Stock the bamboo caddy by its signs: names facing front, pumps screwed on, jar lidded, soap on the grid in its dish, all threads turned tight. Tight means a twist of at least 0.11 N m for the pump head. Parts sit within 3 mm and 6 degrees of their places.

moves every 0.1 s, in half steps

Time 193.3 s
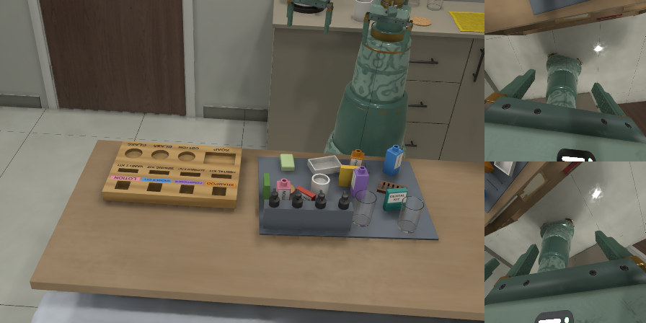C536 R558676666499600500410499543110e581628734 L615679645499600500409499542110e677626684

hold
Le505500493
Le511498483
hold
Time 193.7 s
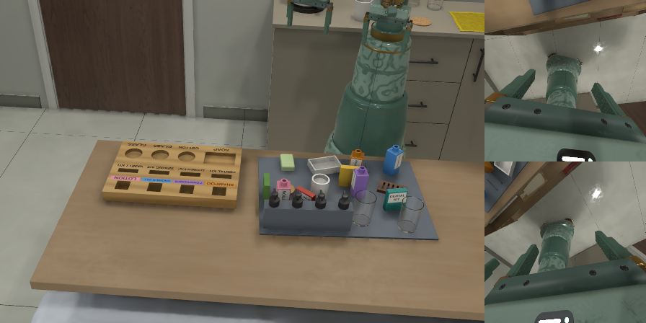C536 R558676666500600500410500543110e581628734 L615679645499600500409499542110e678626683

hold
hold
hold
B501499500
B503496500
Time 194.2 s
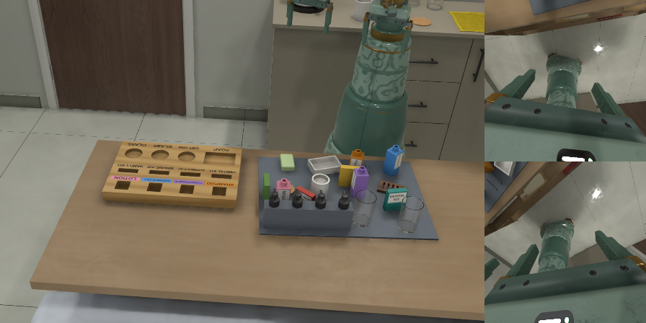C536 R558676666499600500410499543110e581628734 L614679645499600500409499542110e678626682

B505493500
B507490500
R497500501 B510486501
B512483501
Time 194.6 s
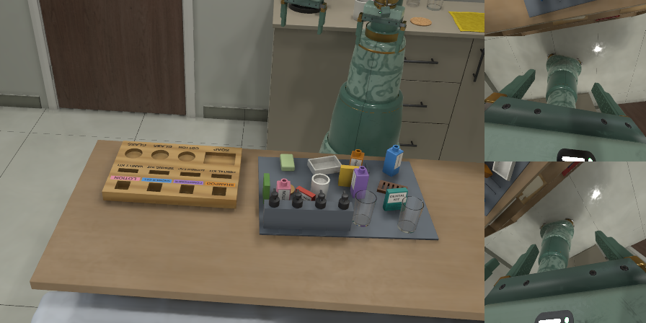C536 R553676665499600500410499543110e575628733 L610679644499600500409499542110e673626681

B514480501
B516477501
B519474501
B521471501
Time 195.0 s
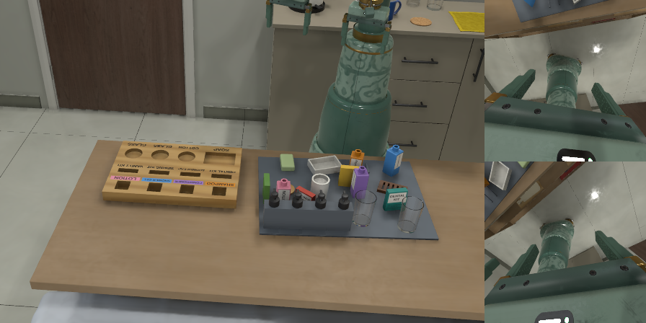C536 R540676662499600500409499542110e564628731 L596679641499600500409499542110e661626679

B523468501
B524466501
B526464501
B527462501
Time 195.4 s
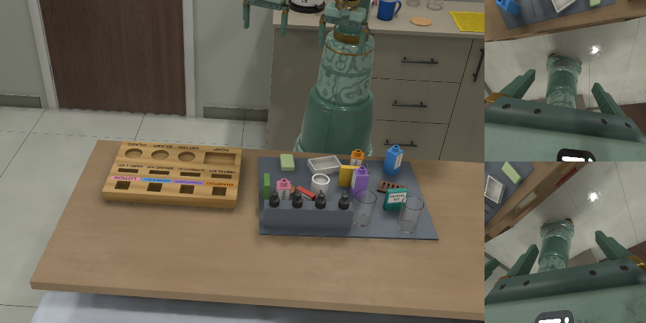C536 R522676658499600500409499542110e546628728 L578679638499600500409499541110e644626676

B528460501
B530458502
B531457502
B532456501
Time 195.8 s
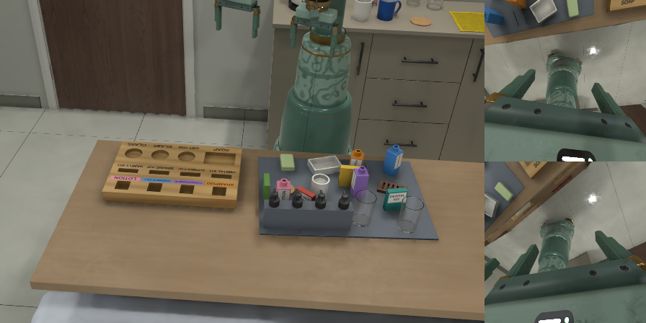C536 R500676654499600500409500542110e524628723 L556679633499600500409499541110e622626672

B532454501
B533454502
B534453502
B533453502
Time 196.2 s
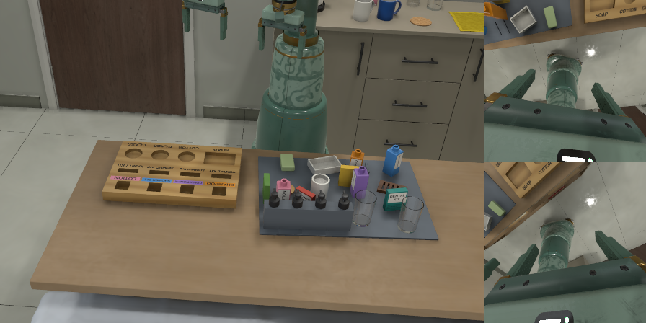C536 R479676649500600500409500541110e500628718 L535679629499600500409499540110e598626667

B534452502
B534453501
B533454501
B533454502
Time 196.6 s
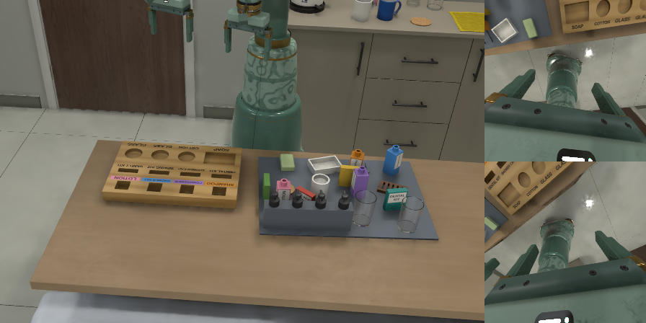C536 R452676643500600500409500541110e476628713 L508679623499600500408499540110e574626662

B532455502
B531457501
B530458501
B529459502
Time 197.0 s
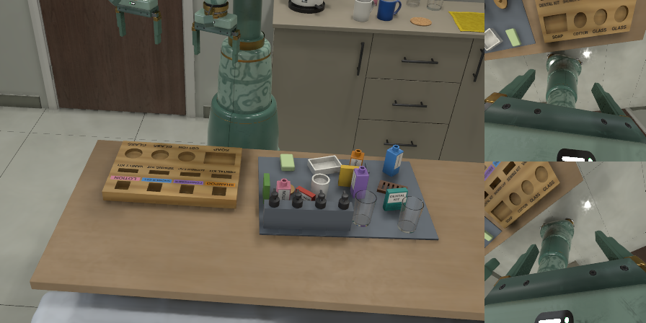C536 R429676638500600500409500540110e453628708 L486679618499600500408499540110e551626658

B528461502
B527463501
B525465501
B523467501
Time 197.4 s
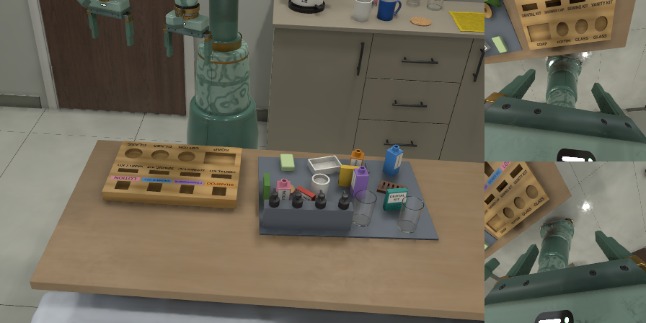C536 R410676633500600500408500540110e433628703 L467679614499600500408499539110e532626654

B521470501
B519473501
B517476501
B515479501
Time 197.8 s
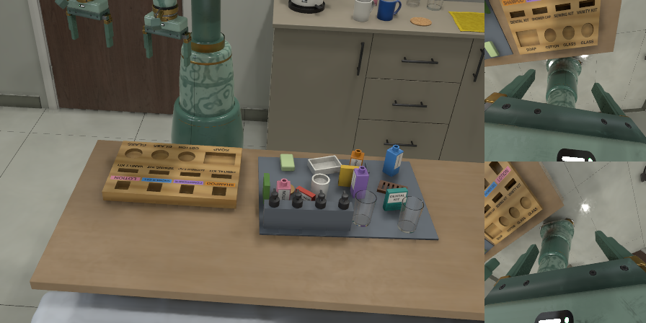C536 R397676630500600500408500540110e419628700 L454679611499600500408499539110e517626651

B513482501
B511485500
B509488500
B506491500
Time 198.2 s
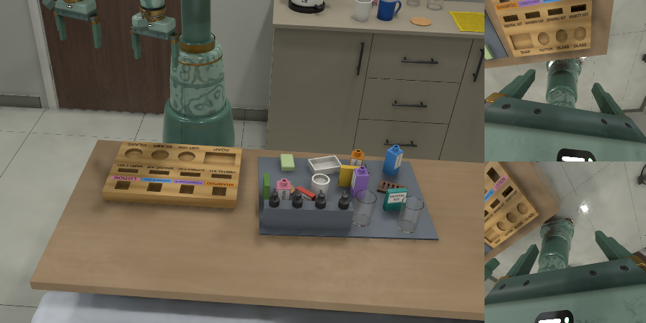C536 R390676629500600500408500540110e410628698 L446679610499600500408499539110e509626649

B504495500
hold
hold
R503498503
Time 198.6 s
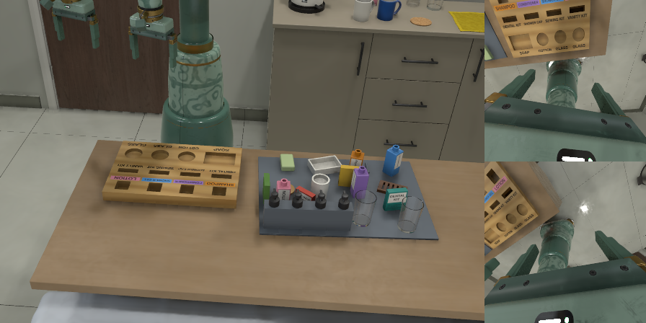C536 R389676628499600500408500540110e409628698 L446679609499600500408499539110e508626649

R498500514
R493502529
R488502556
R488502579
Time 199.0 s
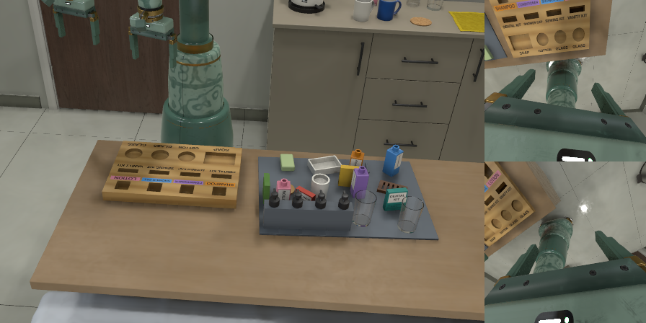C536 R387676637500600500408500540110e410629704 L445679609499600500408499539110e508626649

R487504592
R485504595
R483504597
R483504595
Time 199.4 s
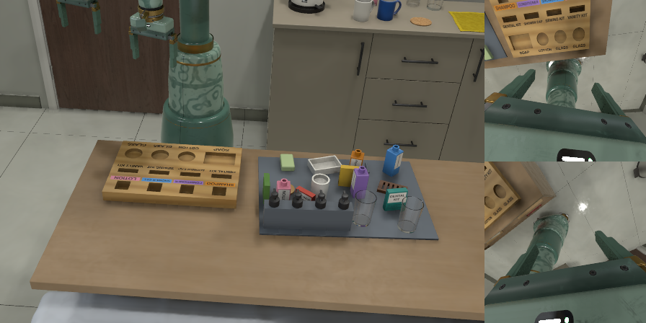C536 R384677658499600500408500540110e411629723 L446679609499600500408499539110e508626649

R483504595e491482593
R485504597
R485504595
R485504595
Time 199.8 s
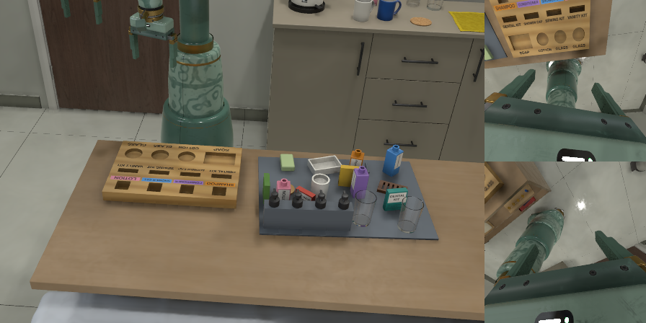C536 R381678678499600500408500539110e409623743 L446679609499600500408499539110e508626649

R486504583
R488504566
R492502546
R496500526
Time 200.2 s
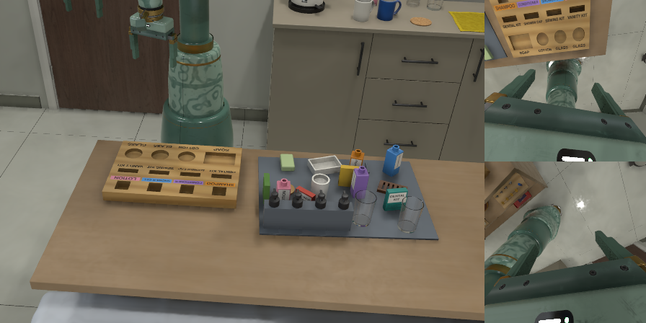C536 R378678691499600500408500539110e408616756 L446679609499600500408499539110e508626649

R499500513
hold
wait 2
R500500500 L500500500500502500500
L503504499500508500500
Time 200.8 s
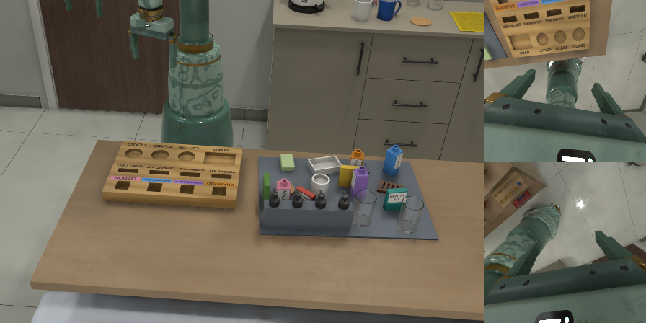C536 R378678692499600500408499539110e408615758 L446679609499600500408499539110e508626649

L508510497503520499500e513496477
L516518491505534498500e525492460
L529526486508546497500e535488445
L549534481512554496500e544482434
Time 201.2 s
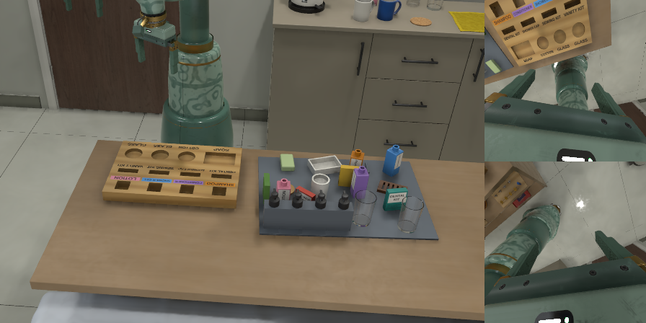C536 R378678692499600500408499539110e408615758 L449683608501600503420499560110e512624641

L571538473517560494500e554474425
L598538464521562491500e561464417
L628536450525558491500e572452413
L654526439527550492500e577440415
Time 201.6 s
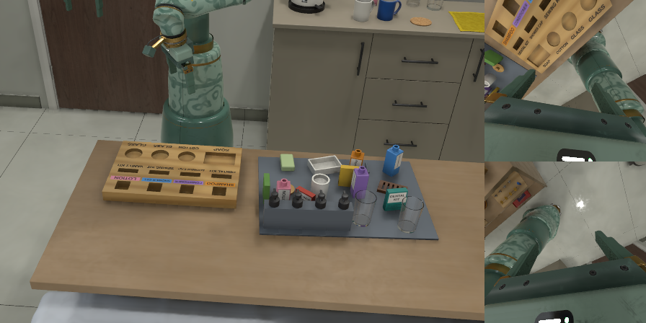C536 R378678692499600500408499539110e408615758 L469692600511598515454492588110e525617624

L677514429528540494500e583428423
L697502424527526498500e587420434
L705494425521506506500e594418449
L709490427510486513500e599420469
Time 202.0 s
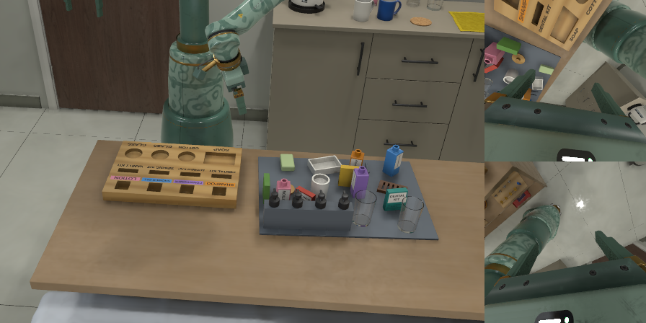C536 R378678692499600500408499539110e408615758 L510693584516594530471476593110e545600610

L703488429493470517500e597428489
L695482428479464515500e589434504
L688472429470466510500e577440512
L672464438469470503500e563448515
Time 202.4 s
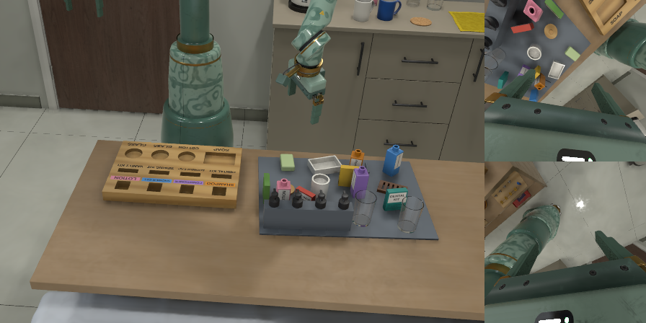C536 R378678692499600500408499539110e408615758 L553690568500598520452482586110e563586609

L650460448470476499500e552458516
L615464460474484496500e539468516
L576474477482490497500e526478510
L537488489
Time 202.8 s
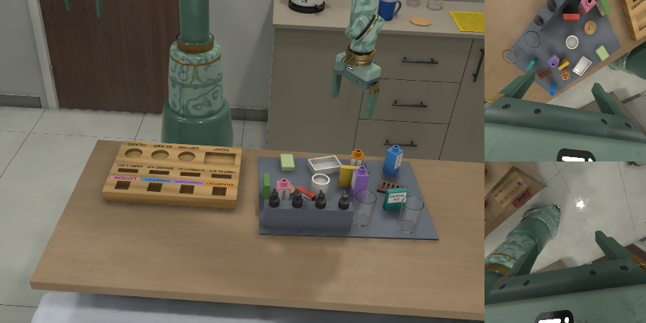C536 R378678692499600500408499539110e408615758 L579682559499600501440499580110e572579612

L510496497498498499500
L500500500499500497500
hold
L497500501
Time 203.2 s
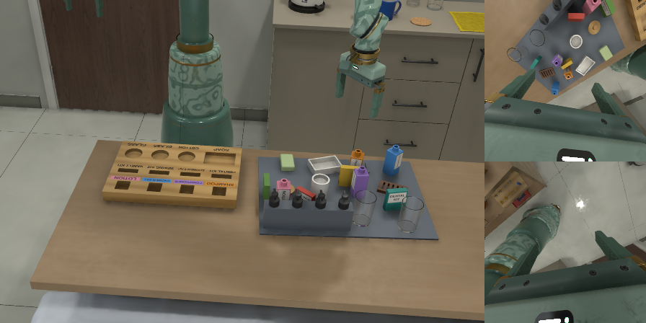C536 R378678692499600500408499539110e408615758 L580682559500600500440500580110e573578612

L497498501
R500502500
R500506500
R500508500e496508500 Le506502502
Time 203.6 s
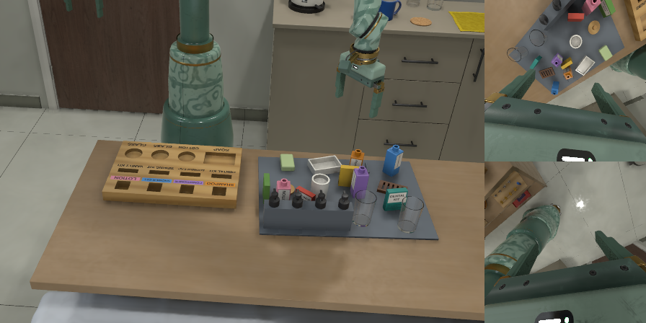C536 R378679692499600500408499539110e408615758 L580682559500600500440500580110e573578612

R500510500e495512502
R499512502e495514502 Le512502503
R499514502e495514502 Le512502503
R500518500e495518502 Le511502504
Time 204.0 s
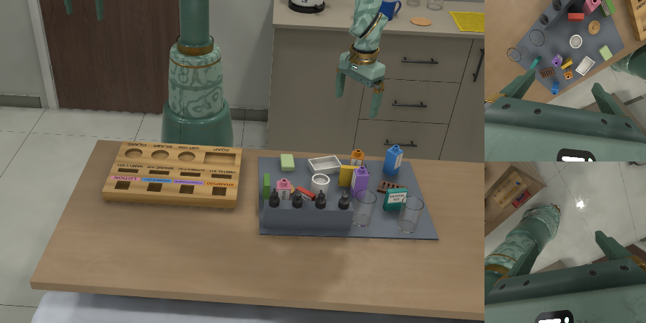C536 R378682692499600500408499539110e407618758 L580682559500600500440500580110e575579613

R500520500e496520500 Le511504504
R500524500e496522500 L500498500e513506505
R500526500e495524502 Le515506506
R499526502e495526502 Le514508508
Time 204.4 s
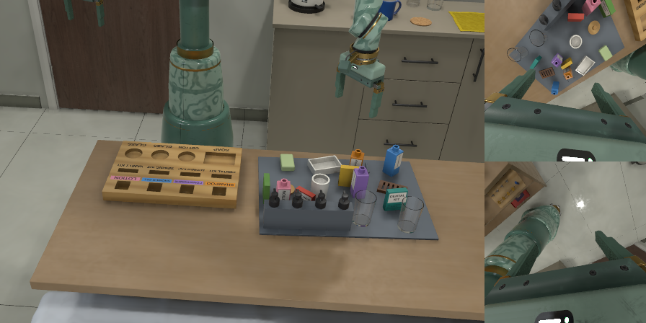C536 R378686692499600500408499539110e406623758 L580682559500600500440500580110e578580614

R499528502e497530503 Le514510508
R500532500e497532501 Le516510509
R500534500e496532500 Le515514510
R500536500e495534502 Le515516510
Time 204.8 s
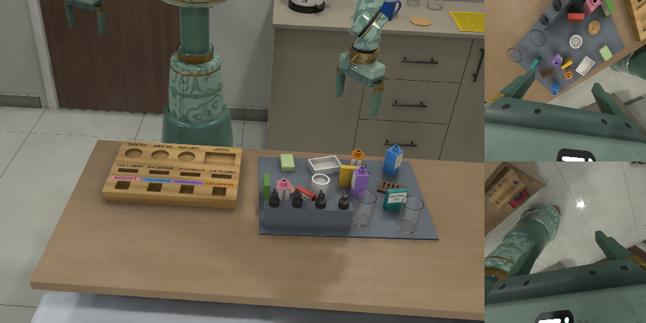C536 R378694692499600500408499539110e405630759 L580682559500600500440500580110e581582616

R500536500e495536502 Le514516512
R499538502e495538502 Le514520512
R499540502e495538502 Le514520512
R500542500e496540500 Le514522514
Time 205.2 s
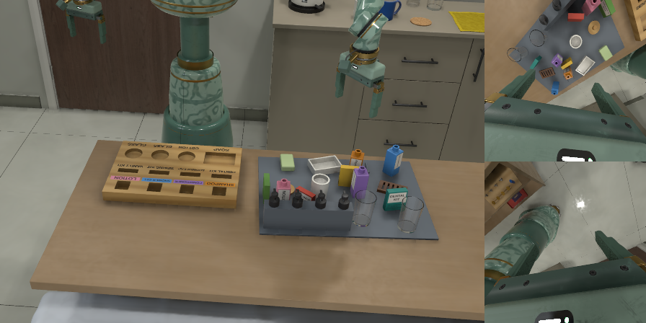C536 R378702692499600500408499539110e404638759 L580682559500600500440500580110e584586619

R500544500e496540500 Le512524513
R500544500e496540500 L498498499e512526513
R500544500e496540500 L498500499e512526513
R500544500e496540500 Le510526513
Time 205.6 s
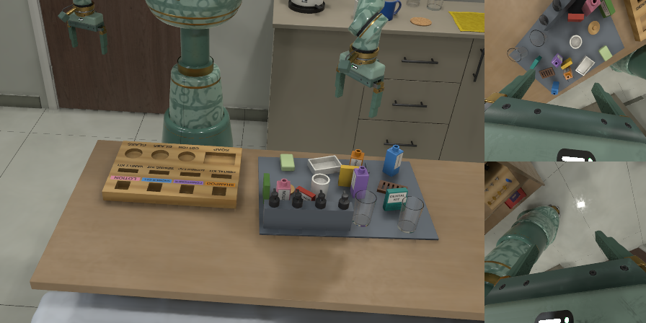C536 R378712692499600500408499539110e403646759 L580682559500600500440500580110e587591622

R500546500e496540500 Le510528513
R500546500e496538500 Le510530513
R499542502e496538500 Le508528512
R499540502e496538500 Le508530512
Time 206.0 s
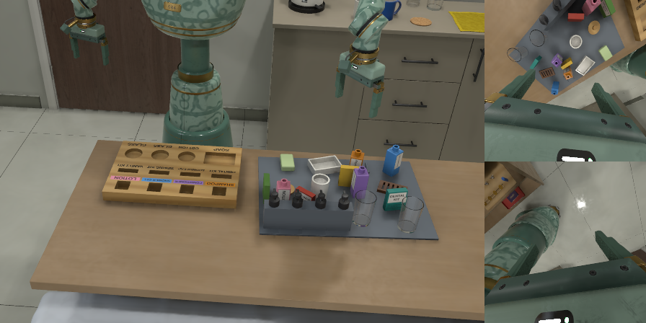C536 R378722692499600500408499539110e402655759 L580682559500600500440500580110e589597625

R500542500e496538500 Le506532511
R500540500e496538500 Le507532509
R500538500e496538500 Le505532509
R500540500e496538500 Le505534509
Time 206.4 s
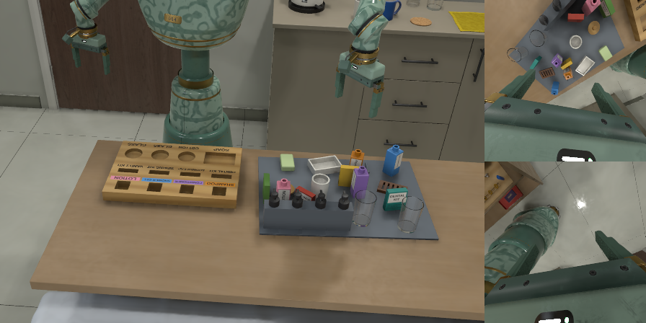C536 R378731692499600500408499539110e401663760 L580682559500600500440500580110e591604628

R500542500e496538500 L498500499e505534509
R500542500e496538500 Le503534508
R500540500e496538500 Le504536506
R500540500e494538500 Le502538505
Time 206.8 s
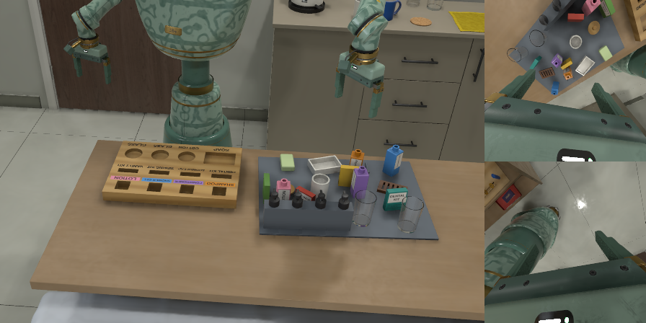C536 R378740692499600500408499539110e401672760 L580682559500600500440500580110e592612629

R500540500e494536500 Le502536505
R499542502e494536500 Le503536503
R499540502e496536500 Le501536503
R500538500e496536500 Le501538503
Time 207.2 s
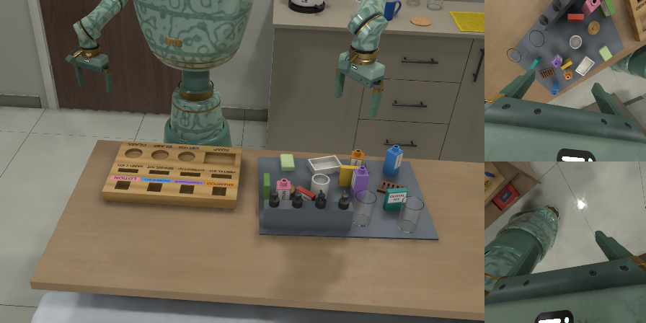C536 R378749692499600500408499539110e399680760 L580682559500600500440500580110e592620631

R500534500e493534501 L501500498e500536500
R502534501e493534501 Le500538500
R500532500e494532500 Le500536500
R500528500e494528500 L498500499e500530500
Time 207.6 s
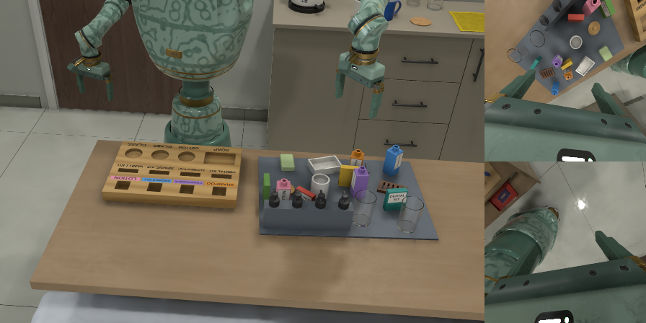C536 R378757692499600500408499539110e398687760 L580682559500600500440500580110e592628631

R499526502e494522500 Le499526497
R499526502e496520500 Le499524497
R500524500e496518499 Le498520499
R500520500e494516498 Le498518499
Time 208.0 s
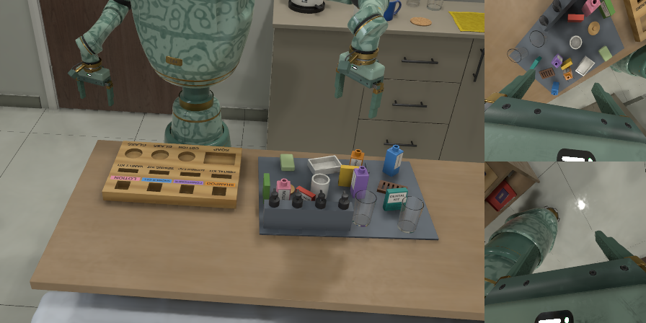C536 R378762692499600500408499539110e397691760 L580682559500600500440500580110e592633630

R500518500e494514500 Le499516497
R500516500e494512500 L500502500
R500512500e496510499
R500510500e496506500
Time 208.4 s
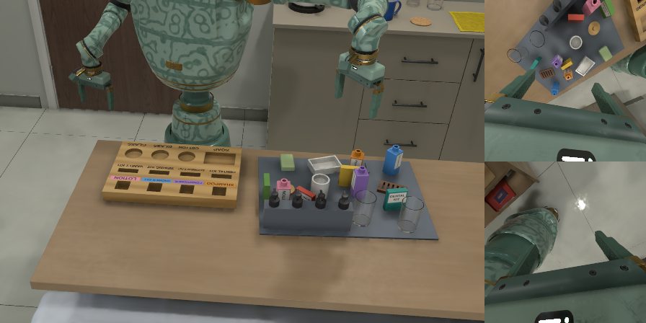C536 R378765692499600500408499539110e396694760 L580682559500600500440500580110e592636630

R500508500e494504500
Re494502500
hold
hold
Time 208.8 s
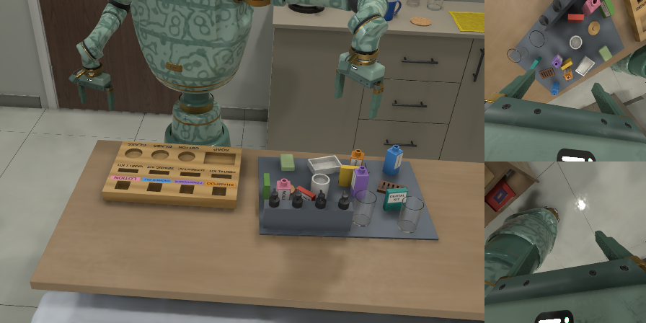C536 R378766692499600500408499539110e395694761 L580682559500600500440500580110e592637630

hold
R499506502e494502500 L500506500
R499518502e485508500 L500518500e500506500
R500532500e477520499 L498532499e500514500
R500546500501502498500e475528498 L498546499e498520499
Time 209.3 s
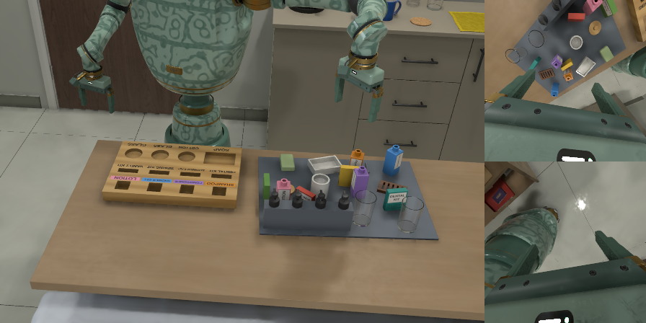C536 R378770692499600500408499539110e392696761 L580686559500600500440500580110e592638630

R502554501e478532495 L500554500e497520501
R500550500500500500500e482532497 L500550500500498500500e497518501
R499546502e486532498 L500544500e496518499
R499544502e486530498 L500544500500500500500e496516500
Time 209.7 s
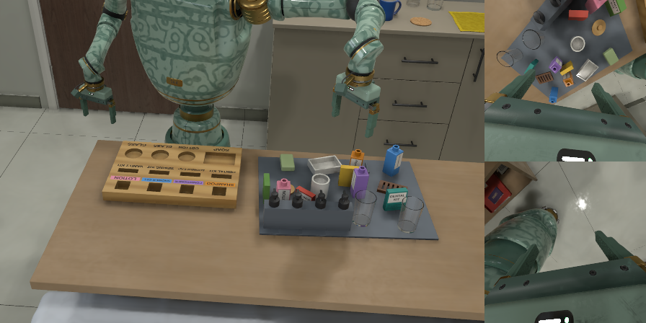C536 R378781692500600501408500540110e388703760 L580697559500600500440500580110e591643630

R500544500e484530496 L500544500e494514500
R500540500e484528496 L499540502e493508501
R500534500e484524498 L499532502e491502501
R500524500e481518499 L501520503e488494502
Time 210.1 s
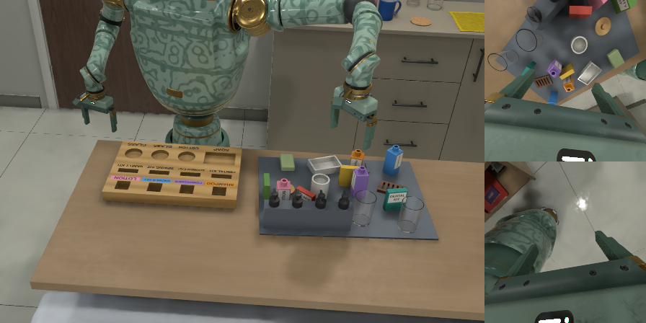C536 R378790692500600500408500540110e385709759 L580706559500600500440500580110e590645630

Re485506500 Le490486503
R498500499 L500498500499500502500
hold
hold
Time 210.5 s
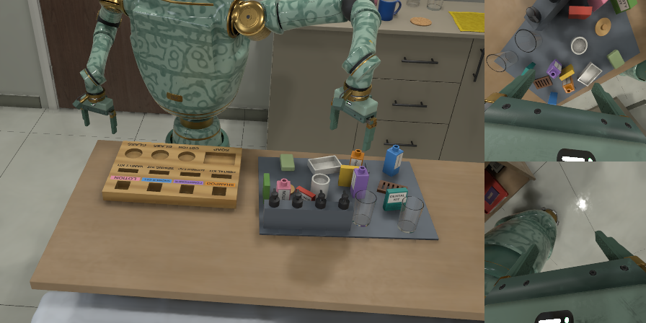C536 R378791692500600500408500540110e382710759 L580707559500600500440500580110e588643630

hold
L508492507500482500460
L522486515500464500460
L539500526500446500460
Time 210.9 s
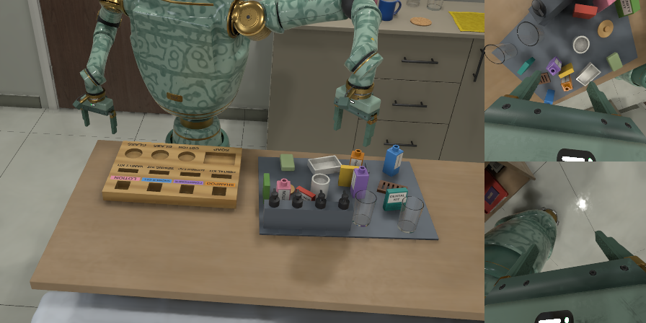C536 R378791692500600500408500540110e382710759 L582705560500600500430500571074e588640632

L556518538501434498480
L562526544501430498500
L564526545498428499500
L565524543498428499500
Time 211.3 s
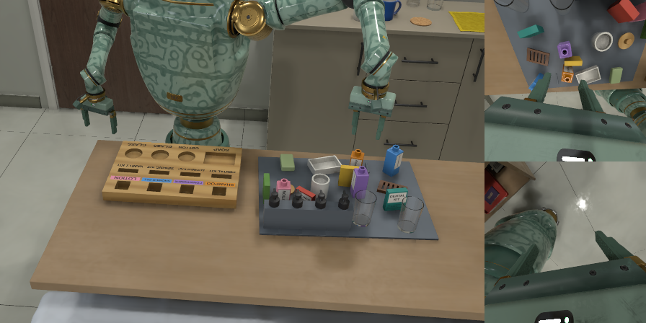C536 R378791692500600500408500540110e383710759 L595710569500600500404500527054e587634638

L565524543501428498500
L564522545501430498500
L566520546500430500500
L564518545500430500500
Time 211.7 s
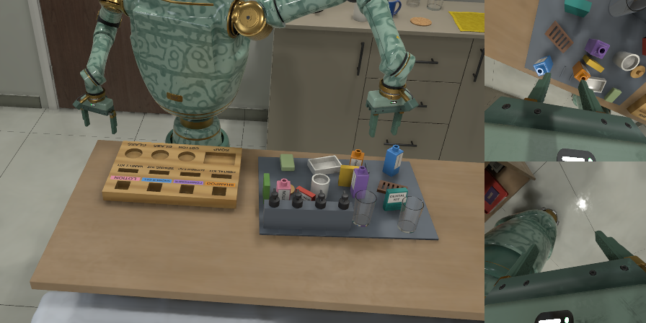C536 R378791692500600500408500540110e383710759 L609715578499600500403500474054e586631641

L563518542501430498500
L554528537501442498500
L541540527499460497500
L524538516499480497500
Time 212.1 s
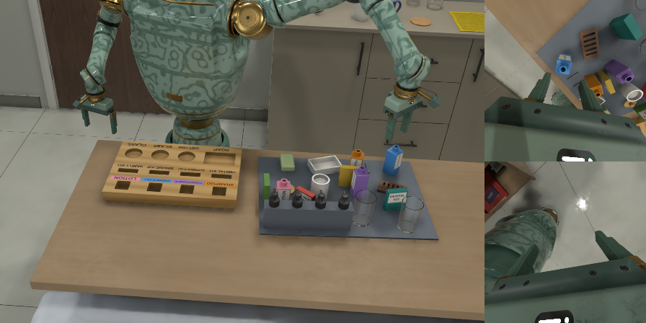C536 R378791692500600500408500540110e383710759 L621722586500600500423500436054e587633640

L509528506500494500500
L500514500
L500504500
hold
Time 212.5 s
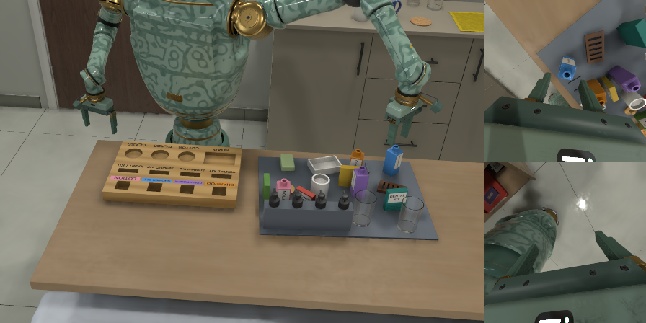C536 R378791692500600500408500540110e383710759 L622726587500600500425500434054e588635640

hold
hold
L499516497
L500536496
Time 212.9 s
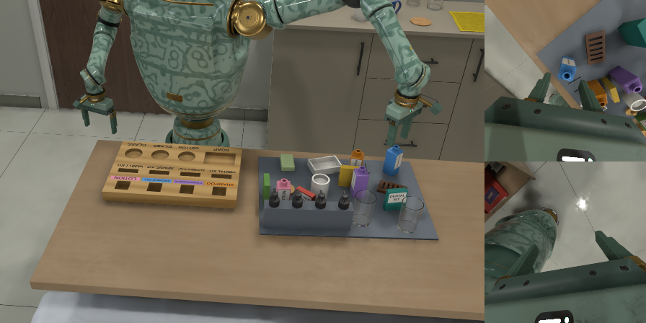C536 R378792692500600500408500540110e383710759 L622728586500600500425500434054e588635639

L500550496498500499500
L500554496497500501500
L499546497
L501534498
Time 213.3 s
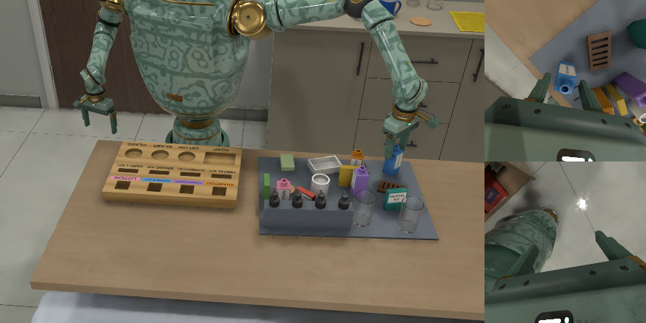C536 R378791692500600500408500540110e383710759 L622739586499600499425499434054e589641636

L500520500
L500510500
hold
hold
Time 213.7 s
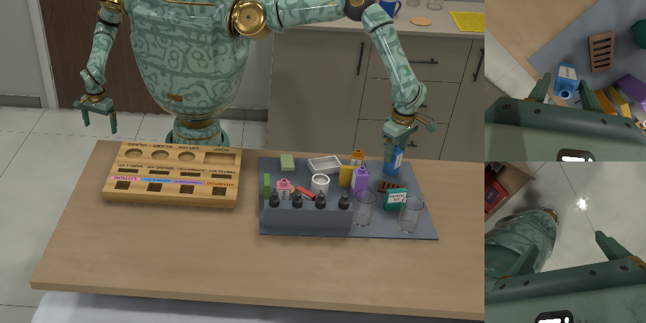C536 R378791692500600500408500540110e383710759 L622741585499600499425499434054e590643635

L500500500500500500479
hold
hold
hold
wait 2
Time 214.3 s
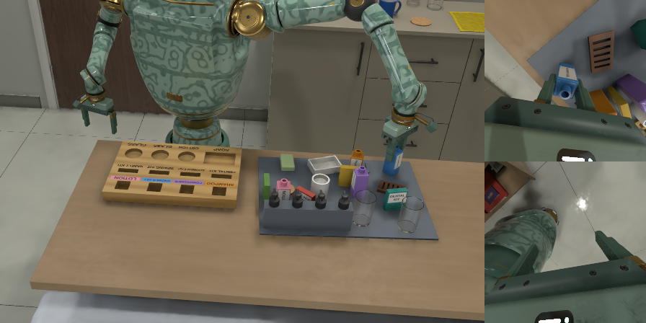C536 R378791692500600500408500540110e383710759 L622741585499600499425499434036e590643635

L497484501500502500500
L494464500500504500500
L482436497500514500500
L466418493500526500500
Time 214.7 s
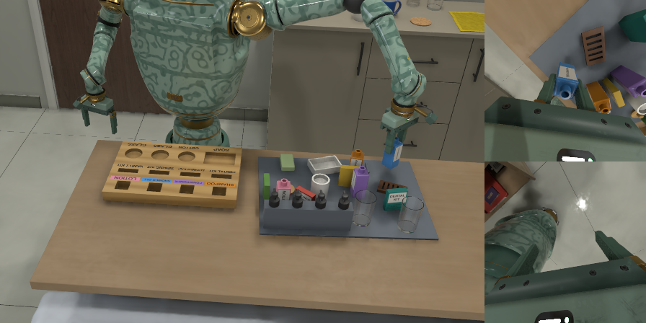C536 R378791692500600500408500540110e383710759 L619731585499600499420499440036e589639638

L452410491500542500500
L442410489500556500500
L428424486501564503500
L416444483501568503500
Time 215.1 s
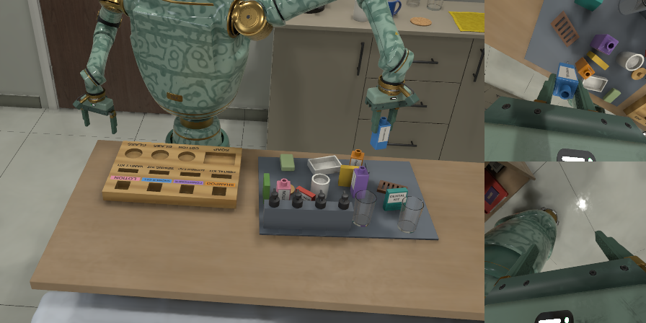C536 R378791692500600500408500540110e383710759 L605714583499600499403499477036e586629645

L405470479499570502500
L397490478499570502500
L392500478502570501500
L392502478502570501500
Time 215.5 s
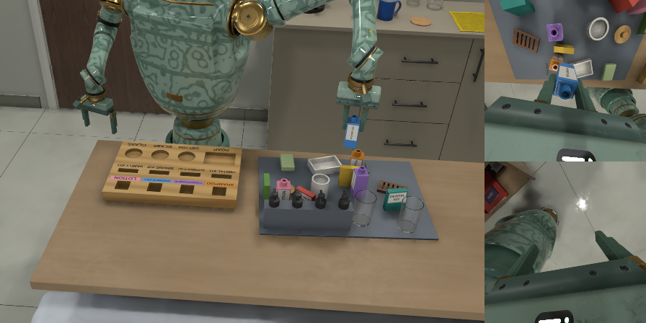C536 R378791692500600500408500540110e383710759 L583712578500600500404500529036e585628645

L394504479499568502500
L393506481499568502500e511532472
L393506481501570503500
L394508479501570503500
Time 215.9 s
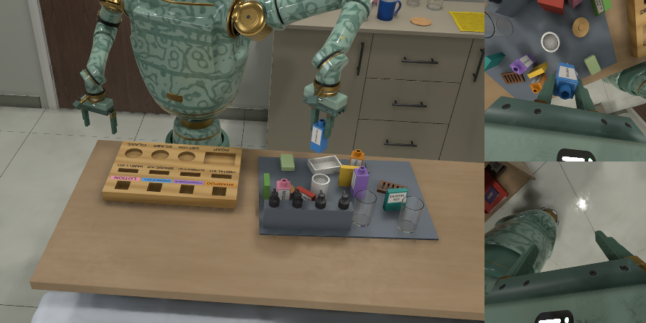C536 R378791692500600500408500540110e382710759 L560713574499600501432499573036e587634638

L394510479499568502500
L394508479499568502500
L394508479499568502500
L392510478502568501500
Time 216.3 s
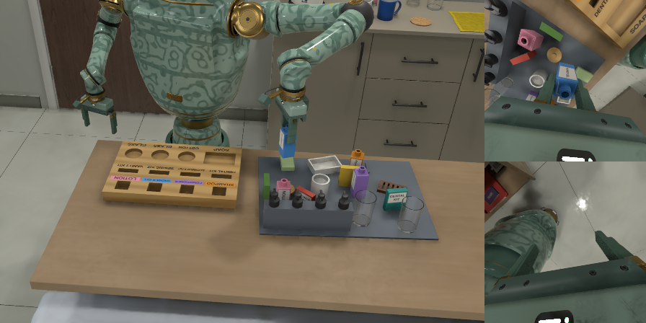C536 R378791692500600500408500540110e382710759 L537715569499600501477499597036e587647624

L393510481502568501500e469684406
L397510478499566502500e440682409
L392506474497568503500e418632413
L390508477497570501500e412576419
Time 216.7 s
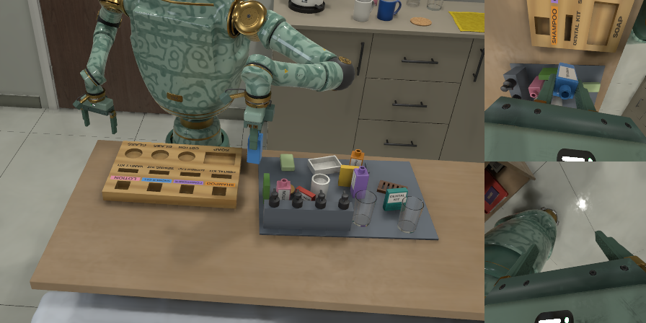C536 R378791692500600500408500540110e382710759 L515717565499600501527499596036e576682604

L392508480498570499500e414538424
L394508479500568500500e417516432
L396508480500568500500e416504440
L396508480499568502500e415502449
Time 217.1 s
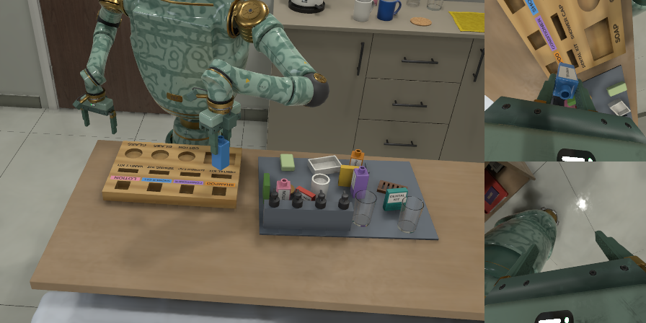C536 R378791692500600500408500540110e382710759 L491719560500600501572499569036e557687589

L395508482499568502500e411502453
L396508480499568502500e408504461
L396508480499568502500e405502468
L396508480499566502500e402504476
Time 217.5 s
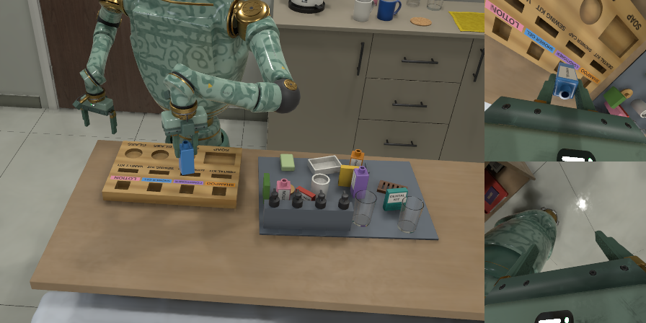C536 R378791692500600500408500540110e382710759 L468720556500600501597500525036e536687580

L396506480497558501500
L402510480497544501500e403502489
L428530486499528502500
L463548491499516502500
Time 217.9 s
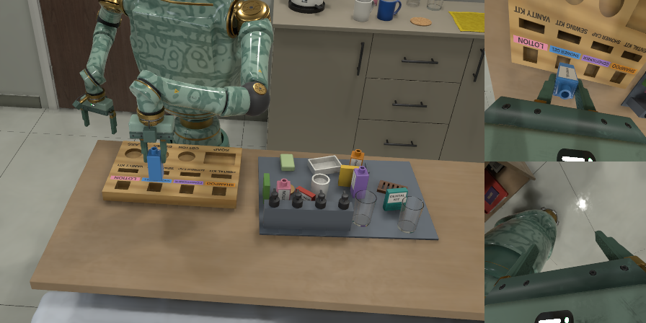C536 R378792692500600500408500540110e382710759 L450725552500600500600500496036e516689578

L486548497
L498534499
L503518499
hold
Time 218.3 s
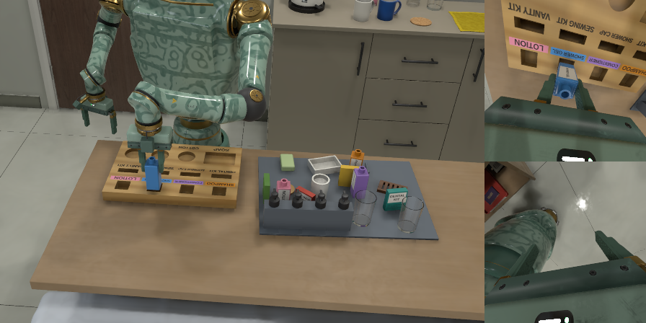C536 R378792692500600500408500540110e382710759 L449731552500600499600500494036e514695580

hold
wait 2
L501504507
L500510511
L499514508
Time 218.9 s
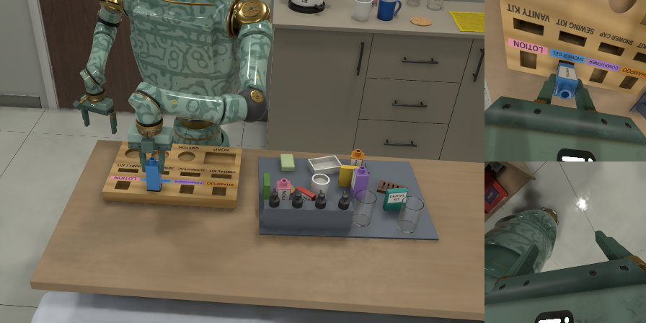C536 R378792692500600500408500540110e382710759 L449732553499600500600500495036e515696580

L499516502
L500516500
L502516501
L501516503
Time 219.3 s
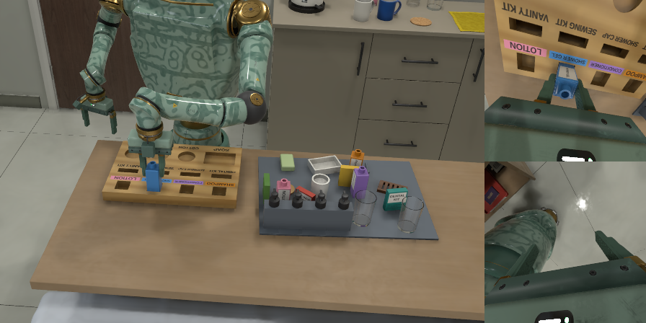C536 R378792692500600500408500540110e382710759 L449736553500600500600500495036e514698581

L499516502
L500512500
L500506500
hold
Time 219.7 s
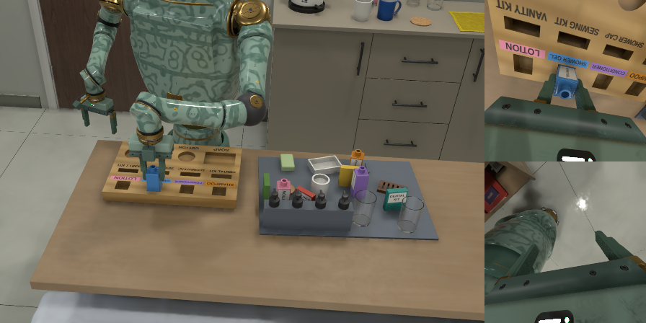C536 R378792692500600500408500540110e382710759 L449739553499600500600500495036e514700582

hold
L500500500500500500512
hold
hold
L501500503
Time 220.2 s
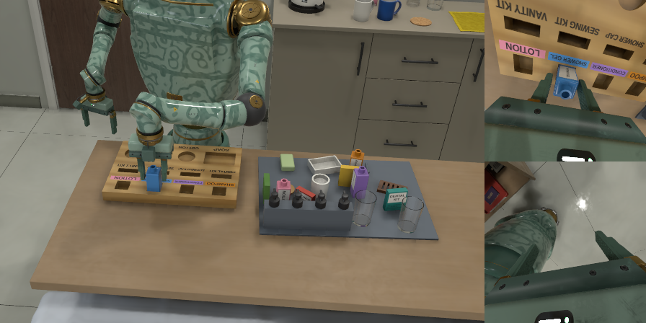C536 R378792692500600500408500540110e382710759 L449739553500600500600500495048e514700582

L501490503
L500474500
L504450500
L517424500500496500500
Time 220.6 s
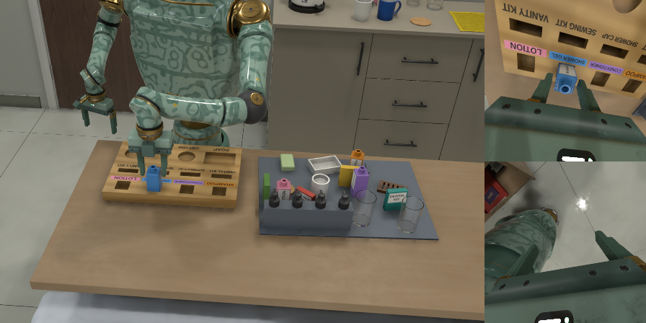C536 R378792692500600500408500540110e382710759 L449733553500600499600500494048e515696580

L545428501500484500500
L580462504502466501500e578470495
L605490506502448501506e600486508
L614500505501432498500e610484516
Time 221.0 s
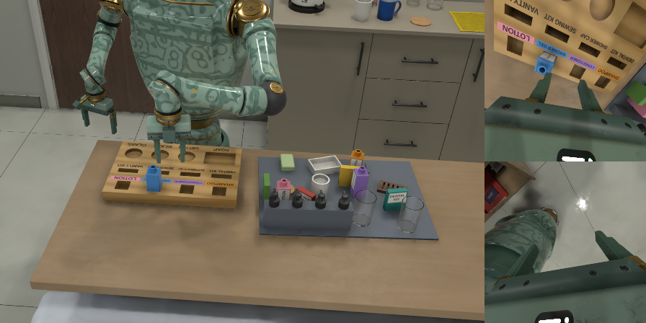C536 R378792692500600500408500540110e382710759 L464724554499600499598501518054e530689579

L614498505501422498500
L614496507502420501500
L616496506502420501500
L614498505501420498500
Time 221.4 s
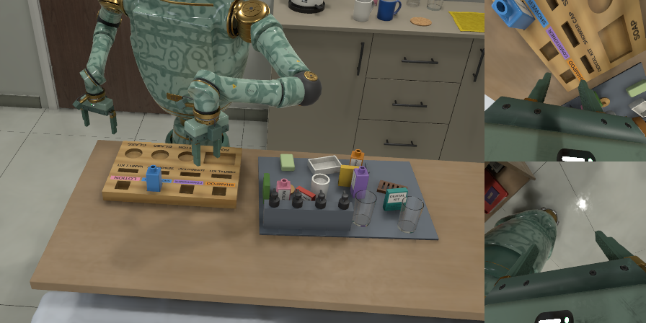C536 R378791692500600500408500540110e382710759 L488723555499600499572501569054e554683586

L614498505501420498500
L614496505501420498500
L612494506501422498500
L612496506500422500500
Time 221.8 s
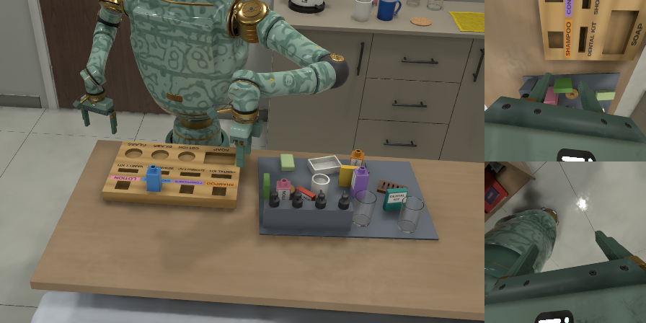C536 R378792692500600500408500540110e382710759 L513723556500600499521501598054e572675598

L613496504500422500500
L614494505501422498500
L612496506501422498500
L612496506500420500500
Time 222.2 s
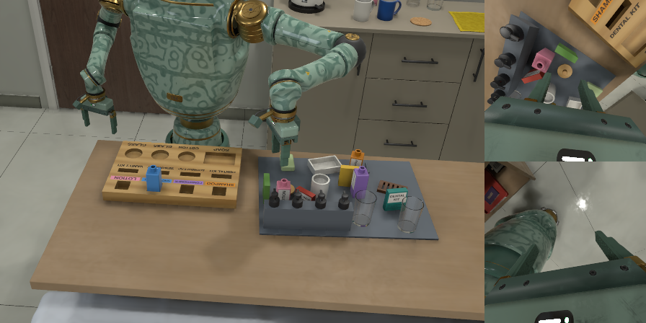C536 R378792692500600500408500540110e382710759 L537722557500600500462500592054e584667613

L610494505500422500500
L613494504501424498500
L613496504501422498500
L612496506499422497500
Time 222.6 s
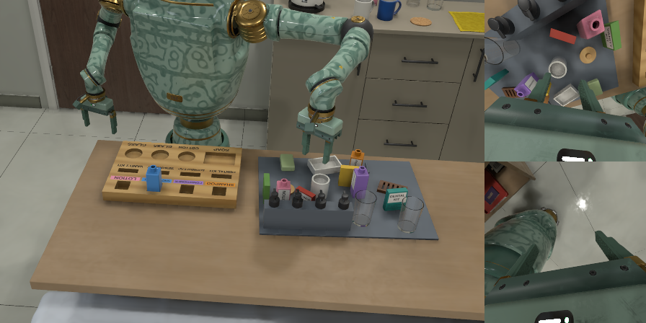C536 R378792692500600500408500540110e382710759 L562721557500600500417500555054e589659624

L612494506499424497500
L610488505498426499500
L599496505500438500500
L582514505501458498500
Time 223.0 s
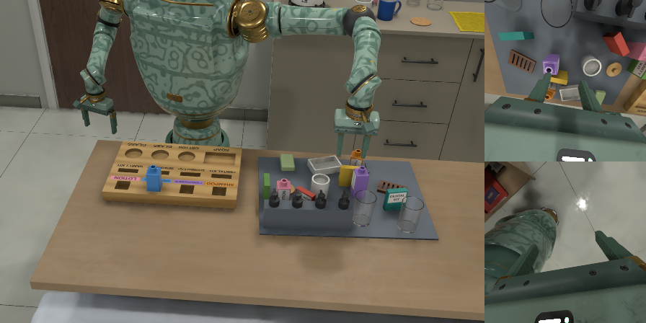C536 R378791692500600500408500540110e382710759 L585720559499600500400499505054e591654630

L555526503501478498500
L526528500
L506520500498498499500
L499510502
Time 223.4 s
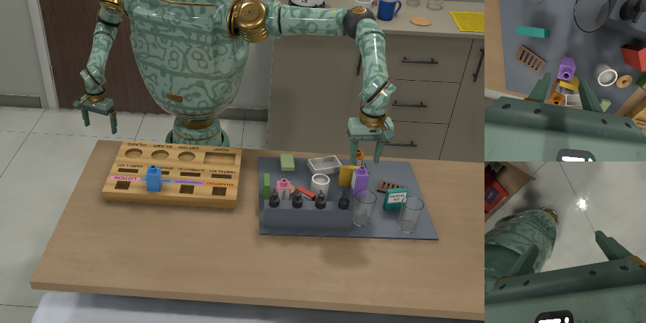C536 R378791692500600500408500540110e382710759 L593726559500600500400500494054e591654629

hold
hold
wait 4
L498498499
hold
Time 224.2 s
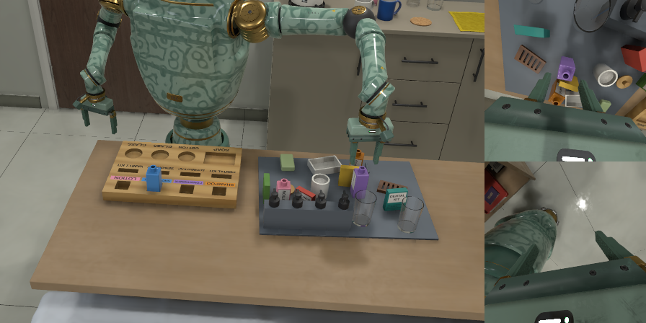C536 R378791692500600500408500540110e382710759 L592726559500600500400500494054e591654630

L498498499
hold
hold
L500516500
L498534499
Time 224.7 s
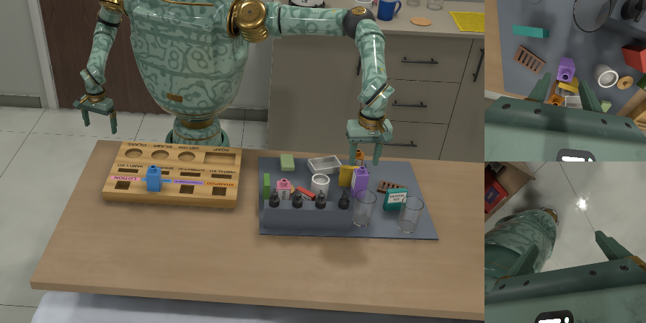C536 R378792692500600500408500540110e382710759 L592728559500600500400500494054e591655629

L498546499499498502500
L500550500
L500544500
L498532499
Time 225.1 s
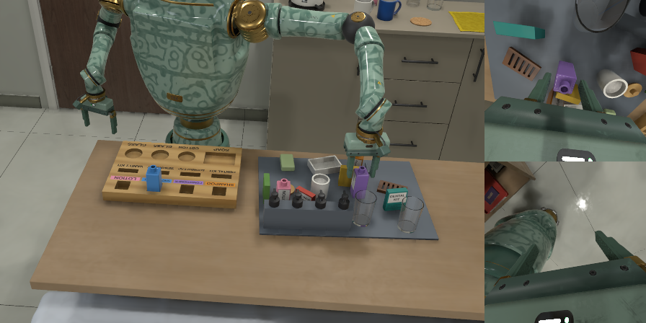C536 R378791692500600500408500540110e382710759 L592738558499600500400499493054e590657627

L500518500
L500510500
hold
hold
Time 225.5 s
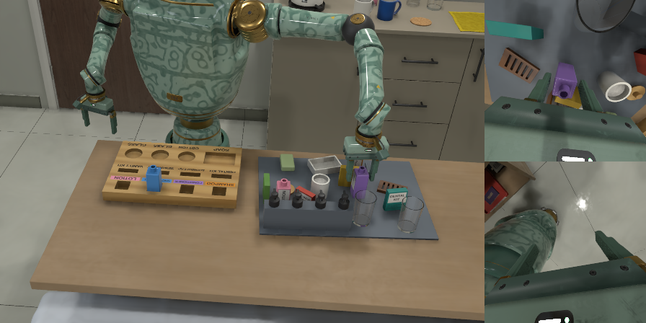C536 R378791692500600500408500540110e382710759 L592740558499600500400499493054e590658626

L499500502500500500480
hold
hold
hold
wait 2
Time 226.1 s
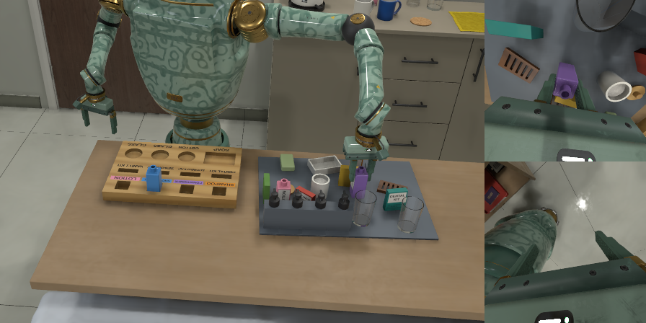C536 R378792692500600500408500540110e382710759 L592740558499600500400499493036e590658626

L500484500
L500464500
L500434500e505488519
L498412499e505488519
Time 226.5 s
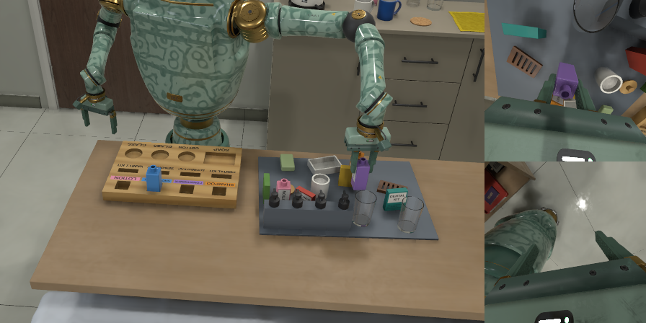C536 R378791692500600500408500540110e382710759 L592730558499600500400499493036e590656628

L484404498500502500500e503486519
L462414498500508500500
L432444497500520500500
L407474495502532501500
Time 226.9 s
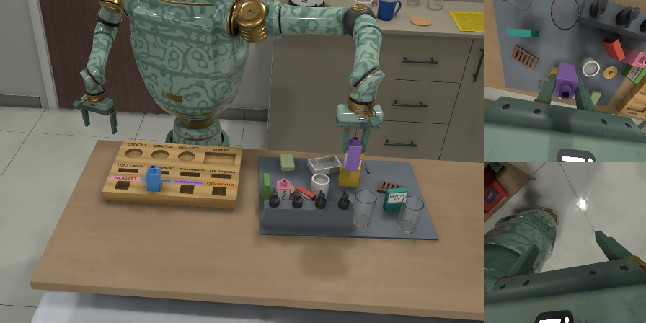C536 R378791692500600500408500540110e382710759 L581715558500600499400500504036e591654630

L395486492502540501500
L395486492499544502500
L395486494499544502500
L394484496502544501500
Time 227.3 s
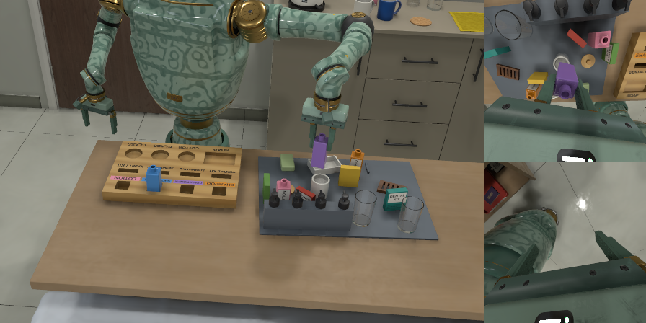C536 R378791692500600500408500540110e382710759 L558712557500600500406500535036e589657624

L393486493502546501500
L393490492499546502500
L395496494499544502500
L394500496500544500500e458542433
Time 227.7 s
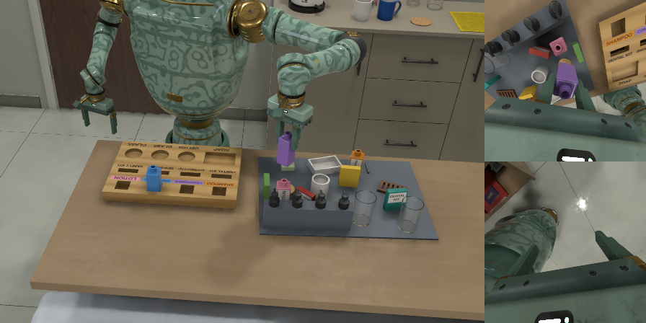C536 R378791692500600500408500540110e382710759 L536711555499600500424500565036e583667612

L393506493500544500500
L393510493500546500500
L396516495500544500500
L396518495500544500500
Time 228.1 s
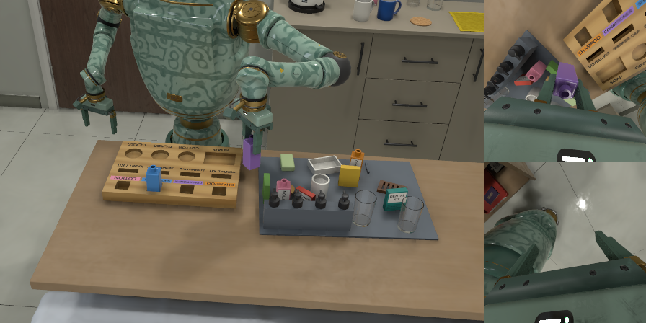C536 R378791692500600500408500540110e382710759 L512713554500600500450500586036e571675597

L396518495500544500500
L396518495500544500500
L396518495499544502500
L398516496499544502500e412534460
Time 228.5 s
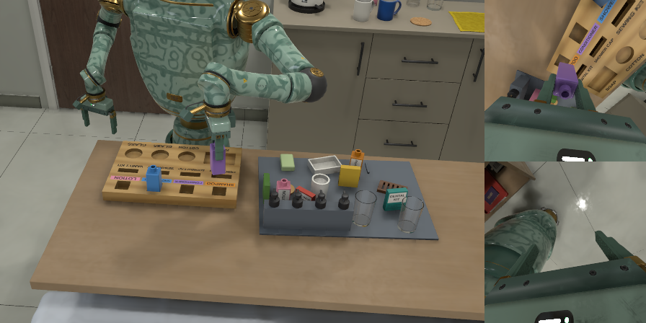C536 R378791692500600500408500540110e382710759 L490717553500600500481500598036e554682586

L398516496500542500500e408534467
L403522495500538500500
L432538497500526500500
L466554499500514500500
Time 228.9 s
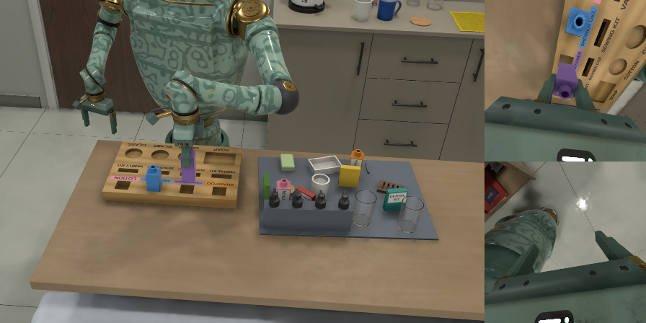C536 R378792692500600500408500540110e382710759 L472724552501600500505500600036e536689580

L489548500
L499530502
L502512501
L502504501499500502500
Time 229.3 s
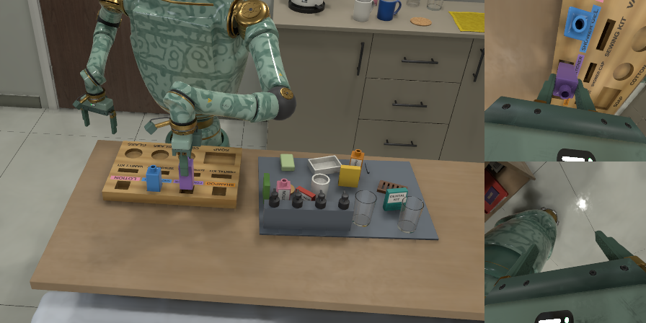C536 R378792692500600500408500540110e382710759 L471730552501600500506500600036e534694582

hold
hold
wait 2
L500504500
L498508499
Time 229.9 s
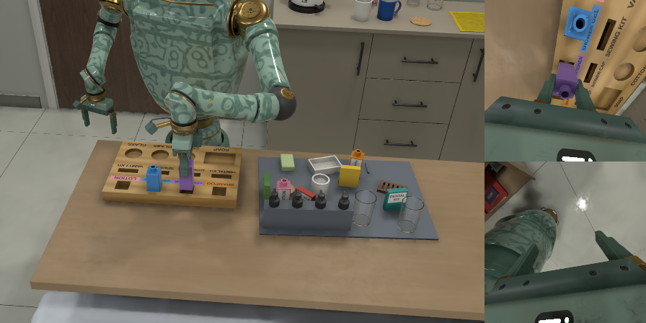C536 R378792692500600500408500540110e382710759 L471731552500600500506500600036e535695582

L497514501
L499516502
L500518500e496520509
L500518500
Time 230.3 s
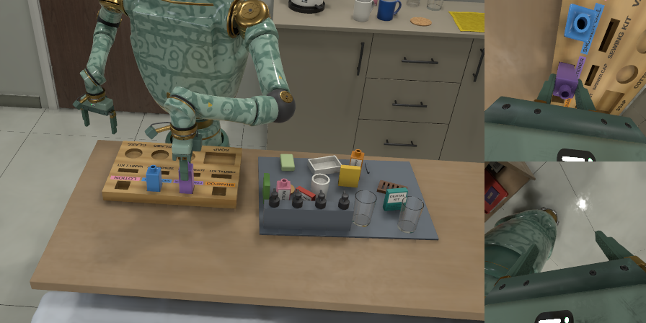C536 R378791692500600500408500540110e382710759 L471734552500600500506500600036e534698584

L501520503
L502520501
L500514500
L500506500
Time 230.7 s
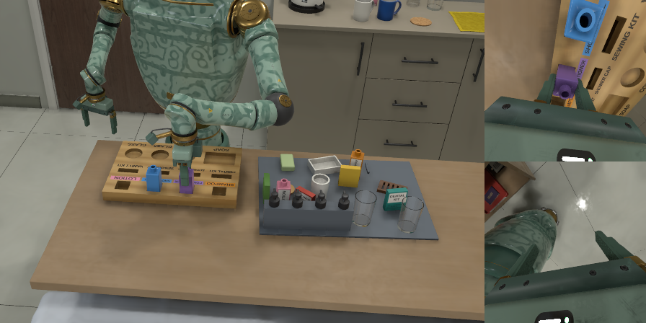C536 R378792692500600500408500540110e382710759 L471738552500600500506500600036e534701585

hold
hold
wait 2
L499500502500500500512
hold
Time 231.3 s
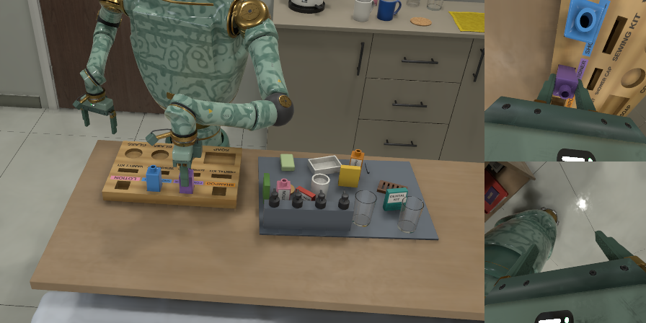C536 R378792692500600500408500540110e382710759 L471739552500600500506500600044e534701585

hold
hold
L500490500
L500476500
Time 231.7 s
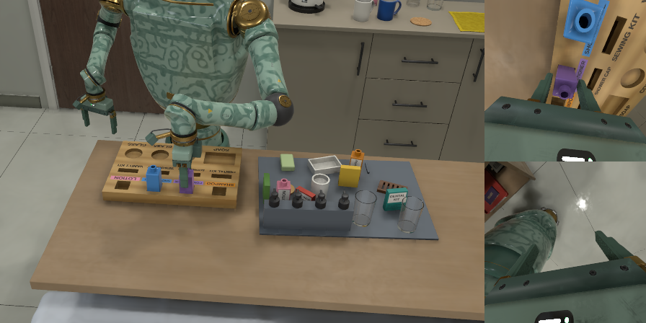C536 R378792692500600500408500540110e382710759 L471739552500600500506500600048e534701585

L504452500500498500500
L512424503
L536428508500494500500
L571460516500484500500e569468511
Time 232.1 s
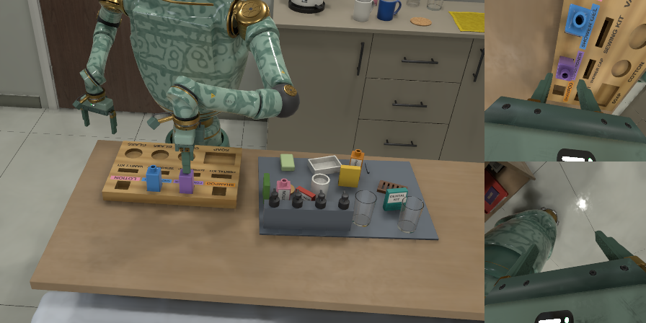C536 R378792692500600500408500540110e382710759 L473727552500600499505501600048e538691582

L597486522502476501506e591484530
L606496525502470501500e598484541
L606498525501466498500
L606498525501464498500
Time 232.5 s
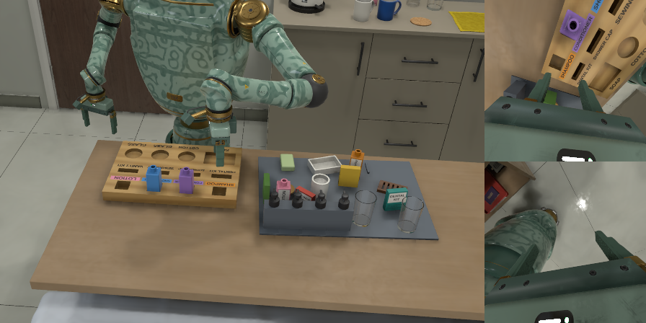C536 R378792692500600500408500540110e382710759 L496723557500600499483501599054e559687590

L606496525502464501500
L606496525502464501500
L609496524501464498500
L607496524501464498500
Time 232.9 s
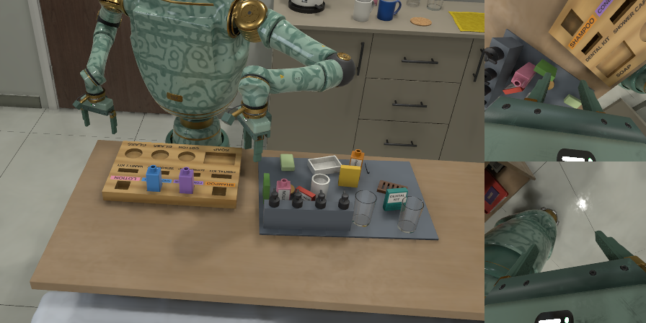C536 R378792692500600500408500540110e382710759 L519723562500600500457500590054e578676605

L604494525501466498500
L604494525501466498500
L604494525500466500500
L605494523500464500500
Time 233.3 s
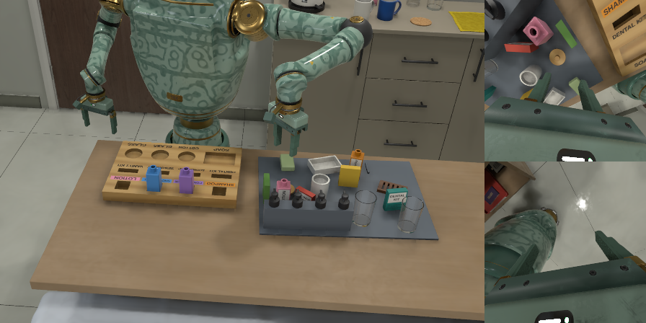C536 R378792692500600500408500540110e382710759 L542722567500600500435500576054e588656622

L606494525500464500500
L604494525500464500500
L606494525500464500500
L604494525501466498500e501470550
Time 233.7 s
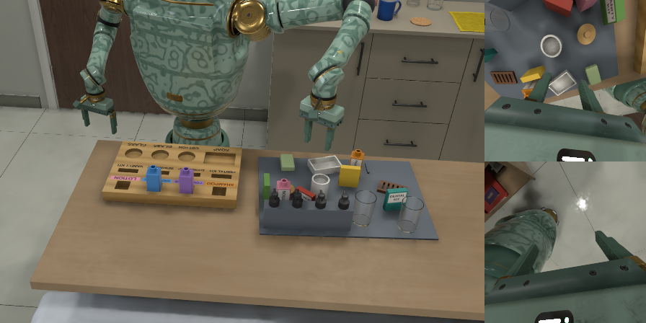C536 R378792692500600500408500540110e382710759 L565721573500600500417500556054e589641636

L604492525501466498500
L605490523501466498500
L592498522500472500500
L572516518500480500500
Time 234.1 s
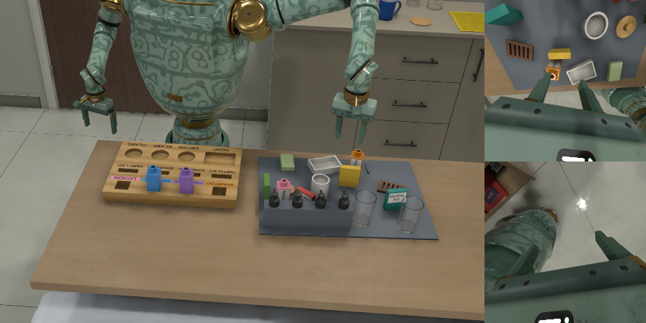C536 R378791692500600500408500540110e382710759 L586720578500600500406500535054e589637645

L548526511501488498500
L522526505
L506520502
hold
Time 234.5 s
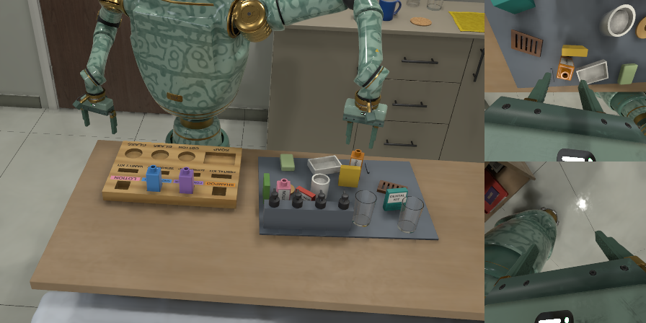C536 R378792692500600500408500540110e382710759 L593726579500600500404500529054e590639644

hold
hold
hold
hold
L498516499499500502500
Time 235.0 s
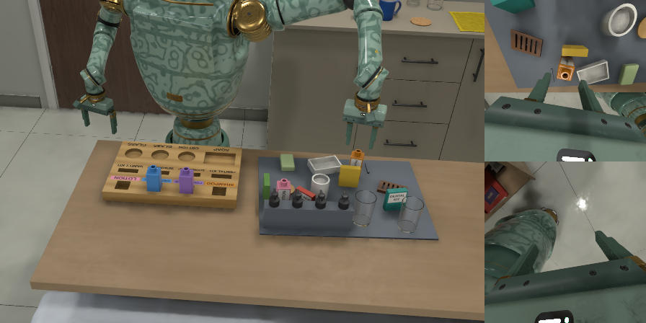C536 R378791692500600500408500540110e382710759 L593726579500600500404500530054e590639644

L499534497
L501548498497498501500
L498552499497498501500
L498544499
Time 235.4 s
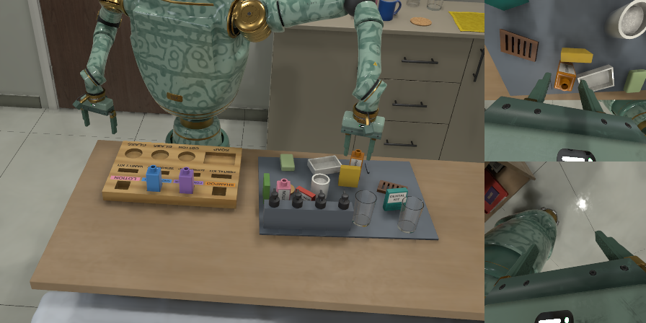C536 R378791692500600500408500540110e382710759 L592736579499600499404499529054e591643641

L500532500
L502520501
L500510500
L499504502
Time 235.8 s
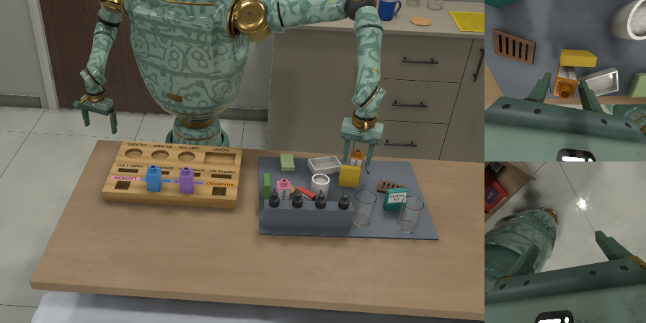C536 R378791692500600500408500540110e382710759 L593740578499600499404499529054e591645639

hold
hold
L500498500500500500480
hold
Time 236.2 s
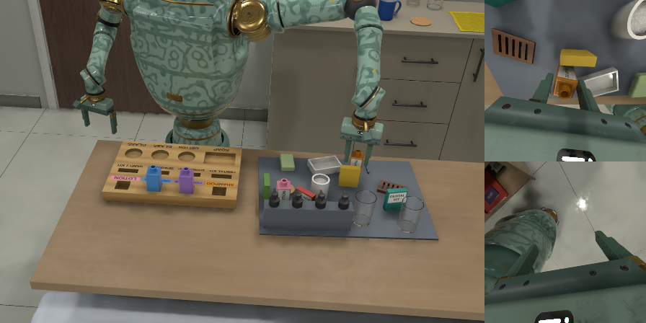C536 R378791692500600500408500540110e382710759 L592740578499600499404499529035e591645639

hold
hold
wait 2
L500484500e501498509
L500464500e500492517
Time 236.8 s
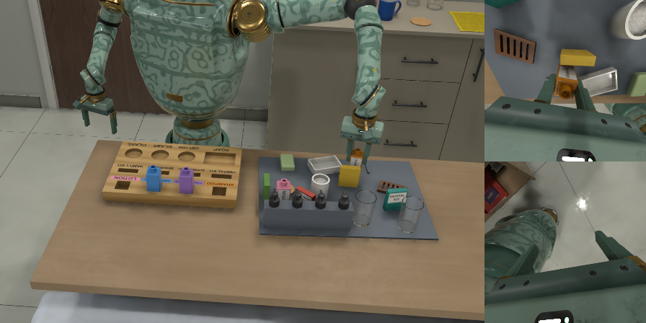C536 R378791692500600500408500540110e382710759 L593738578499600499404499529036e591645640

L500436500e497478525
L498412499e494468530
L488408497500504500500
L474420494500512500500
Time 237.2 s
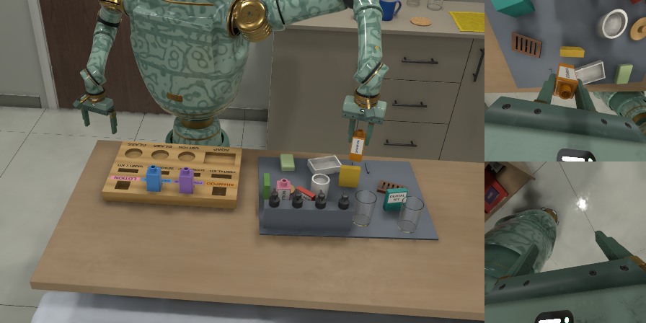C536 R378791692500600500408500540110e382710759 L591721578499600499405500531036e590639646

L448454484500534500500
L425486476501554503500
L415502475501566503500
L413504476500574500500
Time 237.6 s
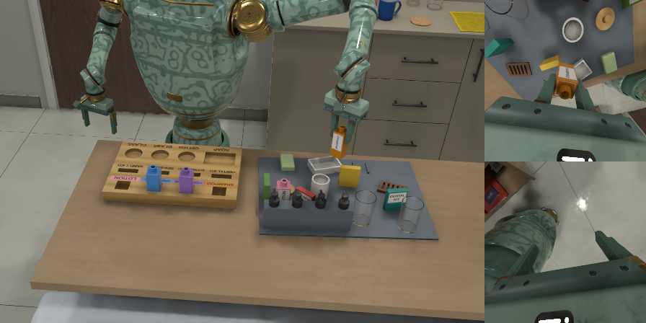C536 R378791692500600500408500540110e382710759 L575717573499600499425499566036e590639642

L413502476500576500500e505538461
L413500476499578502500e505546457
L414500474499576502500
L415500475499576502500
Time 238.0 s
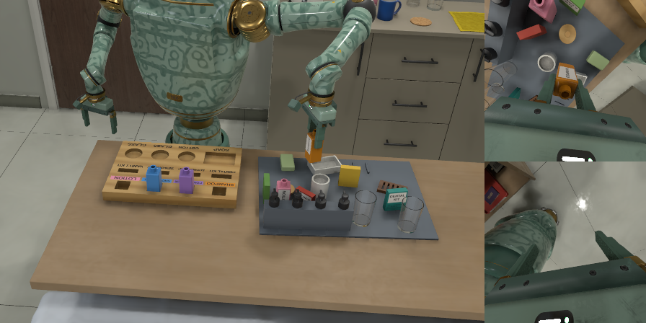C536 R378791692500600500408500540110e382710759 L556717568499600500474500597036e591648633

L413500476500576500500
L413500476500576500500
L415500476500576500500
L415500476499576502500
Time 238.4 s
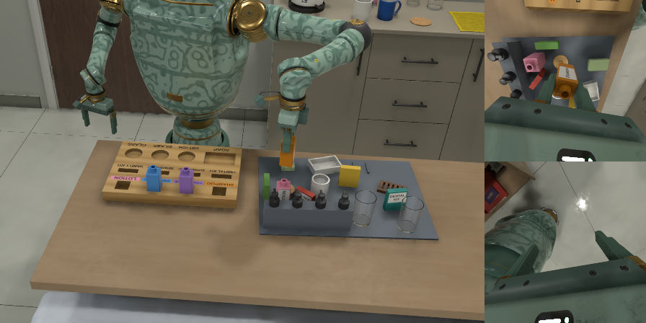C536 R378791692500600500408500540110e382710759 L538717563499600500532500595036e587660619

L414500474499576502500
L414500474500576500500
L413502476500576500500
L413502476500576500500
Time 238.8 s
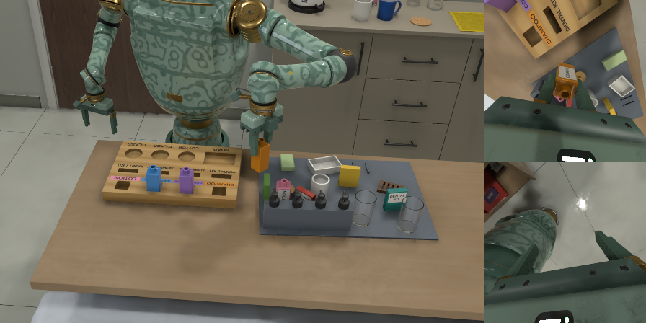C536 R378791692500600500408500540110e382710759 L519718557499600501579500562036e577676603

L415504476500576500500e434540439
L415506476497576501500
L415510476497572501500
L421516477498564499500
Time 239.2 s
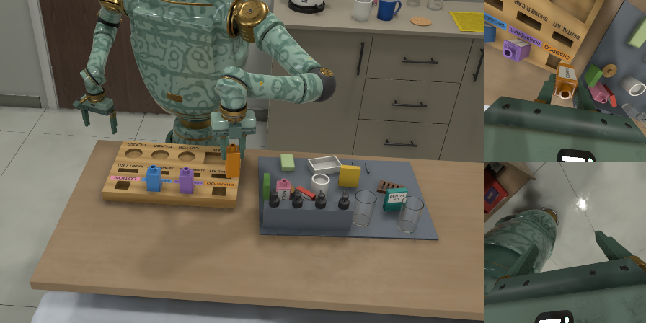C536 R378791692500600500408500540110e382710759 L500720552500600500599500511036e561684591

L442534483500546500500
L467550491500526500500
L487546499
L499530502
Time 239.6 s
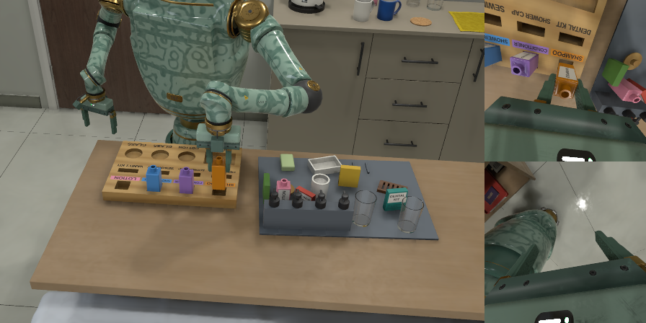C536 R378791692500600500408500540110e382710759 L494729550500600500600500493036e553692588

L502514501499500502500
hold
hold
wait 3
L499504502500498500500
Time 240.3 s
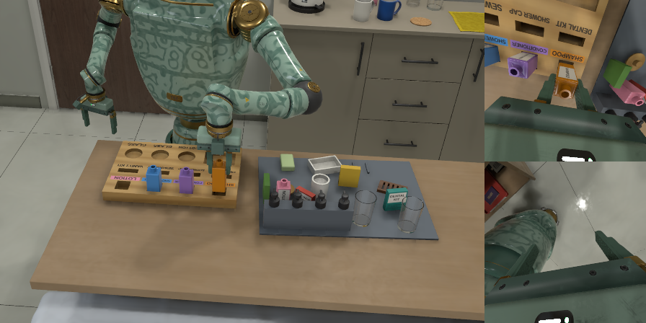C536 R378792692500600500408500540110e382710759 L494730550500600500600500493036e553694589

L499510504500496500500
L499514504
L499516502e495518507
L500518500
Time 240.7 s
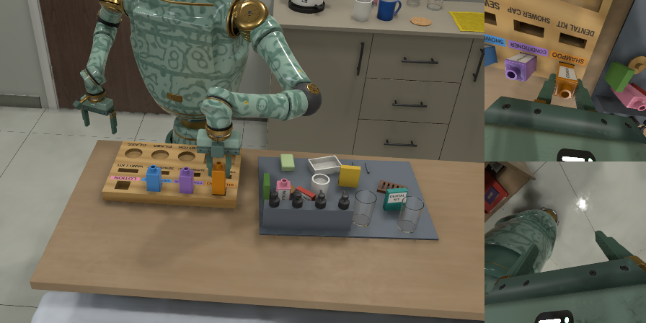C536 R378791692500600500408500540110e382710759 L494733551500600500600500495036e553696590

L500520500
L500522500
L502520501
L502514501
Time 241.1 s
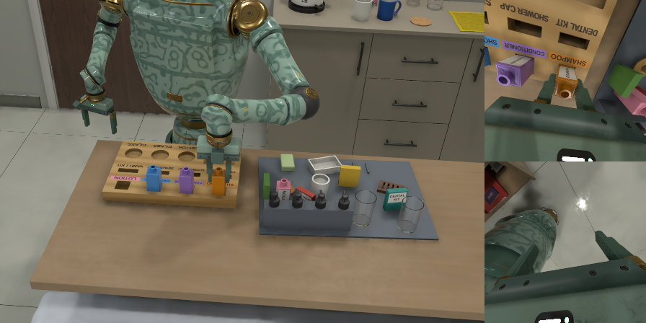C536 R378792692500600500408500540110e382710759 L494738550500600500600500495036e552699592

L499508502
hold
hold
hold
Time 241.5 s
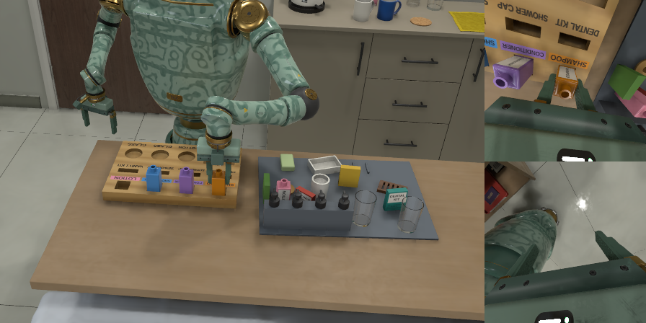C536 R378792692500600500408500540110e382710759 L494739551500600500600500495036e552700592

L502500501500500500512
hold
L500500500
hold
L500492500
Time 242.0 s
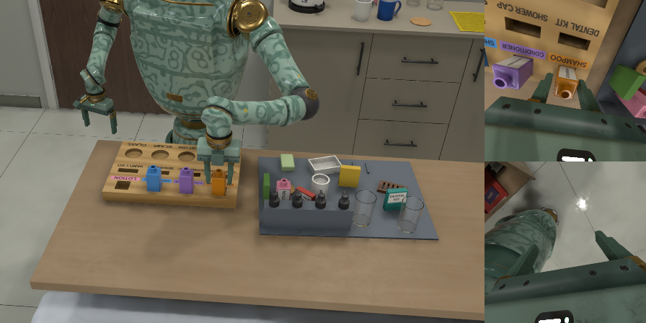C536 R378792692500600500408500540110e382710759 L494739551500600500600500495048e552700592

L500480500
L502458501
L502434501
L521430502
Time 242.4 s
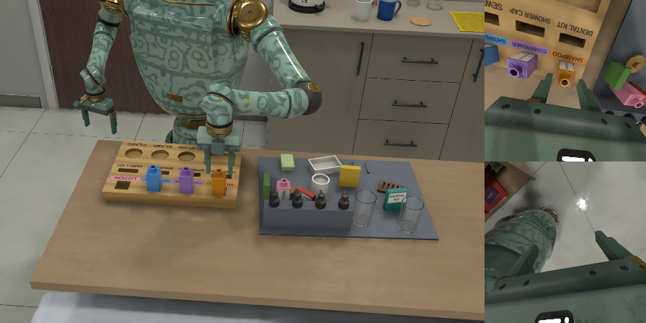C536 R378792692500600500408500540110e382710759 L494728551500600499600500495048e553694589

L555450503500498500500
L581476507502496501486
L594494508
L597502507501498498500e564486550
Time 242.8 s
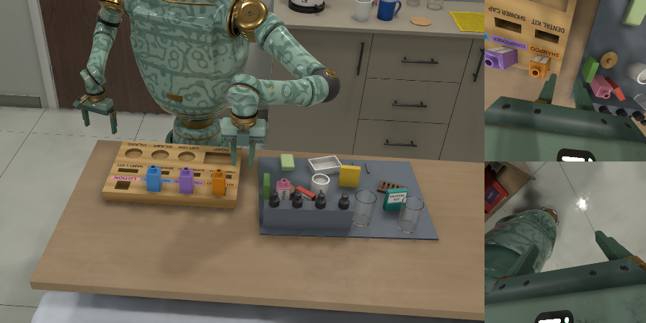C536 R378792692500600500408500540110e382710759 L512724552499600500600501497034e565687595

L595504506501496498500
L578514505500496500500
L550534505
L525542503499498497500
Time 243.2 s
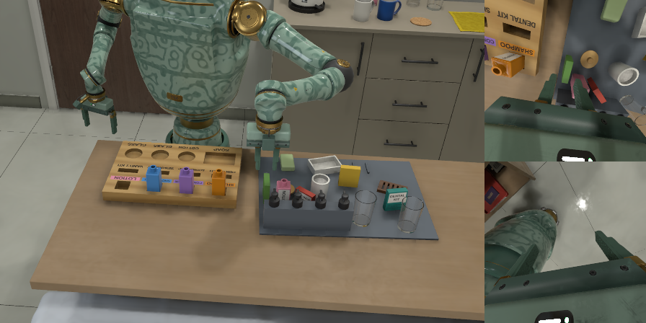C536 R378791692500600500408500540110e382710759 L526729553499600500600501499034e576684605

R500500500 L508532501
L502518501500500500500
hold
hold
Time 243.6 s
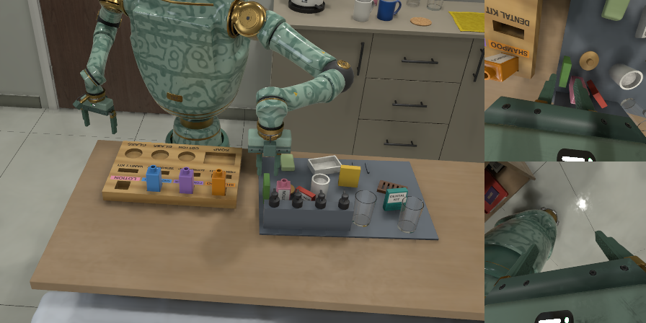C536 R378792692500600500408500540110e382710759 L527733553500600500600500499034e576685606

hold
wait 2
L498516499500498500500
L498532499499498502500
L500542500
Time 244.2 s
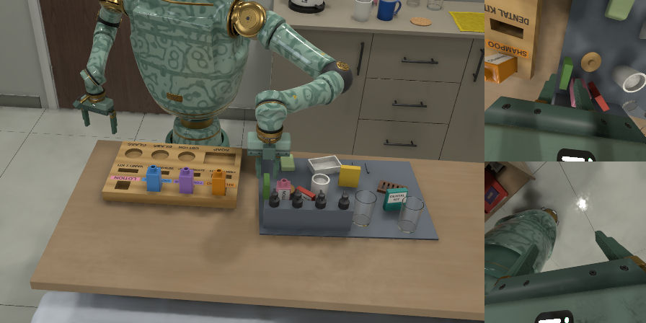C536 R378792692500600500408500540110e382710759 L526736553499600500600501500034e576687606

L499542502
L499532502
L500518500
hold
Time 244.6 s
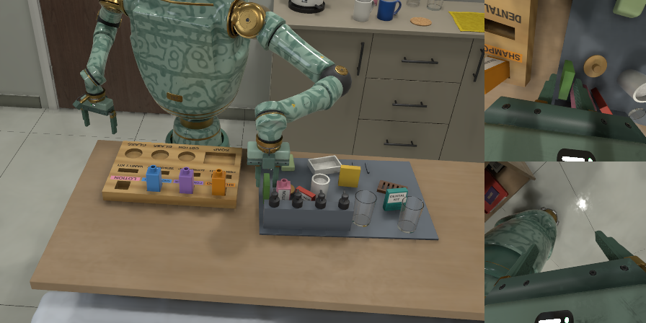C536 R378792692500600500408500540110e382710759 L526743553499600499600501500034e575690607

hold
L500498500500500500480
hold
hold
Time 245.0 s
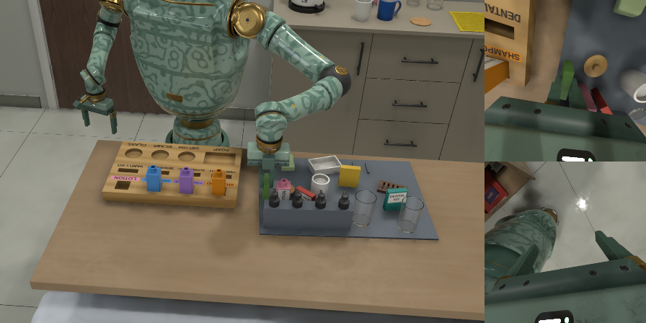C536 R378792692500600500408500540110e382710759 L526743553499600499600501500015e575690607

hold
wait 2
L499484502
L499464502
L500436500
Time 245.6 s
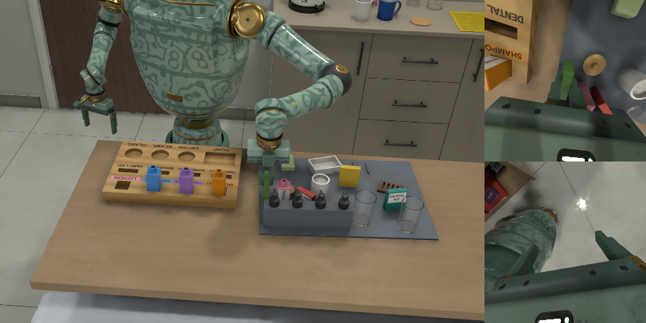C536 R378792692500600500408500540110e382710759 L526739553499600499600501500015e576688607

L500412500
L500396500500498500500
L495398502
L467416506500490500500
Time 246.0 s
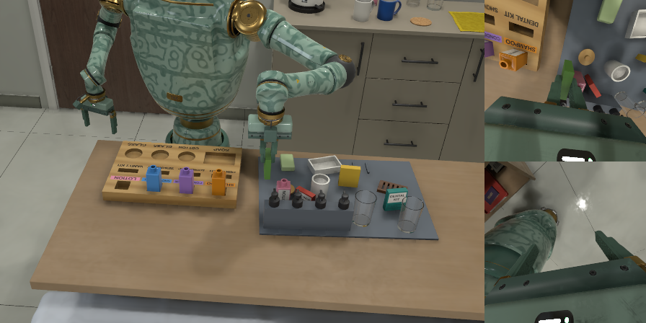C536 R378792692500600500408500540110e382710759 L526719553499600499600501501015e576680604

L437442511502480501500
L412472514502468501500
L400494518500458500500
L395502520500454500500
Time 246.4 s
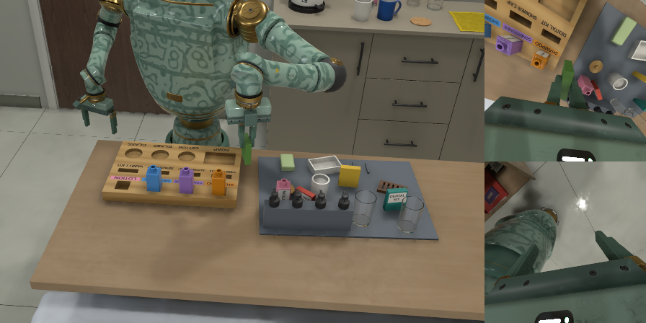C536 R378792692500600500408500540110e382710759 L509711556499600499597501523015e567679594

L392500521500454500500
L394500522500454500500
L395500520499454502500
L395498520499452502500e420496459
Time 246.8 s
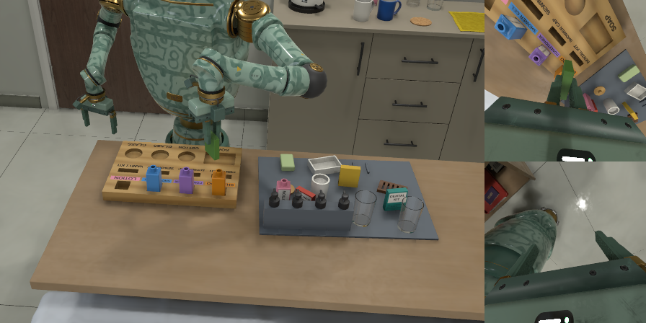C536 R378792692500600500408500540110e382710759 L486712560500600499584501554015e552678583

L397498521499454502500
L395500520499454502500
L395500520500454500500
L395506520500454500500
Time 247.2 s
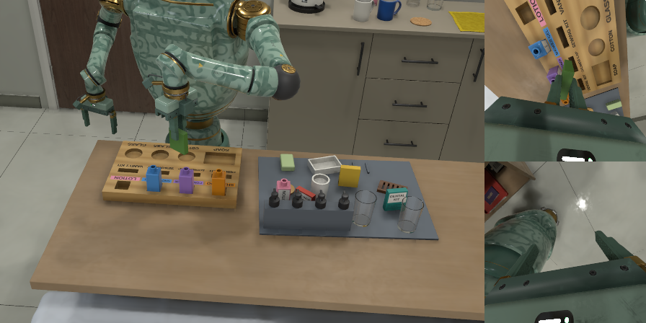C536 R378792692500600500408500540110e383710759 L463712565501600499561500580015e532675576

L397512519499454502500e408498487
L397522519499452502500e407508495
L402532519501454503500
L405542518501456503500
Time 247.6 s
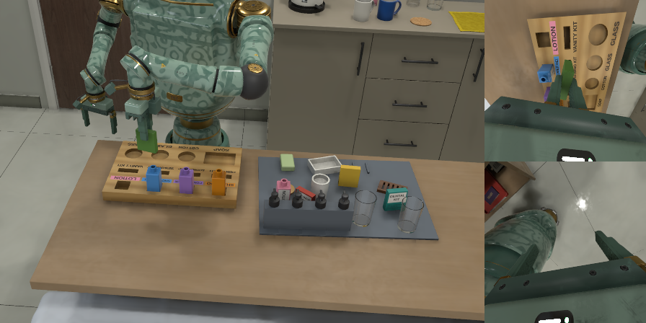C536 R378791692500600500408500540110e382710759 L441716569501600500530500595015e512675575

L415552518499458502500
L444562512499470502500
L472566506499482502500
L492552503
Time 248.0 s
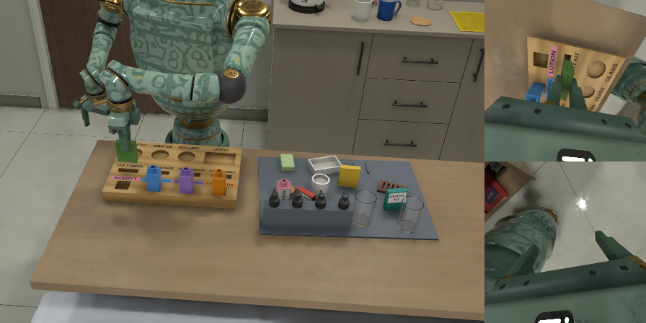C536 R378792692500600500408500540110e382710759 L428728572501600500508500600015e500681577

L500532500
L502514501
L502506501
hold
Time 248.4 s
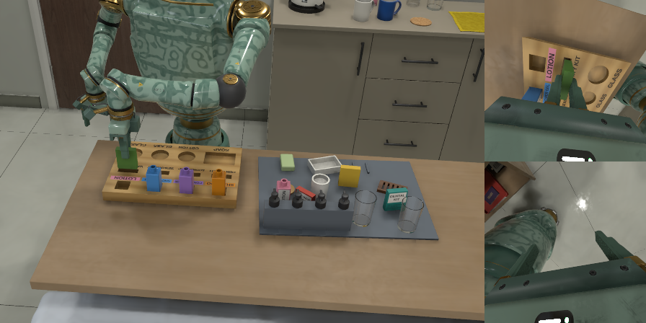C536 R378792692500600500408500540110e382710759 L428733572500600500507500600015e500684578

hold
L500498500
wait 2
L500504500500498500500
L500510500
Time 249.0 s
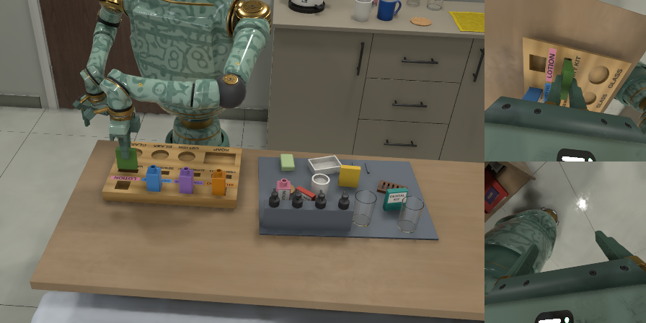C536 R378792692500600500408500540110e382710759 L428733572500600500506500600015e500684578

L500512500
L499512502499500502500
L499510502
L502508501
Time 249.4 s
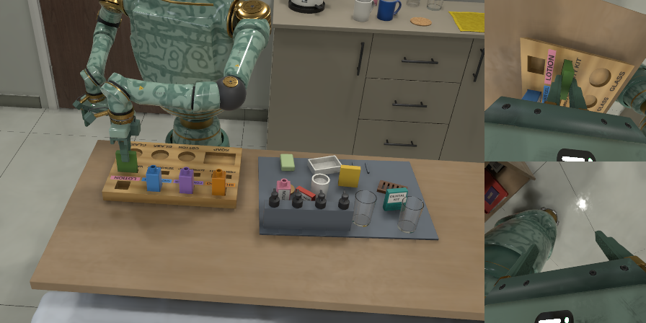C536 R378792692500600500408500540110e382710759 L427736572500600499506501600015e500686579

hold
hold
hold
L500506500
L500516500
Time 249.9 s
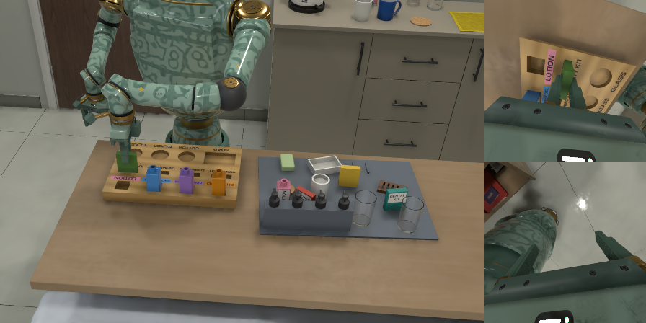C536 R378792692500600500408500540110e382710759 L428737572500600500506501600015e500686579

L502520501
L502520501
L502514501
L499506502500500500513
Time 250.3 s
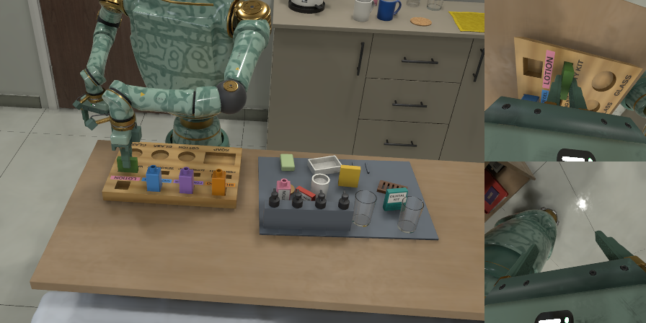C536 R378792692500600500408500540110e382710759 L428741572500600500506500600015e500689579

L499502502
hold
hold
L500496500
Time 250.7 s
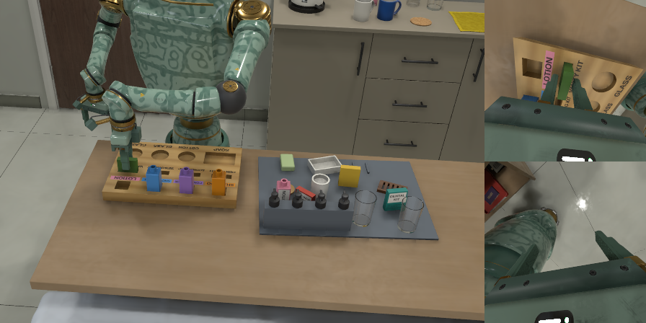C536 R378792692500600500408500540110e382710759 L428742572500600500506500600028e500689580

L500480500e499496497
L504462500
L527448498
L555446498
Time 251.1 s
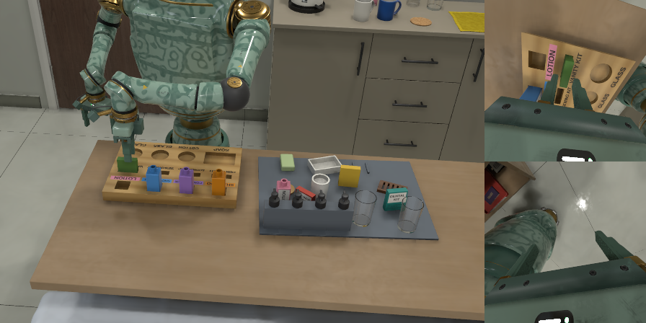C536 R378792692500600500408500540110e382710759 L431733571500600499506501600028e503686578

L584468499
L603492501503500499506
L612502500
L614500501501502498500
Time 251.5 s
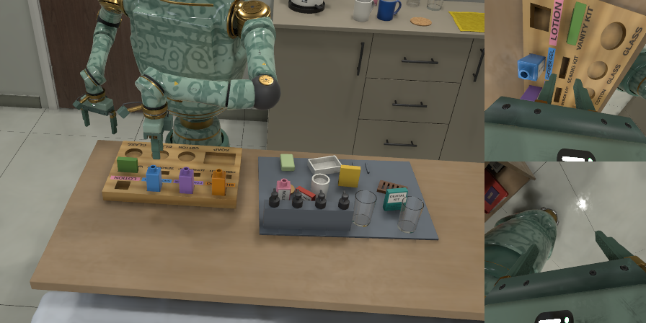C536 R378792692500600500408500540110e382710759 L453731571499600500506500600034e523683576

L614498501e610500521
L614498501e609500529
L615496499
L615498499501502498500
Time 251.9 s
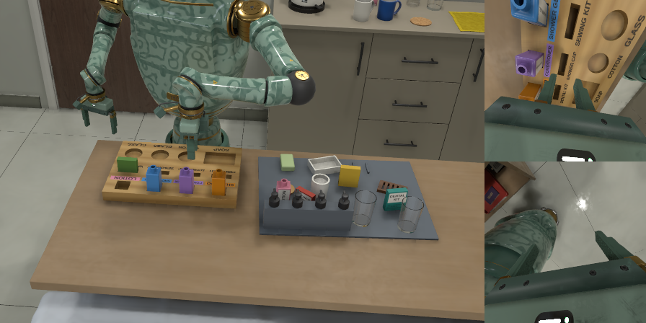C536 R378792692500600500408500540110e382710759 L477730571500600499507501600034e546682582

L614498501
L614496501
L615496499503502499500
L613496498
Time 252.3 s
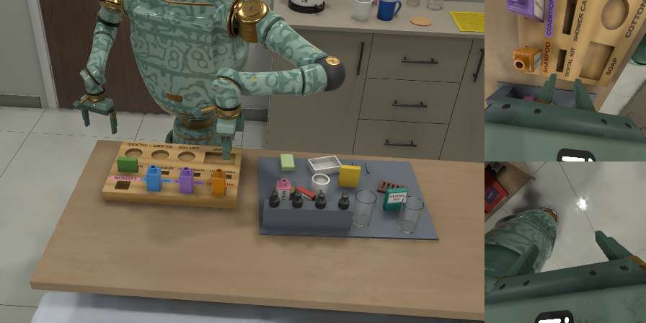C536 R378792692500600500408500540110e382710759 L502730570500600500509500600034e568677594

L612496500
L610496499
L610496499
L612496500501502498500
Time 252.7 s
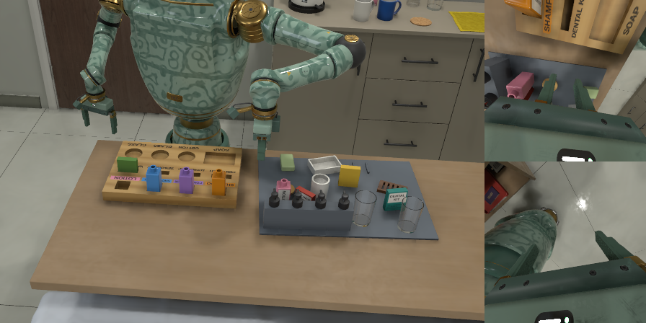C536 R378792692500600500408500540110e382710759 L526729570500600500509500600034e583668611

L612496500
L613496498
L613496498500502500500
L610496499
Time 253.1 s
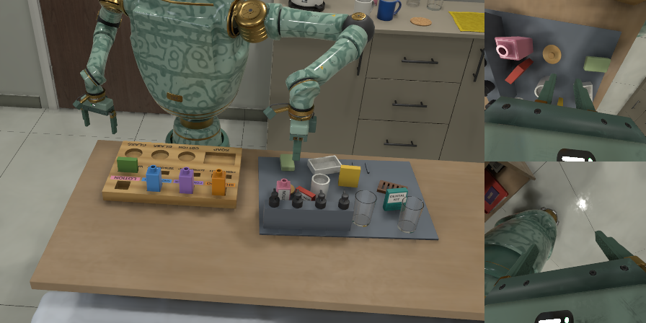C536 R378792692500600500408500540110e382710759 L550728569500600500510500599034e590658626

L612496500
L610496499e510482545
L610492499501502498500e508488540
L606492499e505494530
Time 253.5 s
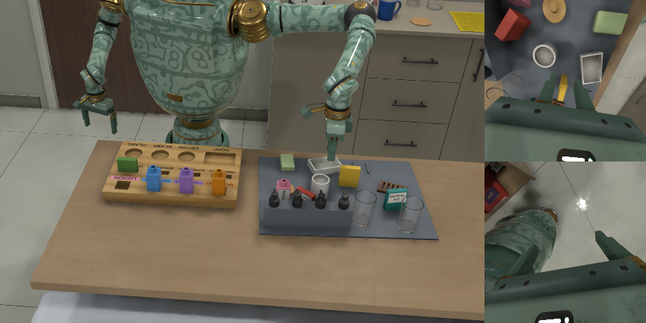C536 R378792692500600500408500540110e382710759 L574727569500600500511500599034e592653636

L591504500
L569520500
L539528500
L513526499
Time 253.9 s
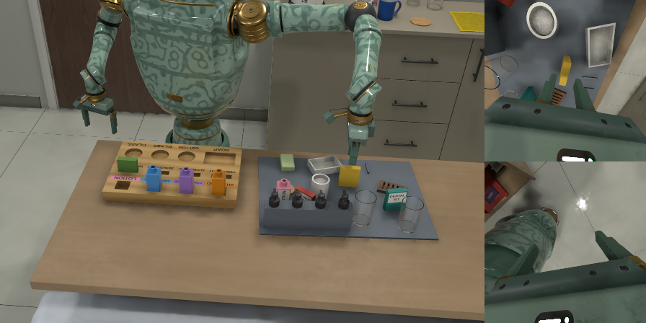C536 R378791692500600500408500540110e382710759 L587732569500600500511500599034e593654638

L502514501
L500504500
hold
hold
hold
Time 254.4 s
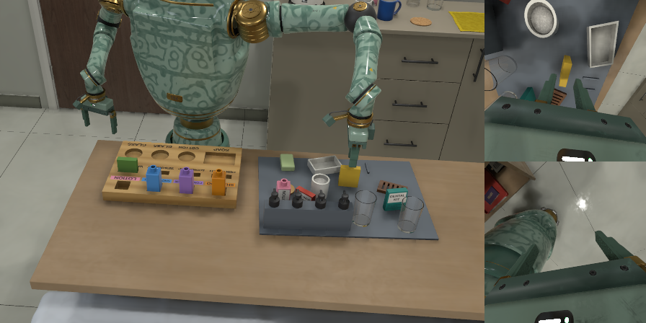C536 R378792692500600500408500540110e382710759 L587733569500600500511500599034e593654637

L498516499497500501500
L498532499
L500542500499500502500
L502542501
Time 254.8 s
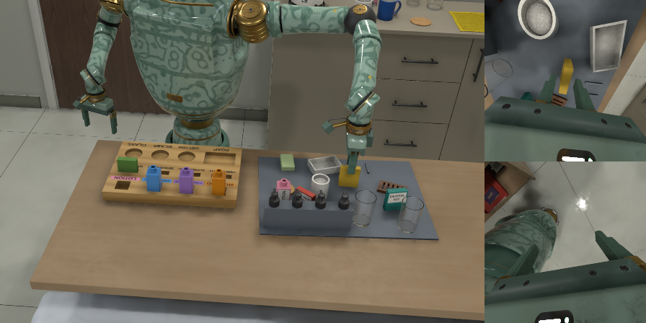C536 R378792692500600500408500540110e382710759 L587740569499600499511501599034e592655636

L502530501
L500516500
hold
L499500502
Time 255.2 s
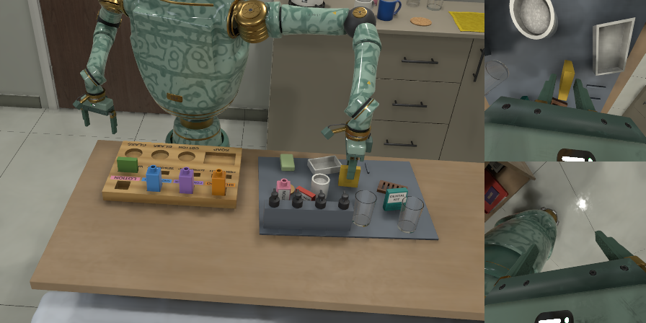C536 R378792692500600500408500540110e382710759 L587743569499600499511501599034e592656634

hold
L500500500500500500479
L500500500
hold
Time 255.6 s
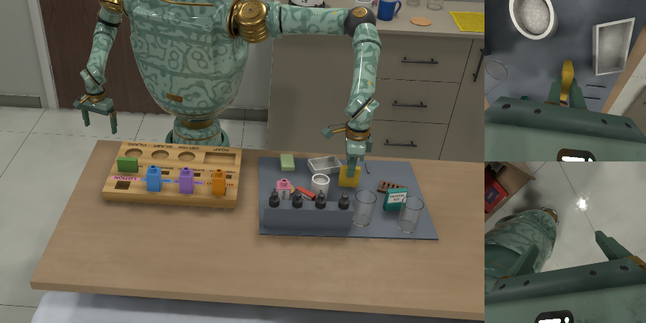C536 R378792692500600500408500540110e382710759 L587743569499600499511501599015e592656634

hold
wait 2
L500484500
L500464500
L500436500
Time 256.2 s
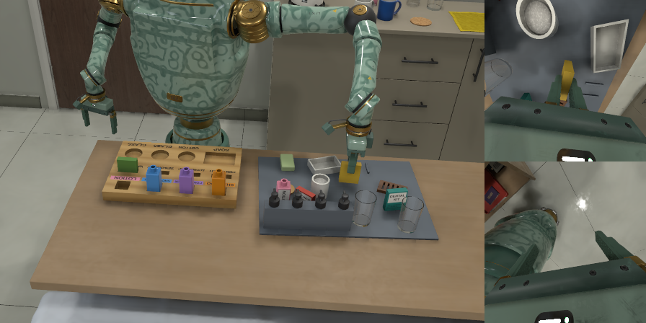C536 R378792692500600500408500540110e382710759 L587738569499600499511501599015e592655636

L496414500e503484525
L472418500500498500500e503488520
L446436500
L418468499
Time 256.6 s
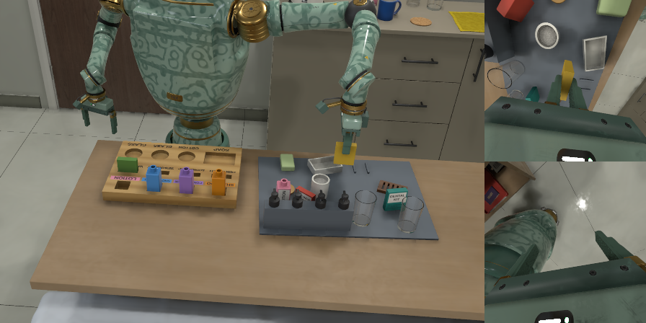C536 R378792692500600500408500540110e383710759 L579722569500600499510501599015e593652640

L400494501
L394504501
L394502501500498500500
L392502500
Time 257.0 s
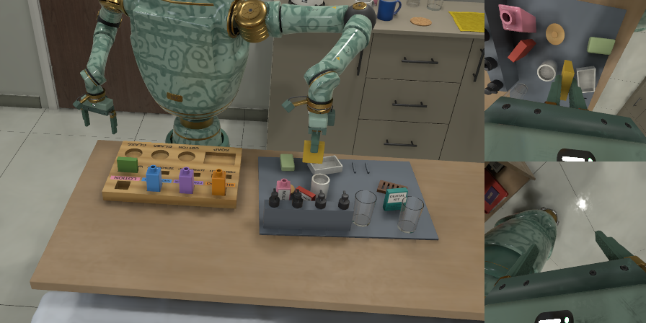C536 R378792692500600500408500540110e383710759 L556723569500600499509501600015e591653633

L394502501
L394502501
L392502502
L394502501
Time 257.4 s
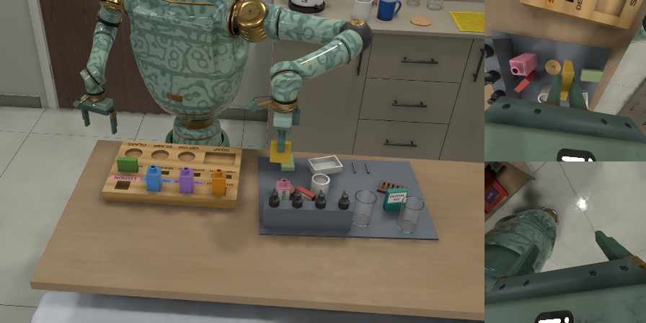C536 R378792692500600500408500540110e383710759 L533723569500600499509501600015e588661620

L394500501500498500500
L394500501
L392502500e441552422
L392502500e432538423
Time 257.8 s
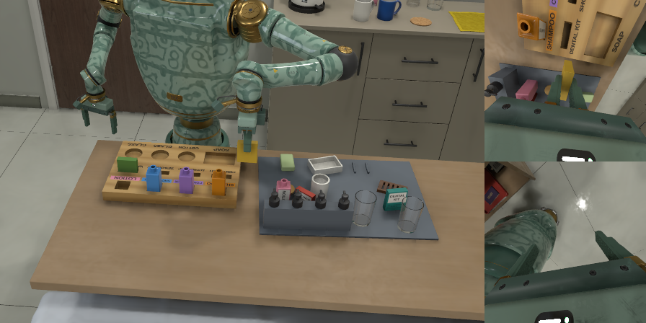C536 R378792692500600500408500540110e382710759 L510724569500600499509501600015e577674603

L394500501500498500500
L393500502
L395502503
L393502502
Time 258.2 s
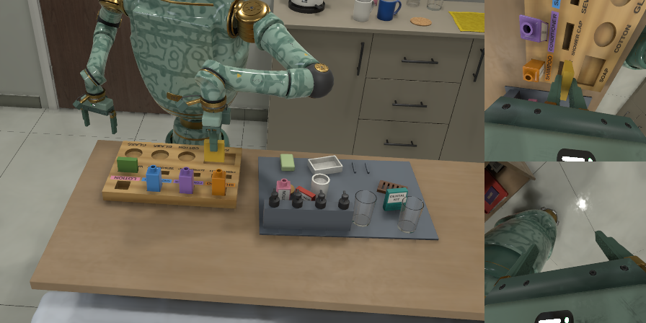C536 R378792692500600500408500540110e382710759 L487724570501600500508500600015e559680588

L394500501499498502500
L394500501
L394500501
L394498501
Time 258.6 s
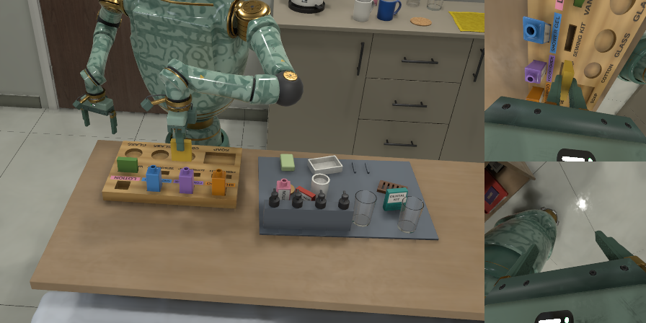C536 R378792692500600500408500540110e382710759 L464724570501600500507500600015e538681579

L400502501e403510483
L428524501
L459546501
L485544500
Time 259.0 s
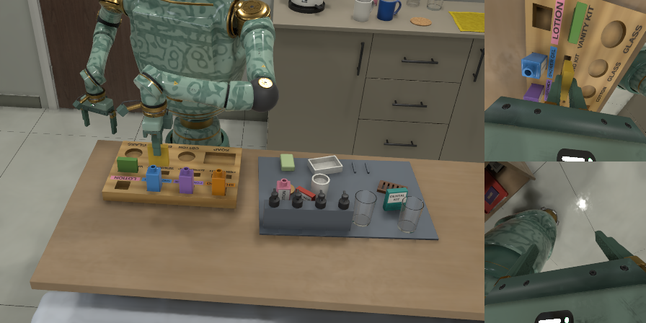C536 R378792692500600500408500540110e382710759 L450730570501600500507500600015e522685577

L497530501
L502514501
hold
hold
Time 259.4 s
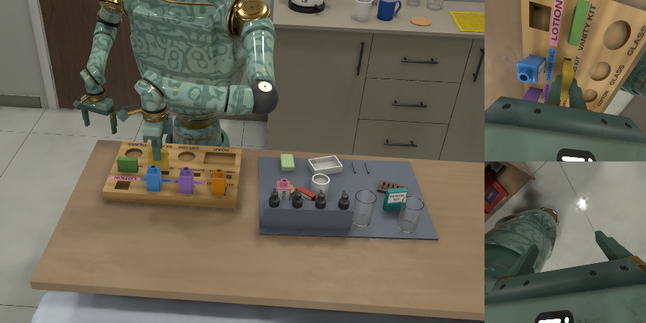C536 R378792692500600500408500540110e382710759 L450733570500600500507500600015e522688578

hold
hold
L500504500500498500500
L500510500
L500514500502498501500
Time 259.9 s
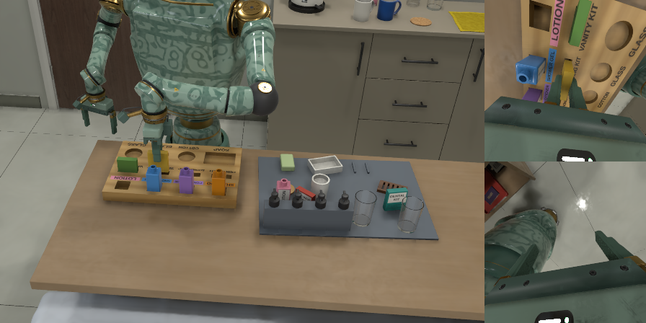C536 R378792692500600500408500540110e382710759 L450735570500600500506500600015e522689578

L500514500
L500510500
L500506500
L499504502
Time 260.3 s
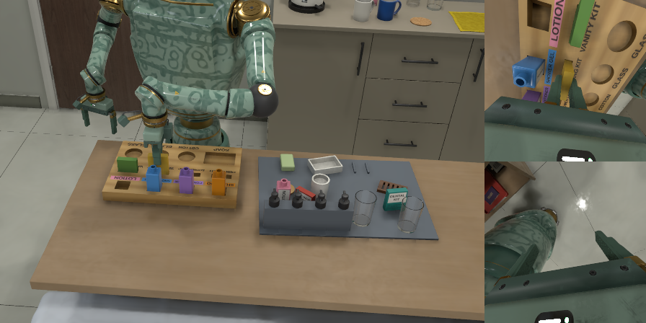C536 R378792692500600500408500540110e382710759 L450737570500600500506500600015e522690578

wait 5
L502498501
hold
hold
hold
L502508501
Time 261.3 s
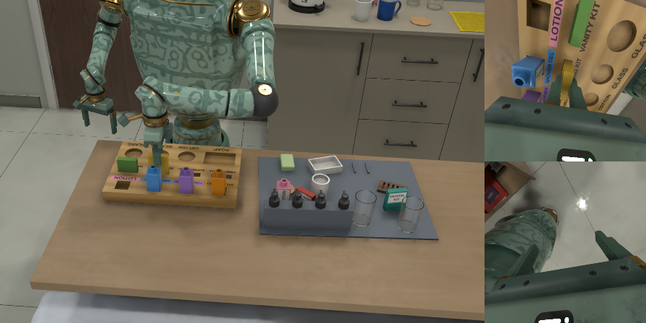C536 R378792692500600500408500540110e382710759 L450737570500600500506500600015e522691578

L502516501
L502520501
L500520500
L500514500
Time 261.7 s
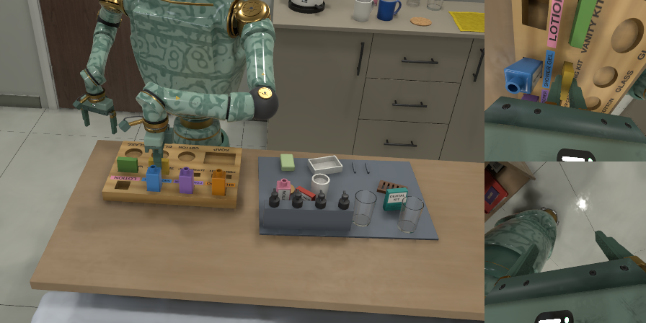C536 R378792692500600500408500540110e382710759 L450741570500600500506500600015e522693579

L500508500498500499513
hold
hold
hold
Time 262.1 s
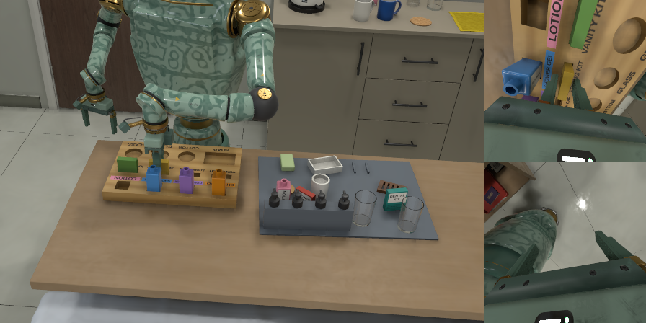C536 R378792692500600500408500540110e382710759 L450742570500600500506500600028e522694580

L500496500
L500478500
L504456500500498500500
L519438497500492500500e517464490
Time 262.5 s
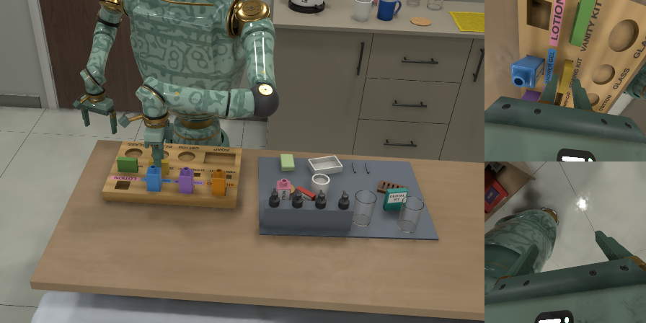C536 R378792692500600500408500540110e382710759 L451736570500600500504500600028e522691578

L539430490500480500500
L568440480500458500500
L593460473500438500506
L604478471502428501500
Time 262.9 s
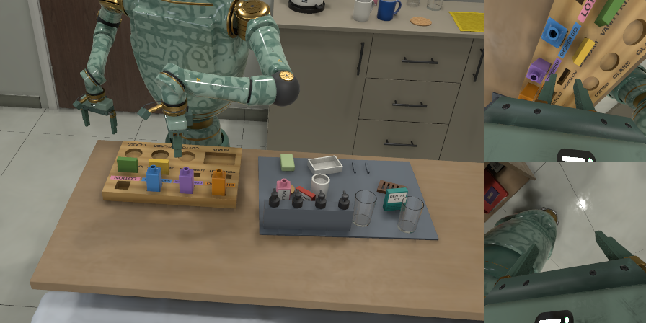C536 R378792692500600500408500540110e382710759 L467725565499600499470501595034e535681578

L607490470502426501500
L609498471501424498500
L609498471501424498500
L607498470501424498500
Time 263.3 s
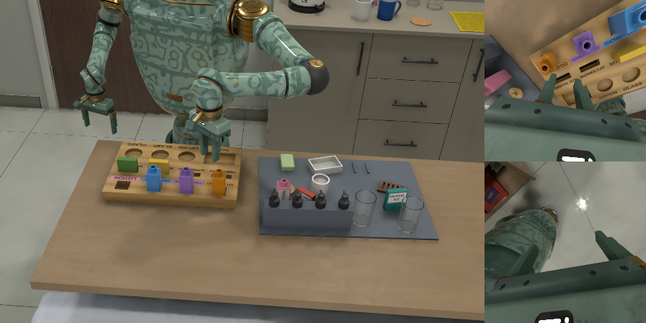C536 R378792692500600500408500540110e382710759 L490724559499600500423500564034e555675585

L607500470501424498500
L609500471500424500500
L606500472500424500500
L607500470499424497500
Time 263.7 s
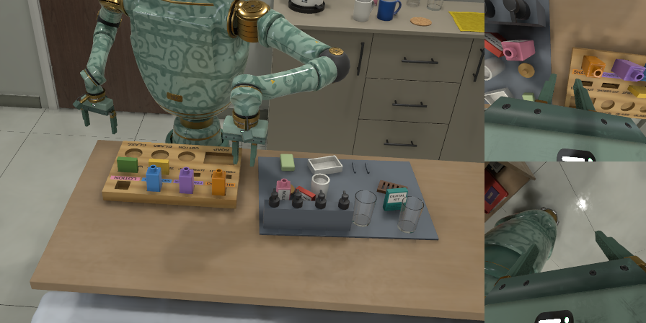C536 R378792692500600500408500540110e382710759 L513724552499600500401499511034e570671595

L607502470499426497500
L607502470501426498500
L609500471501424498500
L607498470498424499500
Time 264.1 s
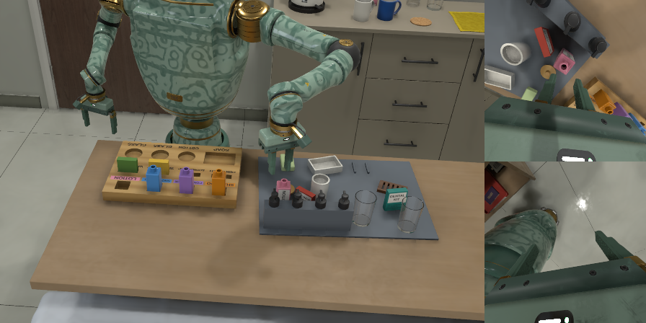C536 R378792692500600500408500540110e382710759 L537725545500600501411500455034e578669604

L602498472498430499500
L582518479499444497500
L555540486501462498500
L527542492500482500500
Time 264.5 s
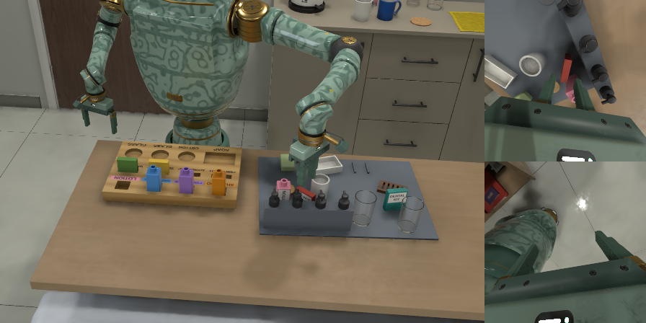C536 R378792692500600500408500540110e382710759 L552730541499600501433501426034e580668607

L507530499
L497514501498500499500
hold
hold
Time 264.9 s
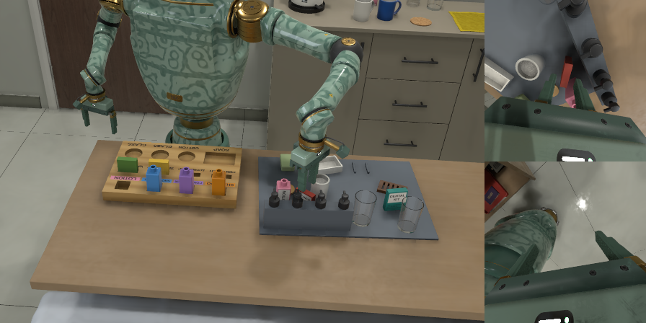C536 R378792692500600500408500540110e382710759 L552733541500600500434500425034e580669607

hold
hold
L498514499498500499500
L499532497497498501500
L499542497
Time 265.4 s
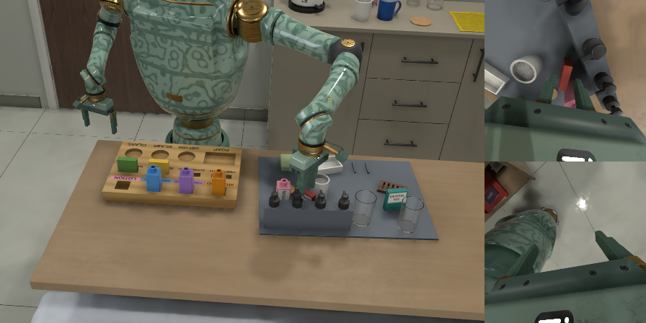C536 R378792692500600500408500540110e382710759 L552737540499600499434499425034e580670607

L500540500
L499528502
L499516502
L500506500
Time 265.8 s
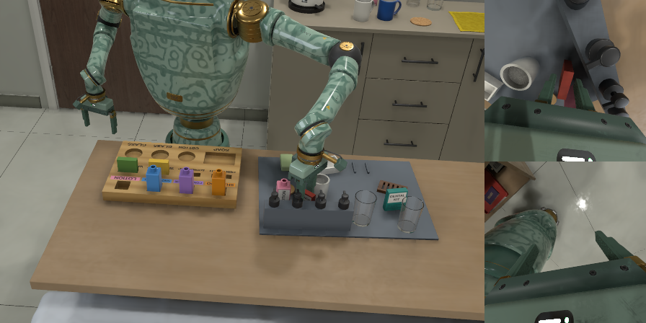C536 R378792692500600500408500540110e382710759 L552743540499600499434499425034e579671606

hold
hold
L500500500500500500479
hold
hold
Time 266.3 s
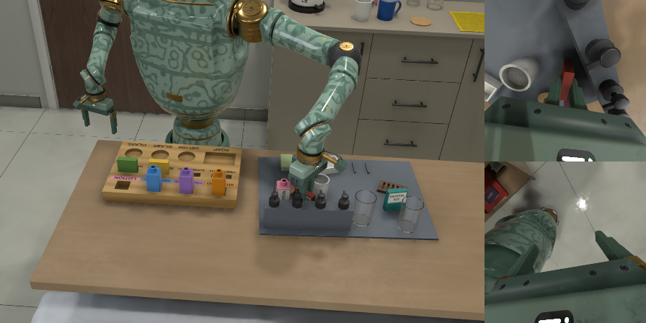C536 R378792692500600500408500540110e382710759 L552743540499600499434499425015e579671606

hold
L499498502
hold
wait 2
L500482500500502500500
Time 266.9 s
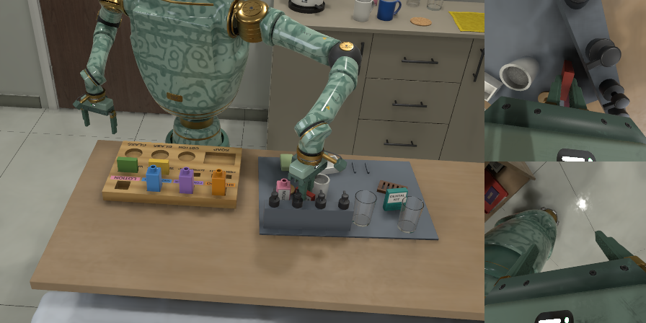C536 R378792692500600500408500540110e382710759 L552743540499600499434499425015e579671606

L500460500500508500500
L500430500500526500500
L500406500500544500500
L497394501500560500500
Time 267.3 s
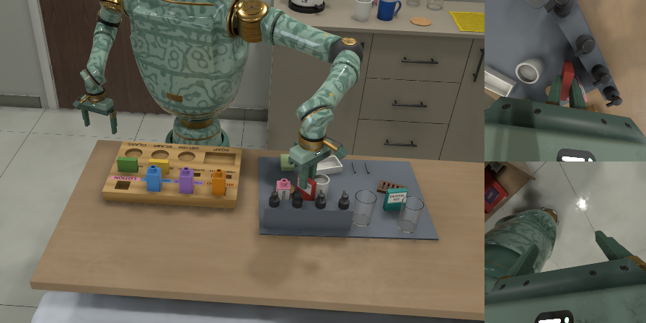C536 R378792692500600500408500540110e382710759 L552729540499600499422499438015e581668608

L488396504500570500500
L455426514500574500500
L420460526502574501500
L400486535503574499500
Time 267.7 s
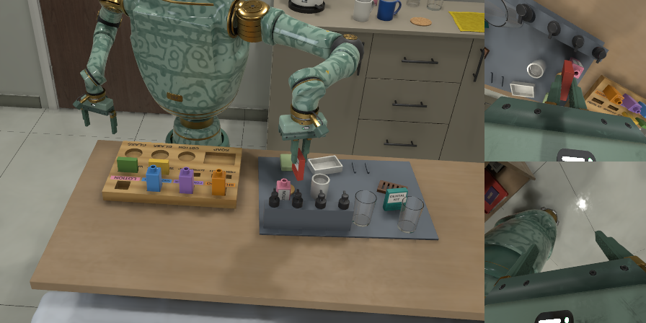C536 R378792692500600500408500540110e382710759 L545714543499600499402499480015e580667607

L394498537501574498500
L394500539500576500500
L394498539502574501500
L394498537502572501500
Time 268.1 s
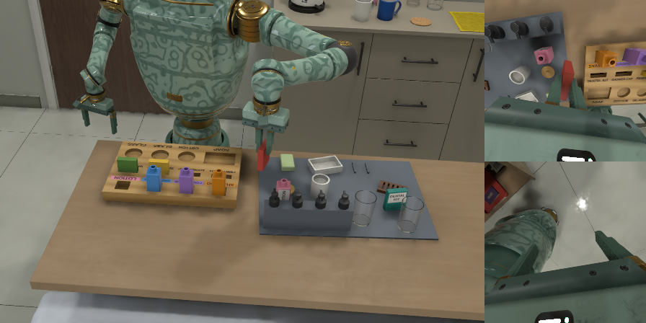C536 R378791692500600500408500540110e382710759 L520713552500600499409500541015e574669600

L394498537502572501500e452506453
L396498538502572501500
L396500538502572501500
L396508538500572500500
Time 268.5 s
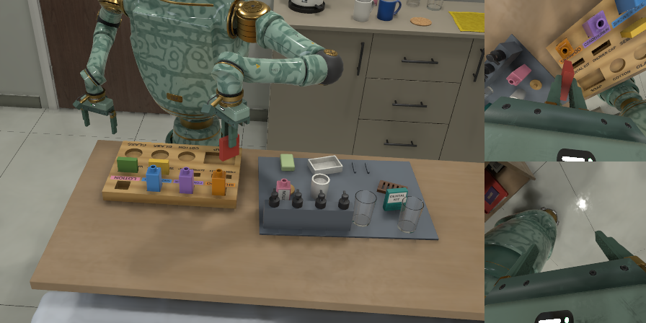C536 R378791692500600500408500540110e382710759 L497713560500600500444500583015e563671589

L399518537500572500500
L405538533500572500500
L419558530502566501500
L444570521502548501500
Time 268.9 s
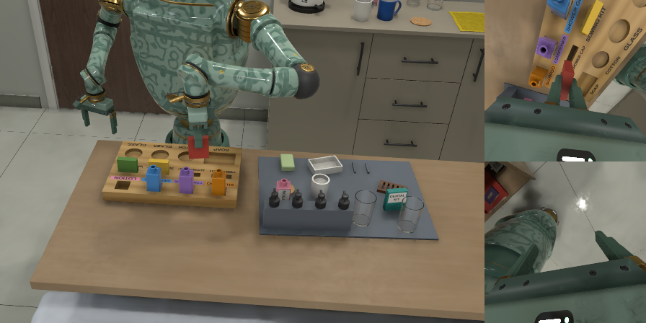C536 R378792692500600500408500540110e382710759 L477721567501600500494500600015e547678581

L469570513499528502500e472564506
L489554506499512502500e489548511
L499534502
L500516500
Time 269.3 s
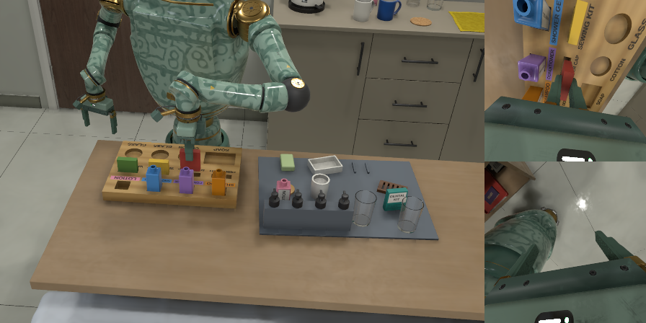C536 R378792692500600500408500540110e382710759 L473732569500600500507500600015e543688582

hold
hold
L502500501
hold
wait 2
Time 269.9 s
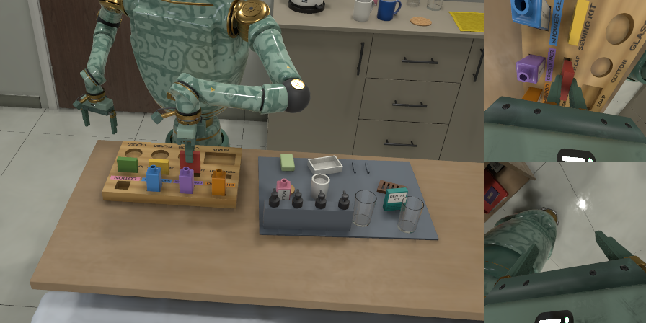C536 R378792692500600500408500540110e382710759 L473733569500600500507500600015e543689583

L500504500500498500500
L500510500
L500514500500498500500
L500514500
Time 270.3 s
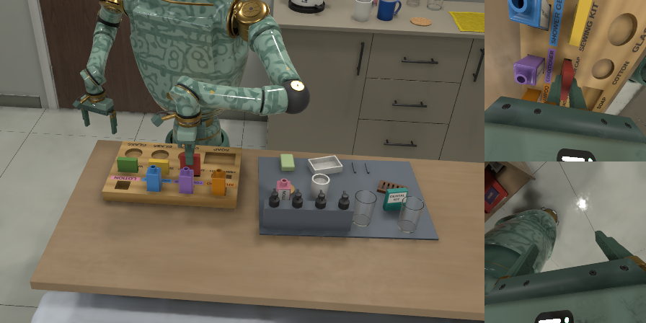C536 R378792692500600500408500540110e382710759 L473736569500600500505500600015e543690583

L500510500
L500508500
hold
hold
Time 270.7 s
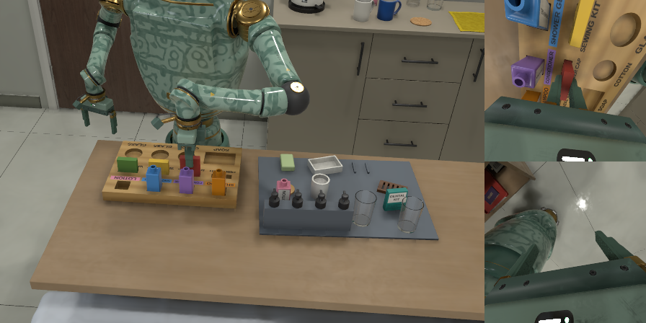C536 R378792692500600500408500540110e382710759 L473737569500600500505500600015e543691583

hold
L501508503
L501516503
L500520500
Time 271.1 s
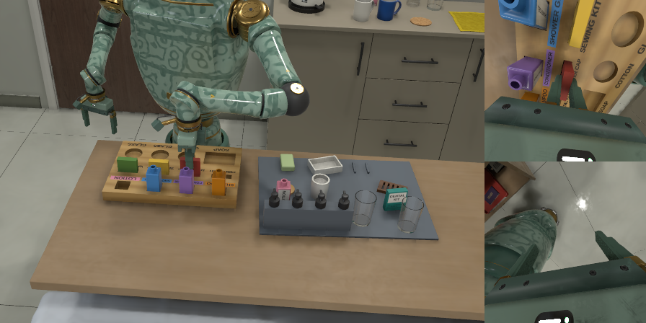C536 R378792692500600500408500540110e382710759 L473740569500600500505500600015e544692584

L500518500
L500514500
L500506500500500500513
L500502500
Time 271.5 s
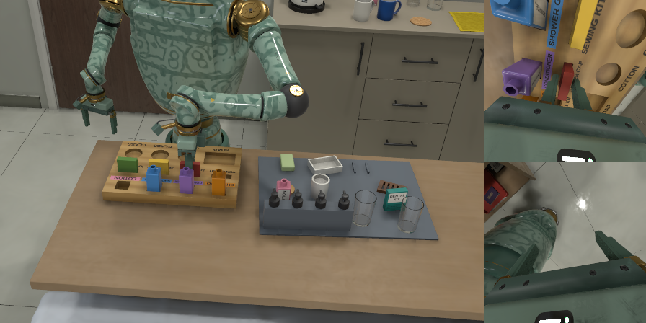C536 R378792692500600500408500540110e382710759 L473742569500600500505500600027e543694585

hold
hold
L502496501
L502476501
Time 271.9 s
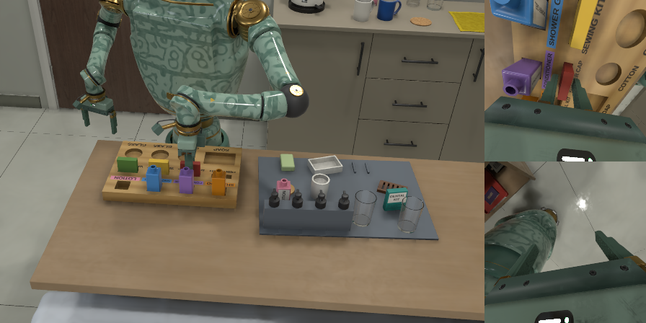C536 R378792692500600500408500540110e382710759 L473742569500600500505500600028e543694585

L500454500
L500436500499506502500
L504430500500514500500
L529436488500532500500
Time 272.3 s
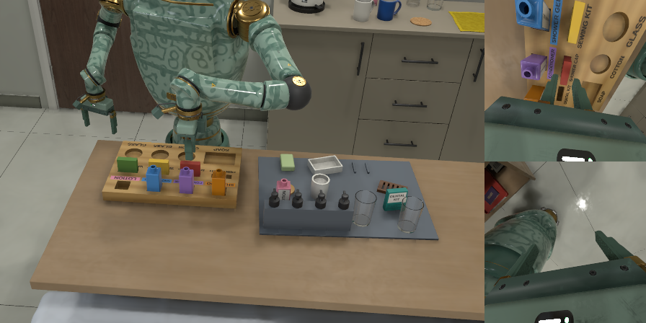C536 R378792692500600500408500540110e382710759 L474728568500600500513500599028e544686582

L557448477500550500526e542480513
L580472467502558501500e558496528
L592490464503560499500e564504534
L597496462501560498500
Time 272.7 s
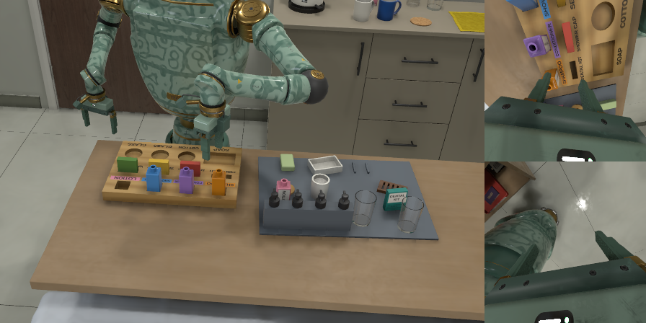C536 R378792692500600500408500540110e382710759 L491723561499600500553500585054e556684587

L595496463498560499500
L597494462498560499500
L597494462501562498500
L595492463501562498500
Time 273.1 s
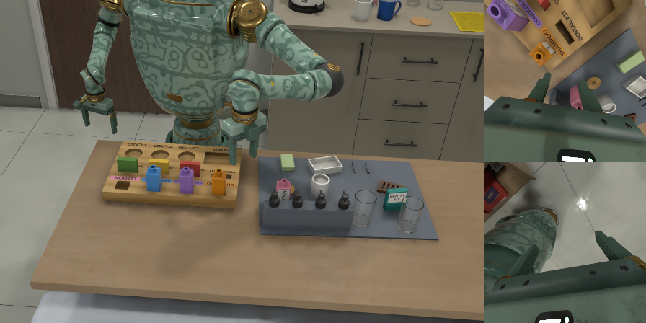C536 R378791692500600500408500540110e382710759 L512722553499600500585500552054e567683595

L595492463500560500500
L595488463500560500500
L590488463498558499500e520498521
L573504469499548497500
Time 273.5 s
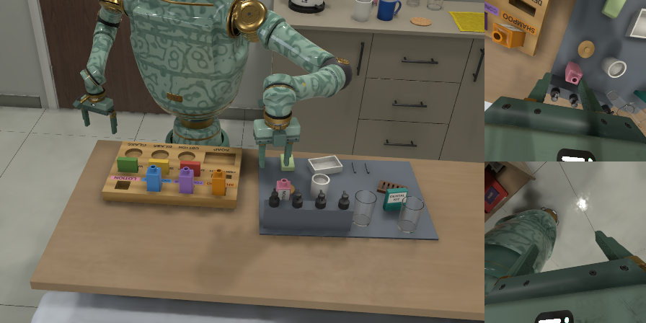C536 R378791692500600500408500540110e382710759 L532720545499600500599501512054e574681601

L553524480499534497500
L528528490500518500500
L510524497
L500514500
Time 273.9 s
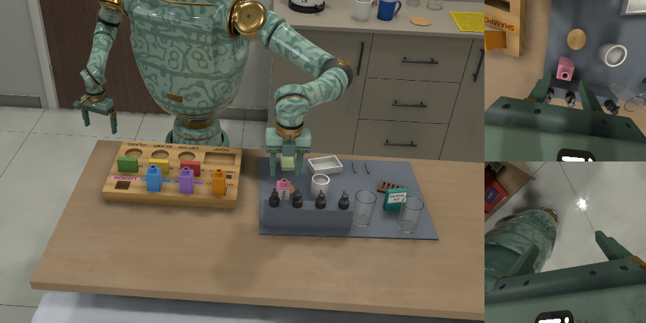C536 R378792692500600500408500540110e382710759 L537725543499600500600501500054e575683603

hold
hold
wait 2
L500516500
L500534500
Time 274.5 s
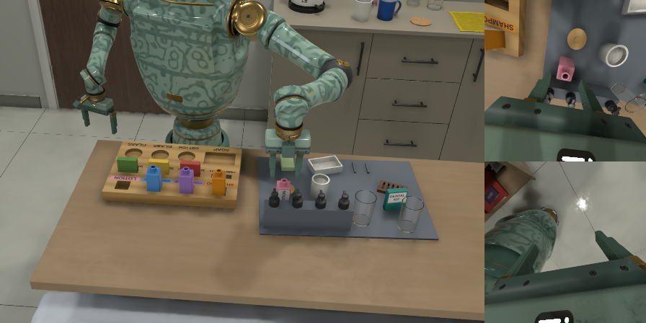C536 R378792692500600500408500540110e382710759 L537727542499600500600501501054e575684604

L499548502498498499500
L501552503
L499544502
L500532500
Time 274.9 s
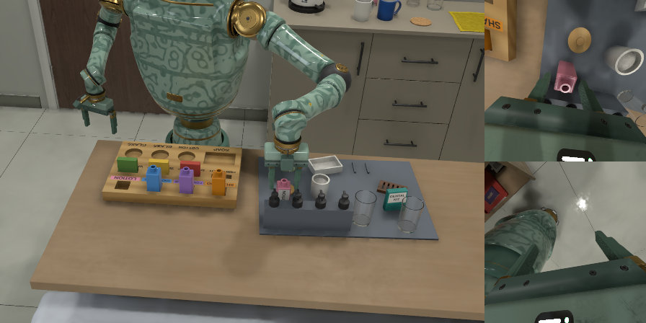C536 R378792692500600500408500540110e382710759 L537737543500600499600500502054e575688605

L500520500
L500512500
hold
hold
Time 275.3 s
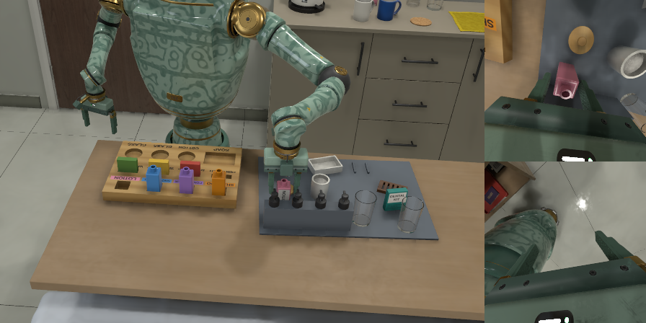C536 R378792692500600500408500540110e382710759 L537740542500600499600500502054e574690606

L499498502499500502479
hold
hold
hold
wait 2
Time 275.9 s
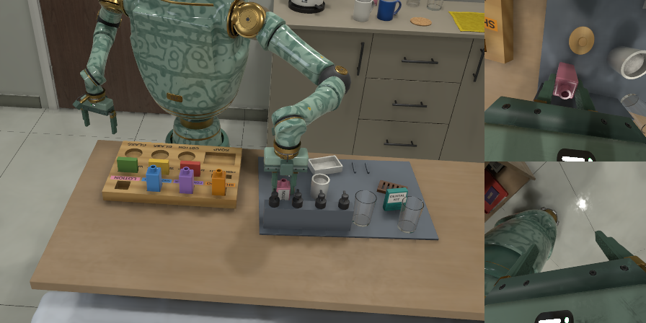C536 R378792692500600500408500540110e382710759 L537740543499600499600501502036e575690606

L500482500
L497462501500494500500
L478438502500478500500
L455422505500460500500
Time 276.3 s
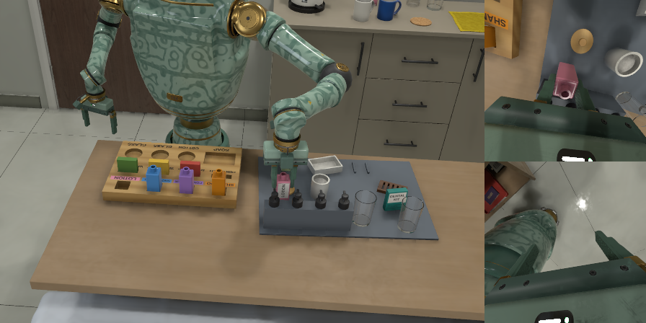C536 R378791692500600500408500540110e382710759 L535733543499600499600501509036e575686604

L431424507500444500500
L417432508500430500500
L411434507500424500500
L410434509500424500500
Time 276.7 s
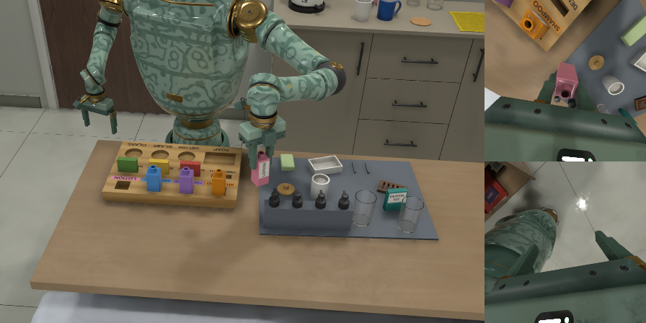C536 R378792692500600500408500540110e382710759 L521719544500600499588501548036e568681595

L405444511500424500500
L399458511498424499500
L394476511497422501500
L390488512499422502500
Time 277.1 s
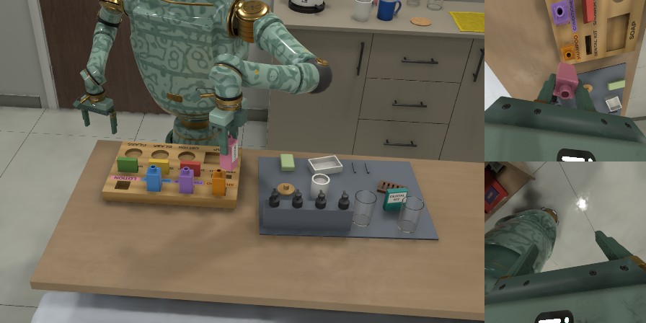C536 R378792692500600500408500540110e382710759 L500708546501600498549501587036e556674585

L390494512499424502500
L390498512499424502500
L389500513499422502500e415484470
L390498512499422502500
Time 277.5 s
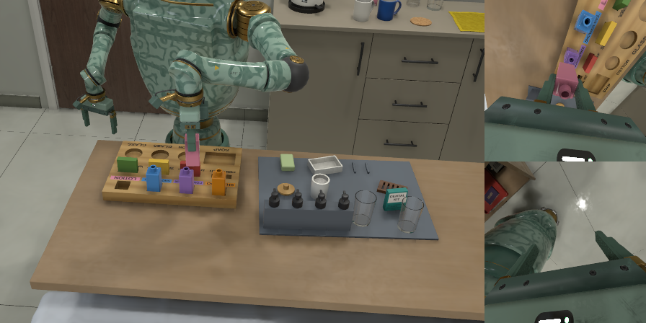C536 R378791692500600500408500540110e382710759 L473708549502600499486501599036e538669577

L390498512499424502500
L389500513499424502500
L389500513499424502500
L390498512499424504500
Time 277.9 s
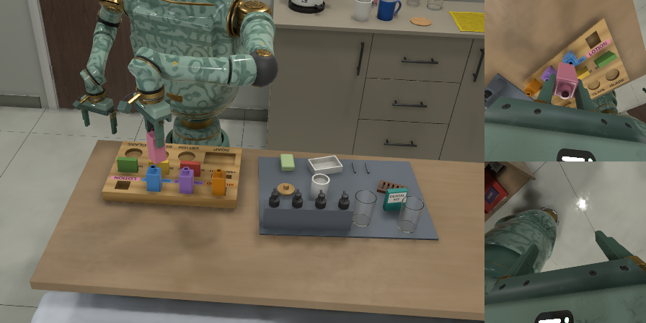C536 R378792692500600500408500540110e383710759 L449708552502600500435501576036e517663574

L390496512499424504500
L394504511499424502500
L425542509499426502500
L461580506499436502500e467542506
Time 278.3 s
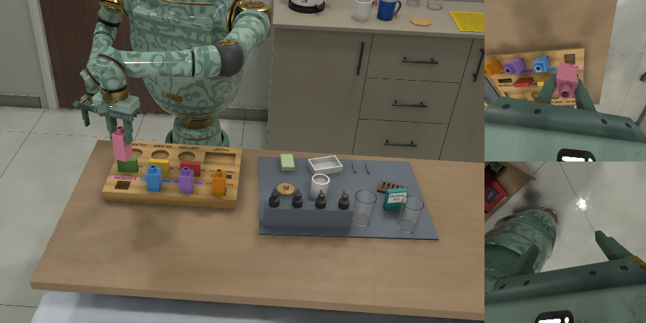C536 R378792692500600500408500540110e383710759 L428711555502600500405501530036e497660576

L487592501499454504500
L498584499499474502500
L501560503499488502500
L501534503
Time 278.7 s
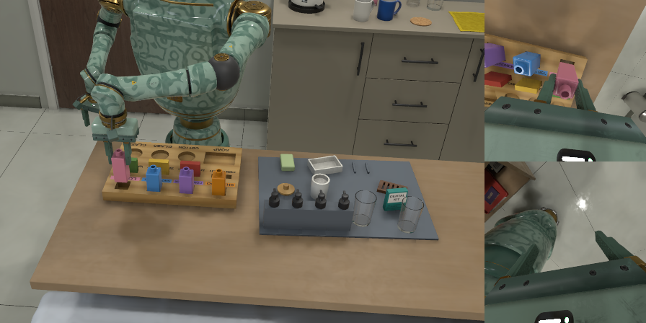C536 R378792692500600500408500540110e382710759 L427728555501600500400501507036e495670577

L502514501
hold
L500500500
hold
hold
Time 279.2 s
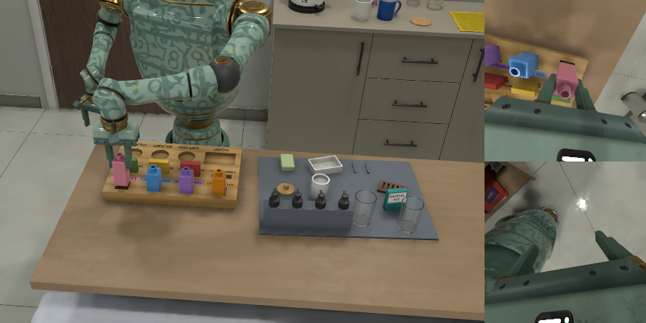C536 R378792692500600500408500540110e382710759 L427730555500600500400500506036e496671577

hold
L499504502
L497508501
L497514501
L499516502502500501500
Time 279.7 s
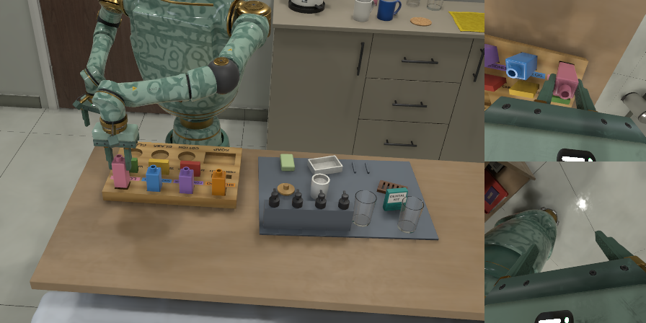C536 R378792692500600500408500540110e382710759 L426732555500600500400500506036e495672577

L501518503
L500520500
L500520500
L499520502
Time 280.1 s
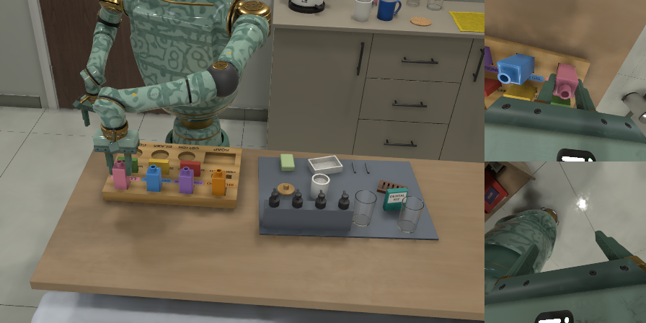C536 R378792692500600500408500540110e382710759 L426737555500600501400500506036e495675578

L501514503
L502506501
L500502500
hold
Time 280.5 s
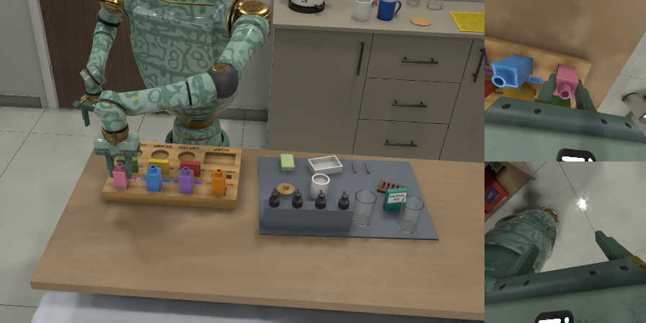C536 R378792692500600500408500540110e382710759 L426739555500600501400500506036e495676578

hold
L502502501500500500512
hold
L500500500
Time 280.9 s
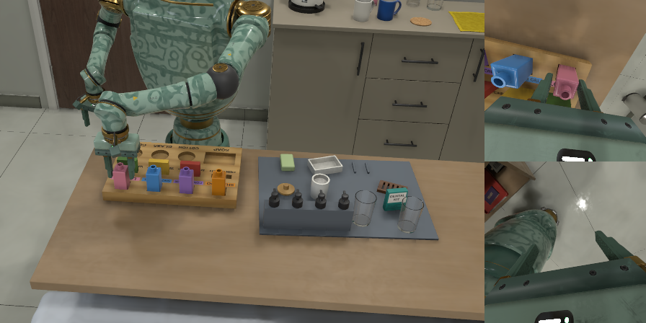C536 R378792692500600500408500540110e382710759 L426739555500600501400500506048e495676578

hold
L500490500
L500474500
L504448500
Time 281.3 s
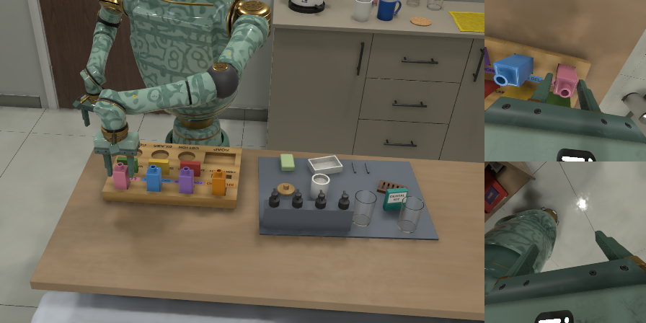C536 R378792692500600500408500540110e382710759 L426737555500600501400500506048e495675578

L513422499
L541426495500502500500
L578462488500504500500
L603490485500506500526
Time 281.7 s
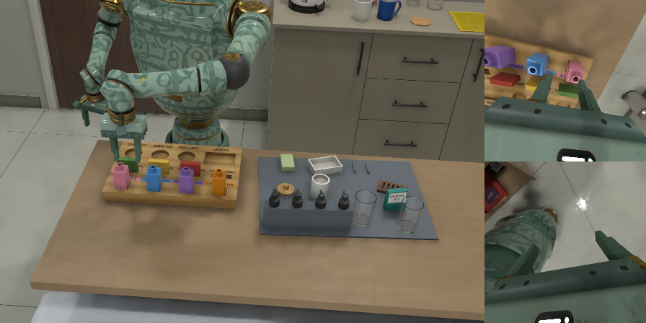C536 R378792692500600500408500540110e382710759 L435724553499600500400499508048e505668575

L612500485501508498500
L612500485503510499500
L612500485503512499500
L614500485501512498500
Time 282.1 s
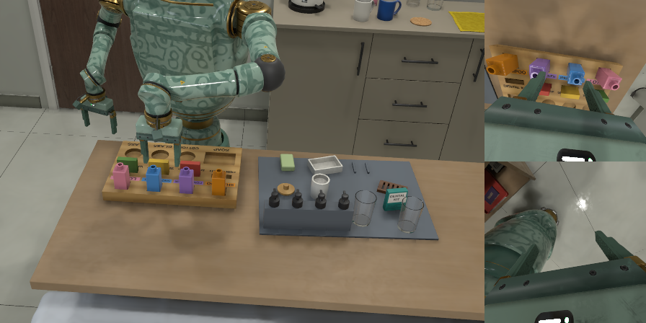C536 R378792692500600500408500540110e382710759 L458723550499600500401499515074e527668575

L614500485501510498500
L614498485501510498500
L612498485501512498500
L612498485501512498500
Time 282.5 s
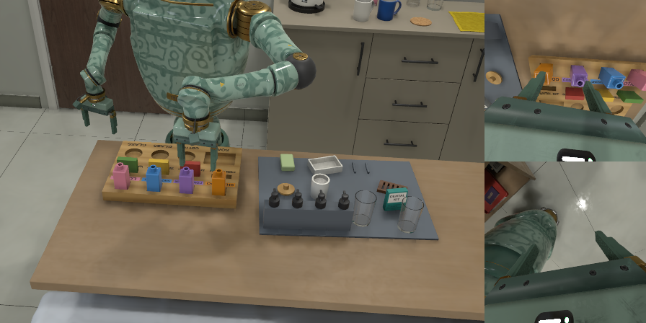C536 R378792692500600500408500540110e382710759 L483723546500600500403500523074e547668580

L611498487502510501500
L609496486502510501500
L610496484501510498500
L610498484499510497500
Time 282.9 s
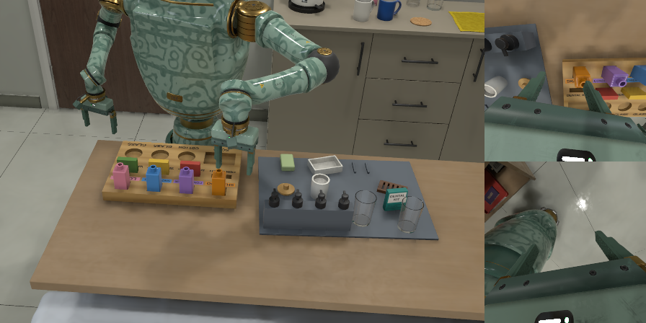C536 R378792692500600500408500540110e382710759 L507722543500600501405499531074e563668589

L609498486501512498500
L610498484500512500500
L610500484500510500500
L610498484501510498500
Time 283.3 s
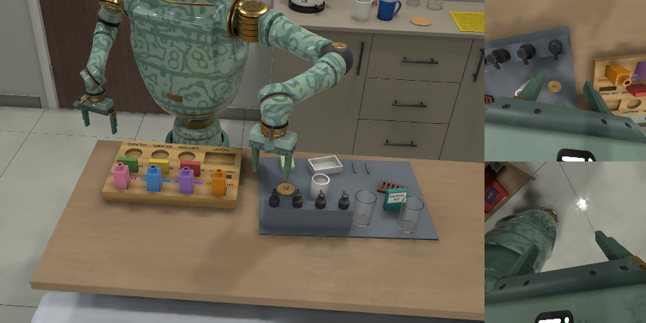C536 R378792692500600500408500540110e382710759 L531722539499600500408499539074e573668598

L609498486501512498500
L609500486498512499500
L610498484498510499500
L610498484501510498500
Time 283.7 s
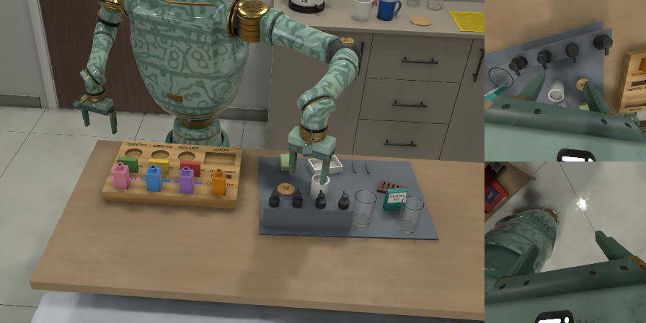C536 R378791692500600500408500540110e382710759 L554722536500600500412500547074e578667604

L610498484501510498500
L609498486498510499500
L609494486498510499500
L597500485501508498500
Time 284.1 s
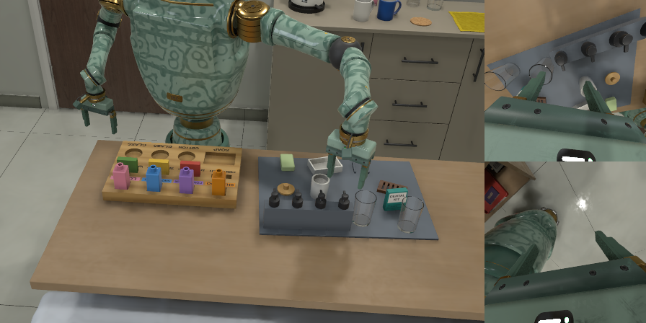C536 R378791692500600500408500540110e382710759 L578722532499600500415499553074e579667605

L576518488501506498500
L551528490
L523528496
L505520498
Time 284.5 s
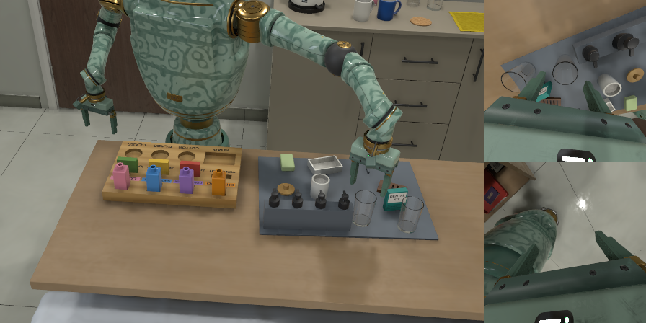C536 R378791692500600500408500540110e382710759 L590727531500600501417499555074e576669601

L498510499
hold
hold
hold
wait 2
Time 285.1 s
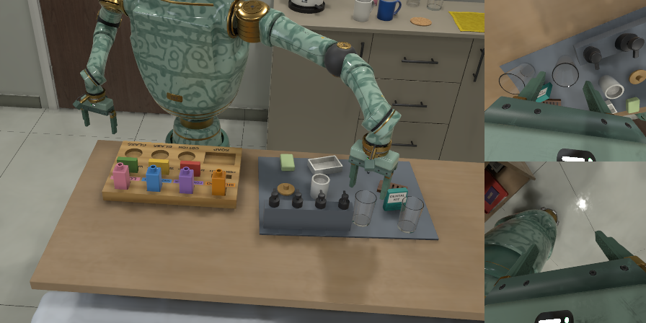C536 R378792692500600500408500540110e382710759 L590728531500600500417500555074e576670601

hold
L498498499
hold
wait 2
L498516499497500501500
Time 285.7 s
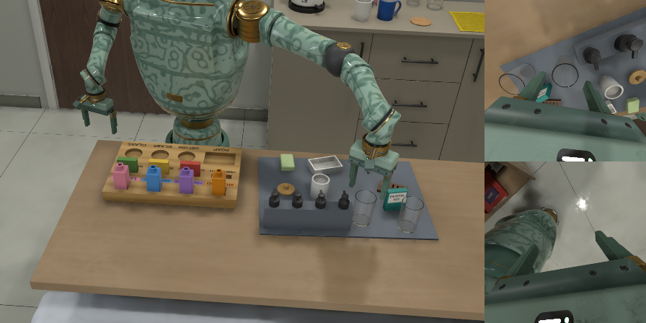C536 R378792692500600500408500540110e382710759 L590728530500600500417500555074e576670601

L497534497
L498544499499502502500
L500542500
L502530501
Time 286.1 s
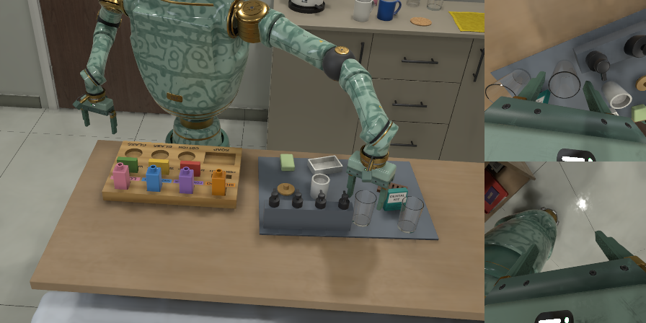C536 R378792692500600500408500540110e382710759 L590737530499600500417499556074e575672601

L500516500
L499506502
hold
hold
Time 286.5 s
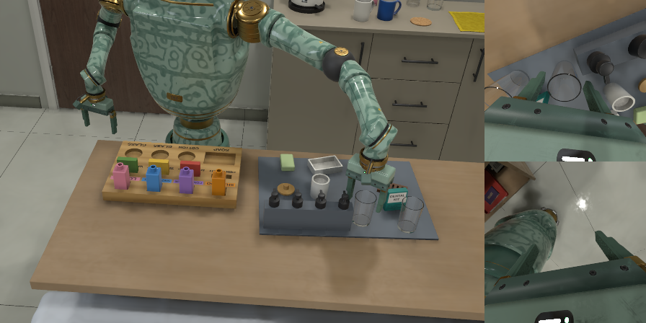C536 R378792692500600500408500540110e382710759 L590739530499600499417500556074e575673601

L500500500500500500479
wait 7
L502500501
hold
hold
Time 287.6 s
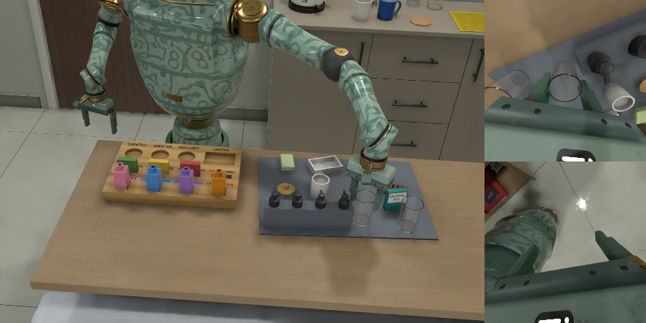C536 R378792692500600500408500540110e382710759 L590739530499600500417499556055e575673600

L502484501
L501464498
L500434500
L499410502
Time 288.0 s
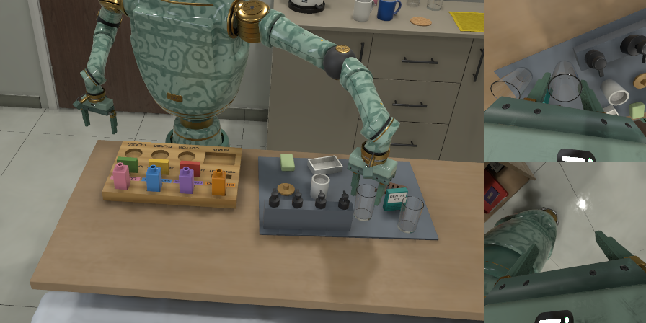C536 R378792692500600500408500540110e382710759 L590731530499600500417499556055e576671601

L500396500
L494394500500498500500e500464500
L473412508e508472512
L447434520500500500500
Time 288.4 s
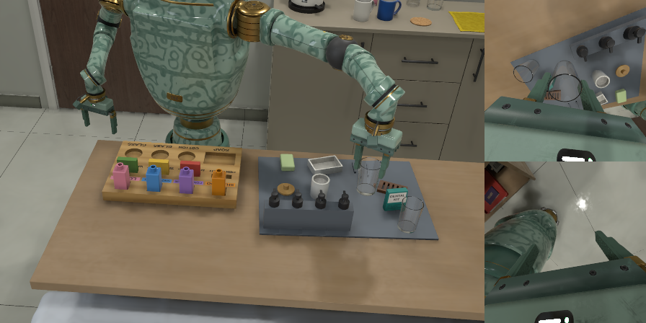C536 R378792692500600500408500540110e382710759 L587710531499600499417500555055e577665603

L423466530
L407494538
L399506541
L397504541
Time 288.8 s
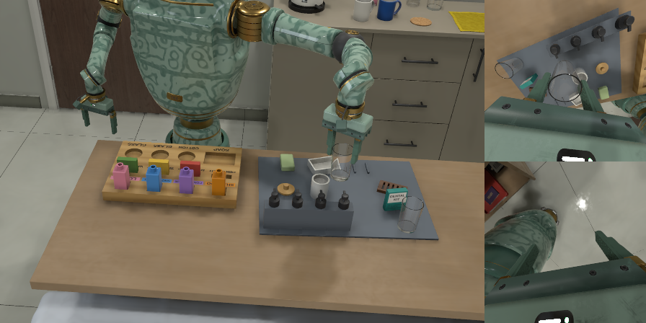C536 R378792692500600500408500540110e382710759 L569706538500600499417501556055e582664609

L396502540
L396502540
L396504540
L395504542
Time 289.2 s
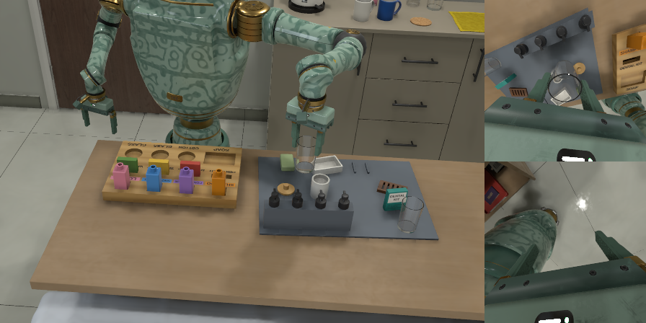C536 R378791692500600500408500540110e382710759 L547707547500600499417501556055e582664610

L396504540
L396504540
L397504541
L397504541e470496462
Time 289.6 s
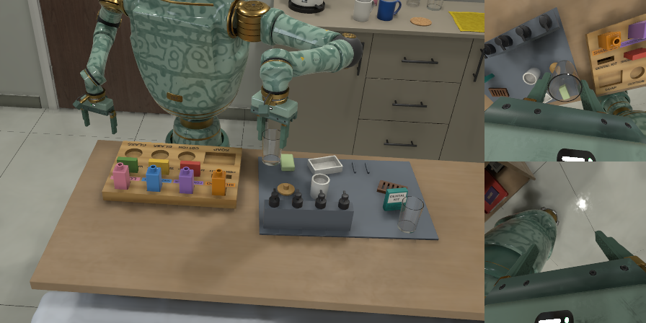C536 R378792692500600500408500540110e382710759 L526708555500600499417500555055e578665604

L395502542
L396502540
L397504541
L398506539
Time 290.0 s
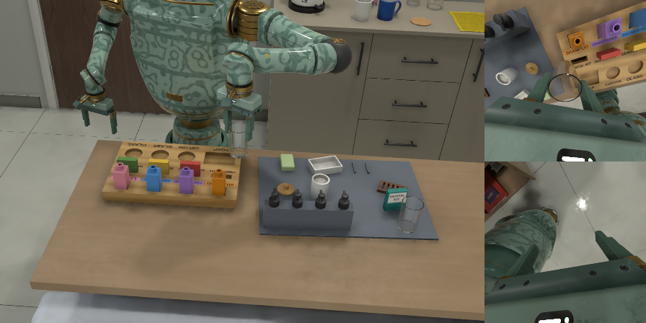C536 R378792692500600500408500540110e383710759 L503708564500600499417500556055e569664594

L398508539
L400512540
L400514540
L400514540
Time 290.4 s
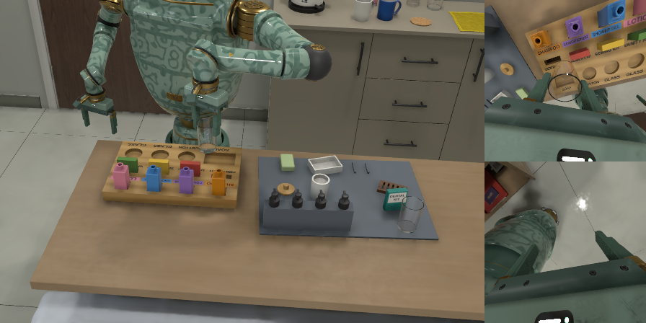C536 R378792692500600500408500540110e383710759 L482711572500600500417500556055e553664583

L400514540500500500500
L400514540
L400514540
L400516540
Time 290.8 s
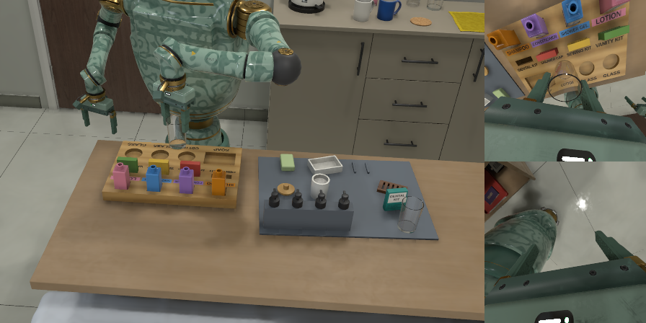C536 R378792692500600500408500540110e383710759 L460714581501600500417501556055e532664575

L400516540
L398516539
L401514538e398514502
L406518535
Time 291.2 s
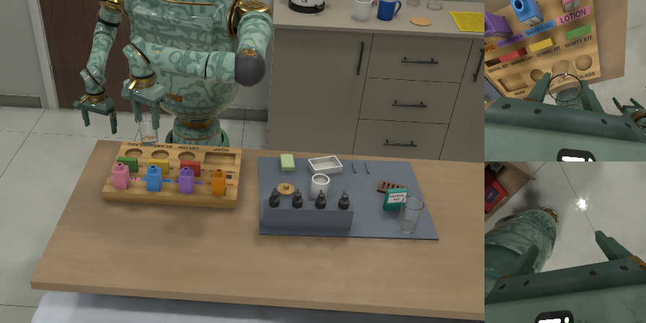C536 R378792692500600500408500540110e383710759 L439718589501600500417501555055e509665574

L431536526
L461552517
L484548507
L497532501
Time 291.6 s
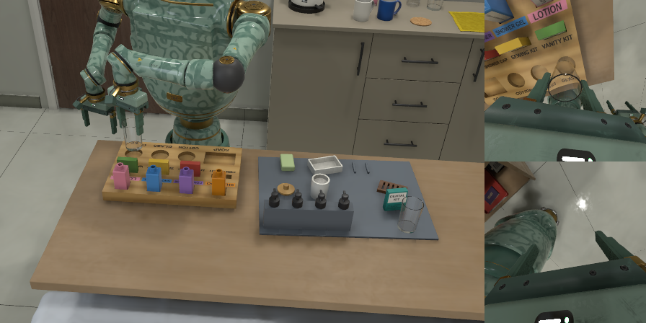C536 R378792692500600500408500540110e382710759 L428727593501600500417501555055e499671576

hold
hold
L500500500
L500500500
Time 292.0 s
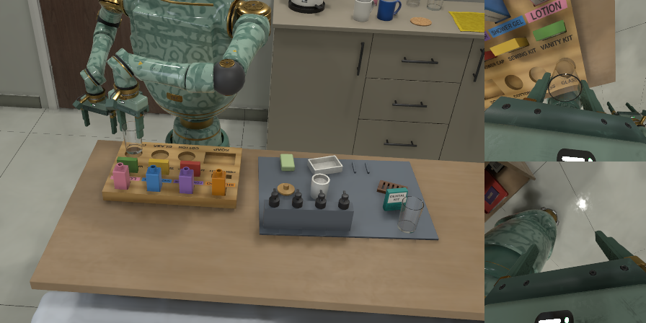C536 R378792692500600500408500540110e382710759 L428729593500600500417500556056e499673576

hold
hold
L498504499502500501500
L496510499504500501500
L496514500
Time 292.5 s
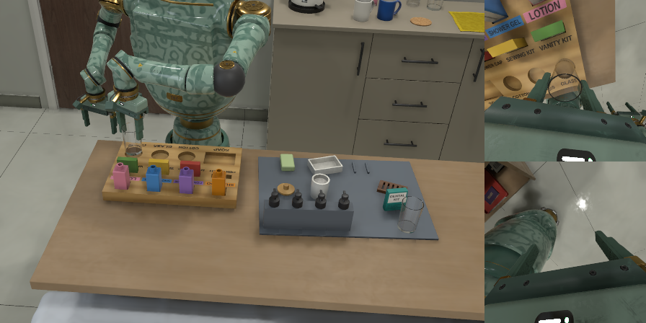C536 R378792692500600500408500540110e382710759 L428730593500600501417499556056e499674576

L497516501
L500516500
L502516501
L502512501
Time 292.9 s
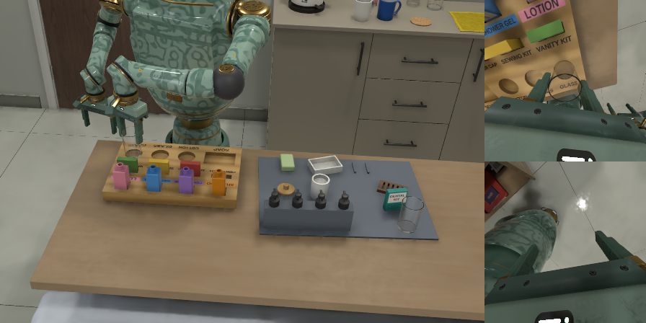C536 R378792692500600500408500540110e382710759 L428734593500600502417499556056e499677577

L500506500
hold
hold
L500504500500500500512
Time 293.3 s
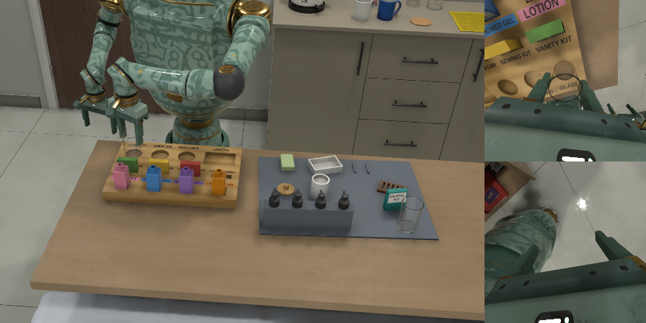C536 R378792692500600500408500540110e382710759 L428735593500600502417499556056e499677577

hold
hold
hold
L501494503
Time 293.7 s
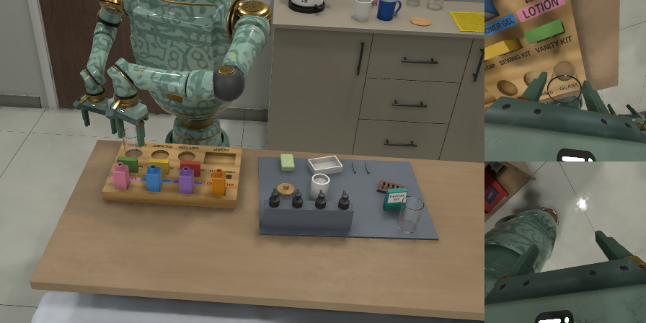C536 R378792692500600500408500540110e382710759 L427735593500600502417499556068e499677577

L502474501
L503452499
L517442494e518464492
L541446490e539468490
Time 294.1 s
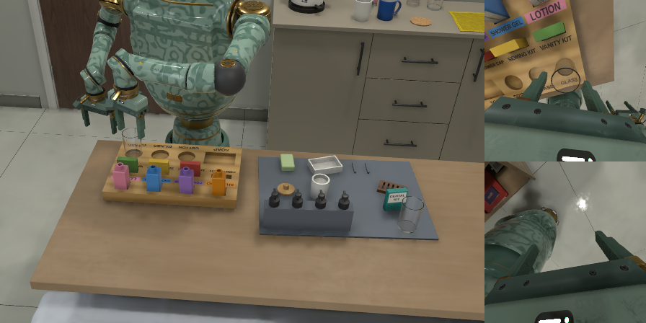C536 R378792692500600500408500540110e382710759 L429727592499600501417499556068e501672576

L569470483e569482489
L594494475e594498491
L606506473e607506498
L607506474e610506505
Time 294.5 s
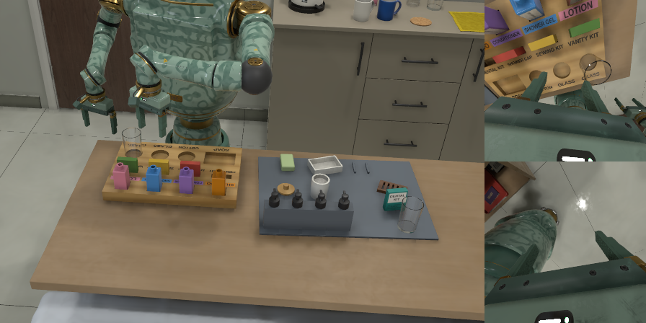C536 R378792692500600500408500540110e382710759 L447724588499600501417498556068e519670574

L607504474e611504514
L608506472e610506523
L608506472e606504532
L608506472e605502540
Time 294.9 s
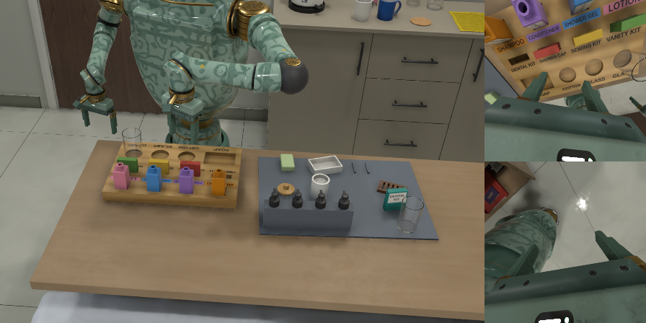C536 R378792692500600500408500540110e382710759 L470725582499600501417498556068e543671579

L607506474499500497500e602498547
L608506472e597496554
L606504472e588494559
L607504474e582496565
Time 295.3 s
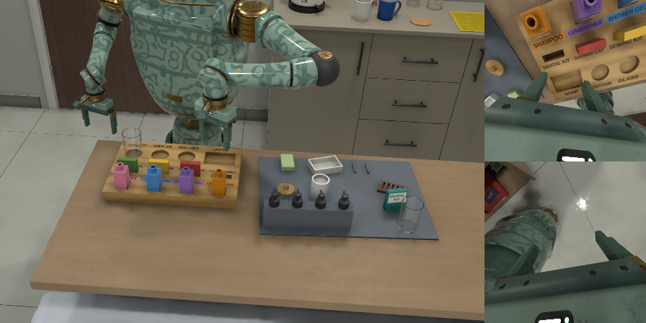C536 R378792692500600500408500540110e382710759 L493726575499600501417499556068e564671591

L607504474
L606504473
L606506472
L606506472
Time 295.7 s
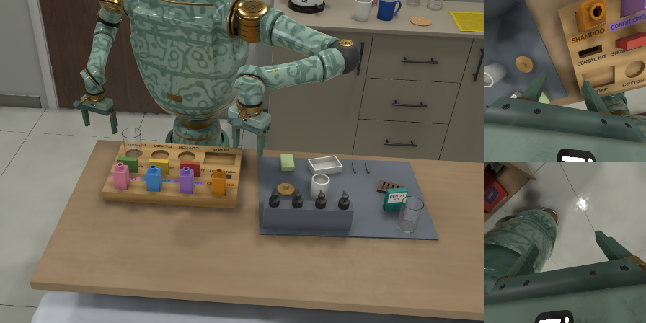C536 R378792692500600500408500540110e382710759 L516727570499600501417499556068e579668606

L606504473
L606502473
L605504475
L606504473499500497500
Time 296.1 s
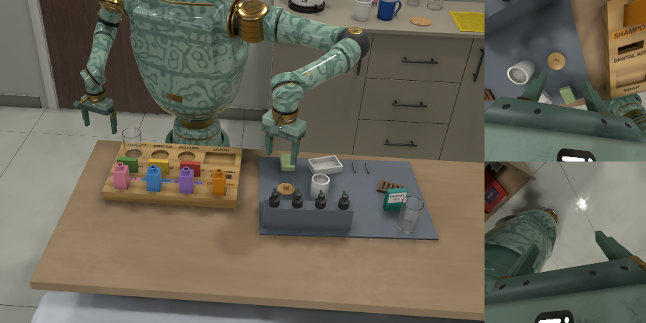C536 R378792692500600500408500540110e382710759 L536728564499600501417499556068e587665618

L604500473
L601498474
L584512478
L562528486
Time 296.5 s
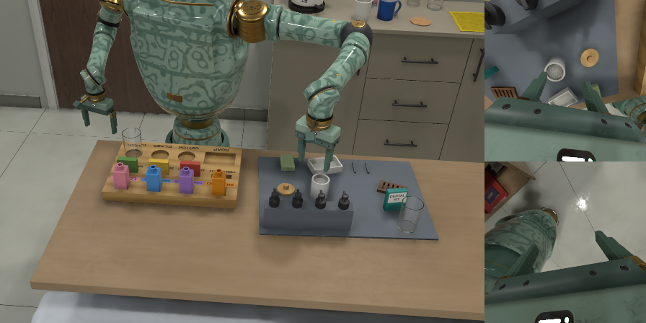C536 R378791692500600500408500540110e382710759 L560729558500600500417500556068e589663623

L533532492
L512526496
L500516500
hold
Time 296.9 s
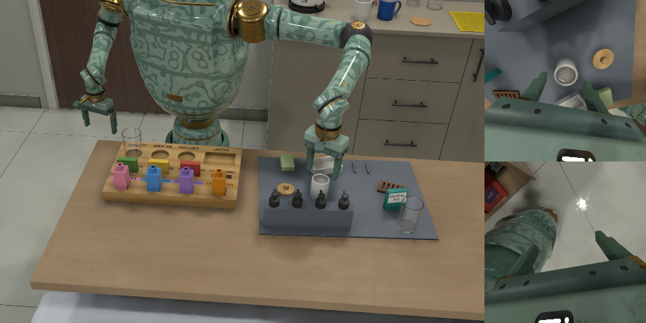C536 R378792692500600500408500540110e382710759 L565735557500600500417500556068e589663623

hold
hold
hold
L500512500
L498526499499500502500
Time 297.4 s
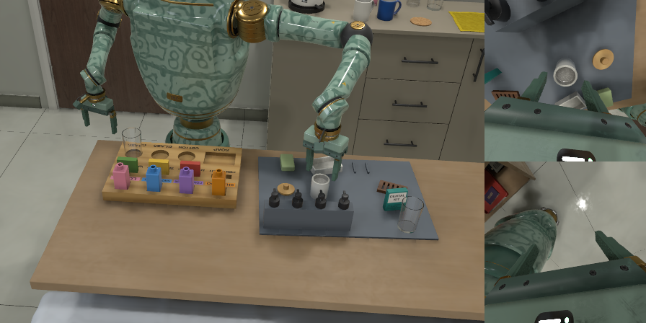C536 R378792692500600500408500540110e382710759 L564736557500600500417500556068e589663623

L498536499
L498540499499500502500
L499534502
L499526502497500501500
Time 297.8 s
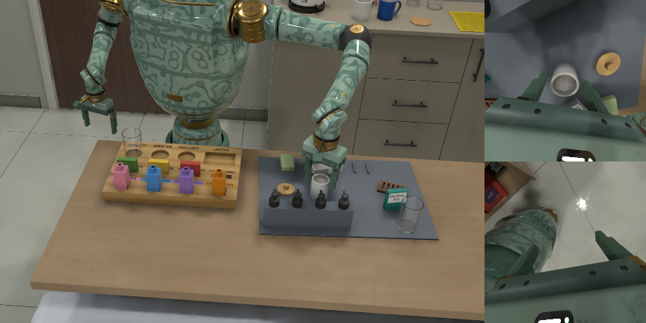C536 R378792692500600500408500540110e382710759 L564744557499600500417499555068e588664621

L500516500
L500508500
hold
hold
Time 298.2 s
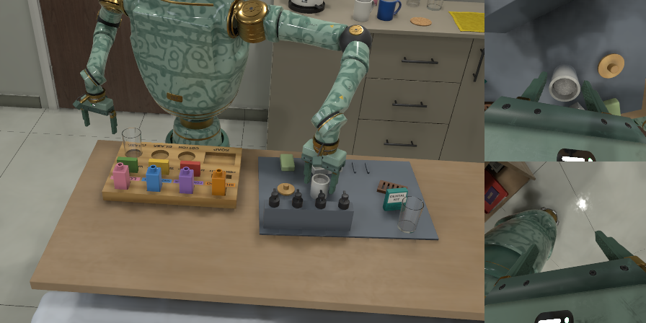C536 R378792692500600500408500540110e382710759 L564746557499600499417500555068e588665621

L500498500500500500480
hold
L500500500
hold
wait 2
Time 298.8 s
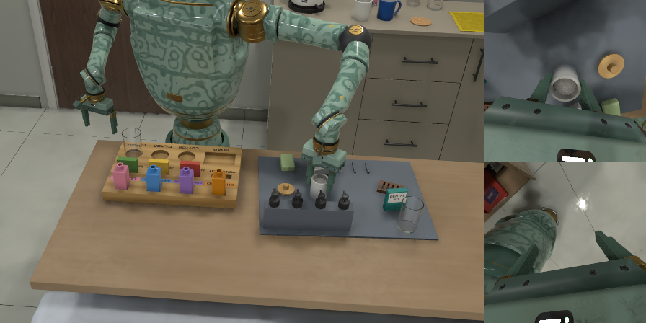C536 R378792692500600500408500540110e382710759 L564746557499600499417500555050e588665621

L499482502
L497464501
L482440501
L460428503
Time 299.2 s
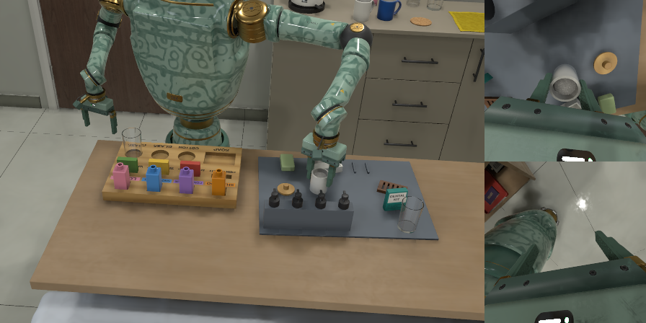C536 R378791692500600500408500540110e382710759 L562739557499600499417500555050e589663622

L429446506
L404474509
L392486512
L390486516
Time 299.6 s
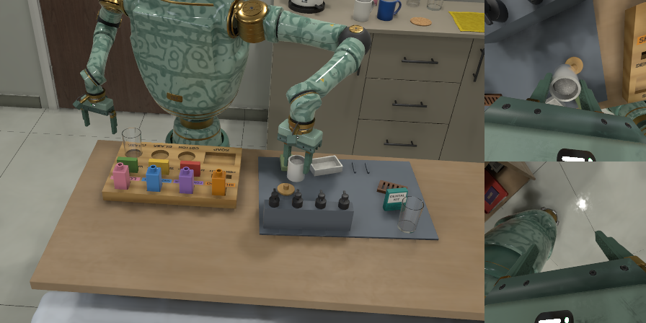C536 R378792692500600500408500540110e382710759 L544731559499600499417500555050e587665618

L390484521
L393484524e468514446
L396484529503500499500e462508444
L395480531
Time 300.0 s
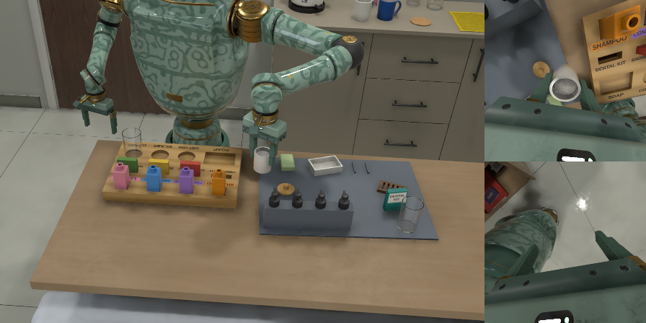C536 R378791692500600500408500540110e382710759 L520728564500600499417500556050e580668606

L397482536
L398482539
L399484543
L401484548
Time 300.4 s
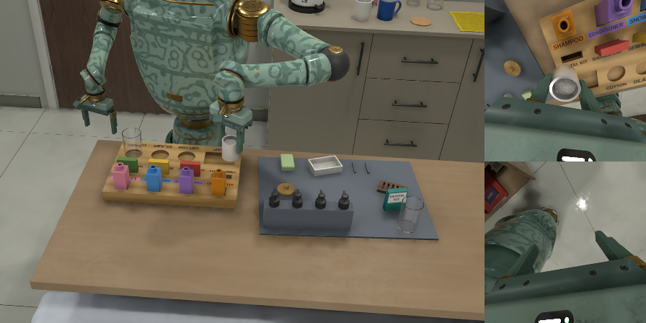C536 R378792692500600500408500540110e383710759 L498724572500600500417500556050e568670593

L404490552
L405496554
L406508557
L415520556
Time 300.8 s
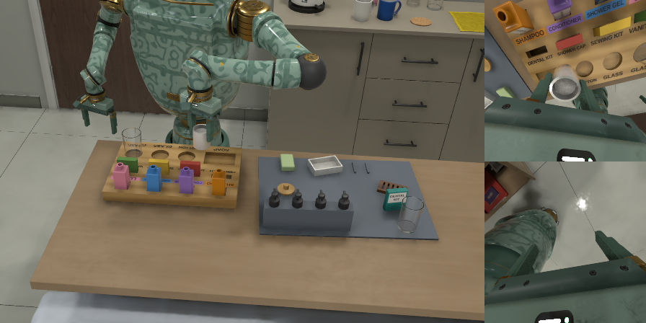C536 R378792692500600500408500540110e383710759 L477724584500600500417500556050e550671582

L438540542
L466556525
L487550512
L497534503
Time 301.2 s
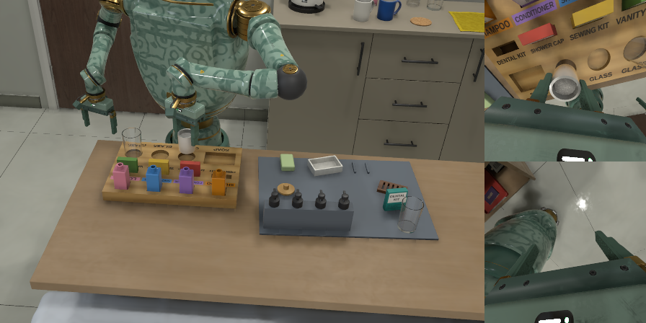C536 R378792692500600500408500540110e382710759 L468734591500600500417500555050e540677578

L500516500500500500500
hold
hold
hold
hold
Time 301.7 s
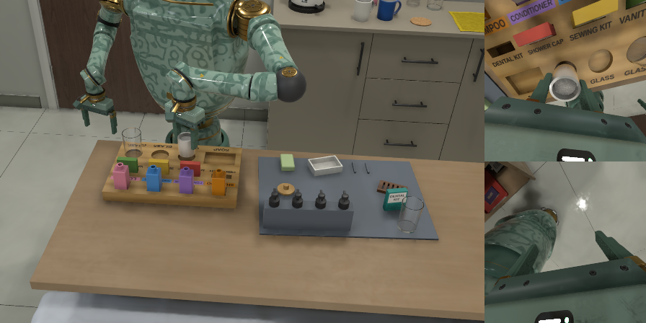C536 R378792692500600500408500540110e382710759 L468736590500600500417500556050e540678579

L500504500
L498510499499500502500
L498514499
L500516500
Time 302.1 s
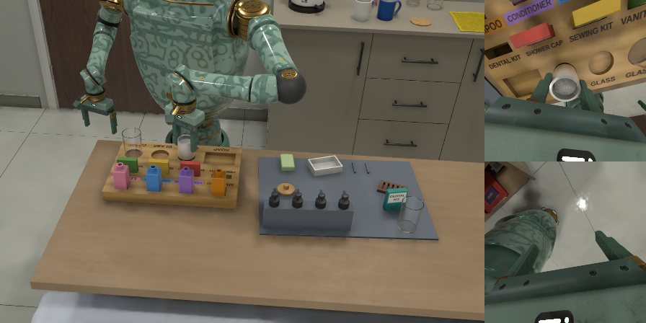C536 R378792692500600500408500540110e382710759 L468739590500600500417500555050e540680579

L501518503
L500518500
L500512500
L500506500
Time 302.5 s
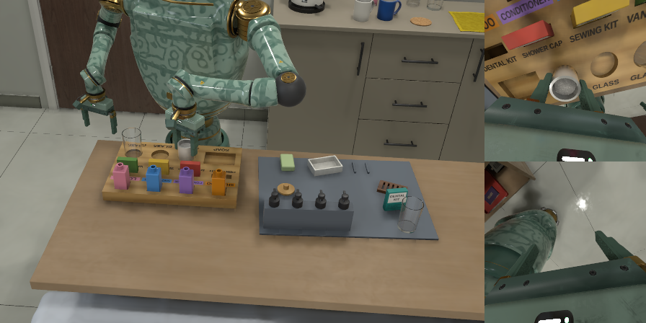C536 R378792692500600500408500540110e382710759 L468742590500600500417500556050e540682580

L500502500
hold
hold
L502500501500500500512
hold
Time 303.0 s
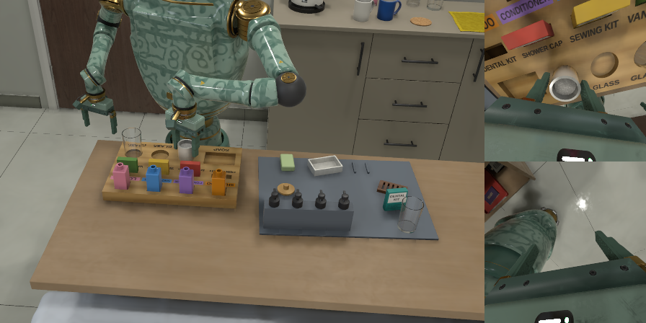C536 R378792692500600500408500540110e382710759 L468742590500600500417500555062e540682580

hold
hold
L500486500
L500460500
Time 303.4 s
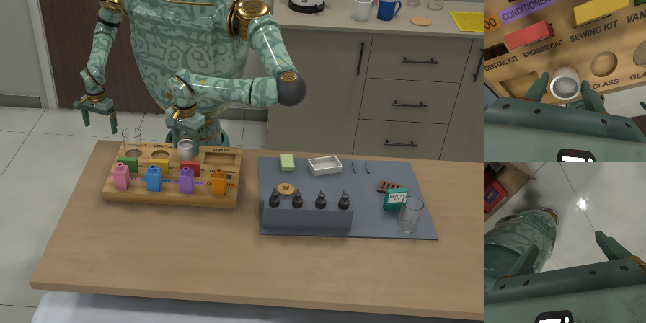C536 R378792692500600500408500540110e382710759 L468740590500600500417500556062e540682579

L506442496
L518440488
L542456471
L568482454
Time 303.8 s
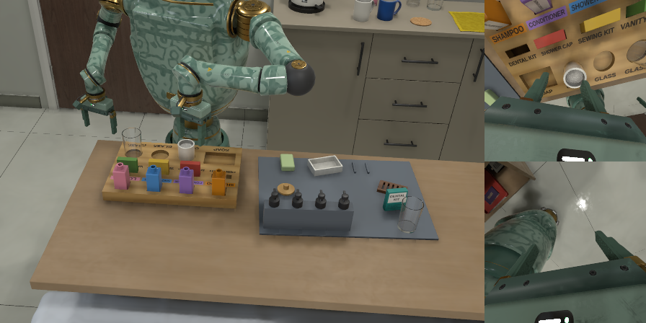C536 R378792692500600500408500540110e382710759 L474730586499600500417500556062e545674580

L586502446501500498472
L593510445
L596510450
L597510453
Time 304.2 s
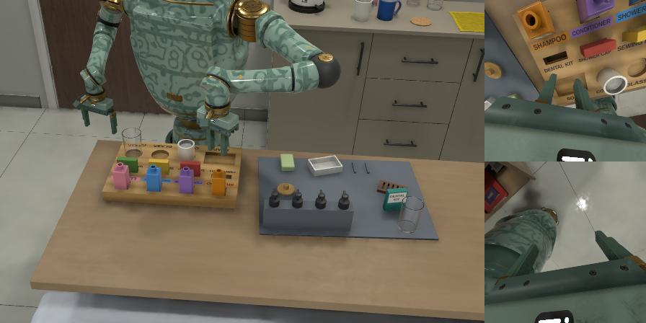C536 R378792692500600500408500540110e382710759 L494731574500600500417500556034e563673590

L599510458
L600512460
L601512463
L601512468
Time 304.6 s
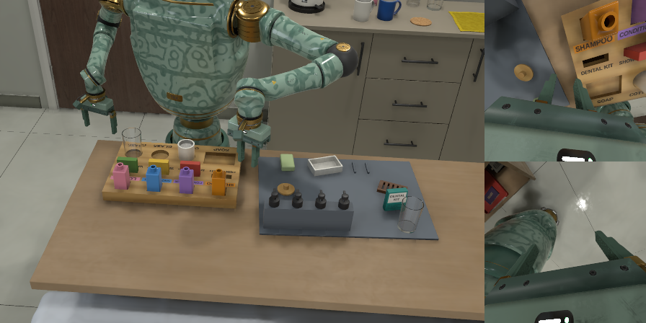C536 R378792692500600500408500540110e382710759 L516734566500600500417500556034e576671602

L604508473
L606504478501500498500
L594510482
L570528487
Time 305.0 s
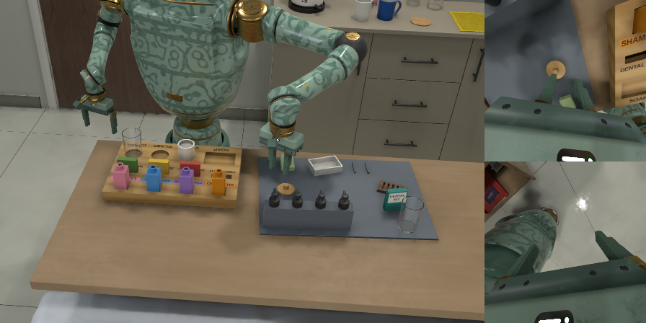C536 R378791692500600500408500540110e382710759 L537737561500600500417500555034e584667613

L546536493
L520532497
L504520500
hold
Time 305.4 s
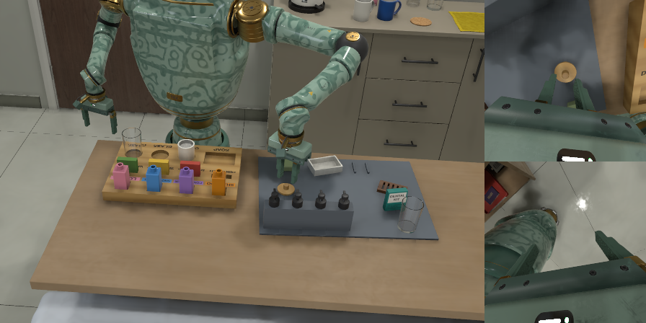C536 R378792692500600500408500540110e382710759 L541743560500600500417500555034e585667614

hold
hold
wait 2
L500512500497500501500
L500524500
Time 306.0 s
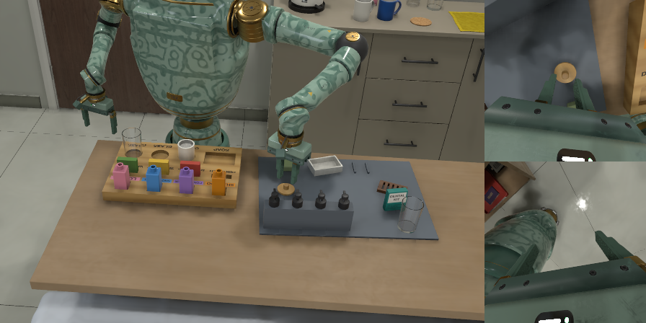C536 R378792692500600500408500540110e382710759 L541744560500600500417500555034e585667614

L500530500499500502500
L500530500
L500522500
L500512500
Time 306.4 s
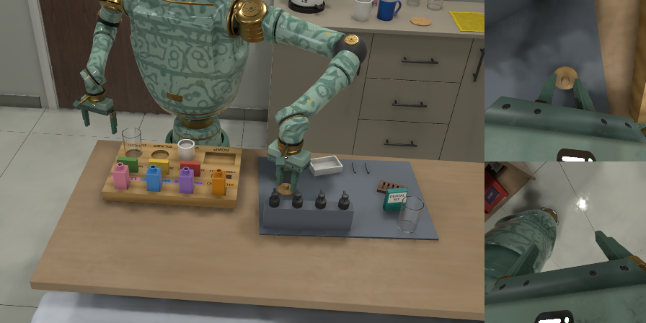C536 R378792692500600500408500540110e382710759 L541750560499600499417500555034e584669613

hold
hold
L499498502500500500480
hold
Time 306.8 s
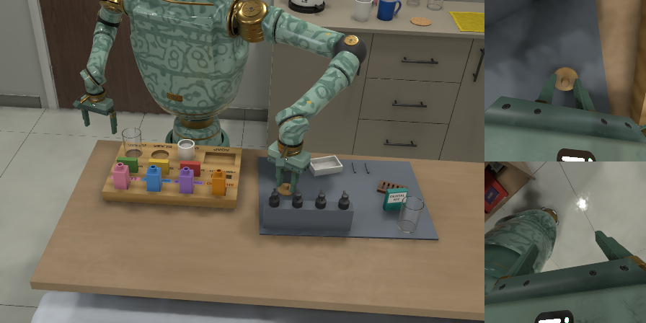C536 R378792692500600500408500540110e382710759 L541750560499600499417500555026e584669613

L500500500
hold
hold
hold
L497484501
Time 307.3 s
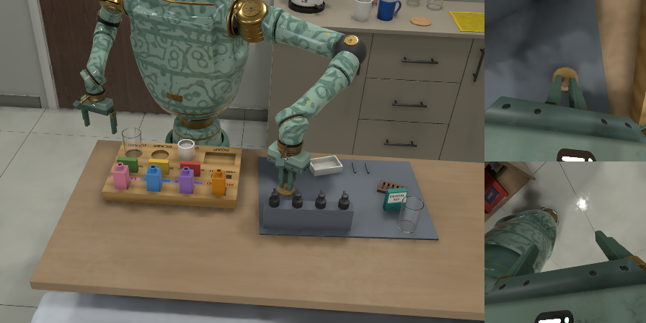C536 R378792692500600500408500540110e382710759 L541750560499600500417500555015e584669613

L490468503
L463458507
L435456512
L413462519
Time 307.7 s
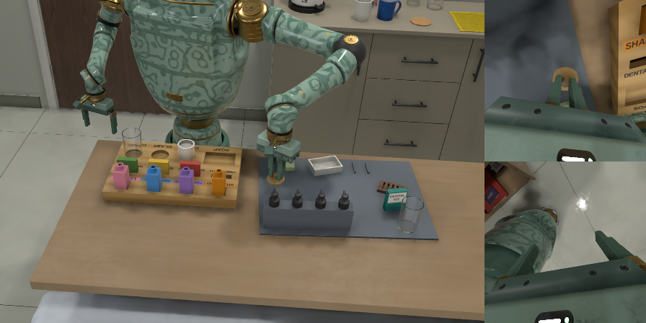C536 R378792692500600500408500540110e382710759 L531741562499600499417500555015e583669612

L402470523
L402472525
L403470528500502500500e460510449
L402470534e454506447
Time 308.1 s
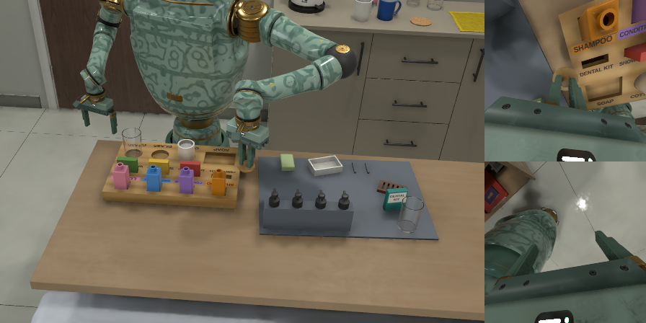C536 R378792692500600500408500540110e382710759 L510735568500600499417500556015e576672602

L403468537e447502444
L406468540e440504446
L409468543e433502447
L410468548502500501500e427492447
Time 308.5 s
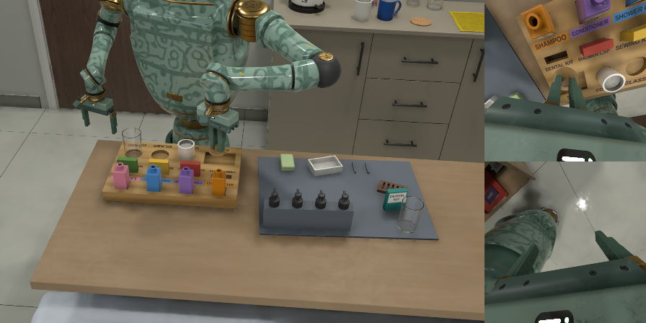C536 R378791692500600500408500540110e382710759 L489728577500600499417500556015e563672590

L411468550e420486448
L414466552
L421470552
L440498543
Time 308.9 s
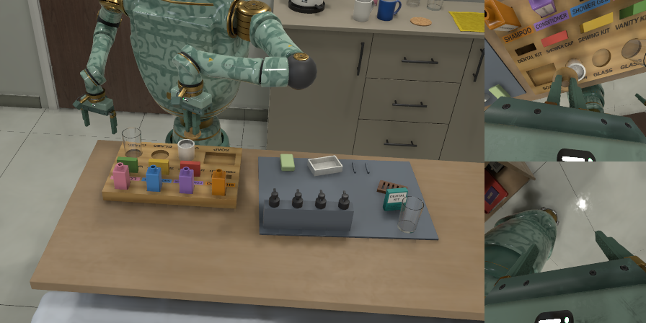C536 R378792692500600500408500540110e382710759 L472722588500600500417501556015e546668580

L461530527
L484540513
L497528503
L502514501
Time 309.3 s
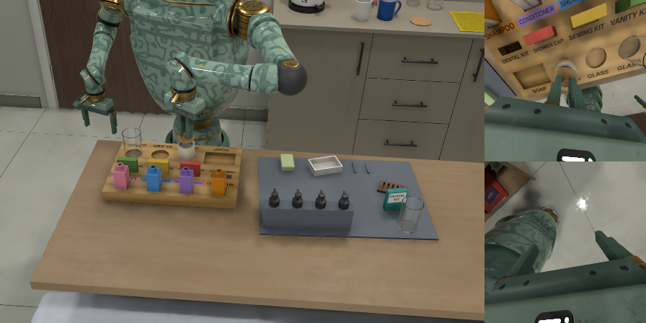C536 R378792692500600500408500540110e382710759 L468729590500600500417500556015e540672578

hold
hold
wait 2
L499504502
L497510501
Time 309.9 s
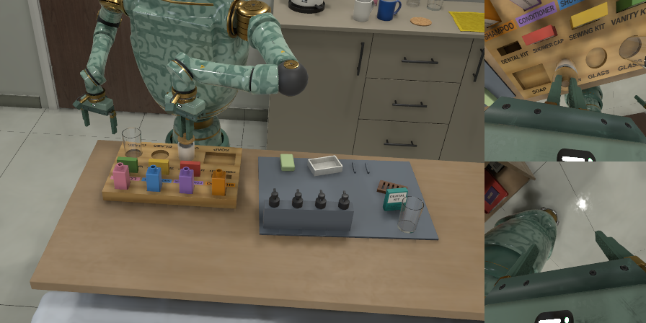C536 R378792692500600500408500540110e382710759 L468730590500600500417500556015e540673578

L500516500
L500518500
L500516500
L500510500
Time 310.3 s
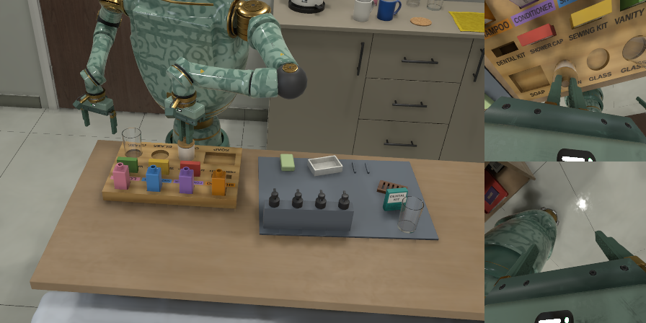C536 R378792692500600500408500540110e382710759 L468733590500600500417500556015e540675578

hold
hold
L502498501
L502494501
L500490500
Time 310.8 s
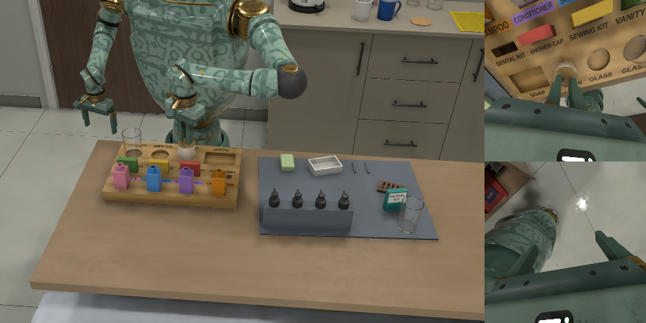C536 R378792692500600500408500540110e382710759 L468733590500600500417500556015e540675578

L500488500
L500490500
L499492502
hold
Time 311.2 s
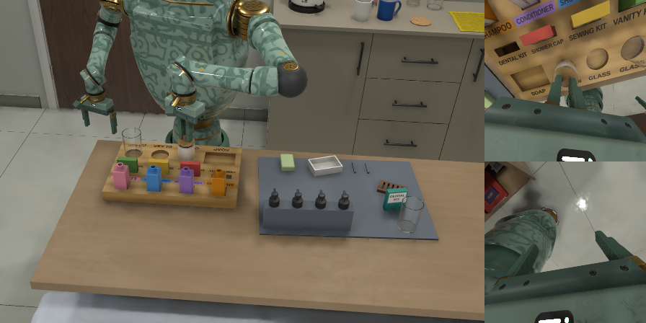C536 R378792692500600500408500540110e382710759 L468731590500600500417500556015e540674578

hold
hold
hold
L500498500
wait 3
L500502500
L500506500
L500510500
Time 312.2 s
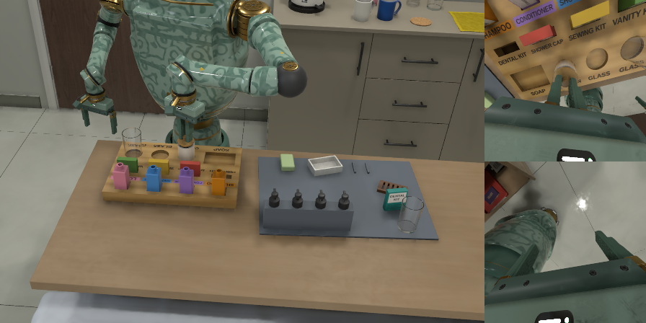C536 R378792692500600500408500540110e382710759 L468732590500600500417500556015e540674578

L502510501
L502506501
L500504500
hold
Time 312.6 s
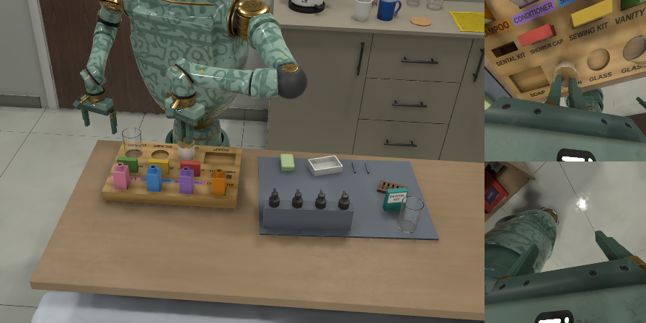C536 R378792692500600500408500540110e382710759 L468733590500600500417500556015e540675578

hold
hold
L500500500500500500513
hold
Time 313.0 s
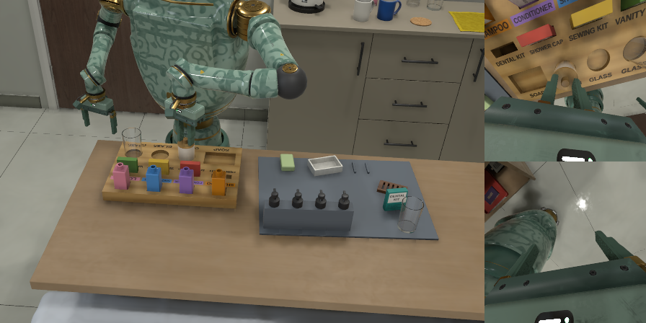C536 R378792692500600500408500540110e382710759 L468734590500600500417500556028e540675578

hold
hold
L502490501
L502474501
L516462491500502500500
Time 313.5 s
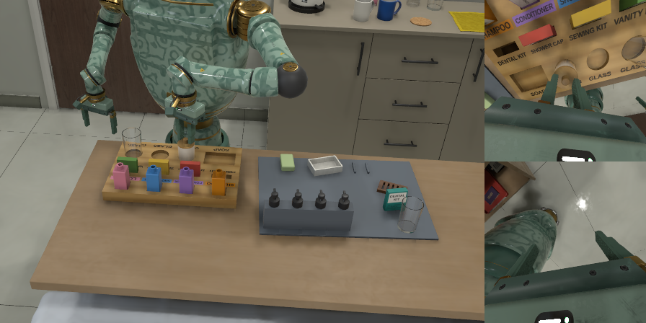C536 R378792692500600500408500540110e382710759 L468731590500600500417500556028e540674578

L544458477500506500500
L571470462500512500540e576490531
L590492454500518500540
L598508455501520498540
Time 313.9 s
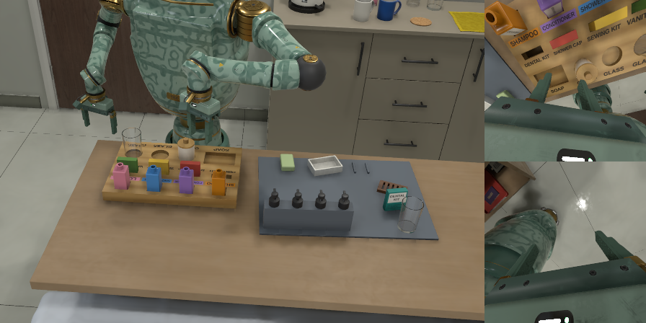C536 R378792692500600500408500540110e382710759 L482725583499600500422499563067e555671584

L603512459501520498500
L604512466500520500500
L606514472500520500500
L609514481499522497500
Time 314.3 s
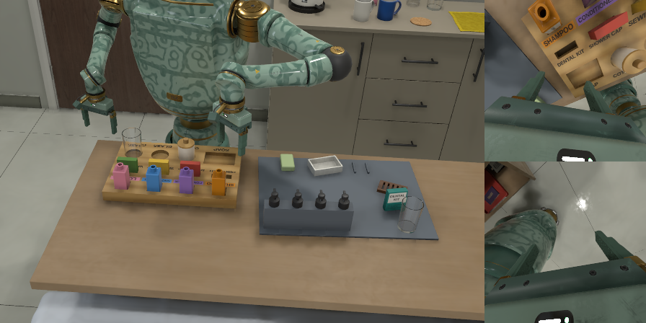C536 R378792692500600500408500540110e382710759 L504728575499600501433499574076e573671599

L608514488499522497500
L609514497500522500500
L609514503500520500500
L608514511501520498500
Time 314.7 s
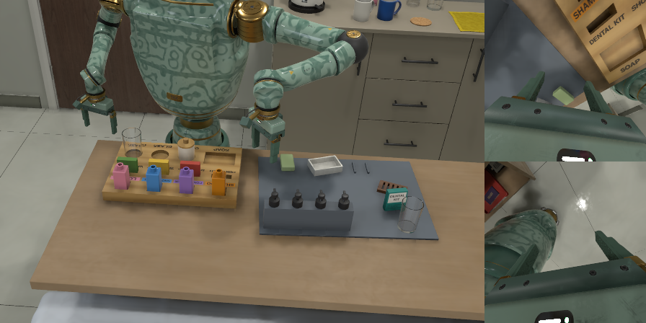C536 R378792692500600500408500540110e382710759 L528731574499600500445500584076e586665616

L607516519501522498500
L605514527500522500500
L605512534500522500500e523476587
L603510539500522500500
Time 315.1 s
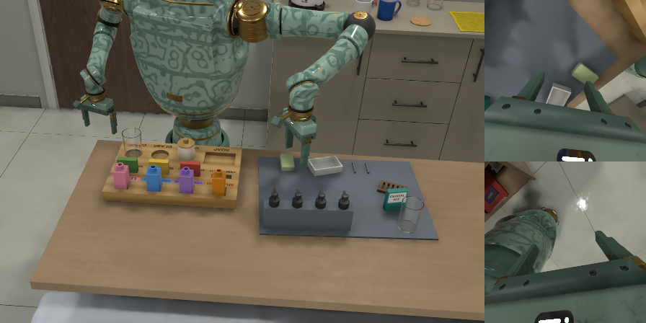C536 R378792692500600500408500540110e382710759 L551735579500600500459500591076e593659635

L599508544500520500500
L588514544501518498500
L569528537501514498500
L543536522e503508529
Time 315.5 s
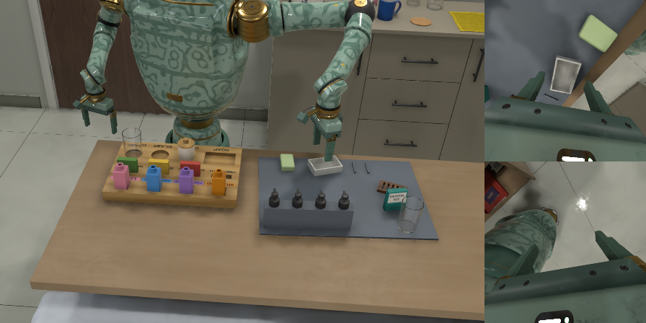C536 R378791692500600500408500540110e382710759 L568738587500600500471500596076e594655650

L520532510e501512507
L506522502
L500508500500502500500
hold
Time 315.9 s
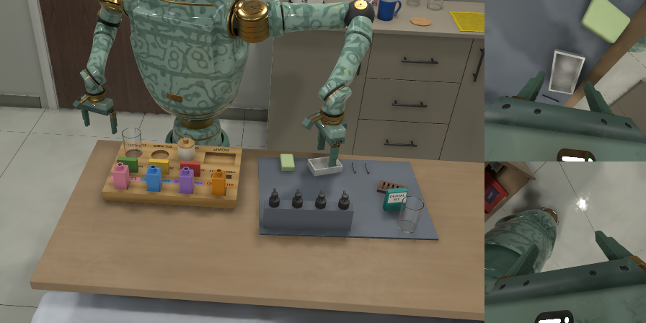C536 R378792692500600500408500540110e382710759 L572744589500600500473500596076e594657650

hold
hold
hold
L500510500500498500500
L500522500499498502500
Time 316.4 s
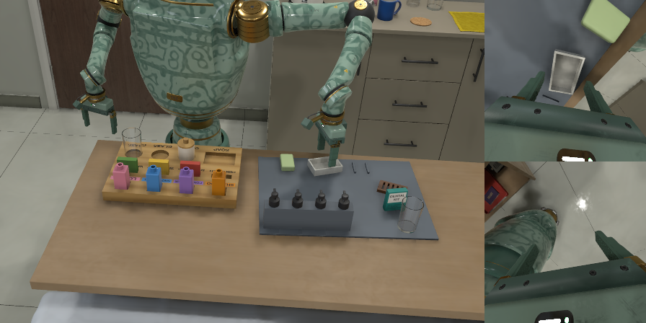C536 R378792692500600500408500540110e382710759 L572745589500600500473500596076e594657650

L499528497
L498528499
L500520500
L500510500
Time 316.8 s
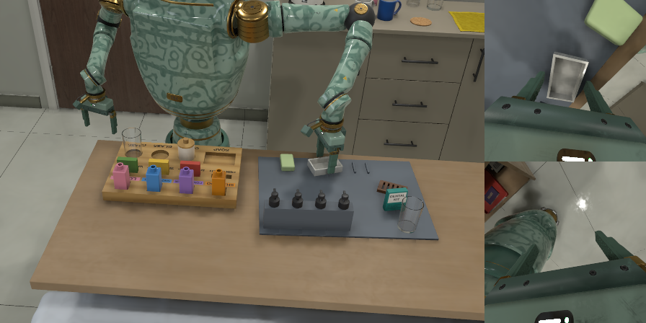C536 R378792692500600500408500540110e382710759 L572750588499600500472500596076e594658647

hold
hold
L499500502500500500479
hold
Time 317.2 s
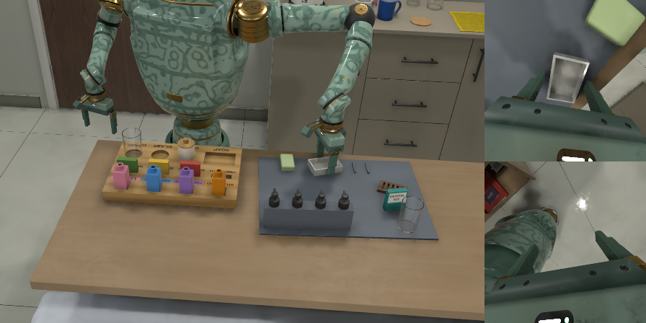C536 R378792692500600500408500540110e382710759 L572751588499600500472500596065e594658647

hold
hold
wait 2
L500484500
L496466499
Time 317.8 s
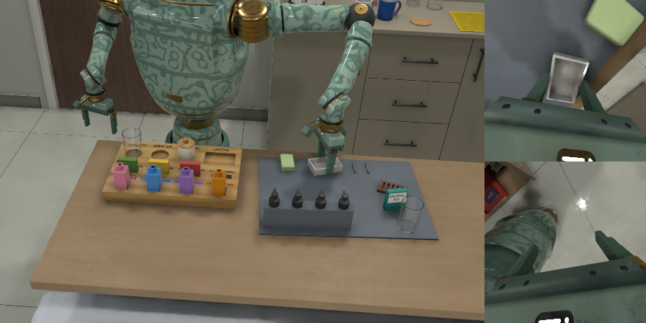C536 R378792692500600500408500540110e382710759 L572750588499600500472500596058e594658648

L477448493500504500500e501494509
L451440487500510500500e500498496
L424458480500512500500e498504467
L404486476500512500500e496510440
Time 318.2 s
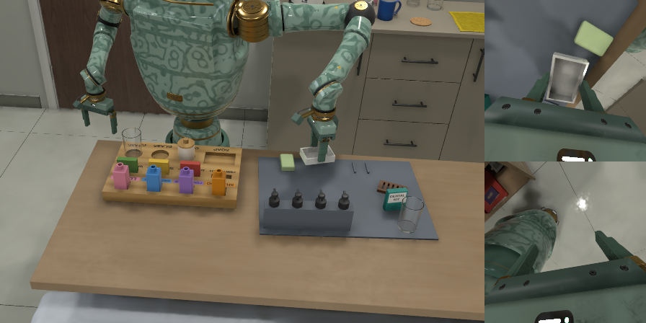C536 R378792692500600500408500540110e382710759 L562739586499600500478500598058e594657646

L395494477500512500500e492518428
L392490485500512500500
L392486491500514500500
L392488495500514500500
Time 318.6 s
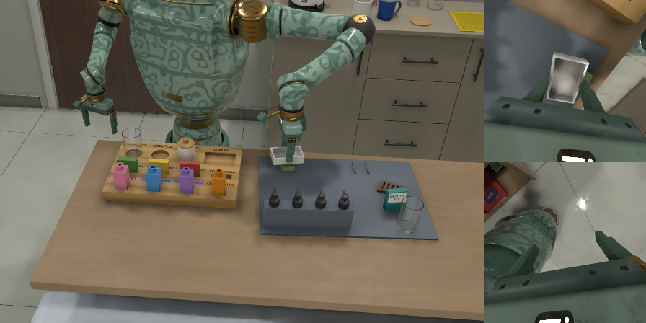C536 R378792692500600500408500540110e382710759 L539737583500600500487500599058e591662629

L392488500500512500500
L393488504500512500500
L392486511499514502500
L394486516499512502500
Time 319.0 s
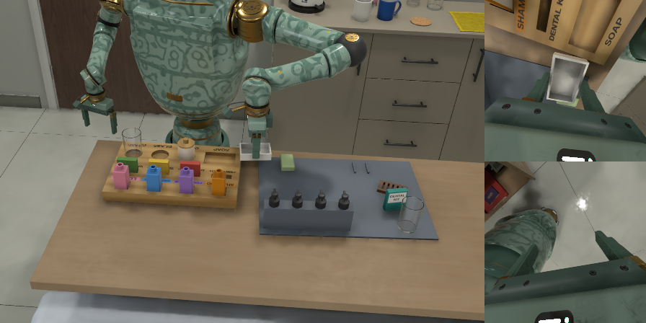C536 R378792692500600500408500540110e382710759 L516735583500600500497500600058e582668610

L396484523500512500500e433526415
L402486525500512500500e425518418
L425512520500510500500
L454538514
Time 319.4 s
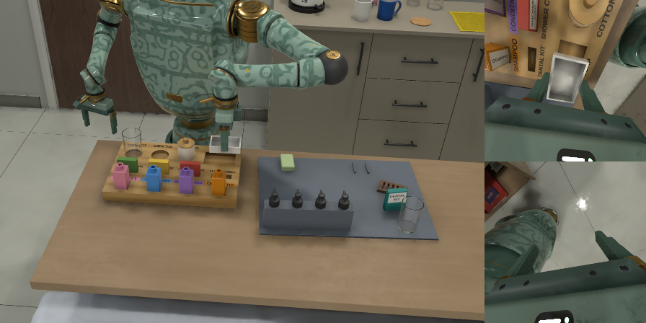C536 R378792692500600500408500540110e382710759 L496734588501600499506501600058e568674593

L482542508501502503500
L497530503
L502514501500500500500
hold
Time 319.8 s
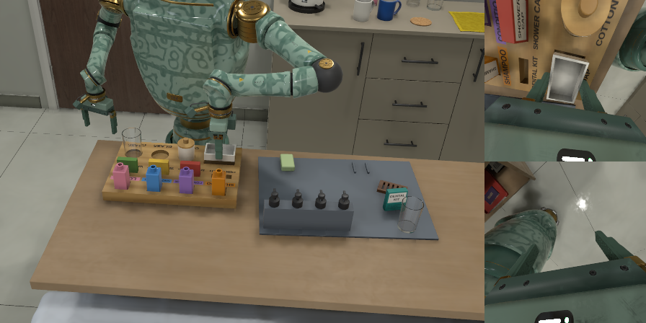C536 R378791692500600500408500540110e382710759 L493741589500600500507500600058e565677592

hold
hold
hold
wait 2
L498504499
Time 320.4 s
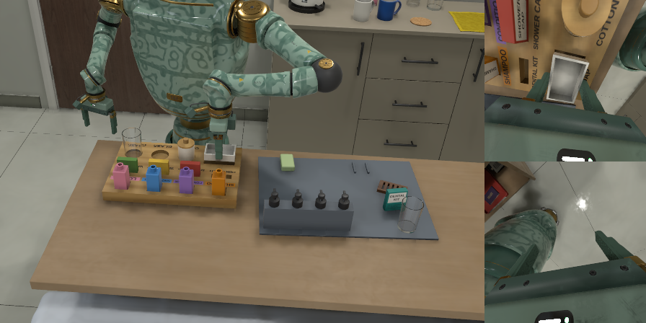C536 R378792692500600500408500540110e382710759 L493741589501600500506500600058e565677592

L498510499499500502500
L500512500
L500512500
L500510500
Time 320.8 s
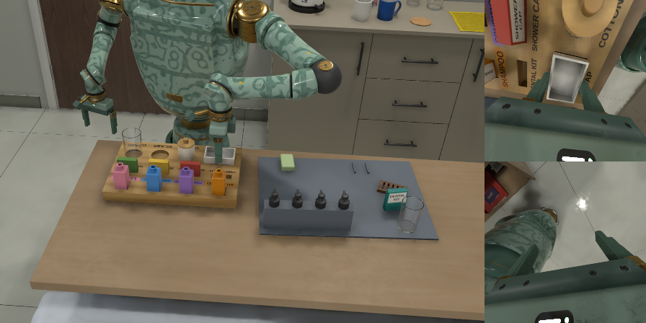C536 R378791692500600500408500540110e382710759 L493744589500600500507500600058e565679592

L499506502
hold
hold
L500502500
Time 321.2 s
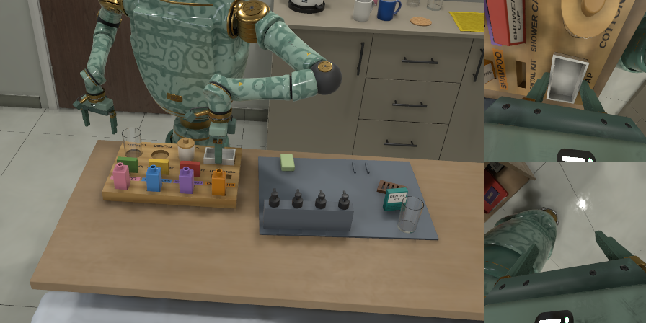C536 R378792692500600500408500540110e382710759 L493744589500600500506501600058e565679592

hold
hold
L500504500
L502510501
L502510501
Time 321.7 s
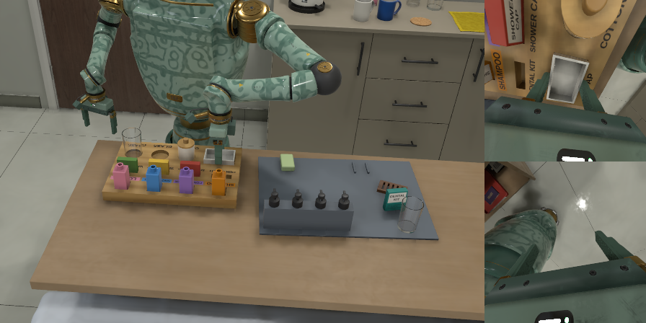C536 R378792692500600500408500540110e382710759 L493746589500600500506500600058e565680592

L500504500500500500512
hold
L499500502
hold
L500498500
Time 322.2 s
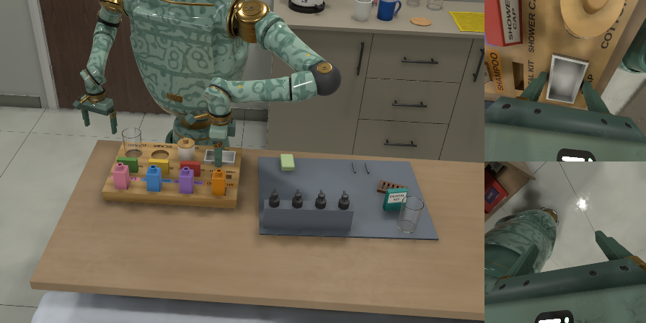C536 R378792692500600500408500540110e382710759 L493747589500600500506500600070e565680592

L500484500
L507470499
L535464488
L567468479500504500496
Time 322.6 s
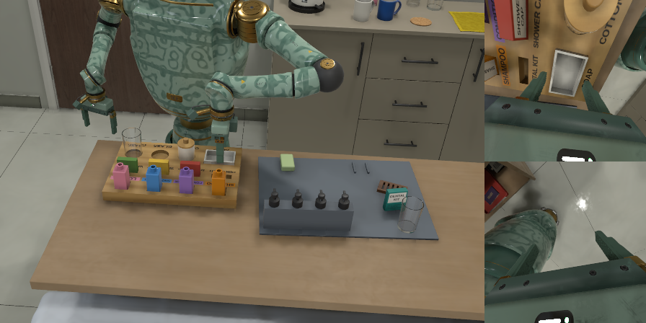C536 R378792692500600500408500540110e382710759 L496741588500600500507500600070e568677594

L588482473500506500500
L597498472501508498500
L602504472501508498500
L604502473500508500500
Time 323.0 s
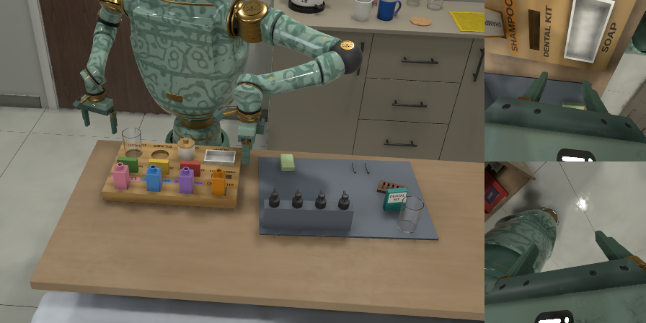C536 R378792692500600500408500540110e382710759 L516740582500600500512500599066e582670609

L606500473500510500500
L605500475500510500500
L605502475499510497500
L604502477499510497500
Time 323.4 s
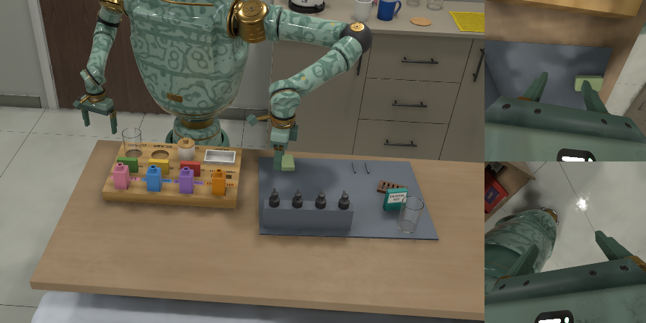C536 R378792692500600500408500540110e382710759 L539740576500600500519500598066e589663624

L604502482500510500500e515486547
L606500482500508500500
L606500484500508500500
L606502484501510498500
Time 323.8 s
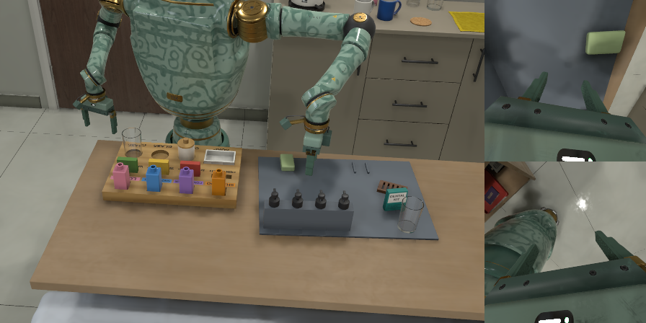C536 R378792692500600500408500540110e382710759 L562740572499600500525500597066e592660633

L606502484501510498500
L607500487498510499500
L605500491498510499500e504506517
L607500491501508498500
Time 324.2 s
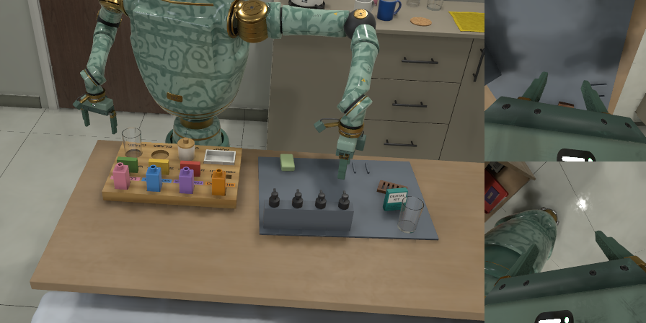C536 R378792692500600500408500540110e382710759 L582741569500600500531500595066e593659636

L606496493501508498500
L604496494500508500500
L584510495498506499500
L562526497499506497500
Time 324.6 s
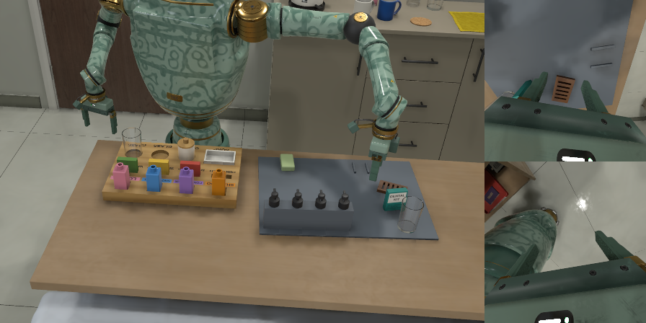C536 R378792692500600500408500540110e382710759 L606742567499600500537501593066e593661634

L533532498
L512526498
L500514500
hold
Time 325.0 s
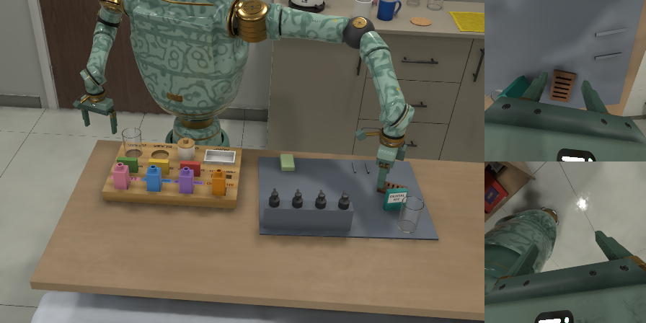C536 R378792692500600500408500540110e382710759 L611747567500600500538500592066e592663631

hold
hold
L500498500
hold
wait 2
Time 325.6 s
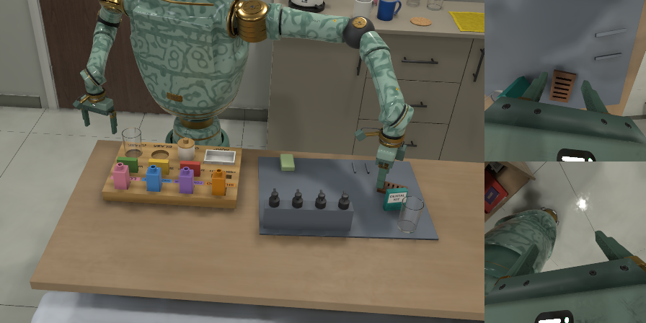C536 R378792692500600500408500540110e382710759 L611747567501600500538500592066e592663631

L501508498499498502500
L499518497499496502500
L498524499499498502500
L500524500
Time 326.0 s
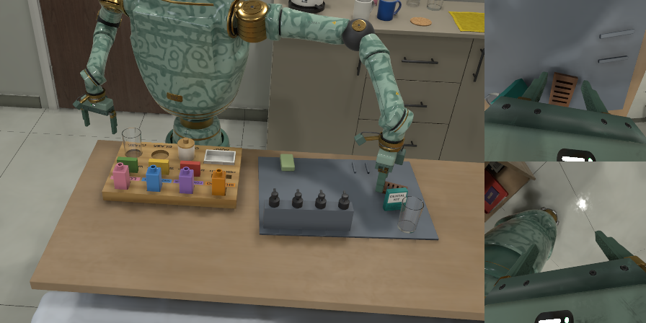C536 R378792692500600500408500540110e382710759 L611751567499600499537501593066e591663630

L502516501
L500510500
hold
hold
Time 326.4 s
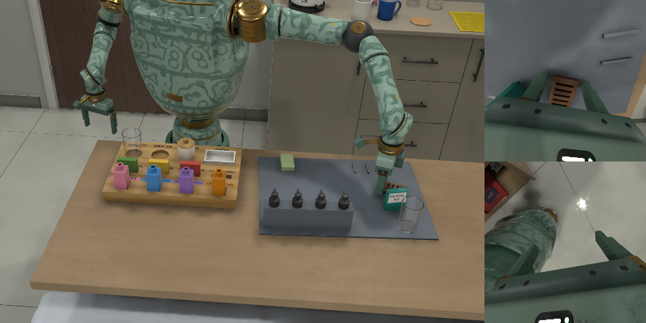C536 R378792692500600500408500540110e382710759 L611753566499600499537501593066e591664628

L499498502500500500479
hold
hold
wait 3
L498484499
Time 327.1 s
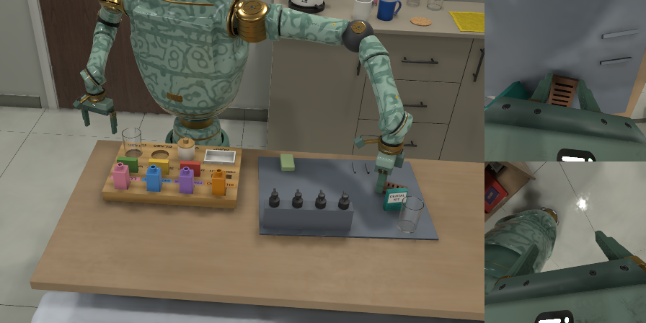C536 R378792692500600500408500540110e382710759 L611753567499600499537501593047e591664628

L490468498500498500500
L460460499499496502500
L427462499501496503500
L402470497500494504500e505494519
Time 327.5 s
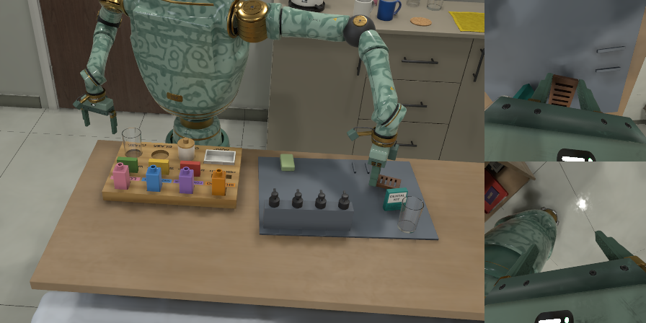C536 R378791692500600500408500540110e382710759 L602745566498600499535501594047e592661633

L392480500500494504500e503496514
L390484501502492505500e500496504
L390482505501492507500e500498500
L390480505501492507500
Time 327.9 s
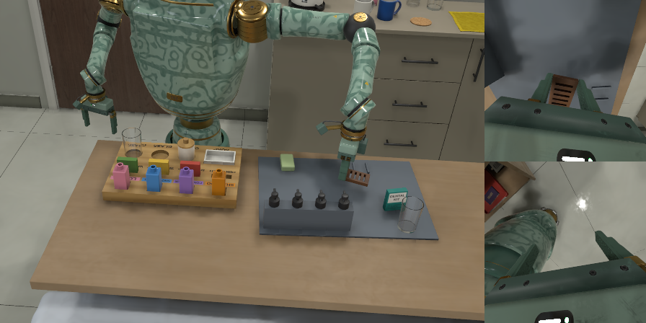C536 R378791692500600500408500540110e382710759 L579741567495600499530502595047e593661634

L389480509501492507500
L388480511501492507500
L389480513501492507500
L390480516502492505500
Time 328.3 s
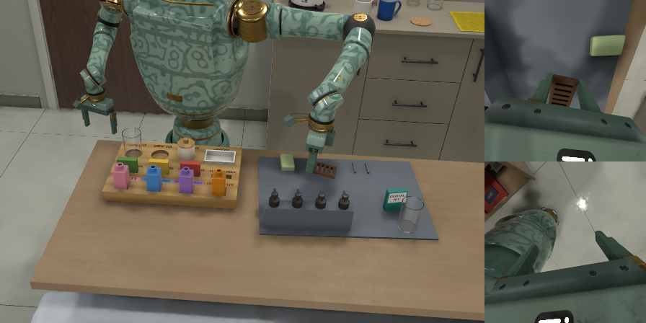C536 R378792692500600500408500540110e382710759 L555737569491600500524503597047e592660631

L391480519502492505500
L392480521501494507500
L393480524501494507500
L393480526501492507500
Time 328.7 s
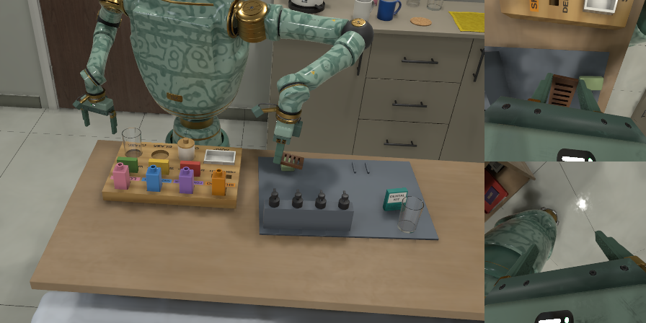C536 R378792692500600500408500540110e382710759 L532732574487599500518502598047e589662624

L392480528501492507500
L396480529502492505500
L397478532502492505500
L398478534502492505500
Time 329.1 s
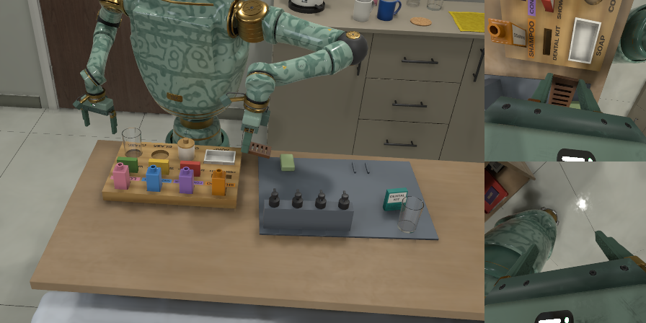C536 R378792692500600500408500540110e382710759 L509728580484599500512502599047e583667611

L399478537503492508500e450514432
L401486538502494505500
L410500535500496504500
L443534523
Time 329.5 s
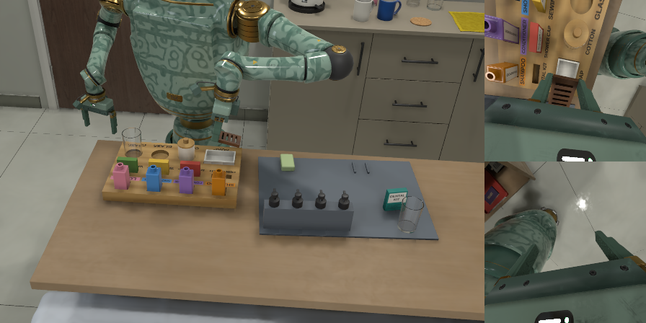C536 R378792692500600500408500540110e382710759 L488725588480598501508501600047e571671596

L478558511501498503500
L499554504
L502534501
L502516501500500500500
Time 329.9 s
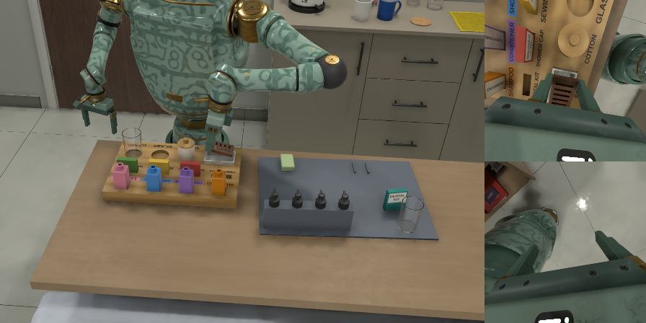C536 R378791692500600500408500540110e382710759 L485736589479598501507500600047e569676595

hold
hold
hold
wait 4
L498504499
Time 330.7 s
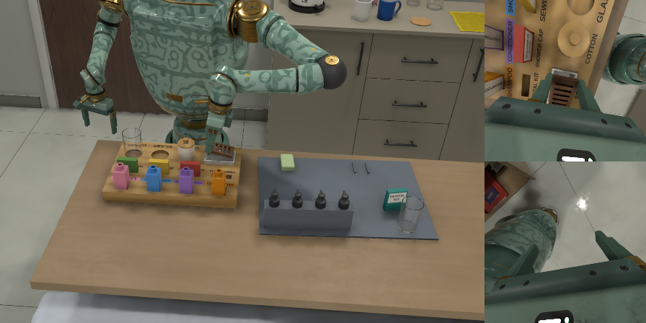C536 R378792692500600500408500540110e382710759 L485737589479598501507500600047e569676595

L498510499501498498500
L500512500
L500512500
L500510500
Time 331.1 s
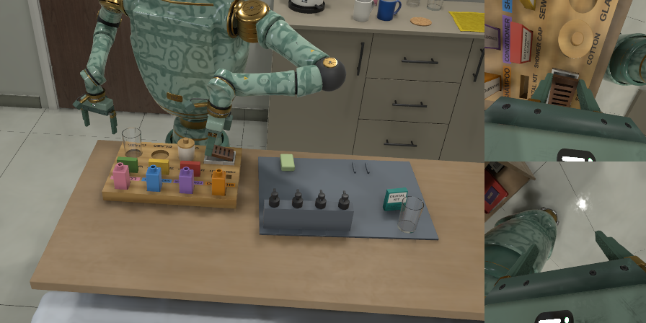C536 R378792692500600500408500540110e382710759 L485739589480598501506500600047e568678595

L500508500
hold
hold
hold
L500504500
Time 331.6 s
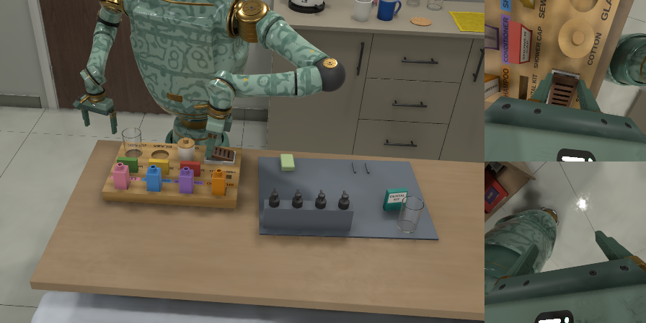C536 R378792692500600500408500540110e382710759 L485740589480598501506500600047e568678595

L500510500
L500514500
L500514500
L499510502
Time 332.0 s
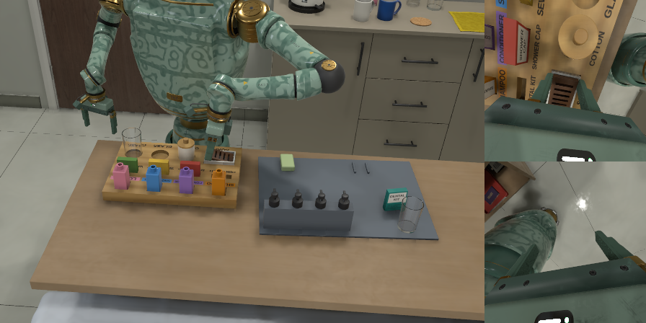C536 R378792692500600500408500540110e382710759 L485743589480598501506500600047e567679595

L502504501500500500513
L502502501
hold
hold
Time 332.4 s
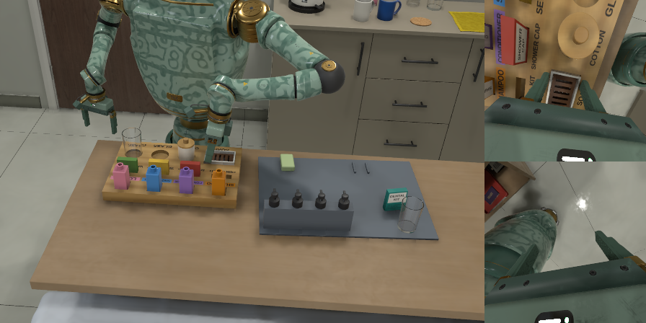C536 R378792692500600500408500540110e382710759 L485744589480598501506500600060e568680595

L500496500
L500484500
L500466500
L500436500
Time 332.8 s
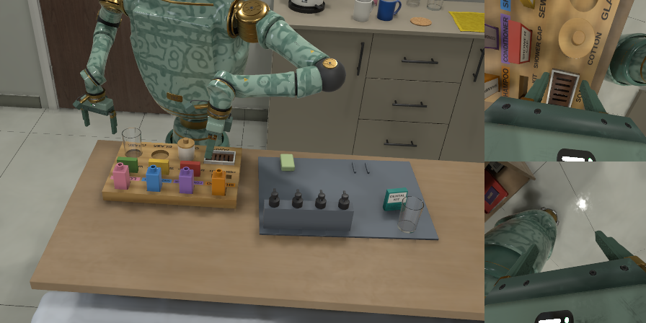C536 R378792692500600500408500540110e382710759 L485739589480598501506500600060e568678595

L505416498498500499526
L533432492499500497500
L566462486500498494500
L590494485501496492500
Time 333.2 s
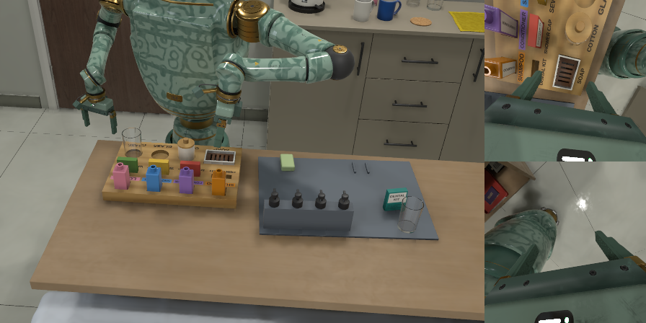C536 R378792692500600500408500540110e382710759 L495726587483599500505500600086e574671599

L602516487502496490500
L606524493500496489500
L607524498500496489500
L607524507500496489500
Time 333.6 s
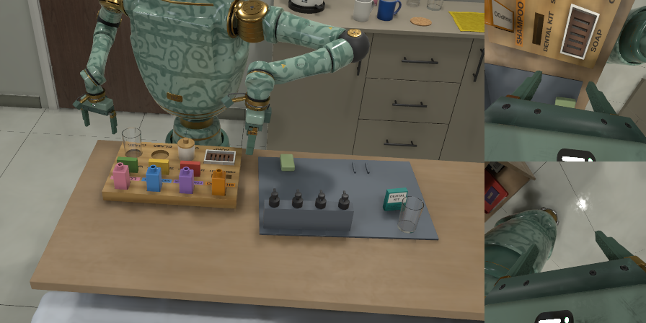C536 R378792692500600500408500540110e382710759 L517732586490599501502500600086e586666616

L604522514500496489500
L603518522499496487500e530470581
L599518527498494488500e523476583
L576530524499496491500
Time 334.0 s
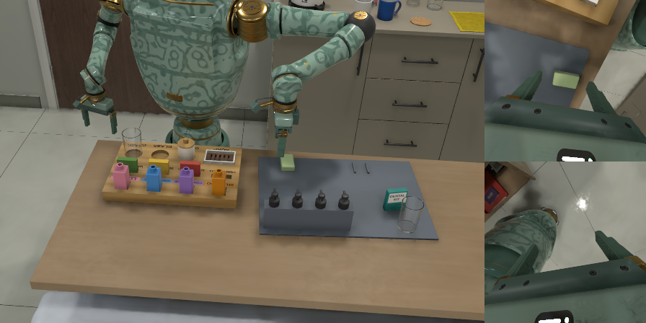C536 R378792692500600500408500540110e382710759 L539737590498600499498500600086e592659634

L553542517500498494500
L527538509
L509528504
L502514501501498498500
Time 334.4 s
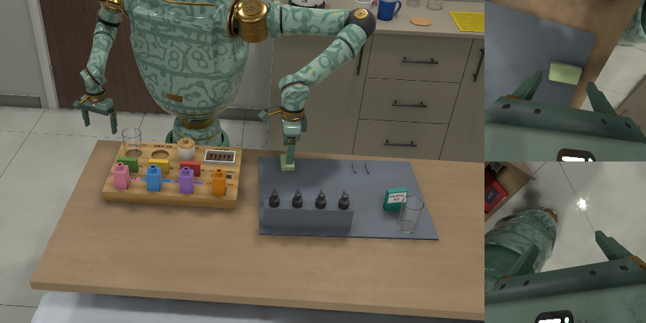C536 R378792692500600500408500540110e382710759 L544744592500600500498500600086e593658637

hold
hold
hold
hold
L498512499
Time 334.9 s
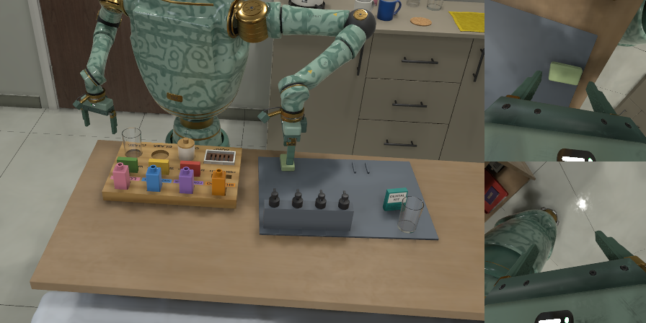C536 R378792692500600500408500540110e382710759 L544744592500600500497500600086e593659636

L499524497
L501530498
L500530500
L499522502
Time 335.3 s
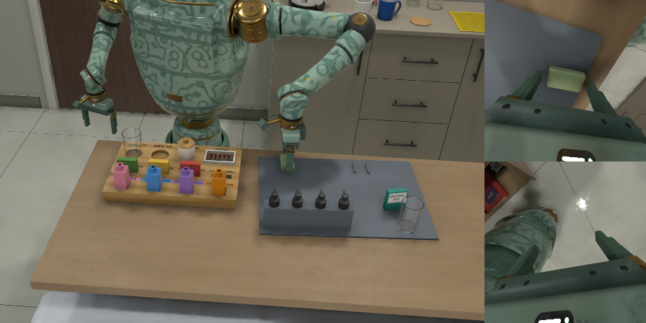C536 R378792692500600500408500540110e382710759 L544751591500600500497500600086e592660633

L499514502
hold
hold
hold
L500498500500500500479
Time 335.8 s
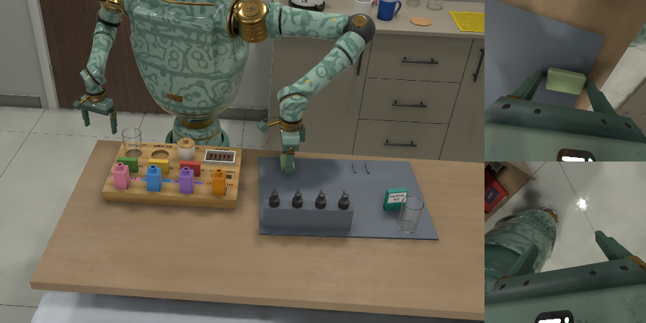C536 R378792692500600500408500540110e382710759 L544752592500600500497500600086e592661632

hold
hold
hold
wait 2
L500486500
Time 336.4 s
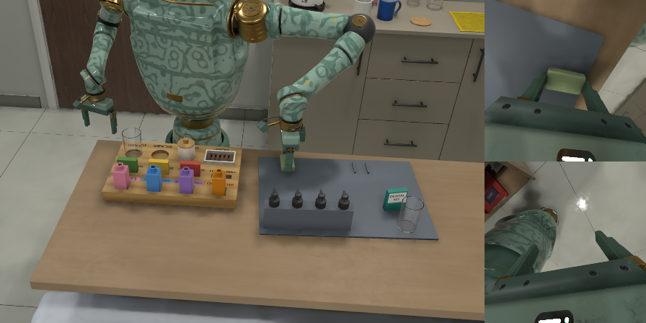C536 R378792692500600500408500540110e382710759 L544752592500600500497500600067e592661632

L494472498500506500500
L475460492499528502500
L452456485500550500500
L435464480500564500500
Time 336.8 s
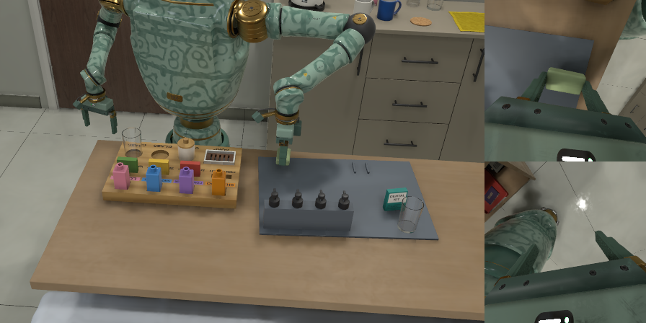C536 R378791692500600500408500540110e382710759 L539744590500600500517500599067e592661631

L427476479500568500500
L422480484500570500500
L422480490500572500500
L422478495499572502500
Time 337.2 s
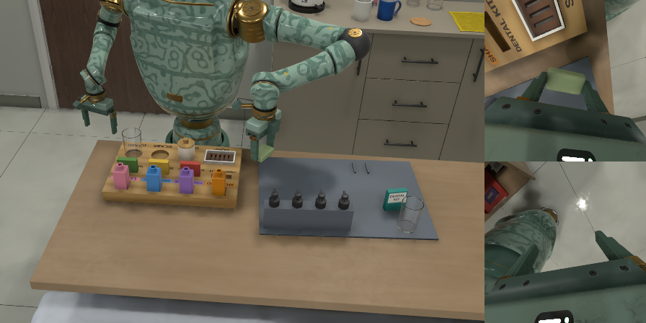C536 R378792692500600500408500540110e382710759 L522739587500600500565500576067e586667616

L422476496501570503500
L423474499502570501500e452518431
L423474504500570500500
L425474509500570500500
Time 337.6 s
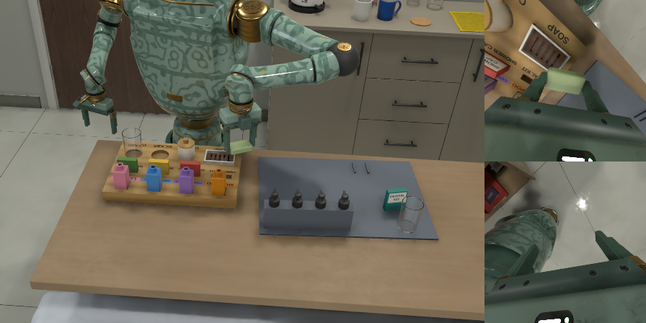C536 R378792692500600500408500540110e382710759 L505734586500600500595500532067e576671602

L428482514500568500500
L445510513499550502500
L467536508501528503500
L488538504502512501500
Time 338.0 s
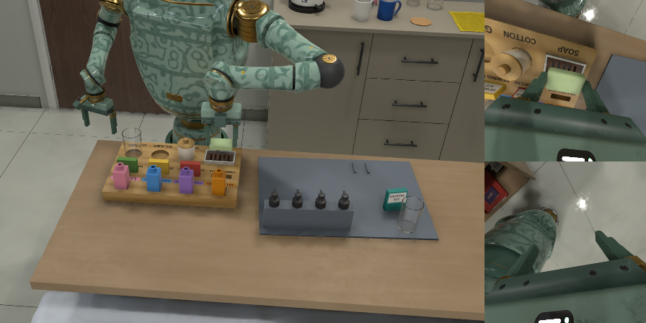C536 R378792692500600500408500540110e382710759 L493736589500600500600500495067e566675593

L497526501500504500500
L499514502
hold
hold
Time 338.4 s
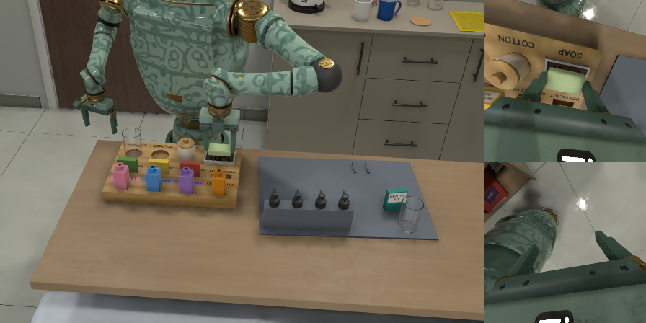C536 R378792692500600500408500540110e382710759 L493740589500600500600500493067e565677592

hold
hold
L501504498500498500500
L501510498500496500500
L500514500
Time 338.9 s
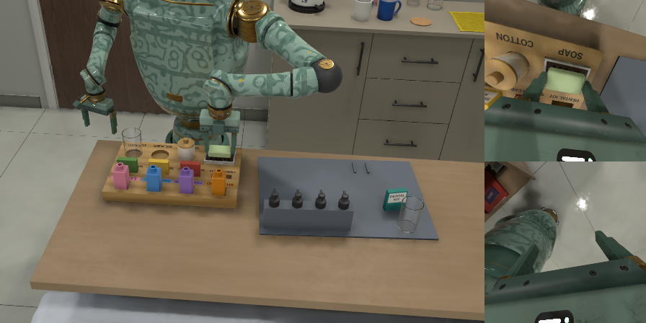C536 R378792692500600500408500540110e382710759 L493741589500600500600500495067e565678592

L500516500
L500512500
L500508500
L500506500
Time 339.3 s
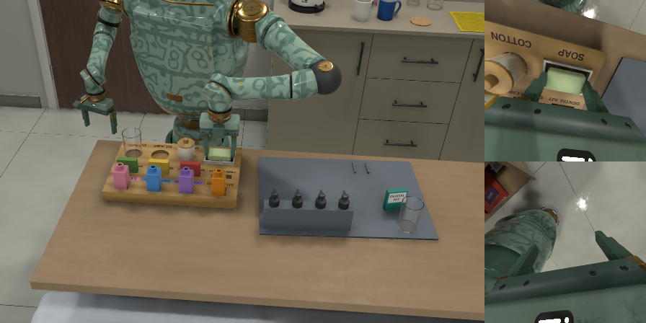C536 R378792692500600500408500540110e382710759 L493744589500600500600500495067e565679592

L499506502
hold
hold
L500500500500500500512
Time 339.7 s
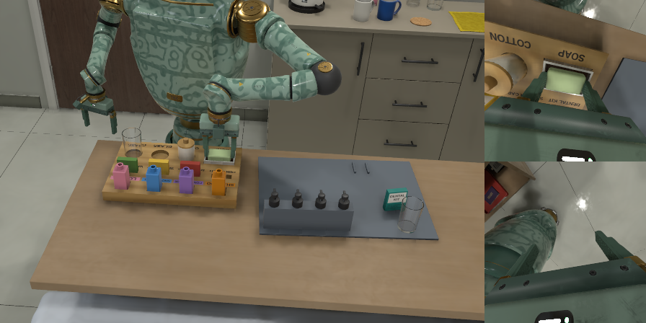C536 R378792692500600500408500540110e382710759 L493744589500600500600500495070e565680592

hold
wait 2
L500498500
L500484500
L501466498500498500500
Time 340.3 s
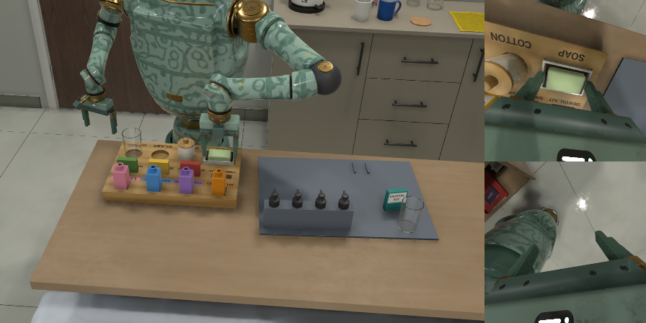C536 R378792692500600500408500540110e382710759 L493743589500600500600500495079e565679592

L505454493500488500500
L509450489500474500467
L514452476500454500500
L521462463500434500500
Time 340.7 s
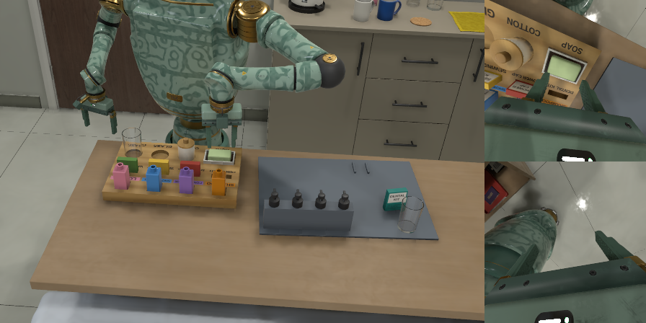C536 R378792692500600500408500540110e382710759 L495733586500600500599500514046e567674593

L526472457500422500500
L528476453500418500500
L528478453500418500500
L528480453501418498500
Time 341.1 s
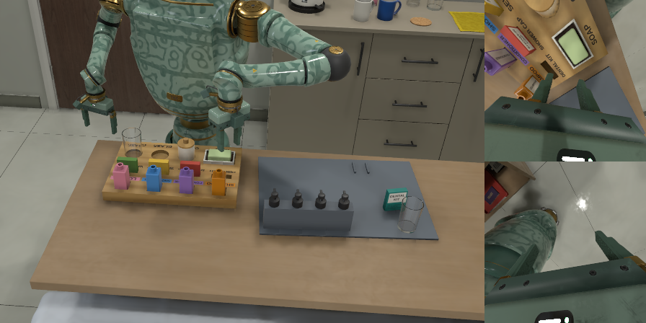C536 R378792692500600500408500540110e382710759 L500727576499600500573501568046e571670596

L528480453499418497500
L530480452498418499500
L530482452500418500500
L530482452500418500500e500484500
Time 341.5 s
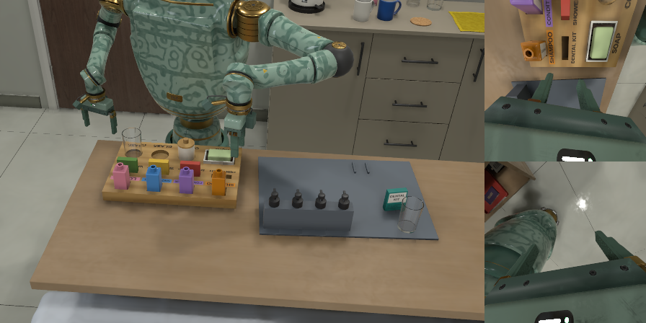C536 R378792692500600500408500540110e382710759 L507723565499600500520500598046e572668597

L528486451499418497500
L529488449499418497500
L530490452498418499500
L530492452498418499500
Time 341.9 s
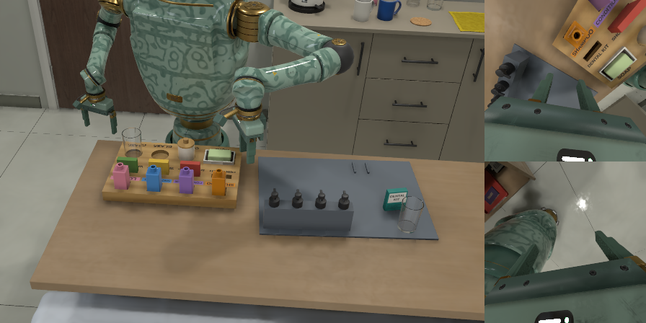C536 R378791692500600500408500540110e382710759 L513720554500600500460500592046e572665597

L529492449498418499500
L529492449498418499500
L531490450498418499500
L530490452500418500500
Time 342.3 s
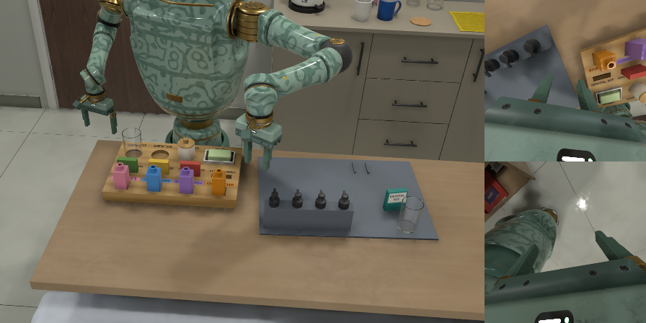C536 R378792692500600500408500540110e382710759 L520719543500600500414500551046e570664595

L528488451500418500500
L529486449499418497500
L530486452499422497500
L529492454498428499500e481486484
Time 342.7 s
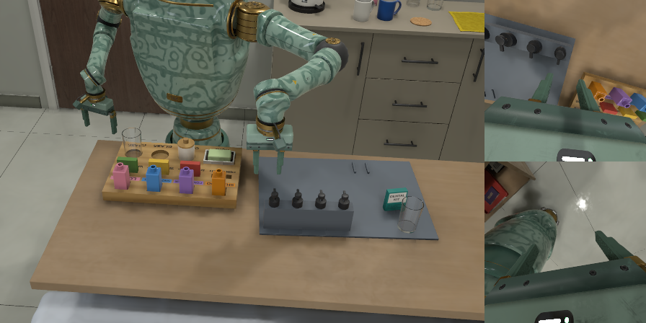C536 R378792692500600500408500540110e382710759 L526716533500600501400500493046e567663592

L525510460498446499500
L519528469498468499500
L509534482498486499500
L505528493
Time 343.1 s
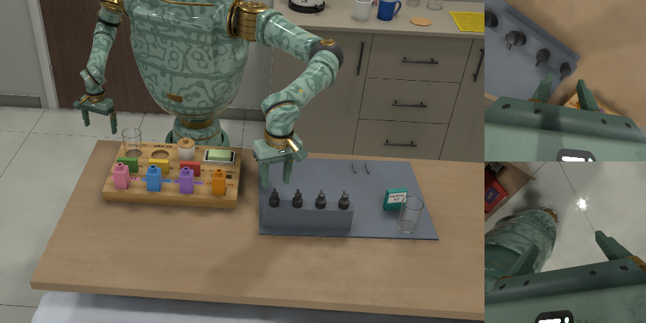C536 R378792692500600500408500540110e382710759 L530721526500600501406500465046e564663590

hold
L499502502500500500500
hold
L500500500
hold
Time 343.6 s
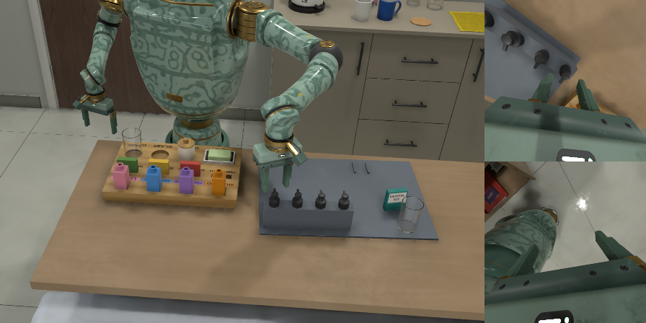C536 R378792692500600500408500540110e382710759 L530722525500600501407500464046e563664590

hold
hold
L500514500
L500530500497500501500
L500542500
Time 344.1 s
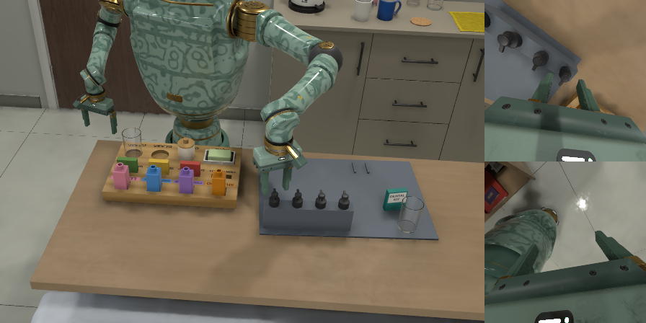C536 R378792692500600500408500540110e382710759 L530726525500600500406500465046e564665590

L502546501497498501500
L500538500
L500528500
L499518502
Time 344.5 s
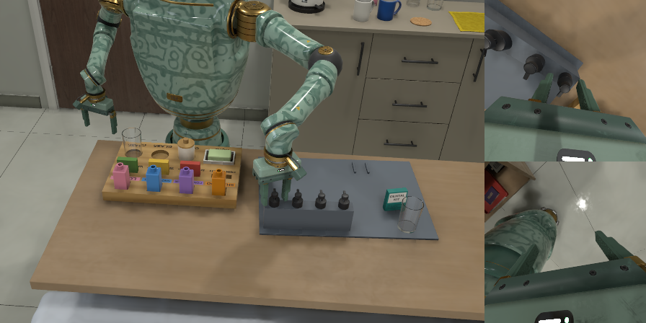C536 R378792692500600500408500540110e382710759 L530734525499600499407499464046e563668590

L499510502
hold
L500500500
L500498500500500500472
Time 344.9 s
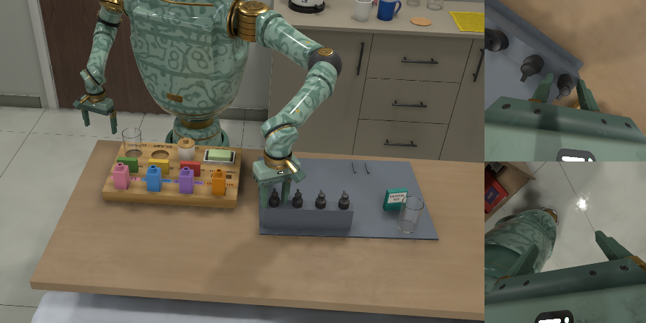C536 R378792692500600500408500540110e382710759 L530736525499600499407499464046e563669590

hold
hold
hold
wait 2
L500482500
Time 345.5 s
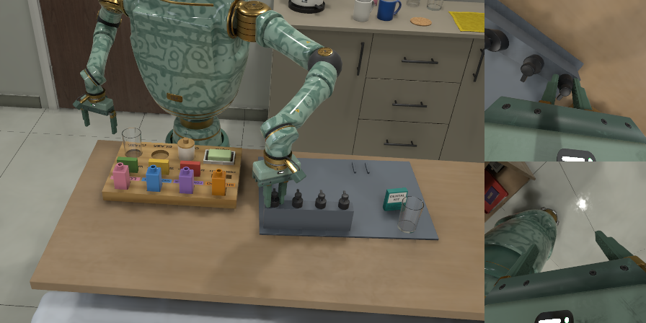C536 R378792692500600500408500540110e382710759 L530735525499600499407499464027e563669590

L500462500
L502430501
L497406501
L475408507
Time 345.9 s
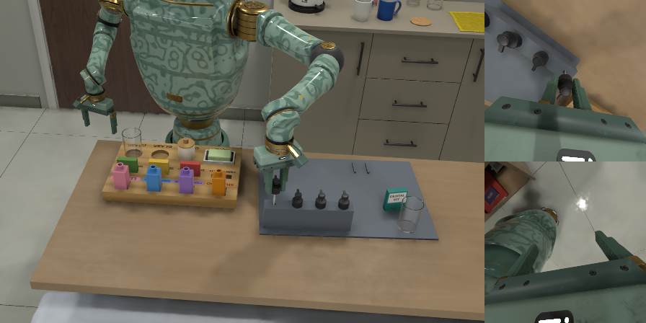C536 R378792692500600500408500540110e382710759 L530722525499600499407499464027e564664590

L451426515
L423456521
L401482527502502501500
L393490530e460484475
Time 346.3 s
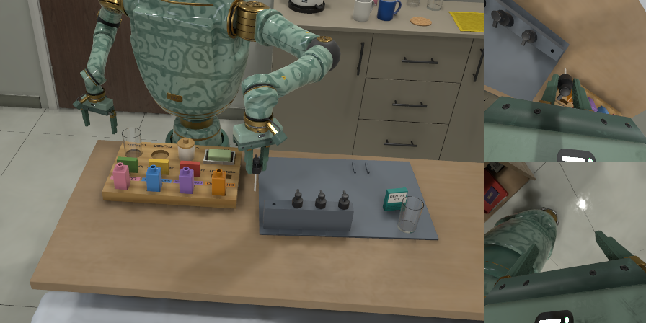C536 R378792692500600500408500540110e382710759 L514711530500600499407499464027e560660587

L393486530e456478476
L392484532
L392486532
L393486530500502500500
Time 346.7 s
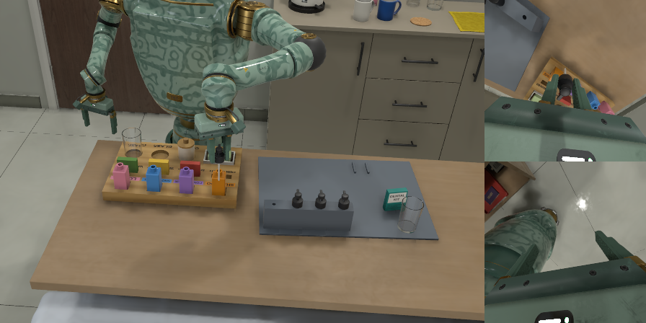C536 R378792692500600500408500540110e382710759 L491708536500600499407499464027e549656581

L393484530
L393484530
L393486530
L393488530502502501500
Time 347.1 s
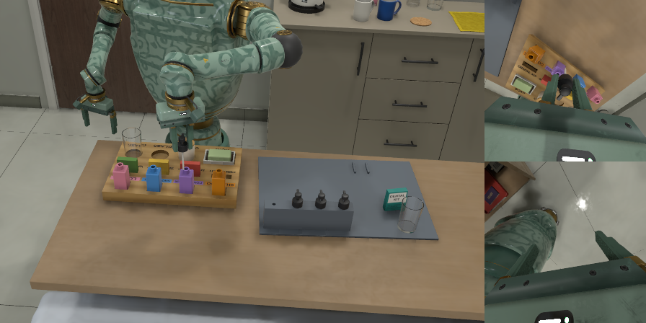C536 R378792692500600500408500540110e382710759 L468705543500600500406500465027e532652577

L396486529
L393486530
L393484530
L393482530
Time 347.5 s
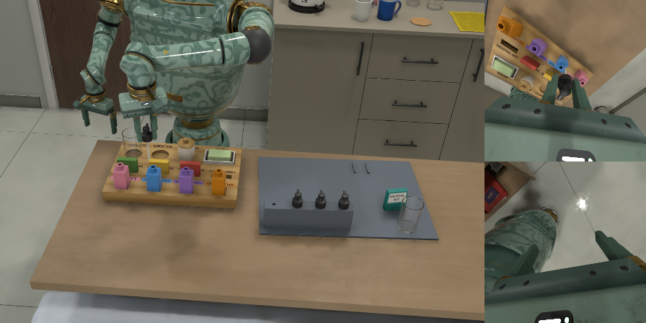C536 R378792692500600500408500540110e382710759 L444702550500600501406501466027e512649576

L400484529
L422510522
L449538514499502502500
L478542506
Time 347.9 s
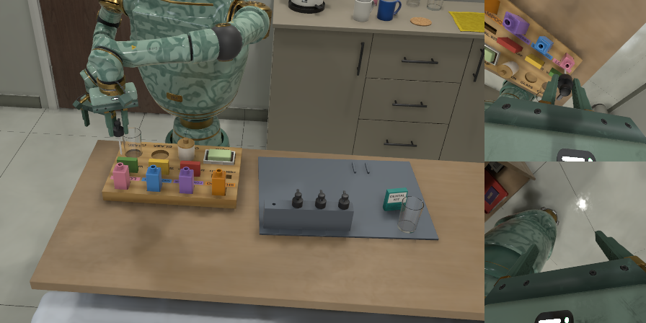C536 R378792692500600500408500540110e382710759 L427705555500600501406501466027e496650578

L495532502
L502516501
hold
hold
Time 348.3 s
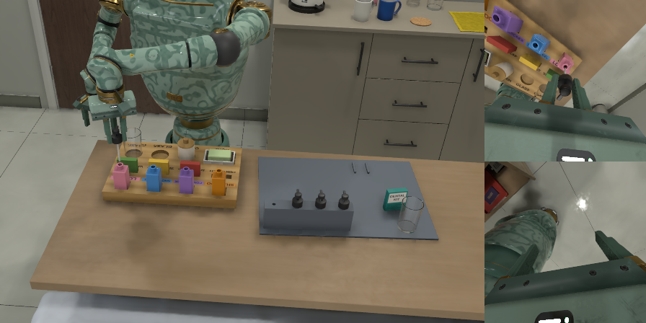C536 R378792692500600500408500540110e382710759 L426709555500600500406500467027e495652578

L500498500
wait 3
L499506502
L499512502498500499500
L500522500
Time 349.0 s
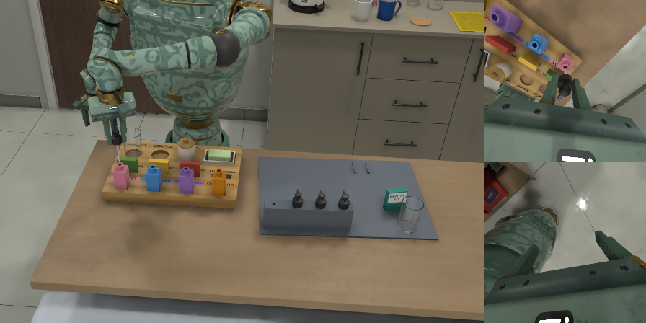C536 R378792692500600500408500540110e382710759 L426710555500600500406500467027e495653578

L500530500
L502540501499500502500
L502550501499500504500
L502550501498500506500
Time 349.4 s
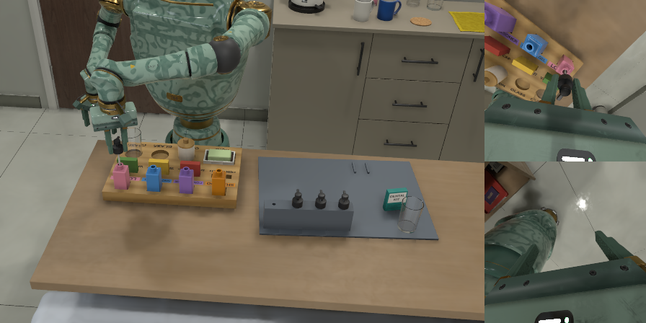C536 R378792692500600500408500540110e382710759 L426719555499600499406499467027e496658577

L501544503498500506500
L501534503498500506500
L500524500498500506500
L500512500
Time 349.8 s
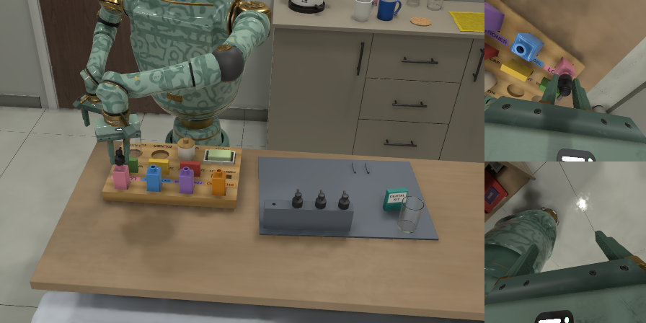C536 R378792692500600500408500540110e382710759 L426727555495600498406494467027e498663576

hold
hold
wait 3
L501500503
L501502503501498503500
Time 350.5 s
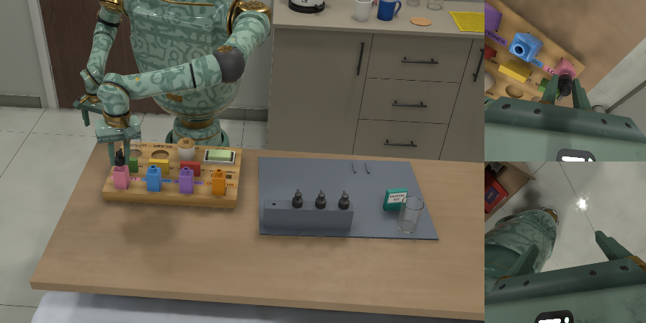C536 R378792692500600500408500540110e382710759 L426728555494600498406494467027e499663576

L500504500
L500504500
hold
L502502501
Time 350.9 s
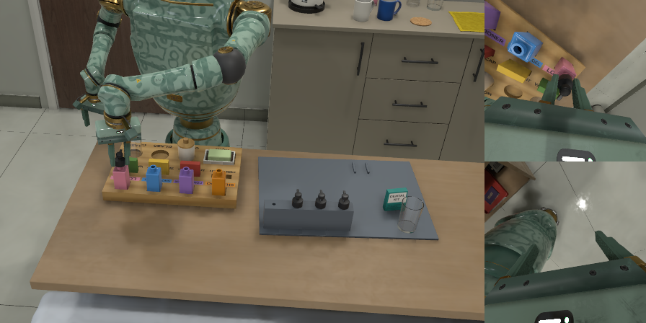C536 R378792692500600500408500540110e382710759 L426728555494600498406493466027e499664576

L502502501
hold
hold
L500504500502500494500
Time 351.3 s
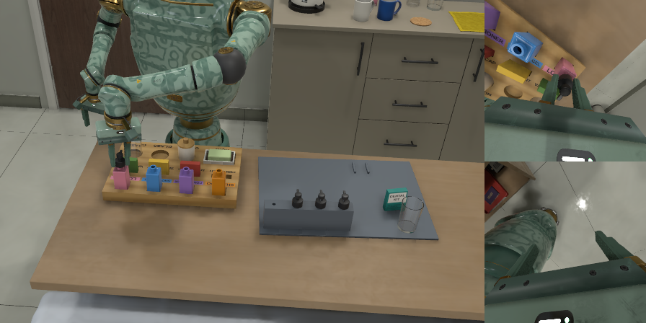C536 R378792692500600500408500540110e382710759 L426729555493600498406493466027e499664576

L500506500504500489500
L499506502504500491500
L500504500500508496500
L499502502500546500500
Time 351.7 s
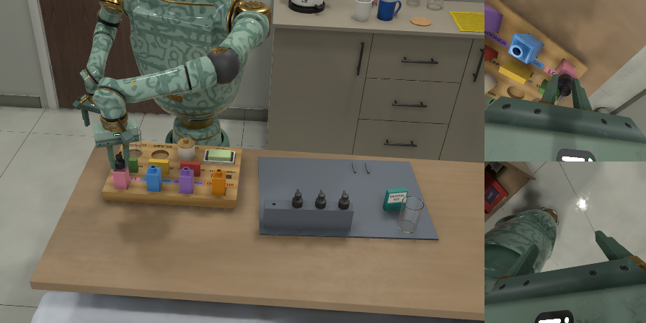C536 R378792692500600500408500540110e382710759 L426730555499600500404499472027e495665577

L499502502500584500500
L500502500500604500500
L500502500500608500500
L502502501500608500500
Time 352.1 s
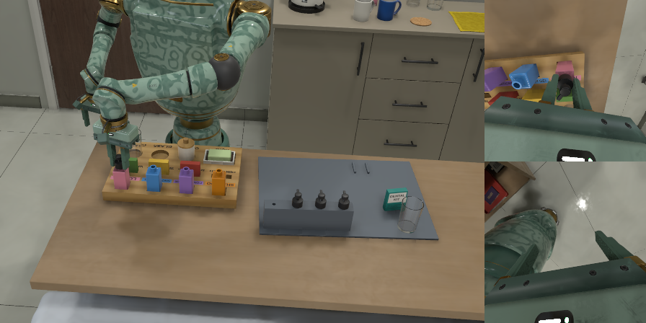C536 R378792692500600500408500540110e382710759 L426730555499600500411500546027e496669577

L500502500500608500500
L500502500500608500500
L499502502500608500500
L499502502500608500500
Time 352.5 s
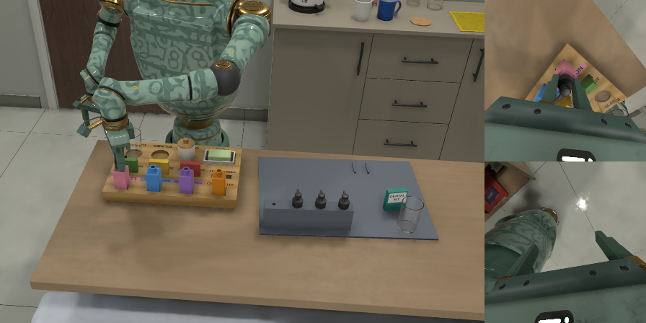C536 R378792692500600500408500540110e382710759 L426730555499600500471500596027e496674577

L499500502500610500500
L500500500500610500500
L500500500498608499500
L499500502498606499500
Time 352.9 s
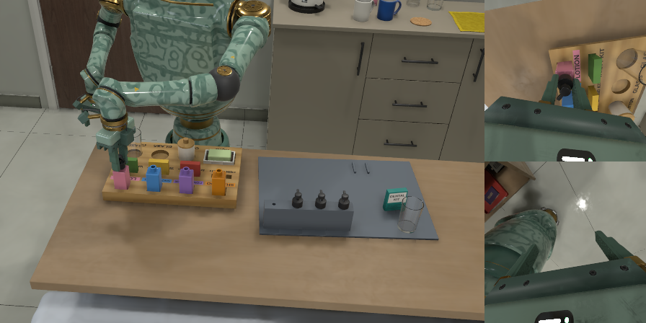C536 R378792692500600500408500540110e382710759 L426730555500600499541501591027e496678578

L499500502500606500500
L499500502500608500500
L500500500500608500500
L500500500500606500500
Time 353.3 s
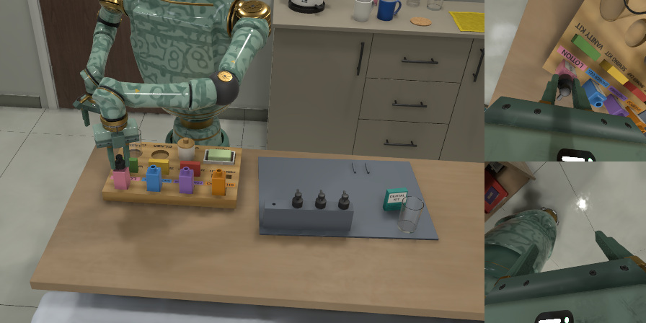C536 R378792692500600500408500540110e382710759 L426730555500600499597501524027e495682579

L499500502499608502500
L499500502499608502500
L498500499500608500500
L497500501500606500500
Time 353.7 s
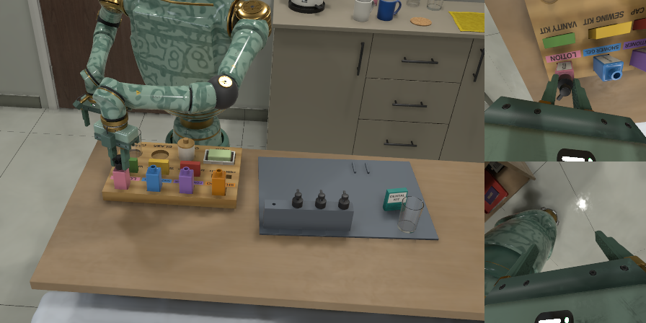C536 R378792692500600500408500540110e382710759 L426730555499600499585500447027e495686580

L499500502500606500500
L499500502499608502500
L500498500500604500500
L500498500500578500500
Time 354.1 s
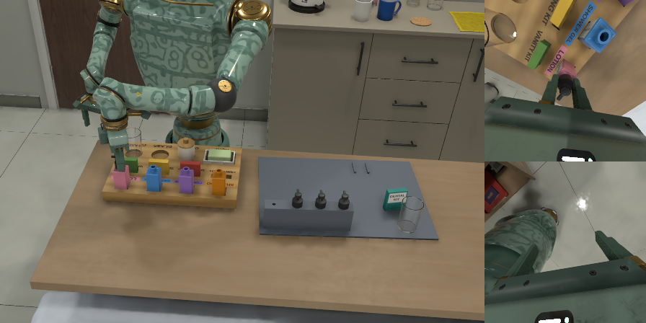C536 R378792692500600500408500540110e382710759 L426730555499600499525500403027e494689581

L497500501502546501523
L499500502501522503500
L500498500
L500498500500500500500
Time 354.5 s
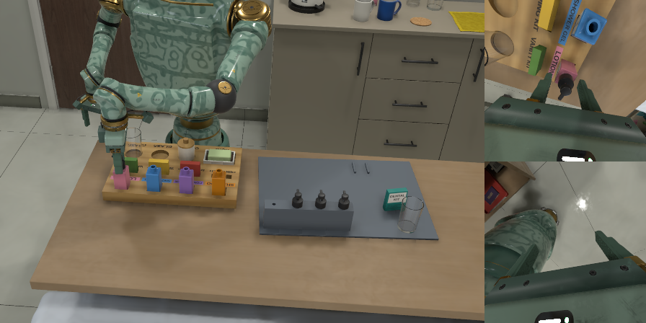C536 R378792692500600500408500540110e382710759 L426730555498600500510500401050e493690582

L500500500500490500500
L502500501500454500500
L502498501500412500500
L500498500500392500500
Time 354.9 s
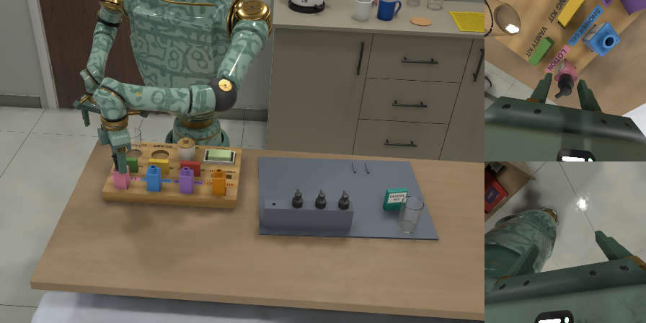C536 R378792692500600500408500540110e382710759 L426730555498600500552500415050e494688581

L500498500500388500500
L500498500500390500500
L502498501500390500500
L502500501500390500500
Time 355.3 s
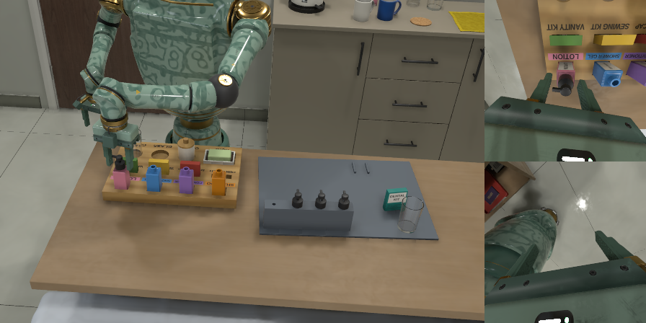C536 R378792692500600500408500540110e382710759 L426730555499600499598501481050e495685579

L500498500500390500500
L500498500500388500500
L502498501499390502500
L502500501499390502500
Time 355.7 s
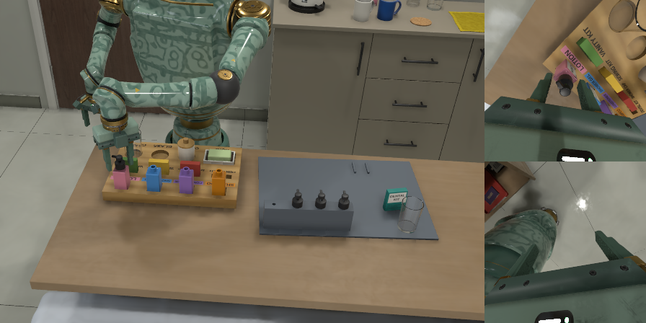C536 R378792692500600500408500540110e382710759 L426730555499600499581502559050e496681578

L500498500502388501500
L499498502502390501500
L499498502500390500500
L502498501500388500500
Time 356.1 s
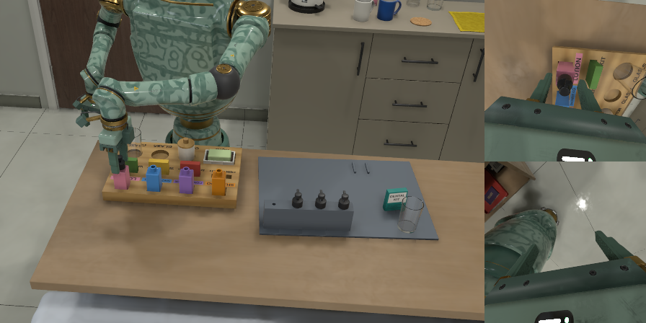C536 R378792692500600500408500540110e382710759 L426730555500600499511501599050e496677577

L500498500502390501500
L500498500500390500500
L500498500500390500500
L501498503499388502500
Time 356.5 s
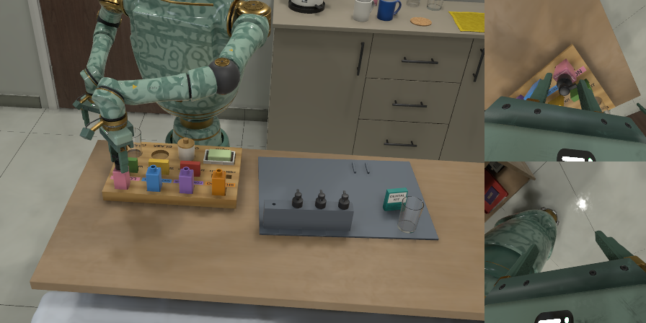C536 R378792692500600500408500540110e382710759 L426730555500600499434500575050e496672577

L502498501499388502500
L502498501502388501500
L500498500502390501500
L500498500500390500500
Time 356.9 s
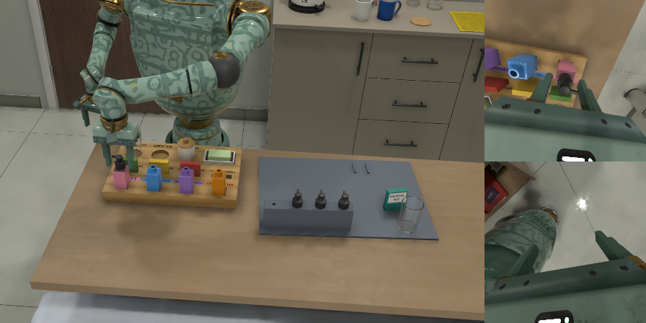C536 R378792692500600500408500540110e382710759 L426730555499600500400499502050e496668577

L502500501500390500500
L501498503500390500500
L499498502500394500500e495472502
L500498500500420500500
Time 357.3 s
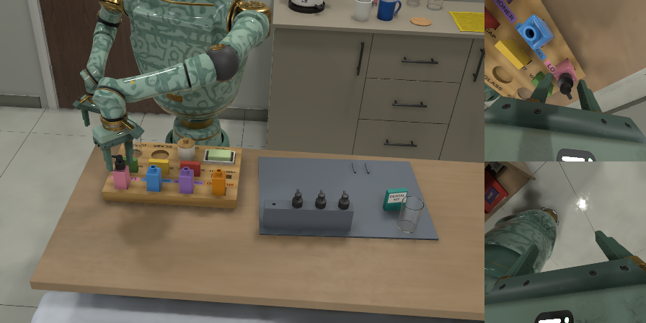C536 R378792692500600500408500540110e382710759 L426730555499600500428499430050e495663577

L500498500499454502500
L500500500499480502500
L502500501500494500500
hold
L500498500
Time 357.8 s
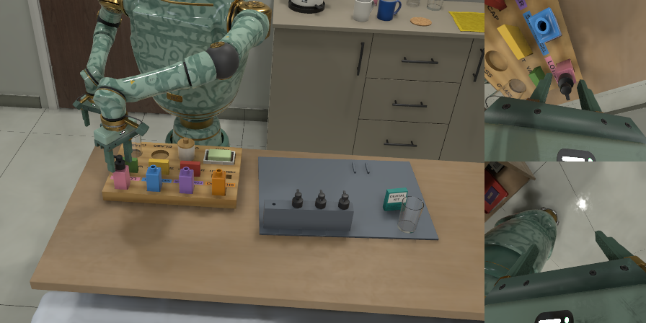C536 R378792692500600500408500540110e382710759 L426730555499600500439499421050e495661577

hold
L500498500500500500469
hold
hold
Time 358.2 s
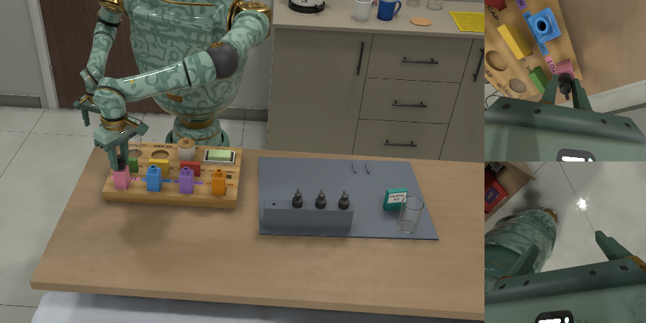C536 R378792692500600500408500540110e382710759 L426730555499600500439499421027e494661577

hold
hold
L502500501500500500491
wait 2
L500500500500546500500
L500500500500592500500
L499500502500610500500
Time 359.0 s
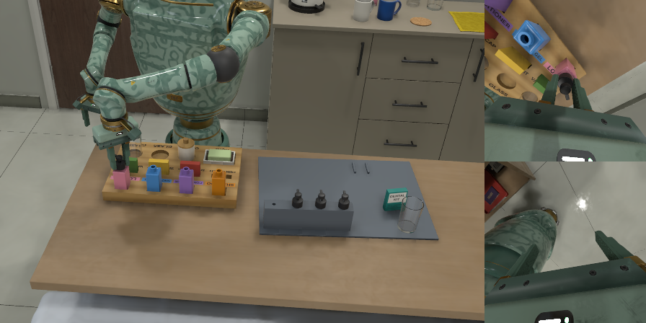C536 R378792692500600500408500540110e382710759 L426730555499600500411499454027e495663577

L499500502500610500500
L500500500500610500500
L500500500500612500500
L500500500500612500500
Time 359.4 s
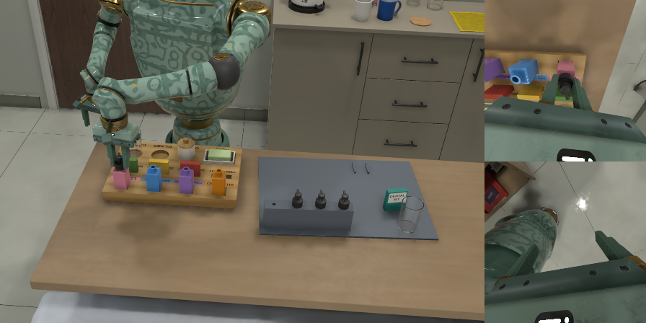C536 R378792692500600500408500540110e382710759 L426730555500600500406500535027e496669577

L499500502500610500500
L499500502499610502500
L499500502499612502500
L498500499500610500500
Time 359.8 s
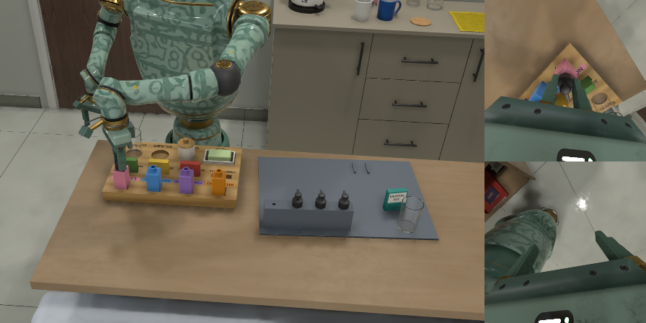C536 R378792692500600500408500540110e382710759 L426730555500600499462500592027e496674577

L498500499500610500500
L497500501500612500500
L499500502500612500500
L499500502500612500500
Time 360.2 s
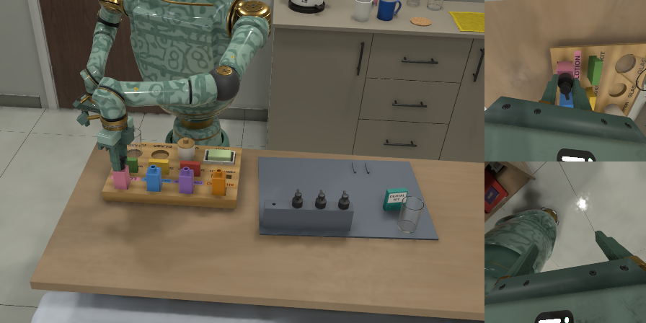C536 R378792692500600500408500540110e382710759 L426730555500600499542501591027e496678578

L499500502499612502500
L499500502499612502500
L499500502500610500500
L497500501500610500500
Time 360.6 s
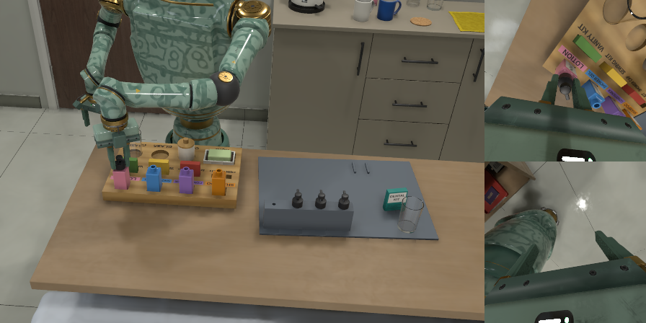C536 R378792692500600500408500540110e382710759 L426730555499600499596501529027e496682579

L499500502500612500500
L499500502500610500500
L499500502500610500500
L499500502500612500500
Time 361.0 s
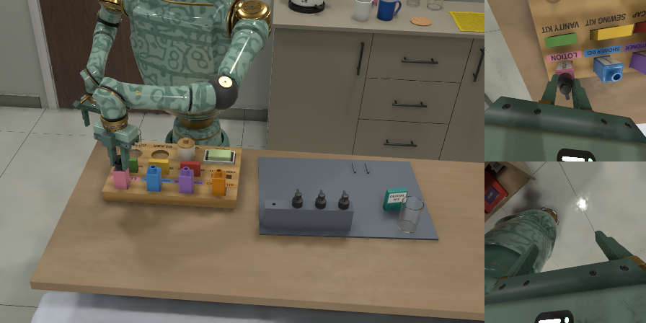C536 R378792692500600500408500540110e382710759 L426730555499600499586500449027e495686580

L499500502500612500500
L500500500500610500500
L500500500502604501500
L499500502502578501500
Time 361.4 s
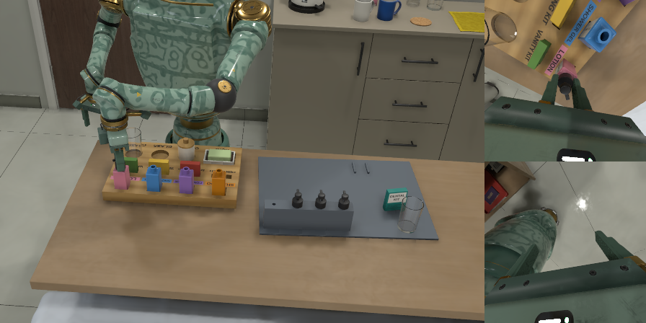C536 R378792692500600500408500540110e382710759 L426730555499600500525500403027e493689581

L499500502500548500523
L499500502500522500500
hold
hold
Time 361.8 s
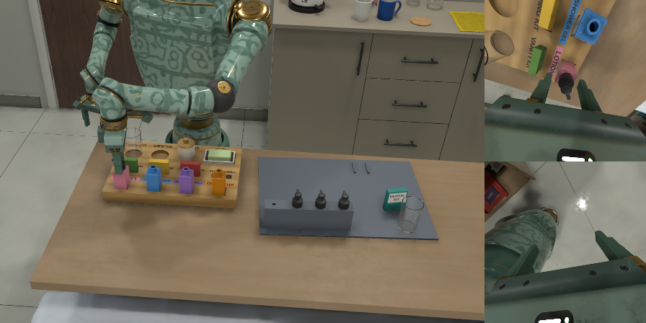C536 R378792692500600500408500540110e382710759 L426731555499600500511500401050e493690582

L502498501500492500500
L502498501499458502500
L500498500499418502500
L500500500500400500500
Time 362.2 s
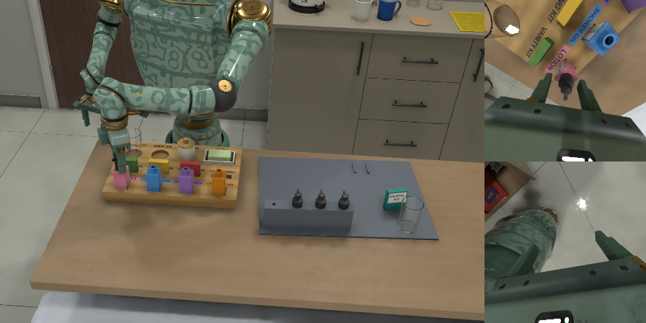C536 R378792692500600500408500540110e382710759 L426730555499600499549500413050e494689581

L500500500502398501500
L502500501502398501500
L503498499500396500500
L500498500500398500500
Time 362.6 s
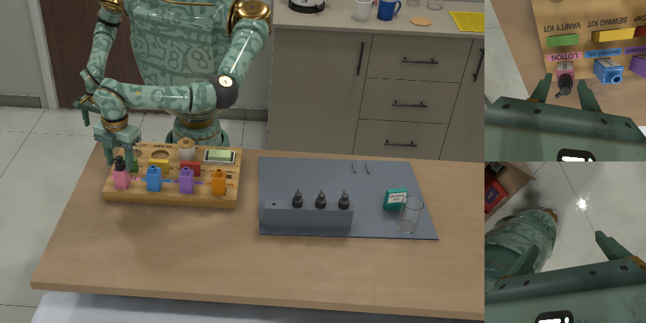C536 R378792692500600500408500540110e382710759 L426731555499600499596501472050e495686580

L500498500500398500500
L502498501500398500500
L502498501500398500500
L500498500500396500500
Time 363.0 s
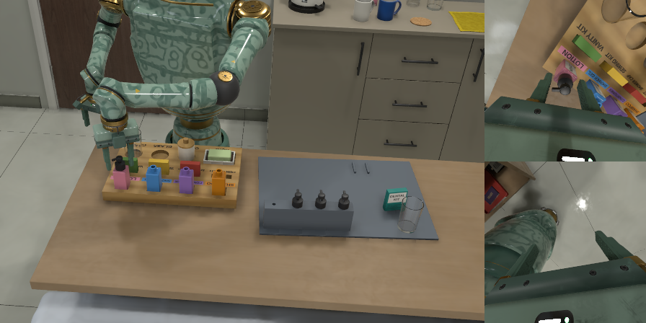C536 R378792692500600500408500540110e382710759 L426730555499600499589501546050e495682579

L499500502500398500500
L500500500499398502500
L502500501499396502500
L502498501502398501500
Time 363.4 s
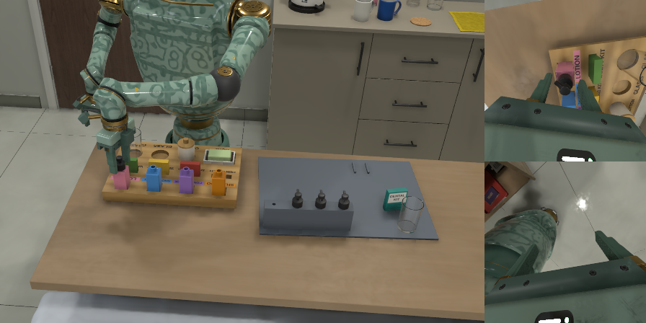C536 R378792692500600500408500540110e382710759 L426731555499600499531501595050e496678578

L499498502502404501500
L500498500500428500500
L502498501500454500500
L502500501500478500500
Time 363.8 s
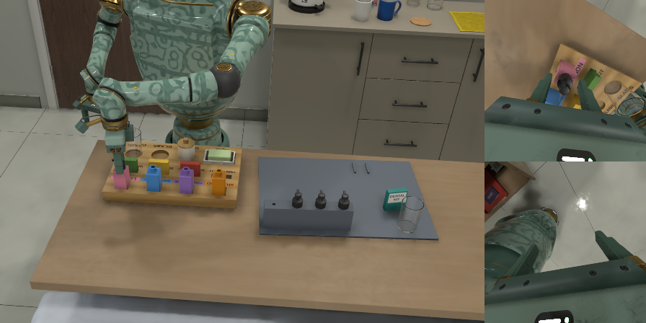C536 R378792692500600500408500540110e382710759 L426730555499600499485501599050e496675577

L500500500
hold
L499498502500502500469
hold
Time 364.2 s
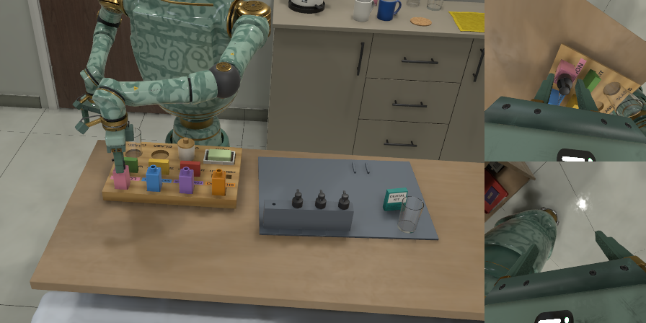C536 R378792692500600500408500540110e382710759 L426730555500600499484501599028e496675577

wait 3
L500500500500500500491
hold
hold
L500500500500540500500
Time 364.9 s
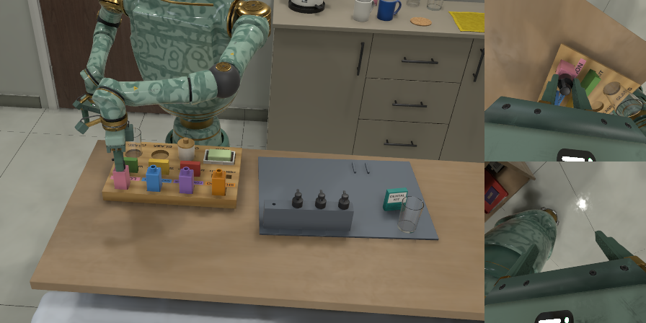C536 R378792692500600500408500540110e382710759 L426730555500600499484500599027e496675577

L500500500500582500500
L500500500500600500500
L500500500500600500500
L500500500499600502500
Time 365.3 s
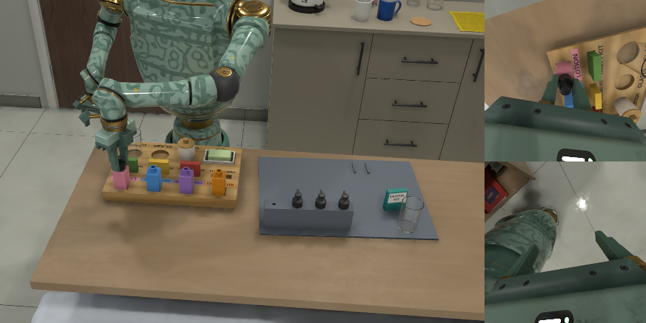C536 R378792692500600500408500540110e382710759 L426731555500600500549500587027e495679578

L499500502499598502500
L499500502499598502500
L499500502500600500500
L498500499500600500500
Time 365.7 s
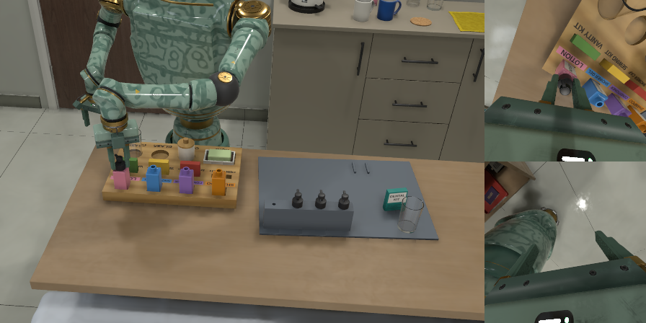C536 R378792692500600500408500540110e382710759 L426731555500600499597500522027e495682579

L498500499499600502500
L499500502499600502500
L499498502499594502500
L497498501499572502500
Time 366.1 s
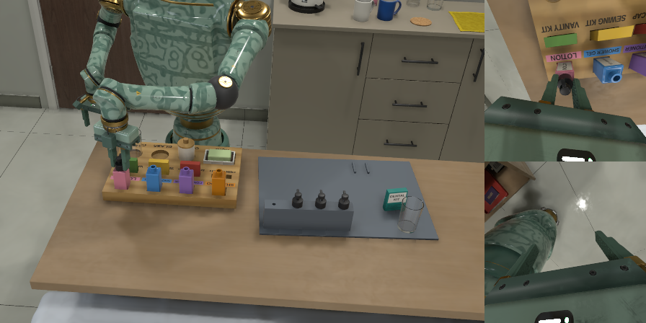C536 R378792692500600500408500540110e382710759 L426731555499600499592500460027e495686580

L497498501499546502500
L497498501501524503500
L499498502502510501500
hold
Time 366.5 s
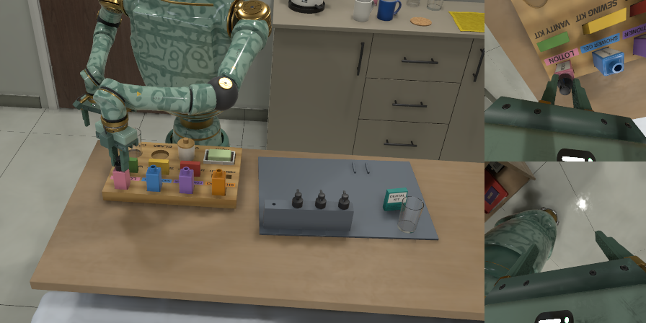C536 R378792692500600500408500540110e382710759 L426731555499600500581501442027e495687580

hold
L499498502500502500523
hold
hold
hold
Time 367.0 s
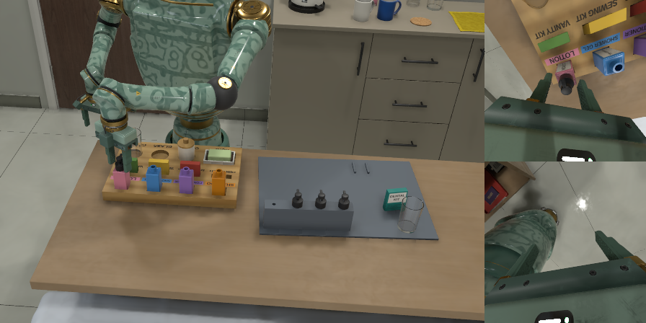C536 R378792692500600500408500540110e382710759 L426731555499600500581501441050e494687580

L500484500
L500456500
L504440500500498500500
L512444498500496500500
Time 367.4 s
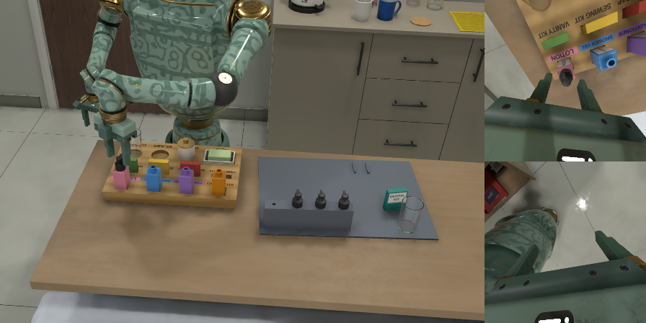C536 R378792692500600500408500540110e382710759 L426723555499600499581501442050e495682579

L528460494500486500500
L551478486500470500500
L567492484500452500496
L574500482500434500500
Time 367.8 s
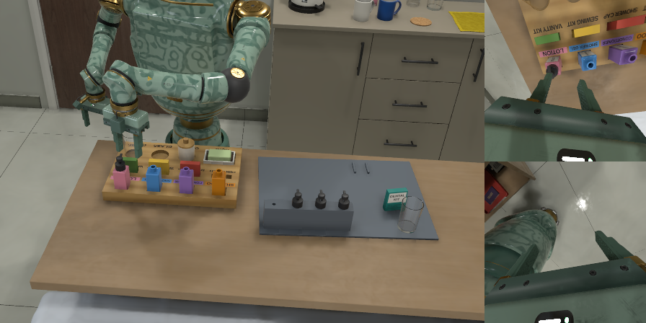C536 R378792692500600500408500540110e382710759 L436718552499600499592501460046e504678576

L574502482500424500500
L574500482500422500500
L574498482500420500500
L574498482500420500500
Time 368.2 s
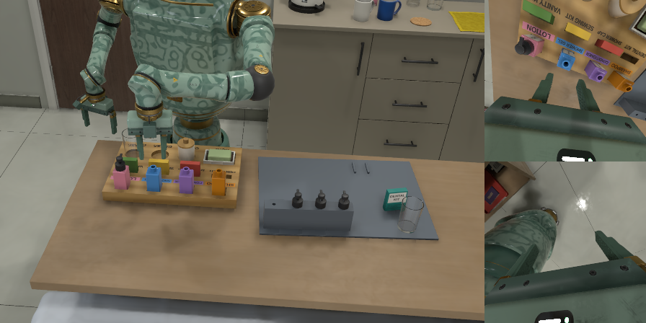C536 R378792692500600500408500540110e382710759 L452718548499600498598501518046e520674574

L574500482501420498500
L574500482501420498500
L574498482500420500500
L574498482500420500500
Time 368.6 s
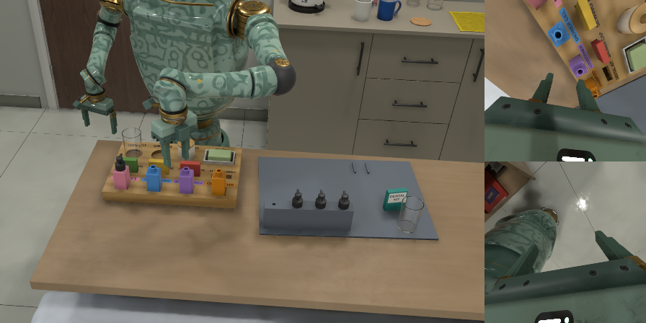C536 R378792692500600500408500540110e382710759 L468718544500600498571501571046e534671576

L574496482500420500500
L573498484500420500500
L573498484500420500500
L574498482500420500500
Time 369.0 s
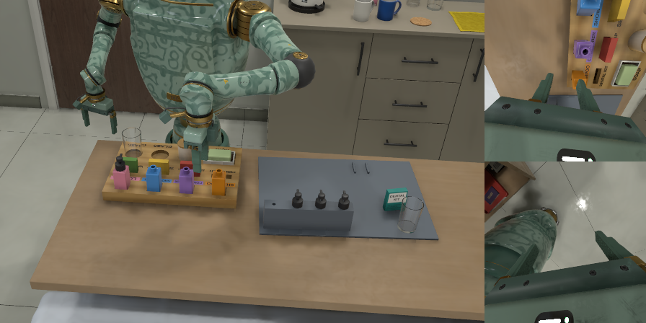C536 R378792692500600500408500540110e382710759 L484718541500600499518501598046e546667580

L574498482501420498500
L574498482501420498500
L574498482498420499500
L571498483498420499500
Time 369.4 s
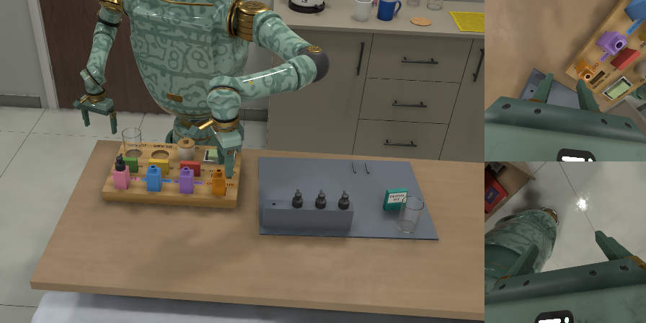C536 R378792692500600500408500540110e382710759 L500717536501600499458501591046e555665584

L573500484500420500500
L574498482500420500500
L574498482500422500500
L571498483498422499500
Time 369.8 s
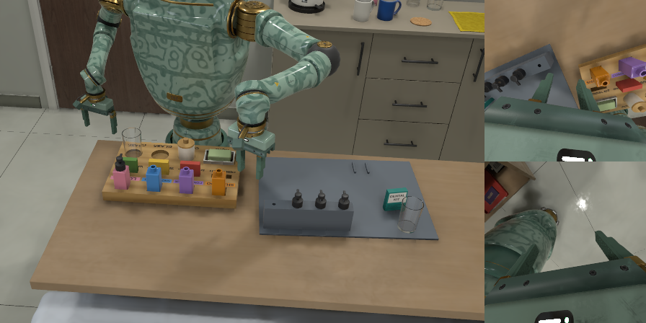C536 R378792692500600500408500540110e382710759 L516717532501600500414501551046e562664588

L571498483498420499500
L574496482500418500500
L574494482500424500500
L571494483498432499500
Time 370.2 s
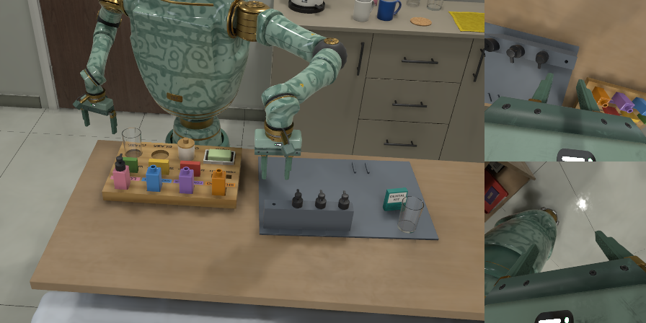C536 R378792692500600500408500540110e382710759 L532717529500600501400500494046e567663592

L567502484498446499500
L560516485500464500500
L543528489500480500500
L521528496
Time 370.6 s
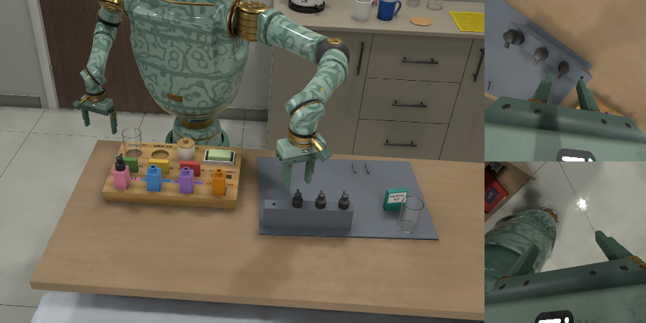C536 R378792692500600500408500540110e382710759 L544720525499600501406500465046e568664594

L506520500
hold
hold
hold
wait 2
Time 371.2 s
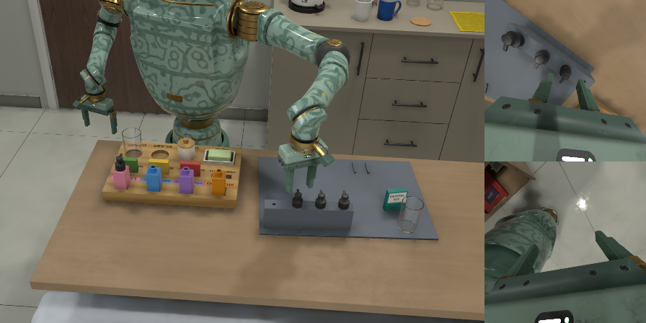C536 R378792692500600500408500540110e382710759 L545722525500600500407500465046e569665594

L500514500
L500530500
L500542500498500499500
L500546500497498501500
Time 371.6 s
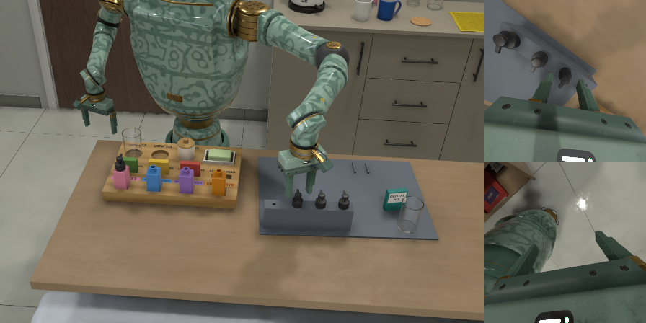C536 R378792692500600500408500540110e382710759 L545728525500600500407500464046e569667594

L500538500
L500528500
L499518502
L499510502
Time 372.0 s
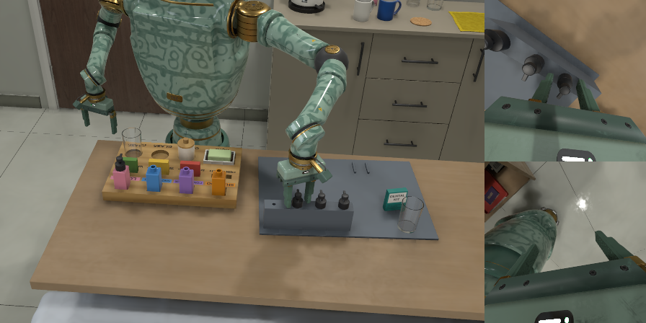C536 R378792692500600500408500540110e382710759 L545735525499600499407499464046e568669594

hold
hold
L500498500500500500472
hold
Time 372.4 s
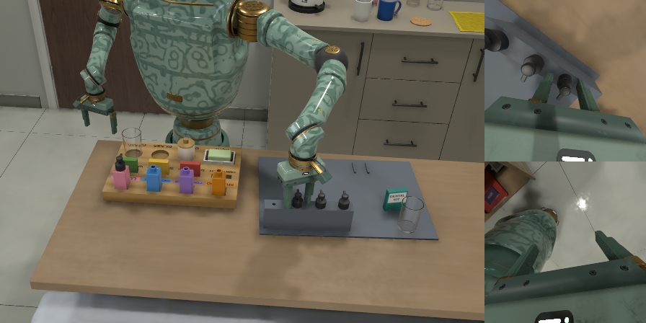C536 R378792692500600500408500540110e382710759 L545735525499600499407499464035e568669594

hold
hold
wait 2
L500484500
L500464500e502482501
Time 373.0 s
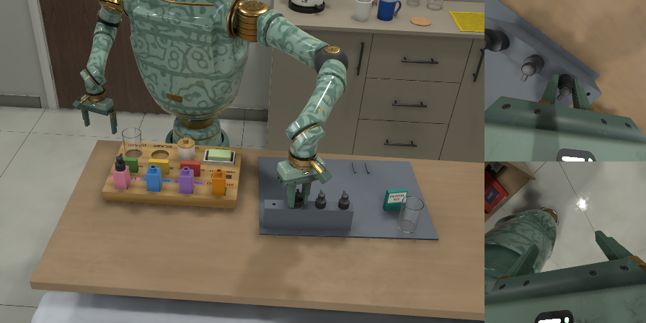C536 R378792692500600500408500540110e382710759 L545734525499600499407499464027e568669594

L499432502
L497406501
L483408504
L463426511
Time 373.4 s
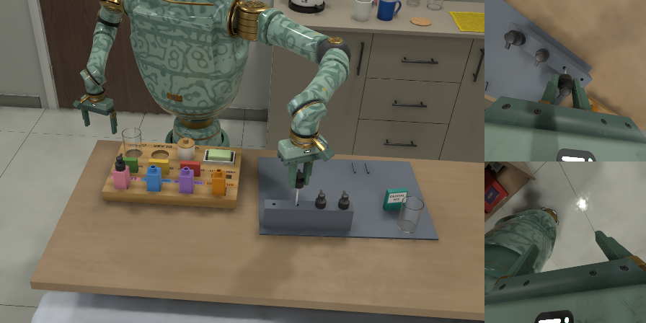C536 R378792692500600500408500540110e382710759 L544717525499600499407499464027e569663594

L434456519
L410478526
L397486530
L397486530500502500500
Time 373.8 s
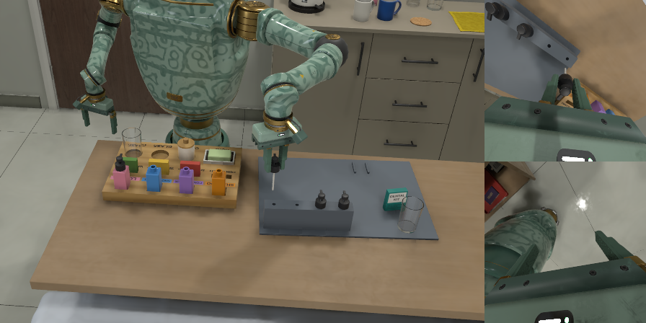C536 R378792692500600500408500540110e382710759 L526710531500600499407500464027e566660592

L400484529
L399484531e461478474
L397484530502500501500
L397484530
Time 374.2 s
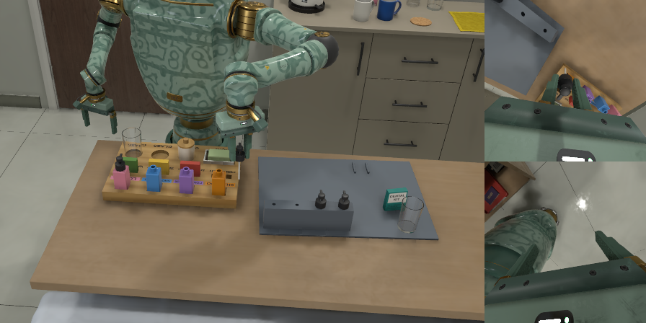C536 R378792692500600500408500540110e382710759 L504707537500600499407500464027e558656586

L397486530502502501500
L397486530
L400486529
L400488529
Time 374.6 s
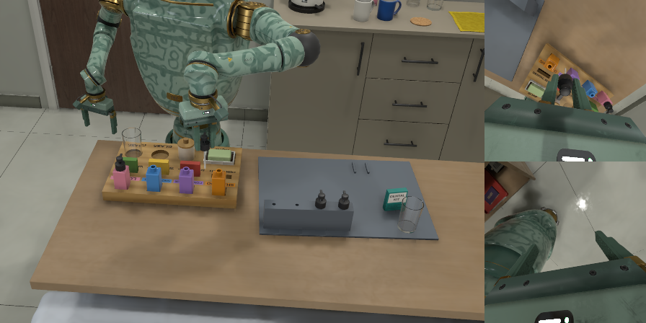C536 R378792692500600500408500540110e382710759 L482704544500600500406501465027e544652580

L399488531
L397486530
L397482530
L403486528499502502500
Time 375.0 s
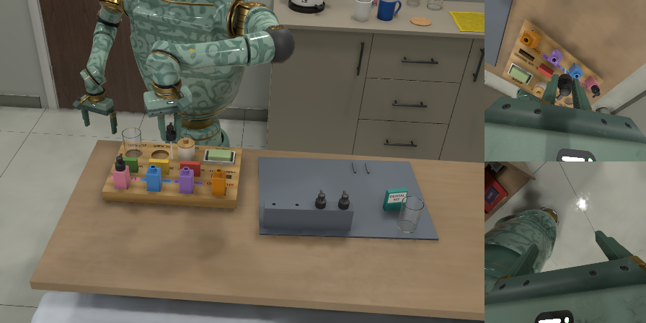C536 R378792692500600500408500540110e382710759 L460701550501600501406501465027e527648576

L429514521
L461542512
L485544505
L497530501
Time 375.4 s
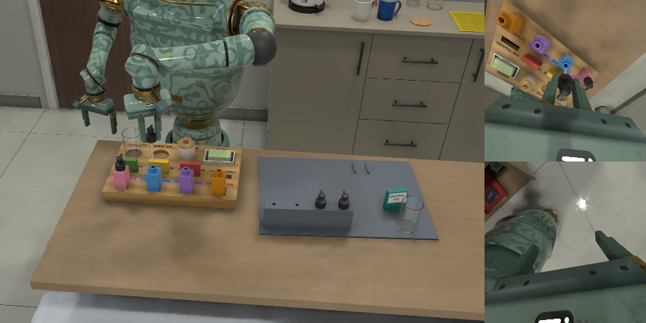C536 R378792692500600500408500540110e382710759 L449707553500600500406500466027e518651575

L499512502500500500500
hold
L502500501
L502500501
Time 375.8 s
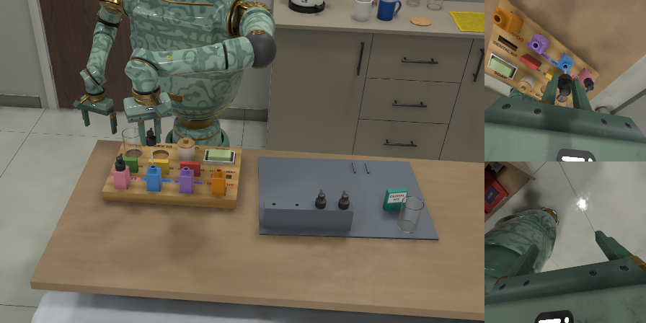C536 R378792692500600500408500540110e382710759 L449709553500600500406500466027e518652575

hold
hold
L500506500
L500514500499500502500
L502522501
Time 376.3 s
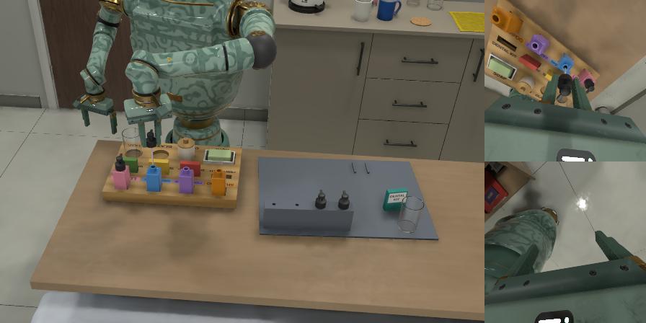C536 R378792692500600500408500540110e382710759 L449711553500600500406500466027e518653575

L502530501
L502542501
L500548500499500502500
L502550501498500506500
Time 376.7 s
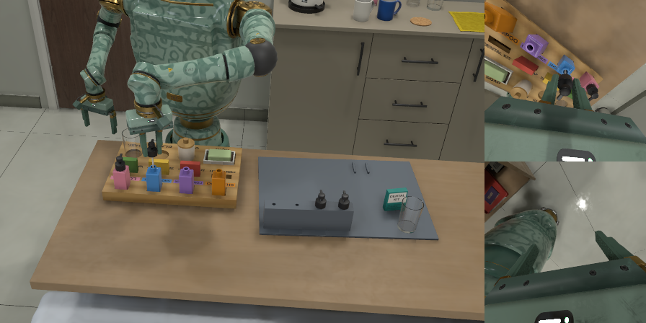C536 R378792692500600500408500540110e382710759 L449719553499600500406499466027e519658574

L502546501497500507500
L501534503497500507500
L499522502
L500512500499500502500
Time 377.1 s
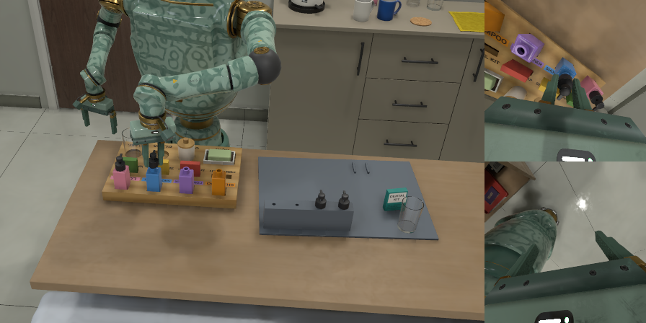C536 R378792692500600500408500540110e382710759 L449727553494600498406494466027e521663574

hold
hold
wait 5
L497500501499500502500
hold
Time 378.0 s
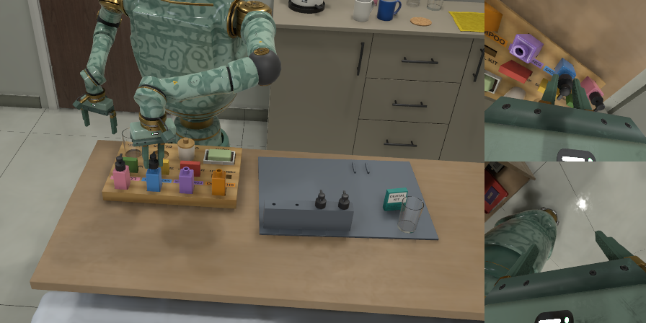C536 R378792692500600500408500540110e382710759 L449728553494600498406493466027e522663574

L500502500
L502504501
L502504501
hold
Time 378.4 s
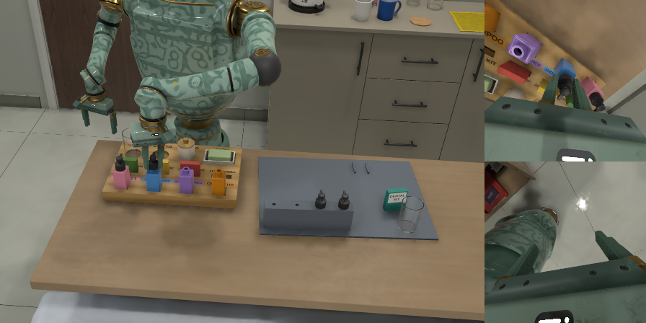C536 R378792692500600500408500540110e382710759 L449729553493600498406493466027e522664574

hold
hold
L500504500502500494500
L500506500504500489500
L498506499
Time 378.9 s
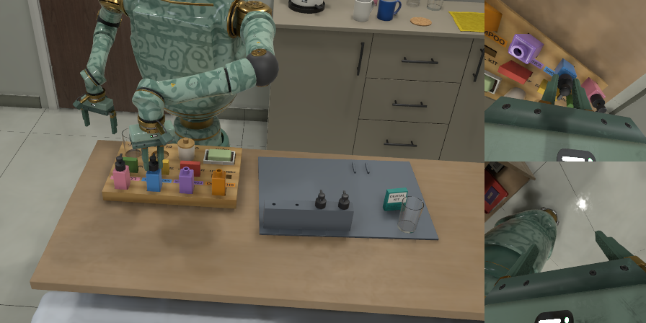C536 R378792692500600500408500540110e382710759 L449729553497600500406497466027e519664574

L499504502500508496500
L502502501498544499500
L502502501500584500500
L500502500500604500500
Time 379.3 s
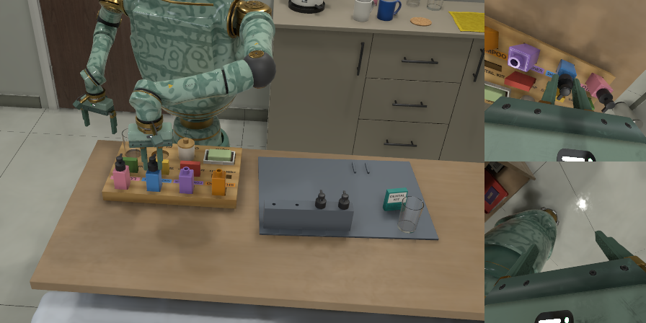C536 R378792692500600500408500540110e382710759 L449730553499600500400499497027e518666574

L501502498500608500500
L501502498500608500500
L500502500498608499500
L500502500497610501500
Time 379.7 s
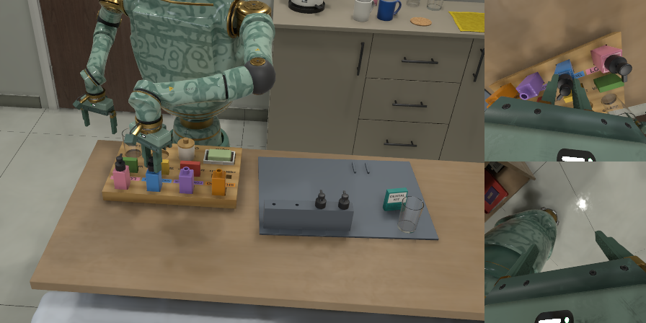C536 R378792692500600500408500540110e382710759 L449730553500600500428500570027e519671574

L501502498499608502500
L501502498500608500500
L501502498498610499500
L501502498497608501500
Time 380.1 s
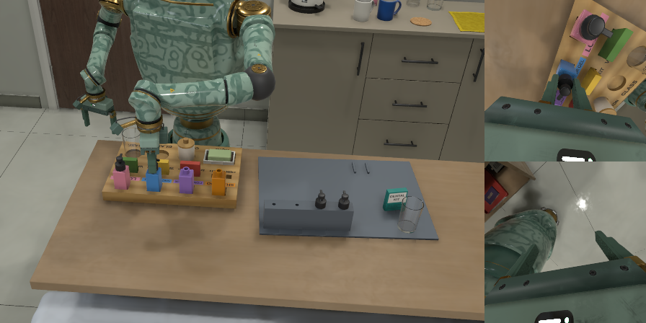C536 R378792692500600500408500540110e382710759 L449730553499600500501500600027e519675575

L501502498497608501500
L501502498498608499500
L501502498498608499500
L501502498498608499500
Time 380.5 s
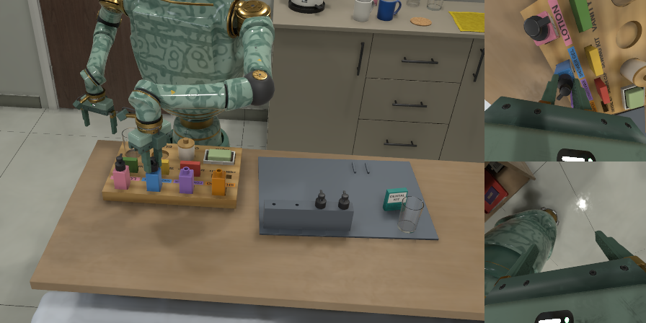C536 R378792692500600500408500540110e382710759 L449730553499600500572501569027e518680575

L501500498497608501500
L501500498497608501500e497530507
L501500498498608499500
L500500500498608499500
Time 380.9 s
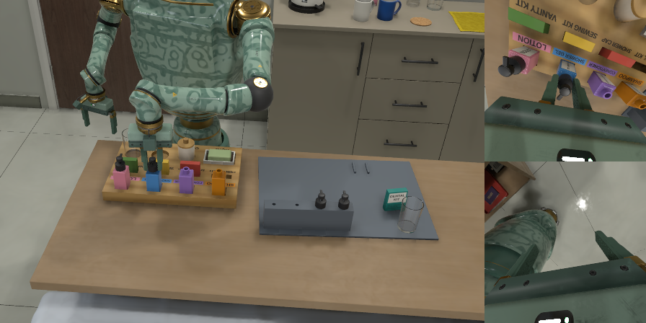C536 R378791692500600500408500540110e382710759 L449730553499600499600501496027e518685577

L500500500500610500500
L500500500500608500500
L500500500498608499500
L500500500497608501500
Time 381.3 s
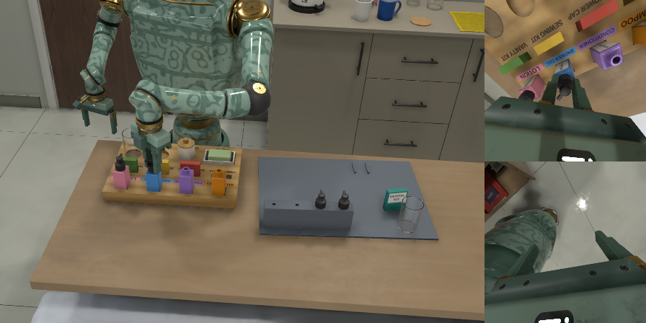C536 R378792692500600500408500540110e382710759 L449730553499600500565500424027e517690578

L500500500500602500500
L500500500500576500500e491520507
L500500500500544500523
L500500500500520500500
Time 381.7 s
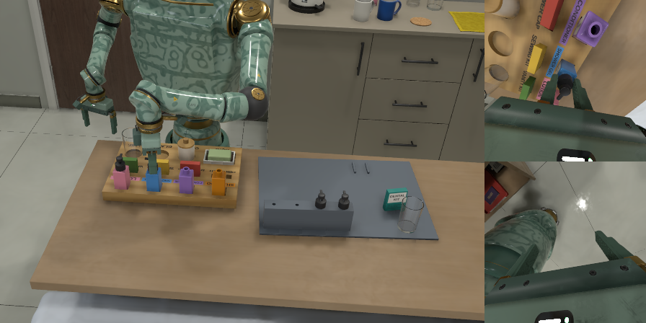C536 R378792692500600500408500540110e382710759 L449730553499600500514500401044e515694579

hold
hold
L500498500498492499500
L500498500500454500500
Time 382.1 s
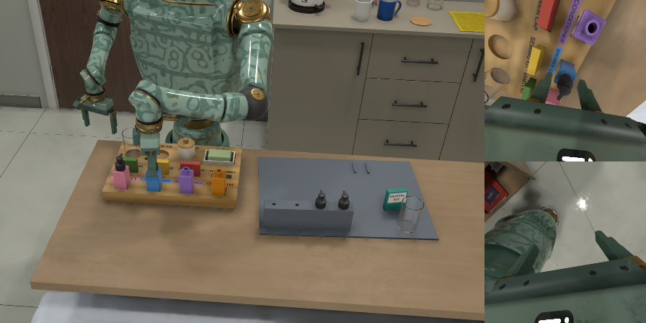C536 R378792692500600500408500540110e382710759 L449731553499600500513500401050e515693579

L500498500499412502500
L502500501499392502500
L502498501500390500500
L500498500502390501500
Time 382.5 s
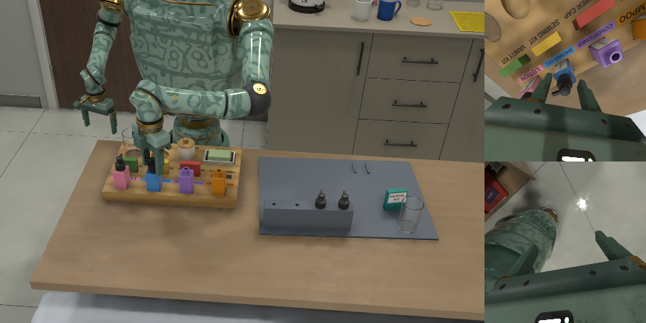C536 R378792692500600500408500540110e382710759 L449730553499600499576500435050e517689578

L500498500502390501500
L502498501500388500500e504484495
L502498501500388500500
L500500500500390500500
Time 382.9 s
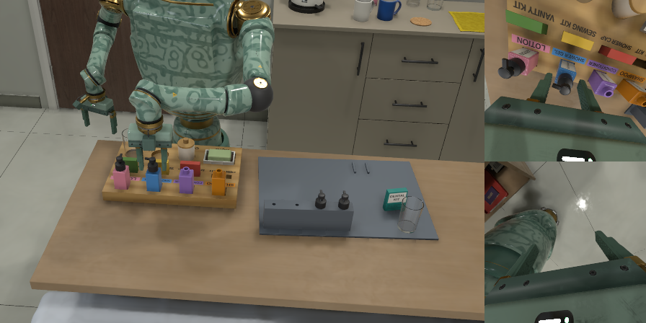C536 R378792692500600500408500540110e382710759 L449730553499600499599501512050e518684576

L500500500500390500500
L499498502500390500500
L499498502502388501500
L502498501502390501500
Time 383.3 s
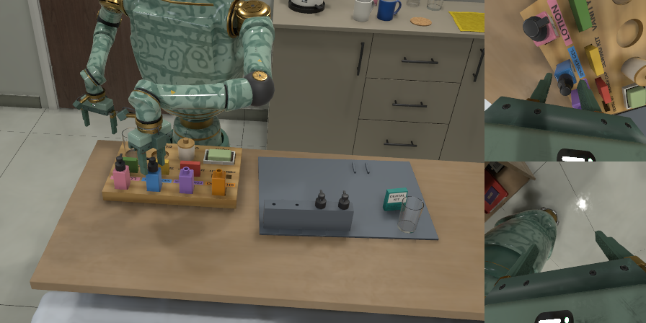C536 R378792692500600500408500540110e382710759 L449730553499600499558501581050e518679575

L502498501500390500500
L500498500500390500500
L500498500500388500500
L500498500500388500500
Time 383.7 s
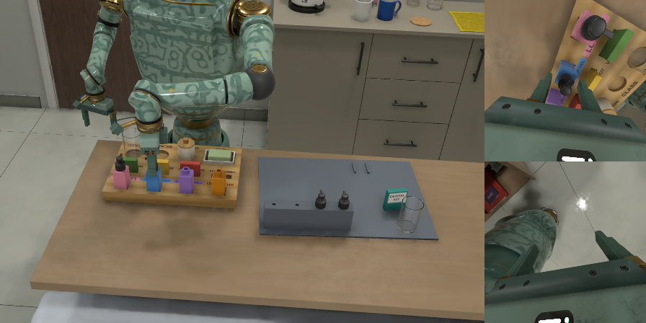C536 R378792692500600500408500540110e382710759 L449730553500600499479500598050e519674574

L502498501499390502500
L502498501499392502500
L502498501502390501500
L499498502502390501500
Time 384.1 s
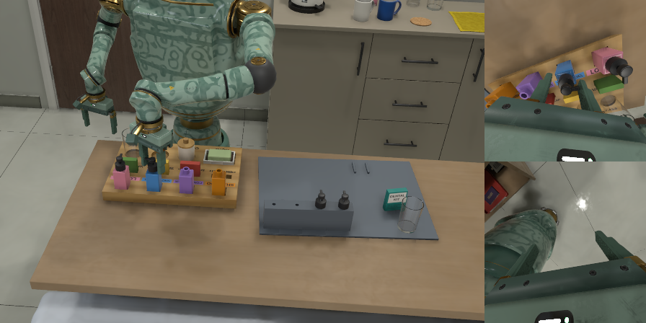C536 R378792692500600500408500540110e382710759 L449730553499600500414500551050e519669574

L499500502500388500500
L500498500500388500500
L500498500502390501500
L499498502502390501500
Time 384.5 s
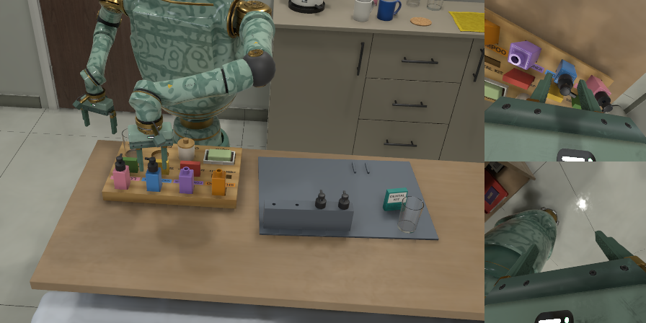C536 R378792692500600500408500540110e382710759 L449730553499600500404499470050e518664574

L500498500500396500500
L500498500500422500500
L501498503500452500500
L501498503500478500500
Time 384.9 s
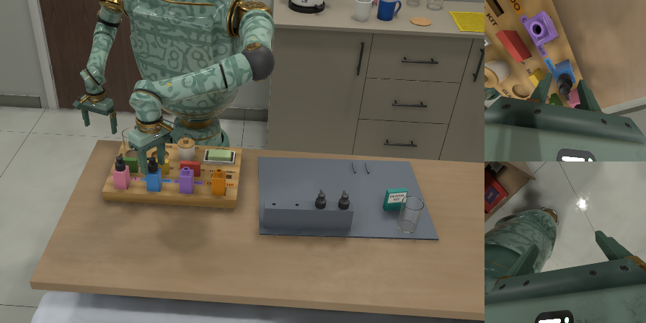C536 R378792692500600500408500540110e382710759 L449730553499600500437499422050e517660574

L500500500
hold
hold
L502498501500500500469
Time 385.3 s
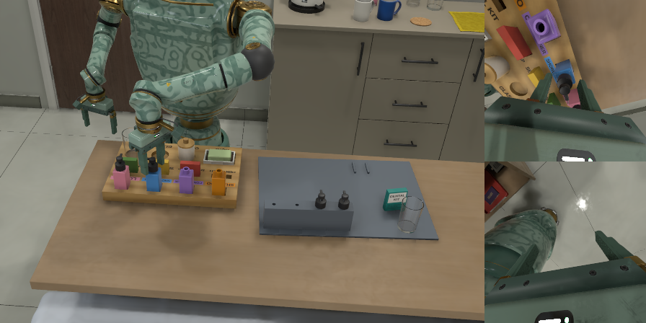C536 R378792692500600500408500540110e382710759 L449730553499600500439500421050e517660574

hold
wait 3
L500500500500500500491
hold
hold
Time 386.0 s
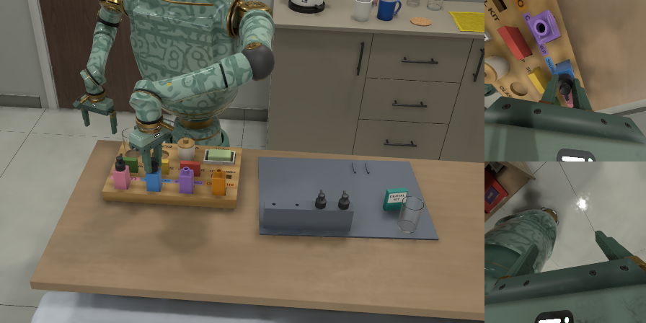C536 R378792692500600500408500540110e382710759 L449730553499600500439500421027e517660574

L499500502500546500500
L499500502497592501500
L500500500499610502500
L500500500500612500500
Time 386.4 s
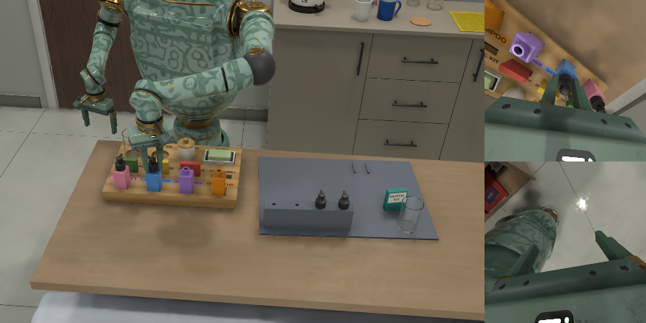C536 R378792692500600500408500540110e382710759 L449730553499600500404499473027e518663574

L500500500500610500500
L500500500500610500500
L500500500500610500500
L500500500498612499500
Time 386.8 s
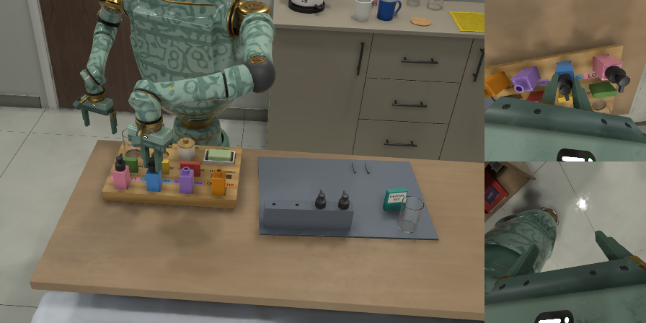C536 R378792692500600500408500540110e382710759 L449730553499600500415499553027e518669574

L500500500498612499500
L500500500500610500500
L501500498500610500500
L501500498497612501500
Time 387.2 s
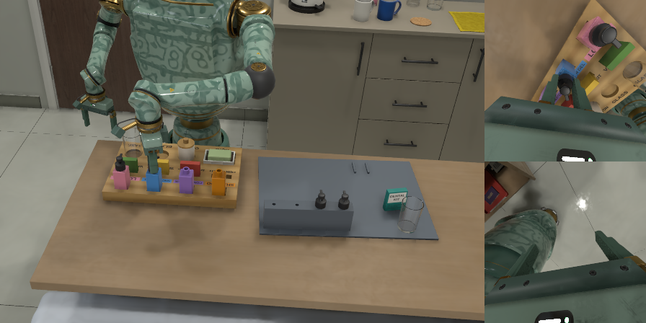C536 R378792692500600500408500540110e382710759 L449730553499600500482500598027e519674574

L500500500497612501500
L502500501498610499500
L500500500498610499500
L501500498498612499500
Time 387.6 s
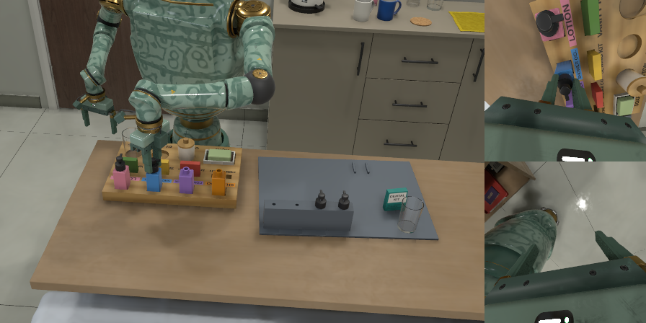C536 R378792692500600500408500540110e382710759 L449730553499600500560501580027e519678575

L501500498498610499500
L500500500498610499500
L500500500497610501500
L500500500499610502500e497530507
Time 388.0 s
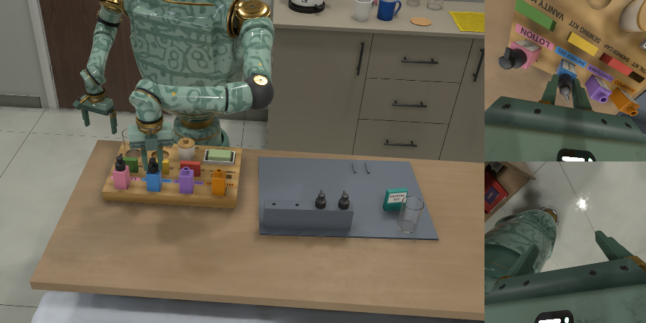C536 R378792692500600500408500540110e382710759 L449730553499600499600501510027e518683576

L500500500500610500500
L498500499498612499500
L498500499498610499500
L500500500500610500500
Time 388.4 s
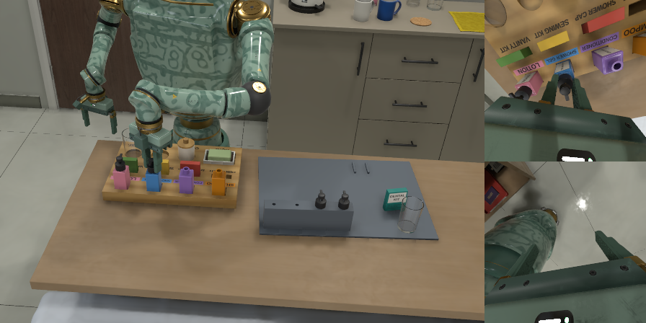C536 R378792692500600500408500540110e382710759 L449730553499600500574501433027e517688578

L500500500499612502500
L500500500499606502500
L500500500498578499500e493522508
L500500500498546499523
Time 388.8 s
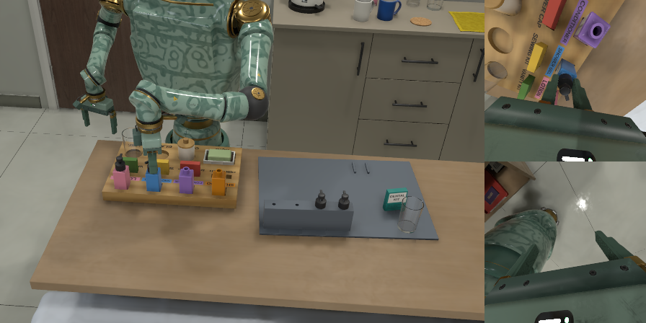C536 R378792692500600500408500540110e382710759 L449730553499600500517500401027e515693579

L500500500500522500500
hold
hold
L499498502500492500500
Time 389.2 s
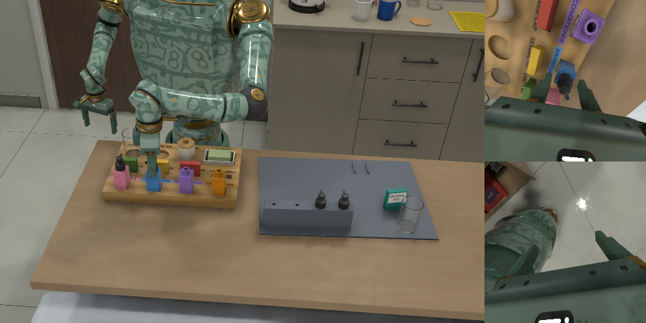C536 R378792692500600500408500540110e382710759 L449730553499600500512500401050e515694579

L500498500500456500500
L502500501500418500500
L502500501500402500500
L500498500500398500500
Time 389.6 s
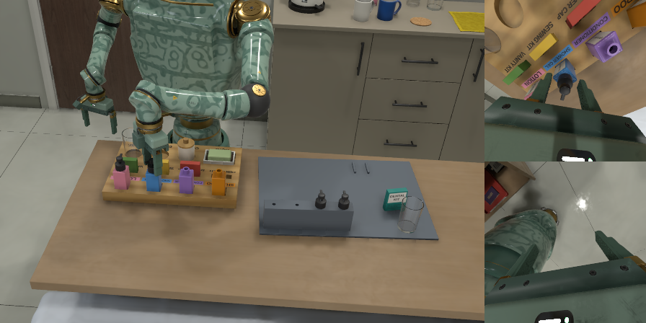C536 R378792692500600500408500540110e382710759 L449730553499600500565501424050e516690578

L500498500500398500500
L500498500500398500500
L502500501499398502500
L502500501499398502500e506486496
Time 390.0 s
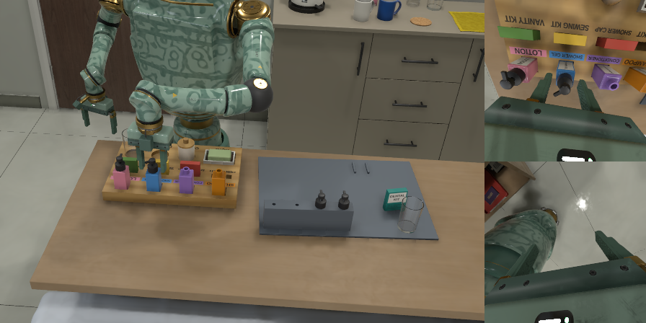C536 R378792692500600500408500540110e382710759 L449731553498600499600501490050e518686577

L500498500500398500500
L499498502502398501500
L500498500502398501500
L502500501500398500500
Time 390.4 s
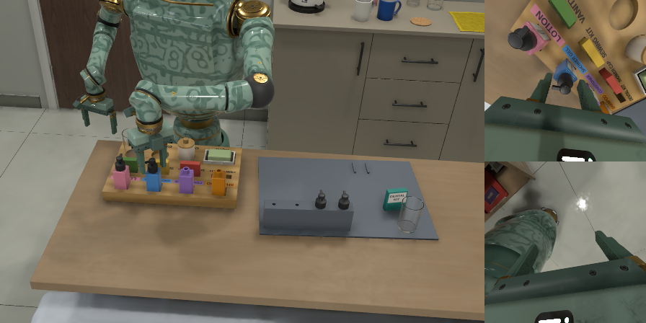C536 R378792692500600500408500540110e382710759 L449730553499600499578501563050e519681576

L502500501500396500500
L499500502500398500500
L500498500502398501500
L500498500502404501500
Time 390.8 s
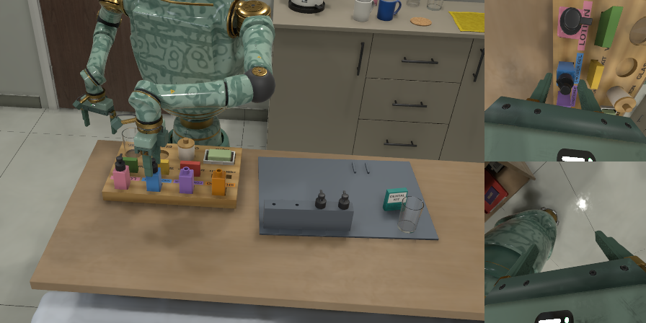C536 R378792692500600500408500540110e382710759 L449730553499600499513501599050e519677575

L502498501500428500500
L502498501500456500500
L502500501500478500500
L500500500
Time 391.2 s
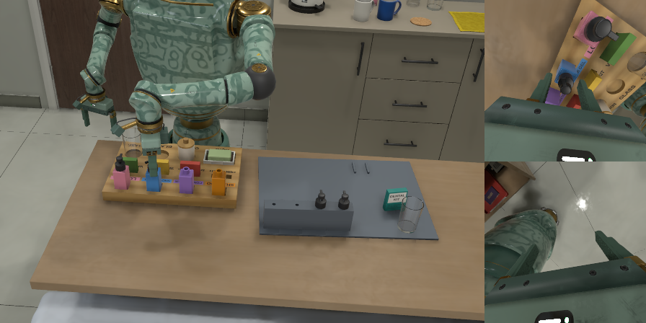C536 R378792692500600500408500540110e382710759 L449731553499600499483501599050e519674574

hold
L499498502500502500469
hold
hold
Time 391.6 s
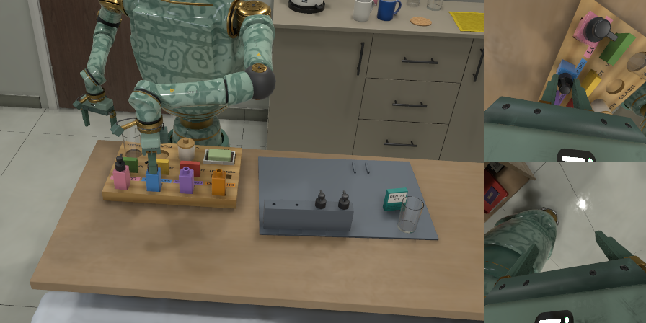C536 R378792692500600500408500540110e382710759 L449730553499600499484501599027e519674574

hold
hold
L500500500500500500491
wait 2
L500500500500542500500
L500500500500584500500
L500500500500598500500
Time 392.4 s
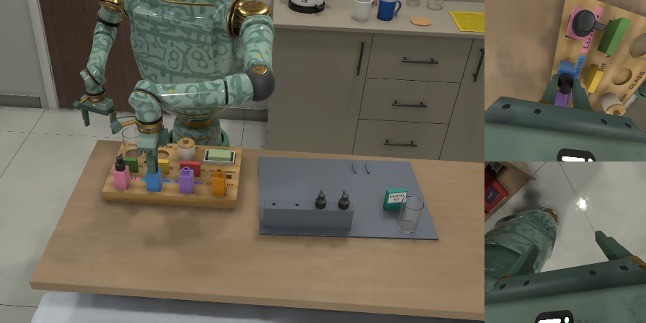C536 R378792692500600500408500540110e382710759 L449730553499600499514501599027e519676575

L500500500500600500500
L500500500500602500500
L500500500498602499500
L500500500497602501500
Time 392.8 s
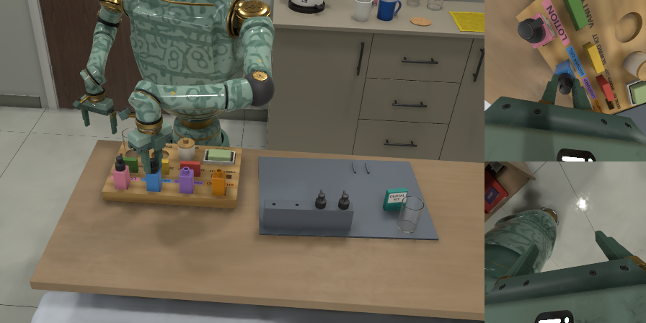C536 R378792692500600500408500540110e382710759 L449731553499600499578501563027e518680575

L500500500500602500500e497530507
L500500500500602500500
L500500500498600499500
L500500500497602501500
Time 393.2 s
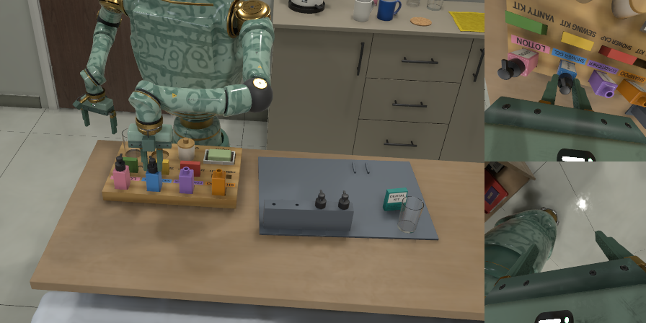C536 R378792692500600500408500540110e382710759 L449731553499600500600501492027e518686577

L500500500500596500500
L500500500498572499500
L500500500498546499500
L500500500500524500500
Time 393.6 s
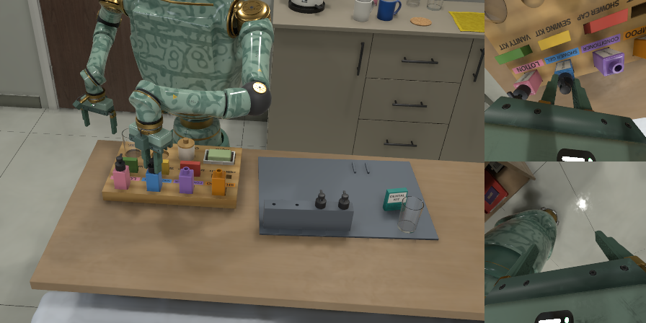C536 R378792692500600500408500540110e382710759 L449731553499600499582501442027e517689578

hold
hold
L502500501500502500523
hold
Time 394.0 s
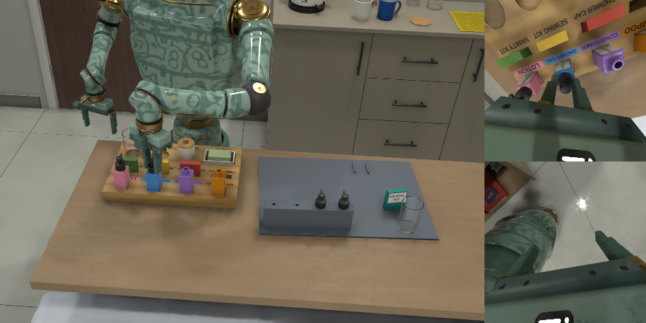C536 R378792692500600500408500540110e382710759 L449731553499600499579501439041e517689578

hold
hold
L499494502
L500468500
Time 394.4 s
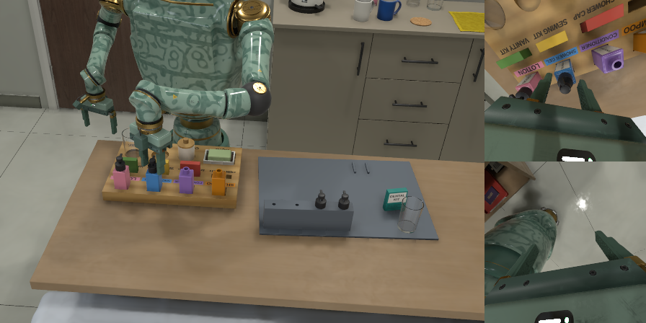C536 R378792692500600500408500540110e382710759 L449730553499600500579501439050e517689578

L500444500
L504440500500498500500
L514452497500492500500
L536470491500478500500
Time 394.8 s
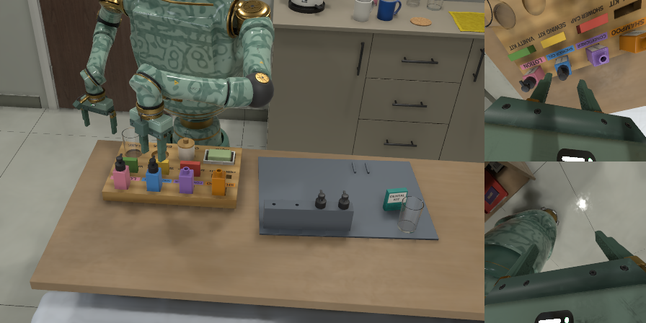C536 R378792692500600500408500540110e382710759 L451719552498600499582501442050e518681576

L557484486500462500496
L567494484500442500500
L569500483500428500500
L569502483500422500500
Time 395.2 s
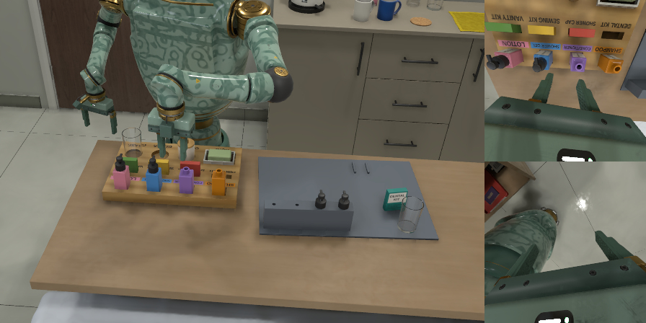C536 R378792692500600500408500540110e382710759 L465718549499600498599501485046e531677576

L569500485500420500500
L569500485500420500500
L569498485501420498500
L569498483501418498500
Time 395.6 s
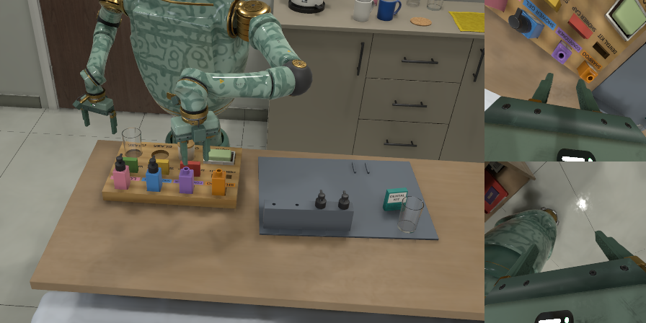C536 R378792692500600500408500540110e382710759 L480718545500600498590501544046e543673579

L569498483498418499500
L569498483498420499500
L569498485500420500500
L569498485500420500500
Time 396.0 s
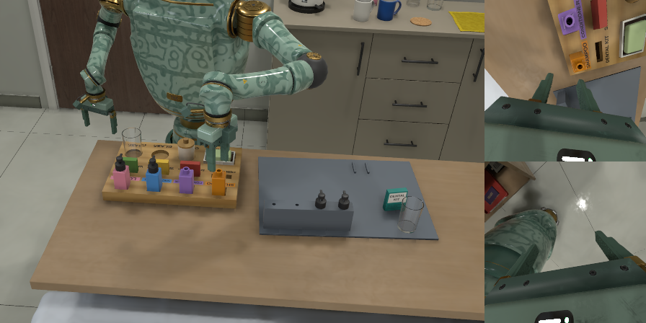C536 R378792692500600500408500540110e382710759 L495717541500600498549501587046e553670583

L569498483498420499500
L569498483498418499500
L569498485500418500500
L569500485500420500500
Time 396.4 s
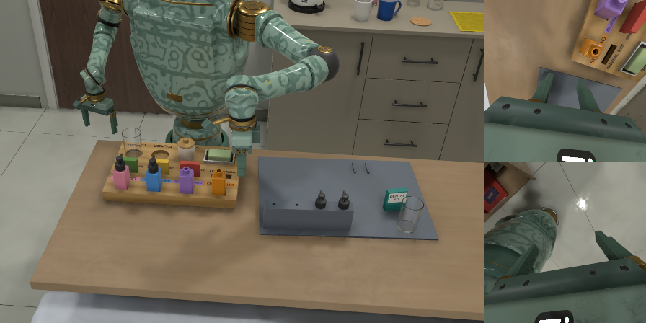C536 R378792692500600500408500540110e382710759 L510717537501600499489501599046e561667588

L569498485500420500500
L569498485500420500500
L569498485498420499500
L569498483498420499500
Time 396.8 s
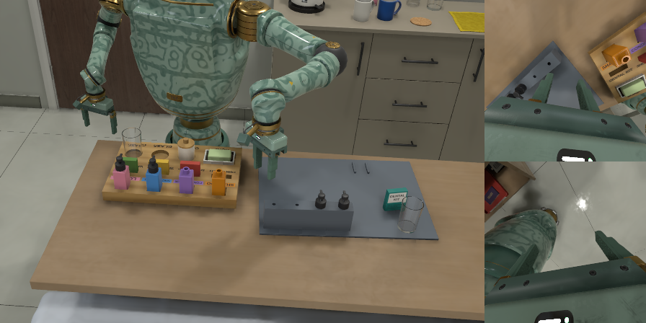C536 R378792692500600500408500540110e382710759 L525717534501600499435501576046e567666592

L569498483500418500500
L569498485500418500500
L567498484498420499500
L567498484498420499500
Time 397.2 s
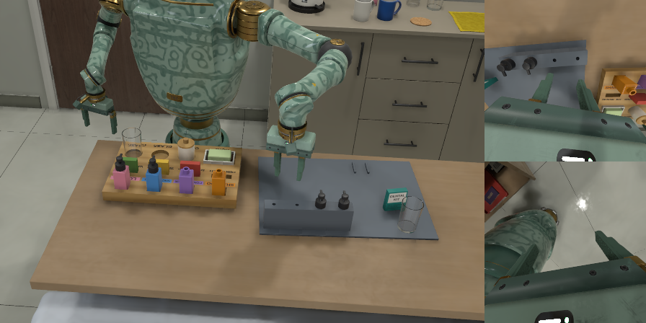C536 R378792692500600500408500540110e382710759 L540717530501600500403501524046e570665595

L567496484500422500500
L567494484500428500500
L567494484498436499500
L562508486498454499500
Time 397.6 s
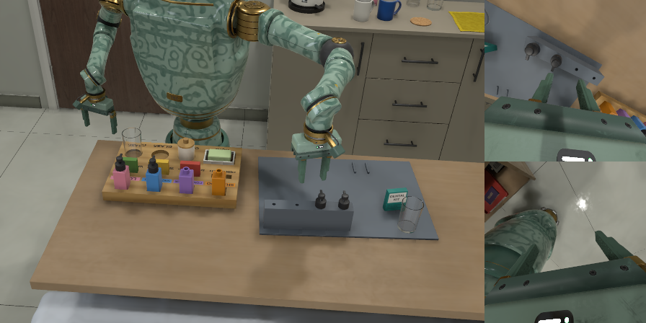C536 R378792692500600500408500540110e382710759 L554716526500600500404500473046e572665597

L551524490500472500500
L531530493500486500500
L512526498
L502514501
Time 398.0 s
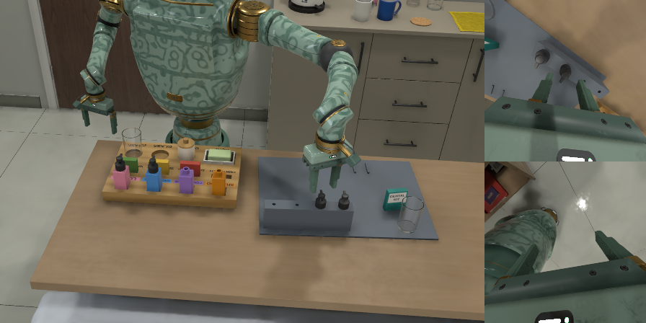C536 R378792692500600500408500540110e382710759 L560722525500600501407500464046e572666597

hold
hold
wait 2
L500514500
L500530500498500499500
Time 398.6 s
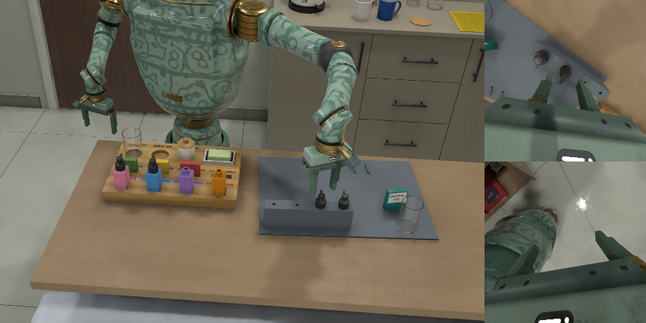C536 R378792692500600500408500540110e382710759 L560725525500600500407500464046e571667597

L500542500
L500546500497500501500
L500540500
L502528501
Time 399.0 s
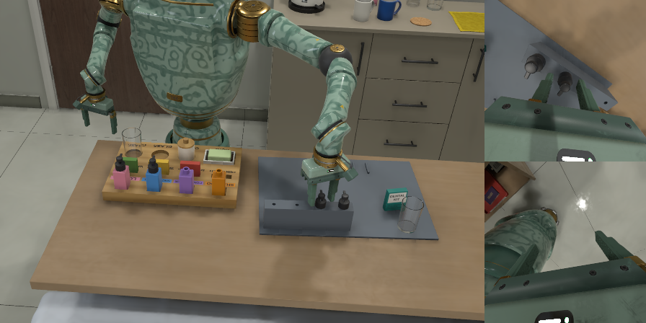C536 R378792692500600500408500540110e382710759 L560733525500600499407499464046e571669597

L500518500
L500510500
hold
hold
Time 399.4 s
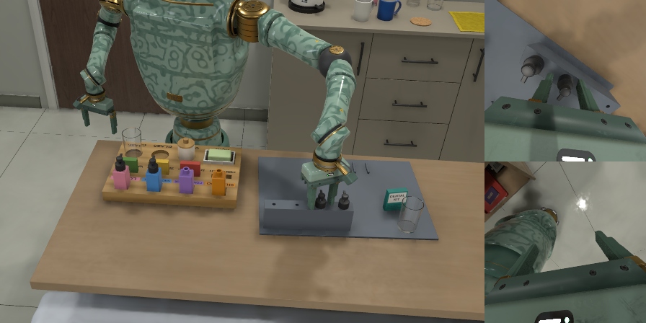C536 R378792692500600500408500540110e382710759 L560736525500600499407499464046e571670596

L499498502500500500472
hold
L500500500
hold
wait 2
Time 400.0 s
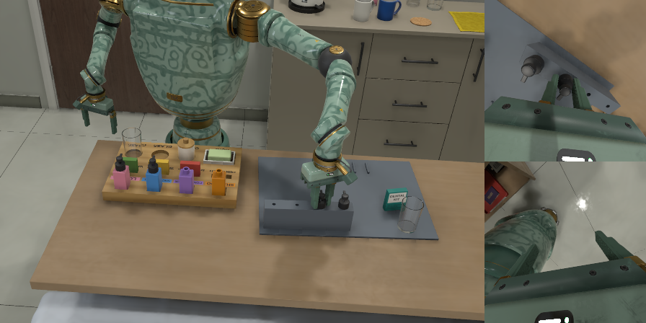C536 R378792692500600500408500540110e382710759 L560736525500600499407499464027e571670596

L500484500
L500462500
L500428500
L496404500
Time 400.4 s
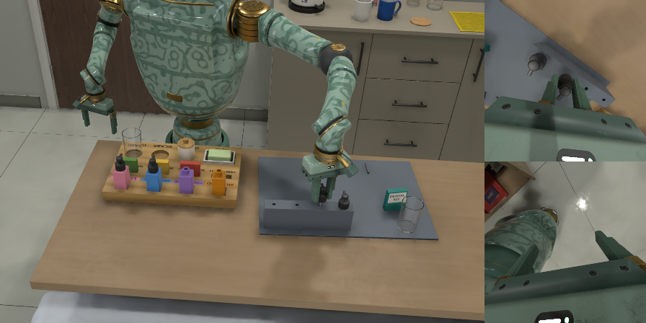C536 R378792692500600500408500540110e382710759 L560727525499600499407499464027e572668597

L480408507
L456426513e501474503
L426456522e500478500
L404480528
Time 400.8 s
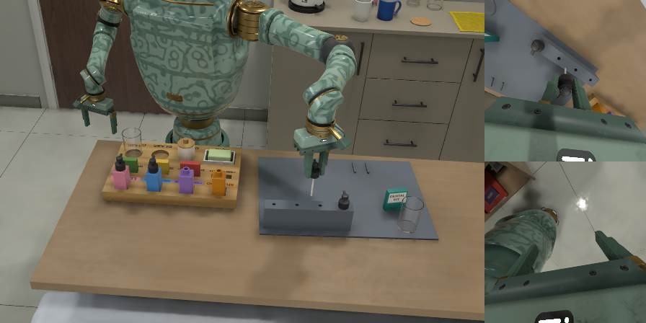C536 R378792692500600500408500540110e382710759 L551712527500600499407499464027e572663598

L395490531502502501500
L392488532
L394486533
L394484533
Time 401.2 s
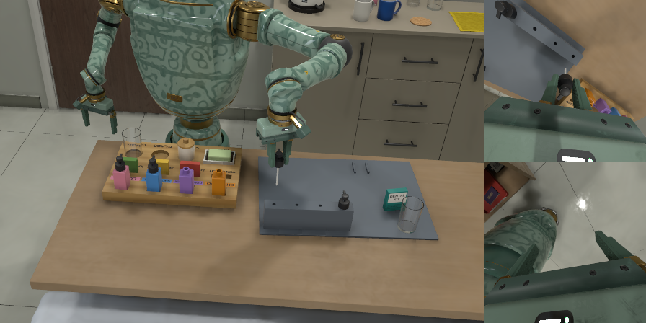C536 R378791692500600500408500540110e382710759 L529709534500600499406500465027e569661595

L394484533
L395484531502502501500
L395484531
L395484531
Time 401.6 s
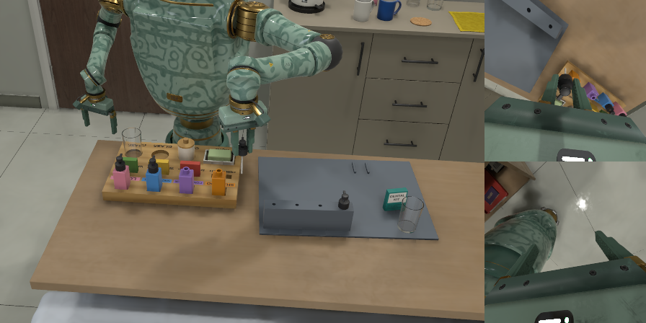C536 R378792692500600500408500540110e382710759 L506706541500600500406500466027e561659588

L395484531
L395482531
L397480532
L402482529500502500500
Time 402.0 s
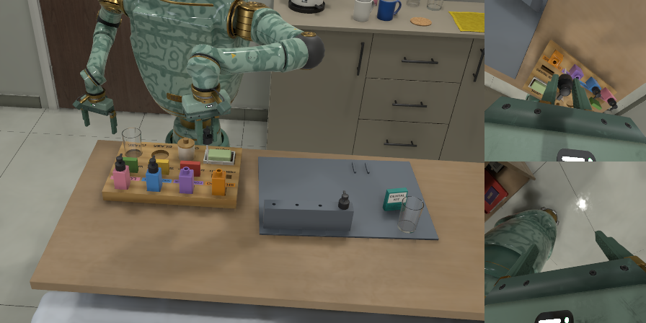C536 R378792692500600500408500540110e382710759 L483702548500600500406500466027e547654581

L424508523
L453536515
L479542509501500503500
L495530502
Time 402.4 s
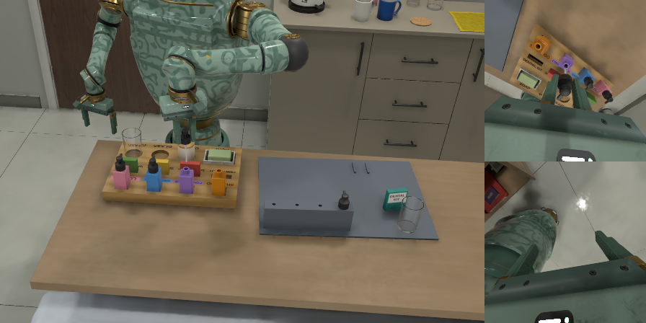C536 R378792692500600500408500540110e382710759 L471707552501600501406501467027e539655578

L500516500
hold
hold
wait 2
L500506500
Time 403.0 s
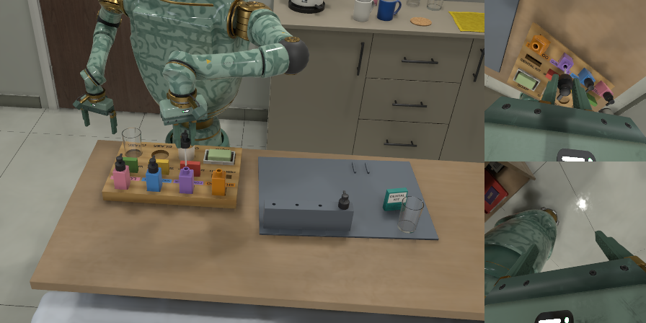C536 R378792692500600500408500540110e382710759 L471709552500600501406500467027e539657578

L499514502497500501500
L499522502
L502528501
L502540501499500502500
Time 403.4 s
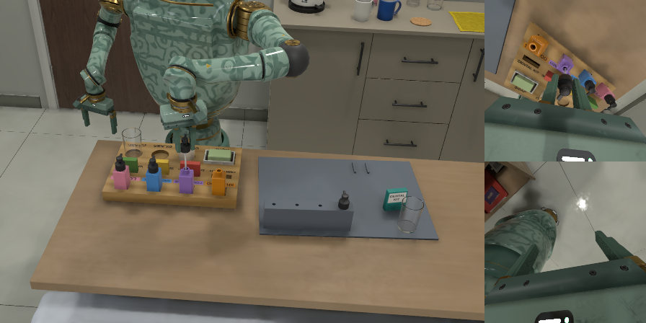C536 R378792692500600500408500540110e382710759 L471714552500600500406499467027e540659578

L500550500
L502550501499500504500
L502544501497500507500
L502534501497500507500
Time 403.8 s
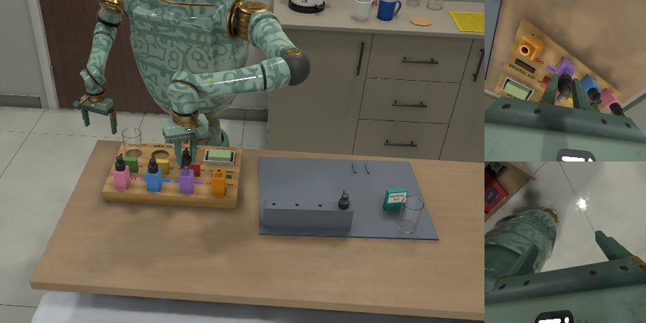C536 R378792692500600500408500540110e382710759 L471724552497600498406496466027e541665578

L501524503498500506500
L499512502
hold
hold
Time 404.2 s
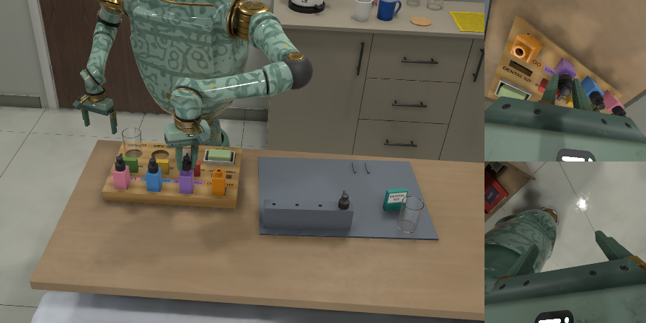C536 R378792692500600500408500540110e382710759 L471728552494600497406494466027e543668578

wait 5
L500500500502500501500
L500502500
L500504500
L500504500
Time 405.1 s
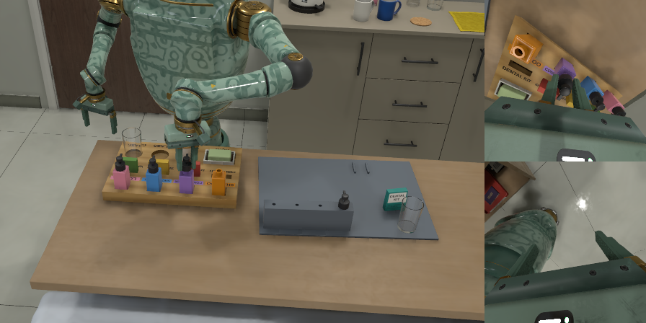C536 R378792692500600500408500540110e382710759 L471728552494600498406494466027e543668578

hold
L501502503
hold
hold
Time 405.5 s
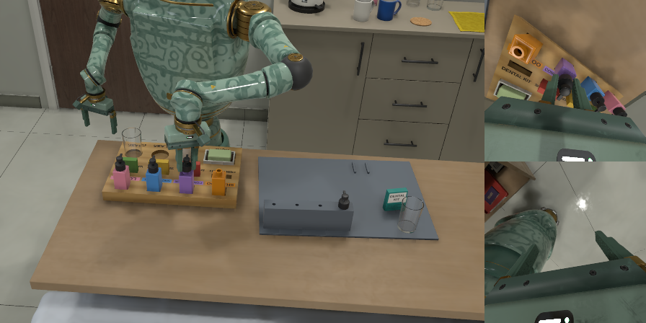C536 R378792692500600500408500540110e382710759 L471729552494600498406494466027e543668578

L500498500
hold
L500502500502500494500
L500506500504500489500
L500506500
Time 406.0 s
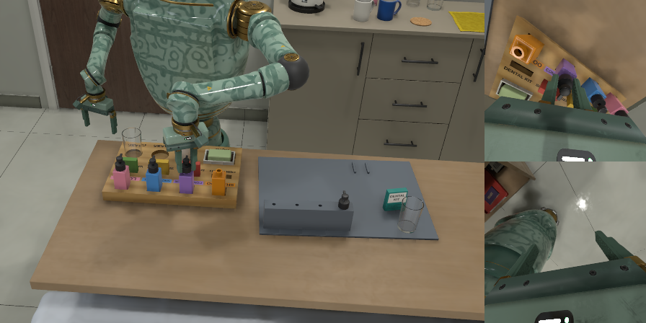C536 R378792692500600500408500540110e382710759 L471730552499600500406499466027e540668578

L500504500500506496500
L502502501498544499500
L500502500500584500500
L500502500500604500500
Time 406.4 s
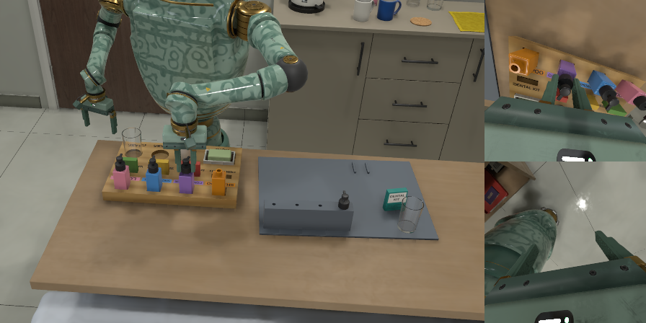C536 R378792692500600500408500540110e382710759 L471730552499600500400499507027e540669577

L500502500500606500500
L500502500500608500500
L500502500500606500500
L500502500500606500500
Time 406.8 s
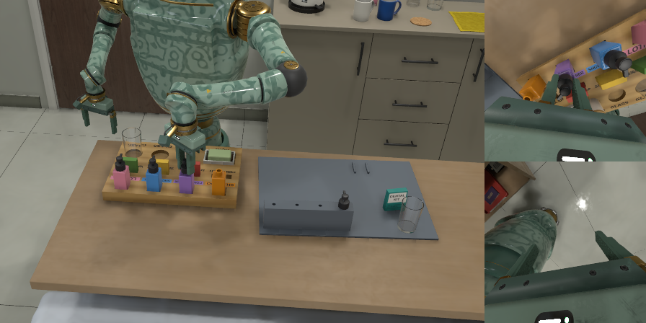C536 R378792692500600500408500540110e382710759 L471730552499600500435500576027e540673578

L500502500500608500500
L500502500500608500500
L500502500500608500500
L500502500500606500500
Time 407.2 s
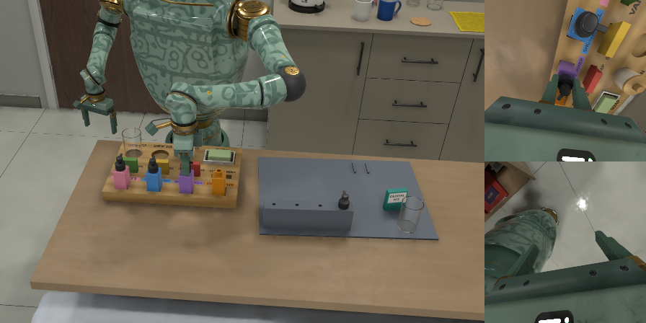C536 R378792692500600500408500540110e382710759 L471730552499600500509500600027e539677578

L500502500498606499500
L500502500498608499500
L500500500500606500500
L501500498500608500500
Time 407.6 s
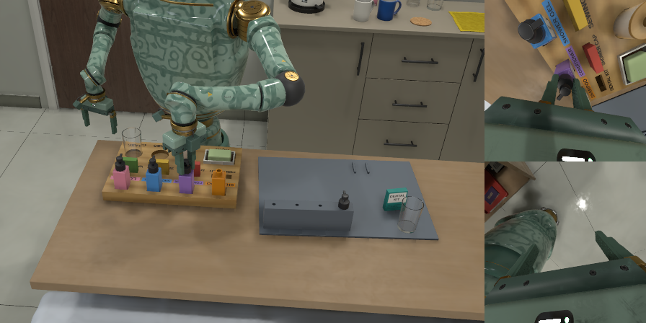C536 R378792692500600500408500540110e382710759 L471730552499600500578501563027e539681579

L500500500500606500500e497528507
L500500500497606501500
L500500500497606501500
L500500500500606500500
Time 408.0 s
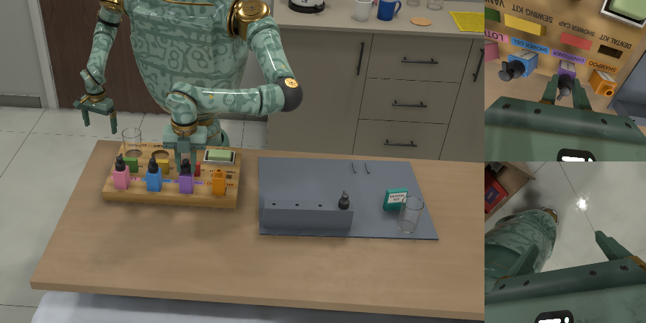C536 R378792692500600500408500540110e382710759 L471730552499600500599501488027e538687580

L500500500500606500500
L500500500500606500500
L500500500500606500500
L500500500500608500500
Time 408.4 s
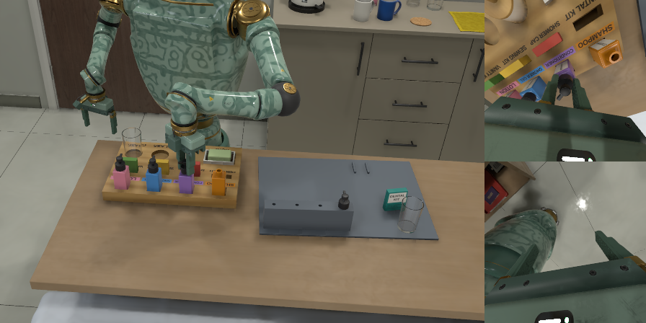C536 R378792692500600500408500540110e382710759 L471730552499600500561501421027e537691581

L500500500499602502500e491528507
L500500500499576502500
L500500500500546500523
L500498500498522499500
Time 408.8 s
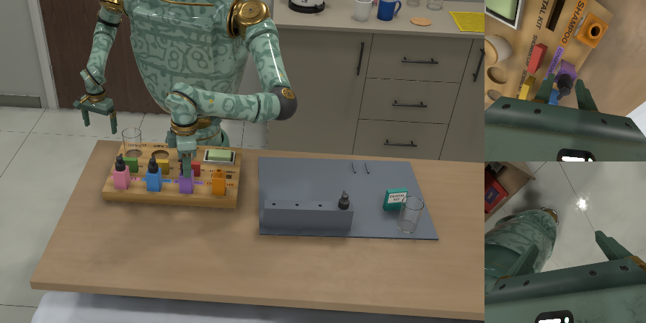C536 R378792692500600500408500540110e382710759 L471731552499600500517500401050e535695582

hold
hold
L500500500500492500500
L500500500500454500500
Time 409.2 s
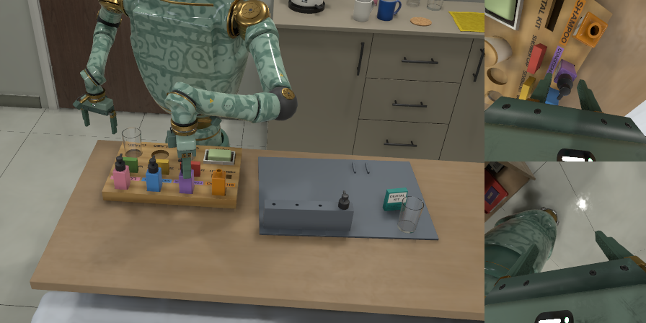C536 R378792692500600500408500540110e382710759 L471731552499600500522500402050e535695582

L500498500500412500500
L499498502499392502500
L500498500499390502500
L502500501500390500500e506482496
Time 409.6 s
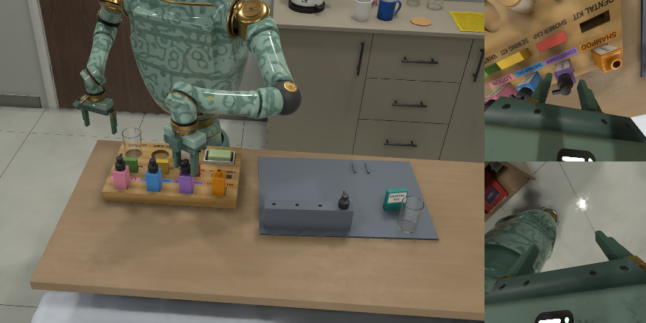C536 R378792692500600500408500540110e382710759 L471730552499600499585501447050e537689581

L500500500502388501500
L500498500500390500500
L502498501500390500500
L501498503500390500500
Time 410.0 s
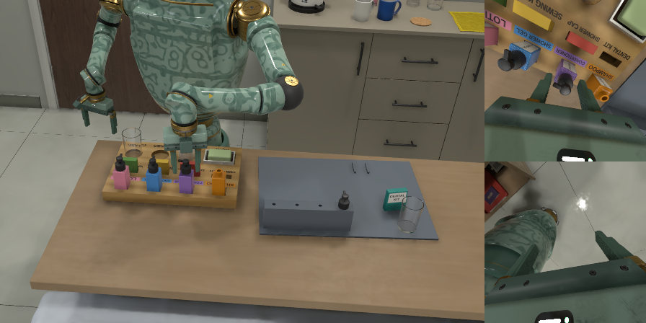C536 R378792692500600500408500540110e382710759 L471730552499600499597501526050e539685580

L499498502500390500500
L500498500500388500500
L500498500500390500500
L500498500500390500500
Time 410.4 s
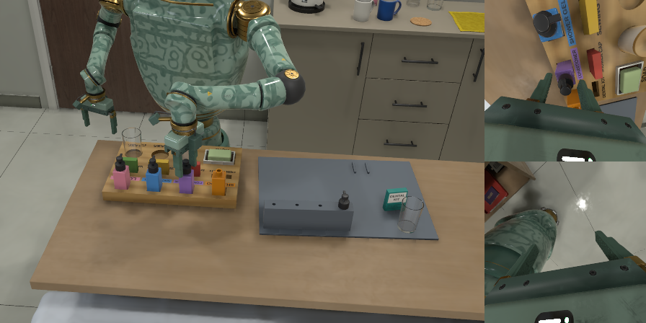C536 R378792692500600500408500540110e382710759 L471730552500600499546501589050e539680579

L502498501500390500500
L502498501500388500500
L499500502499390502500
L499500502499388502500
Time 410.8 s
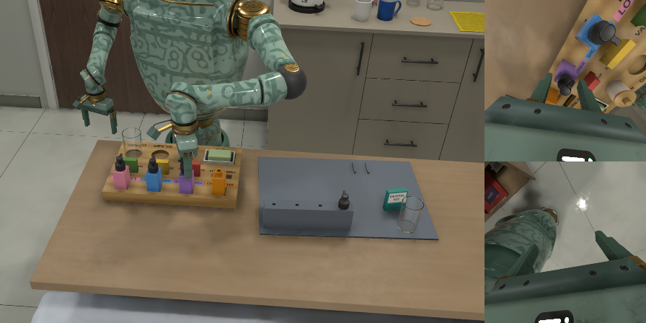C536 R378792692500600500408500540110e382710759 L471730552499600499465501594050e540675578

L500498500502390501500
L500498500502390501500
L500498500500390500500
L500498500500390500500
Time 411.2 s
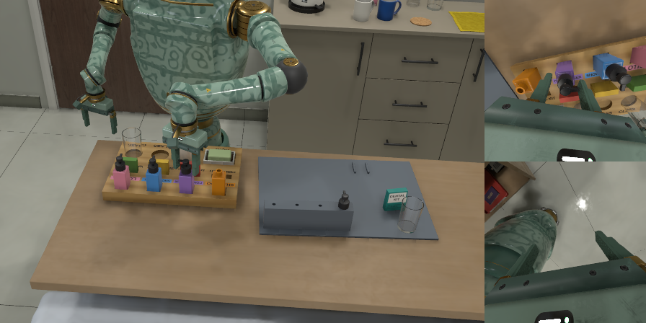C536 R378792692500600500408500540110e382710759 L471730552499600500407500538050e540671578

L500498500500388500500
L499498502500390500500
L499498502500390500500
L500498500500390500500
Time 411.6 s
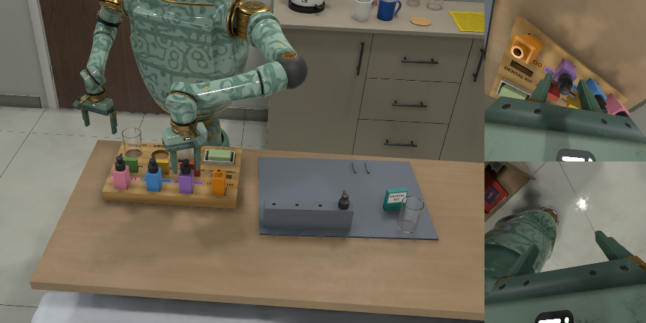C536 R378792692500600500408500540110e382710759 L471730552499600500410499457050e539667577

L502498501500394500500e500490500
L502500501500422500500
L500500500500454500500
L500498500500480500500
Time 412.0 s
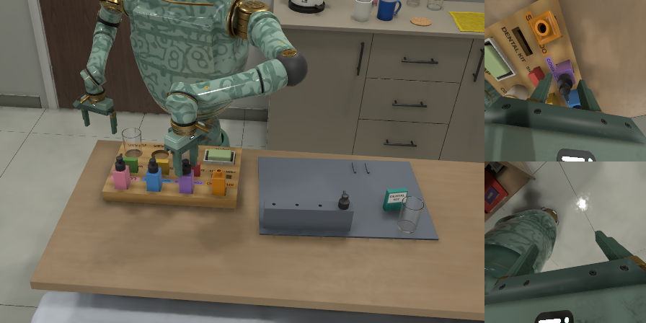C536 R378792692500600500408500540110e382710759 L471730552499600500442500418050e539665577

hold
hold
hold
L499500502500500500469
hold
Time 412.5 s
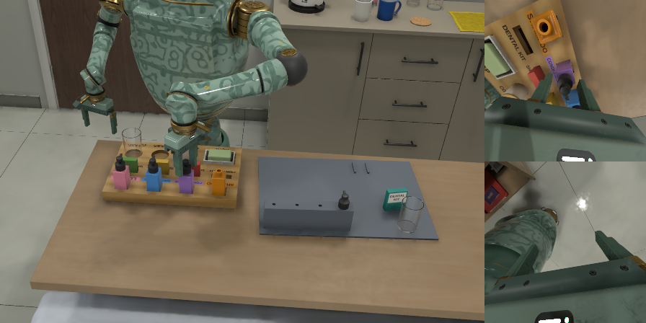C536 R378792692500600500408500540110e382710759 L471730552499600500443500418032e539665577

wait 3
L500500500500500500491
hold
hold
L500500500499546502500
L500500500499592502500
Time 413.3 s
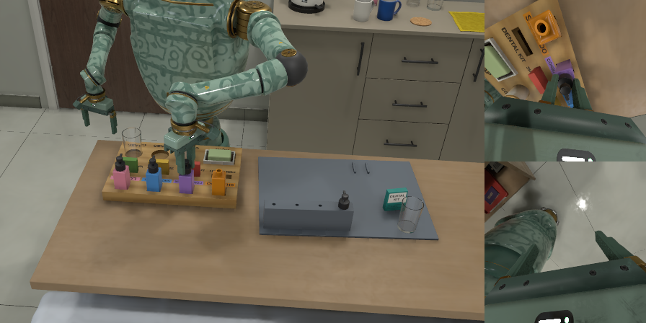C536 R378792692500600500408500540110e382710759 L471730552499600500433499426027e539665577

L500500500500610500500
L500500500500610500500
L500500500500612500500
L500500500500610500500
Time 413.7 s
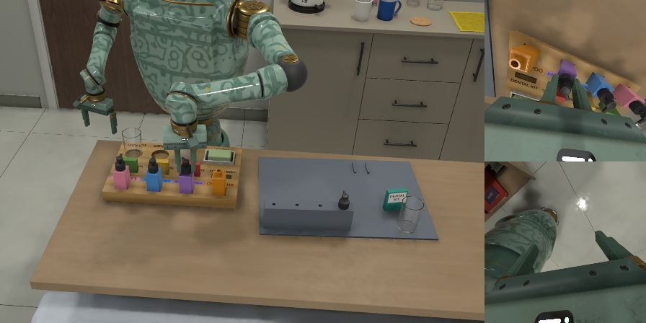C536 R378792692500600500408500540110e382710759 L471730552500600500400500500027e539670577

L500500500500610500500
L500500500500612500500
L500500500500610500500
L500500500500610500500
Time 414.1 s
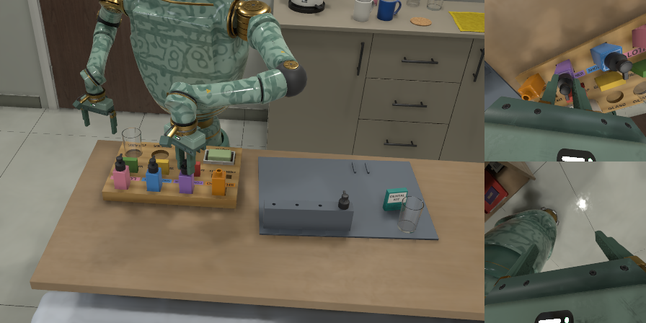C536 R378792692500600500408500540110e382710759 L471730552500600500432500573027e539674578

L500500500500612500500
L500500500500612500500
L500500500500610500500
L500500500499610502500
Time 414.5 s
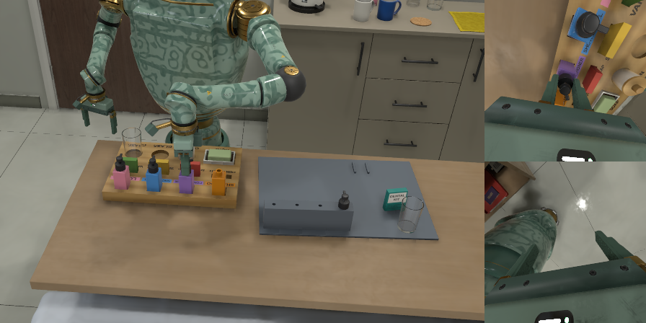C536 R378792692500600500408500540110e382710759 L471730552500600500508500600027e539678578

L500500500499610502500
L500500500498612499500
L500500500498612499500
L500500500500610500500
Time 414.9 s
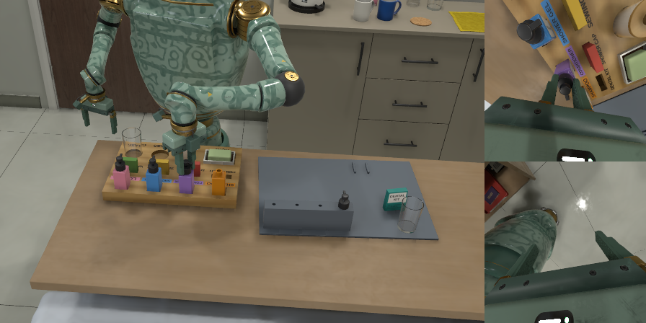C536 R378792692500600500408500540110e382710759 L471730552499600500579501561027e539682579

L500500500500610500500
L500500500499612502500e495528507
L500500500499610502500
L500500500498612499500
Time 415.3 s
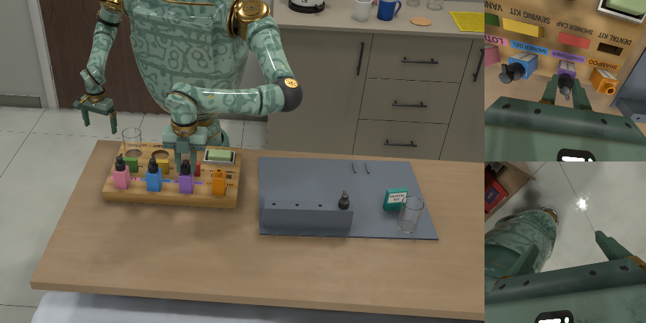C536 R378791692500600500408500540110e382710759 L471730552499600500599501483027e538687580

L500500500498610499500
L500500500500612500500
L500500500500612500500e491528507
L500500500499606502500
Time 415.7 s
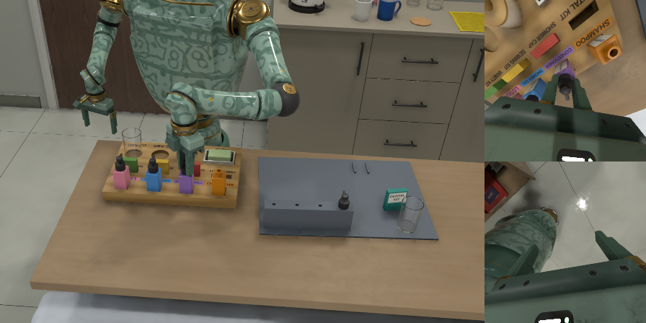C536 R378792692500600500408500540110e382710759 L471731552499600500554501416027e536692581

L500500500499578502500
L500498500500548500523
L500498500498522499500
hold
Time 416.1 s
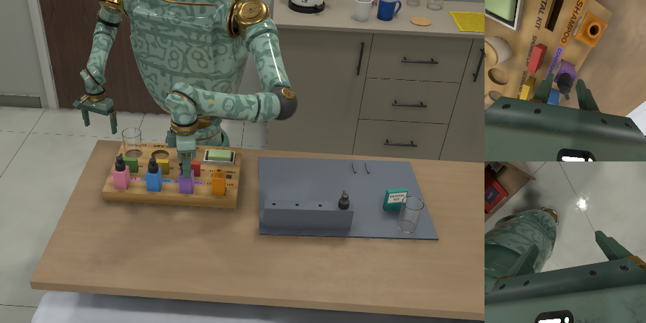C536 R378792692500600500408500540110e382710759 L471730552499600500516500401050e535695582

hold
L500500500500492500500
L500500500500456500500
L500498500500418500500
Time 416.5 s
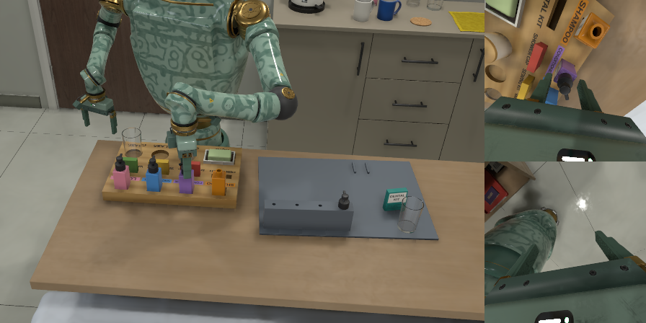C536 R378792692500600500408500540110e382710759 L471731552499600500529500404050e536694582

L502498501500402500500
L502500501500398500500
L500500500500396500500e506486496
L499500502499396502500
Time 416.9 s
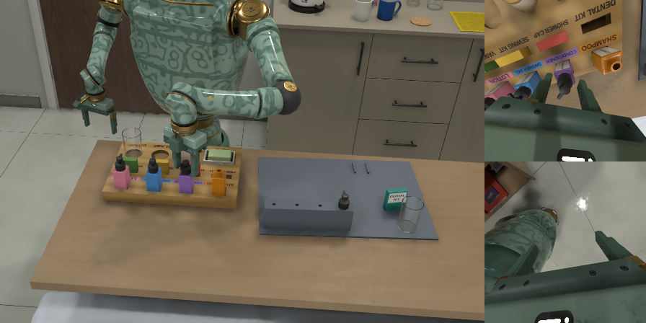C536 R378792692500600500408500540110e382710759 L471731551499600499587500450050e537689581

L499498502499398502500
L502498501500398500500
L500498500502398501500
L500500500500400500500
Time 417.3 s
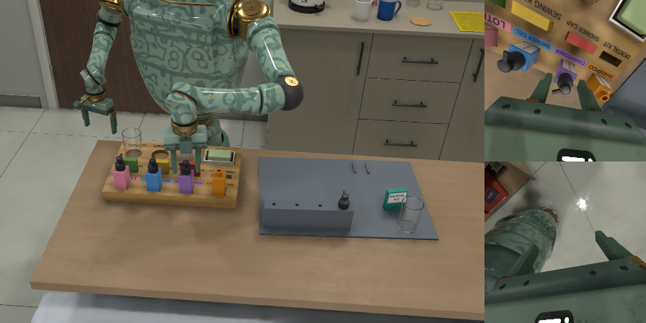C536 R378792692500600500408500540110e382710759 L471731552499600499597501524050e539685580

L500500500500400500500
L502498501500396500500
L502498501500396500500
L499498502500396500500
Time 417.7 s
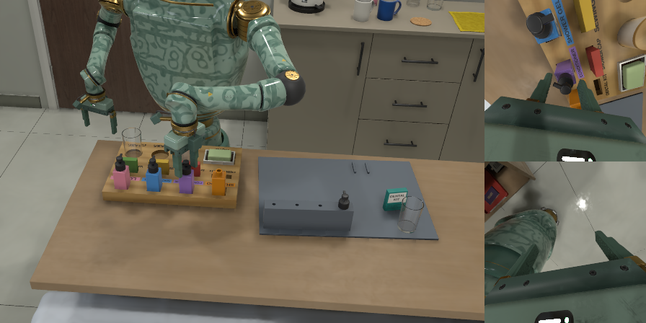C536 R378792692500600500408500540110e382710759 L471731552500600499553501585050e539680579

L499498502500398500500
L500498500500404500500
L500500500502428501500
L500500500502454501500
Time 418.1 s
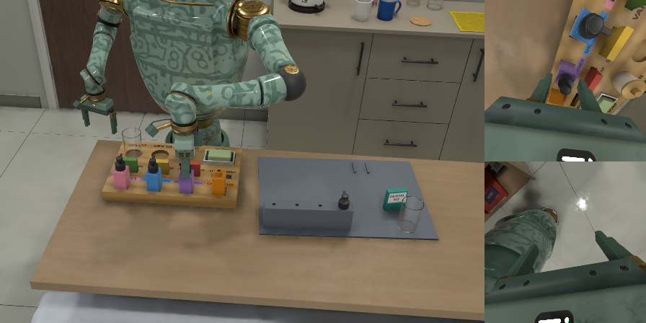C536 R378792692500600500408500540110e382710759 L471731552500600500488500599050e539676578

L502500501500478500500
hold
hold
L500498500500502500469
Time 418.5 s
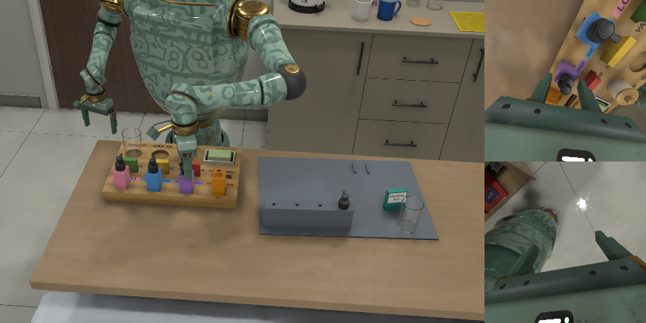C536 R378792692500600500408500540110e382710759 L471731552500600500479500598050e540676578

hold
hold
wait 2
L499500502500500500491
hold
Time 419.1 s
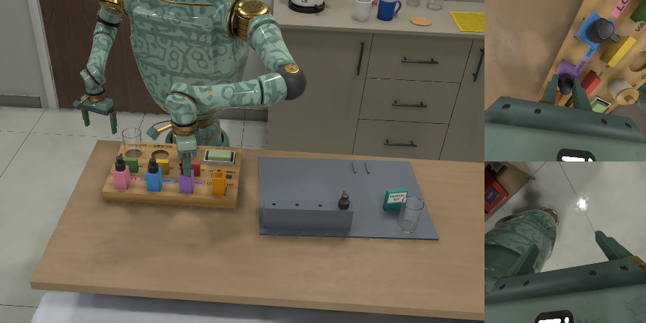C536 R378792692500600500408500540110e382710759 L471731552500600500479500598027e539676578

hold
L500500500500542500500
L500500500500586500500
L500500500500602500500
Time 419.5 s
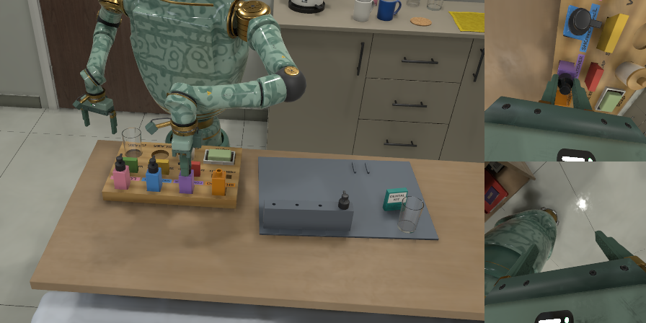C536 R378792692500600500408500540110e382710759 L471731552500600500519500598027e539678578

L500500500500604500500
L500500500500604500500e498526506
L500500500500604500500
L500500500500602500500
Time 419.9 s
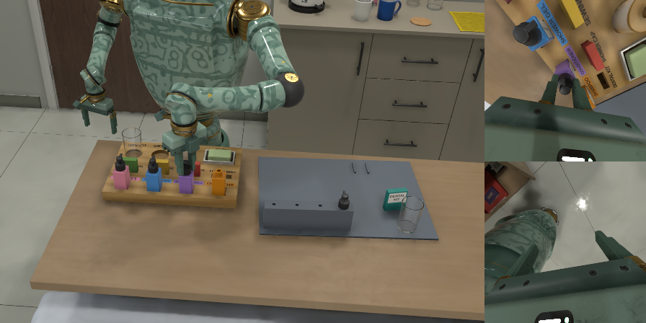C536 R378792692500600500408500540110e382710759 L471731552499600500582501557027e539682579

L500500500500604500500
L502500501500604500500
L502500501500604500500
L500500500500604500500
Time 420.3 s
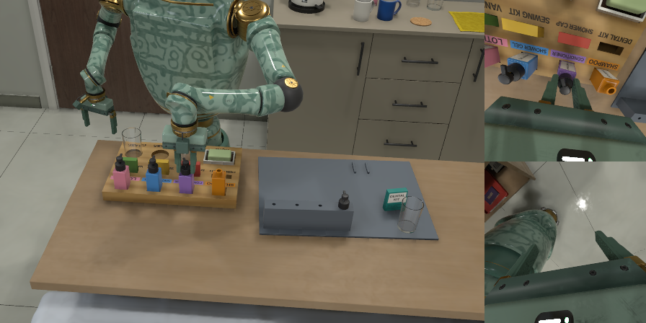C536 R378792692500600500408500540110e382710759 L471731552499600500599501483027e538686580

L500500500498598499500
L502500501498574499500
L502500501500546500500
L500498500500524500500
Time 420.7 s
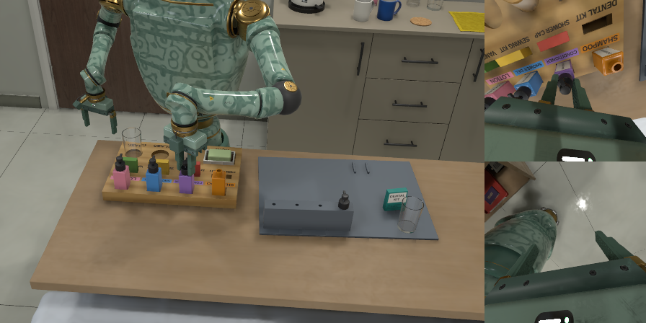C536 R378792692500600500408500540110e382710759 L471731552499600500580501440027e538689581

hold
hold
L500498500500502500523
hold
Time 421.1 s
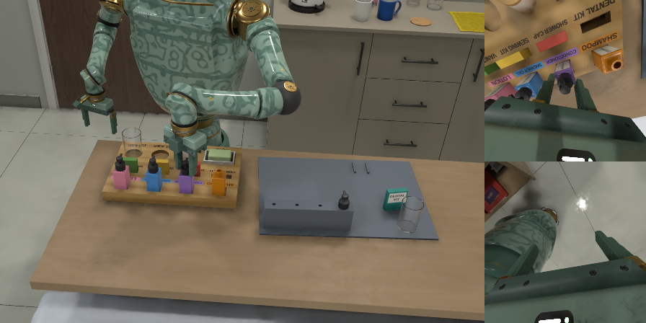C536 R378792692500600500408500540110e382710759 L471731551499600500579501439050e537689581

hold
L501500503
L501496503
L500470500
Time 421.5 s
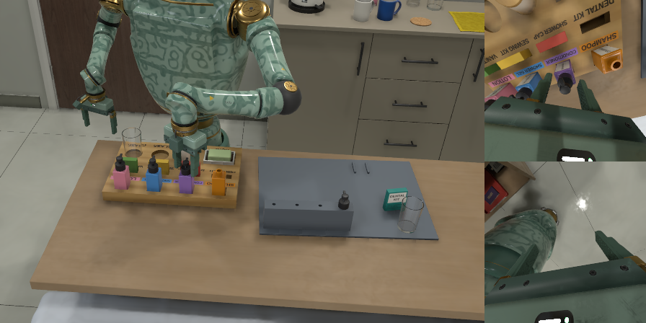C536 R378792692500600500408500540110e382710759 L471730552499600500579501439050e538689581

L500444500
L504442500500498500500
L512454496500492500500
L532470491500478500500
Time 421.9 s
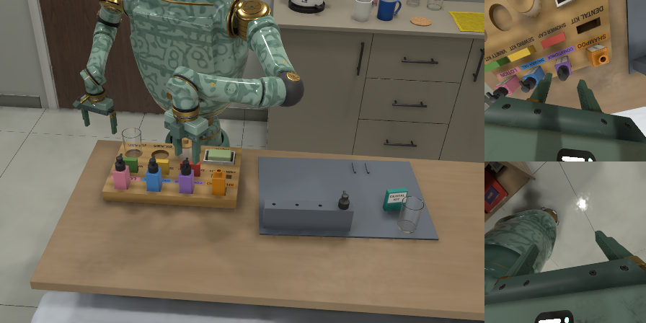C536 R378792692500600500408500540110e382710759 L473719551499600500582501442050e539682579

L550480488500462500496
L562492486500444500500e548488515
L564502485500430500500e547490517
L565504483498422499500e546488519
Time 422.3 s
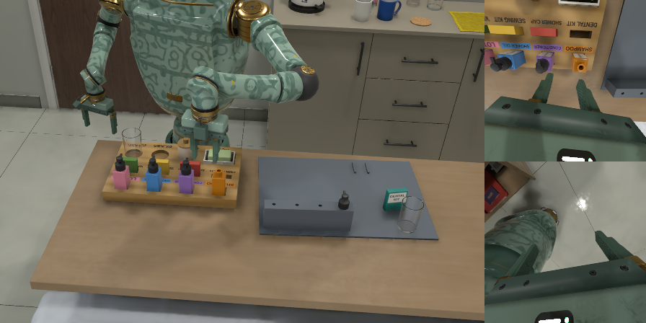C536 R378792692500600500408500540110e382710759 L486718548499600499599501484046e548678582

L565500483498418499500
L564500485500420500500
L564498485500420500500
L565498483500418500500
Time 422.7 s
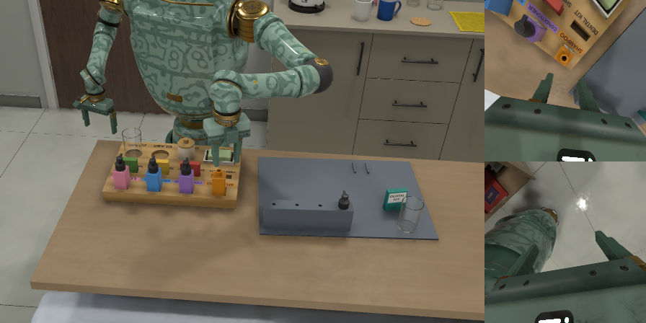C536 R378792692500600500408500540110e382710759 L500718544499600498590501544046e558675586

L565498483500418500500
L564498485499420497500
L564498485499420497500
L564498485500420500500
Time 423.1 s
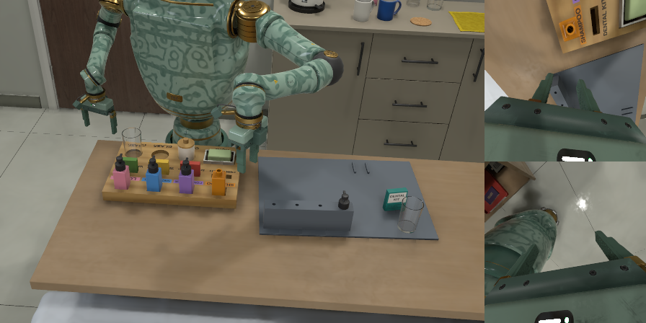C536 R378792692500600500408500540110e382710759 L514718540500600498549501587046e565672591

L567498484500418500500
L565498483498418499500
L562498484498420499500
L564498485500420500500
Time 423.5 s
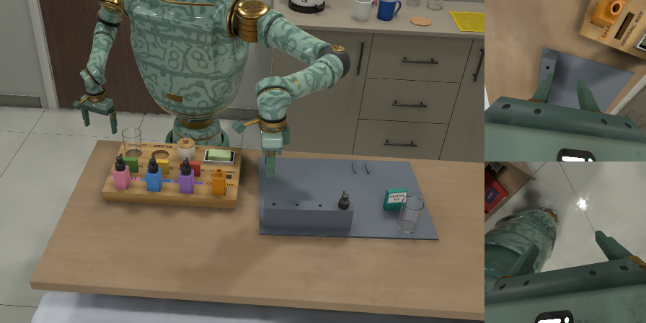C536 R378792692500600500408500540110e382710759 L528717537501600499490501599046e570670595

L566498486500420500500
L564498485498420499500
L564498485498420499500
L562498484500420500500
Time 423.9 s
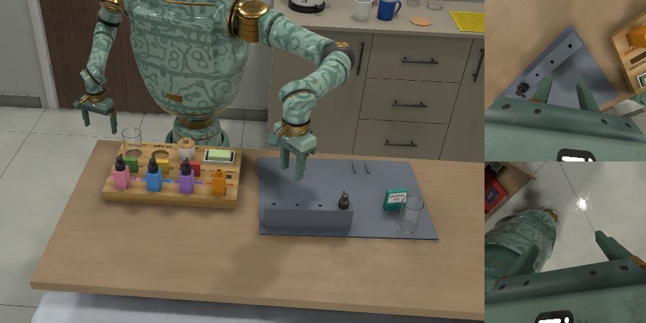C536 R378792692500600500408500540110e382710759 L542717533501600499435501576046e573668599

L564500485500418500500
L564500485498420499500
L564498485498420499500
L562496484500420500500
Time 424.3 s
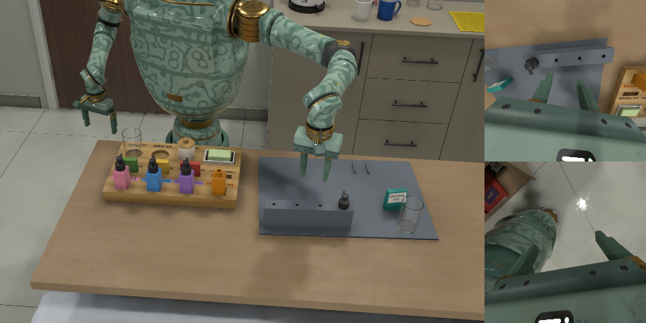C536 R378792692500600500408500540110e382710759 L556717530500600500403500524046e575668600

L563494482500420500500
L562492484499426497500
L562496486499436497500
L557510486498454499500
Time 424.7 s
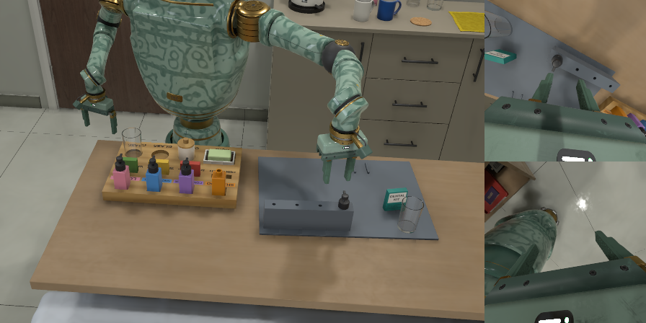C536 R378792692500600500408500540110e382710759 L568716527500600501403500477046e573667599

L548524489500472500500
L528528494500488500500
L510524497
L503514499
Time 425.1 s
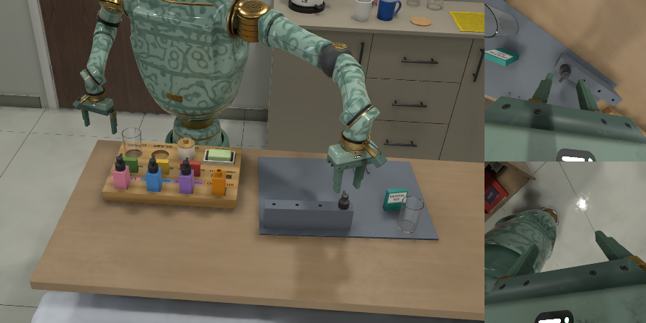C536 R378792692500600500408500540110e382710759 L575722525499600501406500465046e572669597

hold
hold
hold
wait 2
L500514500498498499500
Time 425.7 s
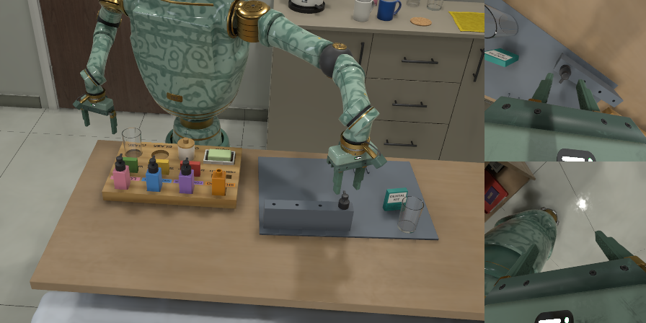C536 R378792692500600500408500540110e382710759 L575723525500600500406500465046e572669597

L500530500
L501542503
L499546502497500501500
L500540500
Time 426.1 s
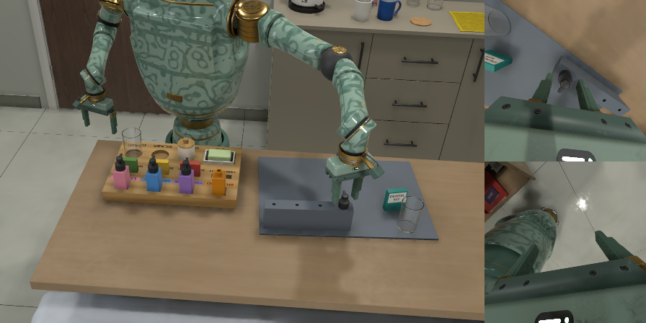C536 R378792692500600500408500540110e382710759 L575732525500600499407499464046e572671598

L500530500e498502495
L500518500
L500508500
hold
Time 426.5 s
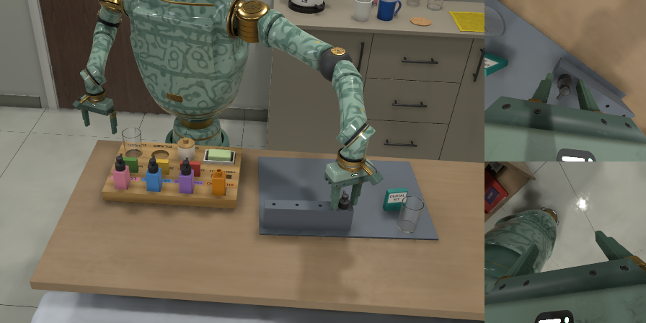C536 R378792692500600500408500540110e382710759 L575736525500600499407499464046e572672597

hold
L500500500500500500472
hold
hold
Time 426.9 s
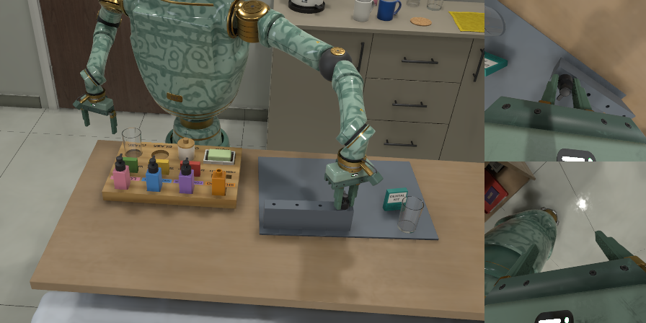C536 R378792692500600500408500540110e382710759 L575736525500600499407499464027e572672597

hold
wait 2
L499484502
L500466500
L500440500
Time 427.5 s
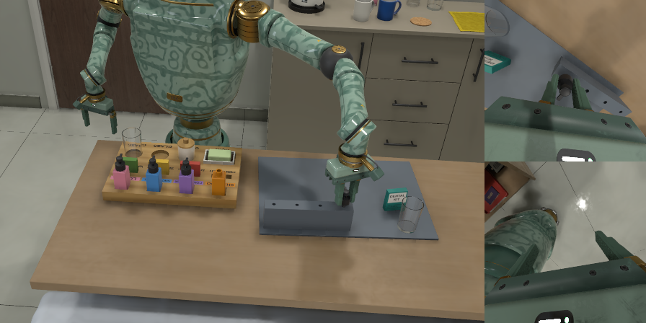C536 R378792692500600500408500540110e382710759 L575731525500600499407499464027e572671598

L497422501
L485410505
L470416510
L439442518
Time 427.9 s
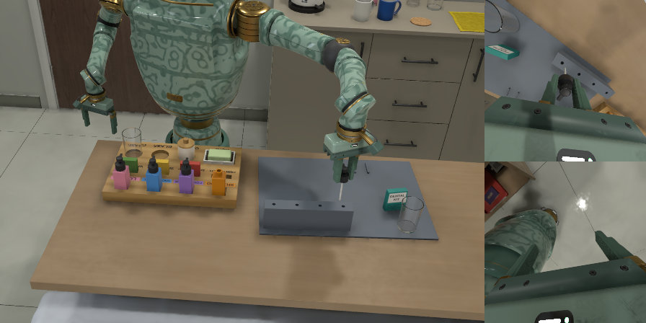C536 R378792692500600500408500540110e382710759 L570713526500600498407499464027e574666599

L413474528
L401488531
L399488531
L399486532
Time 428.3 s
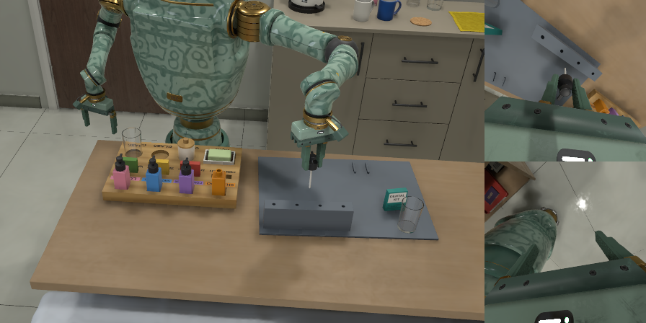C536 R378792692500600500408500540110e382710759 L550710533500600498407500464027e576665601

L399484532504502501500
L399484532
L397486532
L397486532e474486474
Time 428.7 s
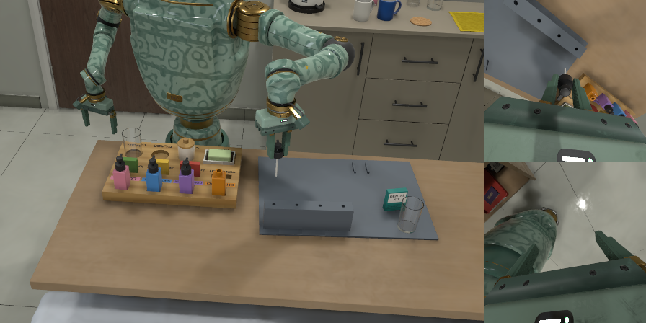C536 R378792692500600500408500540110e382710759 L528706539500600500406500465027e572664597

L399484531
L399482531
L401484531
L401482531502502501500
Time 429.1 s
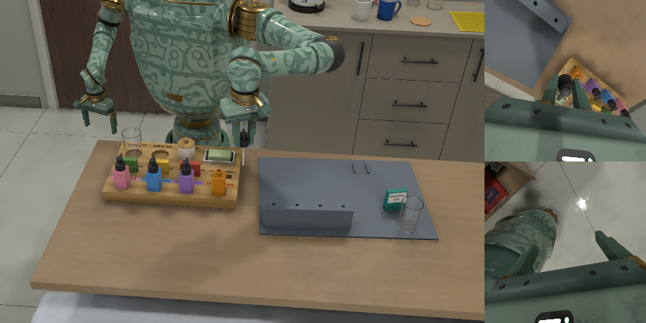C536 R378792692500600500408500540110e382710759 L507703546500600500406500465027e565661591

L408484530
L433510523
L462538513
L485542505
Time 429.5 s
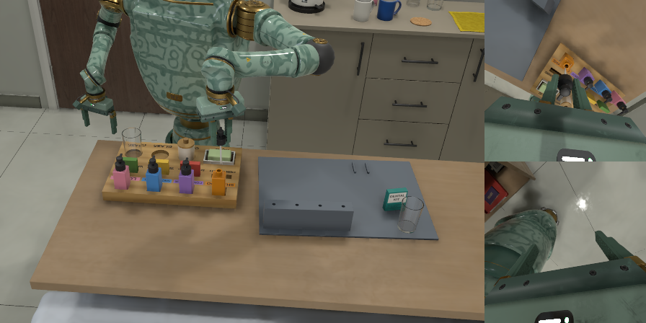C536 R378792692500600500408500540110e382710759 L494706550500600501406501465027e557661585

L495528502
L499514502
hold
hold
hold
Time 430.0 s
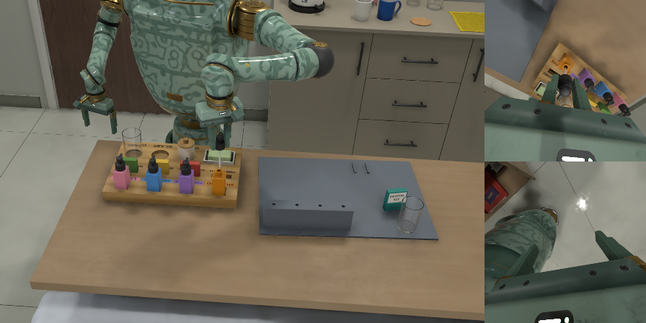C536 R378792692500600500408500540110e382710759 L494709550500600501406500466027e557663585

hold
L499506502
L497514501497500501500
L498522499
L500530500
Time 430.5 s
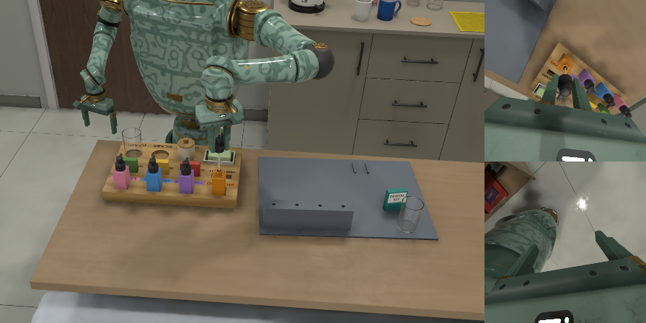C536 R378792692500600500408500540110e382710759 L494712550500600500406500466027e557664585

L501542503499500502500
L502548501499500504500
L502548501498500506500
L502544501498500506500
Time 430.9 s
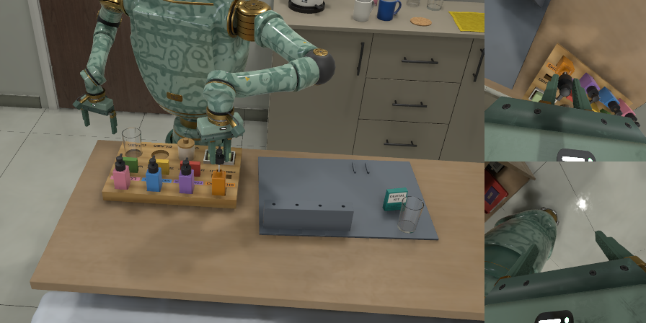C536 R378792692500600500408500540110e382710759 L494722550497600499406497466027e559669586

L500534500498500506500
L499524502498500506500
L499512502
hold
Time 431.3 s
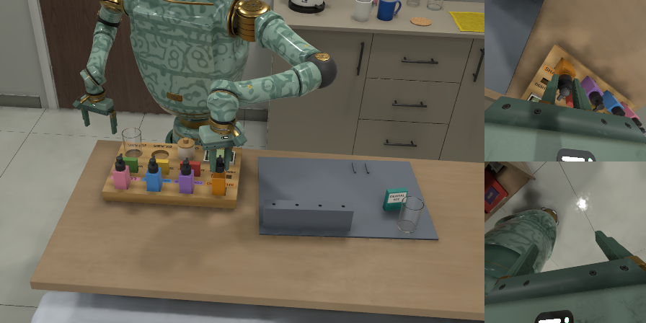C536 R378792692500600500408500540110e382710759 L494728550494600498406493466027e560672588

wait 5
L499500502
L499502502500498500500
L500504500
L500504500
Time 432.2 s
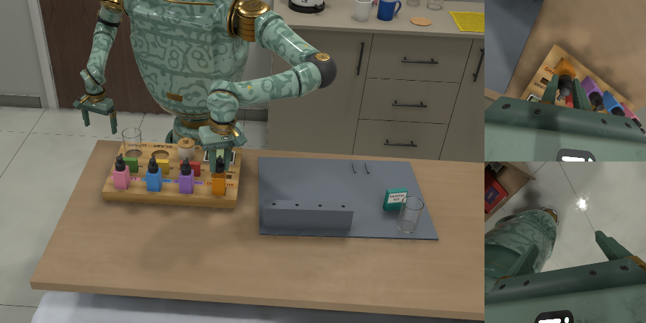C536 R378792692500600500408500540110e382710759 L494728550494600498407494465027e560672588

L502504501
hold
hold
hold
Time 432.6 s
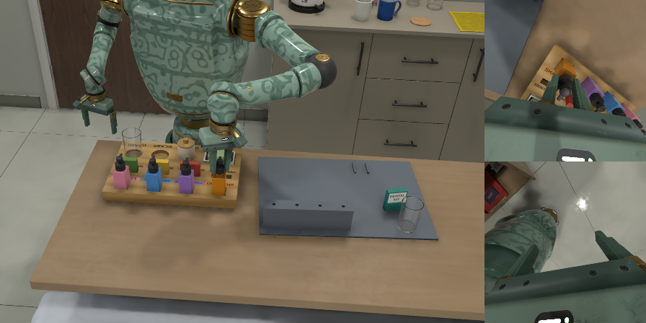C536 R378792692500600500408500540110e382710759 L494729550494600498407494465027e560672588

L500502500502500494500
L498506499504500489500
L498506499
L500504500501508496500
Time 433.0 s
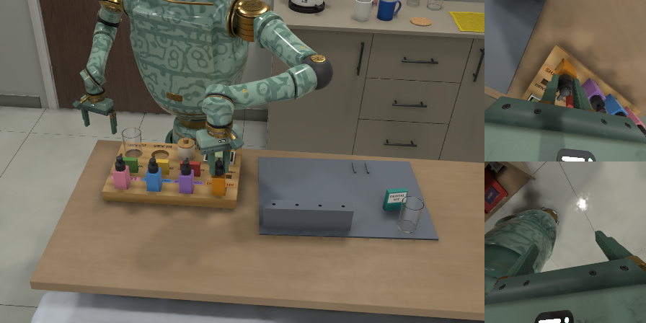C536 R378792692500600500408500540110e382710759 L493730550499600500406499465027e557672586

L501504503500544500500
L501504503500582500500
L502504501501600498500
L500504500501606498500
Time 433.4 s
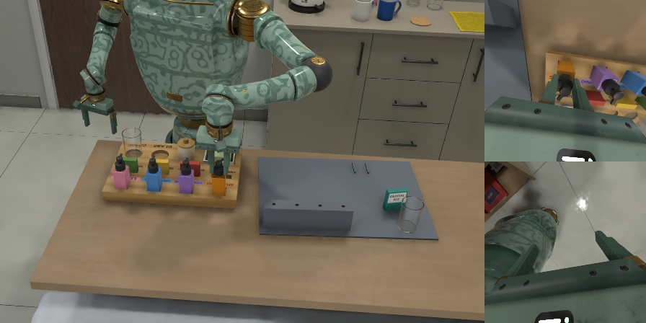C536 R378792692500600500408500540110e382710759 L494730550499600500403499524027e557674586

L502502501500606500500
L502502501498606499500
L500502500498606499500
L500502500498606499500
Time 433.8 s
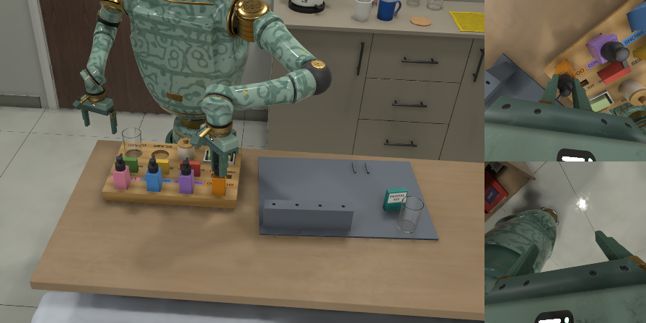C536 R378792692500600500408500540110e382710759 L494730550500600500440500580027e557676586

L500502500500604500500
L500502500500606500500
L500502500500604500500
L500502500500606500500
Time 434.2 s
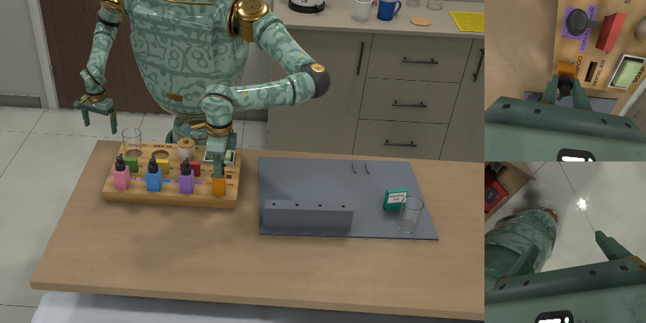C536 R378792692500600500408500540110e382710759 L494730550500600500522500597027e557679587

L500502500500606500500
L500502500500606500500
L500502500500606500500
L500500500500604500500
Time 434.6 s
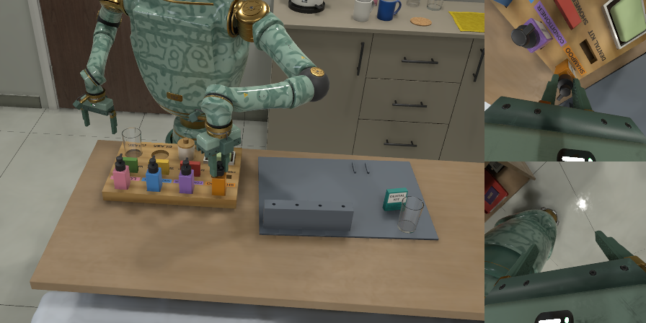C536 R378792692500600500408500540110e382710759 L494730550500600500585500553027e556682587

L500500500499604502500
L500500500499606502500
L500500500500604500500
L500500500500602500500
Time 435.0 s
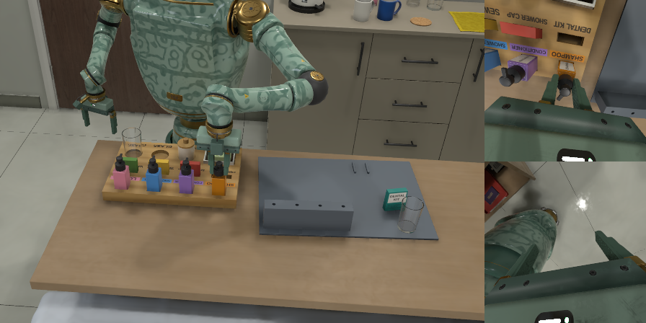C536 R378792692500600500408500540110e382710759 L494731550499600500598500478027e556685588

L500500500500604500500e494524504
L500500500500604500500
L498500499500604500500
L498500499500600500500
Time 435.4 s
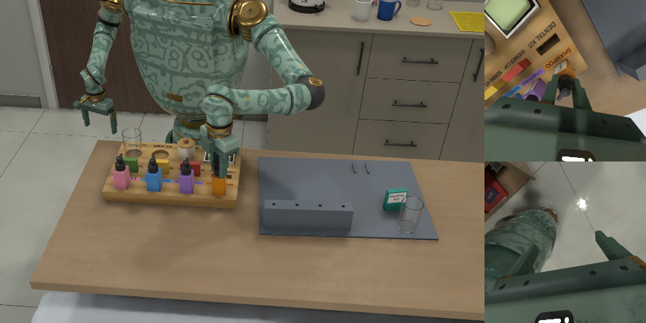C536 R378791692500600500408500540110e382710759 L494731550499600500555500416027e554690589

L500500500499574502500
L500500500499546502523
L500500500500522500500
hold
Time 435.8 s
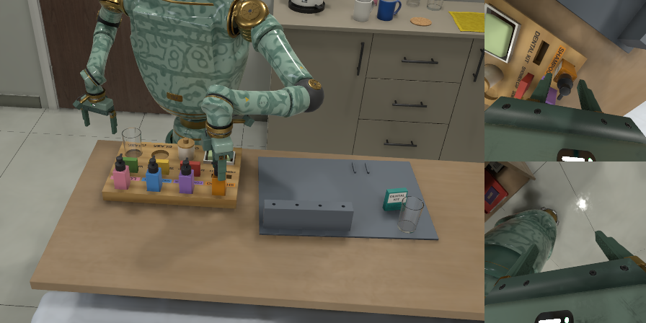C536 R378792692500600500408500540110e382710759 L494731550499600500527500404050e554692589

hold
L499498502500492500500
L499498502500454500500
L500500500500412500500
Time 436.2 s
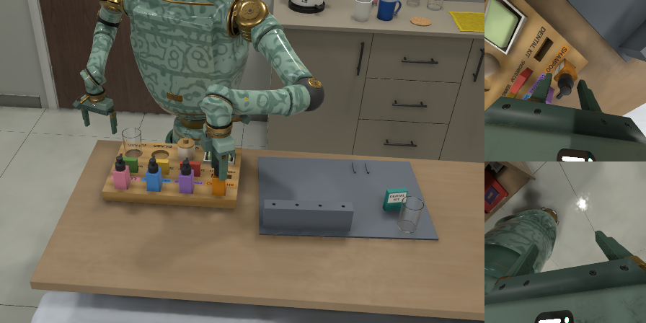C536 R378792692500600500408500540110e382710759 L493731550499600500548500412050e554691589

L502498501497392501500
L500498500497388501500
L500498500500390500500
L500500500502390501500
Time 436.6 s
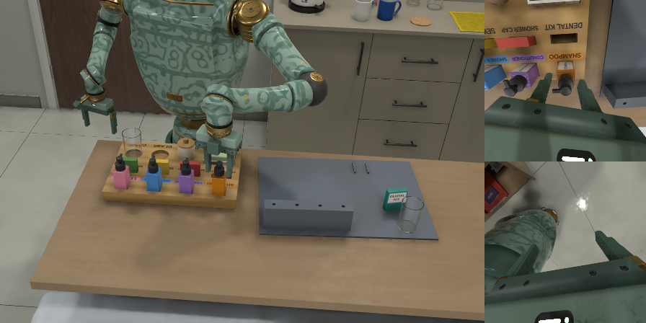C536 R378792692500600500408500540110e382710759 L493730550499600499597501477050e556686588

L500498500500390500500
L502498501500390500500
L502498501500388500500
L500500500500388500500
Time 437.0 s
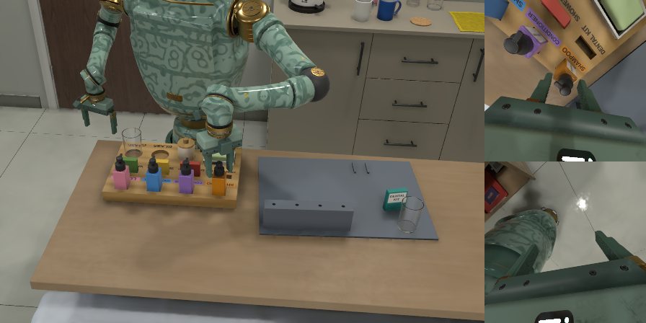C536 R378792692500600500408500540110e382710759 L494730550499600499583501556050e557682587

L500498500500388500500
L499498502500390500500
L499498502500390500500
L500498500500388500500
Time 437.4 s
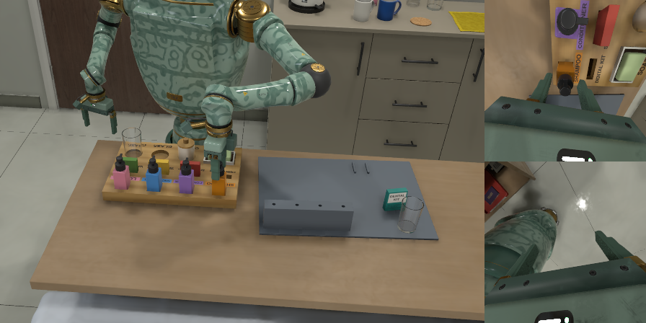C536 R378792692500600500408500540110e382710759 L493730550500600500515500599050e557679587

L502498501500388500500
L502500501500390500500
L500500500500390500500
L499498502500390500500
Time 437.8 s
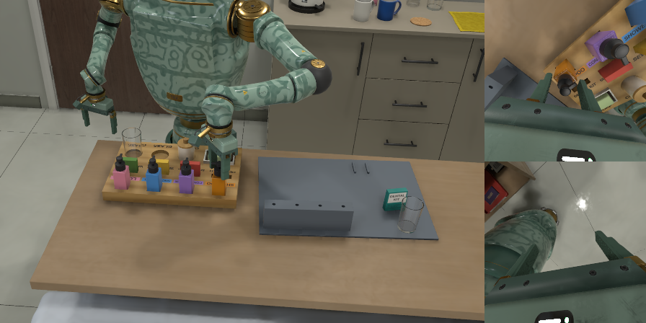C536 R378792692500600500408500540110e382710759 L494730550500600500437500577050e557676586

L499498502500390500500
L500498500500390500500
L500500500500390500500
L500498500500388500500
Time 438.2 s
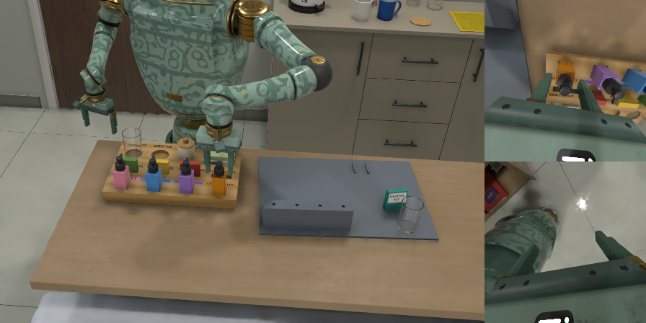C536 R378792692500600500408500540110e382710759 L494730550500600500400500506050e557673586

L500498500500388500500
L500498500500388500500
L499498502498388499500
L501500503500396500500
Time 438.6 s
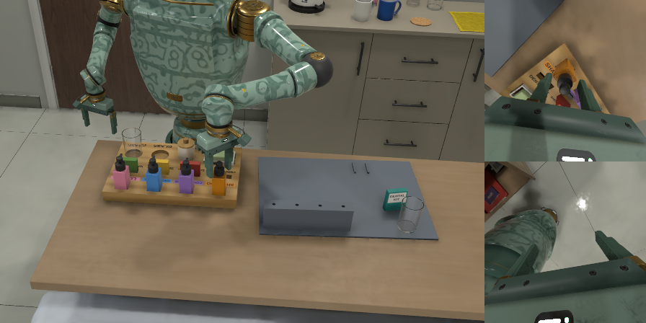C536 R378792692500600500408500540110e382710759 L493730550500600500428500431050e557670586

L500500500500422500500
L500498500500452500500
L500498500500478500500
hold
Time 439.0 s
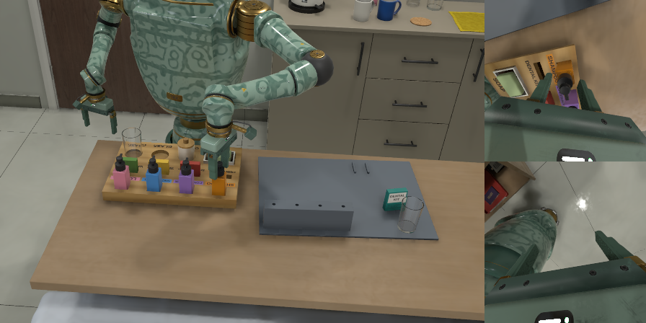C536 R378792692500600500408500540110e382710759 L494730550499600500453500412050e557669586

hold
hold
L499500502500502500469
hold
hold
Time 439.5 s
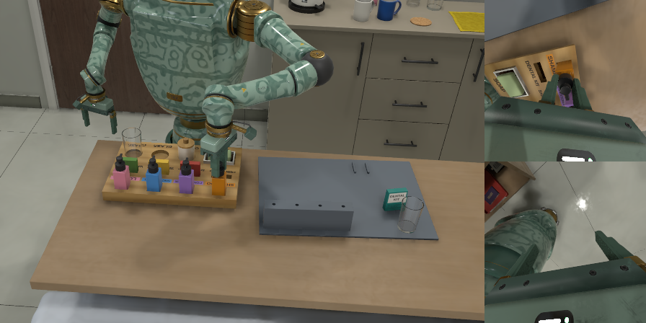C536 R378792692500600500408500540110e382710759 L494730550499600500452500412027e557669586

hold
hold
L500498500500500500491
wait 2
L500498500499546502500
L500500500499592502500
L500500500500610500500
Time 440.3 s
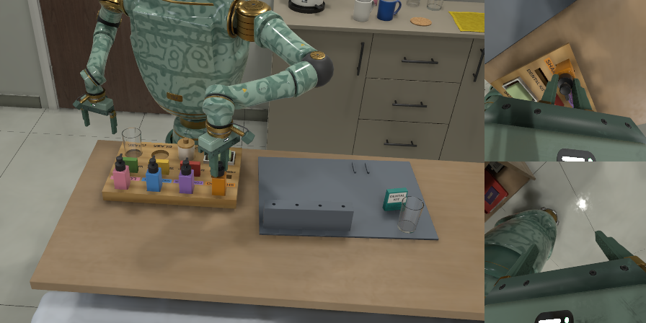C536 R378791692500600500408500540110e382710759 L494730550499600500426500432027e557670586

L500500500500610500500
L500500500500610500500
L500500500500610500500
L500500500500612500500
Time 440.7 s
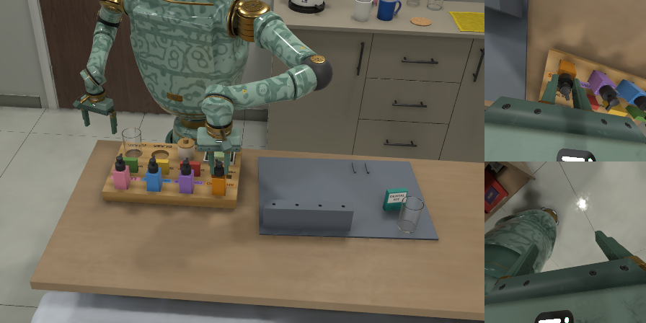C536 R378792692500600500408500540110e382710759 L494730550500600500400500508027e557673586

L500500500499610502500
L500500500499610502500
L500500500500612500500
L498498499500612500500
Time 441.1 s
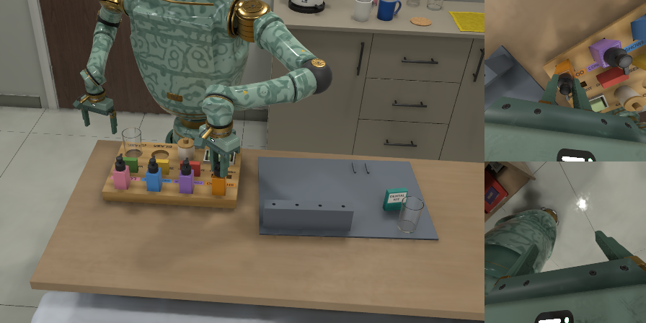C536 R378792692500600500408500540110e382710759 L494730550500600500439500579027e557676586

L500500500500610500500
L500500500500610500500
L499500502500610500500
L499500502500610500500
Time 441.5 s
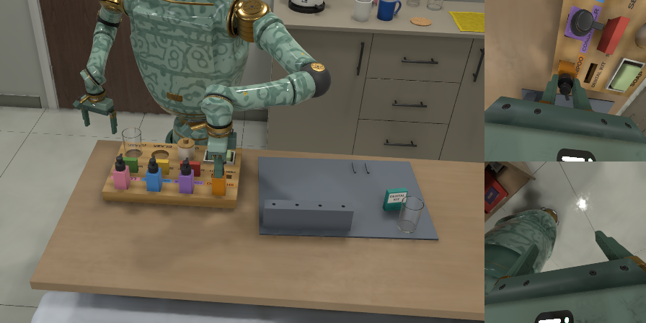C536 R378792692500600500408500540110e382710759 L494730550500600500516500599027e557679587

L500500500500612500500
L500500500500612500500
L500498500500612500500e499522504
L500498500500610500500
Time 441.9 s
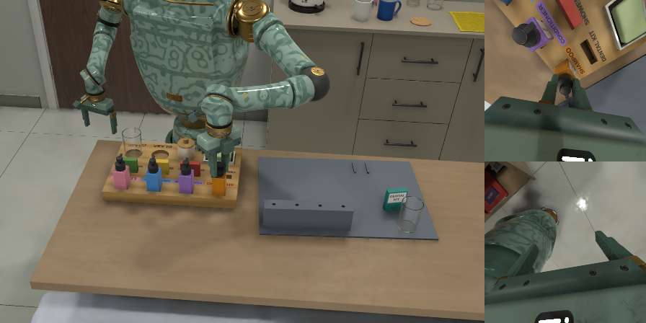C536 R378792692500600500408500540110e382710759 L494730550500600499584501554027e556682587

L500500500500612500500
L500500500500612500500
L500500500500610500500
L500498500500610500500
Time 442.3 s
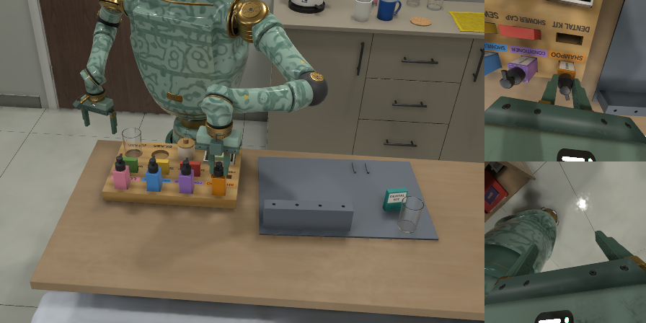C536 R378792692500600500408500540110e382710759 L494731550499600500597501474027e556686588

L500498500500610500500
L500498500500612500500
L500500500500606500500
L500500500500578500500
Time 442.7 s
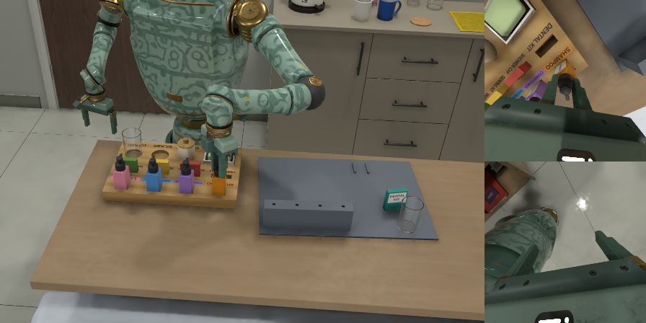C536 R378792692500600500408500540110e382710759 L494731550499600500547501412027e554690588

L500500500498546499523
L500498500497522501500
hold
L500500500500500500500
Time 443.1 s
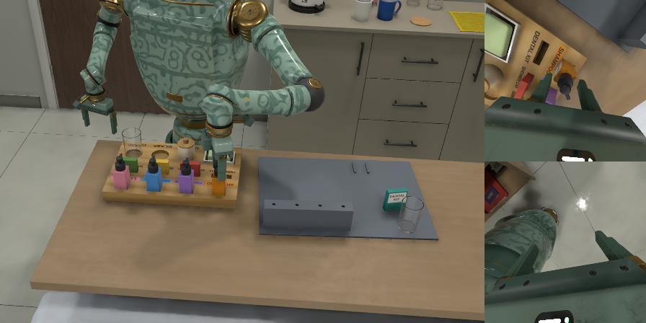C536 R378792692500600500408500540110e382710759 L494731550499600499527500404050e554691589

L500500500500492500500
L499498502500456500500e500498500
L501498503500418500500
L500500500500402500500
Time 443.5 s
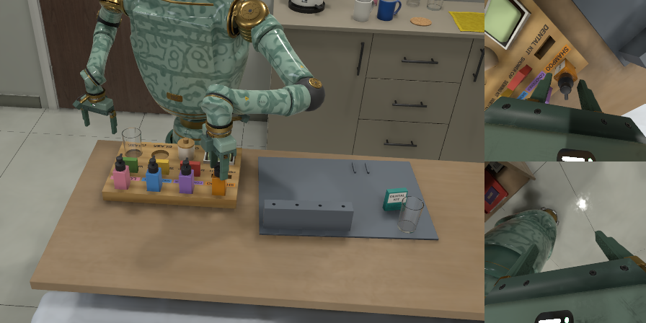C536 R378792692500600500408500540110e382710759 L494731550499600499555500417050e555690589

L500500500500398500500
L500498500500396500500
L502498501500398500500
L502500501500398500500
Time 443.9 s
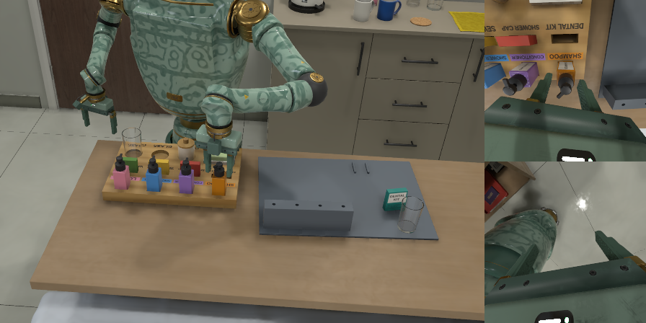C536 R378792692500600500408500540110e382710759 L494731550499600499598501478050e556686588

L500500500500398500500
L500498500500398500500
L500498500500396500500
L501500503500396500500
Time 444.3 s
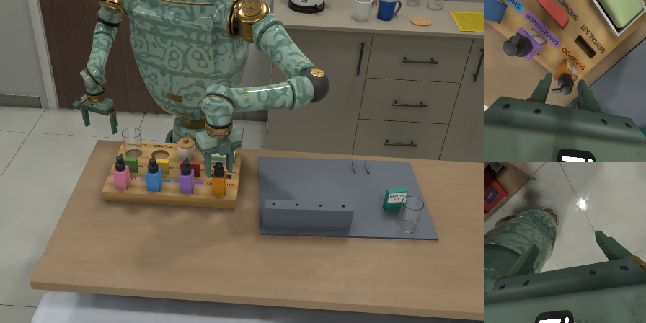C536 R378792692500600500408500540110e382710759 L494731550500600500585501552050e556682587

L499500502500398500500
L500498500498398499500
L500498500498398499500
L500500500499398502500
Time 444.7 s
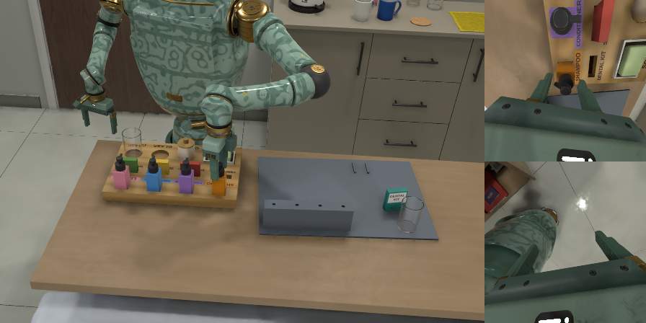C536 R378792692500600500408500540110e382710759 L494731550500600499525501597050e557679587

L502500501499402502500
L502498501500426500500
L499498502500456500500
L499500502500478500500
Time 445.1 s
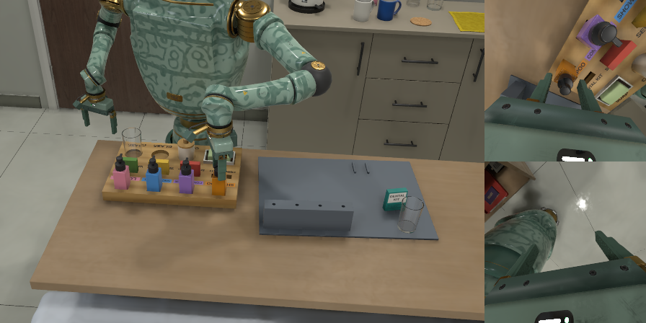C536 R378792692500600500408500540110e382710759 L494731550500600499471501596050e557677586

hold
hold
L500498500502502501469
hold
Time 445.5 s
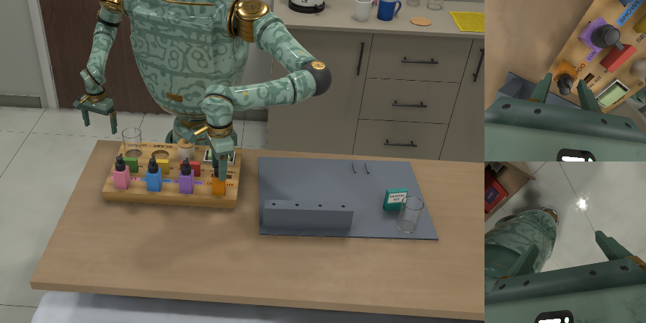C536 R378792692500600500408500540110e382710759 L494731550500600500468500595048e557677586

L500500500500500500500
hold
hold
L500500500500500500491
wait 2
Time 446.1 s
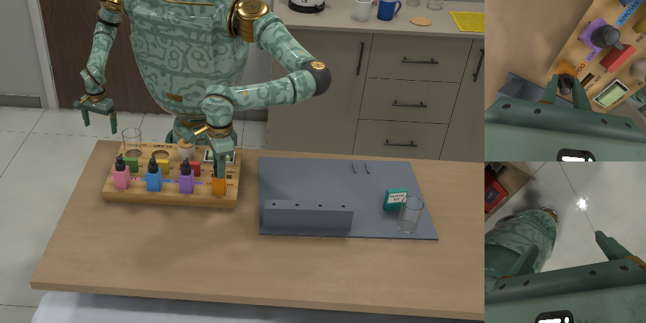C536 R378792692500600500408500540110e382710759 L494731550500600500467500595027e557677586

L500500500500546500500
L500500500500592500500
L500500500500608500500
L500500500500608500500
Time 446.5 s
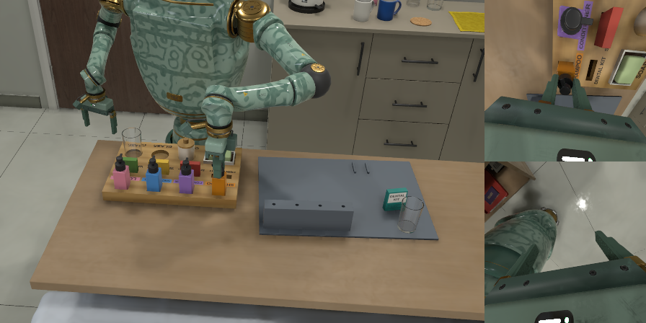C536 R378792692500600500408500540110e382710759 L494731550500600500530500595027e557679587

L500500500500610500500
L500500500500610500500
L500500500498610499500
L500500500499608502500
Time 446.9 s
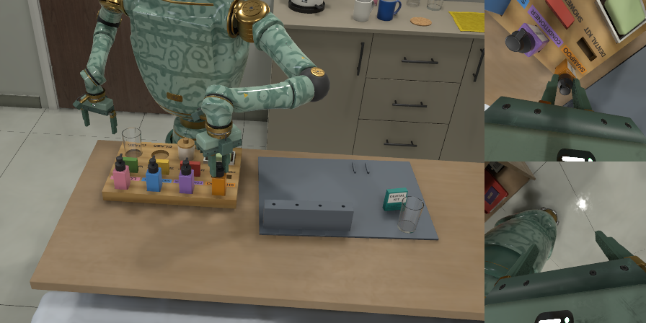C536 R378792692500600500408500540110e382710759 L494731550500600499590501543027e556682587

L500500500500610500500e496524505
L498500499500610500500
L498500499500608500500
L500500500499604502500
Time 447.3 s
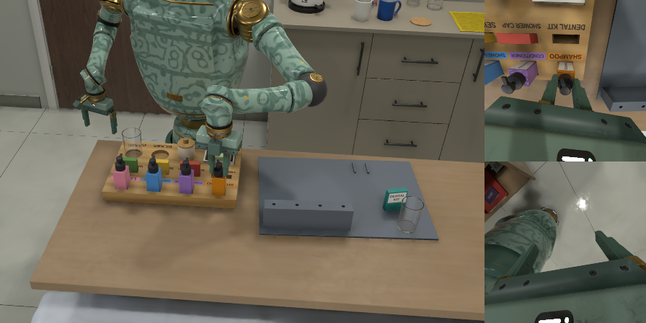C536 R378792692500600500408500540110e382710759 L494731550500600500593500464027e555686588

L500500500499578502500
L500500500500548500500
L498500499500524500500
hold
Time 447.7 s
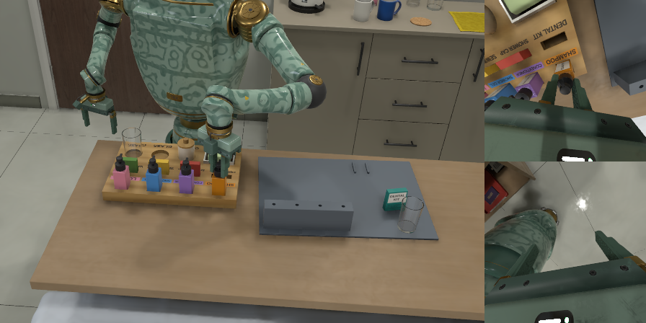C536 R378792692500600500408500540110e382710759 L494731550499600500579501438027e555688588

hold
L500500500500502500523
hold
hold
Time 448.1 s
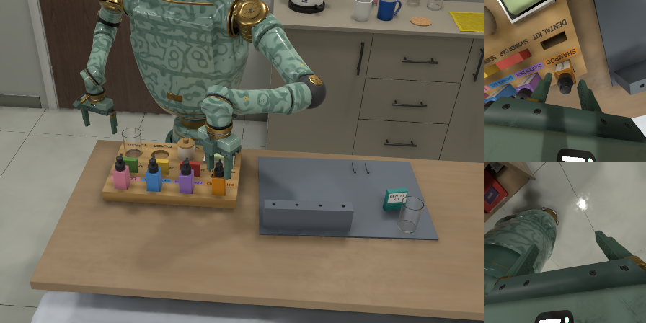C536 R378792692500600500408500540110e382710759 L494731550499600500578501438050e555688588

hold
L499496502
L499486502
L500474500
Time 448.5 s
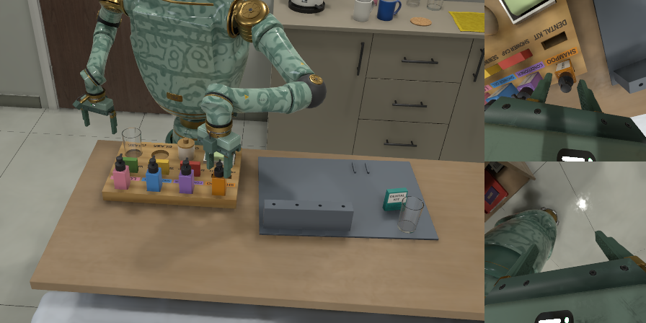C536 R378792692500600500408500540110e382710759 L493729550499600500578501437050e555688588

L502458501
L502450501
L500458500
L500474500500500500500
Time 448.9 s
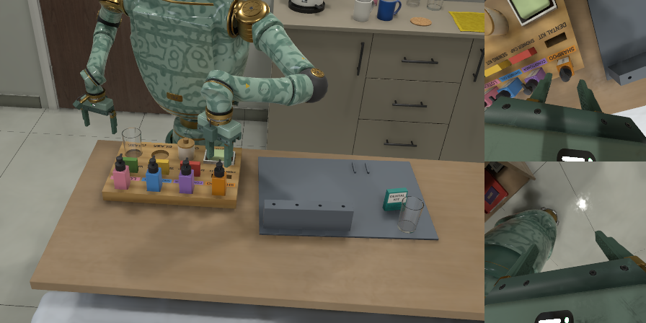C536 R378792692500600500408500540110e382710759 L494720550499600500578500437050e555683587

L500488500
hold
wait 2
B499502500
B497509500
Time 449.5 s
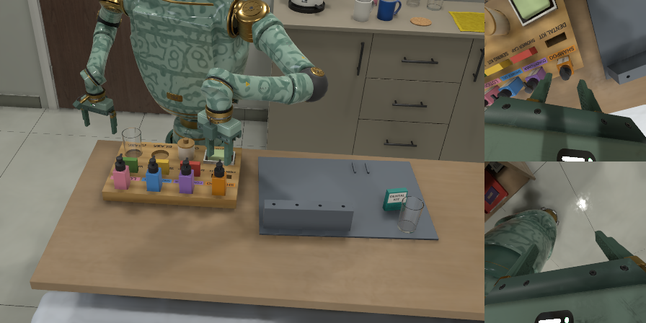C536 R378792692500600500408500540110e383710759 L494719550499600500578500437050e555682586

B493519499
R504498500499500502500 B489529499
B486536498
R502498501 B485540498
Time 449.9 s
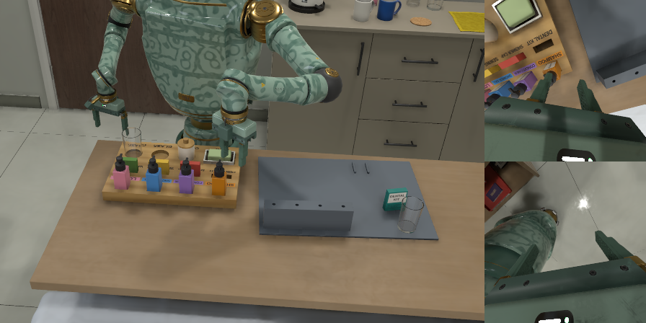C536 R391792692500600500408500540110e395710759 L505719550499600500578500437050e567682586

B485540498
B486537499
B488532499
B490526499
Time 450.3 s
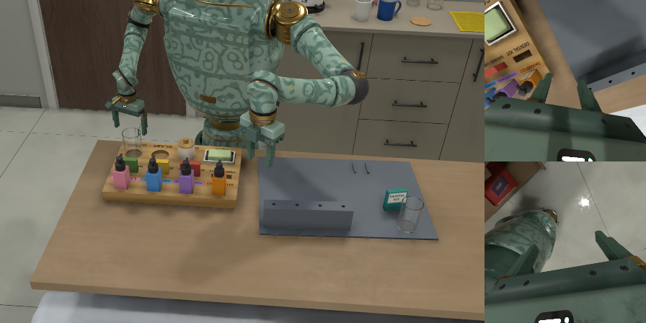C536 R408791691499600500409499540110e413710759 L522719549499600500577501437050e584682584

B494517499
hold
hold
hold
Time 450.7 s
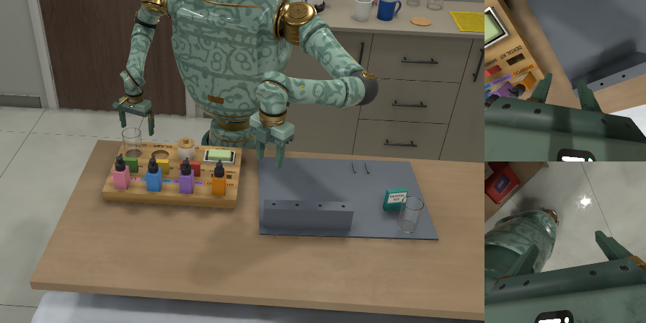C536 R412792691499600500409499541110e418710758 L526720548499600500577500437050e588682584

hold
hold
hold
hold
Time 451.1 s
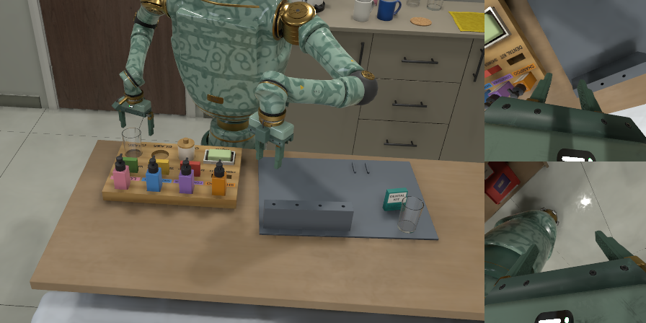C536 R412792691499600500409499541110e417710758 L526719548499600500577500437050e588682584

L509488499500494500524
L526482500500488500500
L556492499500480500500
L583506497500474500500
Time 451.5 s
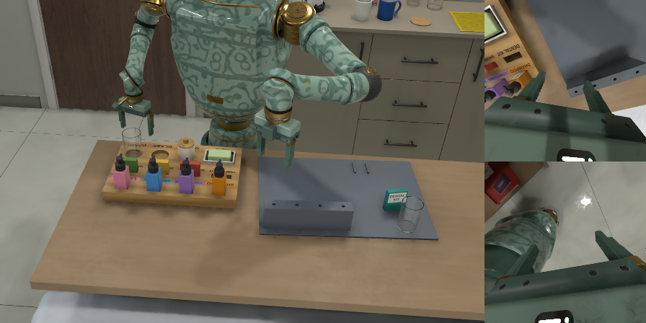C536 R412792691500600500409500541110e417710758 L532718548499600499583500444074e593679586

L598514497500472500500
L605514497500472500500
L607512498501472498500
L607510496501472498500
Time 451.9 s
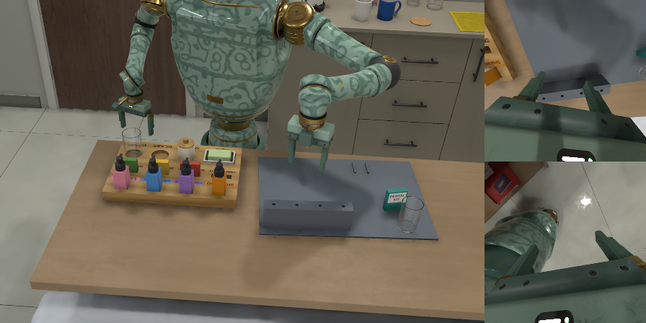C536 R412792691499600500409500541110e417710758 L554721547499600500593501462074e607676597

L607510496500470500500
L607510496500470500500
L607510498501472498500
L605510497501472498500
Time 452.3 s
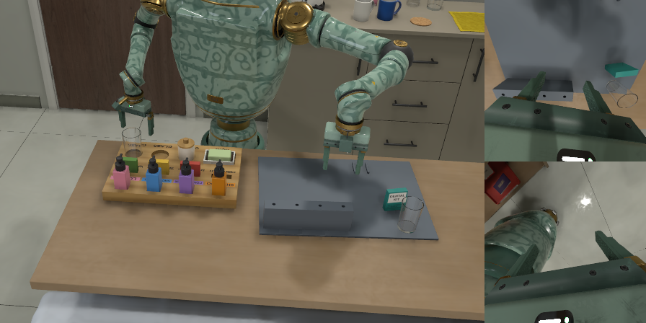C536 R412792691499600500409500541110e417710758 L578723546499600500599501483074e616669608

L607510496501472498500
L607510496498472499500
L605506497498472499500
L600504497501472498500
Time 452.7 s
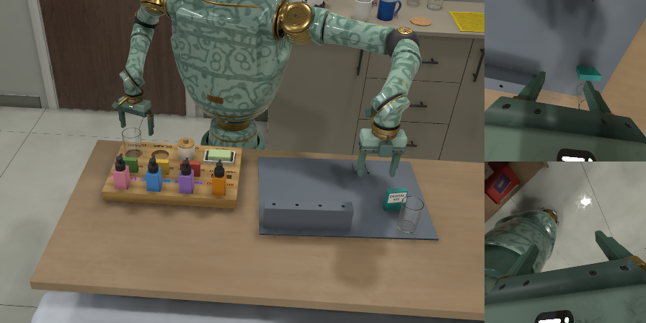C536 R412792691499600500409500541110e417710758 L598725545499600500600501502074e620663615

L583518497501478498500
L561532499499486497500
L533532498498494499500
L513526501500498500500
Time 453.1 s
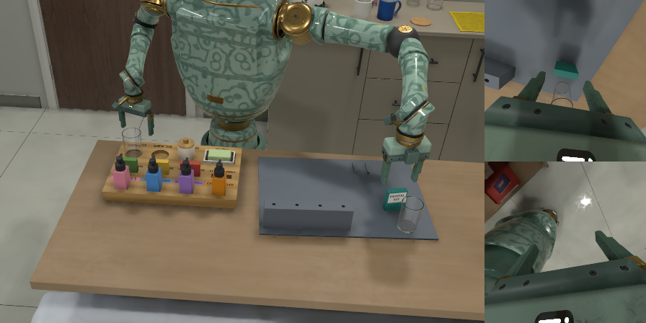C536 R412792691499600500409499541110e417710758 L614731544500600500599500516074e620662616

L500514500
hold
hold
hold
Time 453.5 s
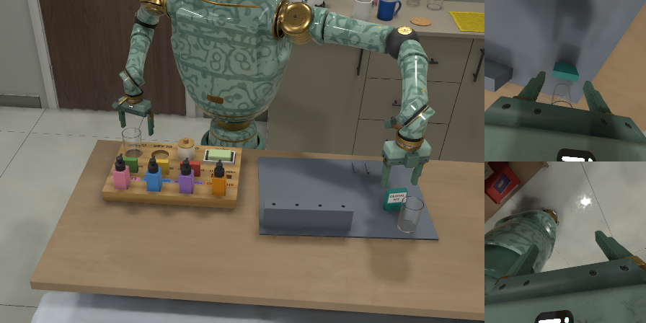C536 R412792691499600500409499541110e417710758 L615733544500600500599500517074e620663615

hold
L500516500498498499500
L500534500
L499544502
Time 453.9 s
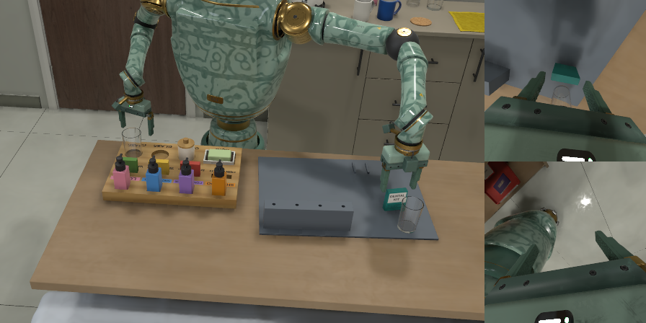C536 R412792691499600500409499541110e417710758 L614738544500600499598500517074e620663615

L499542502
L500530500
L500516500
L500506500
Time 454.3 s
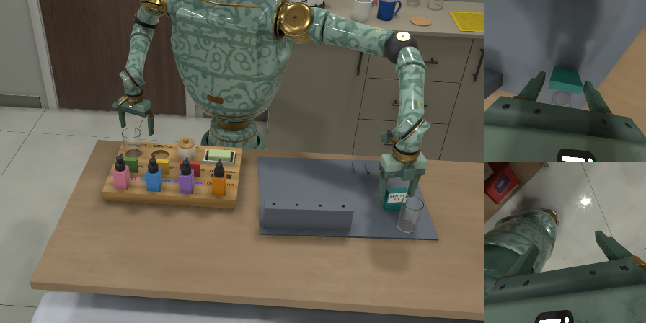C536 R412792691499600500409499541110e417710758 L614743544500600499598500518074e619666614

hold
hold
L500498500499500502480
hold
L499500502500500500500
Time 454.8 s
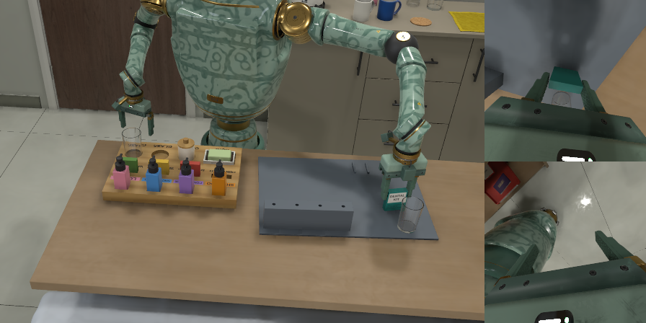C536 R412792691499600500409499541110e417710758 L614743544499600499598501518055e619666614

L499500502
hold
hold
L500484500500498500500
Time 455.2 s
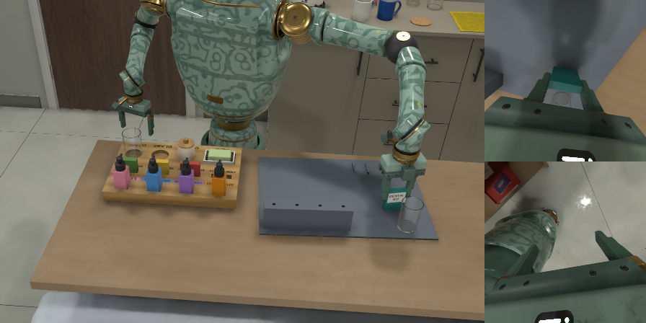C536 R412792691499600500409499541110e417710758 L614743544500600499598500518055e619666614

L493466501500494500500
L465454507500478500500
L435452512500460500500
L412460516498442499500
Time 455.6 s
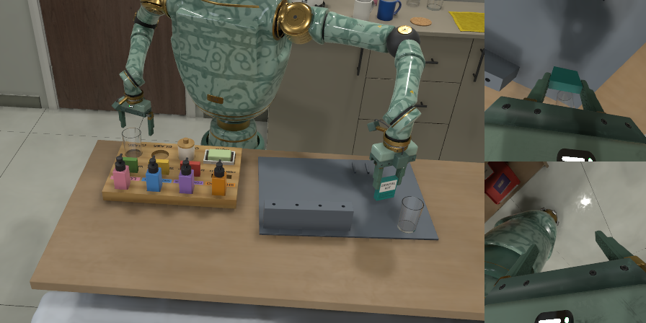C536 R412792691499600500409499541110e417710758 L605734546500600499592501538055e620662616

L399472520500428500500
L395476520500424500500
L394474518500424500500
L393472519499424502500
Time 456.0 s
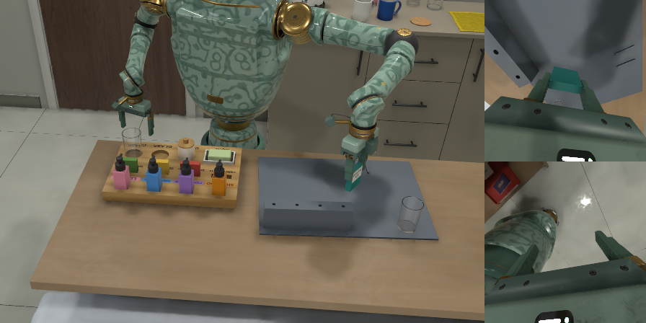C536 R412792691499600500409499541110e417710758 L582728550501600499558501582055e619664614

L393472519499422502500
L395472520500422500500
L396472518500422500500e466536452
L395472520499422502500e462528450
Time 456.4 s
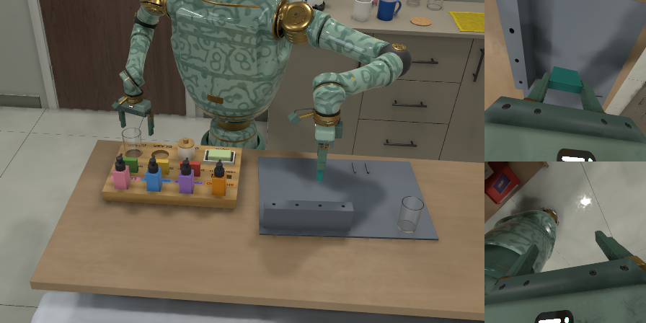C536 R412792691499600500409499541110e417710758 L559722555501600499504501600055e614672605

L397472521499424502500e451522444
L395472520500422500500
L396472518500422500500
L395472520499422502500
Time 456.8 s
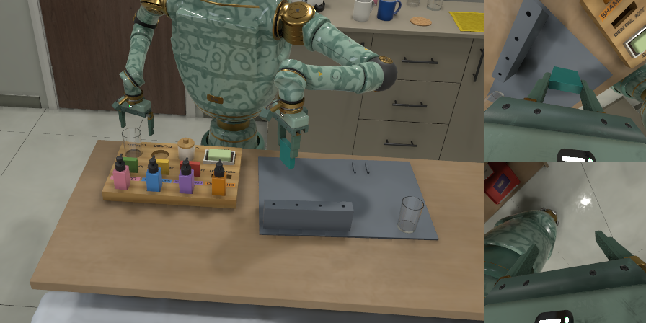C536 R412792691499600500409499541110e417710758 L537716559502600499449501586055e602675592

L397472521499422502500
L397472521501422503500
L395472520501422503500
L395470520499424502500
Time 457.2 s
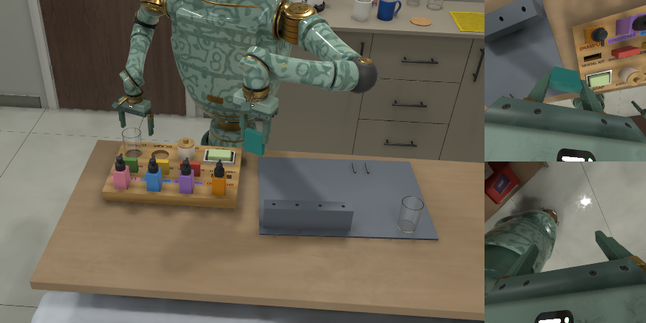C536 R412792691499600500409499541110e417710758 L514710563501600500411501545055e586670581

L397474519499426502500
L405496518499440502500
L420524517499460502500e430508481
L452564511499478502500e460544492
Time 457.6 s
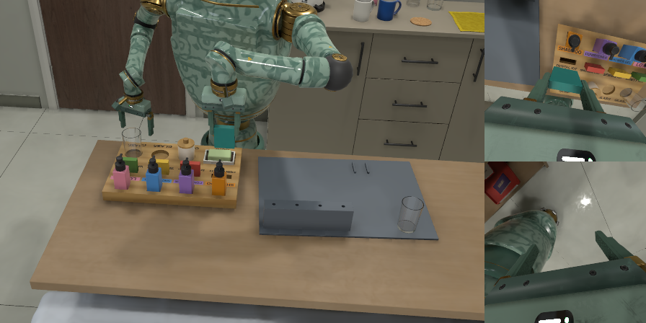C536 R412792691499600500409499541110e417710758 L495711567501600500400501508055e568666574

L485594505e490568503
L502596501
L504582500
L502556501
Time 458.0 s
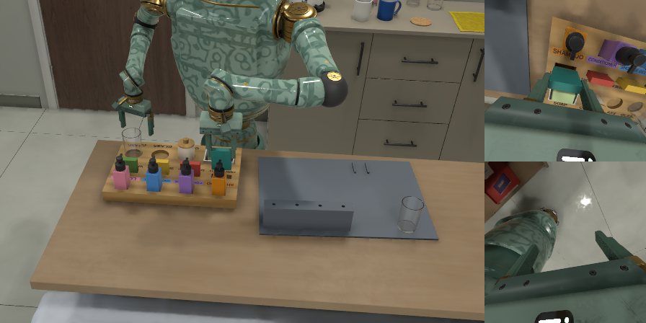C536 R412792691499600500409499541110e417710758 L495730567501600500400501506055e567679575

L501534503
L502514501
L500504500
L500500500
hold
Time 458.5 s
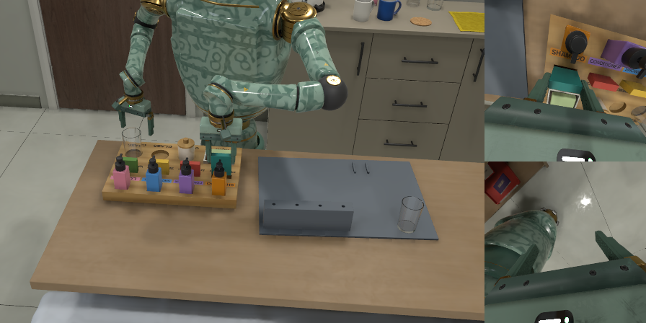C536 R412792691499600500409499541110e417710758 L495733567500600500400500506055e567682576

hold
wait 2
L501504503
L501510503
L501512503
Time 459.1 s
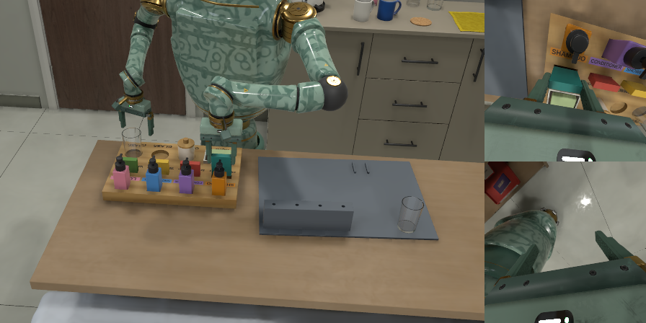C536 R412792691499600500409499541110e417710758 L495734568500600500400500506055e567682576

L499512502499498502500
L499510502
L500508500
hold
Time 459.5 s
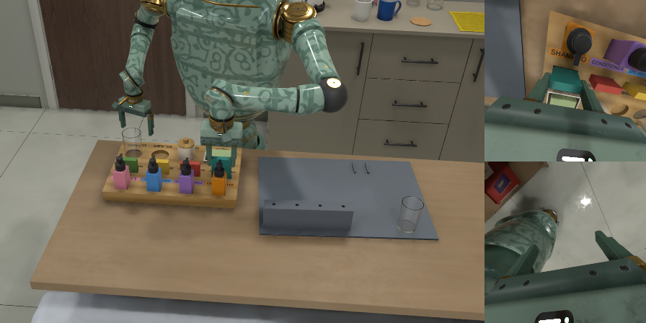C536 R412792691499600500409499541110e417710758 L495737568499600500400499505055e567684576

hold
hold
L502506501
L502516501
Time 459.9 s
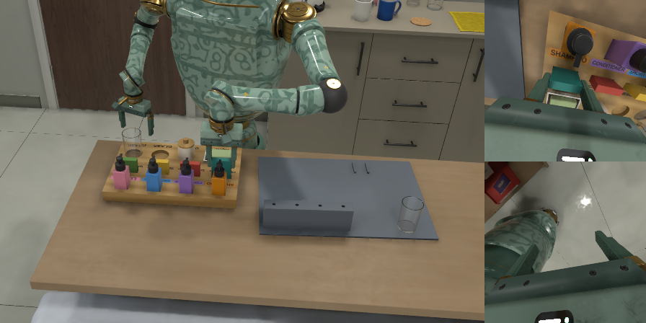C536 R412792691499600500409499541110e417710758 L495738568499600500400499505055e567684576

L502520501
L500518500
L500514500
L499508502500500500513
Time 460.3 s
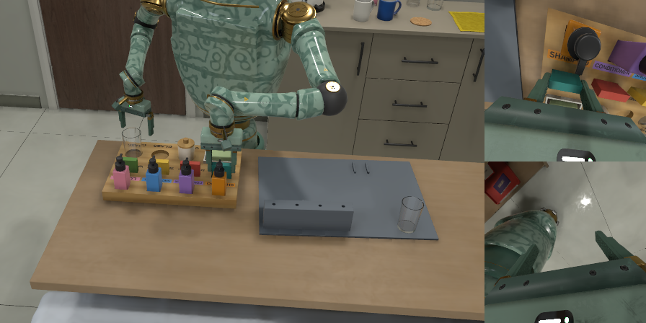C536 R412792691499600500409499541110e417710758 L495742568499600500400499505055e567687577

hold
hold
hold
L500496500
L500478500
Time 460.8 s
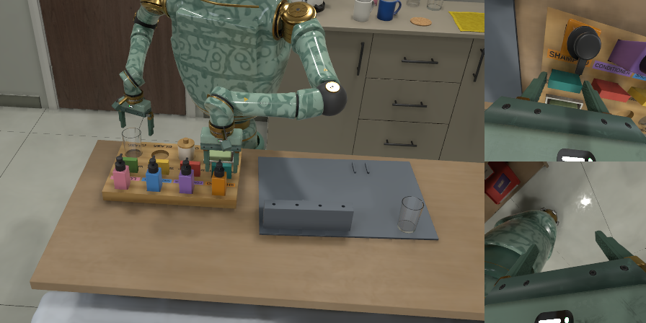C536 R412792691499600500409499541110e417710758 L495741568500600500400500505068e567687577

L500456500
L500432500
L504414500
L517410494e515450495
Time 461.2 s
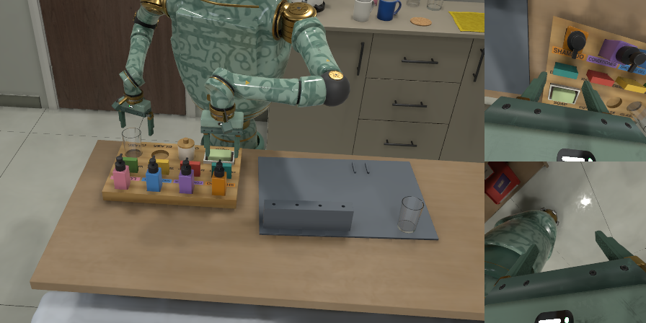C536 R412792691499600500409499541110e417710758 L495726568499600499400499505068e568678575

L538420485503502499500
L570456476503508499500
L594492469500510500505
L606508467500512500500
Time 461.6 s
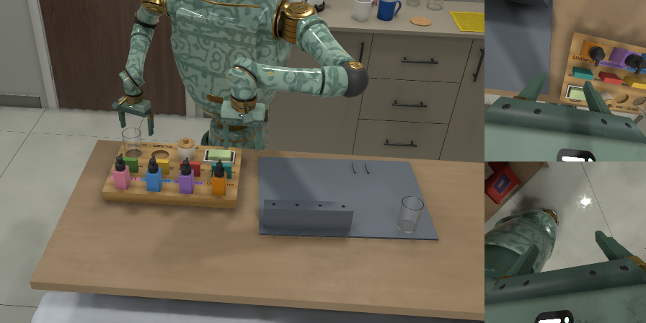C536 R412792691499600500409500541110e417710758 L512718562499600500401499511073e580672578

L605506465501514498500
L604504466501514498500
L604502466500512500500
L605502465500512500500
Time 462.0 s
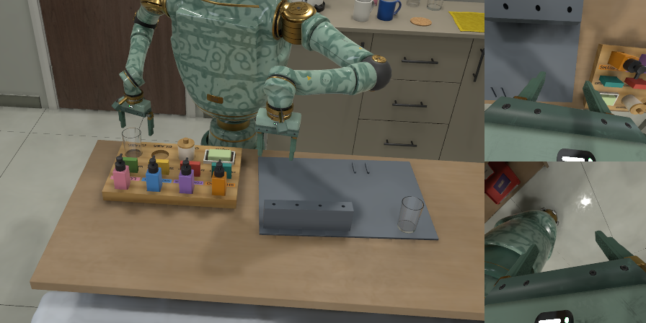C536 R412792691499600500409500541110e417710758 L534719554499600500402499521073e597672588

L605504465501514498500
L604504466499514497500
L604504466499514497500
L605502465501514498500
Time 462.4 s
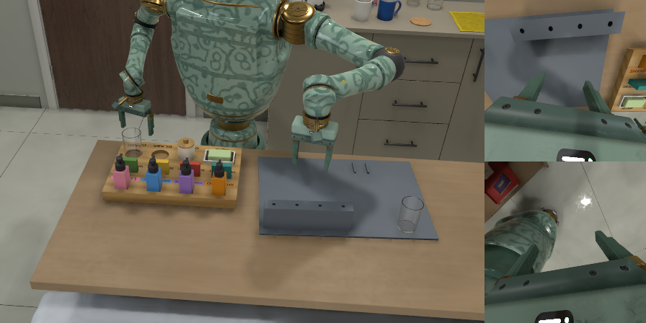C536 R412792691499600500409500541110e417710758 L557720546500600500405500531073e607671597

L605502465500514500500
L604504466500514500500
L604504466498514499500
L605502465499514497500
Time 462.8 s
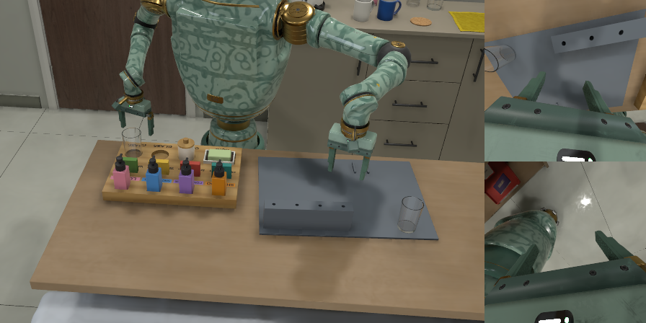C536 R412792691499600500409500541110e417710758 L580721539499600500409499541073e613669603

L605502465501514498500
L602502466500514500500
L602502466498514499500
L605500465499512497500
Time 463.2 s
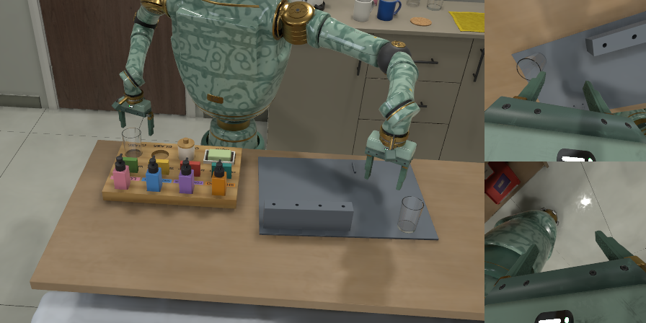C536 R412792691499600500409500541110e417710758 L603722531499600500413499550073e613669603

L600498465499512497500
L583512471498510499500
L561526477498506499500
L533530487499504497500
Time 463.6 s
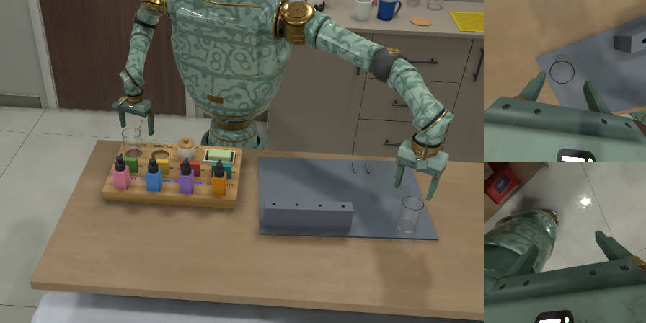C536 R412792691499600500409499541110e417710758 L619725526499600500417499555073e608671598

L511526494
L501516498
hold
hold
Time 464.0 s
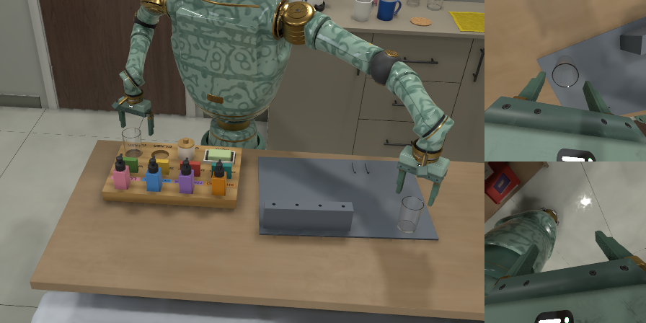C536 R412792691499600500409499541110e417710758 L620728525500600500417500556073e607673597

L498498499
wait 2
L498516499499500502500
L498534499
L500544500501500503500
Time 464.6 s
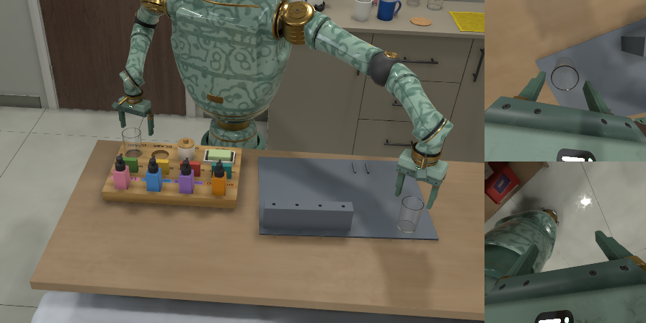C536 R412792691499600500409499541110e417710758 L619732525499600500417500556073e607674597

L500542500
L499532502
L499516502
L500506500
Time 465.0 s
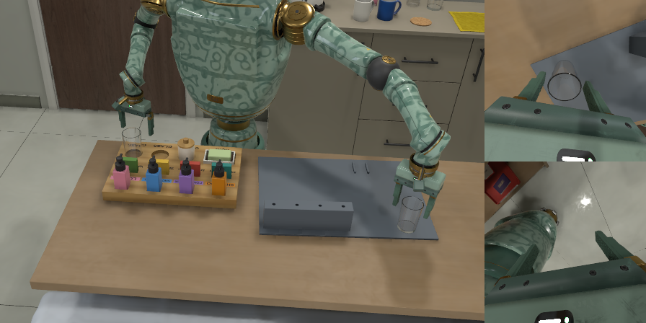C536 R412792691499600500409499541110e417710758 L619739525499600500417499556073e605677596

hold
L500500500
L501498503498500499480
hold
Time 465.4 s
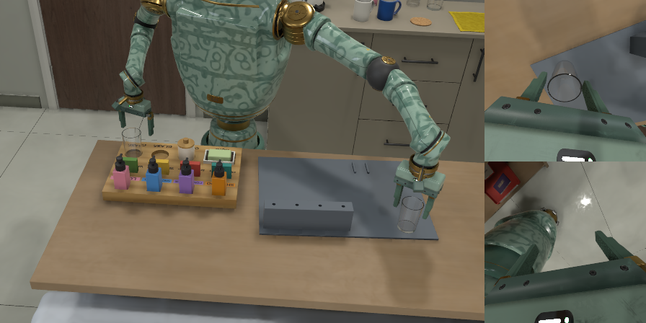C536 R412792691499600500409499541110e417710758 L619739525499600500417499556055e606677596

L500498500
hold
hold
hold
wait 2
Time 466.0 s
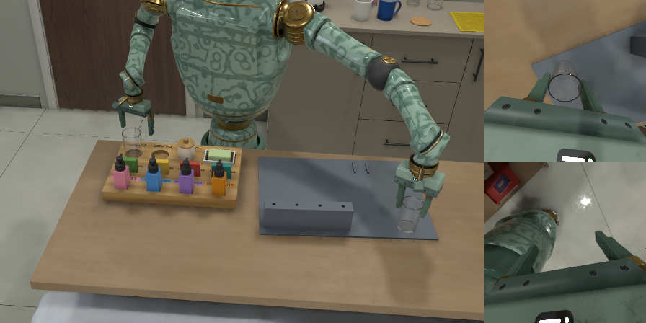C536 R412792691499600500409499541110e417710758 L619739525499600499417499556055e606677596

hold
hold
L499482502
L495464502
L474444511
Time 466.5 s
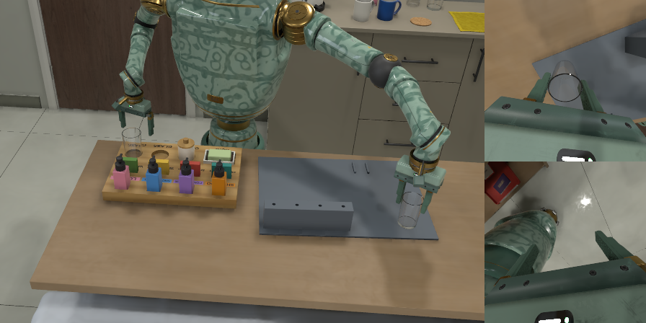C536 R412792691499600500409499541110e417710758 L618734525499600499417499556055e607675597

L451434521
L430436530
L416446533
L408452536
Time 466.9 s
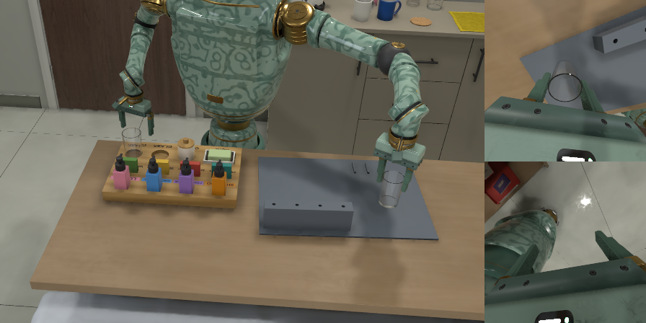C536 R412792691499600500409499541110e417710758 L603721532499600499417500556055e613670604

L406454535
L405462537
L401474538
L398484539
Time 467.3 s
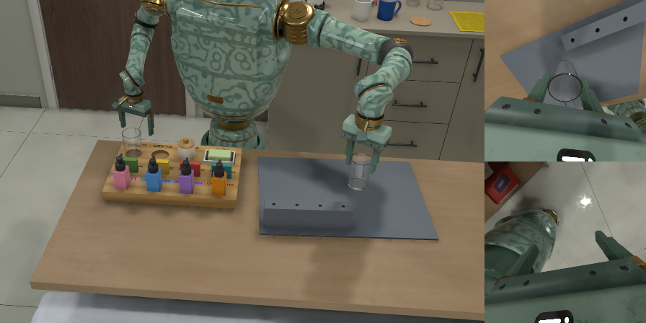C536 R412792691499600500409499541110e417710758 L582714540500600499417500556055e614668605

L396490540
L396494540
L396494540
L397494541
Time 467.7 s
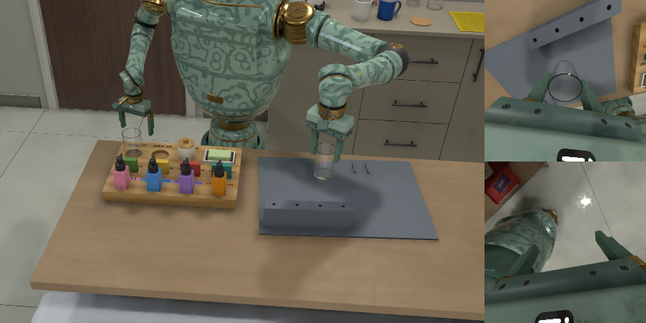C536 R412792691499600500409499541110e417710758 L560713548500600499417500556055e611669601

L397494541e467506463
L398494539e461504458
L396494540
L397494541
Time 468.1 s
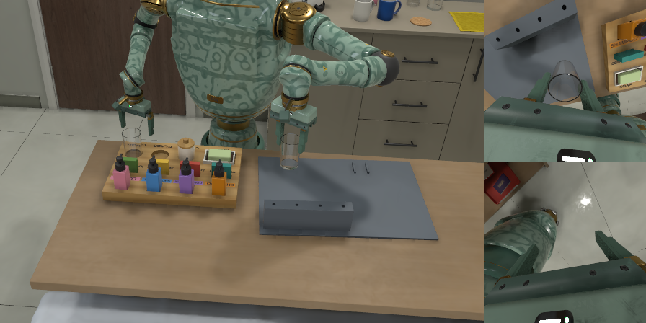C536 R412792691499600500409499541110e417710758 L541712556500600500417500556055e603671592

L398492539
L398492539
L400494540
L400494540
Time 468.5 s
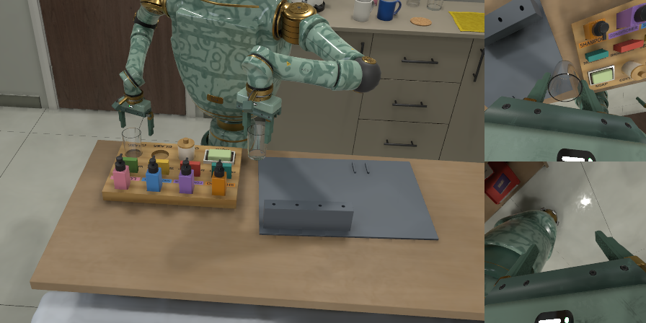C536 R412792691499600500409499541110e417710758 L516711565500600500417500556055e588671582

L400494540
L400494540
L400492540e404496470
L400492540e399496477
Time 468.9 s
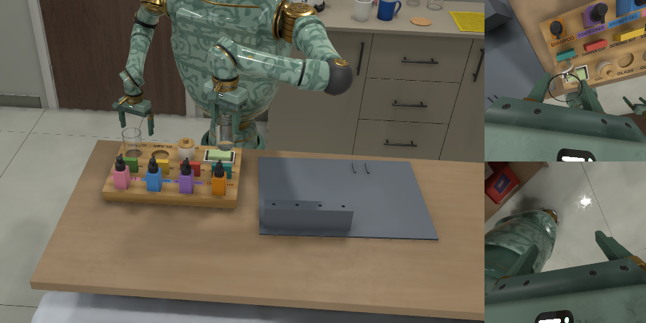C536 R412792691499600500409499541110e417710758 L494709574500600500417500556055e569669574

L400494540e396492484
L400496540e398490491
L400496540e397492499
L401496538e398494506
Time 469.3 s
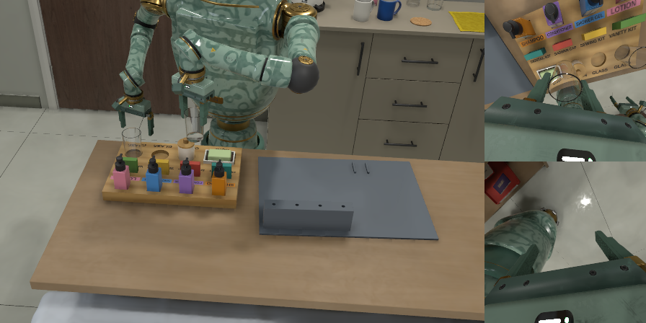C536 R412792691499600500409499541110e417710758 L472709583500600500417500556055e546667572

L401496538e400494514
L401496538e397494521
L403500537500500500500e403498528
L429534527
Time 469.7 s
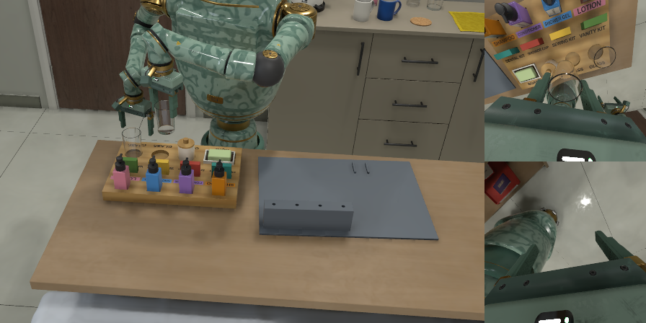C536 R412792691499600500409499541110e417710758 L452709591501600500417501556055e524666576

L459570516499500502500
L483584506
L496576500
L502556501e506550507
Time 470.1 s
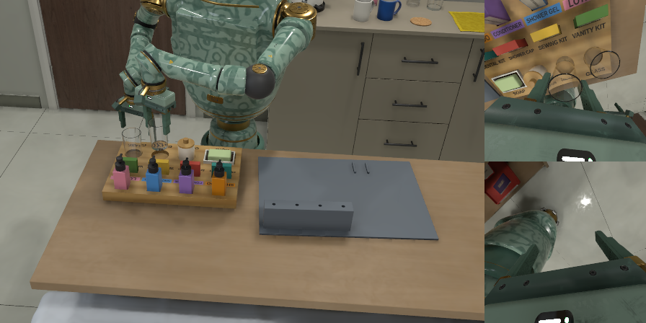C536 R412792691499600500409500541110e417710758 L448726592501600500417500556055e519677579

L503532499
L503514499
hold
hold
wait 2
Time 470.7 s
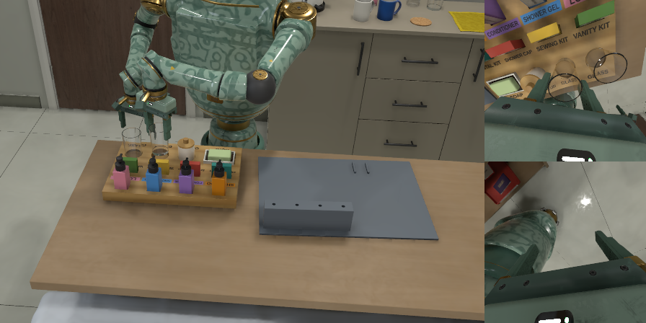C536 R412792691499600500409499541110e417710758 L448729592500600500417500556055e520681580

L500504500
L498510499
L498514499
L500516500
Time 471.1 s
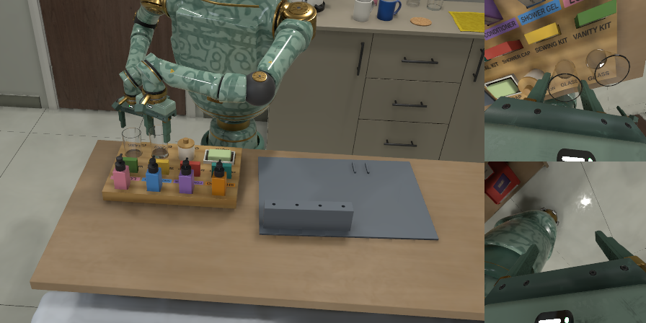C536 R412792691499600500409500541110e417710758 L448731592500600500417500556055e519682580

L500516500
L502516501
L500512500
L500506500
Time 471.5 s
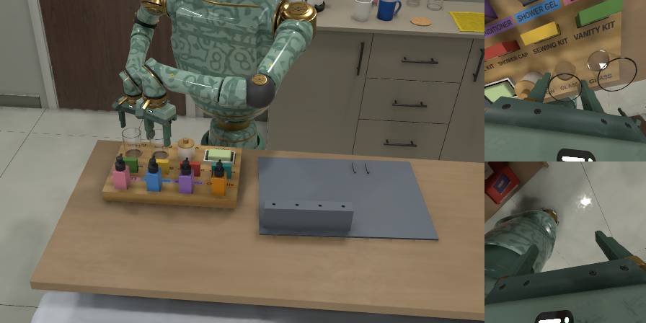C536 R412792691499600500409499541110e417710758 L448735592500600500417500556055e520685581

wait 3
L502500501
L502502501
hold
hold
L502502501500500500512
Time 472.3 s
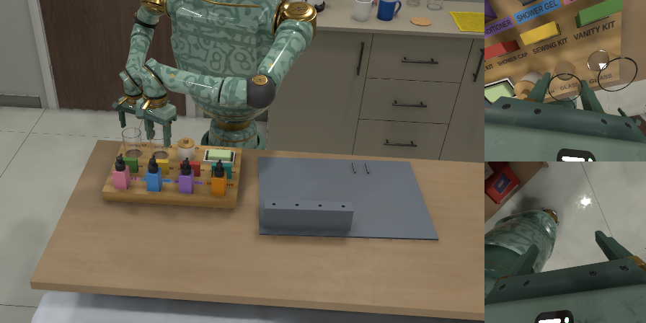C536 R412792691499600500409499541110e417710758 L448735592500600500417500556055e520685581

hold
hold
hold
L500486500
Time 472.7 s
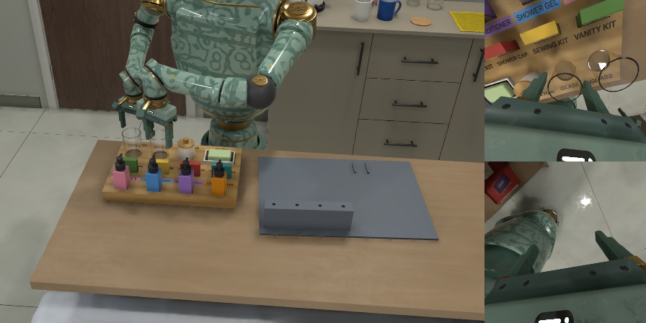C536 R412792691499600500409499541110e417710758 L448735592500600500417500556067e520685581

L500462500
L505438504
L514424508
L528416516e520444482
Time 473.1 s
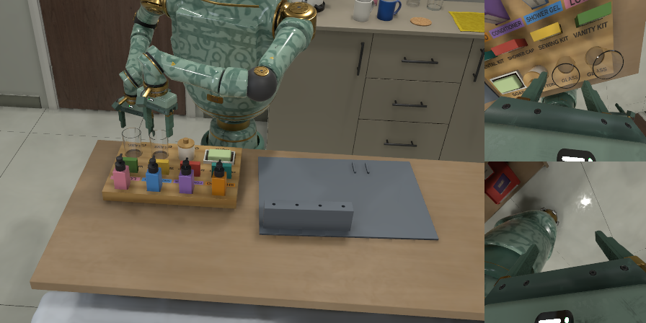C536 R412792691499600500409500541110e417710758 L449724593500600500417500556067e521676579

L544410524
L554410532
L559410535
L557416534
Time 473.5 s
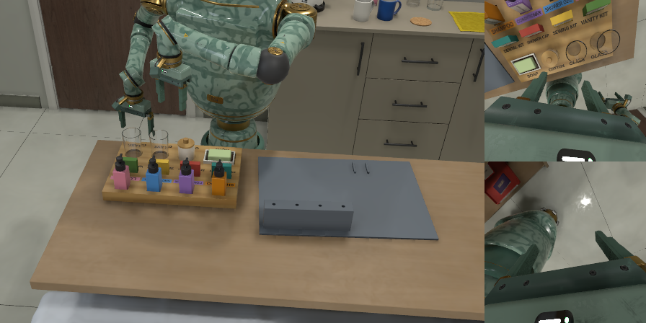C536 R412792691499600500409500541110e417710758 L460704599499600499417500556067e528661575

L553426530e538438496
L542448523
L528476516
L516492509
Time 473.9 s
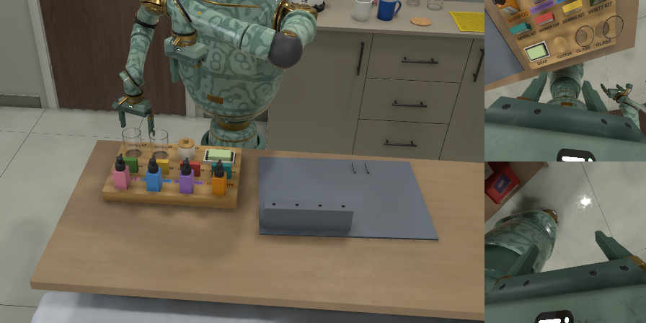C536 R412792691499600500409500541110e417710758 L469693604499600500417500556067e535651575

L507498503
hold
hold
hold
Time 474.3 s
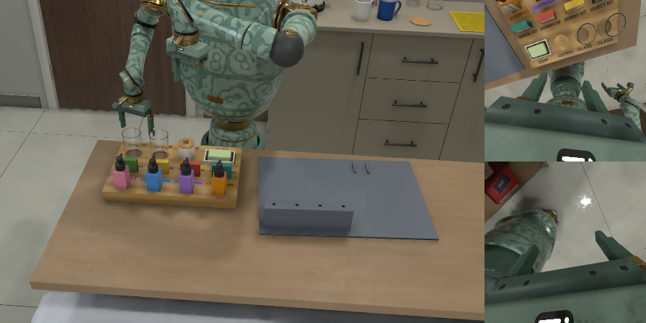C536 R412792691499600500409499541110e417710758 L470693604500600500417500556067e535650575

hold
hold
hold
hold
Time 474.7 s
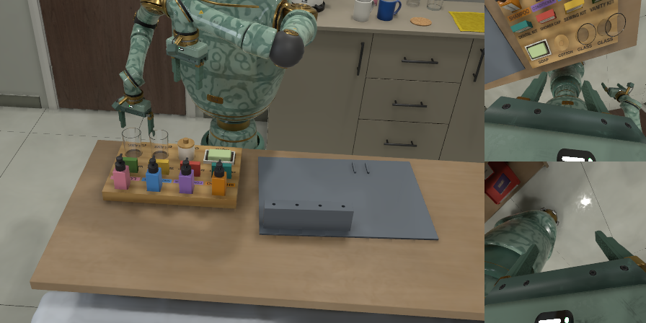C536 R412792691499600500409499541110e417710758 L470693604500600500417500556067e535650575

hold
hold
hold
hold
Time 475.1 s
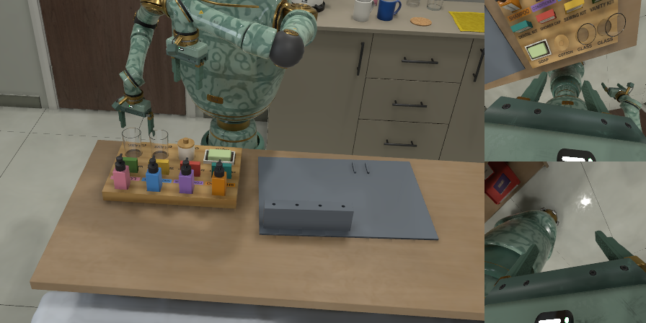C536 R412792691499600500409499541110e417710758 L470693604500600500417500556067e535650575

done
